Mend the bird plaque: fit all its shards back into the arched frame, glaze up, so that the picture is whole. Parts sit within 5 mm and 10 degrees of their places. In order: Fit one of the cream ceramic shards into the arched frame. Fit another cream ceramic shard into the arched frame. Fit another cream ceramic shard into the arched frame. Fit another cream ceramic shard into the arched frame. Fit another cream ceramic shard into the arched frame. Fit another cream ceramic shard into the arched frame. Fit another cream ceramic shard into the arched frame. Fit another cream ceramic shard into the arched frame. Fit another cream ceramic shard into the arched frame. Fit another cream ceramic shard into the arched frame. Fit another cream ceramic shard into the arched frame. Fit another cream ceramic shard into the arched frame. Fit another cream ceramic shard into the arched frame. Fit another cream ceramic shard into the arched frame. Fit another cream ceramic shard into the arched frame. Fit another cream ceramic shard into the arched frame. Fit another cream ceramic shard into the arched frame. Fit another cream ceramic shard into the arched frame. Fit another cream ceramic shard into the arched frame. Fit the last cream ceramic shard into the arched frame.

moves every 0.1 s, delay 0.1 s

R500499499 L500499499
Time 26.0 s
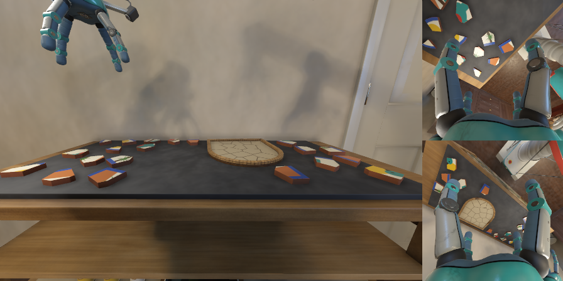C514 R542455303501600500401501511126t500427623i572500623m500572623r428500623e596415257 L438476331500600500600500490126t500573623i573500623m500427623r427500623e389436280 E507514

E499510
E498535
E497567
E496591
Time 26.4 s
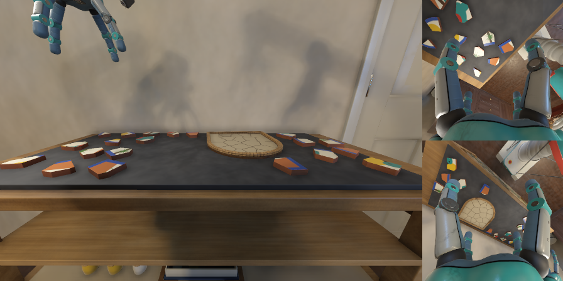C521 R542452303501600499401501511126t500427623i572500623m500572623r428500623e596413258 L438474330500600500600500491126t500573623i573500623m500427623r427500623e388433279 E506521

E495596
L500498499 E496579
E497549
hold
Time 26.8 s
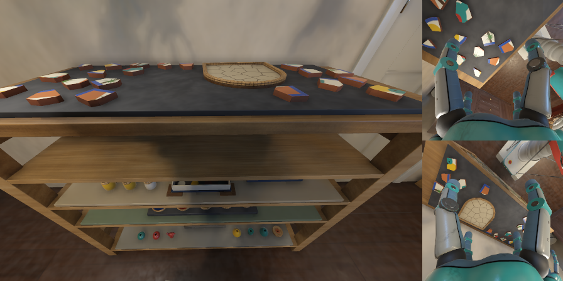C541 R540444306501600499400501509126t500427623i572500623m500572623r428500623e595404261 L436466331500600500600500492126t500573623i573500623m500427623r427500623e388425280 E505541

hold
hold
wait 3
R500498499
R500495499e502502504 L500496499
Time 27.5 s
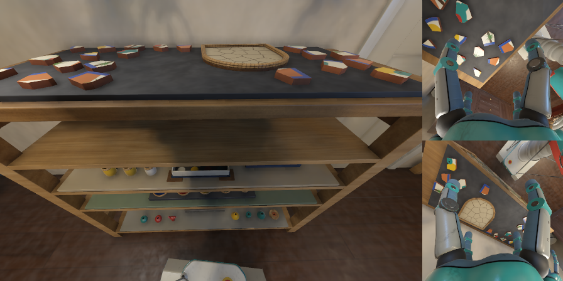C543 R540443307501600499400501509126t500427623i572500623m500572623r428500623e595404262 L436465332500600500600500493126t500573623i573500623m500427623r427500623e387424280 E505543

R500491498e504503508 L500491499e498499502
R500488499e505500509 L500487499e498498504
R500485499e503496508 L499485499e498493503
R500480499e502492508 L500481499e499488502
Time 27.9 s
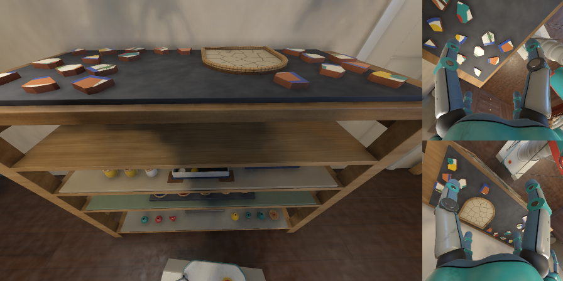C543 R540443307501600500400501509126t500427623i572500623m500572623r428500623e597407265 L436465332500600500600500492126t500573623i573500623m500427623r427500623e387426281 E505543

R500477498e502489507 L500477498e500486502
R500474499e500488507 L500474499e500484502
R500473499e499487506 L500473499e501483502
R500476499e500486505 L500475499e501483501
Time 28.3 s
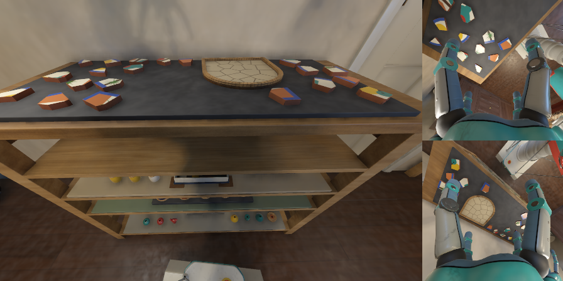C543 R540442307501600500400501509126t500427623i572500623m500572623r428500623e597411268 L436464332500600500600500493126t500573623i573500623m500427623r427500623e387429282 E505543

R500479499e500485504 L500478499e500483501
R500478499e500485503 L500478499e500483501
R500478499e500485503 L500479499e500483500
R500479499e500485503 L500479499e500483501
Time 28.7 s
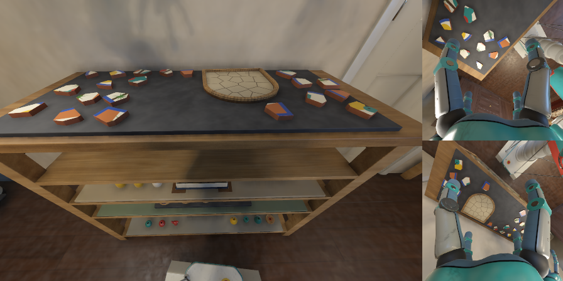C543 R540442307501600500400501509126t500427623i572500623m500572623r428500623e597414270 L436463332500600500600500493126t500573623i573500623m500427623r427500623e388430282 E505543

R500480499e500485503 L500479499e500483501
R499478499e499484503 L500479499e500483501
R500479499e500484503 L500479499e500483501
R500478499e500484503 L500478499e500482501
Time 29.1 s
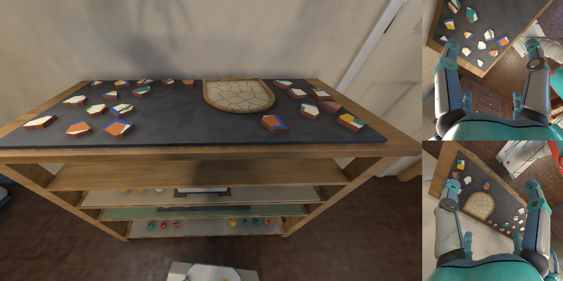C543 R540442307501600499400501509126t500427623i572500623m500572623r428500623e596416271 L436464332500600500600500493126t500573623i573500623m500427623r427500623e388432283 E505543

R500479499e500484503 L500479499e500482501
R500478499e500484503 L500478499e500482501
R500478499e500483503 L500478499e500482501
R500478499e500483503 L500478499e500481501
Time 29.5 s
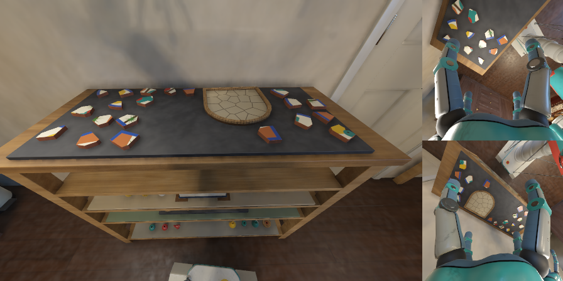C543 R540442307501600500400501509126t500427623i572500623m500572623r428500623e596418272 L436464332500600500600500493126t500573623i573500623m500427623r427500623e388433283 E505543

R500477499e499483503 L500477499e500481501
R500477499e499483503 L500476499e500481501
R500478499e499484503 L500478499e500482501
R500479499e500484503 L500480499e500483501
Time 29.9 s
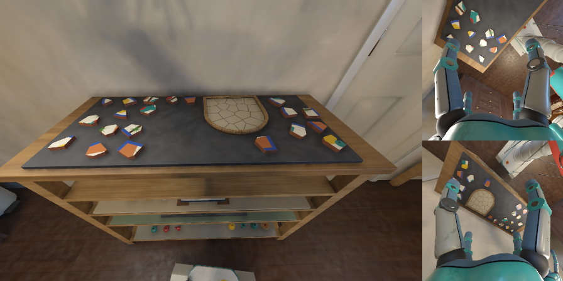C543 R540443307501600499400501509126t500427623i572500623m500572623r428500623e596420274 L436464332500600500600500493126t500573623i573500623m500427623r427500623e388434284 E505543

R500478499e499484503 L500478499e500483501
R500478499e499484503 L500478499e500483501
R500480499e500484503 L500480499e500483501
R499478499e500482502 L500478499e500482501
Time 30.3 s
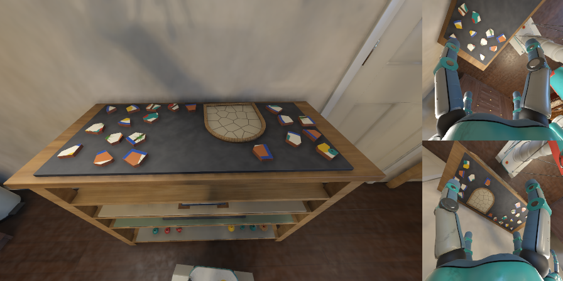C543 R540442307501600499400501509126t500427623i572500623m500572623r428500623e596422275 L436464332500600500600500493126t500573623i573500623m500427623r427500623e388435284 E505543

R499477498e500480501 L500477499e500482501
R500477498e500479500 L500477498e500483502
R501478498e501479499 L500478498e500483502
R500480499e501480500 L500480499e500484501
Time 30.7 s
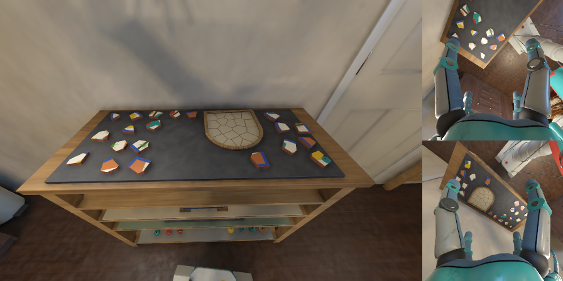C543 R540443307501600499400501509126t500427623i572500623m500572623r428500623e596422275 L436464332500600500600500493126t500573623i573500623m500427623r427500623e388436285 E505543

R500483499e502482501 L500483499e499485501
R500488499e503486501 L500487499e498489501
R500492499e502491500 L500492499e499496502
hold
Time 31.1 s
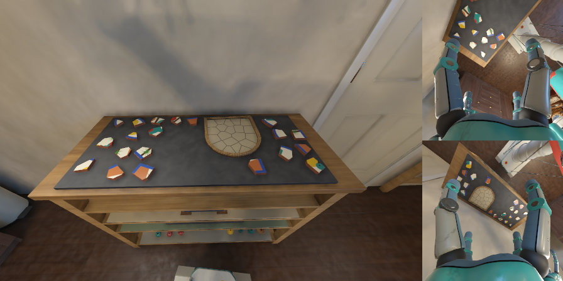C543 R540445307501600499400501509126t500427623i572500623m500572623r428500623e596424276 L436466332500600500600500493126t500573623i573500623m500427623r427500623e388440286 E505543

L499497499
hold
hold
hold
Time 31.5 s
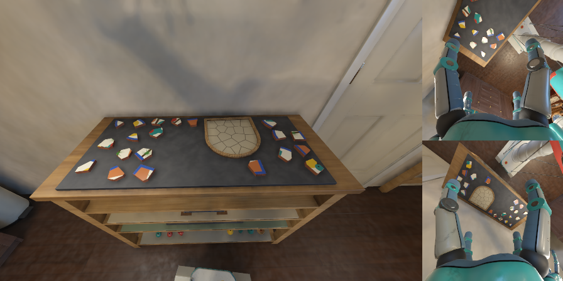C543 R540445307501600499400501509126t500427623i572500623m500572623r428500623e596424275 L436466332500600500600500493126t500573623i573500623m500427623r427500623e388440286 E505543

B499500498
B497500493
B494500484
B491500475
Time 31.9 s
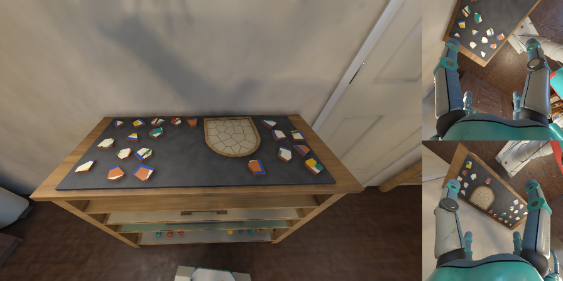C543 R540445307501600499400501509126t500427623i572500623m500572623r428500623e597424274 L436466332500600500600500493126t500573623i573500623m500427623r427500623e388440286 E505543

R501497496 L501498497 B487499466
L501498498 B484498458
L501498498 B481497449
B478496439
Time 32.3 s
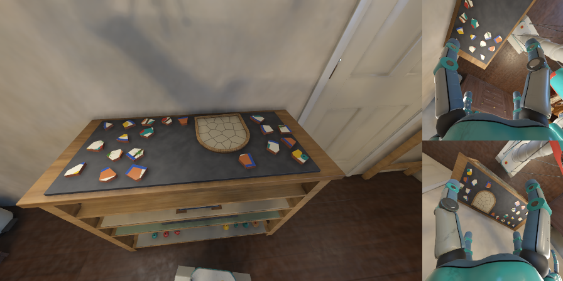C543 R540444307501600500400501509126t500427623i572500623m500572623r428500623e597424273 L436466332500600500600500493126t500573623i573500623m500427623r427500623e389440287 E505543

B475496427
R501498497 L501498499 B473495415
R501498497500501500500 B472494405
L501499500500501500500 B471493399
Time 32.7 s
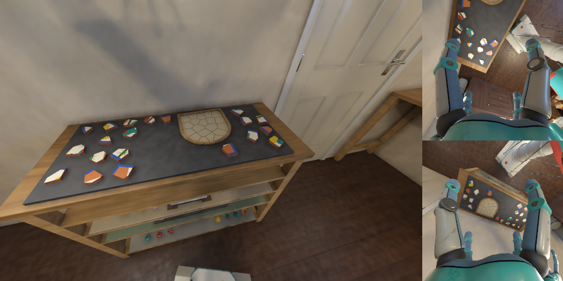C543 R541444307501600499400501509126t500427623i572500623m500572623r428500623e597424275 L436466332500600500600500493126t500573623i573500623m500427623r427500623e388440287 E505543

B470492395
R500499500 L500499500 B470490392
B470488391
B470486392
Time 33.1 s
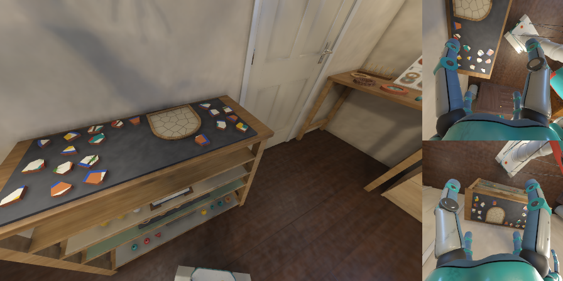C543 R541444307501600499400501509126t500427623i572500623m500572623r428500623e598424271 L437466332500600500600500492126t500573623i573500623m500427623r427500623e390440288 E505543

B470484392
B470483392
B471481395
B472479400
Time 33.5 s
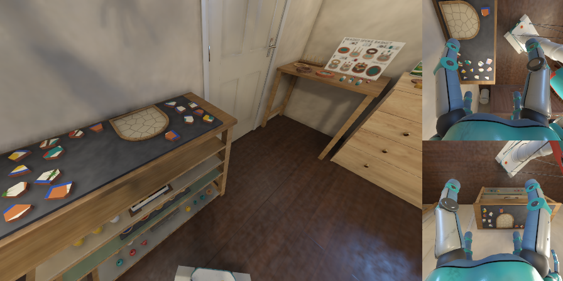C543 R541444307501600499400501509126t500427623i572500623m500572623r428500623e598424272 L437466332500600500600500492126t500573623i573500623m500427623r427500623e390440288 E505543

B473477404
B475475408
B477473413
B479471420
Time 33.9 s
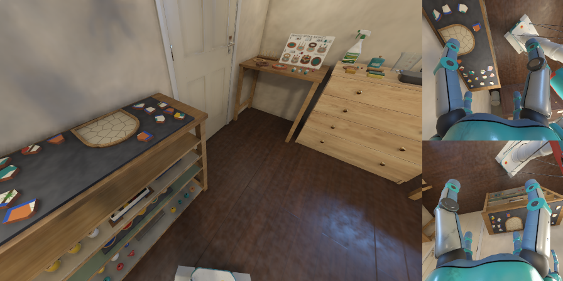C543 R541444307501600499400501509126t500427623i572500623m500572623r428500623e598424273 L437466332500600500600500492126t500573623i573500623m500427623r427500623e390440288 E505543

B481470427
B485468435
L499499500 B487467443
B490466452
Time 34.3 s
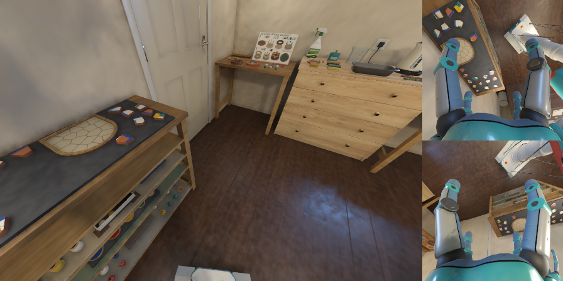C543 R541444307501600500400501509126t500427623i572500623m500572623r428500623e597424275 L437466332500600500600500492126t500573623i573500623m500427623r427500623e389440287 E505543

R499499500 L499499499 B493465461
B498464481
R500500501500499500500 L499499500500499500500 B506462507
R499499503 B516462537
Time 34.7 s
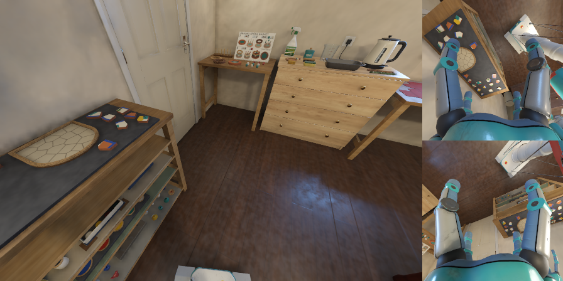C543 R541444307501600500400501509126t500427623i572500623m500572623r428500623e597424277 L436466332500600500600500492126t500573623i573500623m500427623r427500623e388440288 E505543

L497501503 B524463561
R496500503 L496501502 B532465576
B539468587
R500499501 L500498500 B544472595
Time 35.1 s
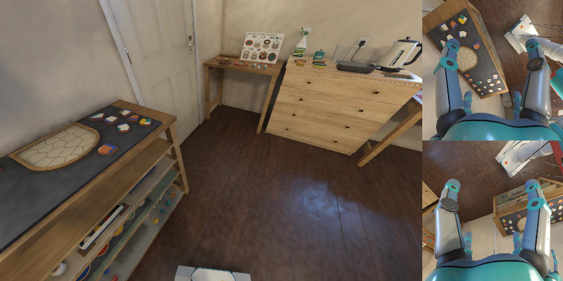C543 R540444307501600500400501508126t500427623i572500623m500572623r428500623e595424281 L436466332500600500600500493126t500573623i573500623m500427623r427500623e386440286 E505543

B548476600
R498499501 L498500501 B552479604
B552483603
R499499500 L499499500 B550486599
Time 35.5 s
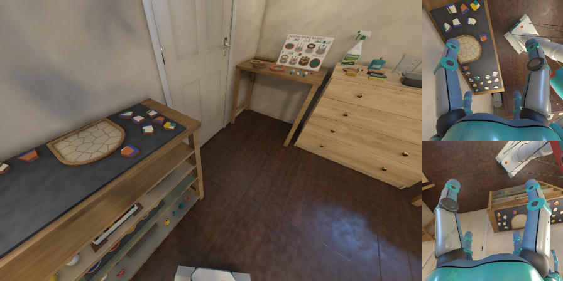C543 R540444307501600499400501509126t500427623i572500623m500572623r428500623e594424281 L435466332500600500600500493126t500573623i573500623m500427623r427500623e386440285 E505543

B546490592
B542493584
B535496573
B527498562
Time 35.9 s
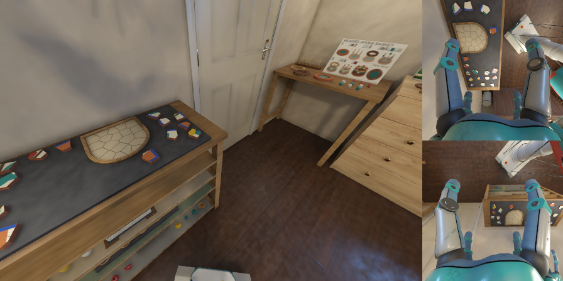C543 R540444307501600499400501509126t500427623i572500623m500572623r428500623e595424279 L435466332500600500600500492126t500573623i573500623m500427623r427500623e386440285 E505543

B518500546
R499497494 B509502523
L501497496
R502498495
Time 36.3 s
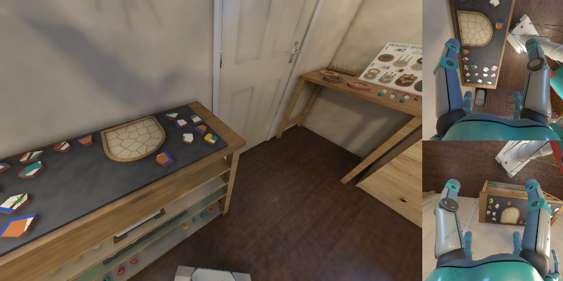C543 R540444307501600499400501509126t500427623i572500623m500572623r428500623e596424275 L435466332500600500600500493126t500573623i573500623m500427623r427500623e388440285 E505543

hold
hold
hold
hold
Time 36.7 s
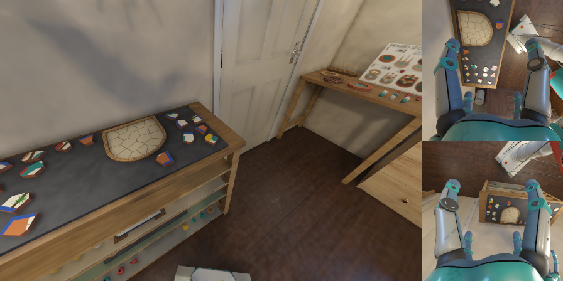C543 R540444307501600499400501509126t500427623i572500623m500572623r428500623e596424275 L436466332500600500600500493126t500573623i573500623m500427623r427500623e388440286 E505543

L501498497
hold
hold
B501500501
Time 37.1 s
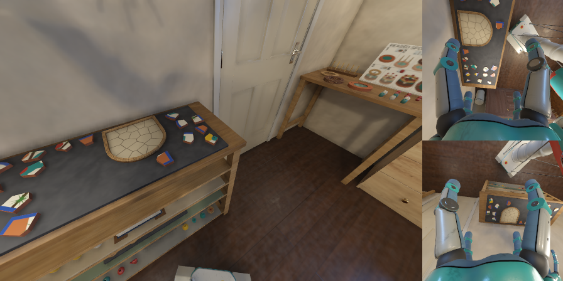C543 R540444307501600499400501509126t500427623i572500623m500572623r428500623e596424276 L436466332500600500600500493126t500573623i573500623m500427623r427500623e388440286 E505543

B509500510
B523501527
R498500503 L498500502 B536502539
B545501542
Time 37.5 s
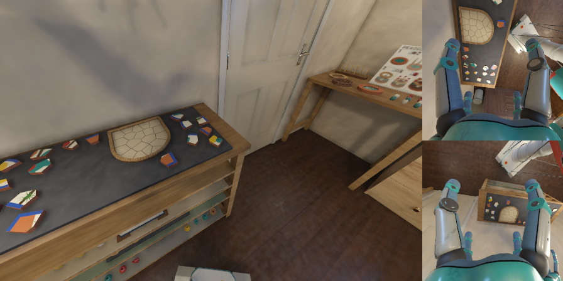C543 R540444307500600500400500509126t500427623i572500623m500572623r428500623e596424277 L436465332500600501600500493126t500573623i573500623m500427623r427500623e387440288 E505543

B548500547
L502498499 B544501548
B534502533
B519504508
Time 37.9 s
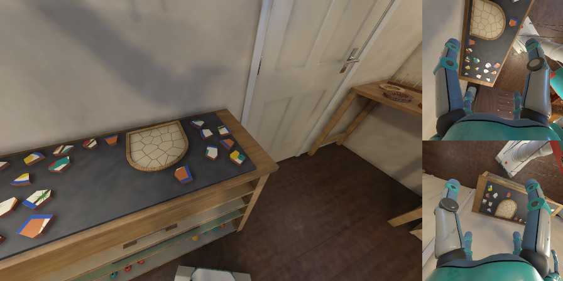C543 R540445307501600499400501509126t500427623i572500623m500572623r428500623e595424278 L436466332500600500600500493126t500573623i573500623m500427623r427500623e386440285 E505543

R499497494 L500498496
hold
hold
hold
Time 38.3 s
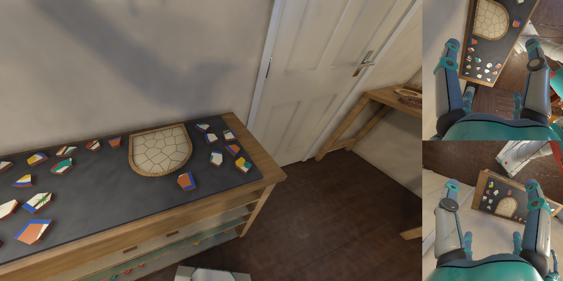C543 R540444307501600500400501509126t500427623i572500623m500572623r428500623e596424276 L436466332500600500600500492126t500573623i573500623m500427623r427500623e387440286 E505543

hold
hold
L502497497
hold
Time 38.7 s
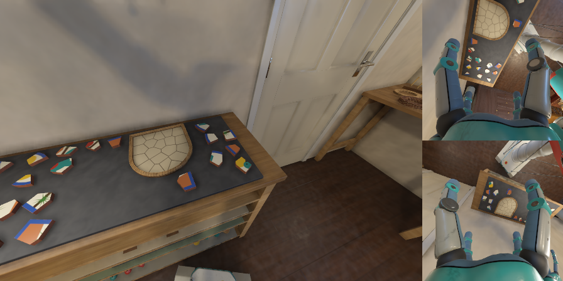C543 R540445307501600499400501509126t500427623i572500623m500572623r428500623e596424275 L436466332500600500600500493126t500573623i573500623m500427623r427500623e388440286 E505543

hold
hold
B500500500 E509499
E533499
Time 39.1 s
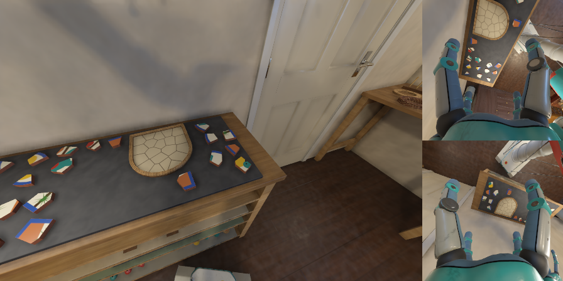C543 R540444307501600499400501509126t500427623i572500623m500572623r428500623e596424276 L436466332500600500600500492126t500573623i573500623m500427623r427500623e388440286 E505543

E565498
E594497
E607497
E600497
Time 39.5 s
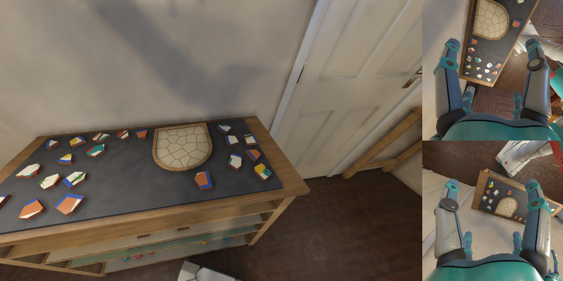C542 R561445293501600499407501536126t500427623i572500623m500572623r428500623e605424247 L468466346500600500594500465126t500573623i573500623m500427623r427500623e409440316 E522543

E574498
hold
hold
hold
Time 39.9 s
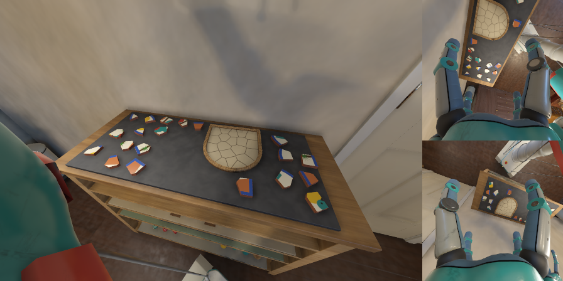C542 R577445272500600499422501563126t500427623i572500623m500572623r428500623e606424214 L505466351500600500578500438126t500573623i573500623m500427623r427500623e439440340 E539542

hold
hold
hold
hold
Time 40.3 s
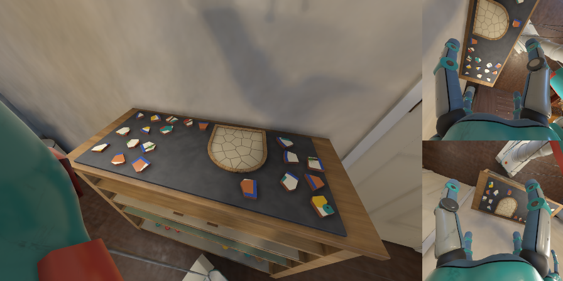C542 R578445271500600499423501564126t500427623i572500623m500572623r428500623e606424213 L506466351500600500578500437126t500573623i573500623m500427623r427500623e440440340 E540542

R499500499 L499500499
R499503499e500504500 L499503499e501507501
R500507499e500509500 L499507499e502513501
R500512499e500514500 L500512499e502517501
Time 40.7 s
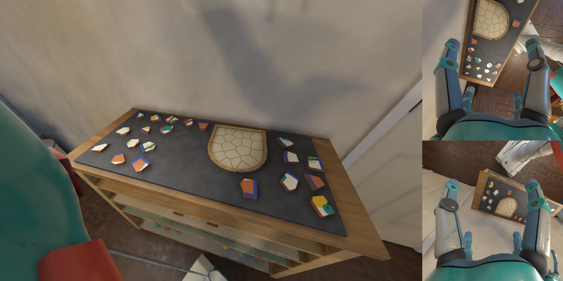C542 R578445271500600499423501564126t500427623i572500623m500572623r428500623e606425213 L506467351500600500578500437126t500573623i573500623m500427623r427500623e441442341 E540542

R499516499e500518500 L500516499e502521501
R499520499e501521500 L499520499e501524501
R499523499e502523500 L499523499e500526502
R499522499e502522500 L499522499e500525501
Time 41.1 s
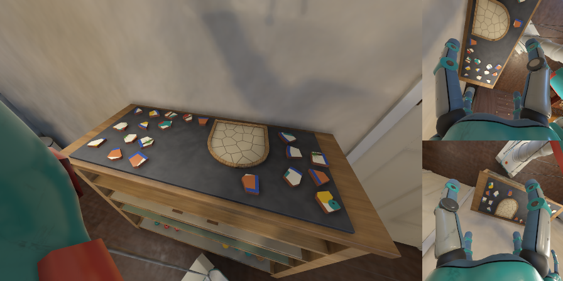C542 R578446271500600499423501564126t500427623i572500623m500572623r428500623e606426213 L506467351500600500578500437126t500573623i573500623m500427623r427500623e441444341 E540542

R499521499e501521500 L500521499e501523501
R499520499e501521500 L500520499e501522501
R499517499e500519500 L499517499e501521500
R499517499e500519500 L499517499e500521500
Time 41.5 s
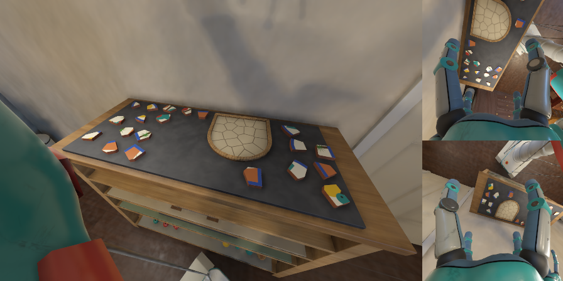C542 R578447271500600499423501564126t500427623i572500623m500572623r428500623e606426213 L506468351500600500578500437126t500573623i573500623m500427623r427500623e441446342 E540542

R499517499e500520500 L499518499e501521500
R500519499e500521500 L499519499e500522501
R500520499e501522500 L499520499e500523501
R499519499e501521500 L499519499e501522501
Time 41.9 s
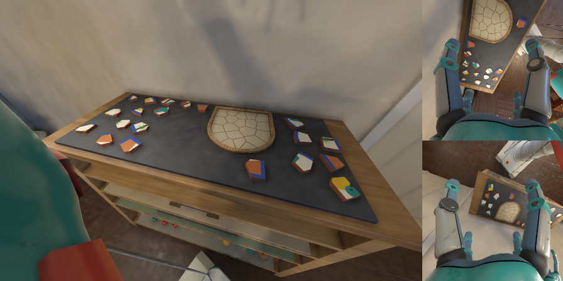C542 R578447271500600499423501564126t500427623i572500623m500572623r428500623e607426213 L506468351500600500578500437126t500573623i573500623m500427623r427500623e441446342 E540542

R499517499e500519500 L500517499e501521501
R499519499e500520500 L499518499e501521501
R499520499e501521500 L499520499e500522501
R499519499e501521500 L499519499e500521501
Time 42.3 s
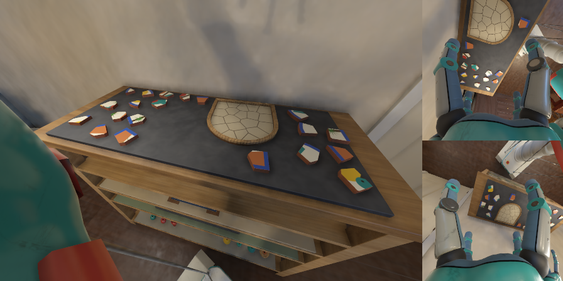C542 R578447271500600499423501564126t500427623i572500623m500572623r428500623e607425213 L506468351500600500578500437126t500573623i573500623m500427623r427500623e442445342 E540542

R500518499e501520500 L500518500e500520501
R500517499e500519500 L499517499e500519500
R499519499e500521501 L499519499e500520501
R499520499e501522501 L499520499e500522501
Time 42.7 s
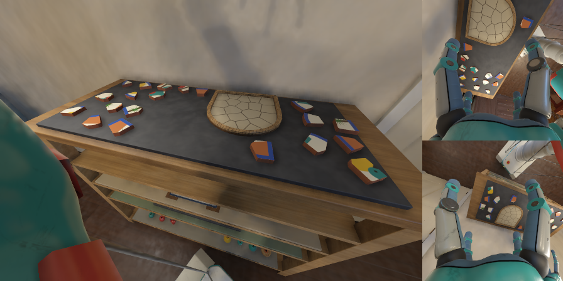C542 R578446271500600499423501564126t500427623i572500623m500572623r428500623e607426213 L506468351500600500578500437126t500573623i573500623m500427623r427500623e442446342 E540542

R500520499e501522501 L500520500e501522501
R500520499e501521501 L500519499e500521501
R499519499e501520501 L499518499e500520501
R499518499e501520501 L499518499e500520501
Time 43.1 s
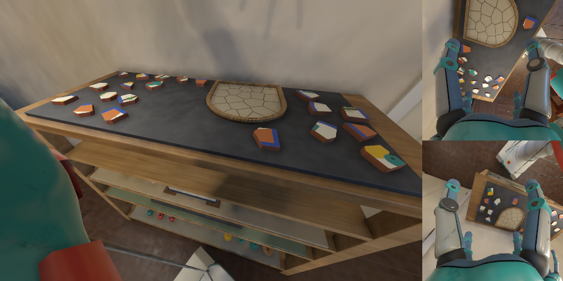C542 R578446271500600499423501564126t500427623i572500623m500572623r428500623e607426213 L506468351500600500578500437126t500573623i573500623m500427623r427500623e442446343 E540542

R499517499e500520501 L499517499e501520501
R499513499e499518501 L500513499e502518500
R499508499e499512501 L499508499e501513500
R499503499 L499503499
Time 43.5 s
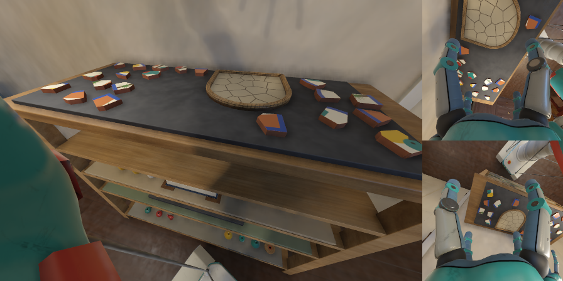C542 R577444270500600499423501564126t500427623i572500623m500572623r428500623e607424214 L506466351500600500578500437126t500573623i573500623m500427623r427500623e442445343 E540542

hold
hold
hold
L499500499
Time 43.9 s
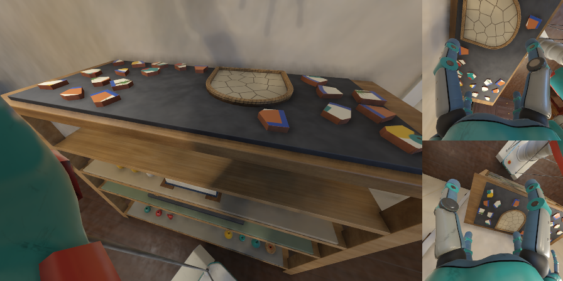C542 R577444270500600499423501564126t500427623i572500623m500572623r428500623e607424214 L506466351500600500578500437126t500573623i573500623m500427623r427500623e442444343 E540542

hold
Li501500499r499500499
Li507500497r493500497
R499499499 Li514500493r486500493
Li514500492r486500492
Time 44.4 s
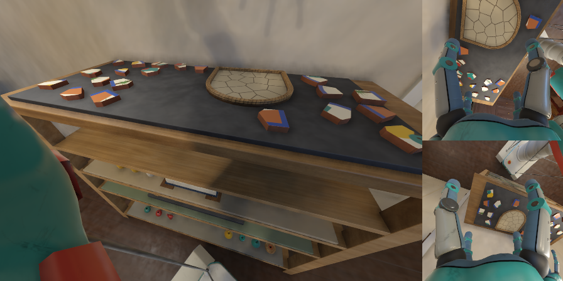C542 R577444270500600499423501564126t500427623i572500623m500572623r428500623e607424213 L506466350500600500578500437126t500573623i576500622m500427623r424500622e442444343 E540542

Li514500491r486500491
Li511500492r489500492
Li509500493r491500493
hold
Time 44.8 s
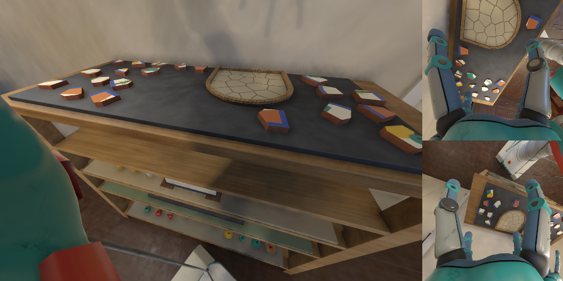C542 R577444270500600499423501564126t500427623i572500623m500572623r428500623e607424213 L506466350500600500578500437126t500573623i592500612m500427623r408500612e442444343 E540542

hold
hold
R500500501501501500500
R502501503503501499500
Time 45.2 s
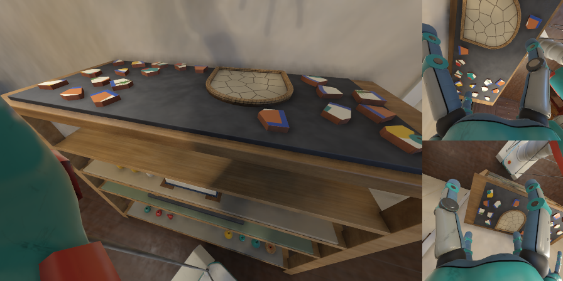C542 R577444271500600500423500564126t500427623i572500623m500572623r428500623e607424213 L506466350500600500578500437126t500573623i596500609m500427623r404500609e442444343 E540542

R504502506505502499500
R505503510507503499500
R507503513509504498500e503501495
R509503515511504497500e504500492
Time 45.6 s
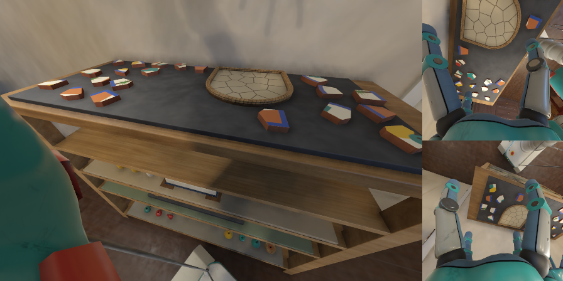C542 R580446275503600510426495567126t500427623i572500623m500572623r428500623e608424212 L506466350500600500578500437126t500573623i596500609m500427623r404500609e442444343 E540542

R511503518514505497500e506502491
R514503520516505497500e507504491
R517502522517504496500e507504490
R519500525519504495500e508505489
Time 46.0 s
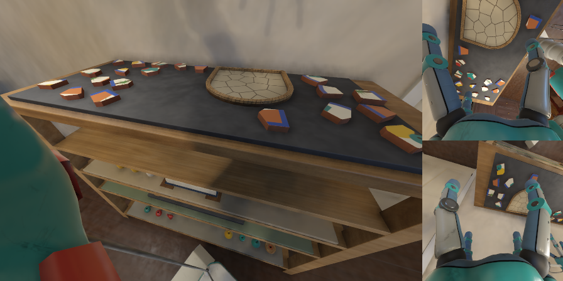C542 R587448285509594532430483570126t500427623i572500623m500572623r428500623e611425208 L506466350500600500578500437126t500573623i596500609m500427623r404500609e442444343 E540542

R519497525521503494500e508505489
R520494525522501493500e508505487
R521491525524499492500e509506486
R520487525525497490500e509507486
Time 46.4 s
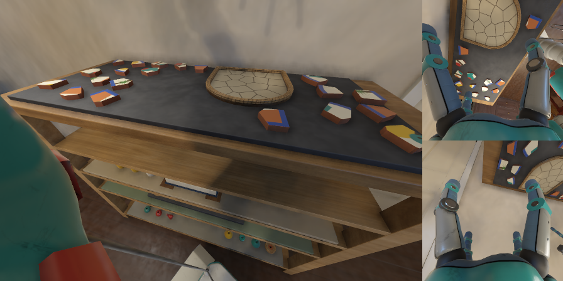C542 R596446298519577561429468563126t500427623i572500623m500572623r428500623e615428203 L506466350500600500578500437126t500573623i596500609m500427623r404500609e442444343 E540542

R517483522526495489500e509508485
R513480520526493489500e509509485
R508477517526490488500e508509485
R502475513526487485500e508510485
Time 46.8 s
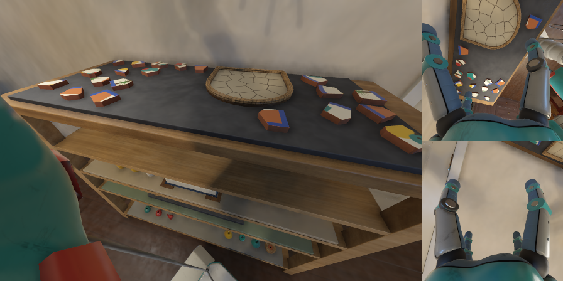C542 R602437308521545587417461540126t500427623i572500623m500572623r428500623e618431197 L506466350500600500578500437126t500573623i596500609m500427623r404500609e442444343 E540542

R495475508525485484500e508511485
R487476502524482482500e508511484
R479479496522480480500e507511485
R472484491521477479500e507512485
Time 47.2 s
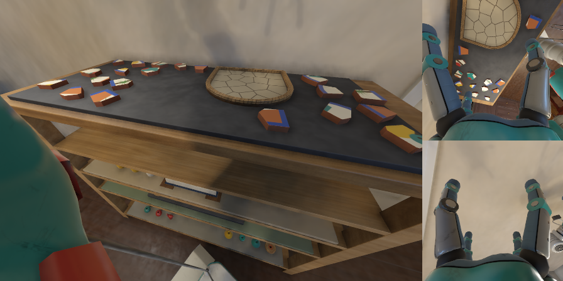C542 R597427310502507600403477504126t500427623i572500623m500572623r428500623e622436190 L506466350500600500578500437126t500573623i596500609m500427623r404500609e442444343 E540542

R467491485519475477500e507514486
R463499479516475475500e506514487
R461508474514474473500
R461518471511474471500
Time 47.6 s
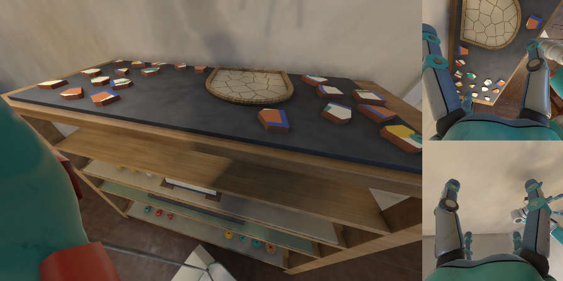C542 R581426301463490592408517465126t500427623i572500623m500572623r428500623e624441184 L506466350500600500578500437126t500573623i596500609m500427623r404500609e442444343 E540542

R465527468509475470500e504513491
R470537467506475470500e505516491
R477545466503477469500e504515491
R484550465500478469500e503513491
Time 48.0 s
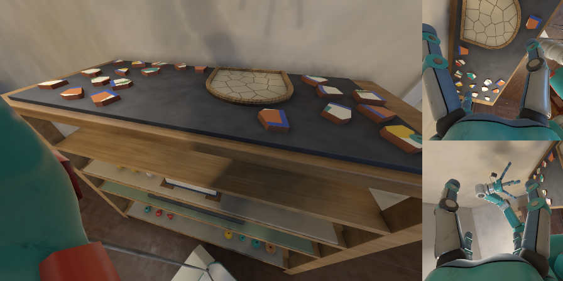C542 R568440289433503574438553442126t500427623i572500623m500572623r428500623e625446181 L506466350500600500578500437126t500573623i596500609m500427623r404500609e442444343 E540542

R493555466498480469500e503513491
R502558466496482468500e502511491
R510557467494484469500e501508492
R517555469493486470500e501509493
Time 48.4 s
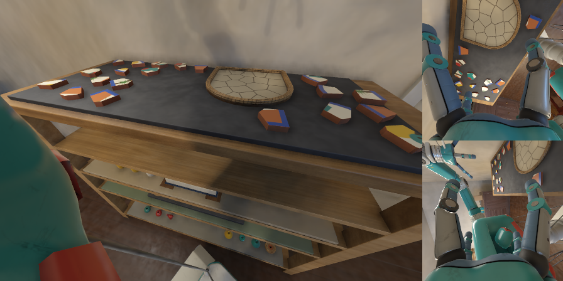C542 R567469271425544549492568427126t500427623i572500623m500572623r428500623e627452175 L506466350500600500578500437126t500573623i596500609m500427623r404500609e442444343 E540542

R523552470491488470500e501508493
R529549470490490471500e501509492
R533543471490492473500e501509491
R534537472489494475500e500506494
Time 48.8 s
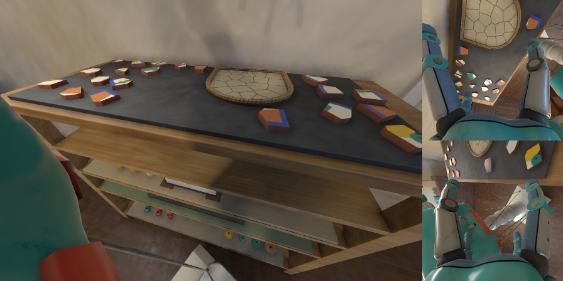C542 R580492258445578530531552421126t500427623i572500623m500572623r428500623e627457171 L506466350500600500578500437126t500573623i596500609m500427623r404500609e442444343 E540542

R534531474489495477500e500506495
R535525476490496478500e500506494
R533519478491498480500e500505494
R530515479491499482500e500505495
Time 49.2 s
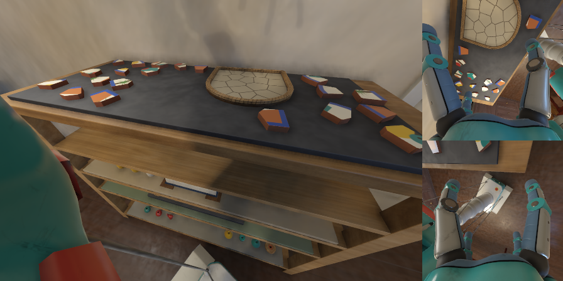C542 R596504247473595515549527417126t500427623i572500623m500572623r428500623e627459169 L506466350500600500578500437126t500573623i596500609m500427623r404500609e442444343 E540542

R527511482492499484500e500504496
R523507485493500487500e500503496
R519504487494501489500e500502497
R515503488495500491500e500503498
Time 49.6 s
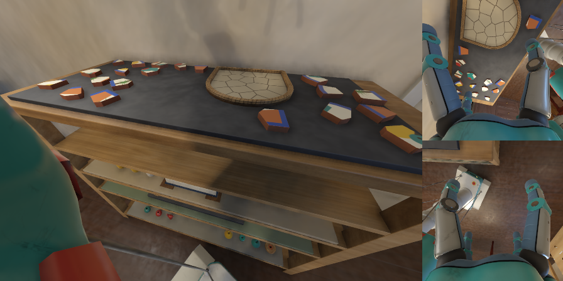C542 R607508240493600504552507415126t500427623i572500623m500572623r428500623e627460167 L506466350500600500578500437126t500573623i596500609m500427623r404500609e442444343 E540542

R511502491496500494500
R507500495498500496500
R503499498499500498500
hold
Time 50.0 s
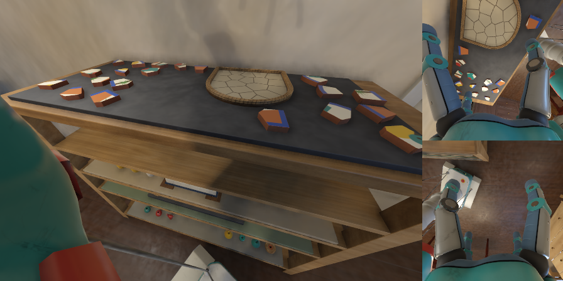C542 R611509237500600500553500415126t500427623i572500623m500572623r428500623e627460166 L506466350500600500578500437126t500573623i596500609m500427623r404500609e442444343 E540542

R499499499
hold
hold
hold
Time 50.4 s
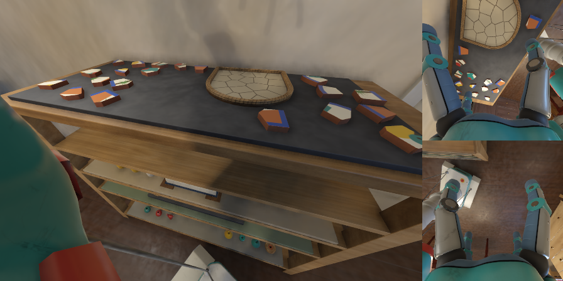C542 R611509237500600500553500415126t500427623i572500623m500572623r428500623e627460166 L506466350500600500578500437126t500573623i596500609m500427623r404500609e442444343 E540542

hold
R499497499
hold
hold
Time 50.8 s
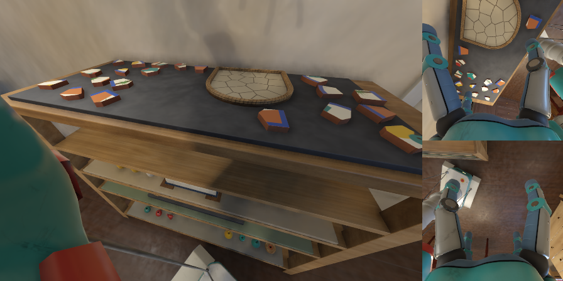C542 R611509237500600500553500415126t500427623i572500623m500572623r428500623e627460166 L506466350500600500578500437126t500573623i596500609m500427623r404500609e442444343 E540542

hold
Ri502500499r498500499
Ri508500496r492500496
Ri516500491r484500491
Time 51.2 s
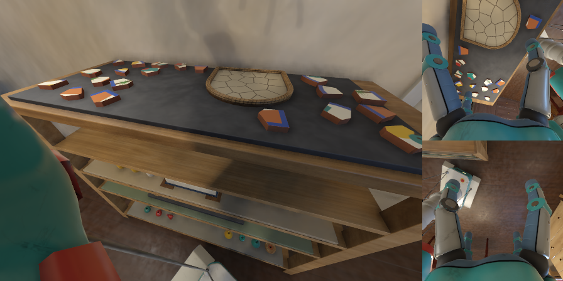C542 R611509237500600500553500415126t500427623i574500622m500572623r426500622e627460166 L506466350500600500578500437126t500573623i596500609m500427623r404500609e442444343 E540542

Ri516500491r484500491
Ri514500491r486500491
Ri510500493r490500493
Ri507500494r493500494
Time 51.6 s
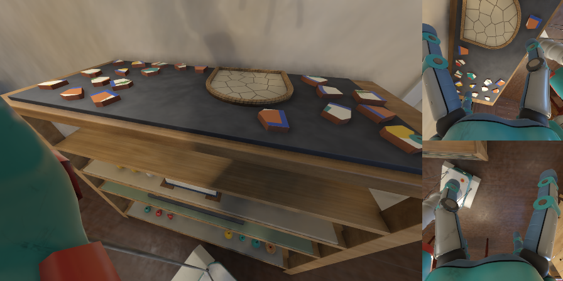C542 R611509237500600500553500415126t500427623i590500613m500572623r410500613e627460166 L506466350500600500578500437126t500573623i596500609m500427623r404500609e442444343 E540542

hold
hold
L494502503500493500500t500492500m500509500e492498499
L486506507500484500500t500488500m500512500e481493497
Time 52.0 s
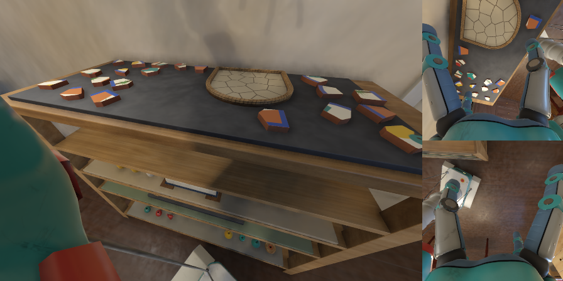C542 R611509237500600500553500415126t500427623i596500609m500572623r404500609e627460166 L505466351500600500580500440126t500571623i596500609m500429623r404500609e441444343 E540542

L474513513500470500500t500489500m500511500e467487493
L465519519500459500500t500491499m500510499e460489491
L459522523500451500500t500494500m500511500e458498491
L457523524500448500500t500495500m500511500
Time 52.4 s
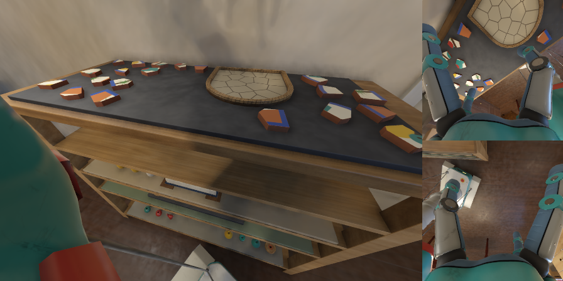C542 R611509237500600500553500415126t500427623i596500608m500572623r404500608e627460166 L491474359500600500600500494100t500557623i596500609m500444623r404500609e425440339 E540542

L455524524500447500500t500495500m500512500
L455524524501447500500t500493500m500512500
L456524524500447500500t500492500m500512500
L456524524500447500500t500492500m500512500
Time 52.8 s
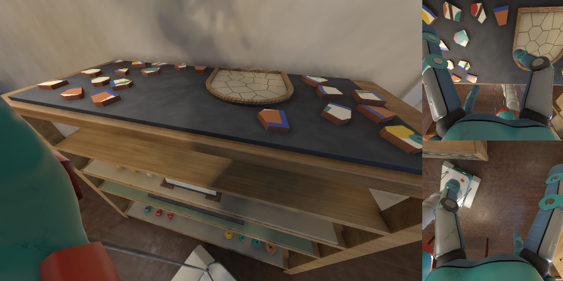C542 R611509237500600500553500415126t500427623i596500608m500572623r404500608e627460166 L472486369500600500573500568079t500550623i596500609m500457623r404500609e410444335 E540542

L456525525500447500500t500492500m500512500
L456524524500447500500t500493500m500512500
L456524524500446500500t500490500m500505500
L456524524500447501500t500488500m500506500
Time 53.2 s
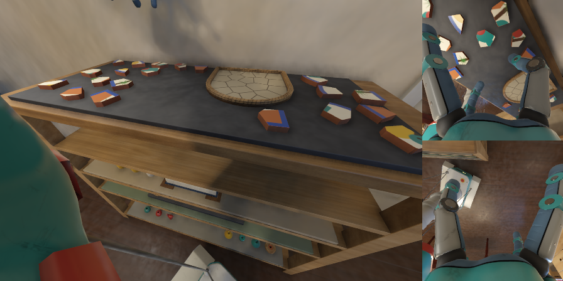C542 R611509237500600500553500415126t500427623i596500608m500572623r404500608e627460166 L452497380501600500501500600057t500541623i596500609m500470623r404500609e400446330 E540542

L456524524500447501500t500488500m500503500
L456525525501447500500t500498499m500504499
L456525525501447500500t500496498i497500503m500509497r503500503
L456524524500447500500t500498500i501500500m500502500r499500500
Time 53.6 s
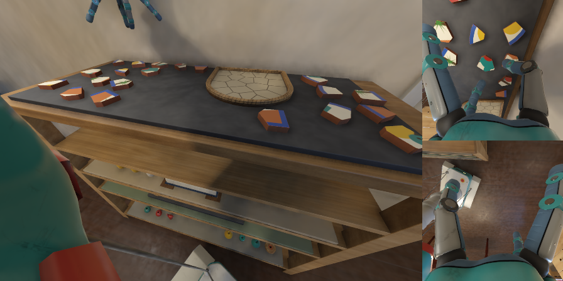C542 R611509237500600500553500415126t500427623i596500608m500572623r404500608e627460166 L433509391500600500428500570044t500532623i596500609m500474622r404500609e397449329 E540542

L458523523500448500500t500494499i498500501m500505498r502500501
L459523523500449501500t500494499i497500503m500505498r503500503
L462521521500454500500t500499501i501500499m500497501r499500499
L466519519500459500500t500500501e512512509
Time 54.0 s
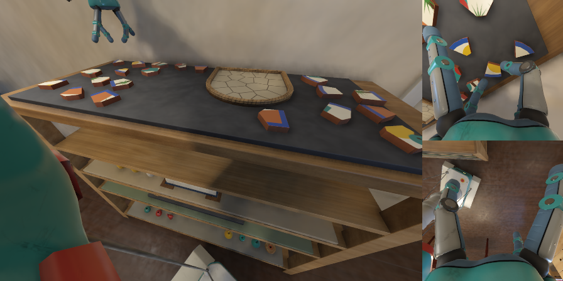C542 R611509237500600500553500415126t500427623i596500608m500572623r404500608e627460166 L415519401500600500400500501033t500526622i593500612m500479621r407500612e400454332 E540542

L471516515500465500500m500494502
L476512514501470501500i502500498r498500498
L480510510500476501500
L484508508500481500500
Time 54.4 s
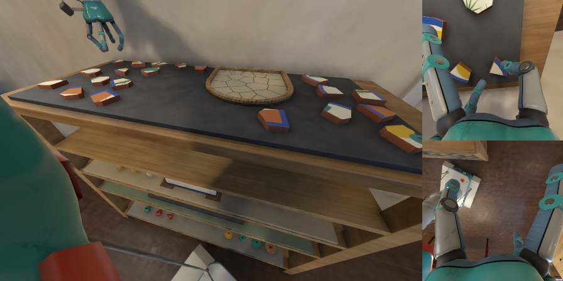C542 R611509237500600500553500415126t500427623i596500608m500572623r404500608e627460166 L404525407500600500410500455040t500527623i596500609m500474623r404500609e406460336 E540542

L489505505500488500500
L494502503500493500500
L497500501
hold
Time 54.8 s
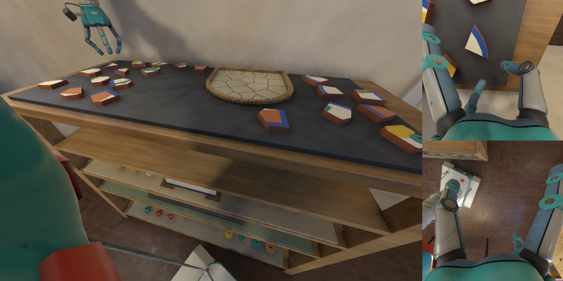C542 R611509237500600500553500415126t500427623i596500608m500572623r404500608e627460166 L401527409500600500417500444040t500527623i596500609m500473623r404500609e409463338 E540542

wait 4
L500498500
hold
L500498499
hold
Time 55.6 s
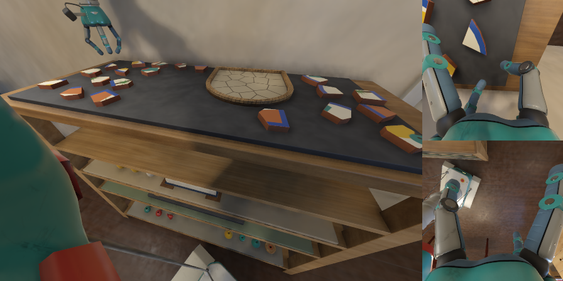C542 R611509237500600500553500415126t500427623i596500608m500572623r404500608e627460166 L401527409500600500417500444040t500527623i596500608m500473623r404500608e409463338 E540542

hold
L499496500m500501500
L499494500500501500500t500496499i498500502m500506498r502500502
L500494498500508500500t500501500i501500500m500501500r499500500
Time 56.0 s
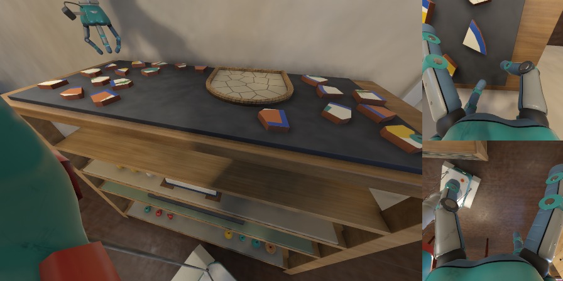C542 R611509237500600500553500415126t500427623i596500608m500572623r404500608e627460166 L401526409500600500417500445038t500526623i596500609m500474623r404500609e409463338 E540542

L501495497501519500500t500500501
L501497495501533500500t500501501
L502498492500545500500
L502498491500552500500
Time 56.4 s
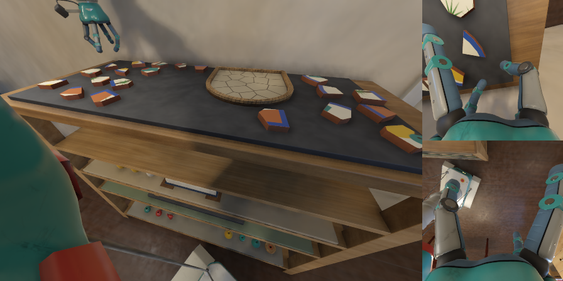C542 R611509237500600500553500415126t500427623i596500608m500572623r404500608e627460166 L401525407500600500401500489038t500526623i595500609m500475623r405500609e405460336 E540542

L502499492500555500500m500499500
L502499492500556500500
L503499491500557500500
L503499491500556500500
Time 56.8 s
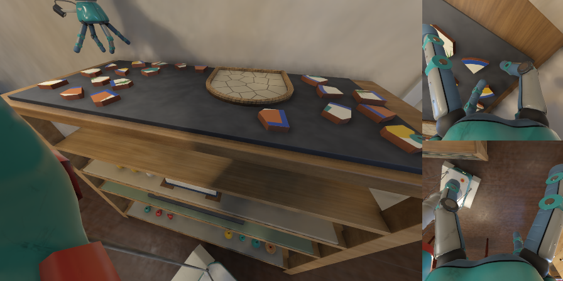C542 R611509237500600500553500415126t500427623i596500608m500572623r404500608e627460166 L403525404500600500426500567039t500526623i595500610m500474623r405500610e400458333 E540542

L502498491500556500500
L502499491500557500500
L503500492500557499500
L503501492500556499500
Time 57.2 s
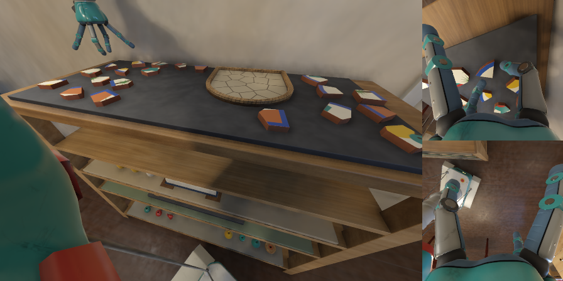C542 R611509237500600500553500415126t500427623i596500608m500572623r404500608e627460166 L404525400500600500502500600039t500526623i595500610m500474623r405500610e396456330 E540542

L502502491500554500500
L502502492500549500500
L502501493500544500500e497494496
L501500494500536500500
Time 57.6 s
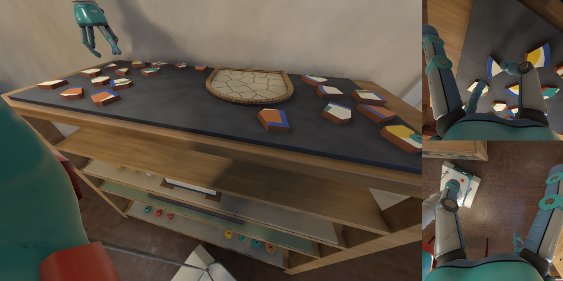C542 R611509237500600500553500415126t500427623i596500608m500572623r404500608e627460166 L405526397499600500570501572039t500526623i595500610m500474623r405500610e394454328 E540542

L501499496500528499500
L500500497500519499500
L500499498500511500500
L500499499500505500500
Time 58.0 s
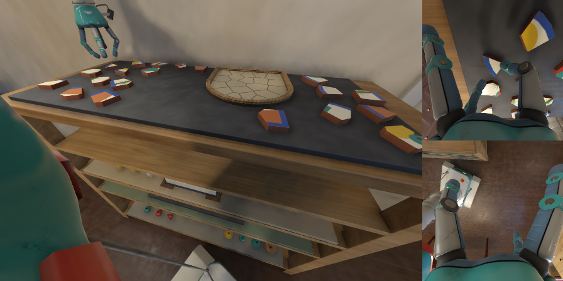C542 R611509237500600500553500415126t500427623i596500608m500572623r404500608e627460166 L405527396500600500588500548039t500526623i595500610m500474623r405500610e394454327 E540542

hold
hold
hold
L500508501
L500518502500499500500
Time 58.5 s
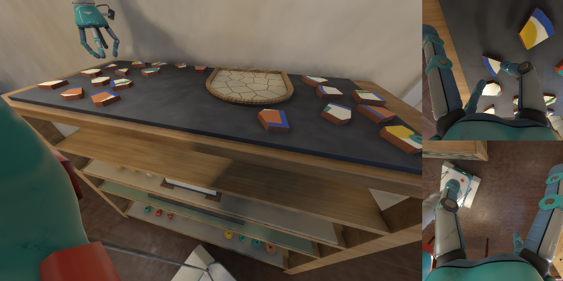C542 R611509237500600500553500415126t500427623i596500608m500572623r404500608e627460166 L406527396500600500589500546039t500526623i595500610m500474623r405500610e394454327 E540542

L499520502
L499516500
L499510499
L500506499
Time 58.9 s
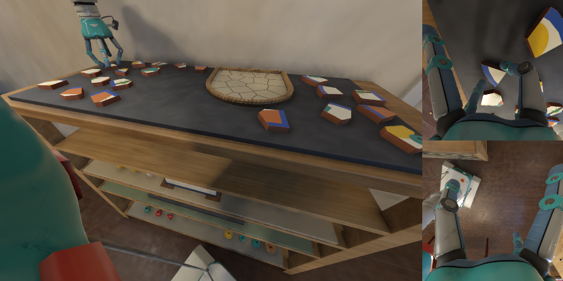C542 R611509237500600500553500415126t500427623i596500608m500572623r404500608e627460166 L405535396500600500588500547039t500526623i595500610m500474623r405500610e395458329 E540542

L500503500
hold
hold
L499498500t500501500
L499496500
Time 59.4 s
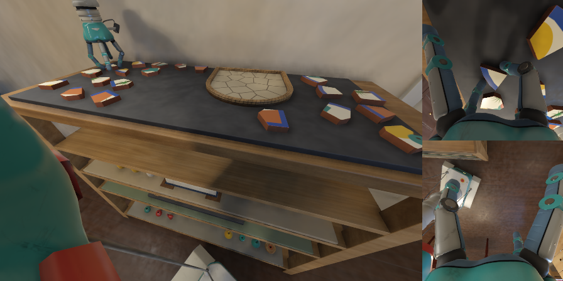C542 R611509237500600500553500415126t500427623i596500608m500572623r404500608e627460167 L406536396500600500588500547039t500526623i595500610m500473623r405500610e395458330 E540542

L500495500
L500496499
hold
hold
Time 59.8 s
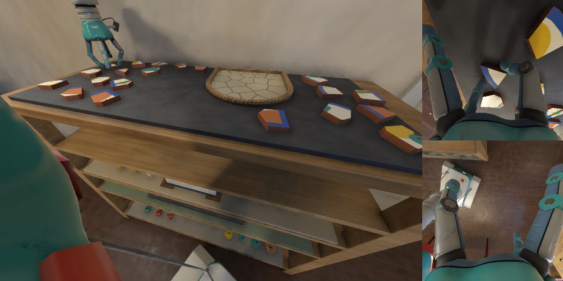C542 R611509237500600500553500415126t500427623i596500608m500572623r404500608e627460166 L405535396500600500588500547040t500527623i595500610m500474623r405500610e395458329 E540542

Lt500496500i501500499m500503500r499500499
Lt500489500m500511500
Lt500496499i500500499m500505499r500500499
Lt500498500i501500499m500502500r499500499
Lt500498499m500501499
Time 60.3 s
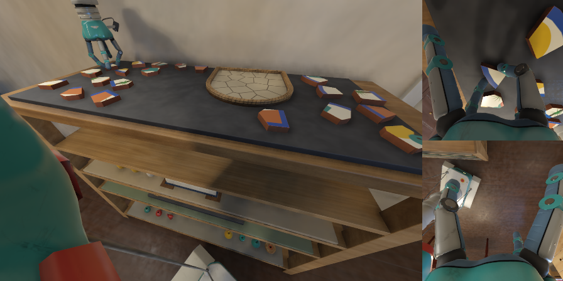C542 R611509237500600500553500415126t500427623i596500608m500572623r404500608e627460166 L405535396500600500588500547028t500520623i594500611m500479623r406500611e395458329 E540542

Lt500494498i501500499m500506498r499500499
Li499500501r501500501
Lt500497499i498500501m500505499r502500501
L500494500i499500501r501500501
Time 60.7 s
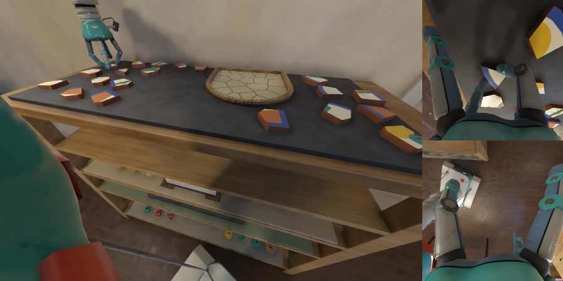C542 R611509237500600500553500415126t500427623i596500608m500572623r404500608e627460166 L405535396500600500588500547025t500518622i593500612m500480622r407500612e395458329 E540542

L501489499i499500501r501500501
L507483495501498500500i497500502r503500502
L516480490501494500500t500497499i499500501r501500501
L532480482500488500500
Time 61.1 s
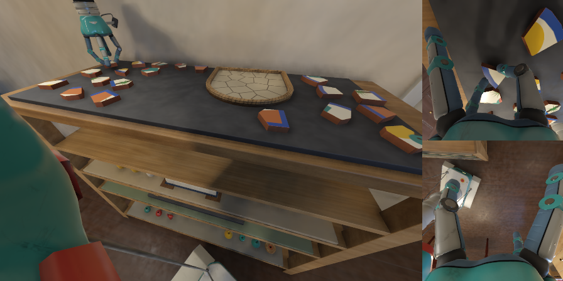C542 R611509237500600500553500415126t500427623i596500608m500572623r404500608e627460166 L408530395500600500587500549025t500519623i590500614m500480623r410500614e393454327 E540542

L546484474499483500500i499500501r501500501
L555490469499480500500i499500500r501500500
L559495467500478500500
L560499466500477500500
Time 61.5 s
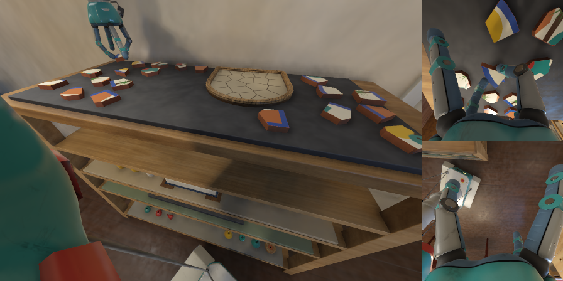C542 R611509237500600500553500415126t500427623i596500608m500572623r404500608e627460166 L429525384500600500572500570025t500519623i589500615m500480623r411500615e392450325 E540542

L560499466500477500500t500496499m500506498
L560499465499477500500t500495498i503500498m500507497r497500498e517503514
L560498465500477499500i502500498m500508497r498500498e520506516
L560498466500477499500t500494498i501500499r499500499e525511519
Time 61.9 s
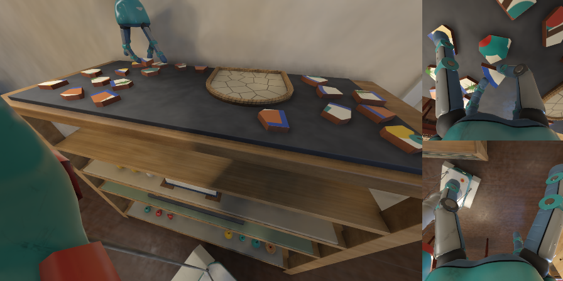C542 R611509237500600500553500415126t500427623i596500608m500572623r404500608e627460166 L456525369500600500544500590024t500518623i587500616m500481623r413500616e399452331 E540542

L559500466499477500500e533512522
L560499466499477500500i496500502r504500502e538510522
L560500466500477500500i495500503r505500503
L560503465500477500500
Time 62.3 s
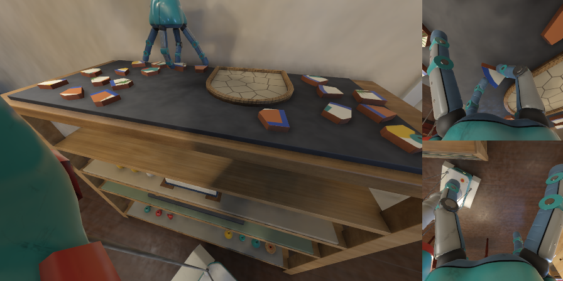C542 R611509237500600500553500415126t500427623i596500608m500572623r404500608e627460166 L482525354500600500512500599024t500518623i585500617m500481623r415500617e416457341 E540542

L560505466500477499500i495500503r505500503
L557505467500478499500
L553505469500479500500
L546504473500482500500
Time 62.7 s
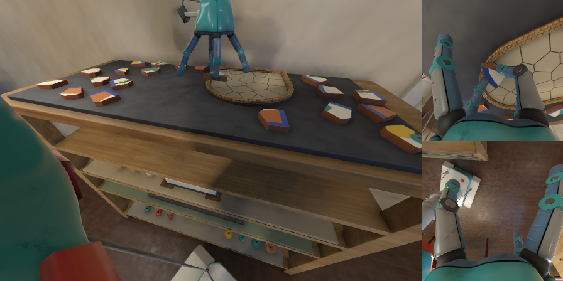C542 R611509237500600500553500415126t500427623i596500608m500572623r404500608e627460166 L505527341500600500483500599024t500518623i581500619m500481623r419500619e434462345 E540542

L540503477500484500500
L531501482500487500500e535503497
L523500486500491499500
L515499490500494499500
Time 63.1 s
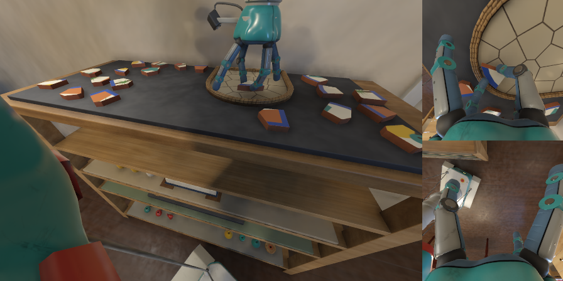C542 R611509237500600500553500415126t500427623i596500608m500572623r404500608e627460166 L524529331499600500458500591024t500518623i580500620m500481623r420500620e456466345 E540542

L509499494500496499500
L504498497
L501498498500500500500
hold
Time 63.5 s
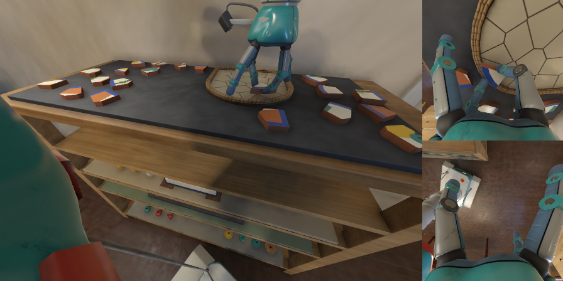C542 R611509237500600500553500415126t500427623i596500608m500572623r404500608e627460166 L528529328500600500454500589024t500518623i580500620m500481623r420500620e458466344 E540542

L499499500
hold
hold
L498502500500499500500
L497504501
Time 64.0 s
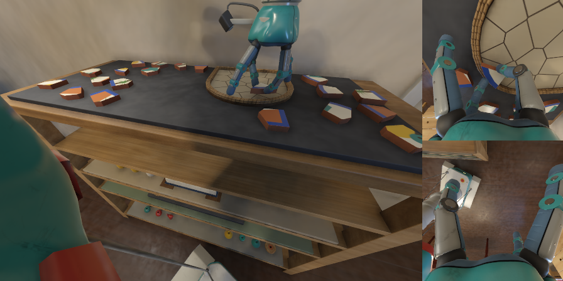C542 R611509237500600500553500415126t500427623i596500608m500572623r404500608e627460166 L528530329500600500453500588024t500518623i580500620m500481623r420500620e458467345 E540542

L498505500
L499504499
L500502498
L499500498
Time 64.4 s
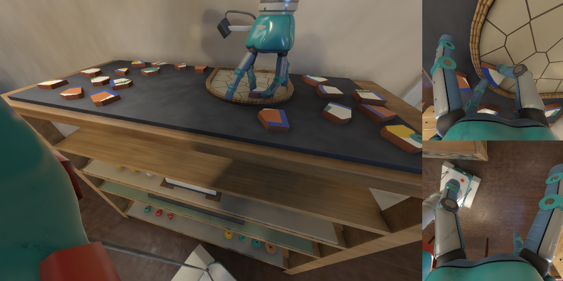C542 R611509237500600500553500415126t500427623i596500608m500572623r404500608e627460166 L527532329500600500453500588024t500518623i580500620m500481623r420500620e458468345 E540542

L499499498
L499499499
L500499499
hold
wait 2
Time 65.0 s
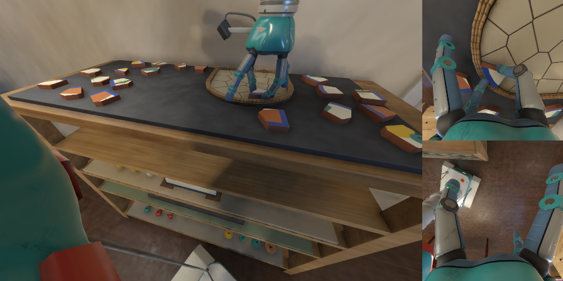C542 R611509237500600500553500415126t500427623i596500608m500572623r404500608e627460166 L527532328500600500453500588024t500518623i580500620m500481623r420500620e458468345 E540542

Lt500498499m500504498
Lt500499500m500501500
Lt500502500m500498500
L499499499t500503500m500497500
Lt500504500m500496500
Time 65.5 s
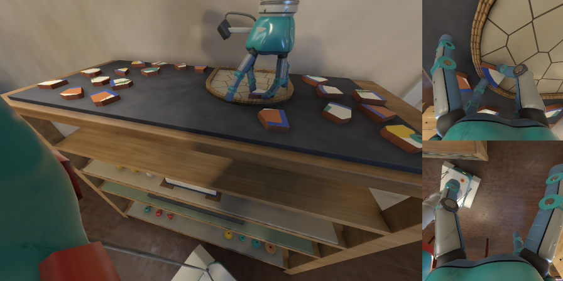C542 R611509237500600500553500415126t500427623i596500608m500572623r404500608e627460166 L527532328500600500453500588027t500519623i580500620m500479623r420500620e458468345 E540542

L499498500t500504500i505500497m500497500r495500497
L500494500t500503500i511500493r489500493
L500489499i511500493r489500493
L500485494500504500500i511500492r489500492
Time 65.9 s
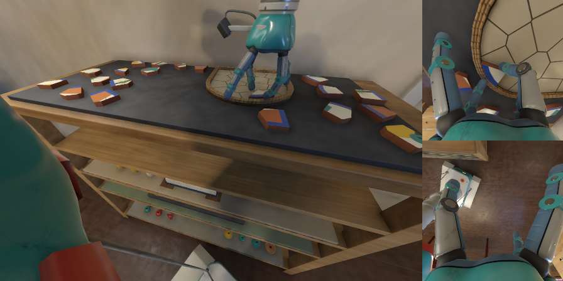C542 R611509237500600500553500415126t500427623i596500608m500572623r404500608e627460166 L527531328500600500453500588034t500524623i588500615m500476623r412500615e458467345 E540542

L501483487500511500500i507500494r493500494
L502486476500521500500i505500496r495500496
L504491466500529500500i503500497r497500497
L504497463500533500500
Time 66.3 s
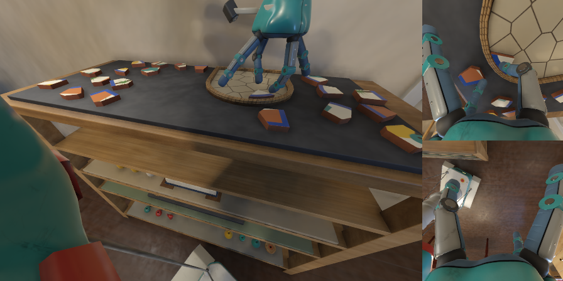C542 R611509237500600500553500415126t500427623i596500608m500572623r404500608e627460166 L529525319500600500481500598034t500524623i596500609m500476623r404500609e462465344 E540542

L504502464500532500500
L503503473500524500500
L502501484500515500500i502500498r498500498
L500499492500507500500i502500498r498500498
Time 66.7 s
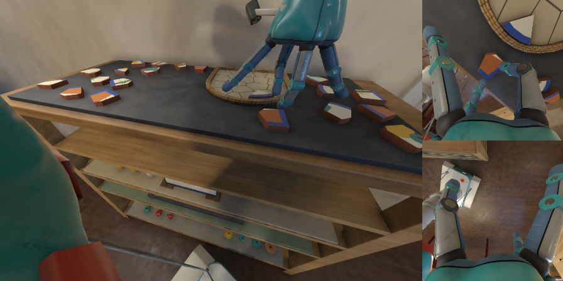C542 R611509237500600500553500415126t500427623i596500608m500572623r404500608e627460166 L530526307500600500518500598034t500524623i592500612m500476623r408500612e468466342 E540542

Li502500498r498500498
Li502500498r496500496
Li502500498
Lt500504500m500496500
L500500500t500512500m500488500
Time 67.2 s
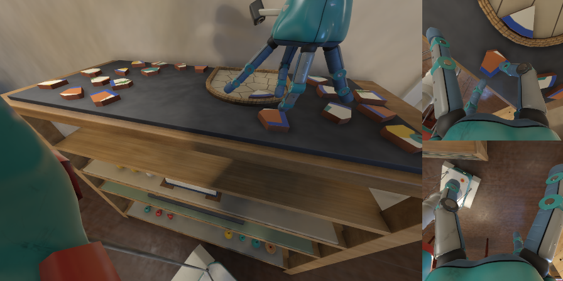C542 R611509237500600500553500415126t500427623i596500608m500572623r404500608e627460166 L530526306500600500520500598036t500524623i590500614m500476623r408500612e468466342 E540542

L499502500t500516500m500484500
L499502500
L499502500
L500502500
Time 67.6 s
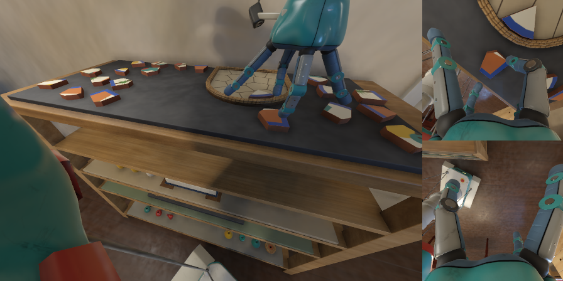C542 R611509237500600500553500415126t500427623i596500608m500572623r404500608e627460166 L530528307500600500519500598066t500540623i590500614m500461623r408500612e468466342 E540542

L500502499
L499502499
L499502500
L499502500500499500500
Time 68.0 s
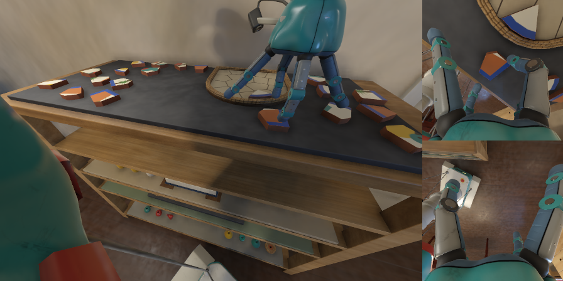C542 R611509237500600500553500415126t500427623i596500608m500572623r404500608e627460166 L530529307500600500519500598067t500540623i590500614m500460623r408500612e468467342 E540542

L499503500
L499507500
L500512499
L500511499
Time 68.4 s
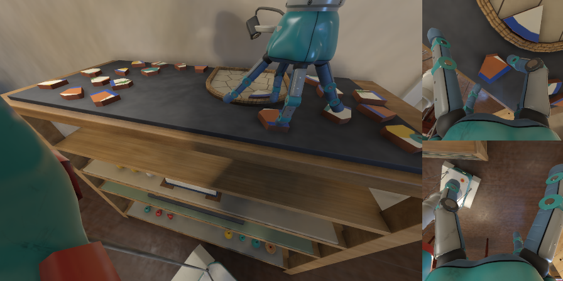C542 R611509237500600500553500415126t500427623i596500608m500572623r404500608e627460166 L530533307500600500519500598067t500540623i590500614m500460623r408500612e468470342 E540542

L500507500
L499503500
hold
hold
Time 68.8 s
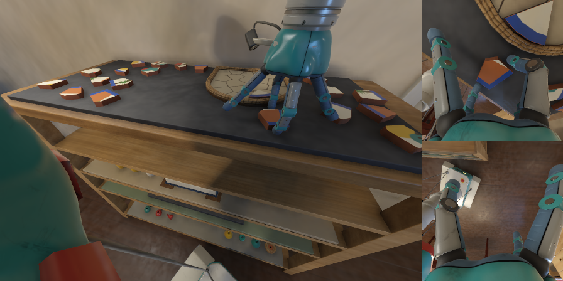C542 R611509237500600500553500415126t500427623i596500608m500572623r404500608e627460166 L530535307500600500519500598067t500540623i590500614m500460623r408500612e468471342 E540542

hold
Lt500491500i506500495m500508500
Lt500497500m500503500
Lt500494499i504500497m500509499r498500498
Lt500494500i503500497m500505500r496500496
Lt500495500i502500498m500505500
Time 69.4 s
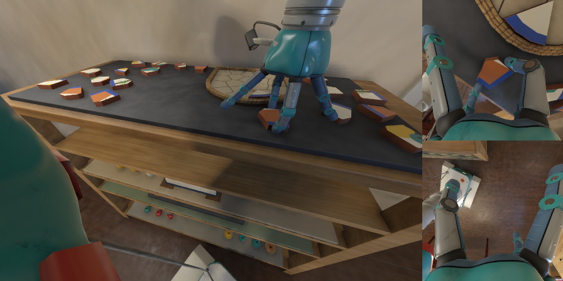C542 R611509237500600500553500415126t500427623i596500608m500572623r404500608e627460166 L530535307500600500519500598057t500535623i594500610m500465623r408500612e468471342 E540542

Lt500498499m500503499r496500496
Lt500495498i497500502m500510497r498500498
L500498499i495500504r501500501
L500494499t500493498i495500504r503500502
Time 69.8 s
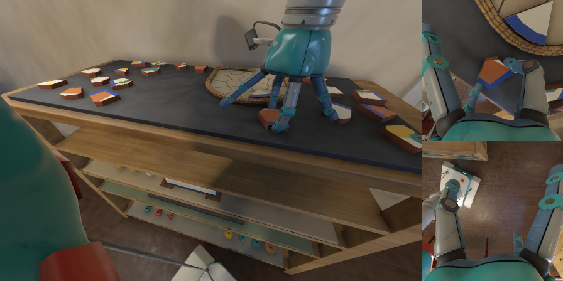C542 R611509237500600500553500415126t500427623i596500608m500572623r404500608e627460166 L530535307500600500519500598055t500534623i594500610m500466623r409500613e468471342 E540542

L499489500500501500500i495500504m500509498r503500502
L498483505500507500500i495500504r503500502
L496479511500515500500i494500504r505500503
L493480522500529500500i494500504r505500503e484484505
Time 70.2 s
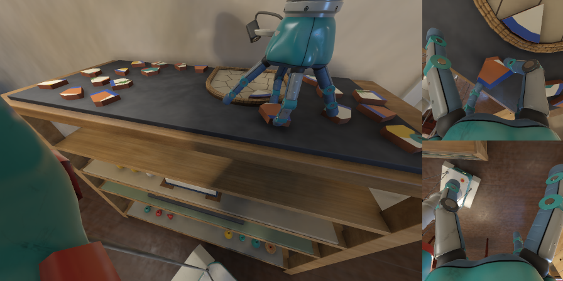C542 R611509237500600500553500415126t500427623i596500608m500572623r404500608e627460166 L530530309500600500526500597054t500534623i588500615m500466623r412500615e466467343 E540542

L491484532500542500500i494500504r505500503
L490490539500549500500i494500503r505500503
L489495540500552499500
L489498540500552499500
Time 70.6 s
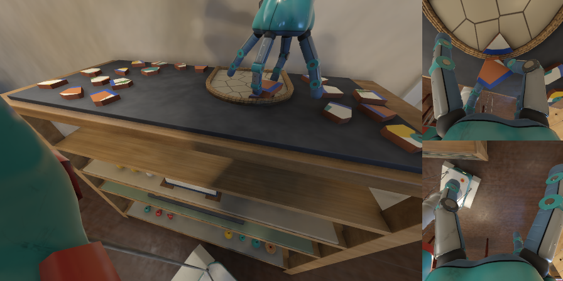C542 R611508237500600500553500415126t500427623i596500608m500572623r404500608e627460166 L526525323500600500578500563054t500534623i581500619m500466623r418500619e456463345 E540542

L489499539501552500500
L489499539501552500500
L489498539500551500500
L489499538500551500500
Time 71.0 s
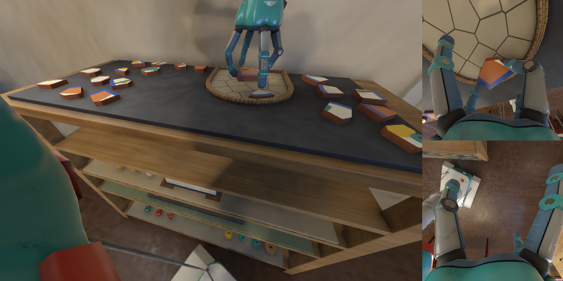C542 R611508237500600500553500415126t500427623i596500608m500572623r404500608e627460166 L522525339500600500600500499054t500534623i580500620m500466623r419500620e450463346 E540542

L489500538500551500500
L489501538501551500500e492498500
L489503538501550499500
L489505537500550499500
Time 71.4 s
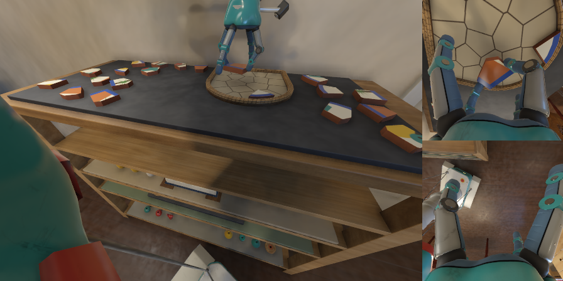C542 R611509237500600500553500415126t500427623i596500608m500572623r404500608e627460166 L516526358500600500565500424054t500534623i580500620m500466623r419500620e445465346 E540542

L490506535500547500500
L492504532501543500500
L493502526501536500500
L494500519500527500500
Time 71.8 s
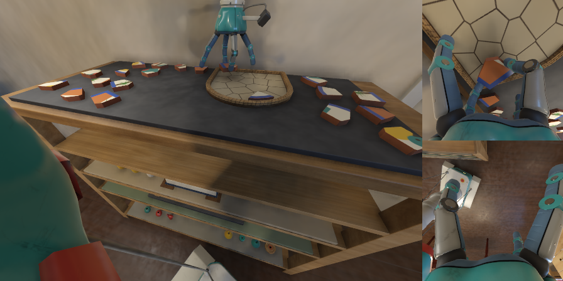C542 R611510237500600500553500415126t500427623i596500608m500572623r404500608e627460166 L512529373500600500503500400054t500534623i580500620m500466623r419500620e446467346 E540542

L496499512500518500500
L498499507501511500500
L499498503501505500500
hold
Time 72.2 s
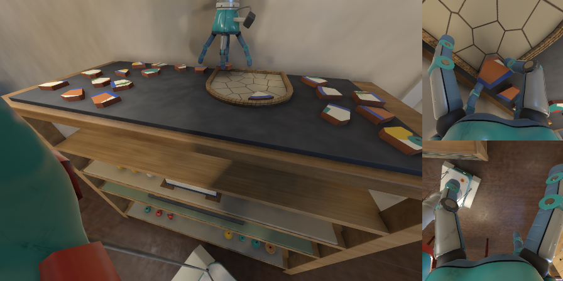C542 R611510237500600500553500415126t500427623i596500608m500572623r404500608e627460166 L511530378500600500479500402054t500534623i580500620m500466623r419500620e447468346 E540542

hold
L500499499
L501503498
L502506497
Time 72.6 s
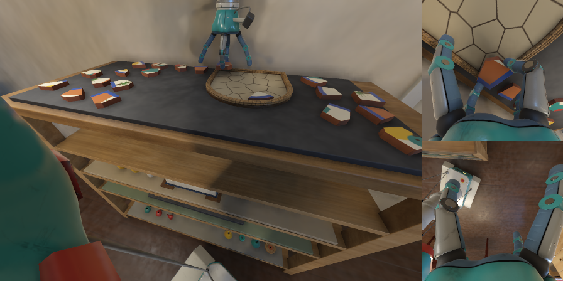C542 R611510237500600500553500415126t500427623i596500608m500572623r404500608e627460166 L511530378500600500479500402054t500534623i580500620m500466623r419500620e447468346 E540542

L501506497
L500504499
L499502501
L498500502
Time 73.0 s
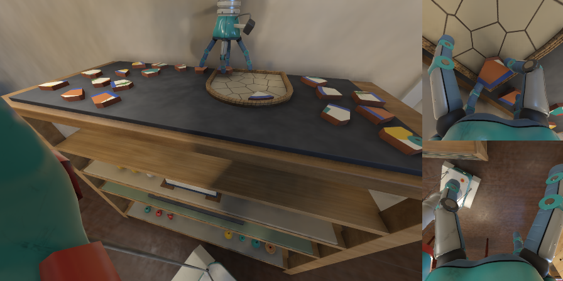C542 R611510237500600500553500415126t500427623i596500608m500572623r404500608e627460166 L512533378500600500479500402054t500534623i580500620m500466623r419500620e448469346 E540542

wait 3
Lt500497499m500505499
Lt500499500m500501500
Lt500501500m500498500
Lt500503500m500497500
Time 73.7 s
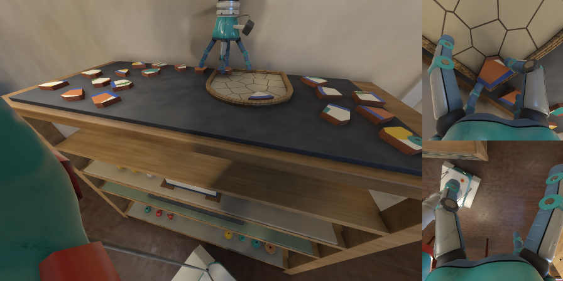C542 R611510237500600500553500415126t500427623i596500608m500572623r404500608e627460166 L511533378500600500479500402056t500535623i580500620m500465623r419500620e447469346 E540542

hold
Li503500498r497500498
L499494500t500501500i509500495m500499500r491500494
L498490499t500501500i512500492m500499500r489500493
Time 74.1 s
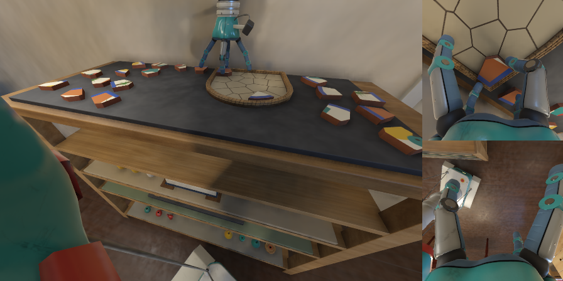C542 R611510237500600500553500415126t500427623i596500608m500572623r404500608e627460166 L511533378500600500479500402061t500537623i581500619m500463623r418500619e447469346 E540542

L494485497499495500500i511500493r489500493
L486483495499487500500i509500494r492500494
L473486490500473500500
L460491486500460500500i503500497r497500497
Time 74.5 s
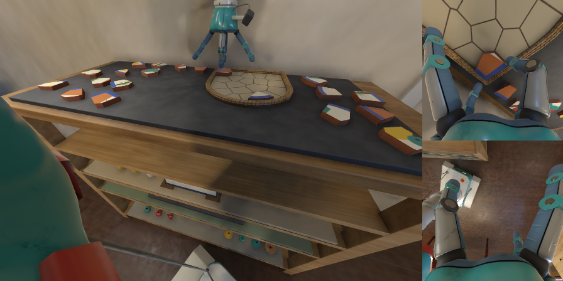C542 R611510237500600500553500415126t500427623i596500608m500572623r404500608e627460166 L507527377500600500493500400062t500538623i594500610m500462623r407500611e440465346 E540542

L452495483500453500500
L449498482500449500500i502500498r498500498
L448499482499447500500
L448499482499447500500r498500498
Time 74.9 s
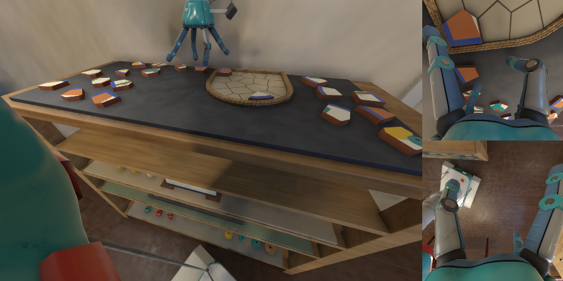C542 R611510237500600500553500415126t500427623i596500608m500572623r404500608e627461166 L486526369500600500561500420062t500538623i593500611m500462623r406500611e417460341 E540542

L447499482500447500500r497500497
L447499482500447500500i503500497
L448499482499447500500
L449501482499448500500
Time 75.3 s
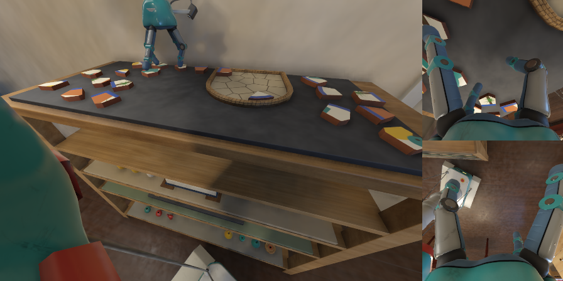C542 R611510237500600500553500415126t500427623i596500608m500572623r404500608e627461166 L466526363501600501598500479062t500538623i594500610m500462623r407500611e402455333 E540542

L451502483499450501500i502500498
L455502484499454501500
L464501487500463500500
L472500490500471500500e486490478
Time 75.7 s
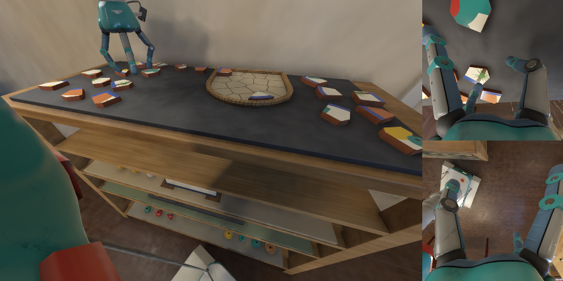C542 R611510237500600500553500415126t500427623i596500608m500572623r404500608e627460166 L443527354500600500582500557062t500538623i594500611m500462623r407500611e387444317 E540542

L481500494500481500500i502500498
L489499497500489500500
L494499498500495500500
Li502500498
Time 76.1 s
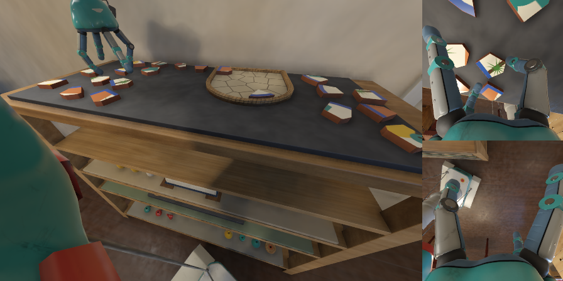C542 R611508237500600500553500415126t500427623i596500608m500572623r404500608e627460166 L436526352500600500565500576062t500538623i593500611m500462623r407500611e384441312 E540542

hold
hold
L500507500t500498500i504500497m500503500r497500498
L500515500t500494499i502500498m500508499r499500499
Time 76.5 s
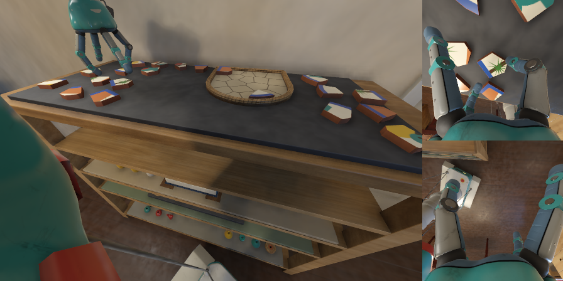C542 R611509237500600500553500415126t500427623i596500608m500572623r404500608e627460166 L435528352500600500565500576062t500538623i593500612m500463623r406500611e384442313 E540542

L500517499t500498500i504500497m500502500r498500498
L500513499m500499500
L500508500t500502501
L499505500r499500499
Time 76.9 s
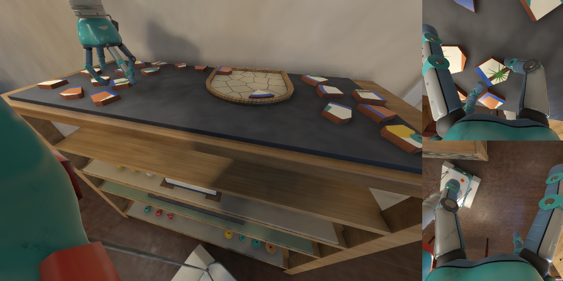C542 R611509237500600500553500415126t500427623i596500608m500572623r404500608e627460166 L436534352500600500565500576057t500535623i596500609m500465623r404500609e385444315 E540542

Lt500501500
L500500499
hold
hold
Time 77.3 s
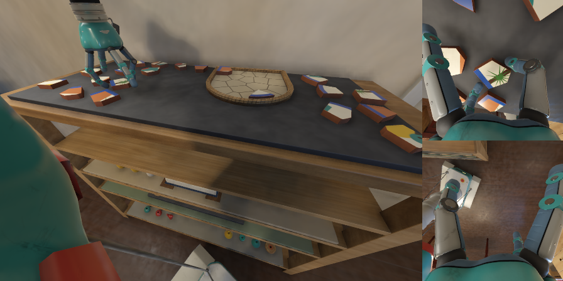C542 R611509237500600500553500415126t500427623i596500608m500572623r404500608e627460166 L436535352500600500565500576059t500536623i596500609m500464623r404500609e385444316 E540542

Lt500496500m500503500
Lt500489500m500511500
Lt500497499i499500501m500505499r501500501
Lt500498500i500500499m500502500r499500500
Lt500497499i499500500m500502499
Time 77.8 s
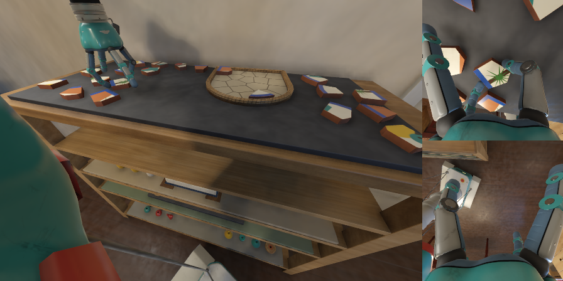C542 R611509237500600500553500415126t500427623i596500608m500572623r404500608e627460166 L436535352500600500565500576049t500531623i596500609m500469623r404500609e385444316 E540542

Lt500493498i497500502m500508498r503500503
Lt500493498i497500503m500509498r506500505
L499498500i497500503r506500505
L499494500t500495499i495500504r505500504
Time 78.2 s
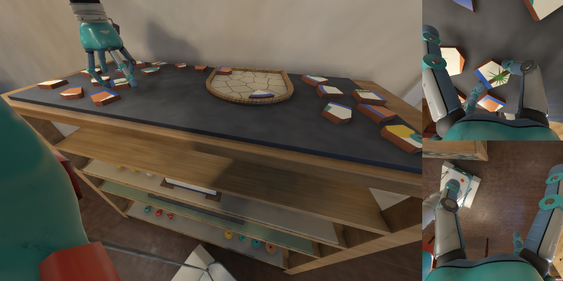C542 R611509237500600500553500415126t500427623i596500608m500572623r404500608e627460166 L436535352500600500565500576046t500529622i593500611m500470623r407500612e385444316 E540542

L501489500i495500504r505500504
L508483501500503500500i495500504
L518480503500506500500i494500504
L536481506500511500500
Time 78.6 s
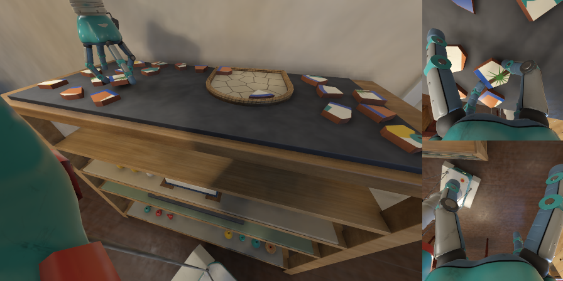C542 R611509237500600500553500415126t500427623i596500608m500572623r404500608e627460166 L437531352500600500566500575046t500529623i589500614m500470623r412500615e385443315 E540542

L551484508500517500500i495500503
L561490510500520500500i495500503
L565496511500521500500
L566498511500521500500e551522538
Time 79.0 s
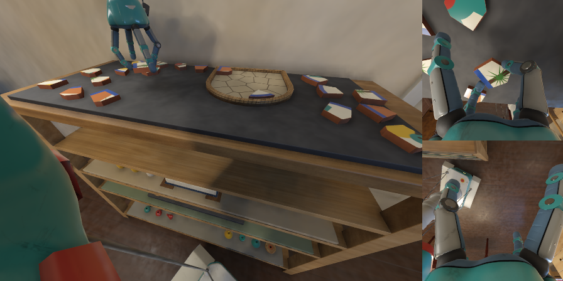C542 R611509237500600500553500415126t500427623i596500608m500572623r404500608e627460166 L461525356500600500584500555046t500529623i582500619m500470623r413500616e400453331 E540542

L566499511500521500500i497500501e554517532
L565503510501521500500
L563507509501521500500
L555507509500518499500
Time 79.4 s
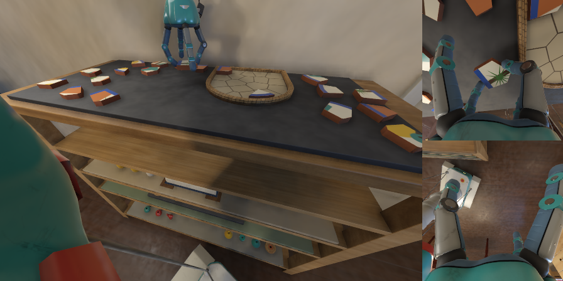C542 R611508237500600500553500415126t500427623i596500608m500572623r404500608e627460166 L490526361499600500597501525046t500529623i579500620m500470623r413500616e425461344 E540542

L545505507500514499500
L531502504501510499500
L518500502501506500500
L507499501500503500500
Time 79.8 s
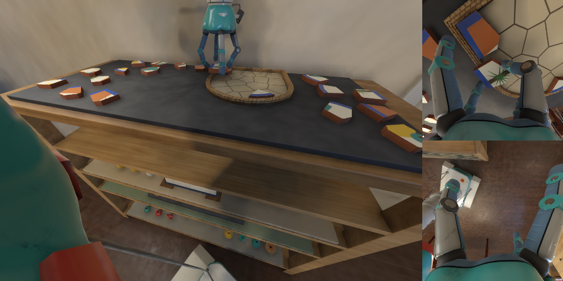C542 R611508237500600500553500415126t500427623i596500608m500572623r404500608e627460166 L507528364500600500600500507046t500529623i579500620m500470623r413500616e437464346 E540542

hold
hold
hold
hold
L501500498
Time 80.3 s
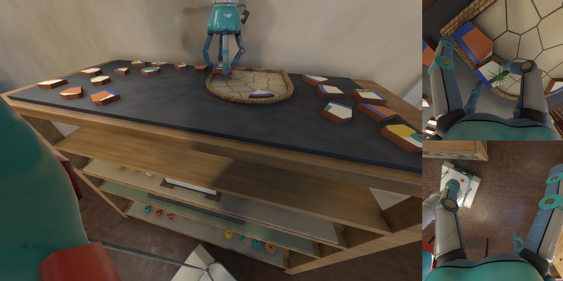C542 R611508237500600500553500415126t500427623i596500608m500572623r404500608e627460166 L509528365500600500600500504046t500529623i579500620m500470623r413500616e440465346 E540542

L502502498500499500500
L501505498
L500506499
L498504500
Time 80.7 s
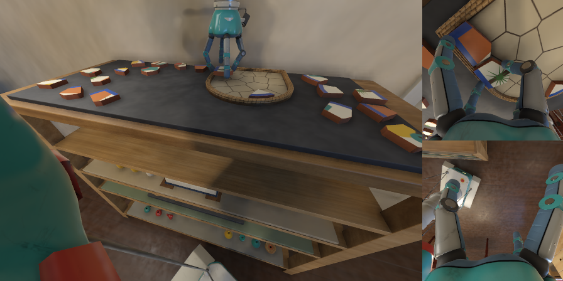C542 R611508237500600500553500415126t500427623i596500608m500572623r404500608e627460166 L509531364500600500600500505046t500529623i579500620m500470623r413500616e441466346 E540542

L498500501
L498499501
hold
L499499500
L499499500
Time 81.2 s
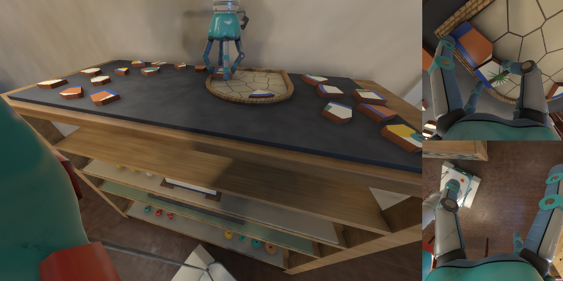C542 R611508237500600500553500415126t500427623i596500608m500572623r404500608e627460166 L509532365500600500600500505046t500529623i579500620m500470623r413500616e440466346 E540542

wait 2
Lt500496499m500506499
Lt500499500m500502500
Lt500501500m500499500
Lt500502500m500498500
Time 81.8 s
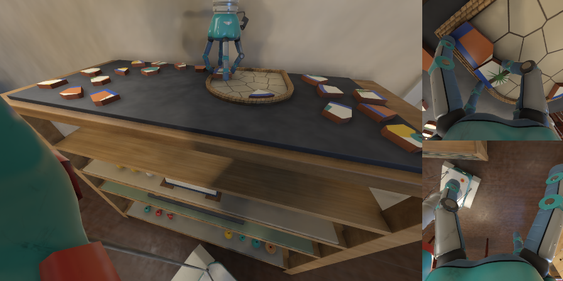C542 R611508237500600500553500415126t500427623i596500608m500572623r404500608e627460166 L509532365500600500600500505048t500530623i579500620m500469623r413500616e440466346 E540542

Lt500502500m500498500
Lt500502500i503500498r498500499
L500494499t500502500i510500494m500498500r495500496
L498490499i513500492
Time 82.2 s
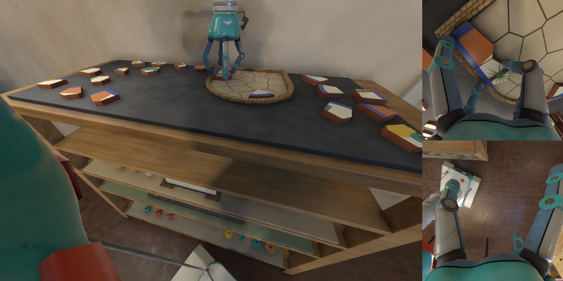C542 R611508237500600500553500415126t500427623i596500608m500572623r404500608e627460166 L509531365500600500600500505052t500533623i581500618m500467623r413500616e440466346 E540542

L493485496500502500500t500501500i510500494r496500497
L485484492500504500500i507500495
L471486486501507499500i505500496r497500497
L457491479500511499500i505500496r496500497
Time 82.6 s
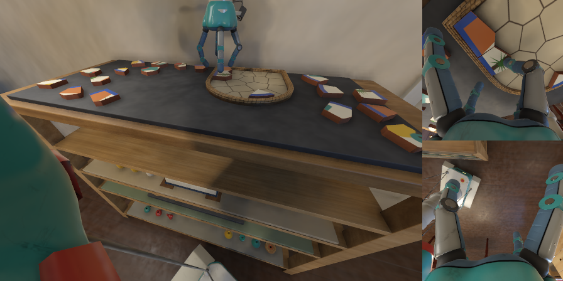C542 R611508237500600500553500415126t500427623i596500608m500572623r404500608e627460166 L502525361500600500600500499054t500533623i592500611m500466623r409500613e432462345 E540542

L447496475500514500500
L444498473500515500500r496500497
L443498472500515500500r497500497
L443499472499515501500r497500497
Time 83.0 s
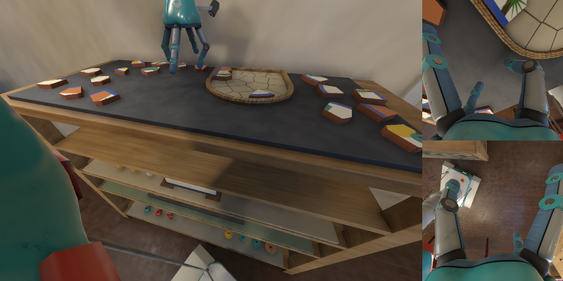C542 R611508237500600500553500415126t500427623i596500608m500572623r404500608e627460166 L478524350501600501597499477054t500533623i596500609m500466623r407500611e408456337 E540542

L443500472499515501500r497500497
L443500473500515500500
L444501473500515500500
L448503474499514500500
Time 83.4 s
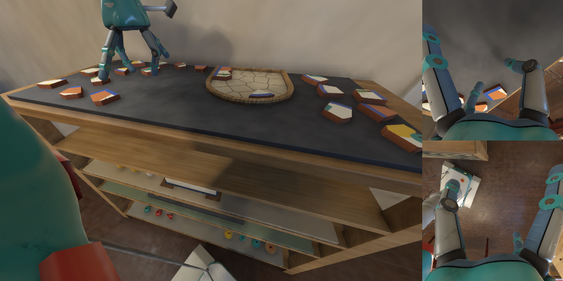C542 R611508237500600500553500415126t500427623i596500608m500572623r404500608e627460166 L453525338500600501589500455054t500533623i596500609m500466623r404500609e389445320 E540542

L456502479499512500500
L465501484500509501500
L476500489500506501500e489490477
L486499493500504500500
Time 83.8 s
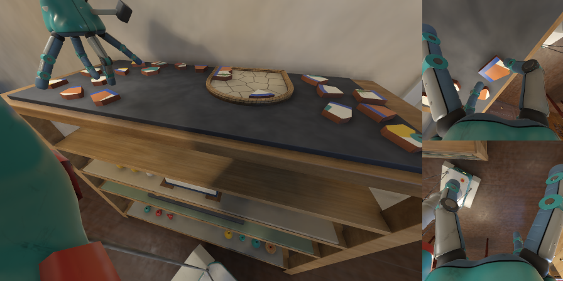C542 R611508237500600500553500415126t500427623i596500608m500572623r404500608e627460167 L438526330500600500582500443054t500533623i596500609m500466623r404500608e381437305 E540542

L494499497
hold
hold
L499502500t500504500m500496500
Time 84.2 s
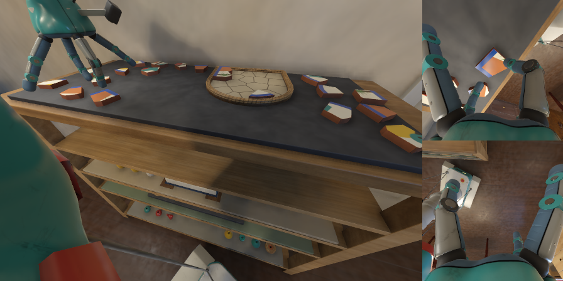C542 R611509237500600500553500415126t500427623i596500608m500572623r404500608e627460166 L436526329500600500581500441054t500533623i596500609m500466623r404500608e380436303 E540542

L499505500t500507500m500493500
L500507501
L500508501t500504500
L500510500
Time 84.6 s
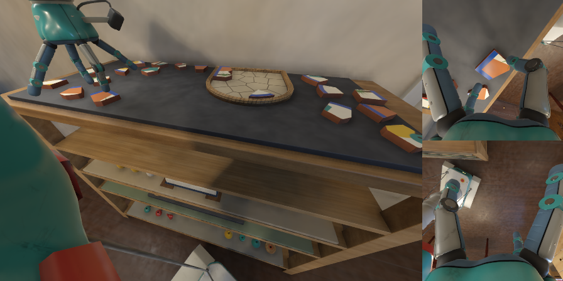C542 R611509237500600500553500415126t500427623i596500608m500572623r404500608e627460166 L436529330500600500581500441066t500540623i596500609m500461623r404500608e380437304 E540542

L500513499
L500511500
L499507500
L500503499
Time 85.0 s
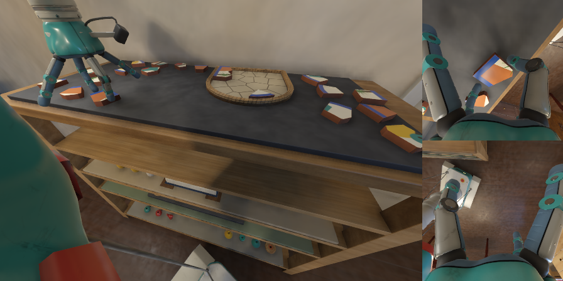C542 R611509237500600500553500415126t500427623i596500608m500572623r404500608e627460166 L436535330500600500581500442068t500540623i596500609m500460623r404500608e382439308 E540542

hold
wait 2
Lt500492500m500508500
L499499500t500497500m500504500
Lt500494499i496500504m500509499r503500503
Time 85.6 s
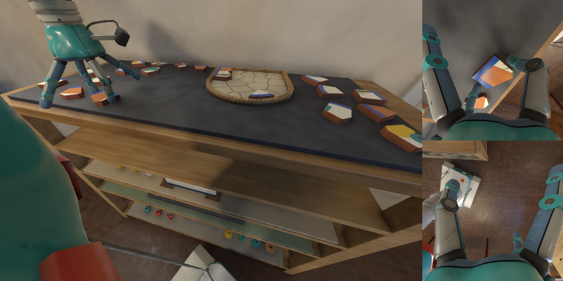C542 R611509237500600500553500415126t500427623i596500608m500572623r404500608e627460166 L436535330500600500581500442061t500537623i596500609m500462623r404500608e382439308 E540542

Lt500495500i501500500m500505500r499500500
Lm500505500
Lt500497499i501500499m500504499r500500499
Lt500495498i498500502m500509497r503500502
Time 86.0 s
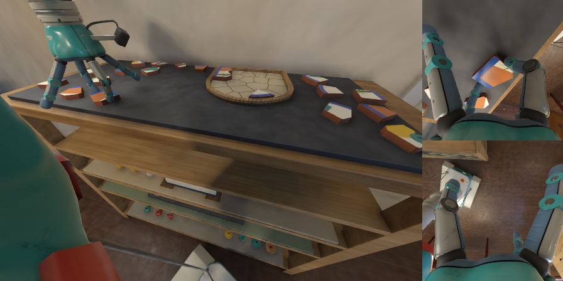C542 R611509237500600500553500415126t500427623i596500608m500572623r404500608e627460166 L436535330500600500581500442056t500534624i595500610m500465623r404500609e382439308 E540542

L500498500i496500504r505500504
L500494499t500493499i495500504m500510498r504500503
L501489500i495500504r503500502
L507484502500502500500i495500503
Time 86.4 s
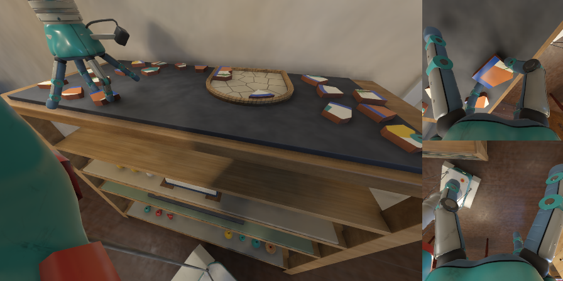C542 R611509237500600500553500415126t500427623i596500608m500572623r404500608e627460166 L436534330500600500581500442055t500535623i591500613m500466623r412500616e382438307 E540542

L517480505500505500500i496500503
L534480511500509500500
L548484516500514500500i496500503r497500498
L557490520500517500500i498500501r497500498
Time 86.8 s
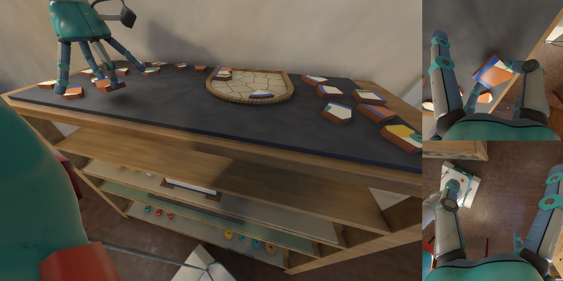C542 R611508237500600500553500415126t500427623i596500608m500572623r404500608e627460167 L447526333500600500575500433055t500534623i587500616m500466623r416500618e387443317 E540542

L561496521500518500500
L562498520500518500500e551527546
L562498520500518500500i498500501e555523539
L562498520500518499500e556520531
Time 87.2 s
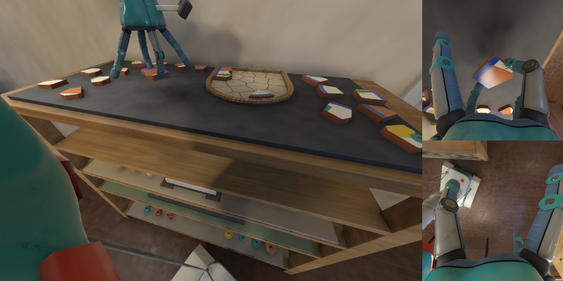C542 R611509237500600500553500415126t500427623i596500608m500572623r404500608e627460166 L470525342500600500557500418055t500534623i585500617m500466623r415500617e401453333 E540542

L562499520500518499500i497500502e559519525
L562499520501518500500e561517519
L562499520501519499500e562512513
L561501520500519499500
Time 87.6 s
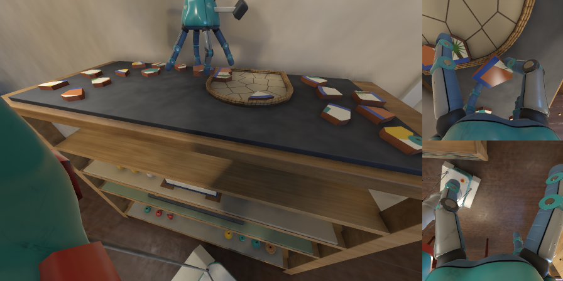C542 R611509237500600500553500415126t500427623i596500608m500572623r404500608e627460166 L501525352499600500529500404055t500534623i582500619m500466623r415500617e434463345 E540542

L562502520500518499500
L560505519501517500500
L558505519501517500500
L551504517501515499500
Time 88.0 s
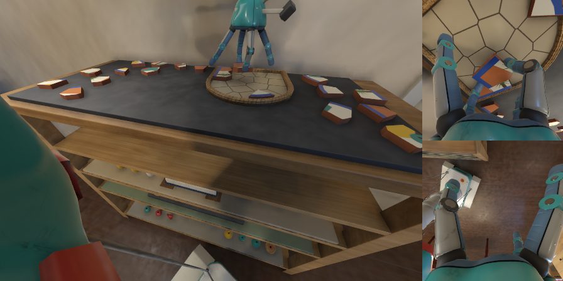C542 R611509237500600500553500415126t500427623i596500608m500572623r404500608e627460166 L528527361499600499501499400055t500534623i581500619m500466623r415500617e463467343 E540542

L544503515501513499500
L535502513501511499500
L527501510501508499500
L517499507501505500500
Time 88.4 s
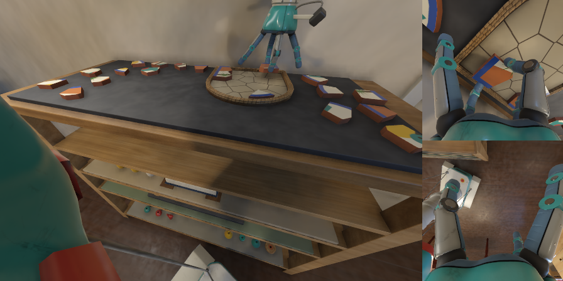C542 R611509237500600500553500415126t500427623i596500608m500572623r404500608e627460166 L547529368500600499482499402055t500534623i581500619m500466623r415500617e484470334 E540542

L509499504500503500500
L504498502
hold
L499498500501500500500
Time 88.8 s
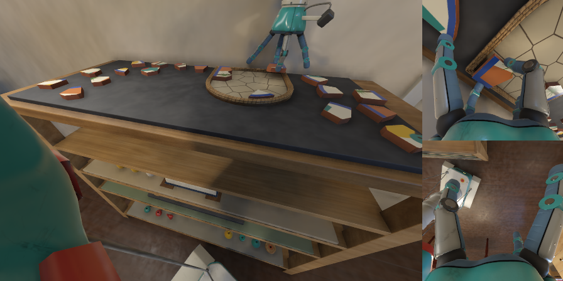C542 R611509237500600500553500415126t500427623i596500608m500572623r404500608e627460166 L551529369500600499478499402055t500534623i581500619m500466623r415500617e491470330 E540542

hold
hold
L498503499
L497507499
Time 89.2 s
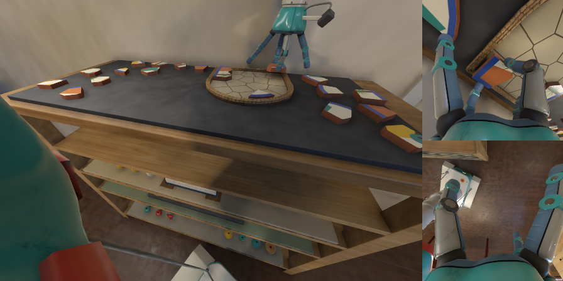C542 R611509237500600500553500415126t500427623i596500608m500572623r404500608e627460166 L551529369500600500478500402055t500534623i581500619m500466623r415500617e490470330 E540542

L498507499
L500504499
L501501499
L501499500
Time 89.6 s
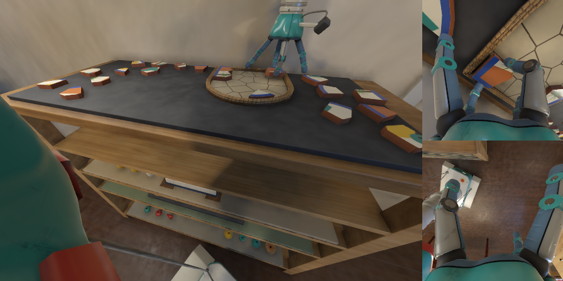C542 R611509237500600500553500415126t500427623i596500608m500572623r404500608e627460166 L550532369500600500478500402055t500534623i581500619m500466623r415500617e490472330 E540542

L501498501
hold
L500499499
hold
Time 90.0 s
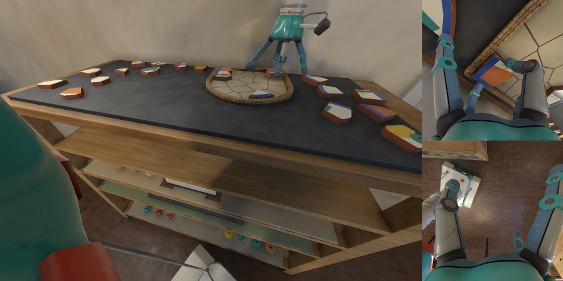C542 R611509237500600500553500415126t500427623i596500608m500572623r404500608e627460166 L551532370500600500478500402055t500534623i581500619m500466623r415500617e491472329 E540542

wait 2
Lt500497499m500505499r499500500
L499498500500499500500t500499500m500500501
Lt500502500m500498500
Lt500503500m500497500
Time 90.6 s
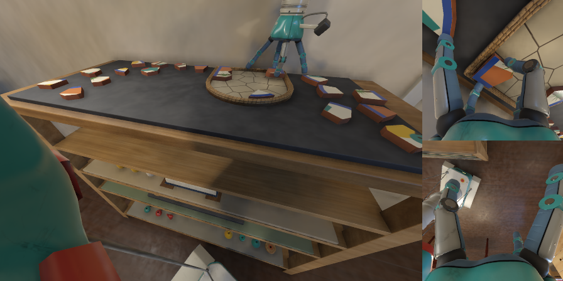C542 R611509237500600500553500415126t500427623i596500608m500572623r404500608e627460166 L551532370500600500479500402057t500535624i581500619m500465624r415500617e491472329 E540542

Lt500504500m500496500r501500501
Li503500498m500497500r498500499
L500494499i505500497r496500498
L500489498i505500497
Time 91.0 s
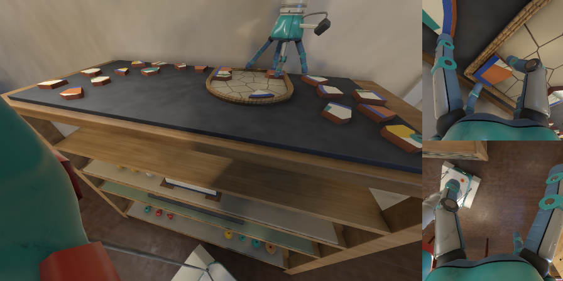C542 R611509237500600500553500415126t500427623i596500608m500572623r404500608e627460166 L551532370499600500479500402064t500539624i583500618m500462623r413500616e491472329 E540542

L502485493500495499500i508500494r495500496
L507483486500488500500i508500494r496500497
L514486473500476500500i508500494
L522491459500465500500i506500495r497500497
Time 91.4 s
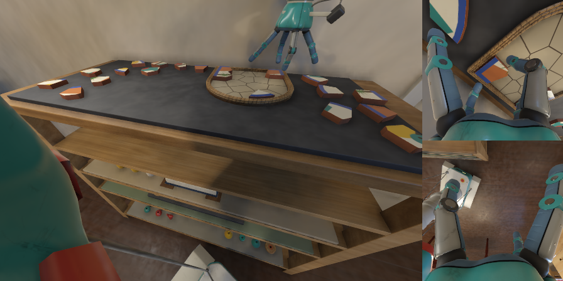C542 R611509237500600500553500415126t500427623i596500608m500572623r404500608e627460166 L555526363500600500499500400064t500539624i592500612m500462623r410500614e490468330 E540542

L526495452500458500500r496500497
L528497448500454500500i502500498
L528498447500452500500i503500497
L528499448500452500500r497500497
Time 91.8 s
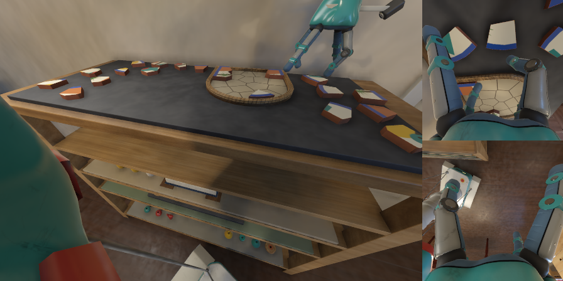C542 R611509237500600500553500415126t500427623i596500608m500572623r404500608e627460166 L567525341500600500561500421064t500539624i594500611m500462623r407500612e496467325 E540542

L528501447500452500500r497500497
L527502449500454500500r497500497
L524502455500459499500r498500498
L519501464500467499500
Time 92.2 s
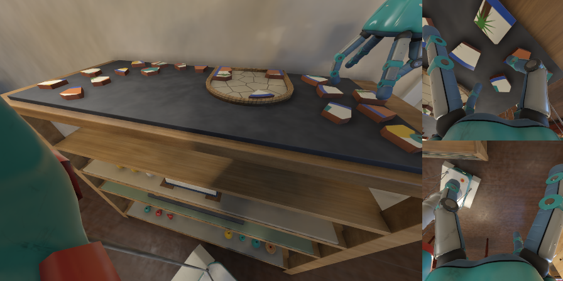C542 R611509237500600500553500415126t500427623i596500608m500572623r404500608e627460166 L579526320500600500597500476064t500539624i594500611m500462623r408500612e507468313 E540542

L513500475500477500500r496500496
L508499485500486500500
L503499493500493500500
hold
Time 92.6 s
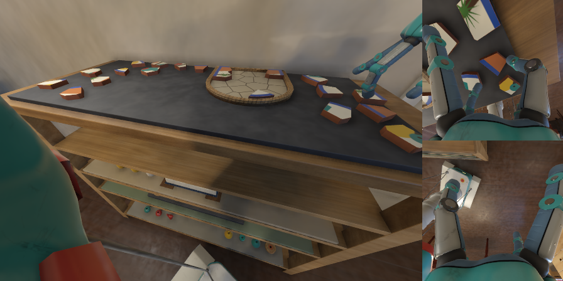C542 R611509237500600500553500415126t500427623i596500608m500572623r404500608e627460166 L583527312500600500600500500064t500539624i594500611m500462623r408500612e511468307 E540542

hold
L502506501500500498500t500495500i502500498m500505500
L505513501500500496500t500494500
L504516501m500505500
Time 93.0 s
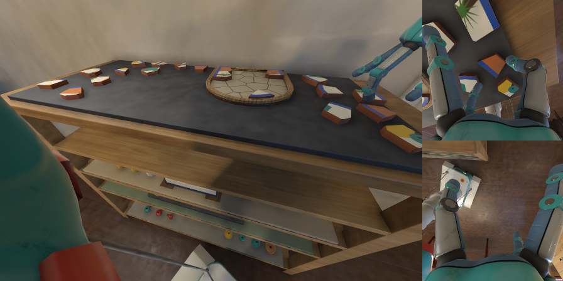C542 R611509237500600500553500415126t500427623i596500608m500572623r404500608e627460166 L584529313502600500600498501061t500537624i594500611m500463623r408500612e511469307 E540542

L501514500t500497499m500503499
L499509499t500493498i501500499m500509498r498500498
L499505500t500497499i503500497m500503499r496500497
L497502500500500501500t500495499i501500499m500507499r498500498
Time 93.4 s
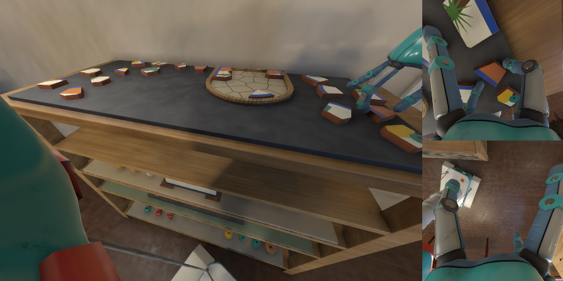C542 R611509237500600500553500415126t500427623i596500608m500572623r404500608e627460166 L585535313503600500600497501046t500530622i593500612m500471622r408500612e511473306 E540542

L494500499500500503500t500502501i502500498m500498501r496500496
L492498499t500502501
L492498499500500501500i504500496r497500497
L497499500
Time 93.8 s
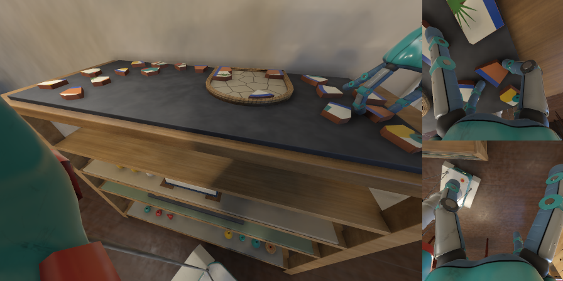C542 R611509237500600500553500415126t500427623i596500608m500572623r404500608e627460166 L582535313500600500600500501048t500531623i592500613m500470623r408500612e510473308 E540542

L502498500
hold
L501498499
hold
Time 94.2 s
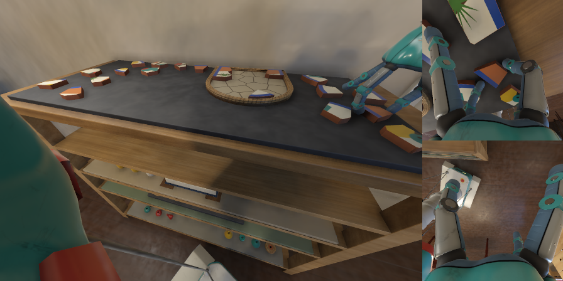C542 R611509237500600500553500415126t500427623i596500608m500572623r404500608e627460166 L583535313500600500600500501049t500531623i592500612m500469623r409500613e511473306 E540542

hold
Lt500496500m500504500r495500496
L499498500500501500500t500491500m500508500
Lt500496499i503500497m500506499r496500497
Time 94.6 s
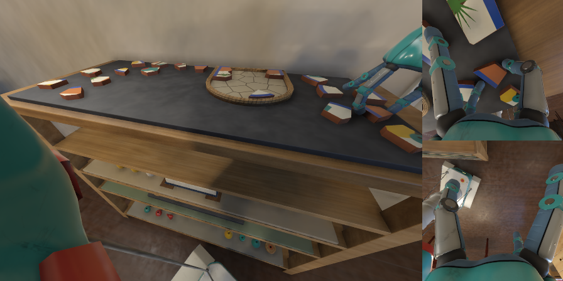C542 R611509237500600500553500415126t500427623i596500608m500572623r404500608e627460166 L583535313500600500600500500043t500528623i592500612m500472623r406500611e511473306 E540542

Lt500498500i504500496m500502500r497500498
L500499499t500499500m500501500
Lt500494499i503500497m500506498r501500500
Lt500493498i499500500m500509497r504500503
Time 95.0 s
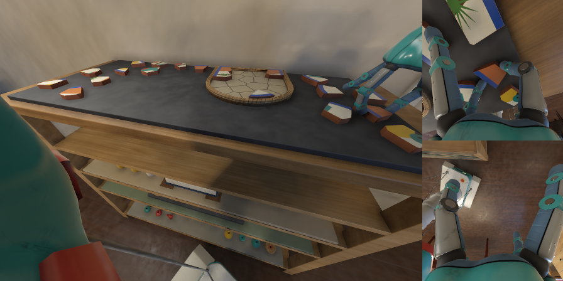C542 R611509237500600500553500415126t500427623i596500608m500572623r404500608e627460166 L583535313500600500600500500038t500526623i592500612m500474623r405500609e511473306 E540542

L499498500i498500502r505500504
L499494500i497500502m500509497r504500503
L498489500r502500501
L494483504500504500500i498500501r501500500
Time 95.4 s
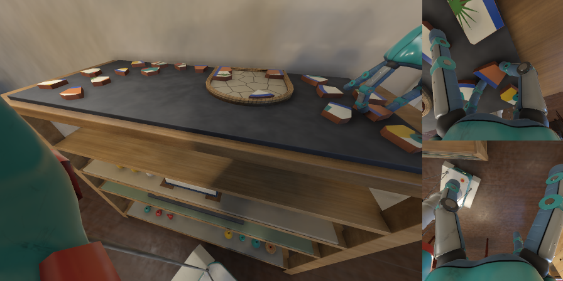C542 R611509237500600500553500415126t500427623i596500608m500572623r404500608e627460166 L583534313500600500600500500036t500524623i588500615m500475623r413500616e511472306 E540542

L488480512500509500500i496500502
L478480524500518500500i495500503
L468483534500527500500i495500503r497500498
L461490541500532500500i495500503
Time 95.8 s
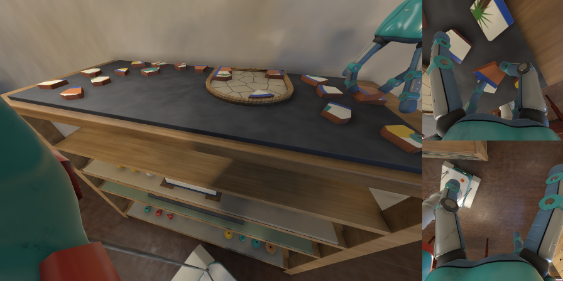C542 R611509237500600500553500415126t500427623i596500608m500572623r404500608e627460166 L576526321500600500598500480036t500524623i584500617m500475623r417500619e505468315 E540542

L459496543500534500500
L459498543500535500500
L458498544500536500500
L458498544500535500500
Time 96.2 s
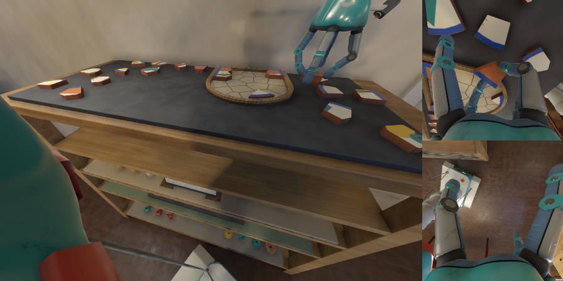C542 R611509237500600500553500415126t500427623i596500608m500572623r404500608e627460166 L555525342500600500570500429036t500524623i580500620m500475623r415500618e483466335 E540542

L459499544500535500500
L459502544500536500500
L459504543500535501500
L461506541500533501500
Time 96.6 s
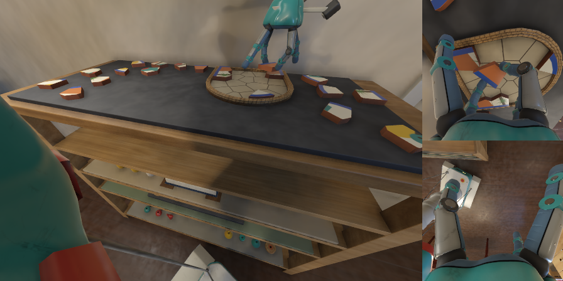C542 R611509237500600500553500415126t500427623i596500608m500572623r404500608e627460166 L537526362500600500524500403036t500524623i580500620m500475623r415500617e468467342 E540542

L465506538500530500500
L471504531500525500500
L477501524500520500500
L484500515501514500500
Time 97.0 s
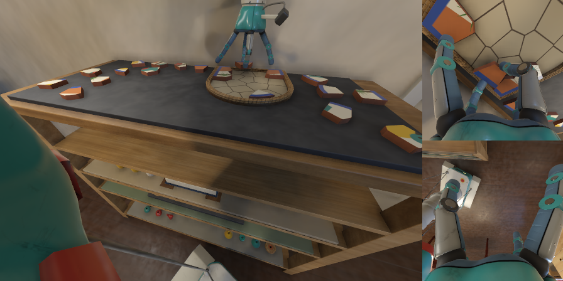C542 R611509237500600500553500415126t500427623i596500608m500572623r404500608e627460166 L524529376500600499486499401036t500524623i580500620m500475623r415500617e460468344 E540542

L490499509501508500500
L495498504500504500500
hold
hold
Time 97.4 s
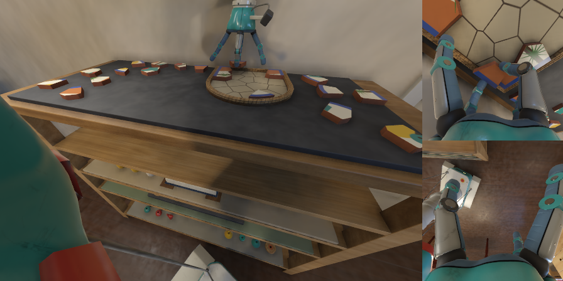C542 R611509237500600500553500415126t500427623i596500608m500572623r404500608e627460166 L522529378500600500478500402036t500524623i580500620m500475623r415500617e458468345 E540542

L502500498
L504503496
L503505497
L500506499
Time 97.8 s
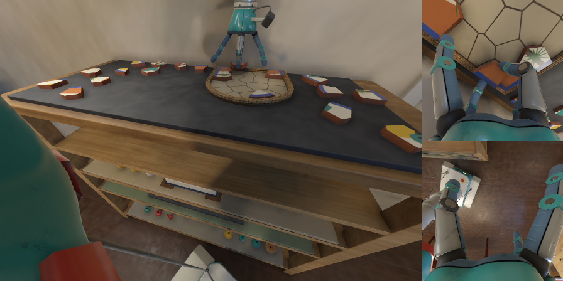C542 R611509237500600500553500415126t500427623i596500608m500572623r404500608e627460166 L523530378500600500478500402036t500524623i580500620m500475623r415500617e459469344 E540542

L498503500
L498500501
L498499501
L499500500
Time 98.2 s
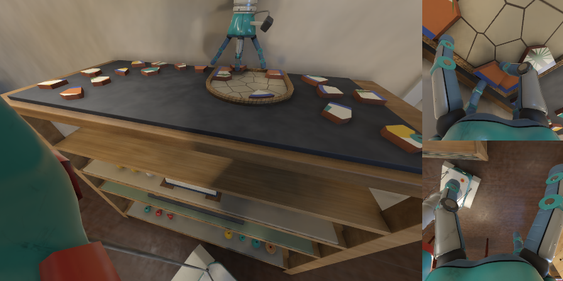C542 R611509237500600500553500415126t500427623i596500608m500572623r404500608e627460166 L522532378500600500478500402036t500524623i580500620m500475623r415500617e459470344 E540542

hold
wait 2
Lt500497499m500504499r499500499
Lt500499500m500501500r499500500
Lt500502500m500498500
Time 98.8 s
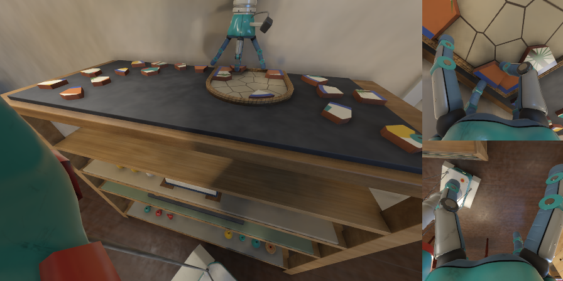C542 R611509237500600500553500415126t500427623i596500608m500572623r404500608e627460166 L522532378500600500478500402037t500525623i580500620m500475623r416500618e459470344 E540542

Lt500503500m500497500r499500499
hold
Lt500502500i504500498r497500498
L499494500t500502500i510500494r493500495
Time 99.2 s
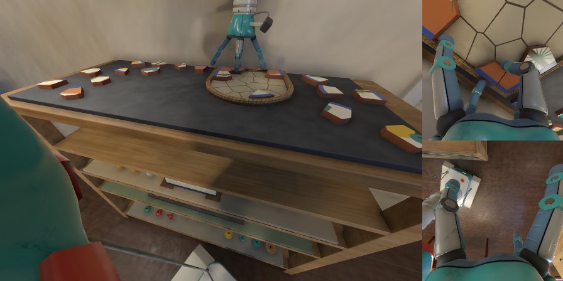C542 R611509237500600500553500415126t500427623i596500608m500572623r404500608e627460166 L522532378500600500478500402042t500527623i581500620m500472623r415500617e459470344 E540542

L498489500i511500493m500499500r491500494
L494485501i509500493r492500494
L488484503500498500500i507500495
L476487507500495500500i506500495r497500497
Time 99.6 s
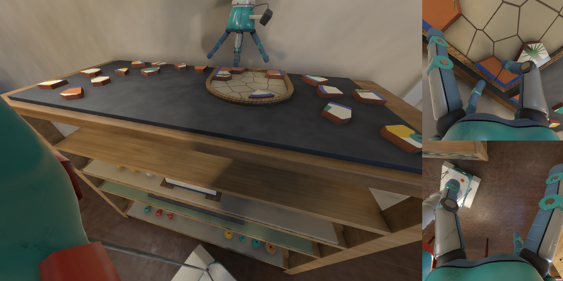C542 R611509237500600500553500415126t500427623i596500608m500572623r404500608e627460166 L520527379500600500480500402044t500529623i592500612m500471623r406500611e456467345 E540542

L466491510500493500500r498500498
L459496512500491500500
L457499513500491500500
L459501512500492500500
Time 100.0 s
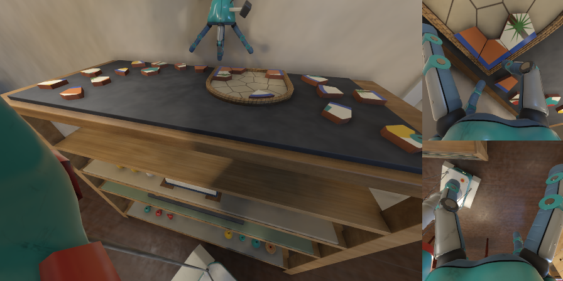C542 R611509237500600500553500415126t500427623i596500608m500572623r404500608e627460166 L503525384500600500492500400044t500529623i596500609m500471623r404500609e442465346 E540542

L462503511500492500500
L472503508500494500500
L483501505500497500500
L493499502500499500500
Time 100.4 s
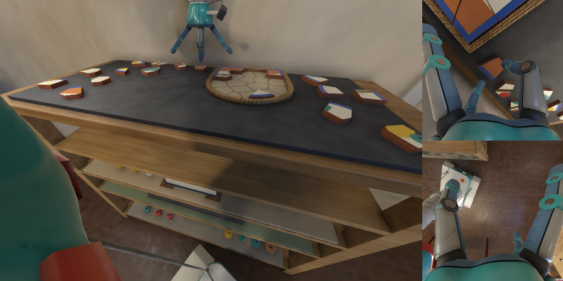C542 R611509237500600500553500415126t500427623i596500608m500572623r404500608e627460166 L491527388500600500500500400044t500529623i596500609m500471623r404500609e433465345 E540542

hold
hold
L500501499t500508500m500492500
L500503500
L499504500500499500500
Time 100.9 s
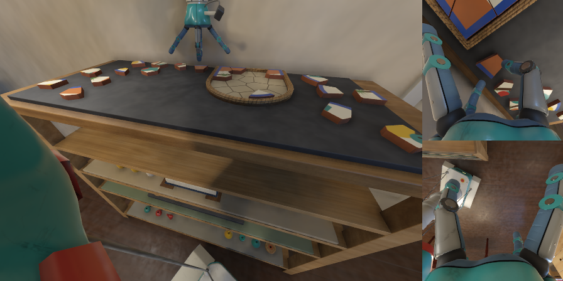C542 R611509237500600500553500415126t500427623i596500608m500572623r404500608e627460166 L490527388500600500501500400051t500533623i596500609m500468623r404500609e433465345 E540542

L499504500
L499504500
L499504500
L499508500
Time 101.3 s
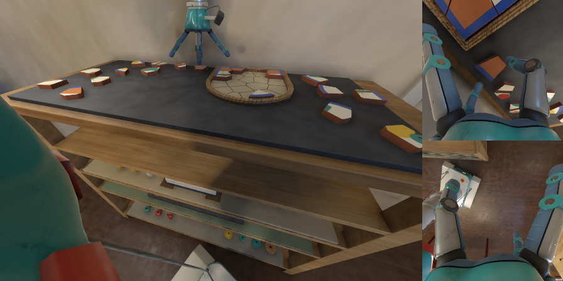C542 R611509237500600500553500415126t500427623i596500608m500572623r404500608e627460166 L490530389500600500502500400060t500537623i596500609m500463623r404500609e433466345 E540542

L500512499
L500511499
L500507499
hold
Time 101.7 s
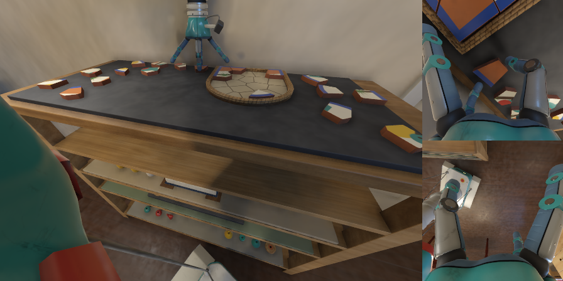C542 R611509237500600500553500415126t500427623i596500608m500572623r404500608e627460166 L490534389500600500502500400060t500537623i596500609m500463623r404500609e434469345 E540542

L499500499
hold
hold
Lt500496500m500504500
Lt500491500m500508500
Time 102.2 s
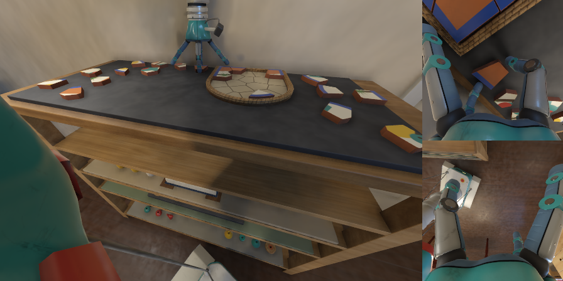C542 R611509237500600500553500415126t500427623i596500608m500572623r404500608e627460166 L490535388500600500502500400059t500536623i596500609m500464623r404500609e434469345 E540542

Lt500496499m500506499r501500501
Lt500498500m500503500r499500500
Lt500499500
Lt500494499i499500501m500507499r502500501
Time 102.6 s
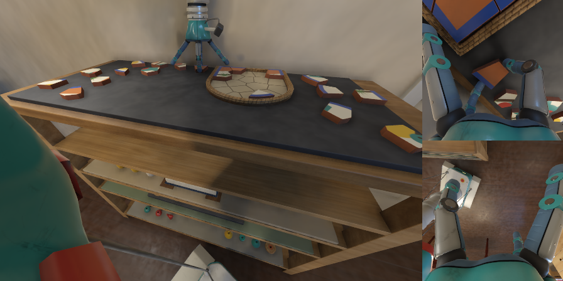C542 R611509237500600500553500415126t500427623i596500608m500572623r404500608e627460166 L490535388500600500502500400050t500532623i596500609m500469623r404500608e434469345 E540542

Lt500493498i496500503m500509497r504500504
L500497500t500493498i494500505m500509497r505500504
L500494500r504500503
L501489499i495500504r504500503
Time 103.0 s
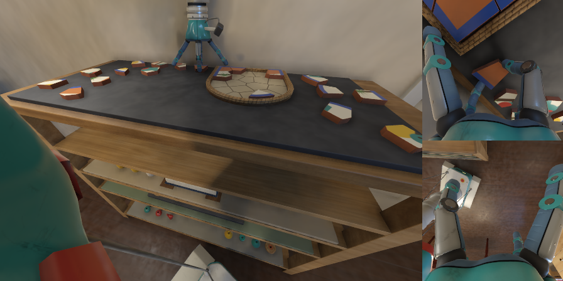C542 R611509237500600500553500415126t500427623i596500608m500572623r404500608e627460166 L490534389500600500502500400047t500530623i591500613m500470623r410500614e434468345 E540542

L506483497i495500504r505500504
L514479494500501500500i495500503r505500503
L529480490500503500500
L542484486500504500500
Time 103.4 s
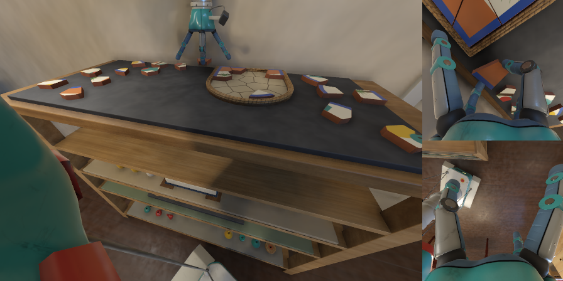C542 R611509237500600500553500415126t500427623i596500608m500572623r404500608e627460166 L495528387500600500500500400047t500530623i586500617m500470623r415500617e435466346 E540542

L550490483500504500500i497500502r503500502
L553496482500504500500i495500503r504500502
L554500482500504500500
L553503483501505500500
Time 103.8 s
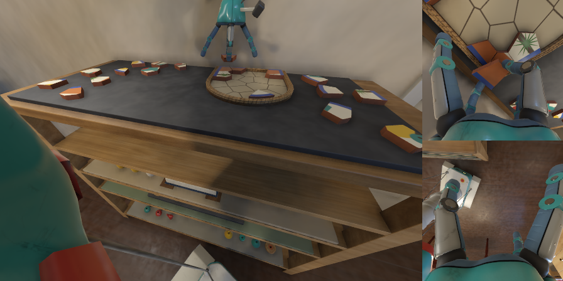C542 R611509237500600500553500415126t500427623i596500608m500572623r404500608e627460166 L520525379500600499493499400047t500530623i581500619m500470623r419500619e457467345 E540542

L548506484501505500500r502500501
L541508485500503500500
L529505489500502500500
L517501494
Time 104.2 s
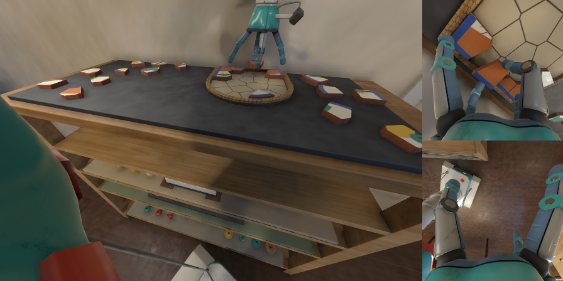C542 R611509237500600500553500415126t500427623i596500608m500572623r404500608e627460166 L538529373499600500488500401047t500530623i580500620m500470623r421500620e475469339 E540542

L507499497500501499500
hold
hold
hold
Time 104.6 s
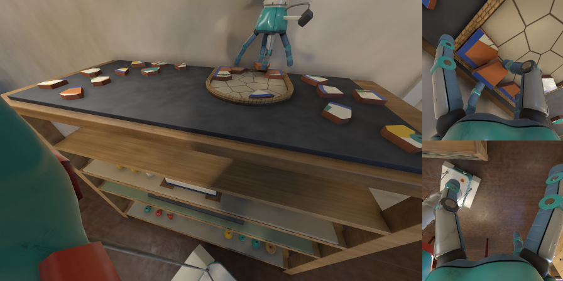C542 R611509237500600500553500415126t500427623i596500608m500572623r404500608e627460166 L540529373500600499487500401047t500530623i580500620m500470623r421500620e477470338 E540542

hold
L497501499
L496503499
L497504500
L499504500
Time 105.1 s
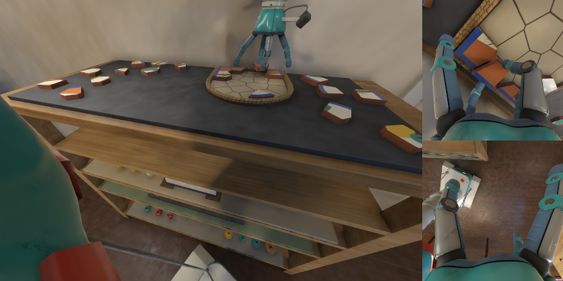C542 R611509237500600500553500415126t500427623i596500608m500572623r404500608e627460166 L540530373500600500487500401047t500530623i580500620m500470623r421500620e476470339 E540542

L501502499
L503500499
hold
L501498500
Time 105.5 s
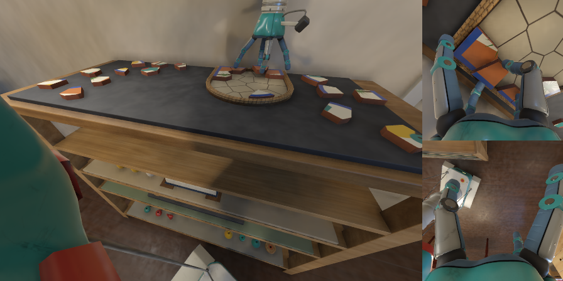C542 R611509237500600500553500415126t500427623i596500608m500572623r404500608e627460166 L540531373500600499487499401047t500530623i580500620m500470623r421500620e477471338 E540542

hold
L499499500
hold
L499499499
hold
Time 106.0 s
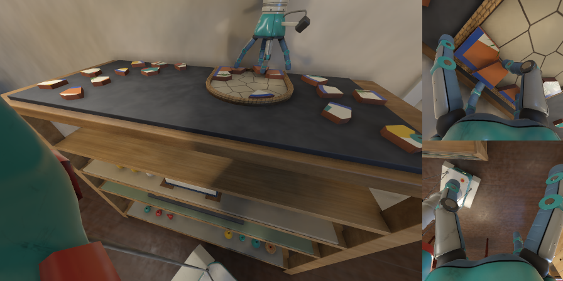C542 R611509237500600500553500415126t500427623i596500608m500572623r404500608e627460166 L540532373500600500487500401047t500530623i580500620m500470623r421500620e478471338 E540542

hold
Lt500495499i499500500m500506499
Lt500498500m500502500
Lt500501500i501500500m500499500
Lt500502500i501500500m500498500
Lt500503500m500498500
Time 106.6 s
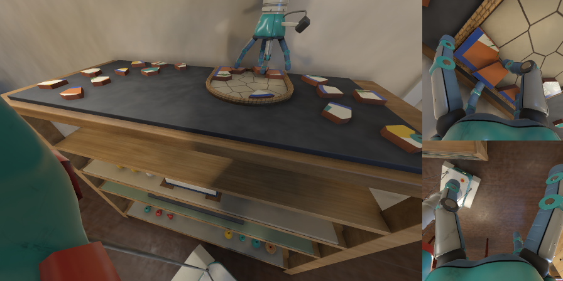C542 R611509237500600500553500415126t500427623i596500608m500572623r404500608e627460166 L540532373500600500487500401049t500531623i580500620m500468623r421500620e478471338 E540542

hold
Lt500502500i507500495m500498500r492500495
Li510500494r489500493
Lt500501500i513500491r489500493
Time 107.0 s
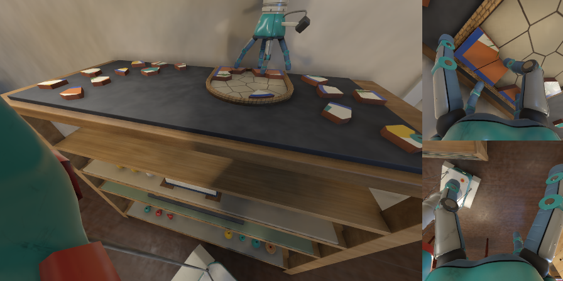C542 R611509237500600500553500415126t500427623i596500608m500572623r404500608e627460166 L540532373500600500487500401053t500533623i581500619m500467623r420500620e478471338 E540542

Li510500493r491500494
Li506500495r493500495
Li504500497r494500495
hold
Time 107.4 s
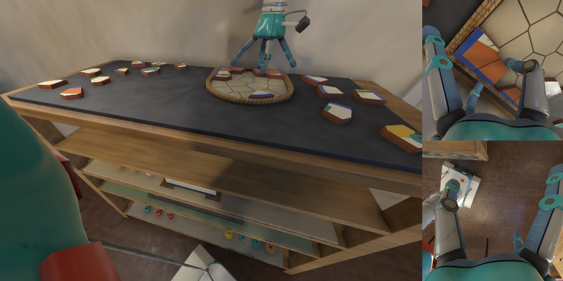C542 R611509237500600500553500415126t500427623i596500608m500572623r404500608e627460166 L540532373500600500487500401055t500534623i594500610m500466623r407500611e478471338 E540542

Li502500498
L499495499
L500490499500499500500
L504485496500495500500
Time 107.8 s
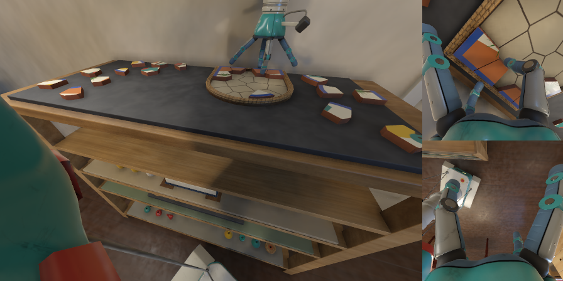C542 R611509237500600500553500415126t500427623i596500608m500572623r404500608e627460166 L540531373500600500487500401055t500534623i596500609m500466623r404500609e477471338 E540542

L509483490500489500500
L518486479500477500500
L527492470500465500500
L533496464500458500500
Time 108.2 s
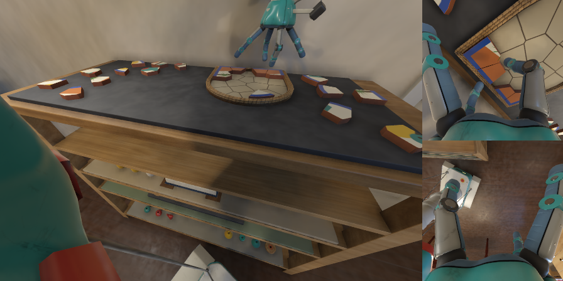C542 R611509237500600500553500415126t500427623i596500608m500572623r404500608e627460166 L547525367500600499514499401055t500534623i596500608m500466623r404500608e482468335 E540542

L535498463500455500500
L536500462500454501500
L536500462500454501500
L532502465501458500500
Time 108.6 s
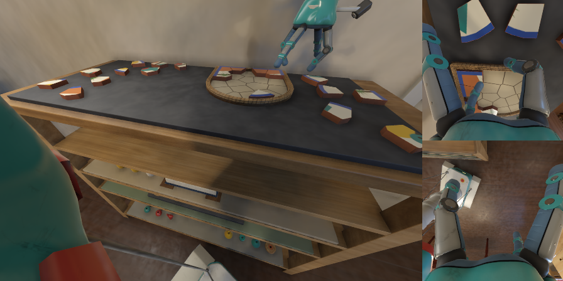C542 R611509237500600500553500415126t500427623i596500608m500572623r404500608e627460166 L560525353500600499567500425055t500534623i596500608m500466623r404500608e493468328 E540542

L528503470501464500500
L519502479500474500500
L512499486500484499500
L505498494500492499500
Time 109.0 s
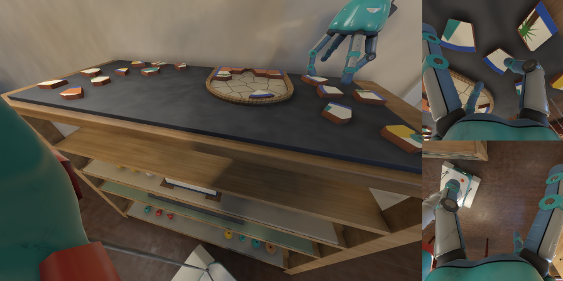C542 R611509237500600500553500415126t500427623i596500608m500572623r404500608e627460166 L573527340500600500596500472055t500534623i596500608m500466623r404500608e505469315 E540542

hold
hold
hold
L502507499500501499500
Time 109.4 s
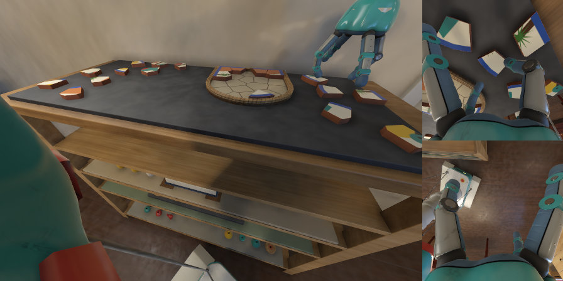C542 R611509237500600500553500415126t500427623i596500608m500572623r404500608e627460166 L574526339500600500597500476055t500534623i596500608m500466623r404500608e506469315 E540542

L504514499500501497500
L503516499
L500514500
L499510499
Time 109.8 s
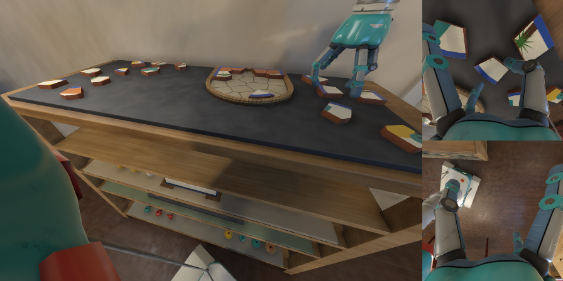C542 R611509237500600500553500415126t500427623i596500608m500572623r404500608e627460166 L576533338503600500597497475055t500534623i596500608m500466623r404500608e507473313 E540542

L499505500
L497501500500500501500
L495499500500500502500
L494498501500500502500
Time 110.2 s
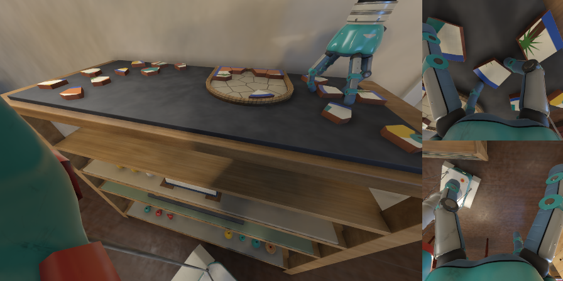C542 R611509237500600500553500415126t500427623i596500608m500572623r404500608e627460166 L575535339502600499597498475055t500534623i596500608m500466623r404500608e507474313 E540542

L494499501
L498499500
L502498499
hold
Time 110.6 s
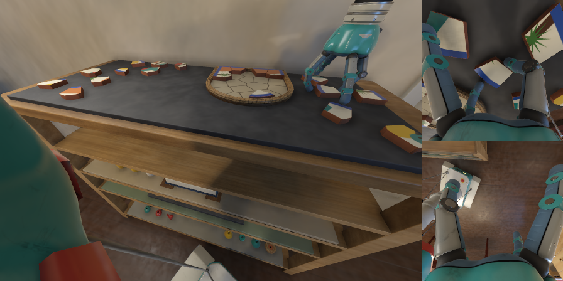C542 R611509237500600500553500415126t500427623i596500608m500572623r404500608e627460166 L574535339500600499597500476055t500534623i596500608m500466623r404500608e506474313 E540542

hold
L499499500501500500500
hold
hold
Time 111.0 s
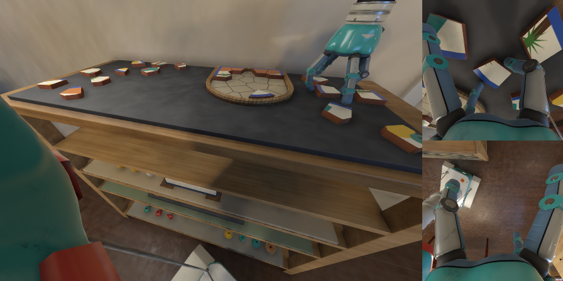C542 R611509237500600500553500415126t500427623i596500608m500572623r404500608e627460166 L574535339500600500597500476055t500534623i596500608m500466623r404500608e506473313 E540542

L500498499t500495500m500504500
L500498499500499500500t500491500m500508500
Lt500496499i498500501m500506499r501500501
L499498499500500500500t500497500i501500500m500503500r499500500
Lt500498499m500502499
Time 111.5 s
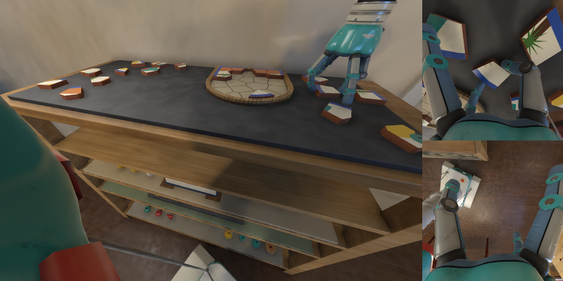C542 R611509237500600500553500415126t500427623i596500608m500572623r404500608e627460166 L574535339500600500597500476044t500529623i595500609m500471623r404500609e507473313 E540542

Lt500493498i499500501m500507498r503500502
Lt500493498i496500504m500509497r505500505
Li495500504r506500505
L500494500i495500504r504500503
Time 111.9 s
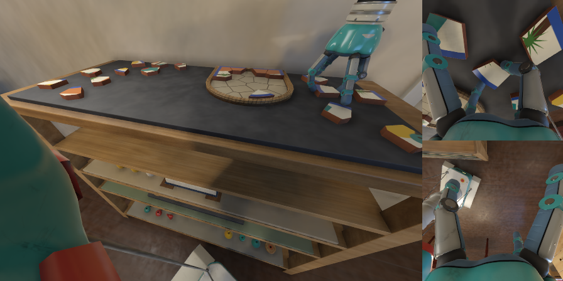C542 R611509237500600500553500415126t500427623i596500608m500572623r404500608e627460166 L574535339500600500597500476042t500527623i595500609m500472623r407500612e507473313 E540542

L499488500i495500504r504500503
L493482500i495500504r504500503
L483480503500498500500i494500504r504500503
L470482506500496500500
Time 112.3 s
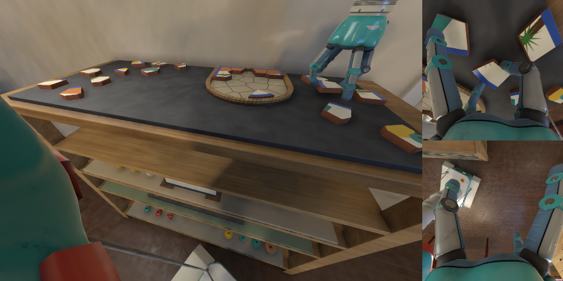C542 R611509237500600500553500415126t500427623i596500608m500572623r404500608e627460166 L573531339500600500597500476042t500527623i589500614m500472623r412500615e504471317 E540542

L461485507499495500500i496500503r501500500
L453489508499495500500i495500503
L444493509500494500500
L439497510500493500500i499500500r503500502
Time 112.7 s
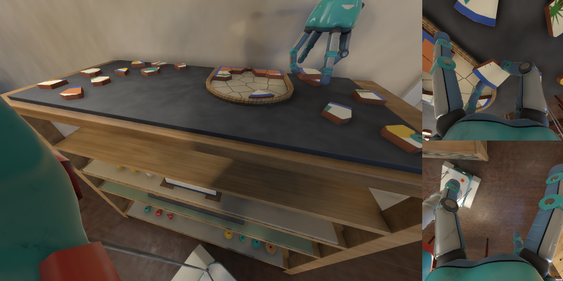C542 R611509237500600500553500415126t500427623i596500608m500572623r404500608e627460166 L554525343500600500599500484042t500527623i583500619m500472623r415500617e478466338 E540542

L438499511499493500500i499500500r505500503
L438501511499493501500
L438505511500492501500i497500501
L444507509500493500500
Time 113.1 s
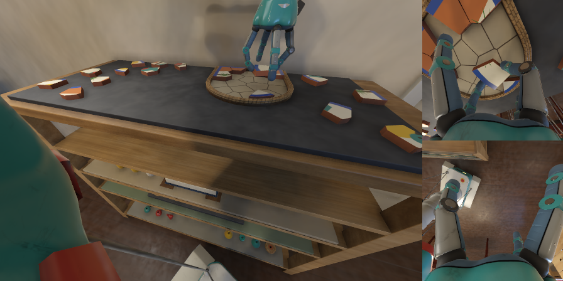C542 R611509237500600500553500415126t500427623i596500608m500572623r404500608e627460166 L526526348500600500600500496042t500527623i581500619m500472623r419500619e451465346 E540542

L453506508500494500500r502500501
L465504506500496501500
L477501504500498501500
L487499502499499500500
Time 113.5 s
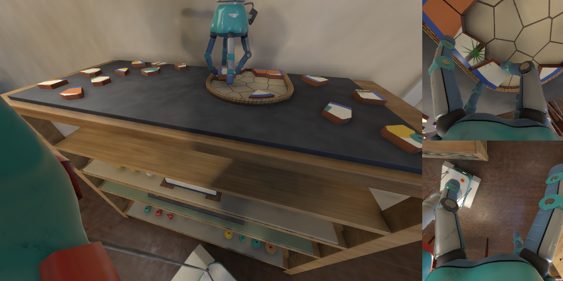C542 R611509237500600500553500415126t500427623i596500608m500572623r404500608e627460166 L508529351500600500600500504042t500527623i578500620m500472623r420500620e436464346 E540542

L495499500499499500500
hold
hold
hold
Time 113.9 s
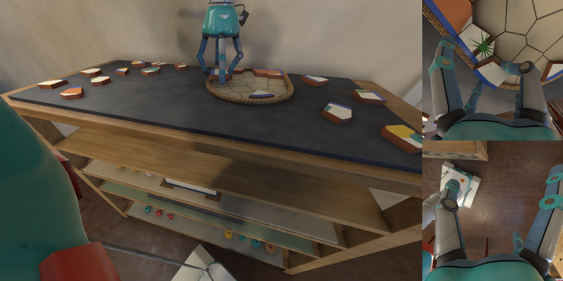C542 R611509237500600500553500415126t500427623i596500608m500572623r404500608e627460166 L506529352500600499600500505042t500527623i578500620m500472623r421500620e435464346 E540542

L502501499
L503503499
L502505499
L500505500
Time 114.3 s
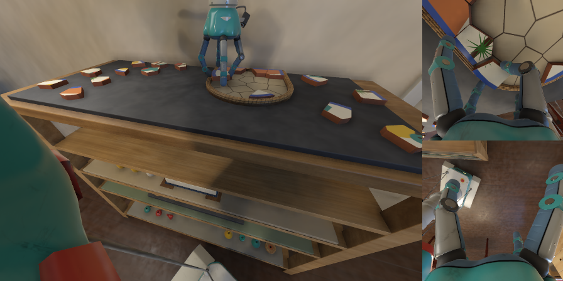C542 R611509237500600500553500415126t500427623i596500608m500572623r404500608e627460166 L507530351500600500600500505042t500527623i578500620m500472623r421500620e436465346 E540542

L498503500
L498500501
L498499501
L498500500
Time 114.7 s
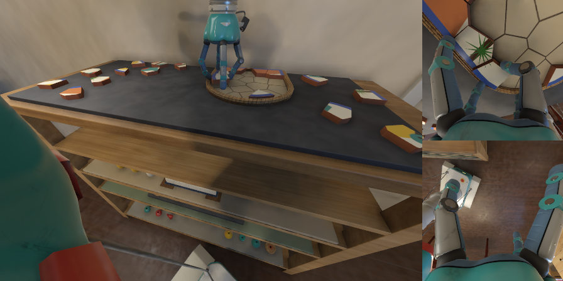C542 R611509237500600500553500415126t500427623i596500608m500572623r404500608e627460166 L506532352500600500600500505042t500527623i578500620m500472623r421500620e436466346 E540542

hold
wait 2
Lt500497499m500504499
Lt500499500m500501500
Lt500502500m500498500
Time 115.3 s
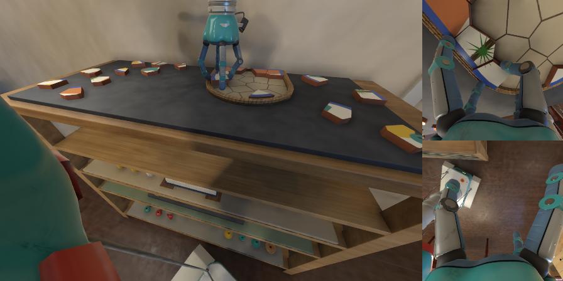C542 R611509237500600500553500415126t500427623i596500608m500572623r404500608e627460166 L506532352500600500600500505043t500527623i578500620m500471623r421500620e435466346 E540542

Lt500503500m500497500
hold
L500498500t500502500i504500498m500499500r496500498
L500494500t500502500i509500495r490500494
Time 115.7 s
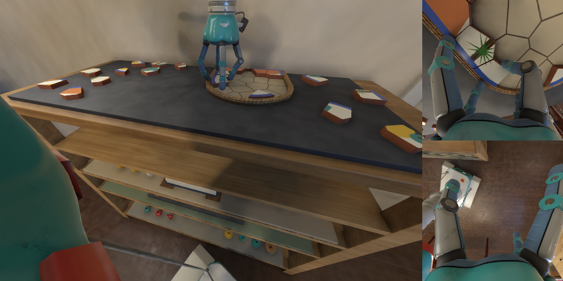C542 R611509237500600500553500415126t500427623i596500608m500572623r404500608e627460166 L506532352500600500600500505048t500530623i579500620m500469623r420500620e435466346 E540542

L499490500500499500500i511500494r489500493
L494485502501494500500i510500493r490500493
L488483506501486500500i509500493r492500493
L478486514500472500500i507500494r494500495
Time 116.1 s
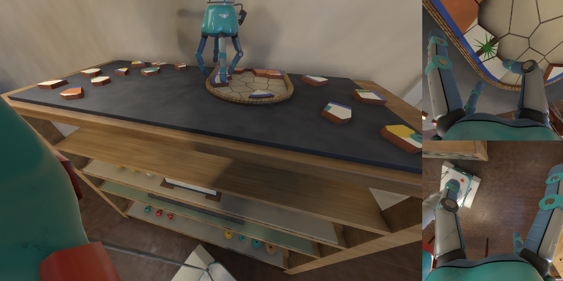C542 R611509237500600500553500415126t500427623i596500608m500572623r404500608e627460166 L504527353500600500599500515050t500531623i591500613m500469623r408500612e433463345 E540542

L467492522500458500500i505500496e474490495
L460496526500449500500r497500498e470491493
L457498527500445500500i502500499e469491491
L456500528500444500500
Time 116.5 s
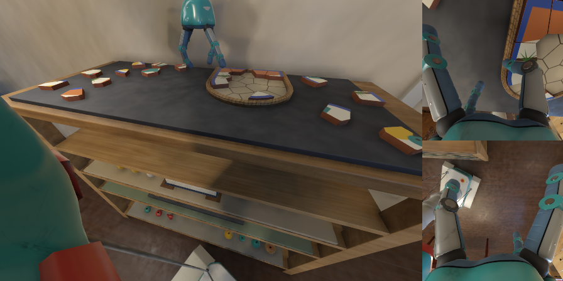C542 R611509237500600500553500415126t500427623i596500608m500572623r404500608e627460166 L487525364500600500564500577050t500531623i596500609m500469623r404500608e420459342 E540542

L457498529500444500500
L457498528500444500500
L457499528500444500500
L457499528500444500500
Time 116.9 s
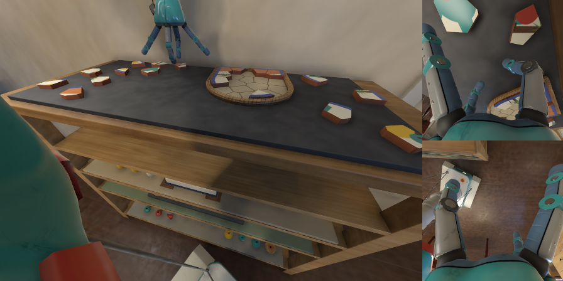C542 R611509237500600500553500415126t500427623i596500608m500572623r404500608e627460166 L468525377500600500483500599050t500531623i596500608m500469623r404500608e409457338 E540542

L457499528500444500500
L457500528500444500500
L456500528500444501500
L458501527500446501500
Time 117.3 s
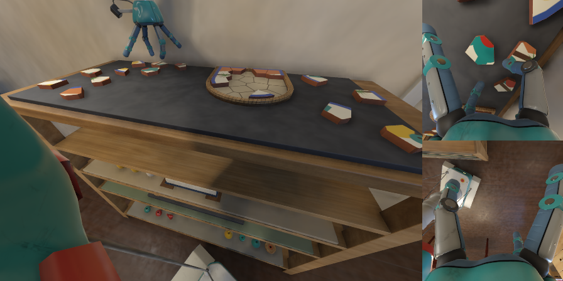C542 R611509237500600500553500415126t500427623i596500608m500572623r404500608e627460166 L449525389500600500415500552050t500531623i596500608m500469623r404500609e404457335 E540542

L459502526500447500500e499501500
L463502523500452500500e501502501
L469500521500460500500e505502503
L476500518500468500500e506504503
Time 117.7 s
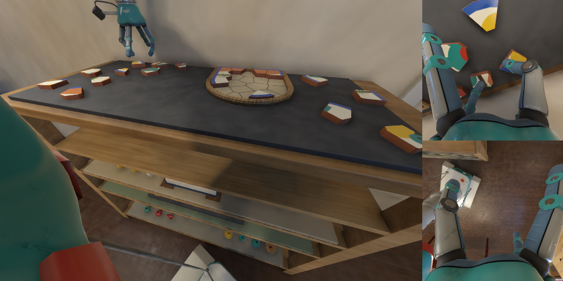C542 R611509237500600500553500415126t500427623i596500608m500572623r404500608e627460166 L433526400500600499402500482050t500531623i596500608m500469623r404500609e405457336 E540542

L483499515501475501500
L487500510500483501500
L492499506500490500500
L497499503
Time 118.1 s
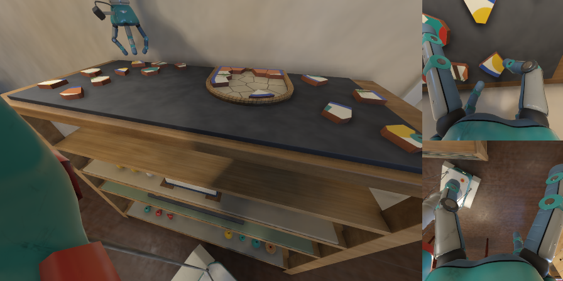C542 R611508237500600500553500415126t500427623i596500608m500572623r404500608e627460166 L427526405500600500410500455050t500531623i596500608m500469623r404500609e407459337 E540542

L499499500500499500500
hold
hold
L499507501t500502500m500497500
L499514501500499500500
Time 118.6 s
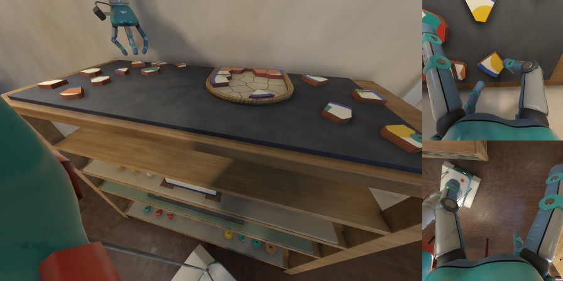C542 R611508237500600500553500415126t500427623i596500608m500572623r404500608e627460166 L427527405500600500411500455050t500532623i596500608m500469623r404500609e408460338 E540542

L500516501t500502500
L499513500m500499500
L499508499
L500505499
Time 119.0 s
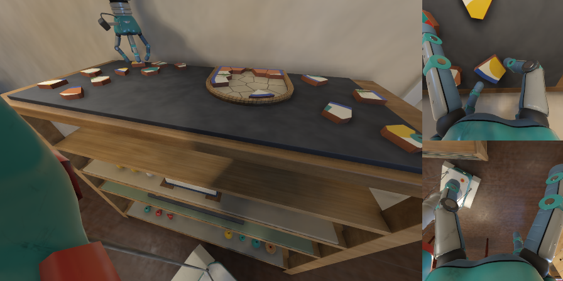C542 R611509237500600500553500415126t500427623i596500608m500572623r404500608e627460166 L427533406500600499411500454054t500534623i596500608m500466623r404500609e409462338 E540542

hold
hold
hold
Lt500492500m500508500
Lt500498500m500502500
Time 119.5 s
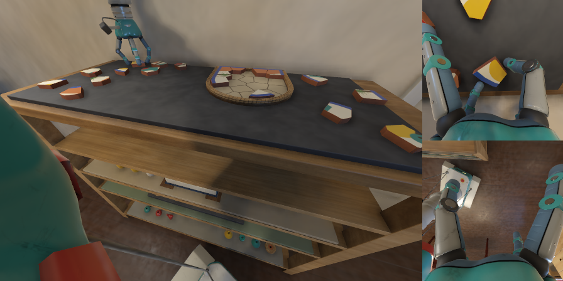C542 R611509237500600500553500415126t500427623i596500608m500572623r404500608e627460166 L427535406500600500411500454054t500534623i596500608m500466623r404500609e409463338 E540542

Lt500495499i498500502m500508498r502500502
Lt500495500i499500500m500505500r500500499
Lt500496500
Lt500501500i501500499m500499500r499500499
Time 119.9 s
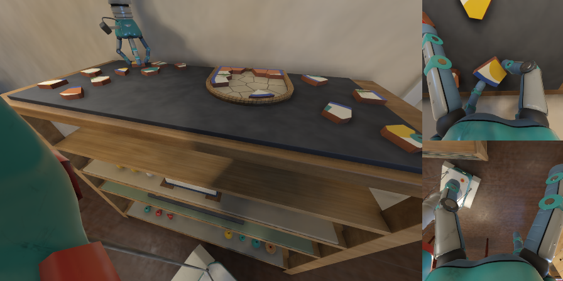C542 R611509237500600500553500415126t500427623i596500608m500572623r404500608e627460166 L427535406500600500411500454043t500528623i595500610m500472623r405500610e409463338 E540542

Lt500498499i501500499m500505498r499500499
Lt500495498i499500501m500508497r502500501
L499495500t500494498i497500503r504500503
L500489499501501500500i496500503r504500503
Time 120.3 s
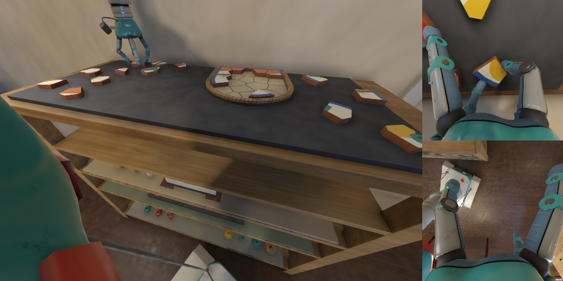C542 R611509237500600500553500415126t500427623i596500608m500572623r404500608e627460166 L427535406500600499411500454041t500528623i592500612m500473622r408500613e409463338 E540542

L505483494501506500500i496500503m500507498r502500502
L511479488500514500500i497500502
L523480480500527500500i496500503
L533484472500538500500
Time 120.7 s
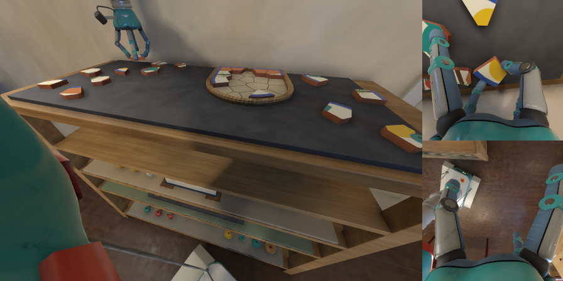C542 R611508237500600500553500415126t500427623i596500608m500572623r404500608e627460166 L433527401500600500403500475041t500527623i588500616m500473622r413500616e405458336 E540542

L540490467500545500500i497500502r501500500
L543495465500549500500i499500500r501500501
L544498464500550500500i501500499r502500501
L544499464499551500500i499500500r504500502
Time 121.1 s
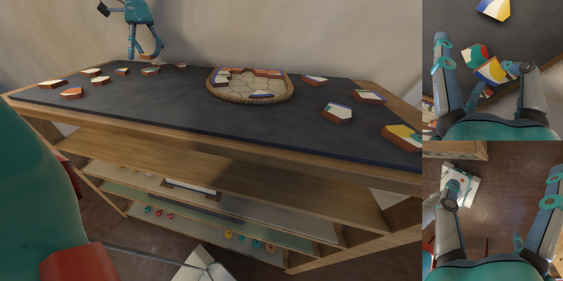C542 R611509237500600500553500415126t500427623i596500608m500572623r404500608e627460166 L451525386499600501411499546041t500527623i585500617m500473622r413500616e403455334 E540542

L544499464499551500500i497500502r502500501
L544498464500550499500i496500502r503500502
L544498463500550499500i496500502r504500502e515501508
L544499463500551500500e520502510
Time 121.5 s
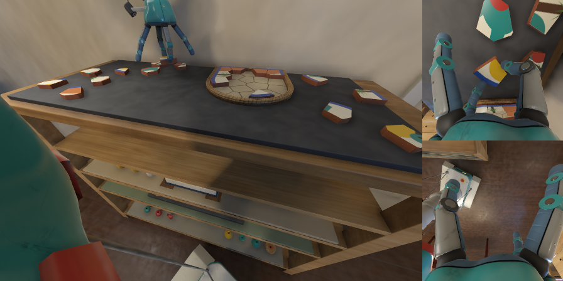C542 R611509237500600500553500415126t500427623i596500608m500572623r404500608e627460166 L471525370500600500469500595041t500527623i581500619m500473622r417500619e409456337 E540542

L543501464500550500500i498500501r502500501e523506511
L543503464499550500500r502500501e528509512
L543504465499549500500e532509512
L541505466500547499500
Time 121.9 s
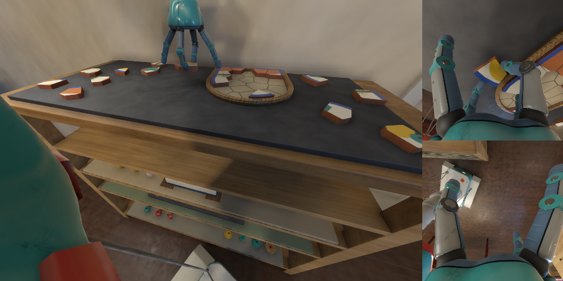C542 R611509237500600500553500415126t500427623i596500608m500572623r404500608e627460166 L490526355500600500543500590041t500527623i580500620m500473622r421500620e421459342 E540542

L536505469500542499500
L531503474500536500500
L525501479500529500500
L519500484500523499500
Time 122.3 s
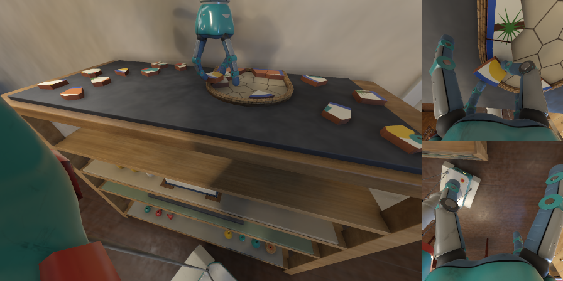C542 R611509237500600500553500415126t500427623i596500608m500572623r404500608e627460166 L505529343500600500585500553041t500527623i580500620m500473622r421500620e434463345 E540542

L512500489500515499500
L507499493500509500500
hold
hold
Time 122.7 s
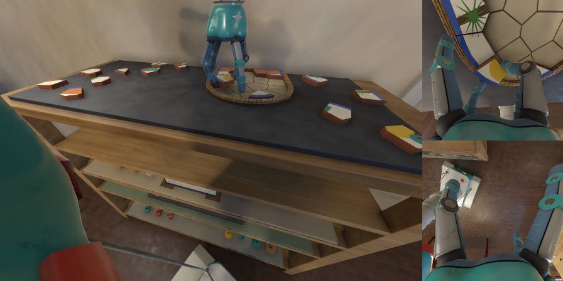C542 R611509237500600500553500415126t500427623i596500608m500572623r404500608e627460166 L509529340500600500592500538041t500527623i580500620m500473622r421500620e438464346 E540542

hold
L501500499
L503502498
L502505499
L500506500
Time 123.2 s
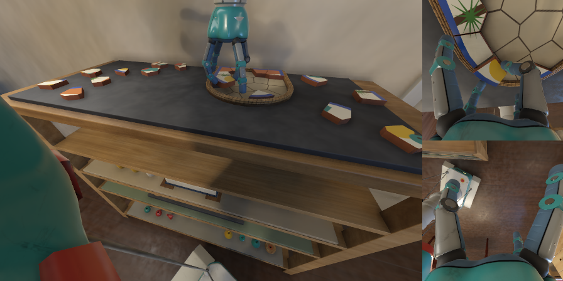C542 R611509237500600500553500415126t500427623i596500608m500572623r404500608e627460166 L509530340500600500592500539041t500527623i580500620m500473622r421500620e438465346 E540542

L498504500
L496501500
hold
L498499500
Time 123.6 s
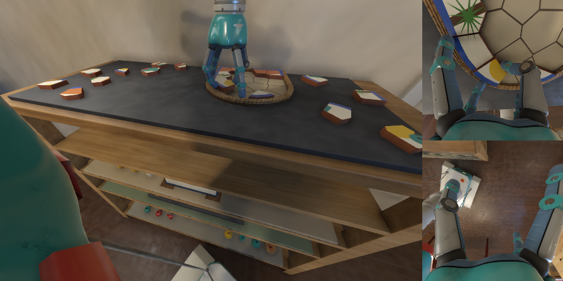C542 R611509237500600500553500415126t500427623i596500608m500572623r404500608e627460166 L509532340500600500592500539041t500527623i580500620m500473622r421500620e438466346 E540542

hold
hold
hold
L500499499t500497499m500504499
Lt500499500m500501500
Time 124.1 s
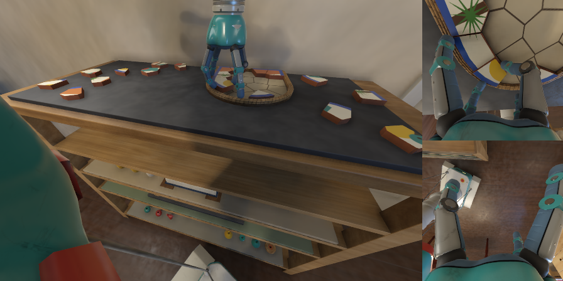C542 R611509237500600500553500415126t500427623i596500608m500572623r404500608e627460166 L508532340500600500592500539041t500527623i580500620m500473622r421500620e438466346 E540542

Lt500502500m500498500
Lt500503500m500498500
Lt500502500
L499498499t500502500i507500496m500498500r492500495
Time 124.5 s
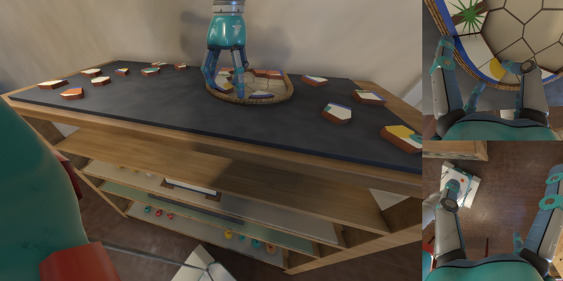C542 R611509237500600500553500415126t500427623i596500608m500572623r404500608e627460166 L509532340500600500592500539046t500530623i580500620m500471623r421500620e438466346 E540542

L499494500i511500493m500498500r489500493
L498489500i511500493r489500493
L492485499500497500500i510500493r491500493
L483484498500492500500i507500494r493500494
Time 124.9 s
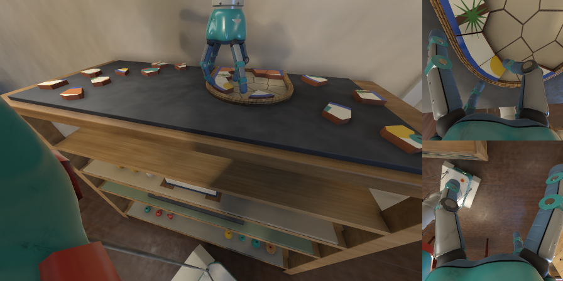C542 R611509237500600500553500415126t500427623i596500608m500572623r404500608e627460166 L508529340500600500592500539048t500531623i590500614m500470623r411500614e437465346 E540542

L467487498500484500500i505500496r494500495
L451492498500477500500
L440496497500473500500i503500497
L436498497500471500500i502500498
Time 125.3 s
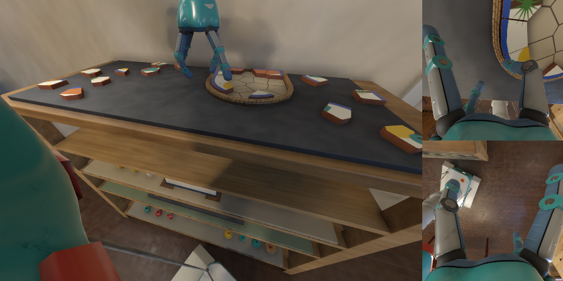C542 R611509237500600500553500415126t500427623i596500608m500572623r404500608e627460166 L488525339500600500574500567049t500531623i595500609m500469623r404500609e417458341 E540542

L435498497500470500500m500499500
L436499497500471500500i502500498
L435499497500471501500
L434499497499470501500
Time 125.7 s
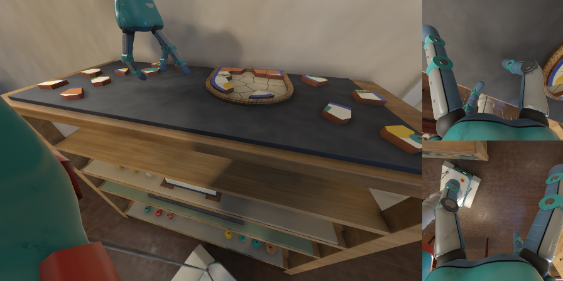C542 R611509237500600500553500415126t500427623i596500608m500572623r404500608e627460166 L463525338500600500543499590049t500531623i595500610m500469623r404500609e397451330 E540542

L435500497499470500500
L435501497500471500500e472474447
L439502497500472501500e479479452
L445502498500475500500e486483459
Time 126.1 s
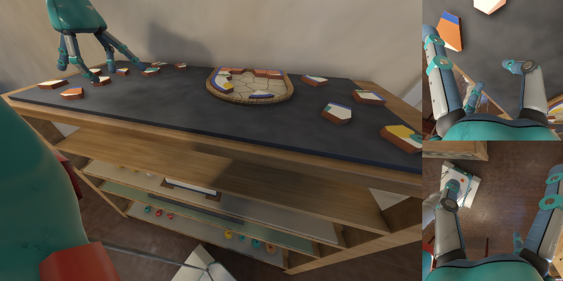C542 R611509237500600500553500415126t500427623i596500608m500572623r404500608e627460167 L432526336500600500493500600049t500531623i595500610m500468623r404500609e380436302 E540542

L453501499500479500500
L464500499500484501500
L476500499500489501500
L486499499500493500500
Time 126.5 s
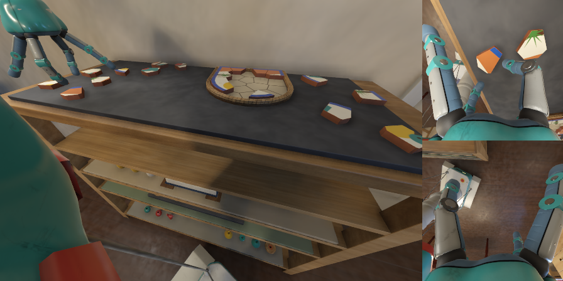C542 R611509237500600500553500415126t500427623i596500608m500572623r404500608e627460166 L416527336500600500468500595049t500531623i595500610m500468623r404500609e377431291 E540542

L493499499
hold
L500499500
hold
Lt500505500m500495500
L500501500t500508500m500492500
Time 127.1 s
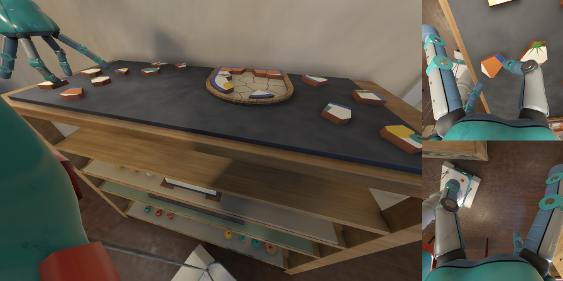C542 R611509237500600500553500415126t500427623i596500608m500572623r404500608e627460166 L414527336500600500466500594050t500531623i595500610m500468623r404500609e377431290 E540542

L500503500
L500504500
L500504500
L500504500
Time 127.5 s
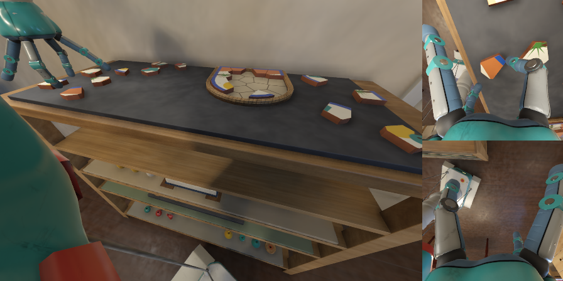C542 R611509237500600500553500415126t500427623i596500608m500572623r404500608e627460166 L414528336500600500466500594064t500539623i595500610m500461623r404500609e377431291 E540542

L500505500
L501509500
L500513500
L500511500
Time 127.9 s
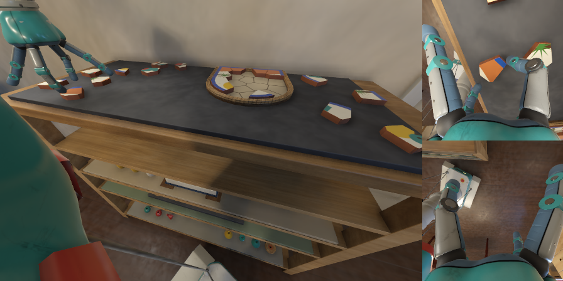C542 R611509237500600500553500415126t500427623i596500608m500572623r404500608e627460166 L414531336500600500466500594065t500539623i595500610m500461623r404500609e378432294 E540542

L500507500
hold
L499500500
hold
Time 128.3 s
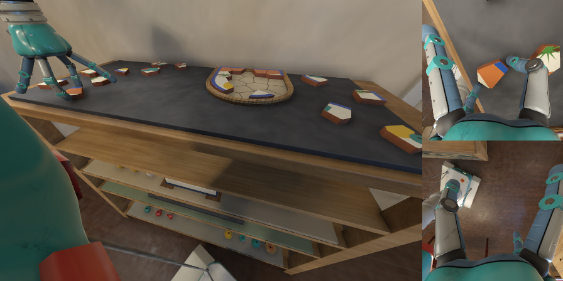C542 R611509237500600500553500415126t500427623i596500608m500572623r404500608e627460166 L414535336500600500466500594065t500539623i595500610m500461623r404500609e378433296 E540542

hold
Lt500496500i502500498m500504500
Lt500490500m500511500
Lt500497500i501500499m500505500r501500501
Lt500498500i502500498m500502500r499500500
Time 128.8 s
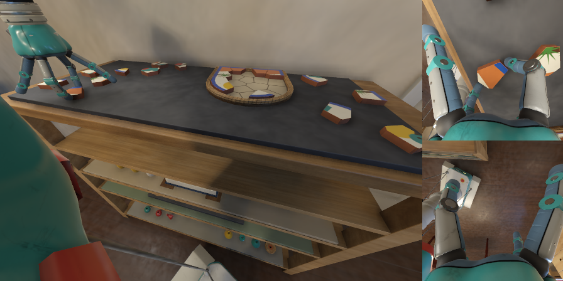C542 R611509237500600500553500415126t500427623i596500608m500572623r404500608e627460166 L414535336500600500466500594054t500533623i594500610m500466623r404500609e378433296 E540542

Lt500498500m500502500
Lt500493499i500500499m500508498r503500503
Li497500502m500509498r505500504
L500498499i496500503m500510498r505500504
L500494499t500494498i497500503r505500504
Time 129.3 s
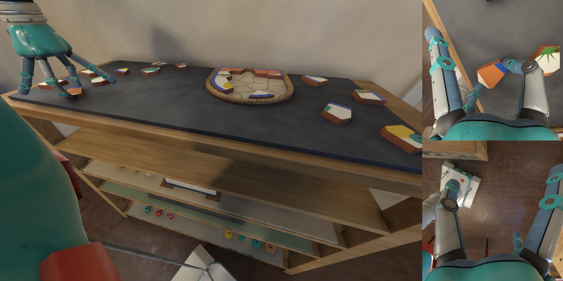C542 R611509237500600500553500415126t500427623i596500608m500572623r404500608e627460166 L414535336500600500466500594052t500532623i590500614m500467623r407500611e378433296 E540542

L501489500i499500501r505500504
L508484502500501500500r505500504
L517480505500503500500i499500500r506500504
L534481511500505500500
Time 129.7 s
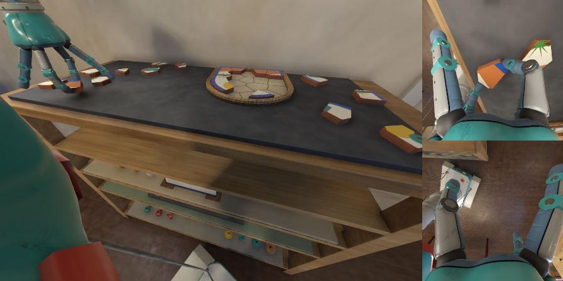C542 R611509237500600500553500415126t500427623i596500608m500572623r404500608e627460166 L418529337500600500468500595052t500532623i588500616m500467623r413500616e378432295 E540542

L549484516500507500500
L559490519500508500500i496500503r503500502
L562496519500508500500i494500503r503500502
L564498520500508500500
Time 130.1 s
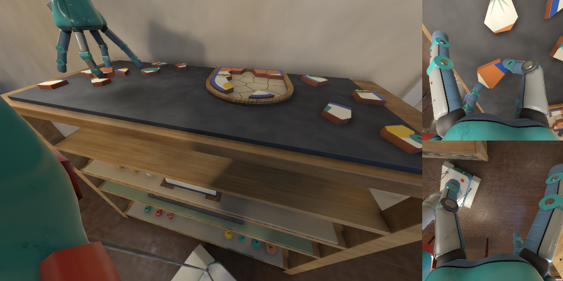C542 R611509237500600500553500415126t500427623i596500608m500572623r404500608e627460166 L438525344500600500477500597052t500532623i586500617m500467623r417500618e382438307 E540542

L564499520500509500500i499500501r501500500
L563499520500509500500t500494499i498500501e544526546
L563499519500509499500
L564498519501509499500i500500499r502500501
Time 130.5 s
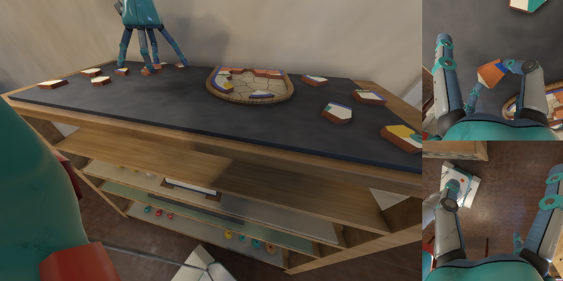C542 R611509237500600500553500415126t500427623i596500608m500572623r404500608e627460166 L470525354500600500492500600052t500532623i580500620m500467623r419500619e403453334 E540542

L563499519501509500500i499500500
L563501519500509500500
L563503519500509499500
L562504519501508499500
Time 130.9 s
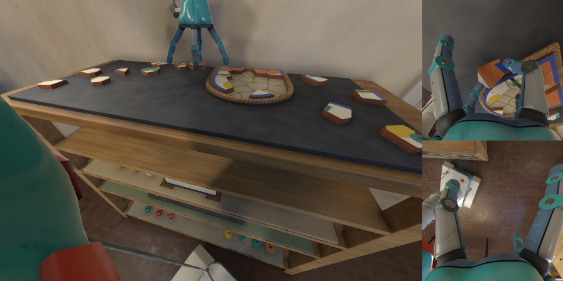C542 R611509237500600500553500415126t500427623i596500608m500572623r404500608e627460166 L494525362500600499504501600052t500532623i580500620m500467623r420500620e422460343 E540542

L560505518501508500500
L553505516500508500500
L545503514500506499500
L535501511501505499500
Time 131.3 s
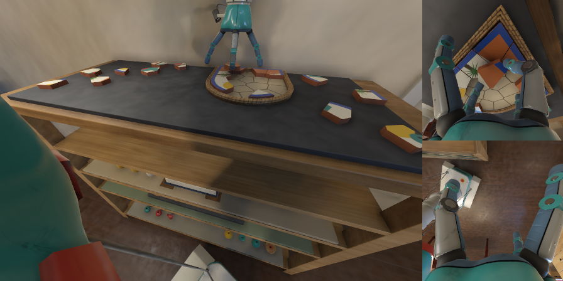C542 R611509237500600500553500415126t500427623i596500608m500572623r404500608e627460166 L522528371500600499517501599052t500532623i579500620m500467623r421500620e455467345 E540542

L527500508501504500500
L518499506501502500500
L510499503501501499500
L504499501
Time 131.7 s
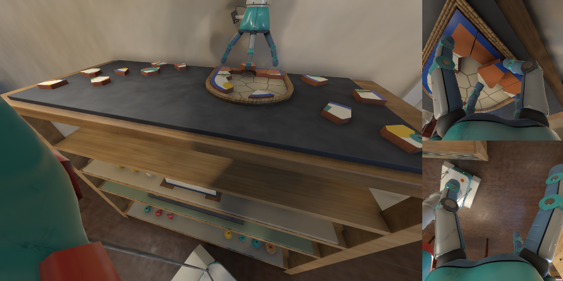C542 R611509237500600500553500415126t500427623i596500608m500572623r404500608e627460166 L530529374500600500521500598052t500532623i579500620m500467623r421500620e465468343 E540542

hold
hold
hold
L498500497500499500500
L498502494
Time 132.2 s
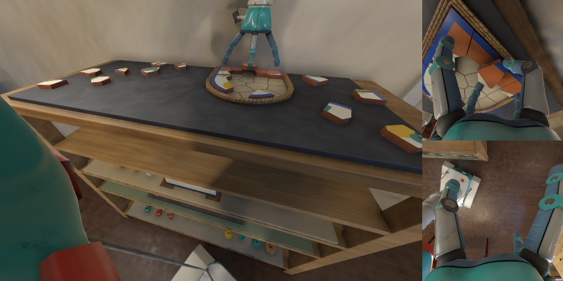C542 R611509237500600500553500415126t500427623i596500608m500572623r404500608e627460166 L531529374500600500521500598052t500532623i579500620m500467623r421500620e466469343 E540542

L499502496500499500500
L499501498
L499502499
L499503500
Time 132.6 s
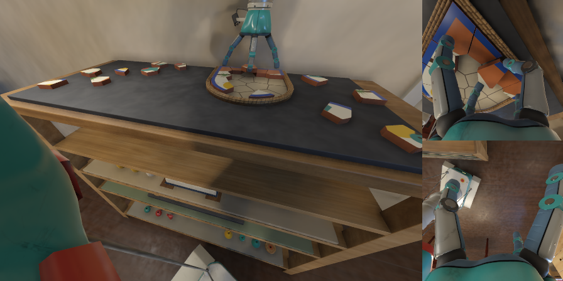C542 R611509237500600500553500415126t500427623i596500608m500572623r404500608e627460166 L531530373500600500520500598052t500532623i579500620m500467623r421500620e465469343 E540542

L500502503
L500500505
L500498503
L500498501
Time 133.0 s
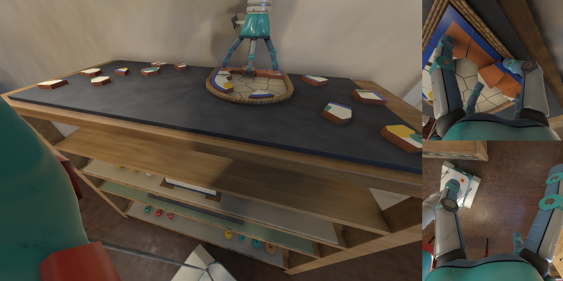C542 R611509237500600500553500415126t500427623i596500608m500572623r404500608e627460166 L531532374500600500520500598052t500532623i579500620m500467623r421500620e466470342 E540542

hold
L500499499
L500499499
hold
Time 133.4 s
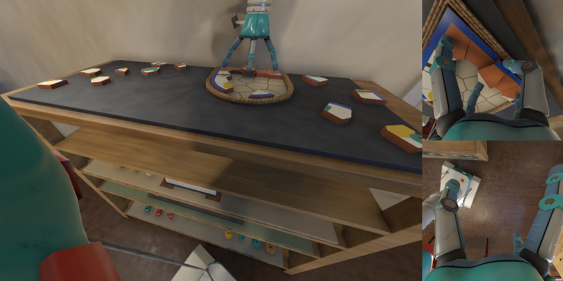C542 R611509237500600500553500415126t500427623i596500608m500572623r404500608e627460166 L531532374500600500520500598052t500532623i579500620m500467623r421500620e466470342 E540542

hold
Lt500497499m500504499
Lt500499500m500501500
Lt500502500m500498500
Lt500503500m500497500
Lt500504500m500497500
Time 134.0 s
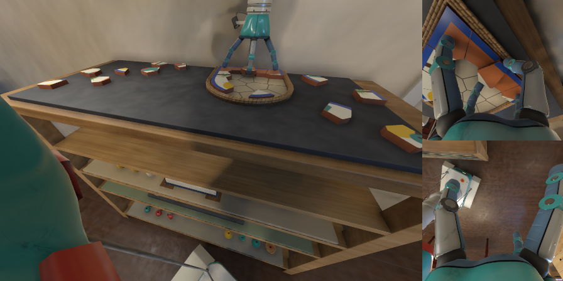C542 R611509237500600500553500415126t500427623i596500608m500572623r404500608e627460166 L531532374500600500520500598055t500534623i579500620m500465623r421500620e466470342 E540542

Li504500498r496500498
Li509500494r490500494
Li511500493r489500493
Li510500493r490500493
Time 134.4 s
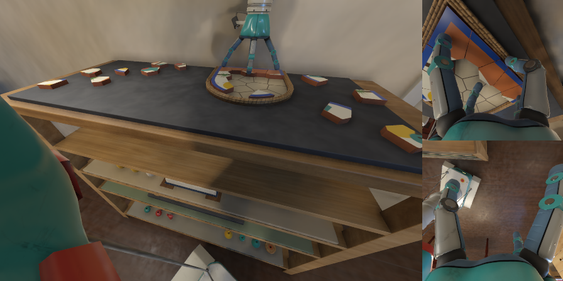C542 R611509237500600500553500415126t500427623i596500608m500572623r404500608e627460166 L531532374500600500520500598061t500537623i586500616m500463623r413500616e466470342 E540542

Li507500495r492500493
Li505500496r494500495
Li504500497
Lr497500498
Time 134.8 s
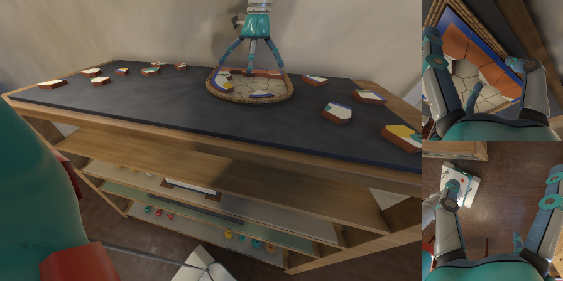C542 R611509237500600500553500415126t500427623i596500608m500572623r404500608e627460166 L531532374500600500520500598061t500537623i594500610m500463623r405500609e466470342 E540542

L500496500i502500498
L500492500i502500499
L499486499
L499481499
L499479499
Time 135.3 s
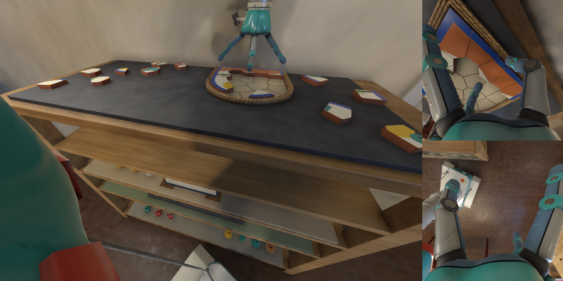C542 R611509237500600500553500415126t500427623i596500608m500572623r404500608e627460166 L531528374500600500520500598061t500537623i597500608m500463623r404500608e466468343 E540542

L500480499
L499486499
L499493500
hold
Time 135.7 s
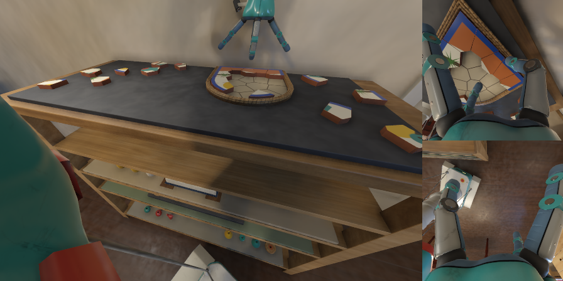C542 R611509237500600500553500415126t500427623i596500608m500572623r404500608e627460166 L531521374500600500520500598061t500537623i597500608m500463623r404500608e466465343 E540542

L500498499
hold
hold
hold
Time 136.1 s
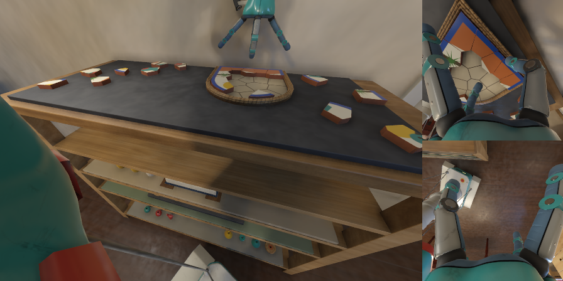C542 R611509237500600500553500415126t500427623i596500608m500572623r404500608e627460166 L531521374500600500520500598061t500537623i597500608m500463623r404500608e466465343 E540542

L498498497
L495498494
L492499490
L490499487
L492498489
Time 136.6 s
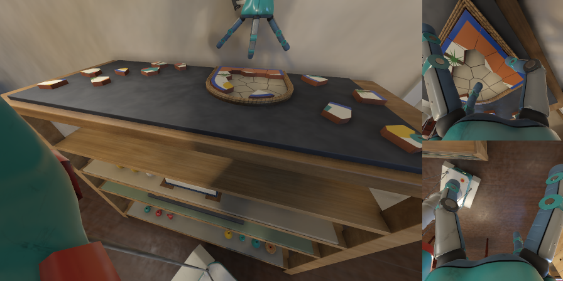C542 R611509237500600500553500415126t500427623i596500608m500572623r404500608e627460166 L529521371500600500520500598061t500537623i597500608m500463623r404500608e461464344 E540542

L494498493
L497499496
hold
hold
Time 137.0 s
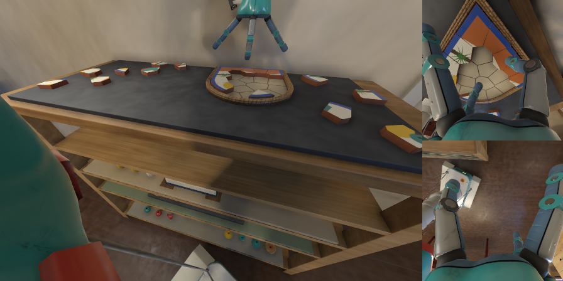C542 R611509237500600500553500415126t500427623i596500608m500572623r404500608e627460166 L527521369500600500520500598061t500537623i597500608m500463623r404500608e459464344 E540542

B500500501
B502500510
B506500527
R499499501 L498499500 B509501545
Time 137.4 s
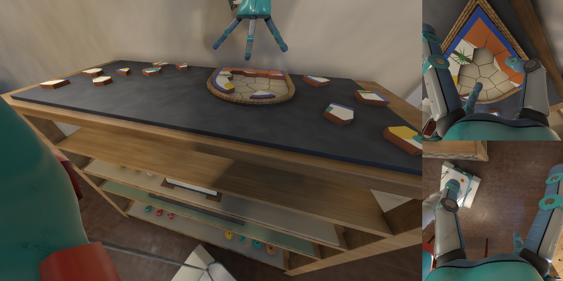C542 R611509237500600500553500415126t500427623i596500608m500572623r404500608e627460167 L527521369500600500520500598061t500537623i597500608m500463623r404500608e459464345 E540542

B510502554
B510504553
B509506542
B507508524
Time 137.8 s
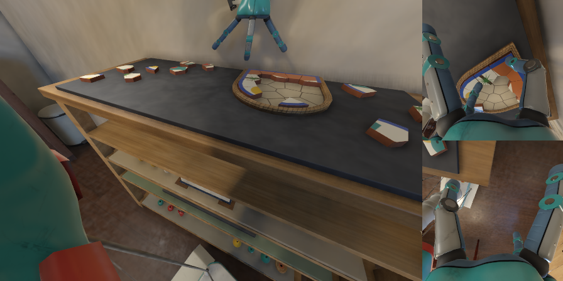C542 R611509237500600500553500415126t500427623i596500608m500572623r404500608e627460167 L526521369500600500520500598061t500537623i597500608m500463623r404500608e458464345 E540542

B503509507
R499498497 L501497498 B504510509
B508510527
R500499502 L498500503 B512511541
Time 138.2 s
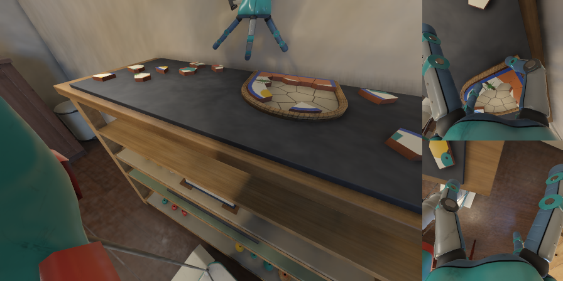C542 R611508237500600500553500415126t500427623i596500608m500572623r404500608e627460167 L527520369500600501520499598061t500537623i597500608m500463623r404500608e459464345 E540542

R501500504 B514511546
B515513539
B512515521
L501499499 B507517505
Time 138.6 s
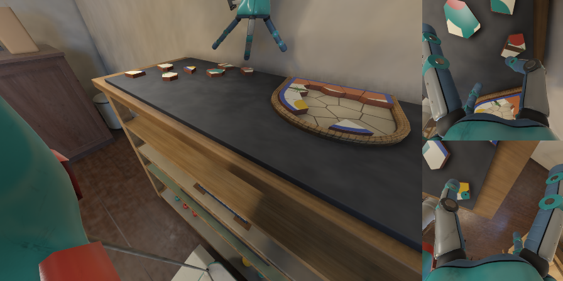C542 R611509237500600500553500415126t500427623i596500608m500572623r404500608e627460166 L526521369500600500520500598061t500537623i597500608m500463623r404500608e458464344 E540542

R499499497 L501498497
hold
L499497498
hold
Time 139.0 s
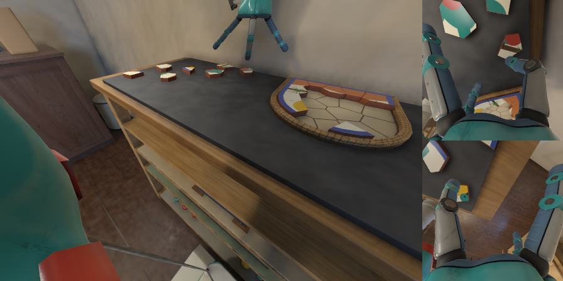C542 R611509237500600500553500415126t500427623i596500608m500572623r404500608e627460167 L527521368500600500520500598061t500537623i597500608m500463623r404500608e459464345 E540542

R500499502
hold
hold
hold
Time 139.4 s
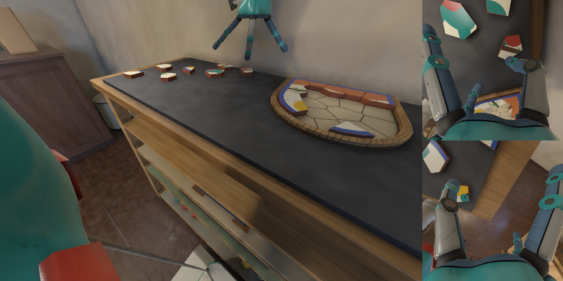C542 R611509237500600500553500415126t500427623i596500608m500572623r404500608e627460167 L527521369500600500520500598061t500537623i597500608m500463623r404500608e459464344 E540542

hold
hold
B500500500 E494500
E473500
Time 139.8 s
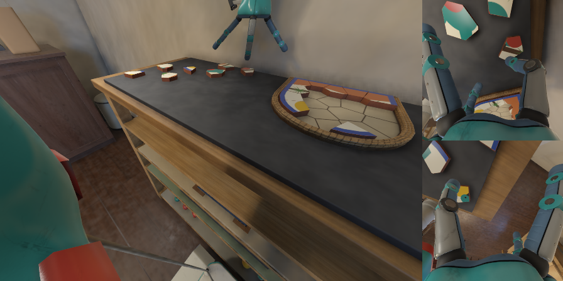C542 R611509238500600500553500415126t500427623i596500608m500572623r404500608e627460167 L526521369500600500519500598061t500537623i597500608m500463623r404500608e458464344 E540542

E442500
E414500
E401500
E410500
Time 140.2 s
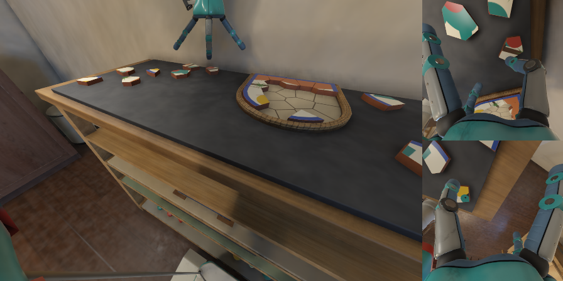C542 R603509270500600500576500435126t500427623i596500608m500572623r404500608e640460208 L483521370500600500489500599061t500537623i597500608m500463623r404500608e425464326 E522542

E438500
hold
hold
hold
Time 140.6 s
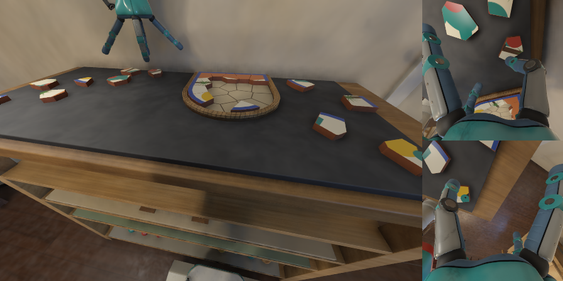C542 R592509291500600500588500453126t500427623i596500608m500572623r404500608e641460238 L454521363500600500468500595061t500537623i597500608m500463623r404500608e407464308 E510542

hold
hold
hold
R499500501t500503500m500498500 L493499495500505500500t500498500m500502500
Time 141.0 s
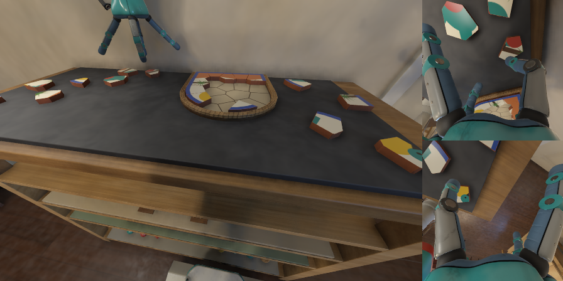C542 R592509291500600500588500453126t500427623i596500608m500572623r404500608e641460238 L453521363500600500468500595061t500537623i597500608m500463623r404500608e406464307 E510542

R498502505500499500500t500511500m500489500 L484500489500511500500t500496499i499500501m500505499
R496505510500497500500t500512500m500488500 L469502481500520500500t500498500i499500500m500502500
R494507514501496500500t500511500m500489500 L457504473500529500500i499500500
R494508517501496500500t500507499m500490499 L449505468500534500500i501500499
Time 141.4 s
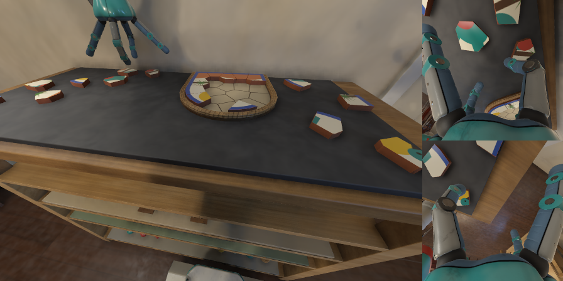C542 R590511296500600500590500457108t500440623i596500608m500561624r404500608e640463243 L441523355500600500496500600056t500535623i595500609m500466623r404500608e393464301 E510542

R494509518500496500500t500506500m500489500 L446504466500536500500
R494510518500496500500t500505500m500489500 L446504466500537500500i501500500
R493510519500496500500t500506500m500488500 L446505466500537500500
R493509519500496499500t500507500m500489500 L451504469500533500500
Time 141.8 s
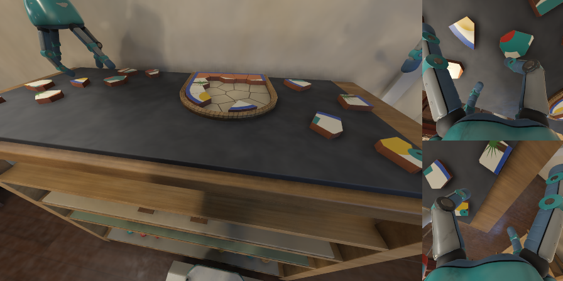C542 R588516304500600500593500462088t500447623i596500608m500548623r404500608e636467250 L417525340500600501550499587056t500535623i597500608m500465623r404500608e372461284 E510542

R493509518501496500500t500507500m500488500 L458503473499529500500
R494510518501496500500t500508500m500489500 L471502481499521500500
R494510518500496500500t500508500m500495500 L482501489500512500500
R494509519500496500500t500507500m500496500 L492500495500506500500
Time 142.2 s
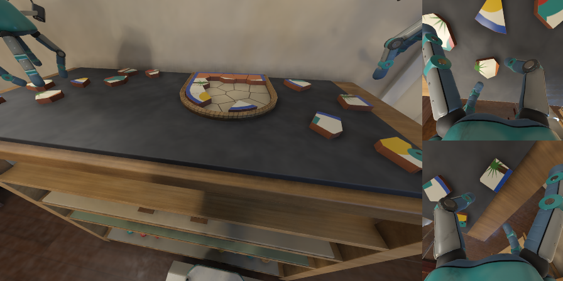C542 R585521313500600500595500468067t500456623i596500608m500536623r404500608e631471257 L403527332500600500575500567056t500535623i596500609m500465623r404500608e364457273 E510542

R494509519501496500500 L497499498
R494508517501496500500t500503499i499500501m500491498r501500501
R495507514500496500500t500503500i501500500m500499500r499500500
R496505511500497500500t500505500
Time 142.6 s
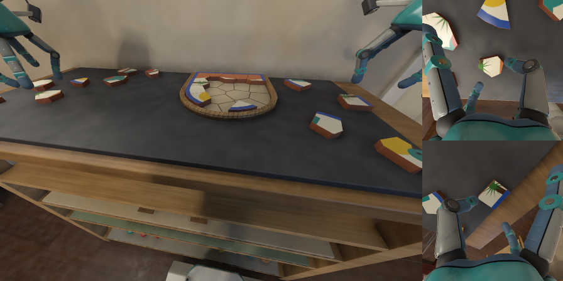C542 R582525320500600500596500473058t500461623i596500609m500532623r404500609e627473262 L403527331500600500576500565056t500535623i596500609m500465623r404500608e364457272 E510542

R496504509
R498502506501499500500i499500501m500497499r501500501
R499501503i499500500m500501500r501500500
Rt500501500m500501500
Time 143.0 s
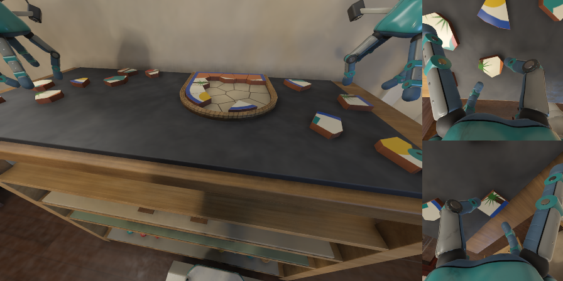C542 R581527324500600500597500476054t500465623i596500609m500532623r404500609e624474265 L403527331500600500576500565056t500535623i596500609m500465623r404500608e364457272 E510542

hold
hold
Ri500500501r500500501 L500507499
Ri499500501r501500501 L500515498500499500500
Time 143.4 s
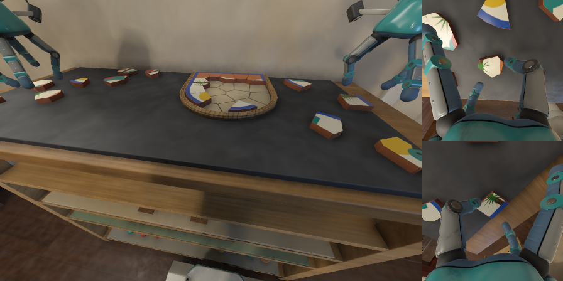C542 R581527324500600500597500476055t500466623i596500608m500534623r404500608e624474265 L403528331500600500576500565056t500535623i596500609m500465623r404500608e364458272 E510542

Ri500500501r500500501 L499516498
L499512499
Ri501500499r499500499 L500508500
L500505499
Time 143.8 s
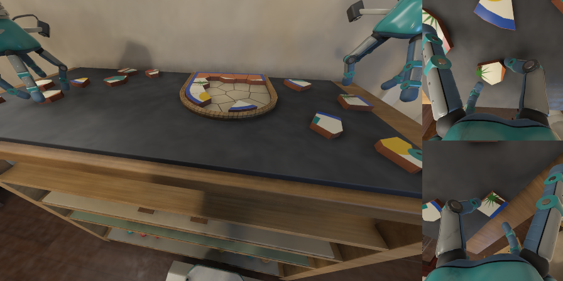C542 R581527324500600500597500476055t500466623i596500609m500534623r404500609e624474265 L403534331500600500575500566056t500535623i596500609m500465623r404500608e364460273 E510542

L500502499
hold
hold
Lt500495500m500504500
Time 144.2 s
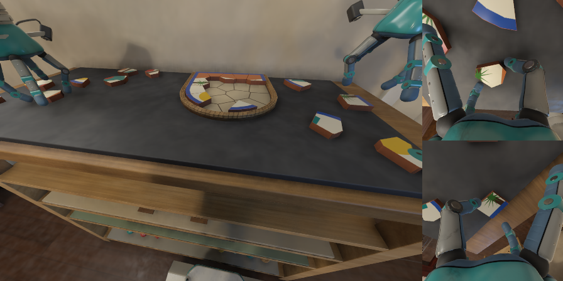C542 R581527324500600500597500476055t500466623i596500608m500534623r404500608e624474265 L403535331500600500575500566056t500535623i596500609m500465623r404500608e364460273 E510542

Lt500491500m500508500
Lt500495499i499500500m500506499r501500501
Lt500497500i500500499m500503500r501500500
Lt500498499m500502499
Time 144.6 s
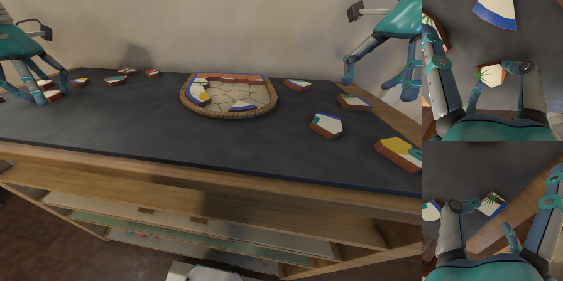C542 R581527324500600500597500476055t500466623i596500608m500534623r404500608e624474265 L403535331500600500575500566045t500529623i594500611m500470623r404500609e364460273 E510542

Lt500494498i501500499m500507498r501500501
Lt500493498i499500501m500509498r502500502
L500498499i497500502r503500503
L500494499i496500503m500508498r504500503
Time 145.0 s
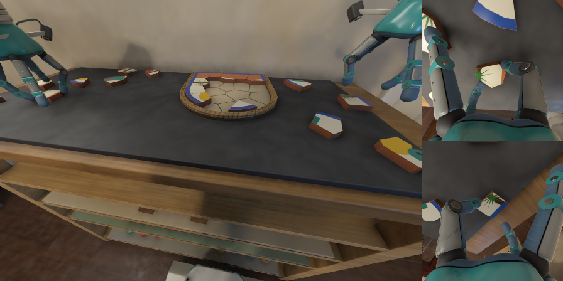C542 R581527324500600500597500476055t500466623i596500608m500534623r404500608e624474265 L403535331500600500575500566043t500527623i591500613m500471623r408500612e364460273 E510542

L501489500500499500500r504500503
L508483501500496500500i495500504r504500503
L518480503500491500500i495500503r504500503
L536481507500482500500e514498520
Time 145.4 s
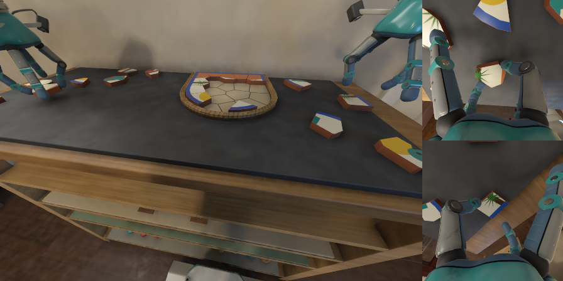C542 R581527324500600500597500476055t500466623i596500608m500534623r404500608e624474265 L407529332500600500570500571043t500527623i586500616m500471623r412500616e365459275 E510542

L552485510500473500500i499500501r502500501
L563490512500468500500i497500501r500500499
L566495513500465500500
L568498513500464500500i499500501r503500501
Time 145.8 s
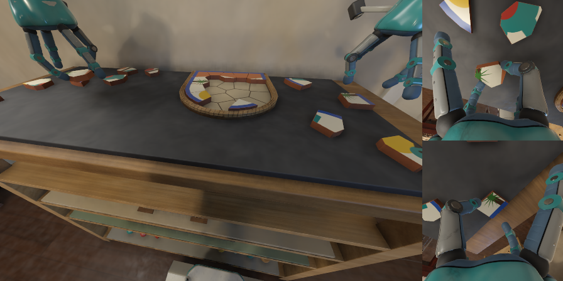C542 R581526324500600500597500476055t500466623i596500608m500534623r404500608e624474265 L432524337500600500532500595043t500527623i582500619m500471623r415500617e378461290 E510542

L568499513500464500500i497500501r506500503
L568499513500464500500
L567499513500465500500i499500500
L567501513500465500500i499500500
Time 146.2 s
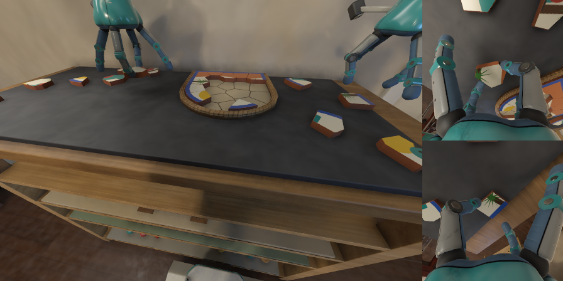C542 R581526324500600500597500476055t500466623i596500608m500534623r404500608e624474265 L462525344500600500479500598043t500527623i580500620m500471623r420500619e401466305 E510542

L567504512501465500500
L563505511501467500500
L557505510500470500500
R499498499 L547504509500475500500
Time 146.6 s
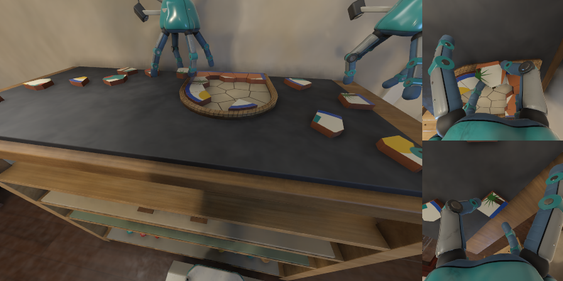C542 R581526324500600500597500476055t500466623i596500608m500534623r404500608e624474265 L487527349499600500439500579043t500527623i579500620m500471623r420500619e422468311 E510542

L536502507501480499500
L524500504501486499500
L514499502501492500500
hold
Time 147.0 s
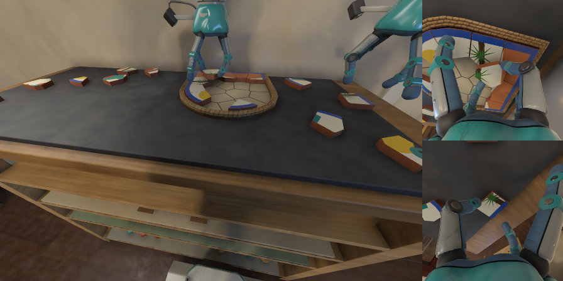C542 R581526324500600500597500476055t500466623i596500608m500534623r404500608e624474265 L502528352500600500419500559043t500527623i579500620m500471623r420500619e443470311 E510542

L501498500
hold
hold
hold
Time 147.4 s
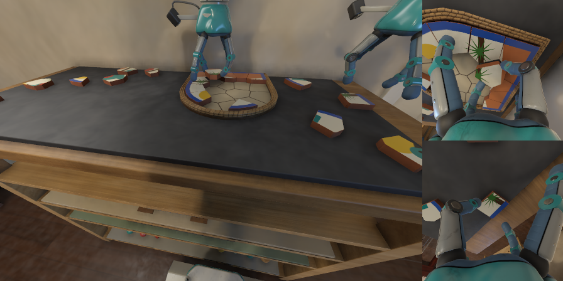C542 R581526324500600500597500476055t500466623i596500608m500534623r404500608e624474265 L502528352500600500419500559043t500527623i579500620m500471623r420500619e443470311 E510542

hold
R499509499 L501500498
R499520499 L503501497
R499521499 L503502497
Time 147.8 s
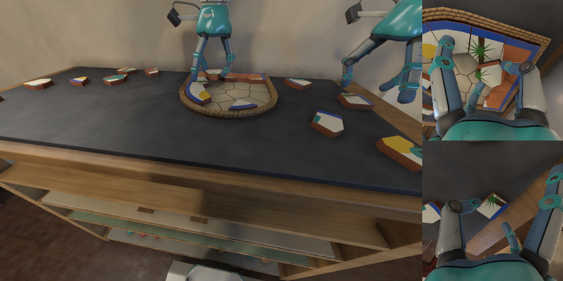C542 R581531324500600500597500476055t500466623i596500608m500534623r404500608e624476265 L503529352500600500419500559043t500527623i579500620m500471623r420500619e443470311 E510542

R499516499500500500500
R499511499 L499501499
R500507499 L499502499
L499501501
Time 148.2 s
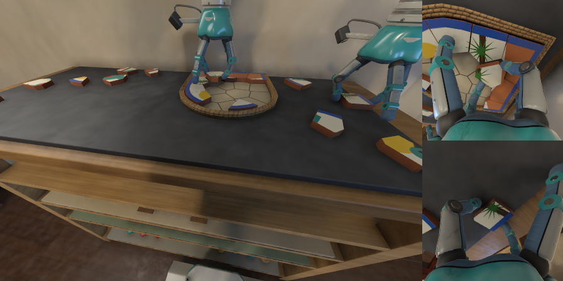C542 R580536324500600500597500476055t500466623i596500608m500534623r404500608e623479265 L503530352500600500419500559043t500527623i579500620m500471623r420500619e443471311 E510542

L499499502
L499499502
L499499501
hold
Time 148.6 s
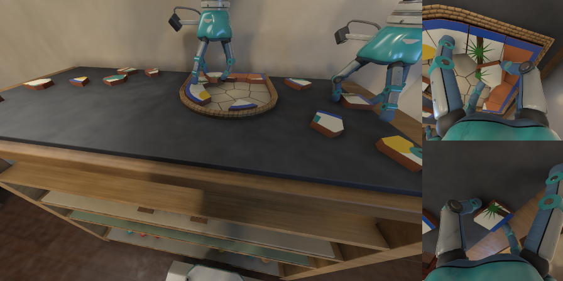C542 R580536324499600500597501476055t500466623i596500608m500534623r404500608e624479265 L502530353500600500419500559043t500527623i579500620m500471623r420500619e444471311 E510542

Rt500499501
hold
hold
R501499498 Lt500495499m500509497
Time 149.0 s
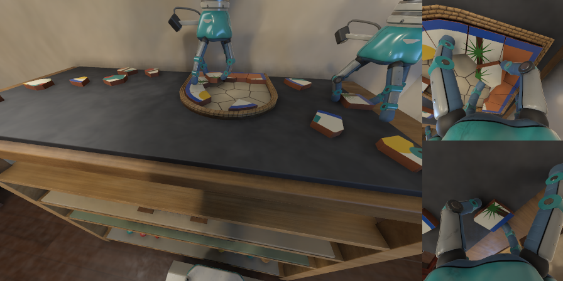C542 R580536324499600500597501476055t500466623i596500608m500534623r404500608e624479265 L502530353500600500419500559043t500527623i579500620m500471623r420500619e444471311 E510542

R502496498
Rt500499500
hold
Rt500500499
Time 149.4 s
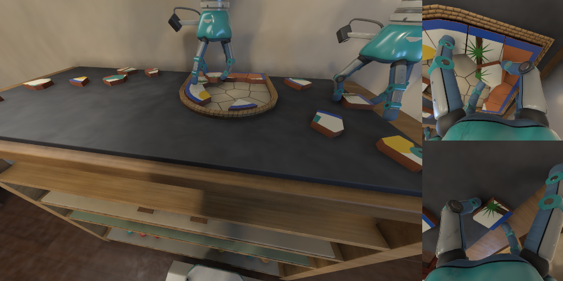C542 R581536323500600500597500476056t500465624i596500608m500534623r404500608e624478264 L502530353500600500419500559043t500528623i579500620m500472623r420500619e444471310 E510542

hold
Rt500505500m500496500 L500499499t500496498m500506498
Rt500509500m500492500 Lt500499500m500502500
Rt500504500i499500502m500494499r501500502 Lt500501500m500499500
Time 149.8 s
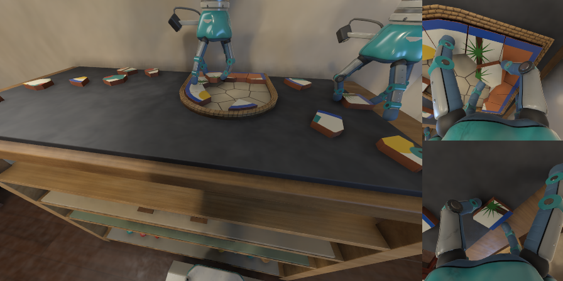C542 R581535323500600500597500476049t500469623i596500608m500531623r404500608e624478265 L502531353500600500419500559043t500528623i579500620m500472623r420500619e444471310 E510542

Rt500502500i500500501m500497500r500500501 Lt500502500m500498500
Rt500501500 Lt500503500m500497500
Rt500505498i499500501m500493498r501500501 Lt500503500m500497500
Rt500507498i496500504m500491497r504500504 Lt500503500i508500496m500498500r492500496
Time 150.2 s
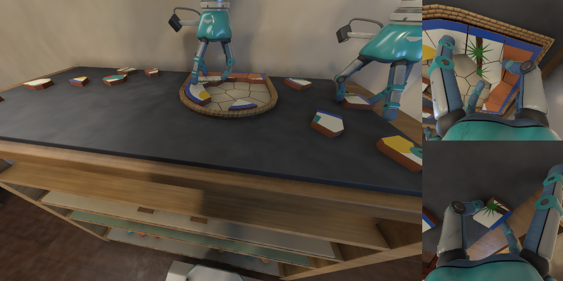C542 R581535323500600500597500476044t500472623i596500609m500529623r404500609e624478265 L502531352500600500419500559049t500531624i579500620m500469623r420500619e444471310 E510542

Ri495500504r505500504 Li513500493r488500493
Ri495500504r505500504 Li513500492r487500492
R500497499i495500504r505500504 L500498499t500498500i511500492m500501500r490500492
R500493499i495500504r505500504 L500494499
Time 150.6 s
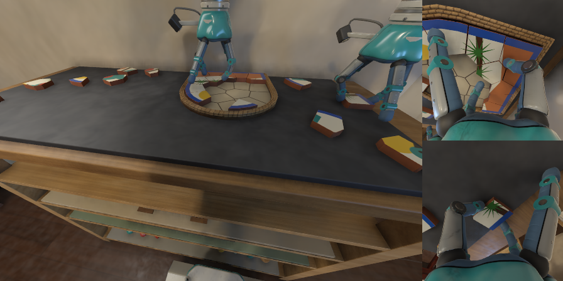C542 R581535323500600500597500476042t500473623i590500613m500528623r410500613e624478265 L502531352500600500419500559051t500533624i592500612m500468623r408500612e444471310 E510542

R499489499i494500504r506500504 L499490499
R493483501i497500502r503500502 L492486500500502500500r498500498
R485479505 L483485500500506500500i501500499
R470479511500499500500i498500501r502500501 L467489500500513500500
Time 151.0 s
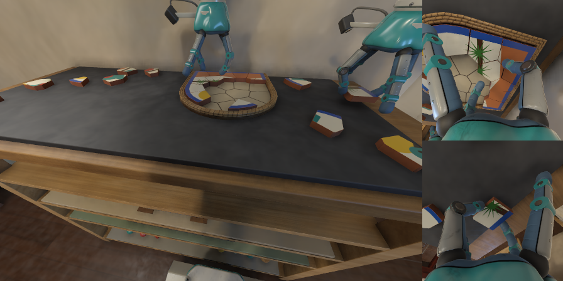C542 R579530324500600500597500476042t500473623i586500617m500528623r414500617e623477265 L500527353500600500421500561049t500531623i596500609m500469623r404500609e442469311 E510542

R458482516 L451494500500519500500
R450489519500499500500 L440497501500523500500i501500499
R447495520500498500500i497500502r503500502 L435498501500525500500
R447501519500498500500 L434498500499525500500
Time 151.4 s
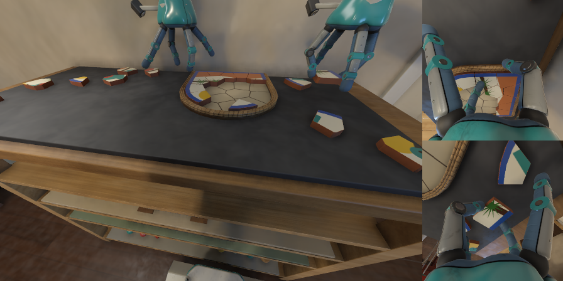C542 R557525333500600500598500478042t500473623i583500618m500528623r417500618e606474279 L474525353500600501446499584049t500531623i595500610m500469623r404500608e416467310 E510542

R447504519500498500500 L433499500499526500500
R451508518 L433499501500526500500
R459509515501499500500 L433499501500526500500
R471506511 L434499501500526500500
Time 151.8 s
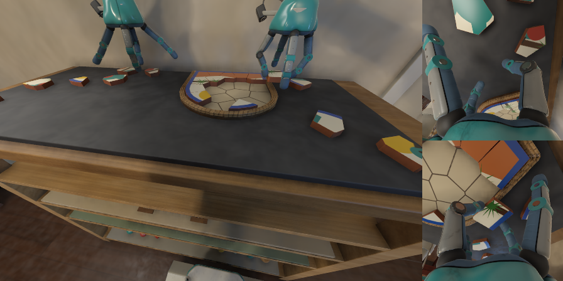C542 R536528341500600499598500480042t500473623i581500620m500528623r419500620e585475286 L445525353500600500483500598049t500531623i595500610m500469623r404500608e394465302 E510542

R483501506501499500500 L435500501500525500500
R492499502 L438501500500524500500
L444502500500522500500
L453501501500519500500e482496484
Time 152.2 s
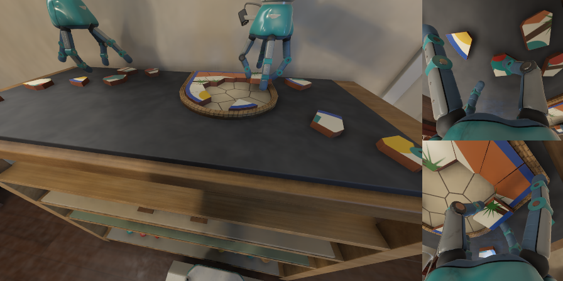C542 R532529343500600500598500481042t500473623i581500620m500528623r419500620e579475288 L418526354501600500518500598049t500531623i595500610m500469623r404500608e380464292 E510542

L463500500500515500500e488494489
L475499500500510501500e493497493
L485499499501506501500
R500499500
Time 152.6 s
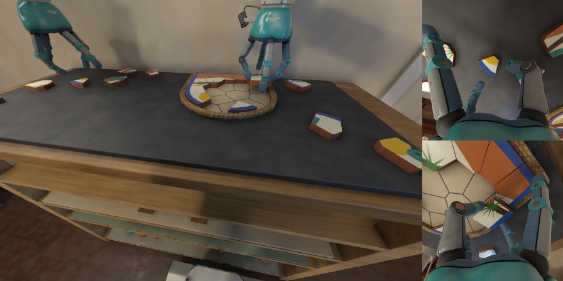C542 R532530342500600500598500481042t500473623i581500620m500528623r419500620e579475287 L406527354500600500534500594049t500531623i595500610m500469623r404500608e376464289 E510542

L499498500500501500500
L500498500
hold
L500500499
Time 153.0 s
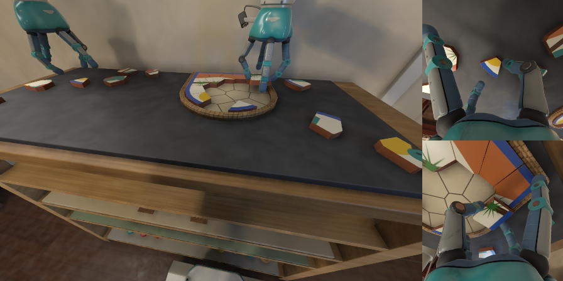C542 R532530343500600500598500481042t500473623i581500620m500528623r419500620e579475287 L405527354500600500535500594049t500531623i595500610m500469623r404500608e376464289 E510542

R500500497 L500507499
R499502497 L501514500
R500504498 L501515501
R500504499 L500512500
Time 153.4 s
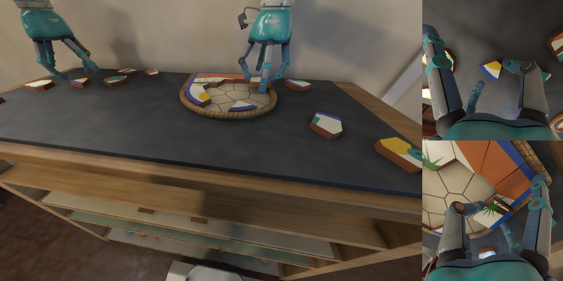C542 R531532342500600500598500481042t500473623i581500620m500528623r419500620e579476287 L406532355500600500535500594049t500531623i595500610m500469623r404500608e377466289 E510542

R501502499 L499508499
R501500500 L500504499
L500502499
R501499500 L500500499
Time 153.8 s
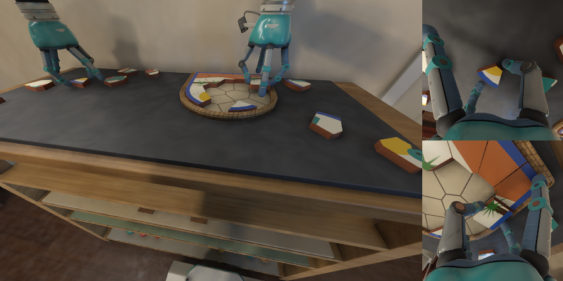C542 R532533342500600500598500481042t500473623i581500620m500528623r419500620e579477287 L405535355500600500535500594049t500531623i595500610m500469623r404500608e377468290 E510542

hold
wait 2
R500499499t500503499m500496499 Lt500494500m500508500
Rt500499500m500499500 Lm500511500
Rt500498500m500502500 Lt500494500
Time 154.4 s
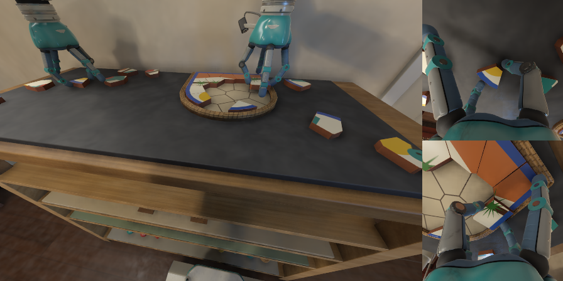C542 R532533343500600500598500481042t500472623i581500620m500528623r419500620e579477287 L405535355500600500535500594043t500528624i595500610m500472623r404500608e377468290 E510542

Rt500497500m500503500 Lt500494500m500505500
Lt500496499i501500499m500503499
Ri505500497r495500497 Lt500493497i499500501m500508496r502500502
Rt500499500i509500494r491500494 Li496500503m500509496r504500504
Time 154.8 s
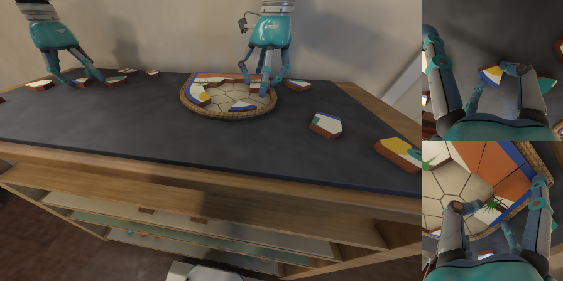C542 R532533342500600500598500481048t500469623i582500619m500531623r418500619e579477287 L405535355500600500535500594035t500524624i595500610m500476624r404500609e377468290 E510542

Rt500499500i512500492m500501500r488500492 Lt500492497i495500504m500511496r505500504
R500498499t500495500i510500492m500505500r490500492 L500497499i495500504r505500504
R500494499i506500495r494500495 L500494499i495500504r505500504
R500489499500501500500i503500497r497500497 L501489498i494500504r505500504
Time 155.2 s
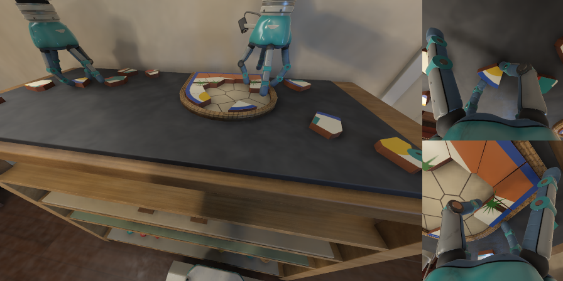C542 R532533342500600500598500481053t500466623i592500612m500533623r408500612e579477287 L405535355500600500535500594035t500524623i590500614m500476623r409500613e377468290 E510542

R502485500500506500500i502500498r498500498 L508483496i497500502r506500504
R505483501500513500500 L518479492
R510486502500526500500i505500496r495500496 L534481486i498500501r504500502
R515491503500538500500 L549485480r504500502
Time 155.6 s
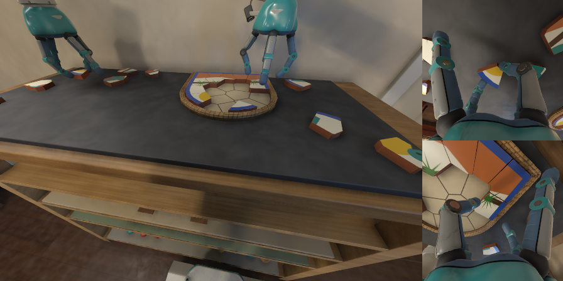C542 R534526343500600500592500460058t500464623i591500613m500536623r409500613e581473287 L414527351500600500535500594035t500524623i586500617m500476623r416500617e377464290 E510542

R519496504500545500500 L560491476i497500502r505500503
R520498504500549500500 L564496474i497500502
R520499504500550500500 L565499473
R520498504500550500500 L564499473e528502520
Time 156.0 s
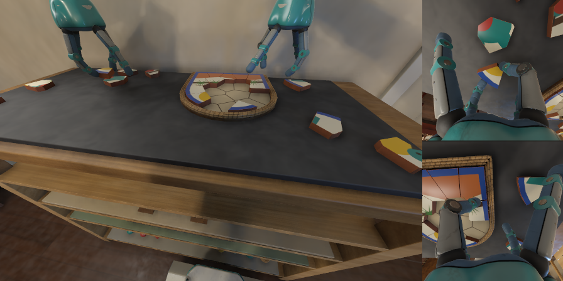C542 R543526345500600500543500410059t500464623i596500609m500536623r404500609e585473286 L441525341500600500535500594035t500524623i582500619m500476623r420500620e385465296 E510542

R520498505500551500500e508505497 L564498473
R520499505500551500500 L565498473500501500500
R520502504499551500500 L565502473
R520501504500550500500 L563503474
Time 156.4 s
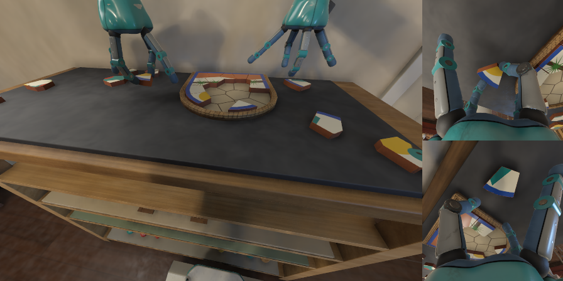C542 R552526348500600500468500405059t500464623i596500609m500536623r404500609e589475285 L470526329500600500536500593035t500524623i582500619m500476623r421500620e402467306 E510542

R519503503500547500500 L560505474
R517503504500543500500 L555505477
R513502503500536500500 L545504481500500499500
R510501502500528500500 L534502485
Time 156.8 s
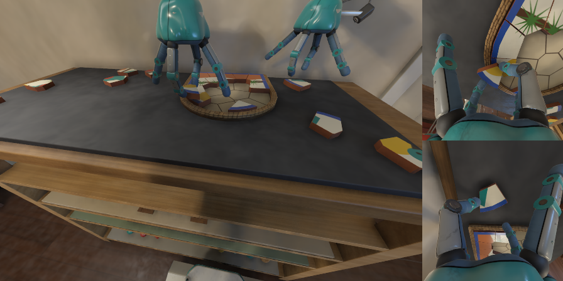C542 R559528350500600500417500444059t500464623i596500609m500536623r404500609e591476285 L494529320500600500536500593035t500524623i581500619m500476623r421500620e422470311 E510542

R507499501500519500500 L523500490
R504498500500511500500 L514499494
R502498499500505500500 L506499497
hold
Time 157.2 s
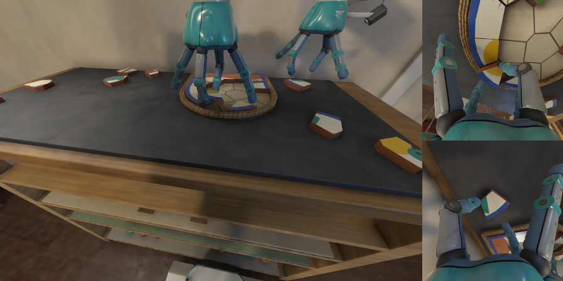C542 R561528350500600500408500462059t500464623i596500609m500536623r404500609e592476284 L501529317500600500536500593035t500524623i581500619m500476623r421500620e429471311 E510542

L500498499
hold
hold
hold
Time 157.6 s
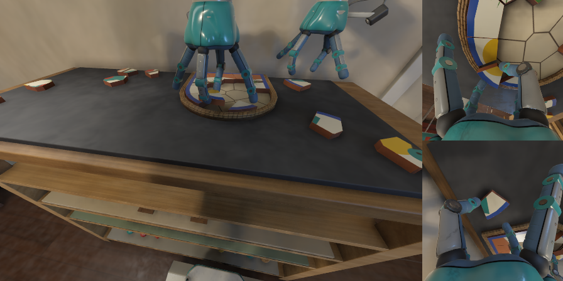C542 R562528350500600500408500462059t500464623i596500609m500536623r404500609e592476284 L501529317500600500536500593035t500524623i581500619m500476623r421500620e429471311 E510542

R501507499 L502501500
R501515499500501500500 L504503501500501500500
R501516499 L503504500
R501512500 L500504500
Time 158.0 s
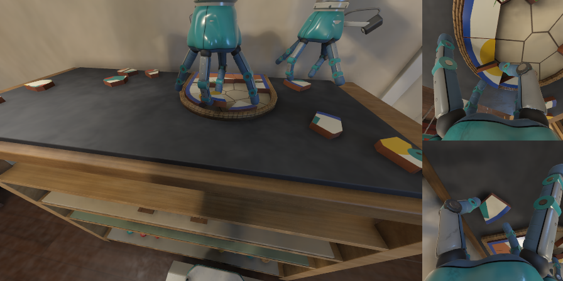C542 R562533350500600499407500463059t500464623i596500609m500536623r404500609e592479284 L502530317500600500537500593035t500524623i581500619m500476623r421500620e430472311 E510542

R500508499 L497502499
R499505499 L495500499
L496499499
hold
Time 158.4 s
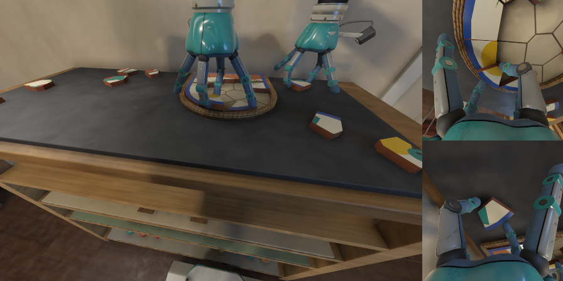C542 R562536350500600500407500463059t500464623i596500609m500536623r404500609e591480284 L501531318500600500537500593035t500524623i581500619m500476623r421500620e429473311 E510542

L499499499
hold
L500499499
hold
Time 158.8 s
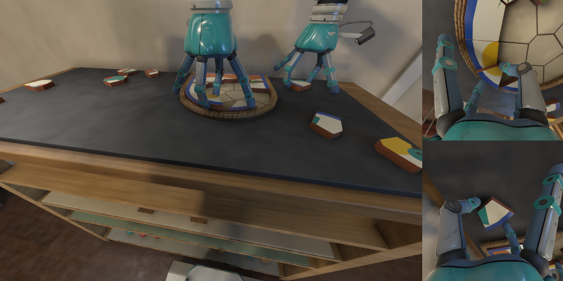C542 R562536350500600500407500463059t500464623i596500609m500536623r404500609e591480284 L501532318500600500537500593035t500524623i581500619m500476623r421500620e429473311 E510542

hold
hold
Rt500508500m500492500 Lt500497499m500506498
Rt500501500m500498500 Lt500499500m500501500
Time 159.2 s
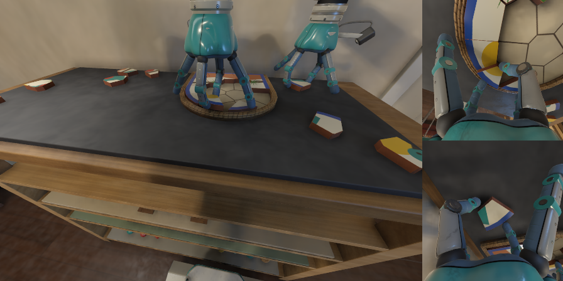C542 R562536350500600500407500463056t500465623i596500609m500535623r404500609e591480284 L501532318500600500537500593035t500524623i581500619m500476623r421500620e429473311 E510542

Rt500505499i499500501m500492498r501500501 Lt500501500m500498500
Rt500505500i500500499m500495500r500500499 Lt500503500m500497500
Rt500504500 Lt500504500m500496500
Rt500499501m500501501
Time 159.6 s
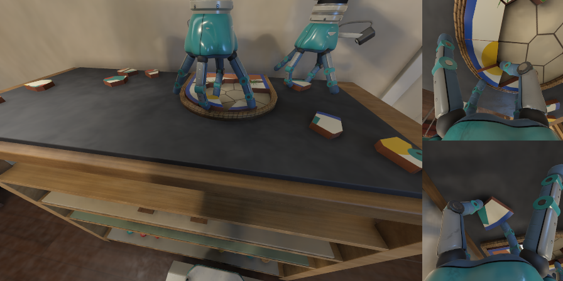C542 R562536350500600500407500463046t500470623i594500610m500530623r406500610e591480284 L501532318500600500537500593041t500527624i581500619m500473624r421500620e429473311 E510542

R500499499t500502499i501500499m500495498r499500499 Li507500495m500498500r492500495
Rt500504498i499500501m500492497r501500501 L500499499t500501499i509500494r489500493
Rt500505498i497500502r503500502 Li510500493r489500493
Rt500506498i496500503m500492498r504500503 Li509500493r490500492
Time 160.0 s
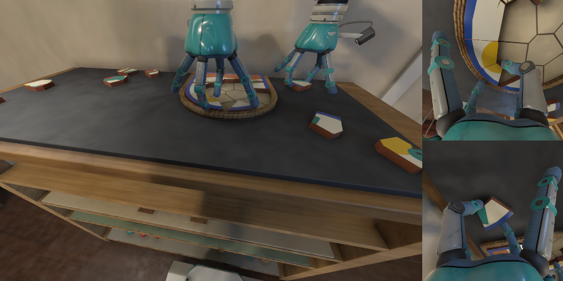C542 R562536350500600500407500463045t500470623i591500613m500529622r409500613e591480284 L501532317500600500537500593045t500529623i589500614m500471624r412500615e429473311 E510542

Rt500506499 Li507500495r493500494
Ri495500504r505500504 L500499498r495500496
Ri495500503r505500503
Li501500499r498500499
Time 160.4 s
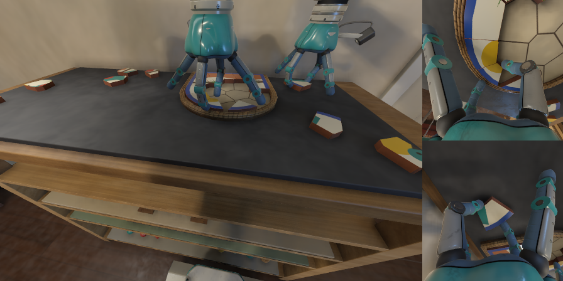C542 R562536350500600500407500463045t500471623i586500616m500529622r414500616e591480284 L501532317500600500537500593045t500529623i595500610m500471624r404500609e429473311 E510542

Ri499500501r501500501 Li502500498
Ri497500501r503500501
R500496499 L499496499
R500492499i499500501r501500501 L499492499r499500499
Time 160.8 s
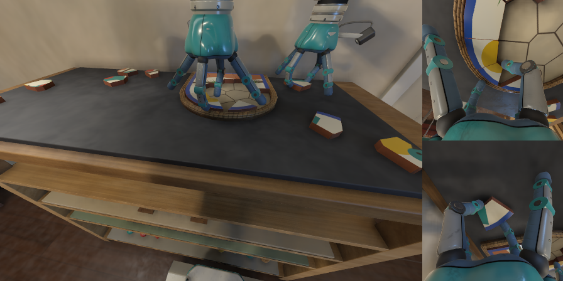C542 R562536350500600500407500463045t500471623i583500618m500529623r417500618e591480284 L501532317500600500537500593045t500529623i595500610m500471624r405500609e429473311 E510542

R498485498501497500500i497500501r503500501 L496488500500499500500
R496480497501491500500 L489485500500498500500e489489500
R492478494500481500500i499500500r501500500 L474486500500496500500
R485480490500468500500i499500500r501500500 L456490500500493500500
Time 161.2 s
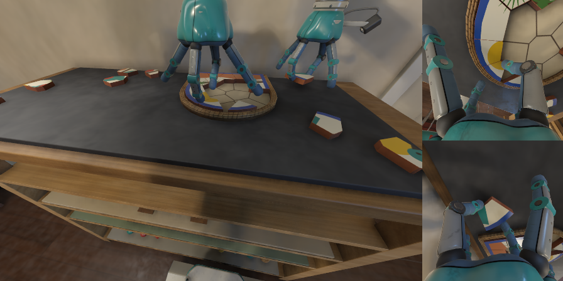C542 R560529349500600500414500449045t500471623i580500620m500529623r420500620e593477284 L495526317500600500534500594045t500529623i595500610m500471624r405500610e423469311 E510542

R480486487500459499500 L441495500500491500500
R479492485500454499500 L433498500500490500500
R478496485500452500500 L430499501500490500500
R478498485500452501500 L431499501500490500500
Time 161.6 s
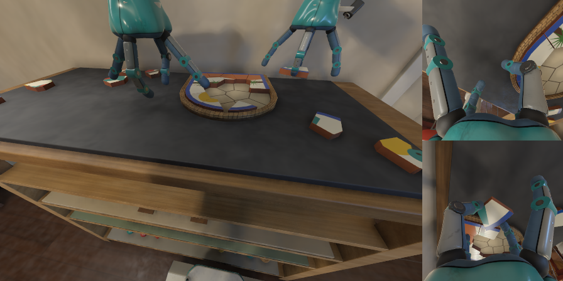C542 R551526343500600500465500406045t500471623i579500620m500529623r421500620e593475284 L467526318501600500520500598045t500529623i595500610m500471624r405500610e396467303 E510542

R478498485500451500500e496505501 L431499500500490501500
R478498485501451500500e496502502 L430498501500489501500
R478501485501452500500e497501501 L430498501500489500500
R478503485500451500500 L430499501500489500500
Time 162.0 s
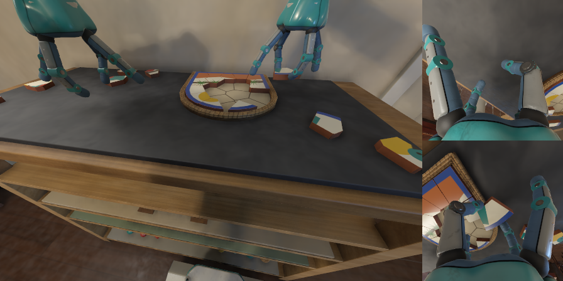C542 R542526337500600501537500407045t500471623i579500620m500529623r421500620e592476285 L436525318500600500503500600045t500529623i595500610m500471624r405500610e373461285 E510542

R478507485500452500500 L430499501500489500500
R480507487500456500500 L430500501500490500500
R484507488500462500500 L430500501500490501500
R486503490500470501500 L432501501500490501500
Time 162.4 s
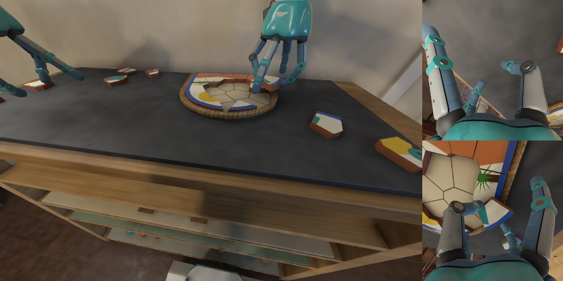C542 R533529331500600500586500449045t500471623i579500620m500529623r421500620e589477285 L406526319500600500488500599045t500529623i595500610m500471624r405500610e361454265 E510542

R490501493500478500500 L437501501500490500500
R494500496500486500500 L445501500500491500500
R497499498500492500500 L454501500500493500500
R499499498 L464500500500495501500
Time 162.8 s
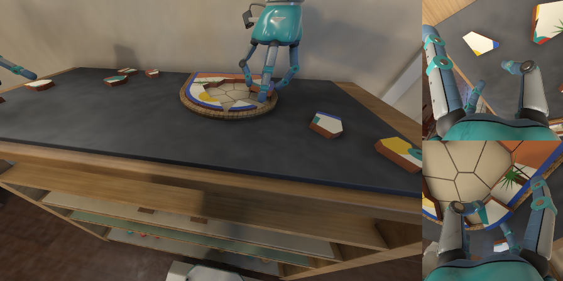C542 R530530330500600500596500472045t500471623i579500620m500529623r421500620e588477286 L381527319501600500474500597045t500529623i595500610m500471624r405500610e358449255 E510542

L475499500500496501500
L484498500
L491499499500499500500
hold
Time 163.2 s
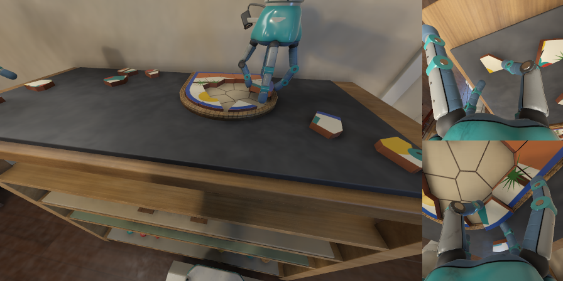C542 R530530329500600500596500472045t500471623i579500620m500529623r421500620e588477286 L373527319500600500471500596045t500529623i595500610m500471624r405500610e358448253 E510542

hold
hold
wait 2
L501498500
hold
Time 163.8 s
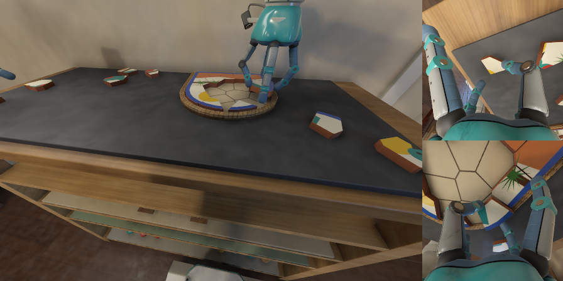C542 R530530329500600500596500472045t500471623i579500620m500529623r421500620e588477286 L373527319500600500471500596045t500529623i595500610m500471624r405500610e358448253 E510542

hold
L500499500
hold
L500500499
R498500499 L500507499
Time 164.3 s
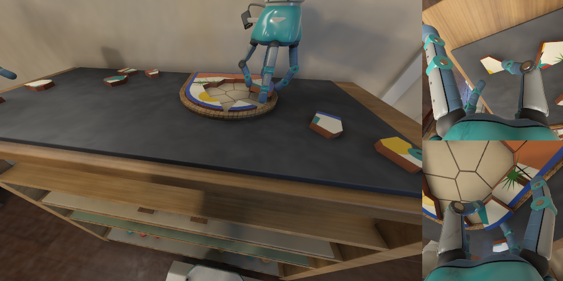C542 R530530329500600500596500472045t500471623i579500620m500529623r421500620e588477286 L373527319500600500471500596045t500529623i595500610m500471624r405500610e358448253 E510542

R496502498 L500514500
R497504498 L500516500
R499504499 L499513499
R502502499 L500508499
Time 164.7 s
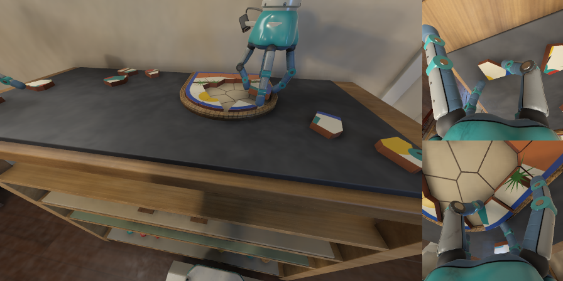C542 R529532329500600500596500472045t500471623i579500620m500529623r421500620e587478286 L373533319500600500471500596045t500529623i595500610m500471624r405500610e358451255 E510542

R503500500 L500504500
R502499501
R501499500 L500500499
hold
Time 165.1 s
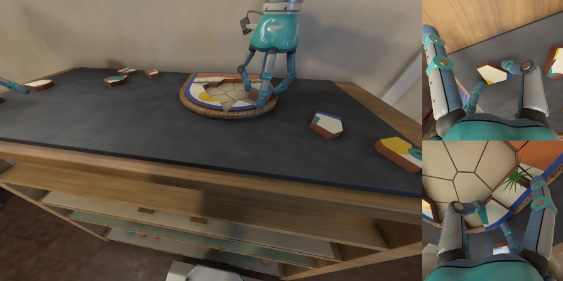C542 R530532329500600500596500472045t500471623i579500620m500529623r421500620e588478285 L373535320500600500471500596045t500529623i595500610m500471624r405500610e358451256 E510542

hold
hold
R500499500t500503499m500496499 L500498499500499500500t500492500m500506499
Rt500501500m500499500 Lt500489500
Rt500498500m500501500
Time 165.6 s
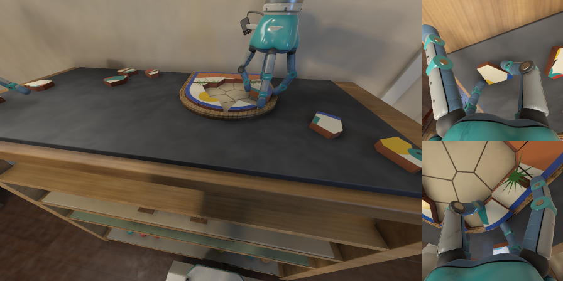C542 R530533330500600500596500472046t500470623i579500620m500529623r421500620e588478285 L373535320500600500470500595036t500523623i595500610m500475623r405500610e358451256 E510542

Rt500497500m500503500 Lm500505500
Rt500497500 Lt500499499i501500499m500503499r499500499
Ri503500498r497500498 Lt500497498i499500500m500509497r501500501
Ri510500494m500502500r491500495 L499499500t500496498i497500502r503500503
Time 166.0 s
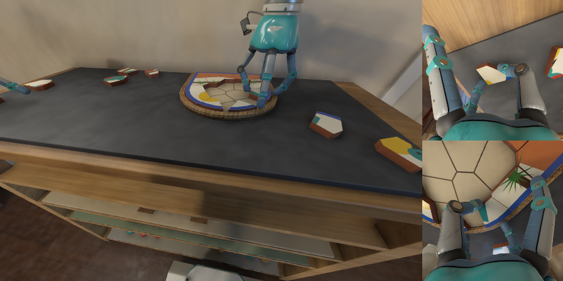C542 R530533330500600500596500472052t500467623i579500620m500532623r421500620e588478285 L373535320500600500470500595032t500521623i594500611m500476623r405500610e358451256 E510542

Ri512500493r490500494 Lt500494498i496500503r505500504
R500498499t500501500i514500490m500499500r485500490 L500498499i497500502r505500504
R500494499i507500495m500499500r492500494 L500494499r504500503
R501489498i506500495r493500495 L501489499500501500500i501500500m500508497r504500503
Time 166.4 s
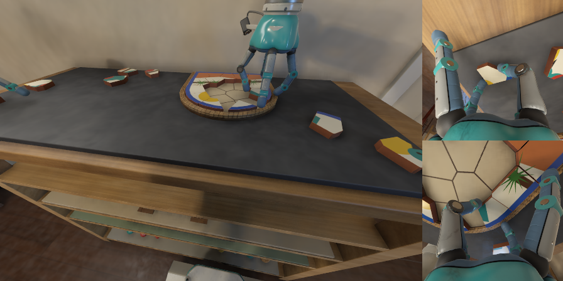C542 R530532329500600500596500472051t500467623i593500611m500532623r407500611e588478285 L373534320500600500470500595031t500521623i586500617m500477623r410500614e358451256 E510542

R504485494500499500500i503500498 L508484499501505500500r504500503
R509484488500497500500 L519480499501511500500i502500499r504500503
R519487478500493500500 L537481499500521500500
R528492468500490500500 L552485499500530500500i499500501r501500500e504500513
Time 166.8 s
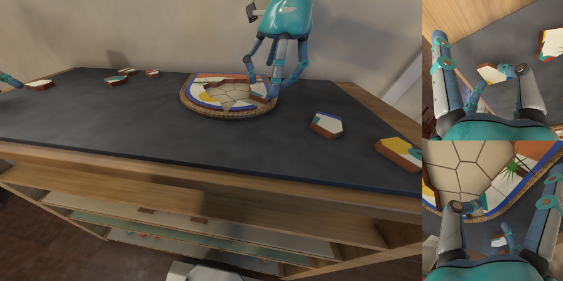C542 R533527326500600500597500476051t500468623i596500608m500532623r404500609e591475285 L379528320500600500482499598031t500521623i588500616m500477623r414500617e358450255 E510542

R534495462500489500500 L562491499500536500500
R536497459500488500500 L567495499500538500500
R536499458500488500500 L567498498500539500500r503500502
R536500458500488499500 L567498499500539500500r505500503
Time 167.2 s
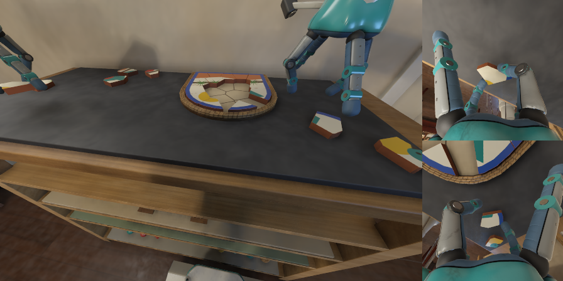C542 R550525307500600501600501495051t500468623i596500609m500532623r404500609e614475273 L410525319500600500543500590031t500521623i586500617m500477623r415500617e362454268 E510542

R536502458499487499500 L568498499500539499500
R535504460499487500500 L568499498500539499500
R530504465499489500500 L567499498500539500500e538516547
R525504470500492500500 L568499498500539500500e545511545
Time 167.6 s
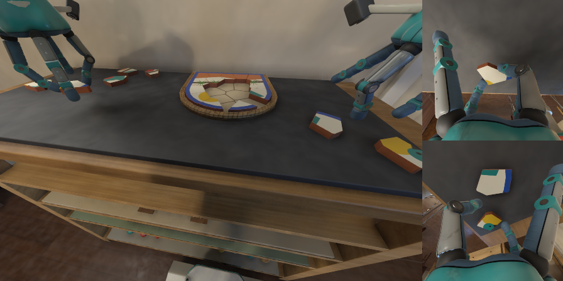C542 R565527290500600500599500514051t500468623i596500609m500532623r404500609e630474258 L440525319500600500587500550031t500521623i586500617m500477623r420500620e376462288 E510542

R517502480500494500500 L567499499500539499500
R510500488 L566500499500539499500
R504499494 L566502499501539500500
R501499498500499500500 L567504498501539500500
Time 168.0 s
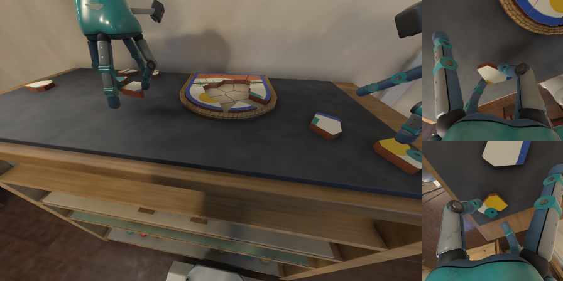C542 R570528284500600500598500519051t500468623i596500609m500532623r404500609e635472251 L470527319500600500600500492031t500521623i586500617m500477623r420500620e399468304 E510542

L565504497500537500500
L560504498500535499500
L552503499500531499500
L544502498500526499500
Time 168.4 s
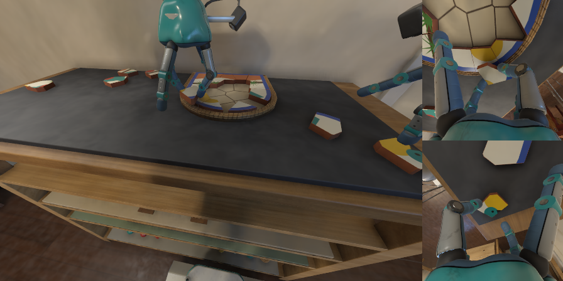C542 R570528284500600500598500520051t500468623i596500609m500532623r404500609e635472251 L496529319500600499582500443031t500521623i586500617m500477623r420500620e425471311 E510542

L535500498501520499500
L527499499501516500500
L518499499500511500500
L510499499500506499500
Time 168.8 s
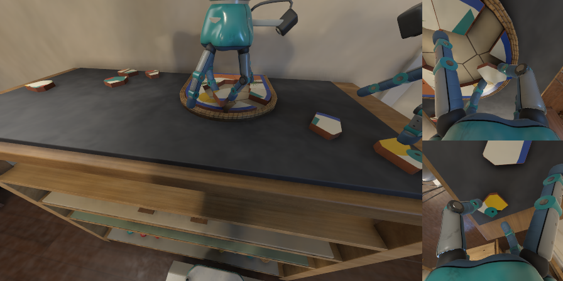C542 R570528284500600500598500520051t500468623i596500609m500532623r404500609e635472251 L508529319500600500565500424031t500521623i586500617m500477623r420500620e437471311 E510542

L505498499500503499500
L501498499
hold
hold
hold
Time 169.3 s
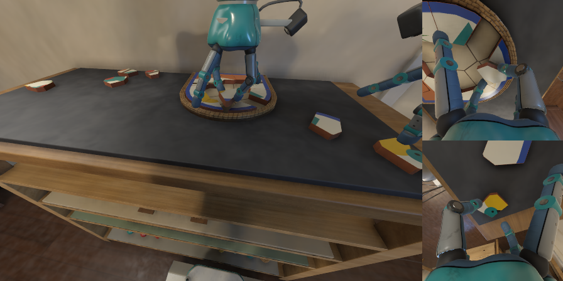C542 R570528284500600500598500520051t500468623i596500609m500532623r404500609e635473251 L510529319501600499563499422031t500521623i586500617m500477623r420500620e438471311 E510542

hold
hold
L499498499
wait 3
R499506499500501500500 L500501501500501501500
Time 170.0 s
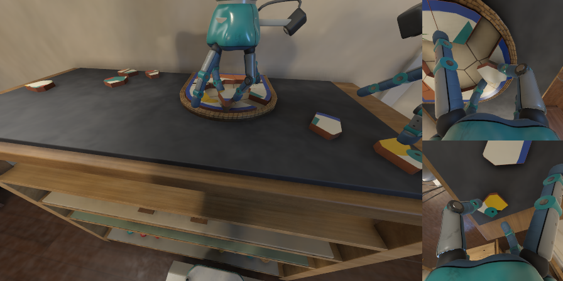C542 R570528284500600500598500520051t500468623i596500609m500532623r404500609e635473251 L509529319501600499563499422031t500521623i586500617m500477623r420500620e438471311 E510542

R498514499 L500503503500502501500
R499516499 L501504502
R500512499 L500504500
R500508499 L499502497
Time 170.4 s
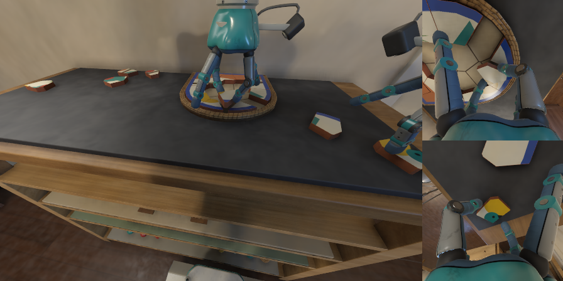C542 R569533284500600500598500519051t500468623i596500609m500532623r404500609e634476252 L510531320500600499562500421031t500521623i586500617m500477623r420500620e439472311 E510542

R500505499 L499500496
hold
L500499498
hold
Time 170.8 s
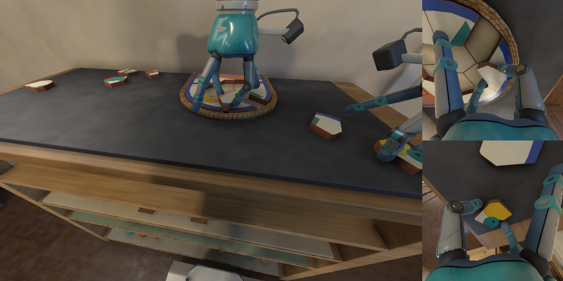C542 R570536284500600500598500519051t500468623i596500609m500532623r404500609e634477251 L509532319500600499562500421031t500521623i586500617m500477623r420500620e438472311 E510542

hold
hold
Rt500508500m500492500 Lt500497499m500504499
Rt500502500m500497500 Lt500499500m500501500
Rt500506498i498500502m500492498r502500502 Lt500502500m500498500
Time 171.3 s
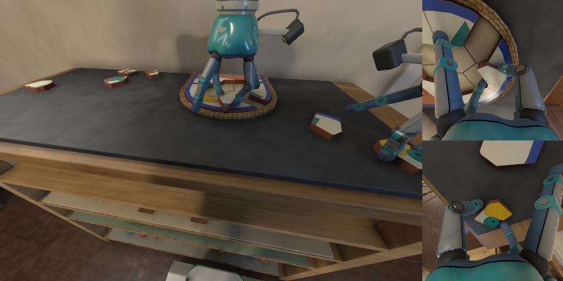C542 R569536284500600500598500519043t500472623i596500609m500528623r404500609e634477251 L509532319500600499562500421031t500521623i586500617m500476623r420500620e438473311 E510542

Rt500505500i500500499m500495500r500500499 Lt500503500m500497500
Rt500504500 Lt500503500m500497500
Rt500499500i501500499m500499500r499500499 Lt500504500i502500498m500498500r496500498
Rt500503498i501500500m500494497r500500499 Li505500496r490500494
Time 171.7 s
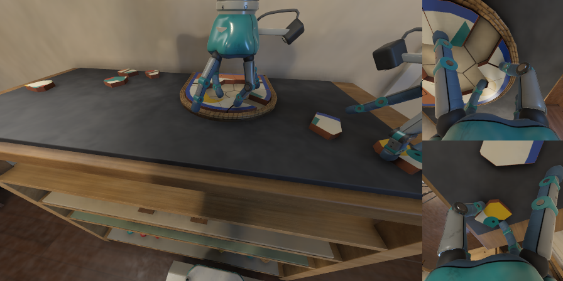C542 R569536284500600500598500519039t500474623i594500611m500526623r406500611e634477251 L510532319500600499562500421038t500524623i586500617m500473623r419500619e438473311 E510542

Rt500504498i498500502m500493497r502500502 Li504500497r489500493
Rt500506498i496500503m500492497r504500503 L499498499t500504500i505500496m500497500r492500494
R499494499i495500504m500493498r504500503 L499494499t500512500i509500493m500489500r495500496
R498489500500499500500i495500504r504500503 L499490500t500512500m500488500r497500497
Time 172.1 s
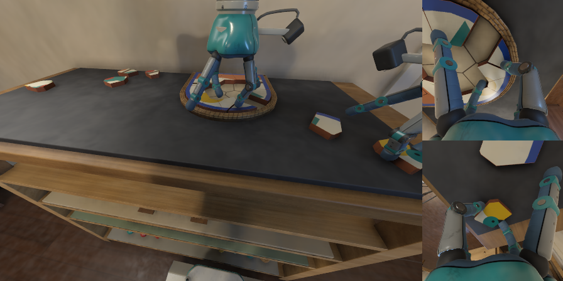C542 R569536284500600500598500519038t500474623i591500613m500525622r410500614e634477251 L509532319500600499562500421043t500528623i588500615m500472623r409500613e438472311 E510542

R494483503500495500500i495500504r504500503 L495487503500495500500
R487479508500490500500r504500503 L488485508500487499500i503500497
R473480517500480500500i498500501 L476488518501473499500i503500498
R461483526500471500500r501500500 L464494526500460500500
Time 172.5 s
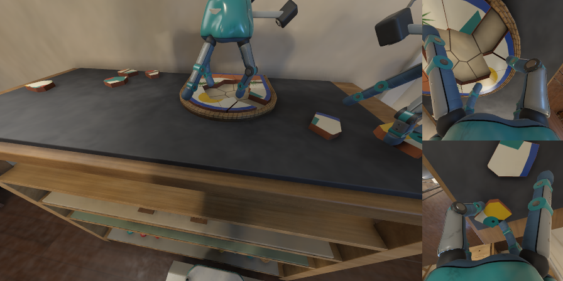C542 R563528288499600500594500535038t500474622i586500617m500525622r414500617e629475259 L504526323501600500577500437064t500539623i594500611m500461623r410500614e432469312 E510542

R454489531500465499500 L456498532500451500500
R452495532500463499500 L453499535500447500500
R451498532500462500500r503500502 L451498536500446500500
R451498532500461501500r505500503 L451498536500445500500
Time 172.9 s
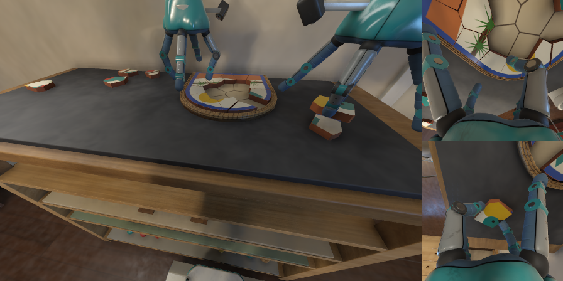C542 R542526302500600499561500579038t500474622i583500619m500525622r415500617e610475276 L483526338501600500600499509065t500539623i596500608m500461623r410500614e417469310 E510542

R451500532501461501500 L452498535500445501500
R451502532501462500500 L452499535500446501500
R452506532501463500500 L451499536500446500500
R455508530501464500500 L451499536500445500500
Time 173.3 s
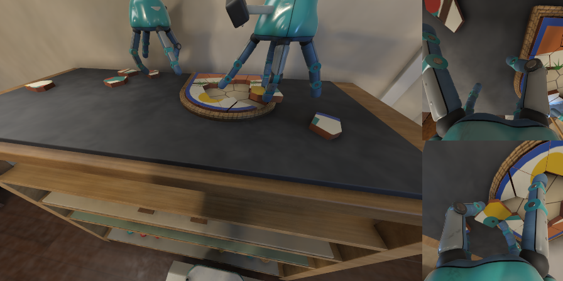C542 R521528317500600499508501600038t500474622i582500619m500525622r420500620e586474286 L462526354500600500560500580065t500539623i596500608m500461623r410500614e407469307 E510542

R463507525501470500500 L452500535500446500500
R471504520501477501500 L454501534500447501500
R480502513500484501500 L457501532500451501500
R488500507500490500500 L463501527501457501500
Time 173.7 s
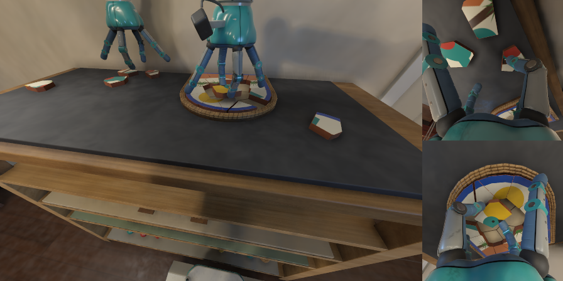C542 R507530326500600499471501596038t500474622i582500619m500525622r420500620e569474288 L441527369500600499484501599065t500539623i596500608m500461623r410500614e406469307 E510542

R495499503501495500500 L470500522501465500500
L477499517501473500500
L484498511500482500500
L490499506500490501500
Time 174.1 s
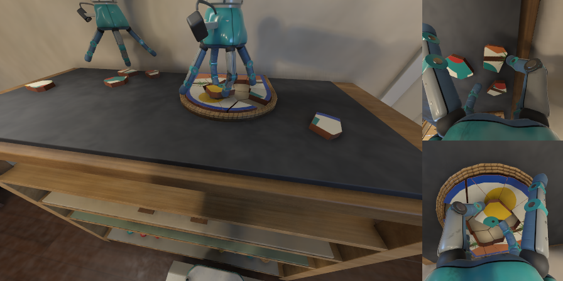C542 R506531327500600500467500594038t500474622i582500619m500525622r420500620e567474288 L430527378500600500444500583065t500539623i596500608m500461623r410500614e410470308 E510542

R500498499 L496499502500496501500
hold
hold
hold
hold
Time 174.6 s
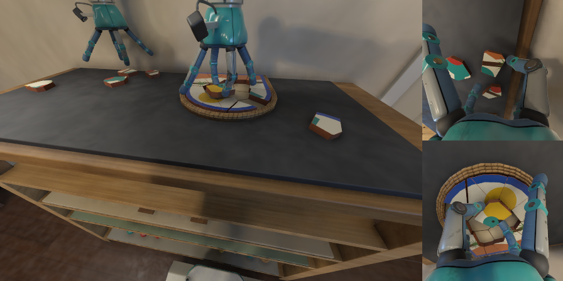C542 R506531327500600500467500595038t500474622i582500619m500525622r420500620e568474288 L429527378500600500441500581065t500539623i596500608m500461623r410500614e411470309 E510542

R501500502500501500500 L500507500
R502501505 L500514501
R502503503500501500500 L500516501
R500503500 L500512500
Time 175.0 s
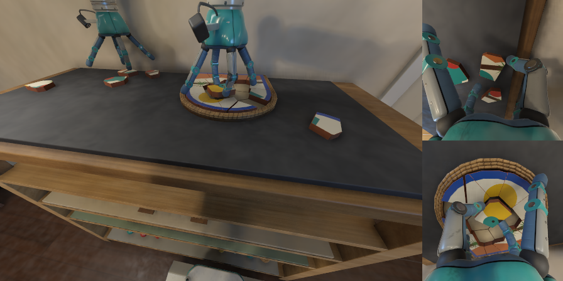C542 R507532328500600500469500595038t500474622i582500619m500525622r420500620e567474288 L429533379500600500441500581065t500539623i596500608m500461623r410500614e413472309 E510542

R499501497 L500508499
R498499496 L500505498
R498499497
R499499498
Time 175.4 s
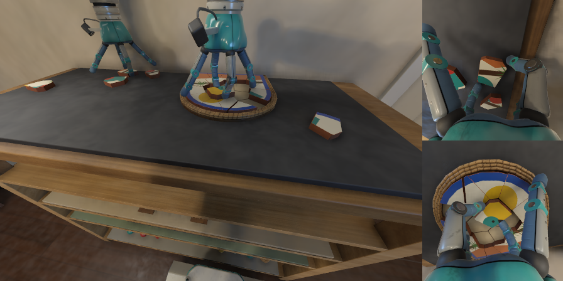C542 R506532328500600500469500595038t500474622i582500619m500525622r420500620e567475288 L430536379500600500442500581065t500539623i596500608m500461623r410500614e413474309 E510542

hold
R500500499
hold
hold
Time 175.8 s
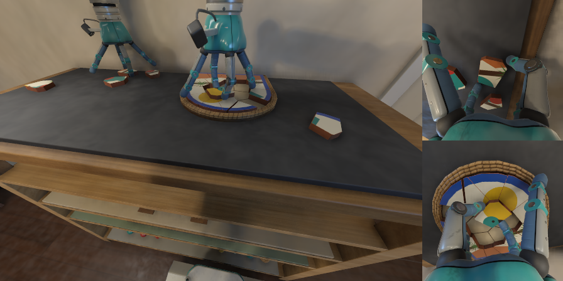C542 R506533328500600500469500595038t500474622i582500619m500525622r420500620e567475288 L430536379500600500442500581065t500539623i596500608m500461623r410500614e413474309 E510542

hold
Rt500503499i502500499m500496499 Lt500494500m500509500r494500495
Rt500500499i501500500m500499500 Lm500511500
Rt500498500m500501500 Lm500505500
Rt500497500m500503500 Lt500494500m500502500
Rt500496500i499500500m500504499 Lt500496499i499500501m500505499
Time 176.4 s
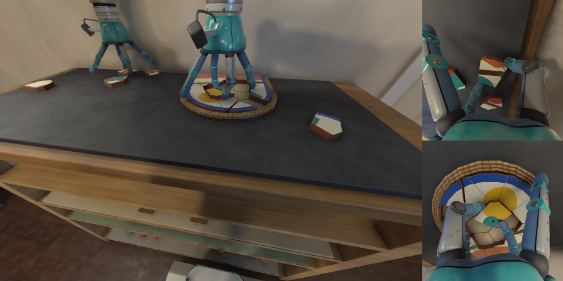C542 R506533328500600500469500595040t500473622i583500619m500526623r420500620e567475288 L430536379500600500442500581054t500534624i596500608m500467624r405500610e413474309 E510542

R500498499t500491500i504500498m500509500r496500497 Lt500493498i495500504m500511497r502500501
R500494499t500489501i509500494m500512501r490500494 Lt500495498r505500504
R501489499500501500500i511500492m500510501r489500493 L500498500t500494498i495500504m500512497r506500505
R506486496500504500500r490500493 L500494499t500493498i495500504m500511497r504500503
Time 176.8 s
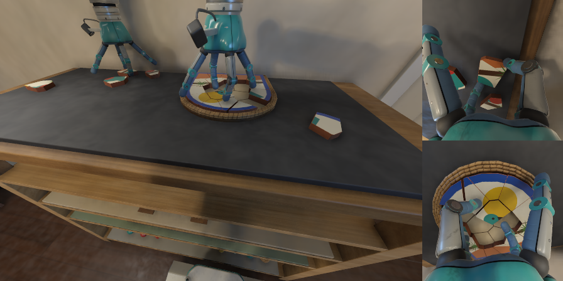C542 R506531327500600500469500595059t500463623i588500616m500535623r413500616e567474288 L430536379500600500441500581052t500533623i592500611m500468623r409500613e413474309 E510542

R513484493500508500500i506500495m500503500r494500495 L501488498i495500504r502500501
R525487486500516500500i504500496r494500495 L507483496501503500500i494500504m500510497r501500501
R537491480500525500500i503500497e545504495 L517480493500507500500i494500504
R545496476500530500500m500501500r497500497 L533480488500513500500i494500504
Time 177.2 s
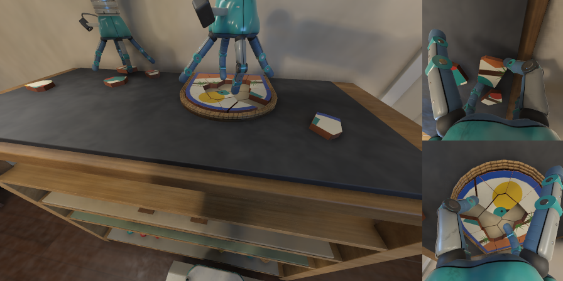C542 R514526323500600500487500599066t500460623i594500610m500539623r406500611e581473287 L432531378500600500444500583051t500533623i587500616m500468623r415500617e412471309 E510542

R549498474500532500500 L549484482500519500500i494500503r499500499
R549498473500533500500r499500499 L558490478500522500500
R549500472499533500500r499500499 L562495476500524499500
R549502473499533500500 L562498476500524499500
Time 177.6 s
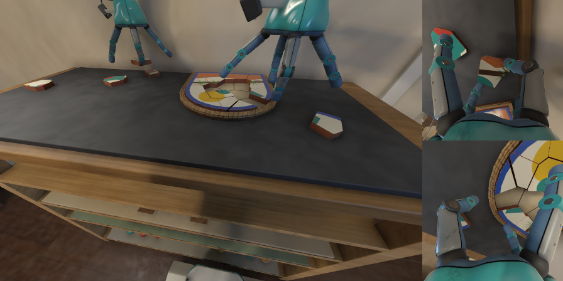C542 R535525312500600501535499594066t500460623i596500609m500540623r404500609e604474280 L454525370500600500470500596051t500533623i580500619m500468623r416500618e416469310 E510542

R547504475500532500500 L562499476500524500500
R541504477500528500500 L563498476500525500500
R533503481499523500500 L562499476500525500500
R523502487499516500500 L562502476500524499500
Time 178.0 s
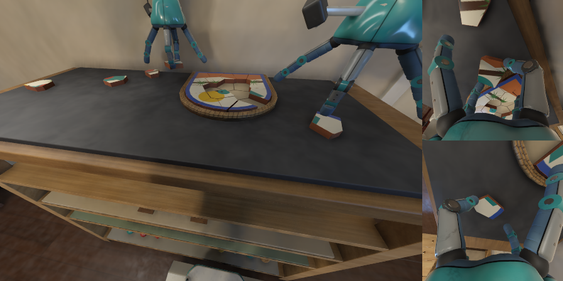C542 R555527302500600500572500569066t500460623i596500609m500540623r404500608e621475268 L481525360500600500508500600051t500533623i580500619m500468623r417500619e431469311 E510542

R514500492500510500500 L561504477500524499500
R506499496 L558505478500523500500
L553505479500521500500
L543503483500517499500
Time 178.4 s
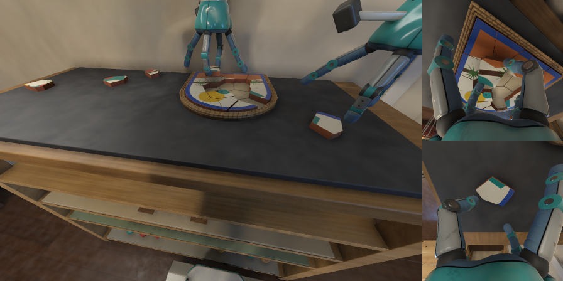C542 R560528299499600500581500559066t500460623i596500609m500540623r404500608e624475265 L508528351500600500542500591051t500533623i580500619m500468623r417500619e451470309 E510542

L534502487501513499500
L523500491501509500500
L513498494500505500500
L505498497500502500500
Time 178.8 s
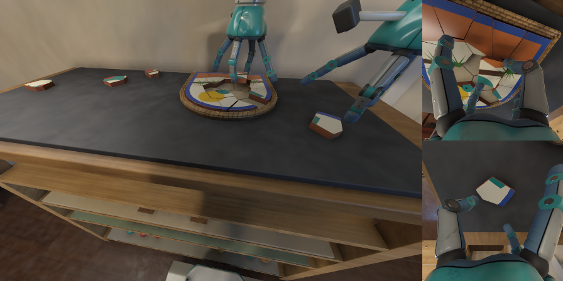C542 R560528299500600500581500559066t500460623i596500609m500540623r404500608e624475265 L521529346500600500558500581051t500533623i580500619m500468623r417500619e462471305 E510542

hold
L500499499
hold
hold
L498500498
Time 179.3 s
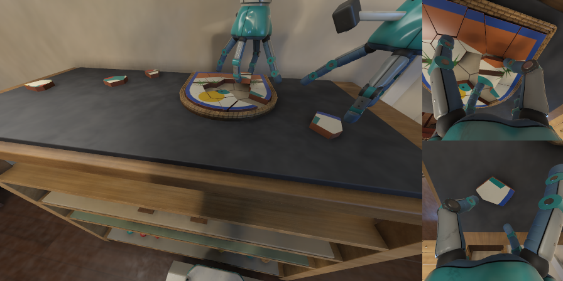C542 R560528299500600500580500559066t500460623i596500609m500540623r404500608e624475265 L522529346500600500559500581051t500533623i580500619m500468623r417500619e462471305 E510542

L497502496500499500500
L498503497
L499503499
L501502501
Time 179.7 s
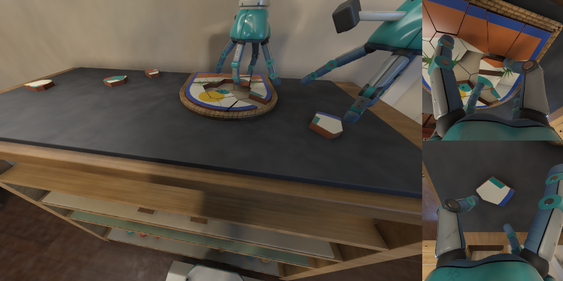C542 R560528299500600500580500559066t500460623i596500609m500540623r404500608e624475265 L521531345500600500558500581051t500533623i580500619m500468623r417500619e461472306 E510542

L502500502
L503498501
L502498500
hold
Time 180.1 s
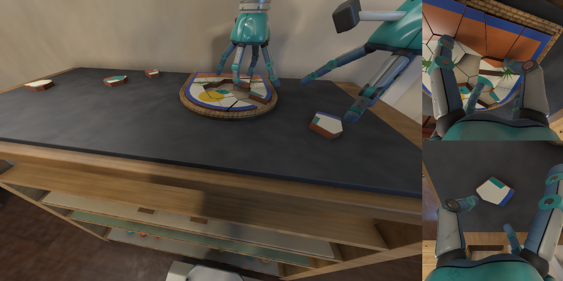C542 R560528299500600500580500559066t500460623i596500609m500540623r404500608e624475265 L522531346500600500558500581051t500533623i580500619m500468623r417500619e462472305 E510542

hold
hold
R500496499 Lt500496499m500505499r498500499
R500493499 Lt500499500m500501500r499500500
R497492501 Lt500502500m500499500
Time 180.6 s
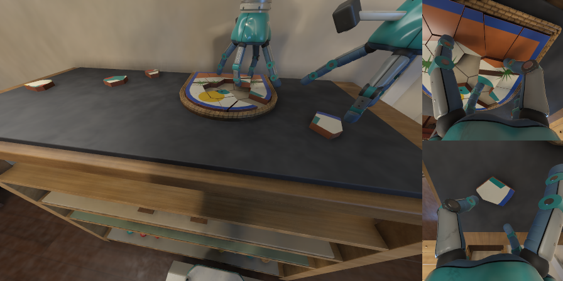C542 R560527299500600500580500559066t500460623i596500609m500540623r404500608e624474265 L522531346500600500558500581052t500533623i580500619m500468623r416500618e463472305 E510542

R493494502 Lt500503500m500498500
R488498505 Lt500504500m500496500
R485502506 Li504500498m500495500r496500497
R487504505 L500495499i510500494r492500494
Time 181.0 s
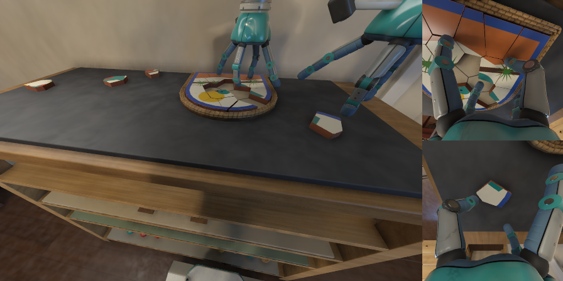C542 R556526301500600500580500559066t500460623i596500609m500540623r404500608e620475268 L522531346500600500558500581058t500537623i580500619m500465623r418500619e463472305 E510542

R491504503 L499490499i512500492r493500495
R495502500500500500500 L494486501500505500500i511500492r489500491
L486486504500512500500i508500494
L473489510500524500500r493500495
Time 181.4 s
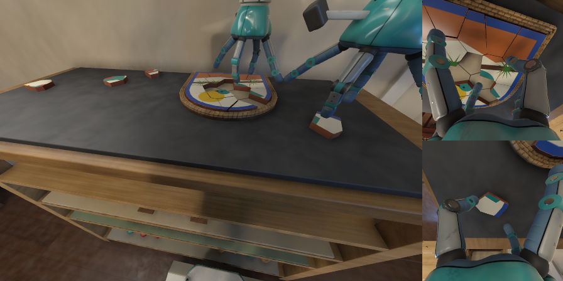C542 R553528302500600500581500559066t500460623i596500609m500540623r404500608e618476270 L520527347500600500563500578062t500538623i592500612m500462623r412500615e459469306 E510542

L460493516500536500500
L450497519500544500500i502500499
L445499520500548500500r496500496
L445499521500549500500
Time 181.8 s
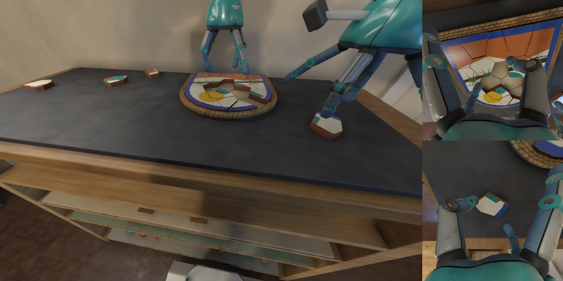C542 R553528302500600500581500559066t500460623i596500609m500540623r404500608e618476270 L502525354500600500595500532062t500538623i596500609m500462623r407500611e441469311 E510542

L445498521500550500500
L445498521500550500500
L445500521500550500500
L447501522500549500500
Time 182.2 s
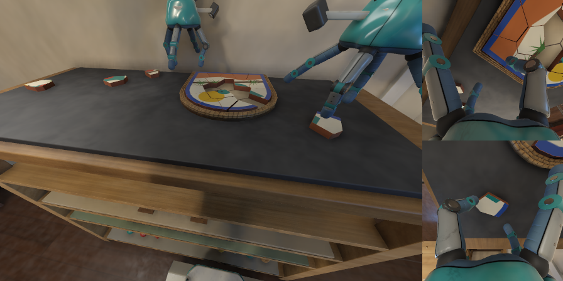C542 R553528302500600500581500559066t500460623i596500609m500540623r404500608e618476270 L478525363500600500591500460062t500538623i596500609m500462623r404500609e426468311 E510542

R500499500 L449502521500546500500
L458501518500539500500
L467500514500531500500
L477499510500522500500
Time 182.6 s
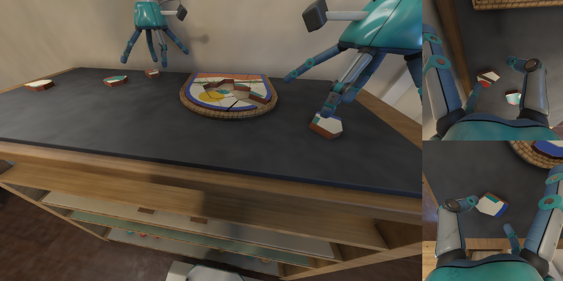C542 R553528303500600500581500559066t500460623i596500609m500540623r404500608e618476270 L457527372500600499550499413062t500538623i596500609m500462623r404500608e419469310 E510542

L487499505500513500500
L494499502501506500500
L498498500
hold
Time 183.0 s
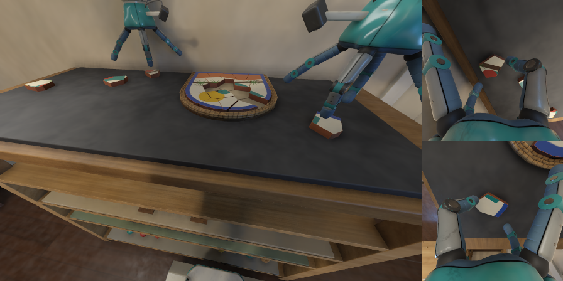C542 R553528303500600500581500559066t500460623i596500609m500540623r404500608e618476270 L452527374500600500534500406062t500538623i596500609m500462623r404500608e418469310 E510542

hold
hold
hold
L500507500
L501514501500501500500
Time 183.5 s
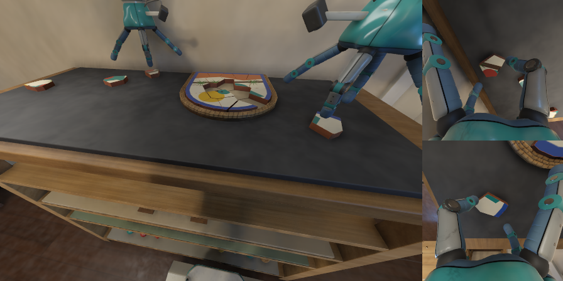C542 R553528303500600500581500559066t500460623i596500609m500540623r404500608e618476270 L452528375500600500534500406062t500538623i596500609m500462623r404500608e418470310 E510542

L501516500
L500512499
L499508499
L500505499
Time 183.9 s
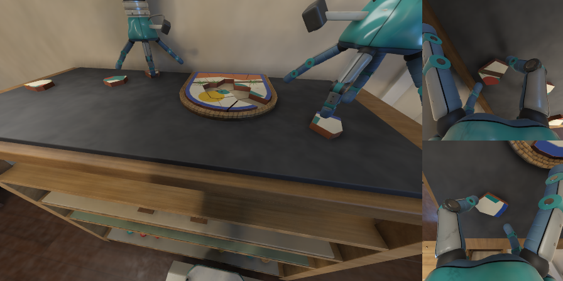C542 R553528303500600500581500559066t500460623i596500609m500540623r404500608e618476270 L452534375500600500533500406062t500538623i596500609m500462623r404500608e420473310 E510542

hold
hold
hold
Lt500494500m500505500
L499498499500499500500
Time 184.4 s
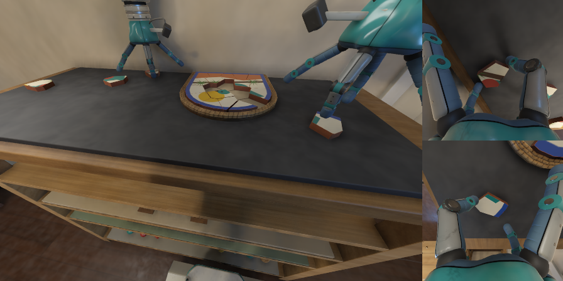C542 R553528303500600500581500559066t500460623i596500609m500540623r404500608e618476270 L452535375500600500533500406062t500538623i596500609m500462623r404500608e420473310 E510542

Lt500494500m500505500
L500499499500500500500t500494500m500506500
Lm500506500
Lt500498499m500503499
Lt500495498i498500501m500508497r502500502
L500498499t500494498i495500504m500510497r504500503
L500494499t500493498i495500504r505500504
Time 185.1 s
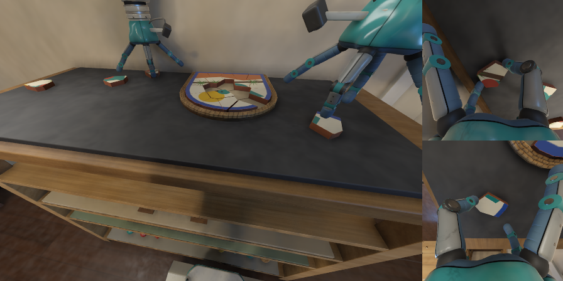C542 R553528303500600500581500559066t500460623i596500609m500540623r404500608e618476270 L452535375500600500534500406049t500531623i595500610m500468623r405500609e420473310 E510542

L501488499500499500500t500493498i495500504r505500504
L505483497500494500500i495500504r505500504
L512480493500486500500i495500504r505500504
L524481486500473500500i494500504r506500504
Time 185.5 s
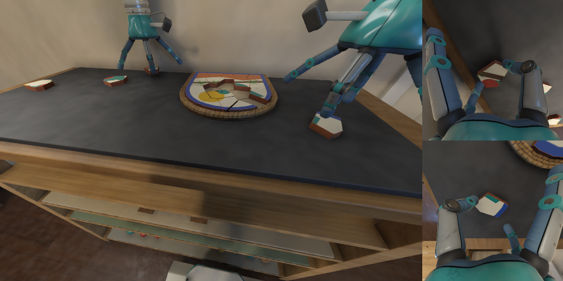C542 R553528303500600500581500559066t500460623i596500609m500540623r404500608e618476270 L454530374500600500540500408049t500530623i589500614m500468623r411500614e420470310 E510542

L534484480500460500500i495500503r506500504
L540490477500453500500r506500503
L543496476500450500500i496500502r506500503
L544499477500448500500
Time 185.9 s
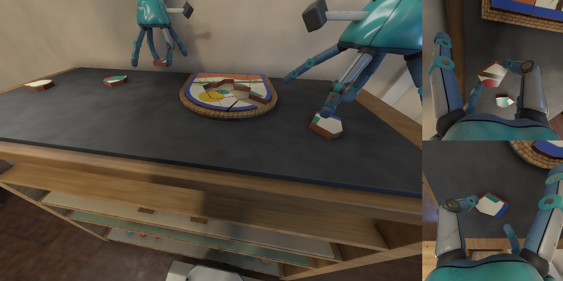C542 R553528303500600500581500559066t500460623i596500609m500540623r404500608e618476270 L469525366500600500585500447049t500530623i583500618m500468623r417500618e423468311 E510542

L545498478500447500500i496500502
L545499478499447500500
L545501478499447500500
L544504479500448500500
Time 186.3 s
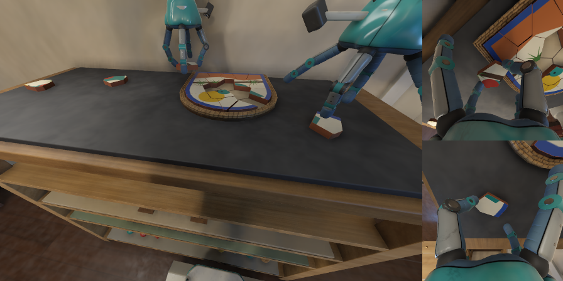C542 R553528303500600500581500559066t500460623i596500609m500540623r404500608e618476270 L489526356500600499597500524049t500530623i580500620m500468623r420500619e434468311 E510542

L542506480501451500500
L536506482500458500500
L528503486500466500500
L519500490500476500500
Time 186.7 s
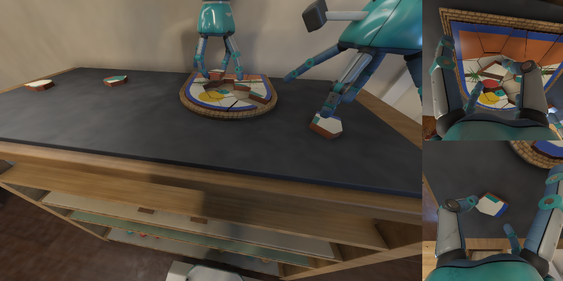C542 R553528303500600500581500559066t500460623i596500609m500540623r404500608e618476270 L506529348500600500561500579049t500530623i579500620m500468623r420500619e446470310 E510542

L512499494500486500500
L505499497500493500500
hold
hold
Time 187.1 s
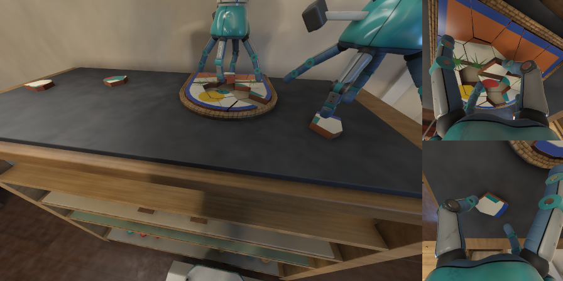C542 R553528303500600500581500559066t500460623i596500609m500540623r404500608e618476270 L511529347500600500544500590049t500530623i579500620m500468623r420500619e449470309 E510542

R499507499 L499500498
R499515498 L499502497500499500500
R500515498 L499503498
R500512499 L499503500
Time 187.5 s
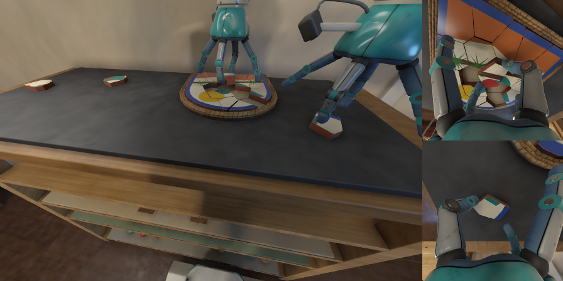C542 R553531302500600500581500559066t500460623i596500609m500540623r404500608e618478270 L510530346500600500544500590049t500530623i579500620m500468623r420500619e448471310 E510542

R499508499 L500501501
R500505499 L501499502
L501499501
hold
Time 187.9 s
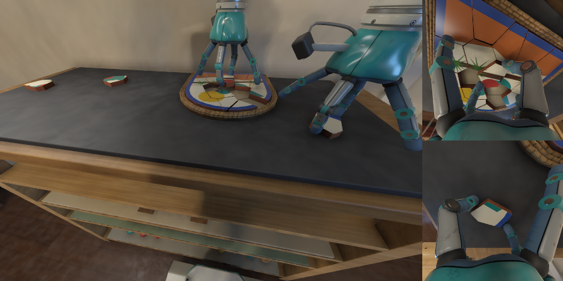C542 R553536302500600500580500559066t500460623i596500609m500540623r404500608e618480270 L510531347500600500543500590049t500530623i579500620m500468623r420500619e449471309 E510542

hold
L500499500
hold
hold
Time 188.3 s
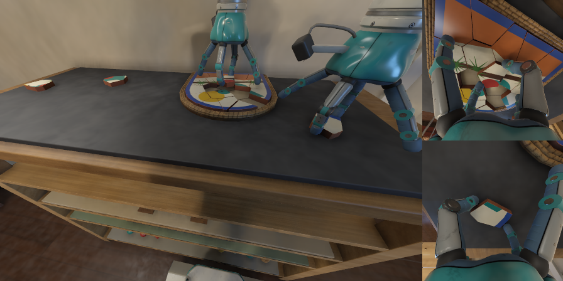C542 R553536302500600500581500559066t500460623i596500609m500540623r404500608e618480270 L511531347500600500543500590049t500530623i579500620m500468623r420500619e449471309 E510542

Rt500504500m500496500 Lt500495498m500507498
Rt500508500m500492500 Lt500498500m500502500
Rt500504499i499500501m500494499r501500501 Lt500501500m500499500
Rt500503500i501500500m500497500r499500500 Lt500502500m500498500
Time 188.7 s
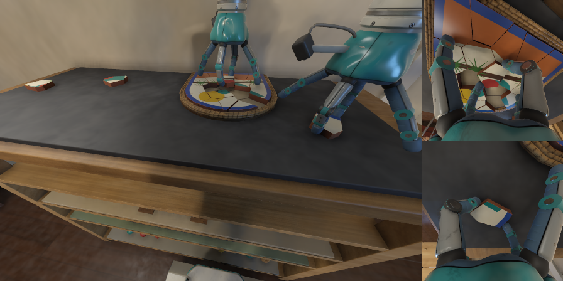C542 R553536302500600500581500559056t500466623i596500609m500535623r404500609e618480270 L511531347500600500543500590050t500531623i579500620m500467623r420500619e449471309 E510542

Rm500499500 Lt500503500m500497500
Rt500506499i499500501m500494499r502500501 Lt500505500i501500499m500496500r499500499
Rt500507498i495500504m500490498r505500504 L500494499i509500495m500497500r492500496
Rr505500504 L498490499i511500493r488500493
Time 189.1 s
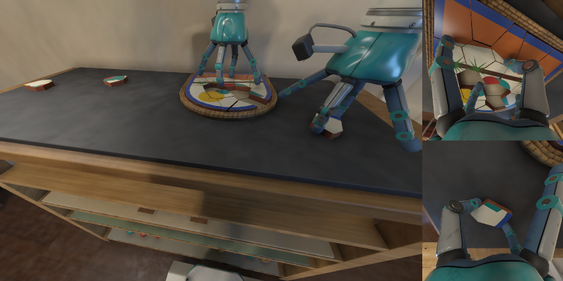C542 R553536302500600500581500559054t500467623i595500610m500534623r407500612e618480270 L511531347500600500543500590058t500535623i581500619m500464623r419500618e449471309 E510542

R499494499t500506499i495500504m500490498r504500503 L492486499500502500500i511500493
R499489499i495500504r502500502 L483485499500505500500i509500493r491500493
R496483501500505500500i495500504 L465489500500510500500i507500495r494500495
R492479504500512500500i494500504m500491498 L447494500500515500500i505500496r495500496
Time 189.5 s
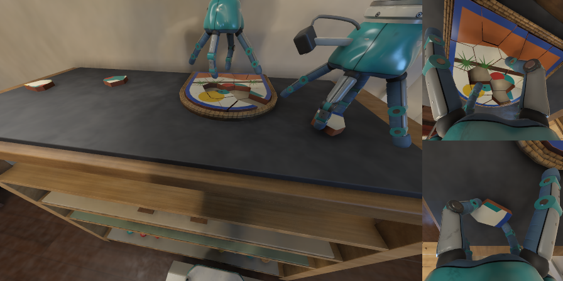C542 R552532303500600500582500557053t500467623i589500614m500533623r413500616e617478270 L502526347500600500551500586060t500536623i593500611m500463623r407500611e440468311 E510542

R485479509500523500500t500507498i494500504 L435497501500518500500
R479483512500534500500i494500504r501500500 L431498501500520500500
R475489514500541500500i495500503 L430499500500521500500i501500499
R474495515500543500500r502500501 L429499500500520500500i502500498
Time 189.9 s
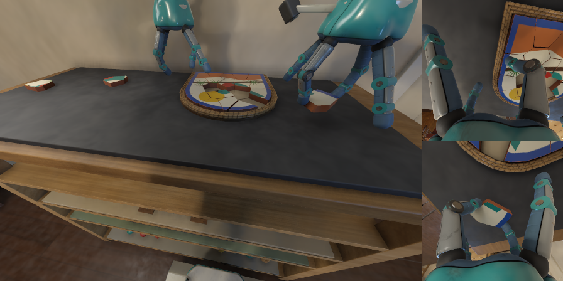C542 R544526308500600500599500514053t500467623i583500619m500533623r414500616e609476276 L473525348500600501574500568060t500536623i595500610m500463623r404500608e412467309 E510542

R473498516500545500500r505500503 L428499500500520500500
R473499516500545500500i498500501r506500503 L430498500499520500500
R473504516500544500500 L430498501499521500500
R474509515500543500500 L429499501500521500500
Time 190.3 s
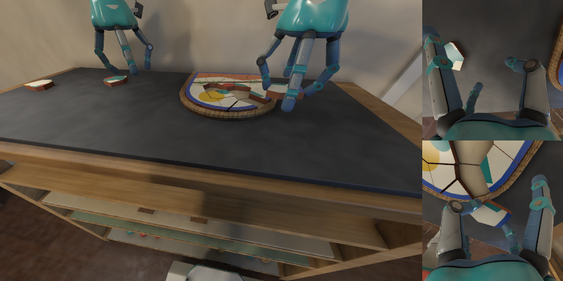C542 R532526315500600499586500449053t500467623i580500620m500533623r420500619e597478283 L442525348500600500591500542060t500536623i595500610m500463623r404500609e389465299 E510542

R477509513501538500500 L429500500500521500500
R482506511501531500500 L430500500500520500500
R488503507501521500500 L431500501500520500500
R493500504500512500500 L434501500500520500500
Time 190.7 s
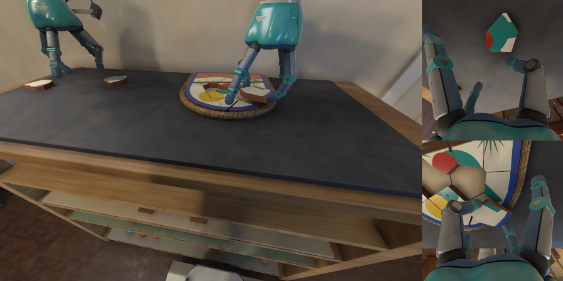C542 R524530320501600500553500415053t500467623i580500620m500533623r420500620e587480285 L411526348501600500599499513060t500536623i595500610m500463623r404500609e374463287 E510542

R497499501500506501500 L440501500501518500500
L449500500501515501500
R500498499 L459500500500512501500
L468499500500510500500
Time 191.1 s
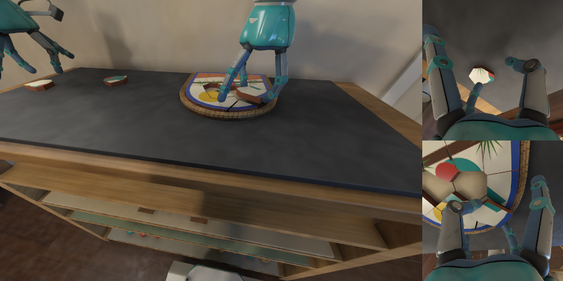C542 R523530321500600500549500413053t500467623i580500620m500533623r420500620e587480285 L388527348500600500599500490060t500536623i595500610m500463623r404500609e368462280 E510542

L478499500500507500500
L488499499
L495499499500501500500
hold
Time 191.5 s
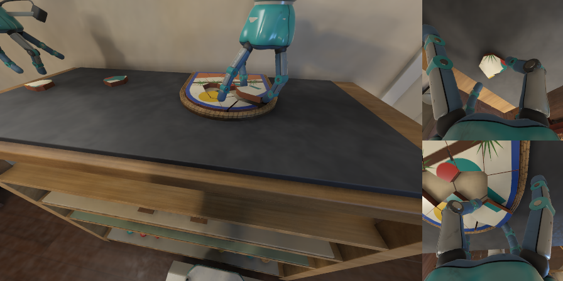C542 R523530321500600500549500413053t500467623i580500620m500533623r420500620e587480285 L381527348501600500599499483060t500536623i595500610m500463623r404500609e367462278 E510542

hold
L500498499
R500499499 L500499499
R499500500500501500500 L500506500
R498502500500503500500 L501514500
L501515500
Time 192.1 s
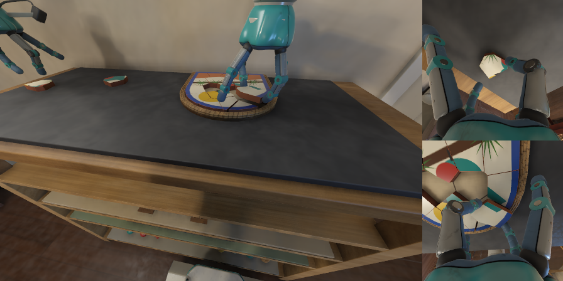C542 R523530321500600500548500412053t500467623i580500620m500533623r420500620e586480285 L381529349501600500599499483060t500536623i595500610m500463623r404500609e368464279 E510542

R500501499 L500512499
R500502499 L500508499
R500504499 L500505499
hold
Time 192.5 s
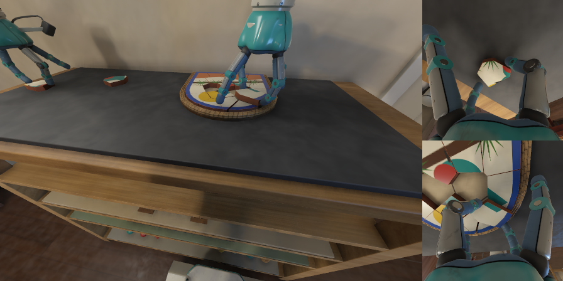C542 R523532321500600500547500411053t500467623i580500620m500533623r420500620e586481285 L382534349501600500599499483060t500536623i595500610m500463623r404500609e368466279 E510542

hold
R501499499
hold
hold
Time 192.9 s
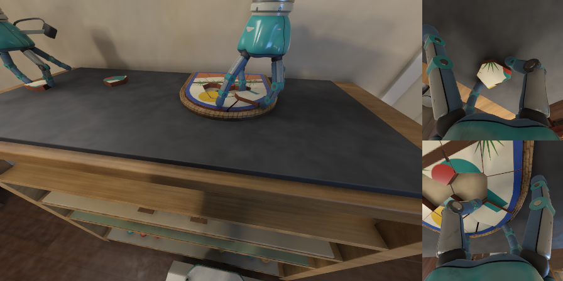C542 R523533321500600500547500411053t500467623i580500620m500533623r420500620e586482285 L381535349501600500599499483060t500536623i595500610m500463623r404500609e368466279 E510542

R500499499
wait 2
Rt500505499m500493498 Lt500495500i502500498m500505500
Rt500502500m500498500 Lt500492500m500508500
Rt500499500m500501500 Lt500495499i501500499m500507499r501500501
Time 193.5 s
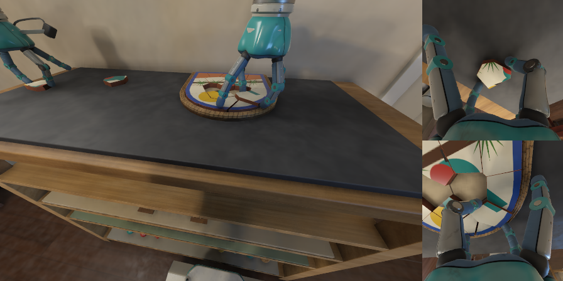C542 R523533321500600500547500412053t500467623i580500620m500534623r420500620e586482285 L381535349501600500599499483056t500534623i594500610m500465623r404500609e368466279 E510542

Rt500498500m500502500 Lt500497500i502500498m500503500r500500499
Rt500497500m500504500 Lm500502500
Rt500497500 Lt500494499i501500499m500507499r501500501
Lt500493498i498500502m500509497r503500502
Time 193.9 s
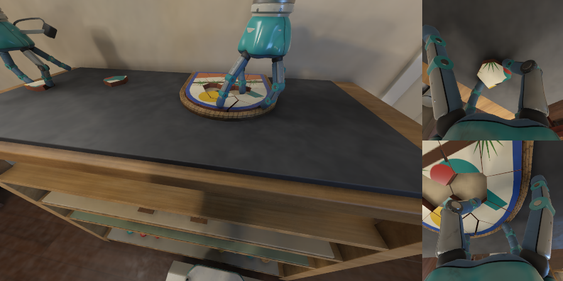C542 R523533321500600500547500411058t500464623i580500620m500536623r420500620e586482285 L381535349501600500599499483048t500531623i594500611m500469623r406500610e368466279 E510542

Lt500493498i496500503m500510497r504500503
R500498499 Lt500493498i495500504r505500504
R500494499 Lr505500504
R499490500i505500497r495500498 Li496500503r506500504
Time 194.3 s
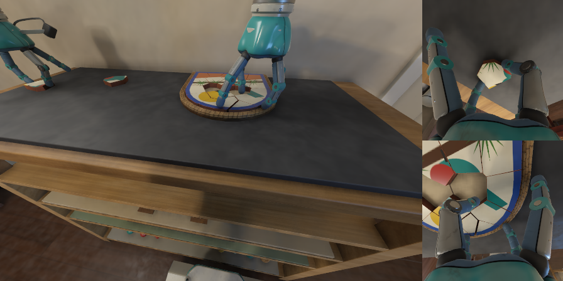C542 R523533321500600500547500412062t500463623i580500620m500538623r420500620e586481285 L381535349501600500599499483046t500529623i590500614m500470623r410500614e368466279 E510542

R495485503i510500494r490500494 Li498500502r504500503
R489483508i511500493r488500492
R478486516i511500492r490500493 Lr502500501
R468491524i508500494r492500494 Lr500500499
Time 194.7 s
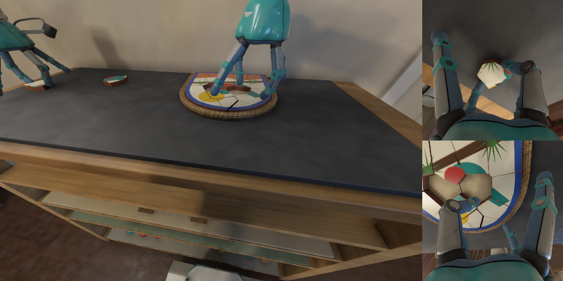C542 R520527324500600500546500411062t500463623i589500614m500538623r411500614e580477287 L381535349501600500599499483046t500529623i586500617m500470623r414500617e368466279 E510542

R464498528
R466505527i503500497r498500498 Li501500499r502500501
R476505519 Lr506500503
R485503511501499500500r498500498
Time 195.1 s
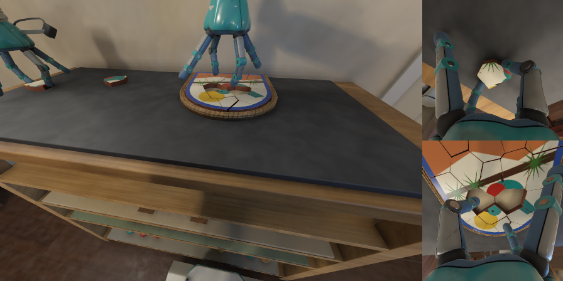C542 R505528335500600499547499412062t500463623i595500609m500538623r405500610e558474288 L382535349501600500599499483046t500529623i585500618m500470623r416500617e368466279 E510542

R494501505
R498499501
hold
hold
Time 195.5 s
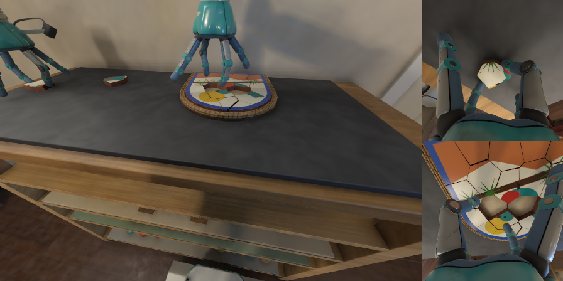C542 R502528338500600500547500412062t500463623i596500608m500538623r405500610e554474287 L381535349501600500599499483046t500529623i583500619m500470623r421500620e368466279 E510542

R503499494498500499500
R506500488496500498500
R510500483494500497500
R511500479493500496500
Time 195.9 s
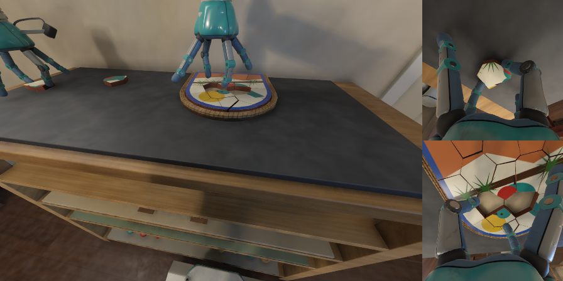C542 R505528333503600495547494412062t500463623i596500608m500538623r405500610e557475288 L381535349501600500599499483046t500529623i583500619m500470623r421500620e368466279 E510542

R510501480493500496500
R508501486495501497500
R504503492497500498500
R501507497
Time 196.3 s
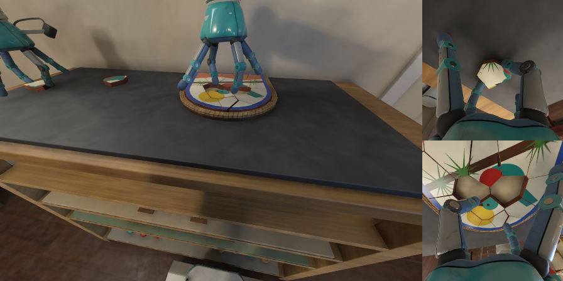C542 R508530327507599487547485413062t500463623i596500608m500538623r405500610e560476288 L381535349501600500599499483046t500529623i583500619m500470623r421500620e368466279 E510542

R499507499
R500505499
R501502497
R501500495
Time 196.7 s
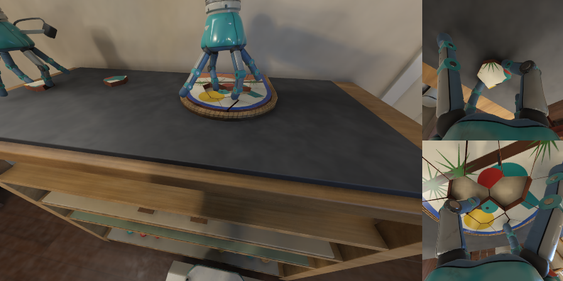C542 R508533327508599487547485413062t500463623i596500608m500538623r405500610e560478288 L382535349501600500599499483046t500529623i583500619m500470623r421500620e368466279 E510542

R501499495
hold
R500498498
hold
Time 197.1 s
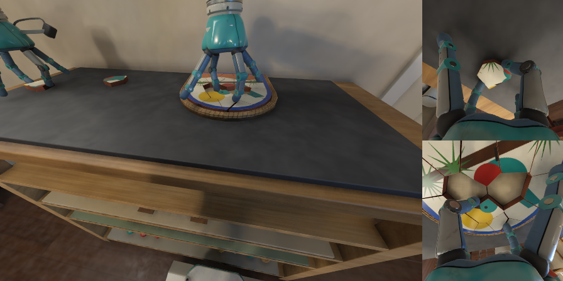C542 R509533326507599487547485413062t500462624i596500608m500538623r405500610e562478288 L381535349501600500599499483046t500529623i583500619m500470623r421500620e368466279 E510542

R499494502501500501500
R499491505504500502500
R499490504508500504500e514502500
R499492502511500506500
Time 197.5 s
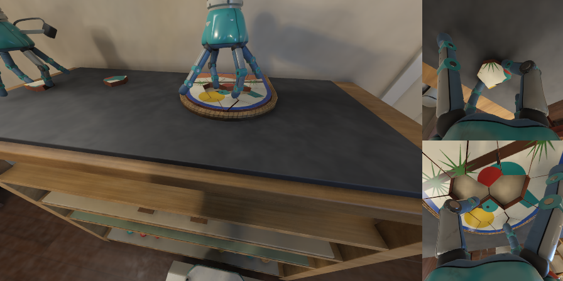C542 R508530327504600493547492412062t500462624i596500608m500538623r405500610e564478288 L381535349501600500599499483046t500529623i583500619m500470623r421500620e368466279 E510542

R500495500508500505500
L500499499
hold
hold
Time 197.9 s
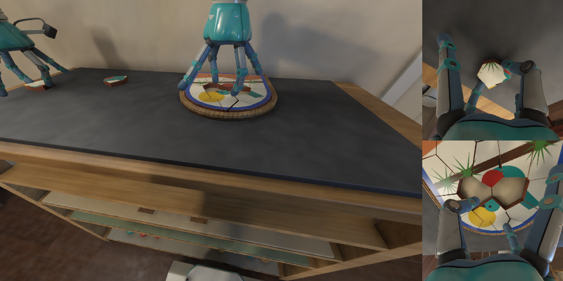C542 R508529328500600500547500412062t500462624i596500608m500538623r405500610e569478288 L381535349501600500599499483046t500529623i583500619m500470623r421500620e368466279 E510542

R500494499 L500494499
R501489499 L501489499
R506482497 L507483499500499500500
R514477493 L518479498500497500500
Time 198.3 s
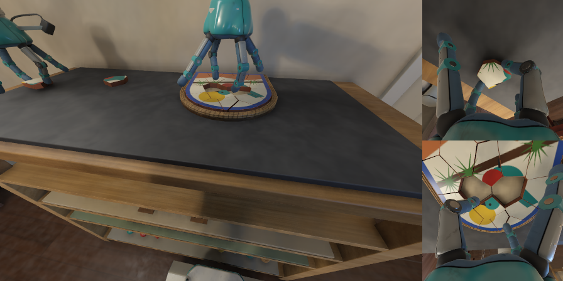C542 R509525327500600500547500412062t500462624i596500608m500538623r405500610e570476288 L383531348501600500599499484046t500529623i583500619m500470623r421500620e368464279 E510542

R531473487 L535481496500494500500
R546472481 L550485495500492500500
R557474476e561484488 L561491494500491501500e512497514
R562477474e564483481 L565495493500490500500
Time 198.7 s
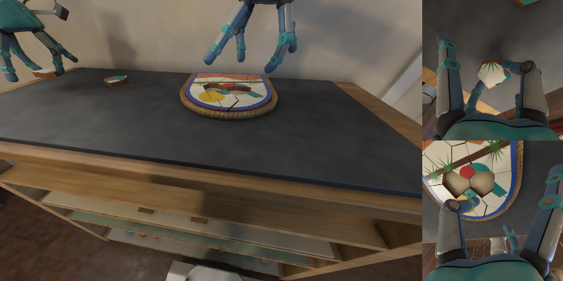C542 R527514320499600500547501412062t500462624i596500608m500538623r405500610e591471285 L403525347500600500600500495046t500529623i583500619m500470623r421500620e371462283 E510542

R563483473e561489475 L565498493500489500500
R563490473500500499500 L564499493500489500500
R564495473 L565499493500489500500
R563498473 L566498493500489499500
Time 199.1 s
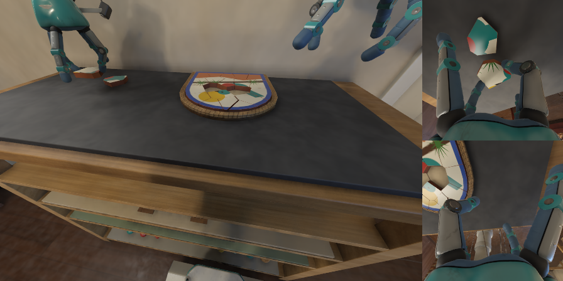C542 R552509310500600501547501412062t500462624i596500608m500538623r405500610e611468276 L428525345500600500600500509046t500529623i583500618m500470623r421500620e378463290 E510542

R561499474 L565498493500489499500
R558498476 L564498493500489500500
R549498479 L564500493500489500500
R539499483 L564502493500490500500
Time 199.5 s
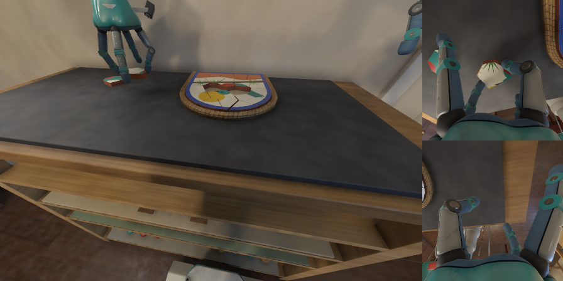C542 R580509298500600500547500412062t500462624i596500608m500538623r405500610e635466252 L460526342500600500596500527046t500529623i584500618m500470623r421500620e399468304 E510542

R526499489 L563504494501490500500
R515499493 L561505494501490500500
R507498497 L554504494500491499500
L546503495500492499500
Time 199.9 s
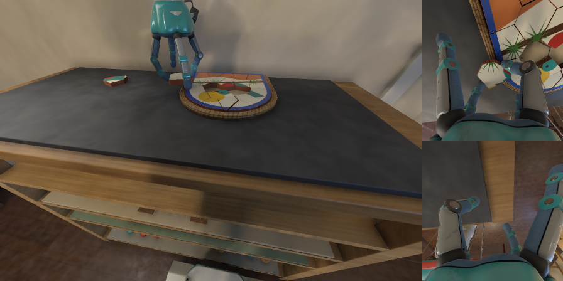C542 R588509295500600500547500412062t500462624i596500608m500538623r405500610e639464244 L487528340500600500591500541046t500529623i584500618m500470623r421500620e421471311 E510542

L537501496500494500500
L529499496500496500500
L519499497501497500500
L511499498501498500500
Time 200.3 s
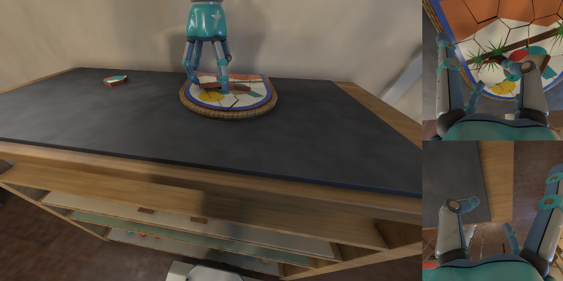C542 R588509295500600500547500412062t500462624i596500608m500538623r405500610e639464244 L500529338500600500588500548046t500529623i584500618m500470623r421500620e433471311 E510542

hold
L501498499
hold
hold
L500500500500499500500
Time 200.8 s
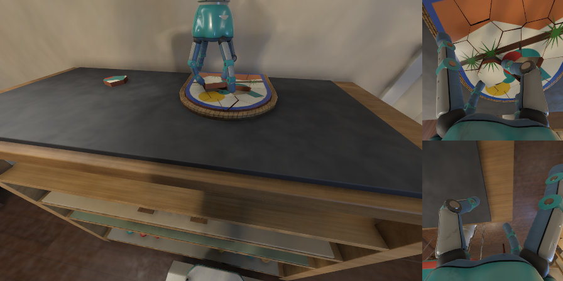C542 R588509295500600500547500412062t500462624i596500608m500538623r405500610e639464244 L501529338500600500588500548046t500529623i584500618m500470623r421500620e435471311 E510542

L501502500
L501503500
L500503499
L499502499
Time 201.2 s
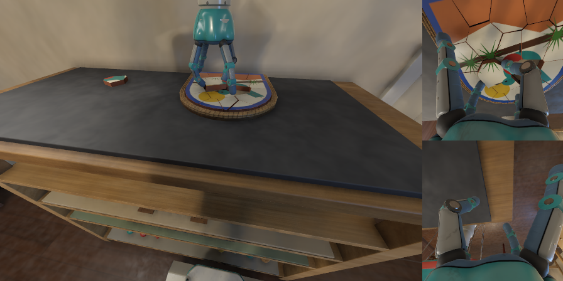C542 R588509295500600500547500412062t500462624i596500608m500538623r405500610e639464244 L502531339500600500587500549046t500529623i584500618m500470623r421500620e435472311 E510542

hold
L499499500
hold
L499499499
hold
L500499499
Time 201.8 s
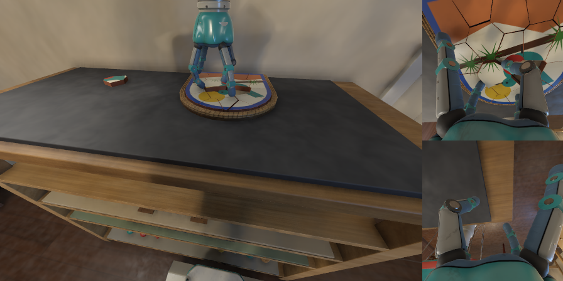C542 R588509295500600500547500412062t500462624i596500608m500538623r405500610e639464244 L501531339500600500587500549046t500529623i584500618m500470623r421500620e435473311 E510542

hold
Lt500495498i502500499m500507498
Lt500498500i501500500m500502500
Lt500501500m500499500
Lt500502500m500498500
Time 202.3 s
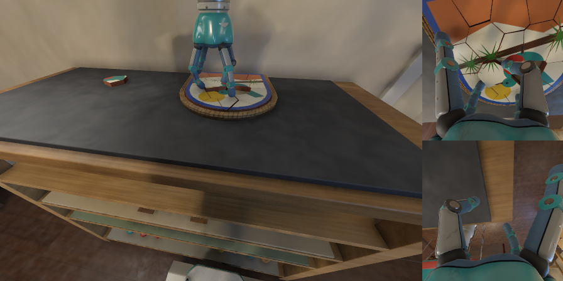C542 R588509295500600500547500412062t500462624i596500608m500538623r405500610e639464244 L501531339500600500587500549047t500530623i585500618m500470623r421500620e435473311 E510542

Lt500503500m500497500
Lt500504500i503500498r497500498
Li508500494r491500495
Li507500495r490500494
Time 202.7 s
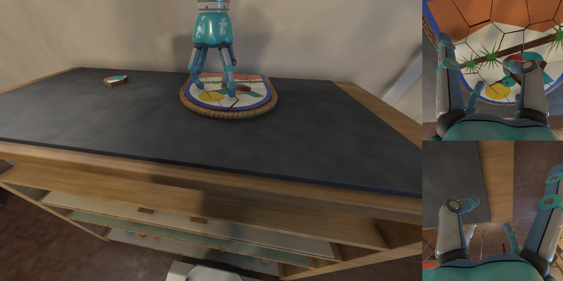C542 R588509295500600500547500412062t500462624i596500608m500538623r405500610e639464244 L502531339500600500587500549053t500533623i585500618m500467623r420500619e435473311 E510542

Li504500497m500499500r488500492
Li507500494r491500493
Li507500494r493500495
hold
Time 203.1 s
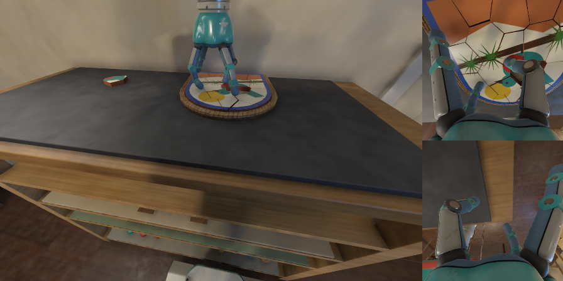C542 R588509295500600500547500412062t500462624i596500608m500538623r405500610e639464244 L502531339500600500587500549055t500534623i591500613m500466623r407500611e435473311 E510542

Lr498500498
Lt500503500m500496500
L500494499t500506500m500493500
L499490499m500494500r499500499
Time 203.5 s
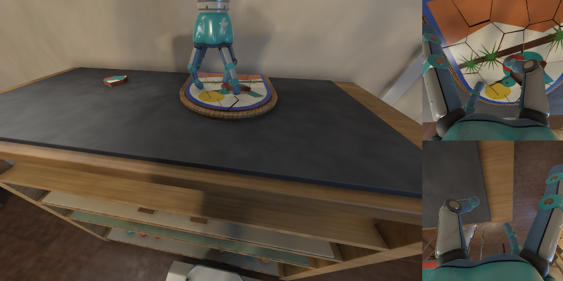C542 R588509295500600500547500412062t500462624i596500608m500538623r405500610e639464244 L502531339500600500587500549056t500535623i596500609m500466623r405500609e435473311 E510542

L494486501
L486486503500502500500
L472489506500504500500
L458494510500506500500
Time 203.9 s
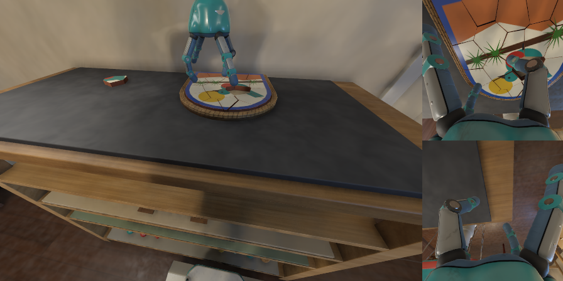C542 R588509295500600500547500412062t500462624i596500608m500538623r405500610e639464244 L497526340500600500588500547067t500540623i596500609m500460623r404500608e429469311 E510542

L448497513500507500500
L444498514500507500500
L442499513500507500500
L442499513500507500500
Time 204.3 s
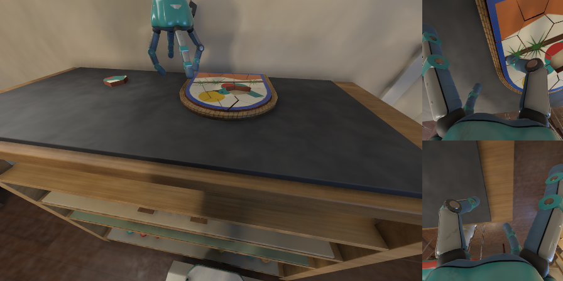C542 R588509295500600500547500412062t500462624i596500608m500538623r405500610e639464244 L477525345500600500592500539067t500540623i596500609m500460623r404500608e415469310 E510542

L443499514500508500500
L444499514500508500500
R500499499 L445501514500507500500
L448502513500506500500
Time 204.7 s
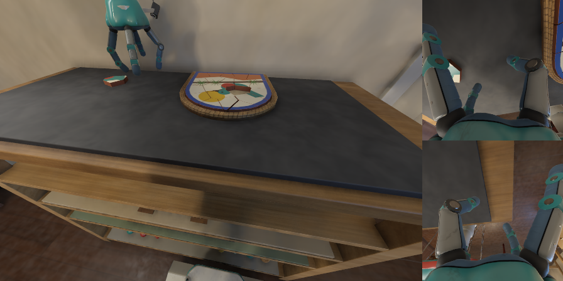C542 R588509295500600500547500412062t500462624i596500608m500538623r405500610e639464244 L449526352500600500596500527067t500540623i596500609m500460623r404500608e394468302 E510542

L456501510500506500500
L465500508500505500500
L476500505500503500500
L486499503500502500500
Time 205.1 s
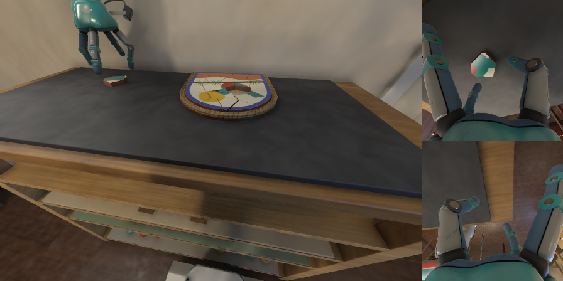C542 R588509295500600500547500412062t500462624i596500608m500538623r405500610e639464244 L431527356501600500598500519067t500540623i596500609m500460623r404500608e388467298 E510542

L494498501
hold
hold
hold
L500507500
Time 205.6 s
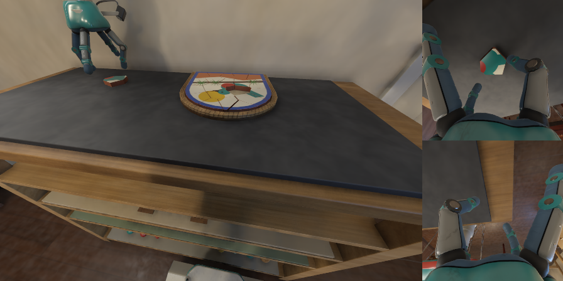C542 R588509295500600500547500412062t500462624i596500608m500538623r405500610e639464244 L429527357501600500598499518067t500540623i596500609m500460623r404500608e387467298 E510542

L500515501500499500500
L500517500
L501513499
L500508499
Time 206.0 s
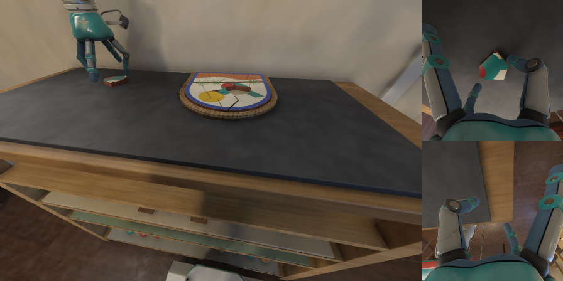C542 R588509295500600500547500412062t500462624i596500608m500538623r405500610e639464244 L429533357501600500598500519067t500540623i596500609m500460623r404500608e388471298 E510542

L500505499
hold
hold
hold
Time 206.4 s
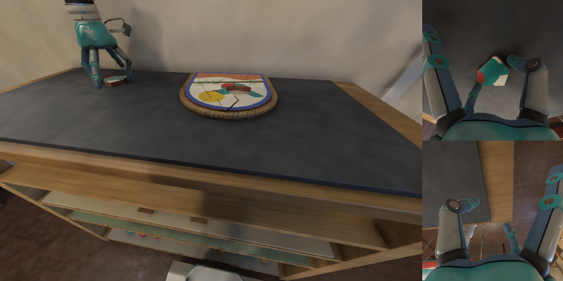C542 R588509295500600500547500412062t500462624i596500608m500538623r405500610e639464244 L429535357501600500598500519067t500540623i596500609m500460623r404500608e388471298 E510542

Lt500491500m500509500
Lt500497499m500504499r500500501
Lt500493498i496500503m500510498r502500502
Lt500495500i501500499m500505500r500500501
Lt500499501i501500499m500501501
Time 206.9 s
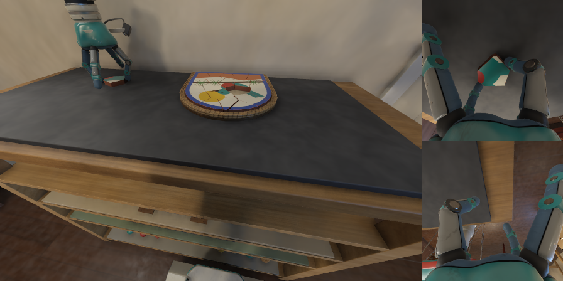C542 R588509295500600500547500412062t500462624i596500608m500538623r405500610e639464244 L429535357501600500598500519056t500535622i594500610m500466623r404500609e388471298 E510542

Lt500498500i501500499m500504500
Lt500496498i495500504m500509497r503500503
L499498499r505500504
L499494499t500493498i495500504m500510497r506500505
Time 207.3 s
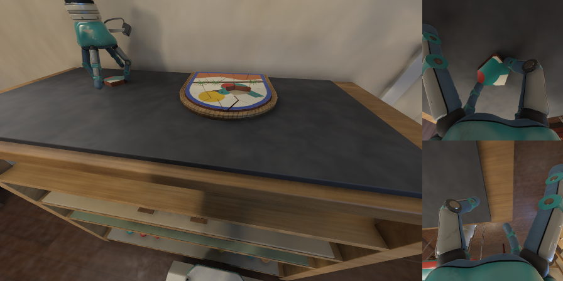C542 R588509295500600500547500412062t500462624i596500608m500538623r405500610e639464244 L429535357501600500598500519054t500534623i593500611m500467623r406500611e388471298 E510542

L501489499i495500504r505500504
L508483497500501500500i494500504m500508499r505500503
L516480495500503500500t500493499i494500504r503500502
L532480491501505500500i494500504
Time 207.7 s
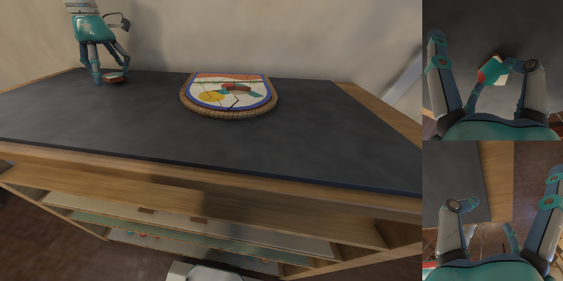C542 R588509295500600500547500412062t500462624i596500608m500538623r405500610e639464244 L430531357500600500598500518054t500534623i588500615m500467623r412500615e388470298 E510542

L546485487500507500500i494500503m500510498r504500502
L556490484500508500500e525496514
L558496483500509500500i496500502r504500503e530498515
L559498483500509500500r505500502
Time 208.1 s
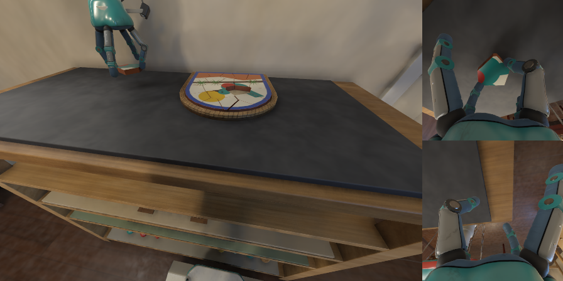C542 R588509295500600500547500412062t500462624i596500608m500538623r405500610e639464244 L452525351500600500600500507054t500534623i580500619m500467623r417500618e399467304 E510542

L559498483500509500500
L559499483500509500500r501500500
L560499483500509500500r501500500
L560501483500509500500
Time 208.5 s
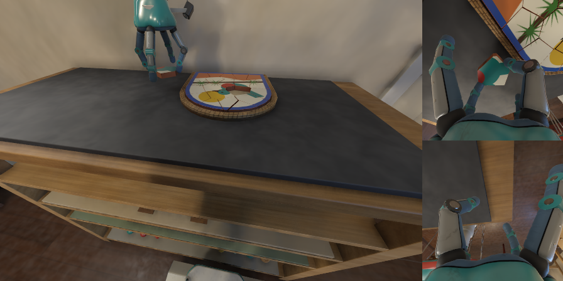C542 R588509295500600500547500412062t500462624i596500608m500538623r405500610e639464244 L478525344500600500600500493054t500534623i579500620m500467623r420500620e417469310 E510542

L558503483500509500500
L555505484500509499500
L550505486501508499500
L541504488501506500500
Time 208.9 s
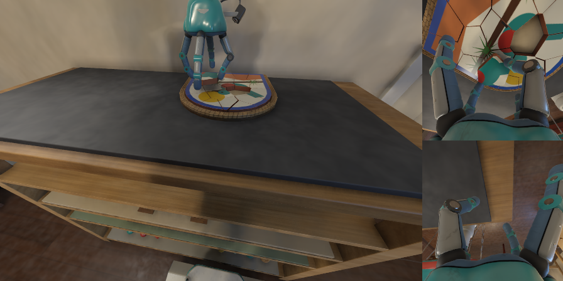C542 R588509295500600500547500412062t500462624i596500608m500538623r405500610e639464244 L503528338500600499598500479054t500534623i579500620m500467623r422500620e438471311 E510542

L532501490500505500500
L521500493500503499500
L513499496500502499500
L506498498
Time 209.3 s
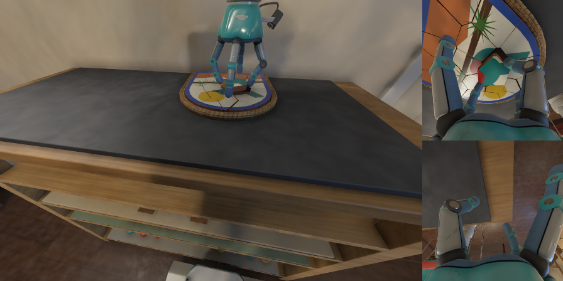C542 R588509295500600500547500412062t500462624i596500608m500538623r405500610e639464244 L515529334500600500596500473054t500534623i579500620m500467623r422500620e448471310 E510542

hold
hold
hold
L499500500
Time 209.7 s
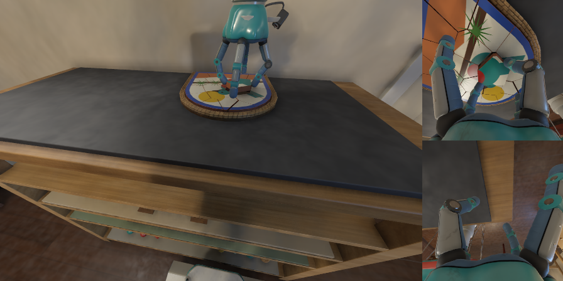C542 R588509295500600500547500412062t500462624i596500608m500538623r405500610e639464244 L517529334501600499596499472054t500534623i579500620m500467623r422500620e449471309 E510542

L499502500500501500500
L499504500
L499505499
hold
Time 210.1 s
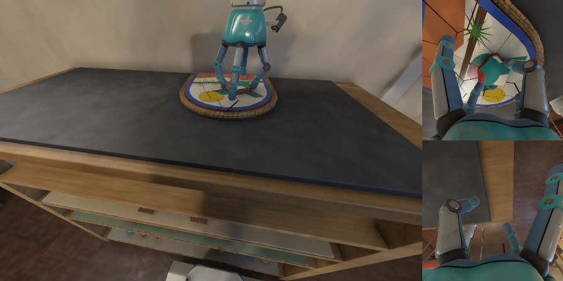C542 R588509295500600500547500412062t500462624i596500608m500538623r405500610e639464244 L516531334501600499596499471054t500534623i579500620m500467623r422500620e449472309 E510542

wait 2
Lt500497499m500505499
Lt500499500m500501500
Lt500502500m500498500
Lt500503500m500497500
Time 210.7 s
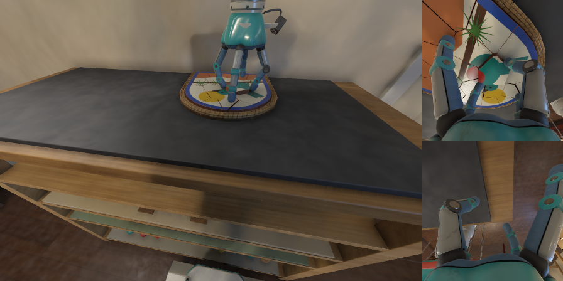C542 R588509295500600500547500412062t500462624i596500608m500538623r405500610e639464244 L516531334501600499596499471056t500535623i579500620m500466624r422500620e449472309 E510542

L500499500t500504500m500496500
Lt500502500i505500497r495500497
Li510500494r491500495
hold
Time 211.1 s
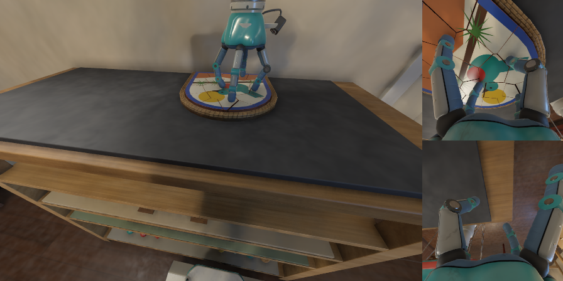C542 R588509295500600500547500412062t500462624i596500608m500538623r405500610e639464244 L516531334501600499596499472062t500538623i583500618m500463623r418500618e449472309 E510542

Lm500498500r494500497
Lr497500498
Lr498500499
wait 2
Rt500492500m500508500 L500494499t500508500i503500498m500490499r497500498
Rt500484500m500516500 L499489499t500517500i505500496m500479499r495500496
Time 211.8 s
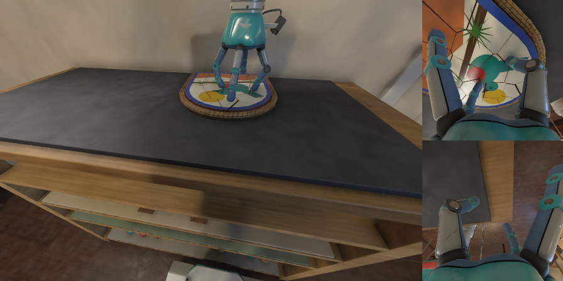C542 R588509295500600500547500412063t500462624i596500608m500538623r405500610e639464244 L516531334500600499596499471063t500538623i589500614m500461623r411500614e449472309 E510542

Rt500477500m500524500 L494482498t500523500i506500495m500475499r495500496
Rt500473499m500527499 L487477497t500526500m500474500r495500496
Rt500479499m500522499 L473473494t500517500i503500497m500482500
Rt500488499m500513499 L458471491
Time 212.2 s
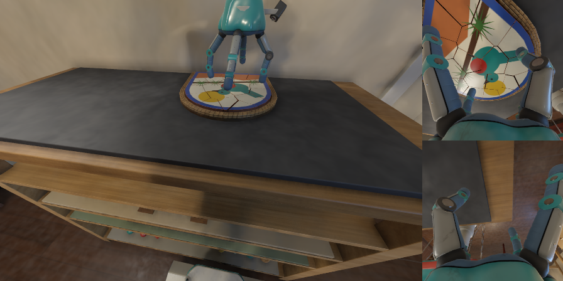C542 R588509295500600500547500412116t500435624i596500608m500564624r405500610e639464244 L512523334501600500596499471119t500565624i595500610m500433623r405500610e441467311 E510542

Rt500495500 L446472490t500505499
Rt500499500 L441474488i501500500
L440479488
Rt500501500 L440485488500500501500
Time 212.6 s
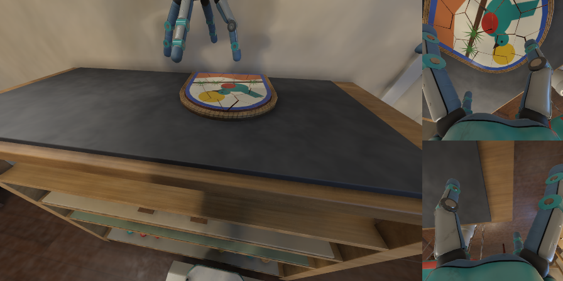C542 R588509295500600500547500412126t500427623i596500608m500573623r405500610e639464244 L489512329501600500596499472126t500573623i597500608m500427623r404500609e415461310 E510542

L439491488
L439496487
L441499488
L445499489
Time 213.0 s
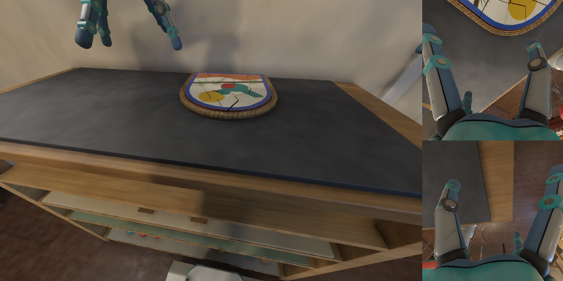C542 R588509295500600500547500412126t500428623i596500608m500573623r405500610e639464244 L465509324500600500596500472126t500573623i596500609m500427623r404500609e396460303 E510542

L453498490
L462499492
L475499495
L485499497
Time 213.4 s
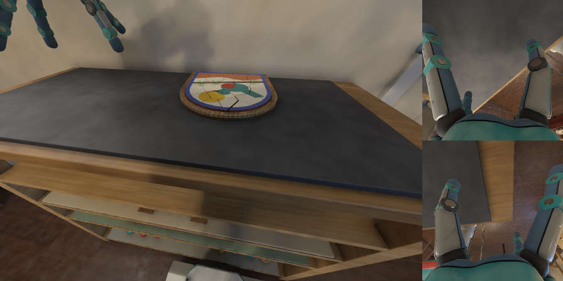C542 R588509295500600500547500412126t500428623i596500608m500573623r405500610e639464244 L443509320500600500596500472126t500573623i596500609m500427623r404500609e377457289 E510542

L493499498
hold
hold
hold
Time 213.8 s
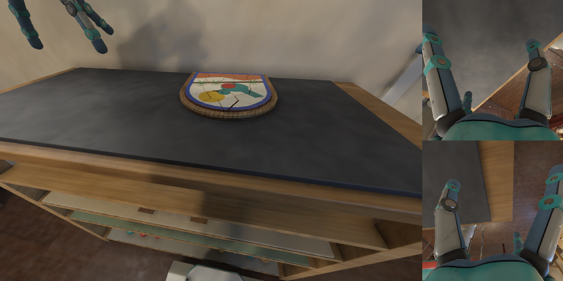C542 R588509295500600500547500412126t500428623i596500608m500573623r405500610e639464244 L440509319500600500596500472126t500573623i596500609m500427623r404500609e376457287 E510542

hold
L500498500
hold
hold
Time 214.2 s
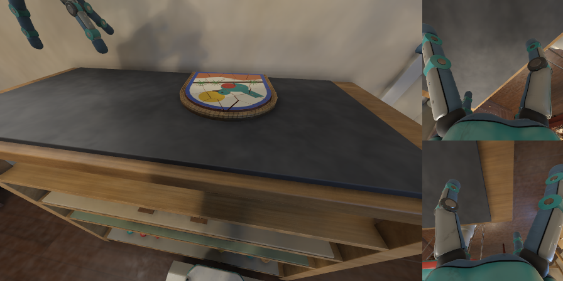C542 R588509295500600500547500412126t500428623i596500608m500573623r405500610e639464244 L440509320500600500596500472126t500573623i596500609m500427623r404500609e376457288 E510542

hold
hold
hold
hold
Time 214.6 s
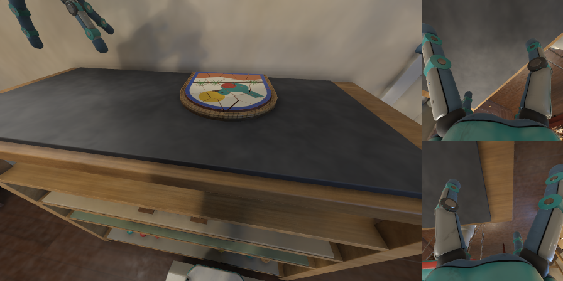C542 R588509295500600500547500412126t500428623i596500608m500573623r405500610e639464244 L440509320500600500596500472126t500573623i596500609m500427623r404500609e376457288 E510542

done
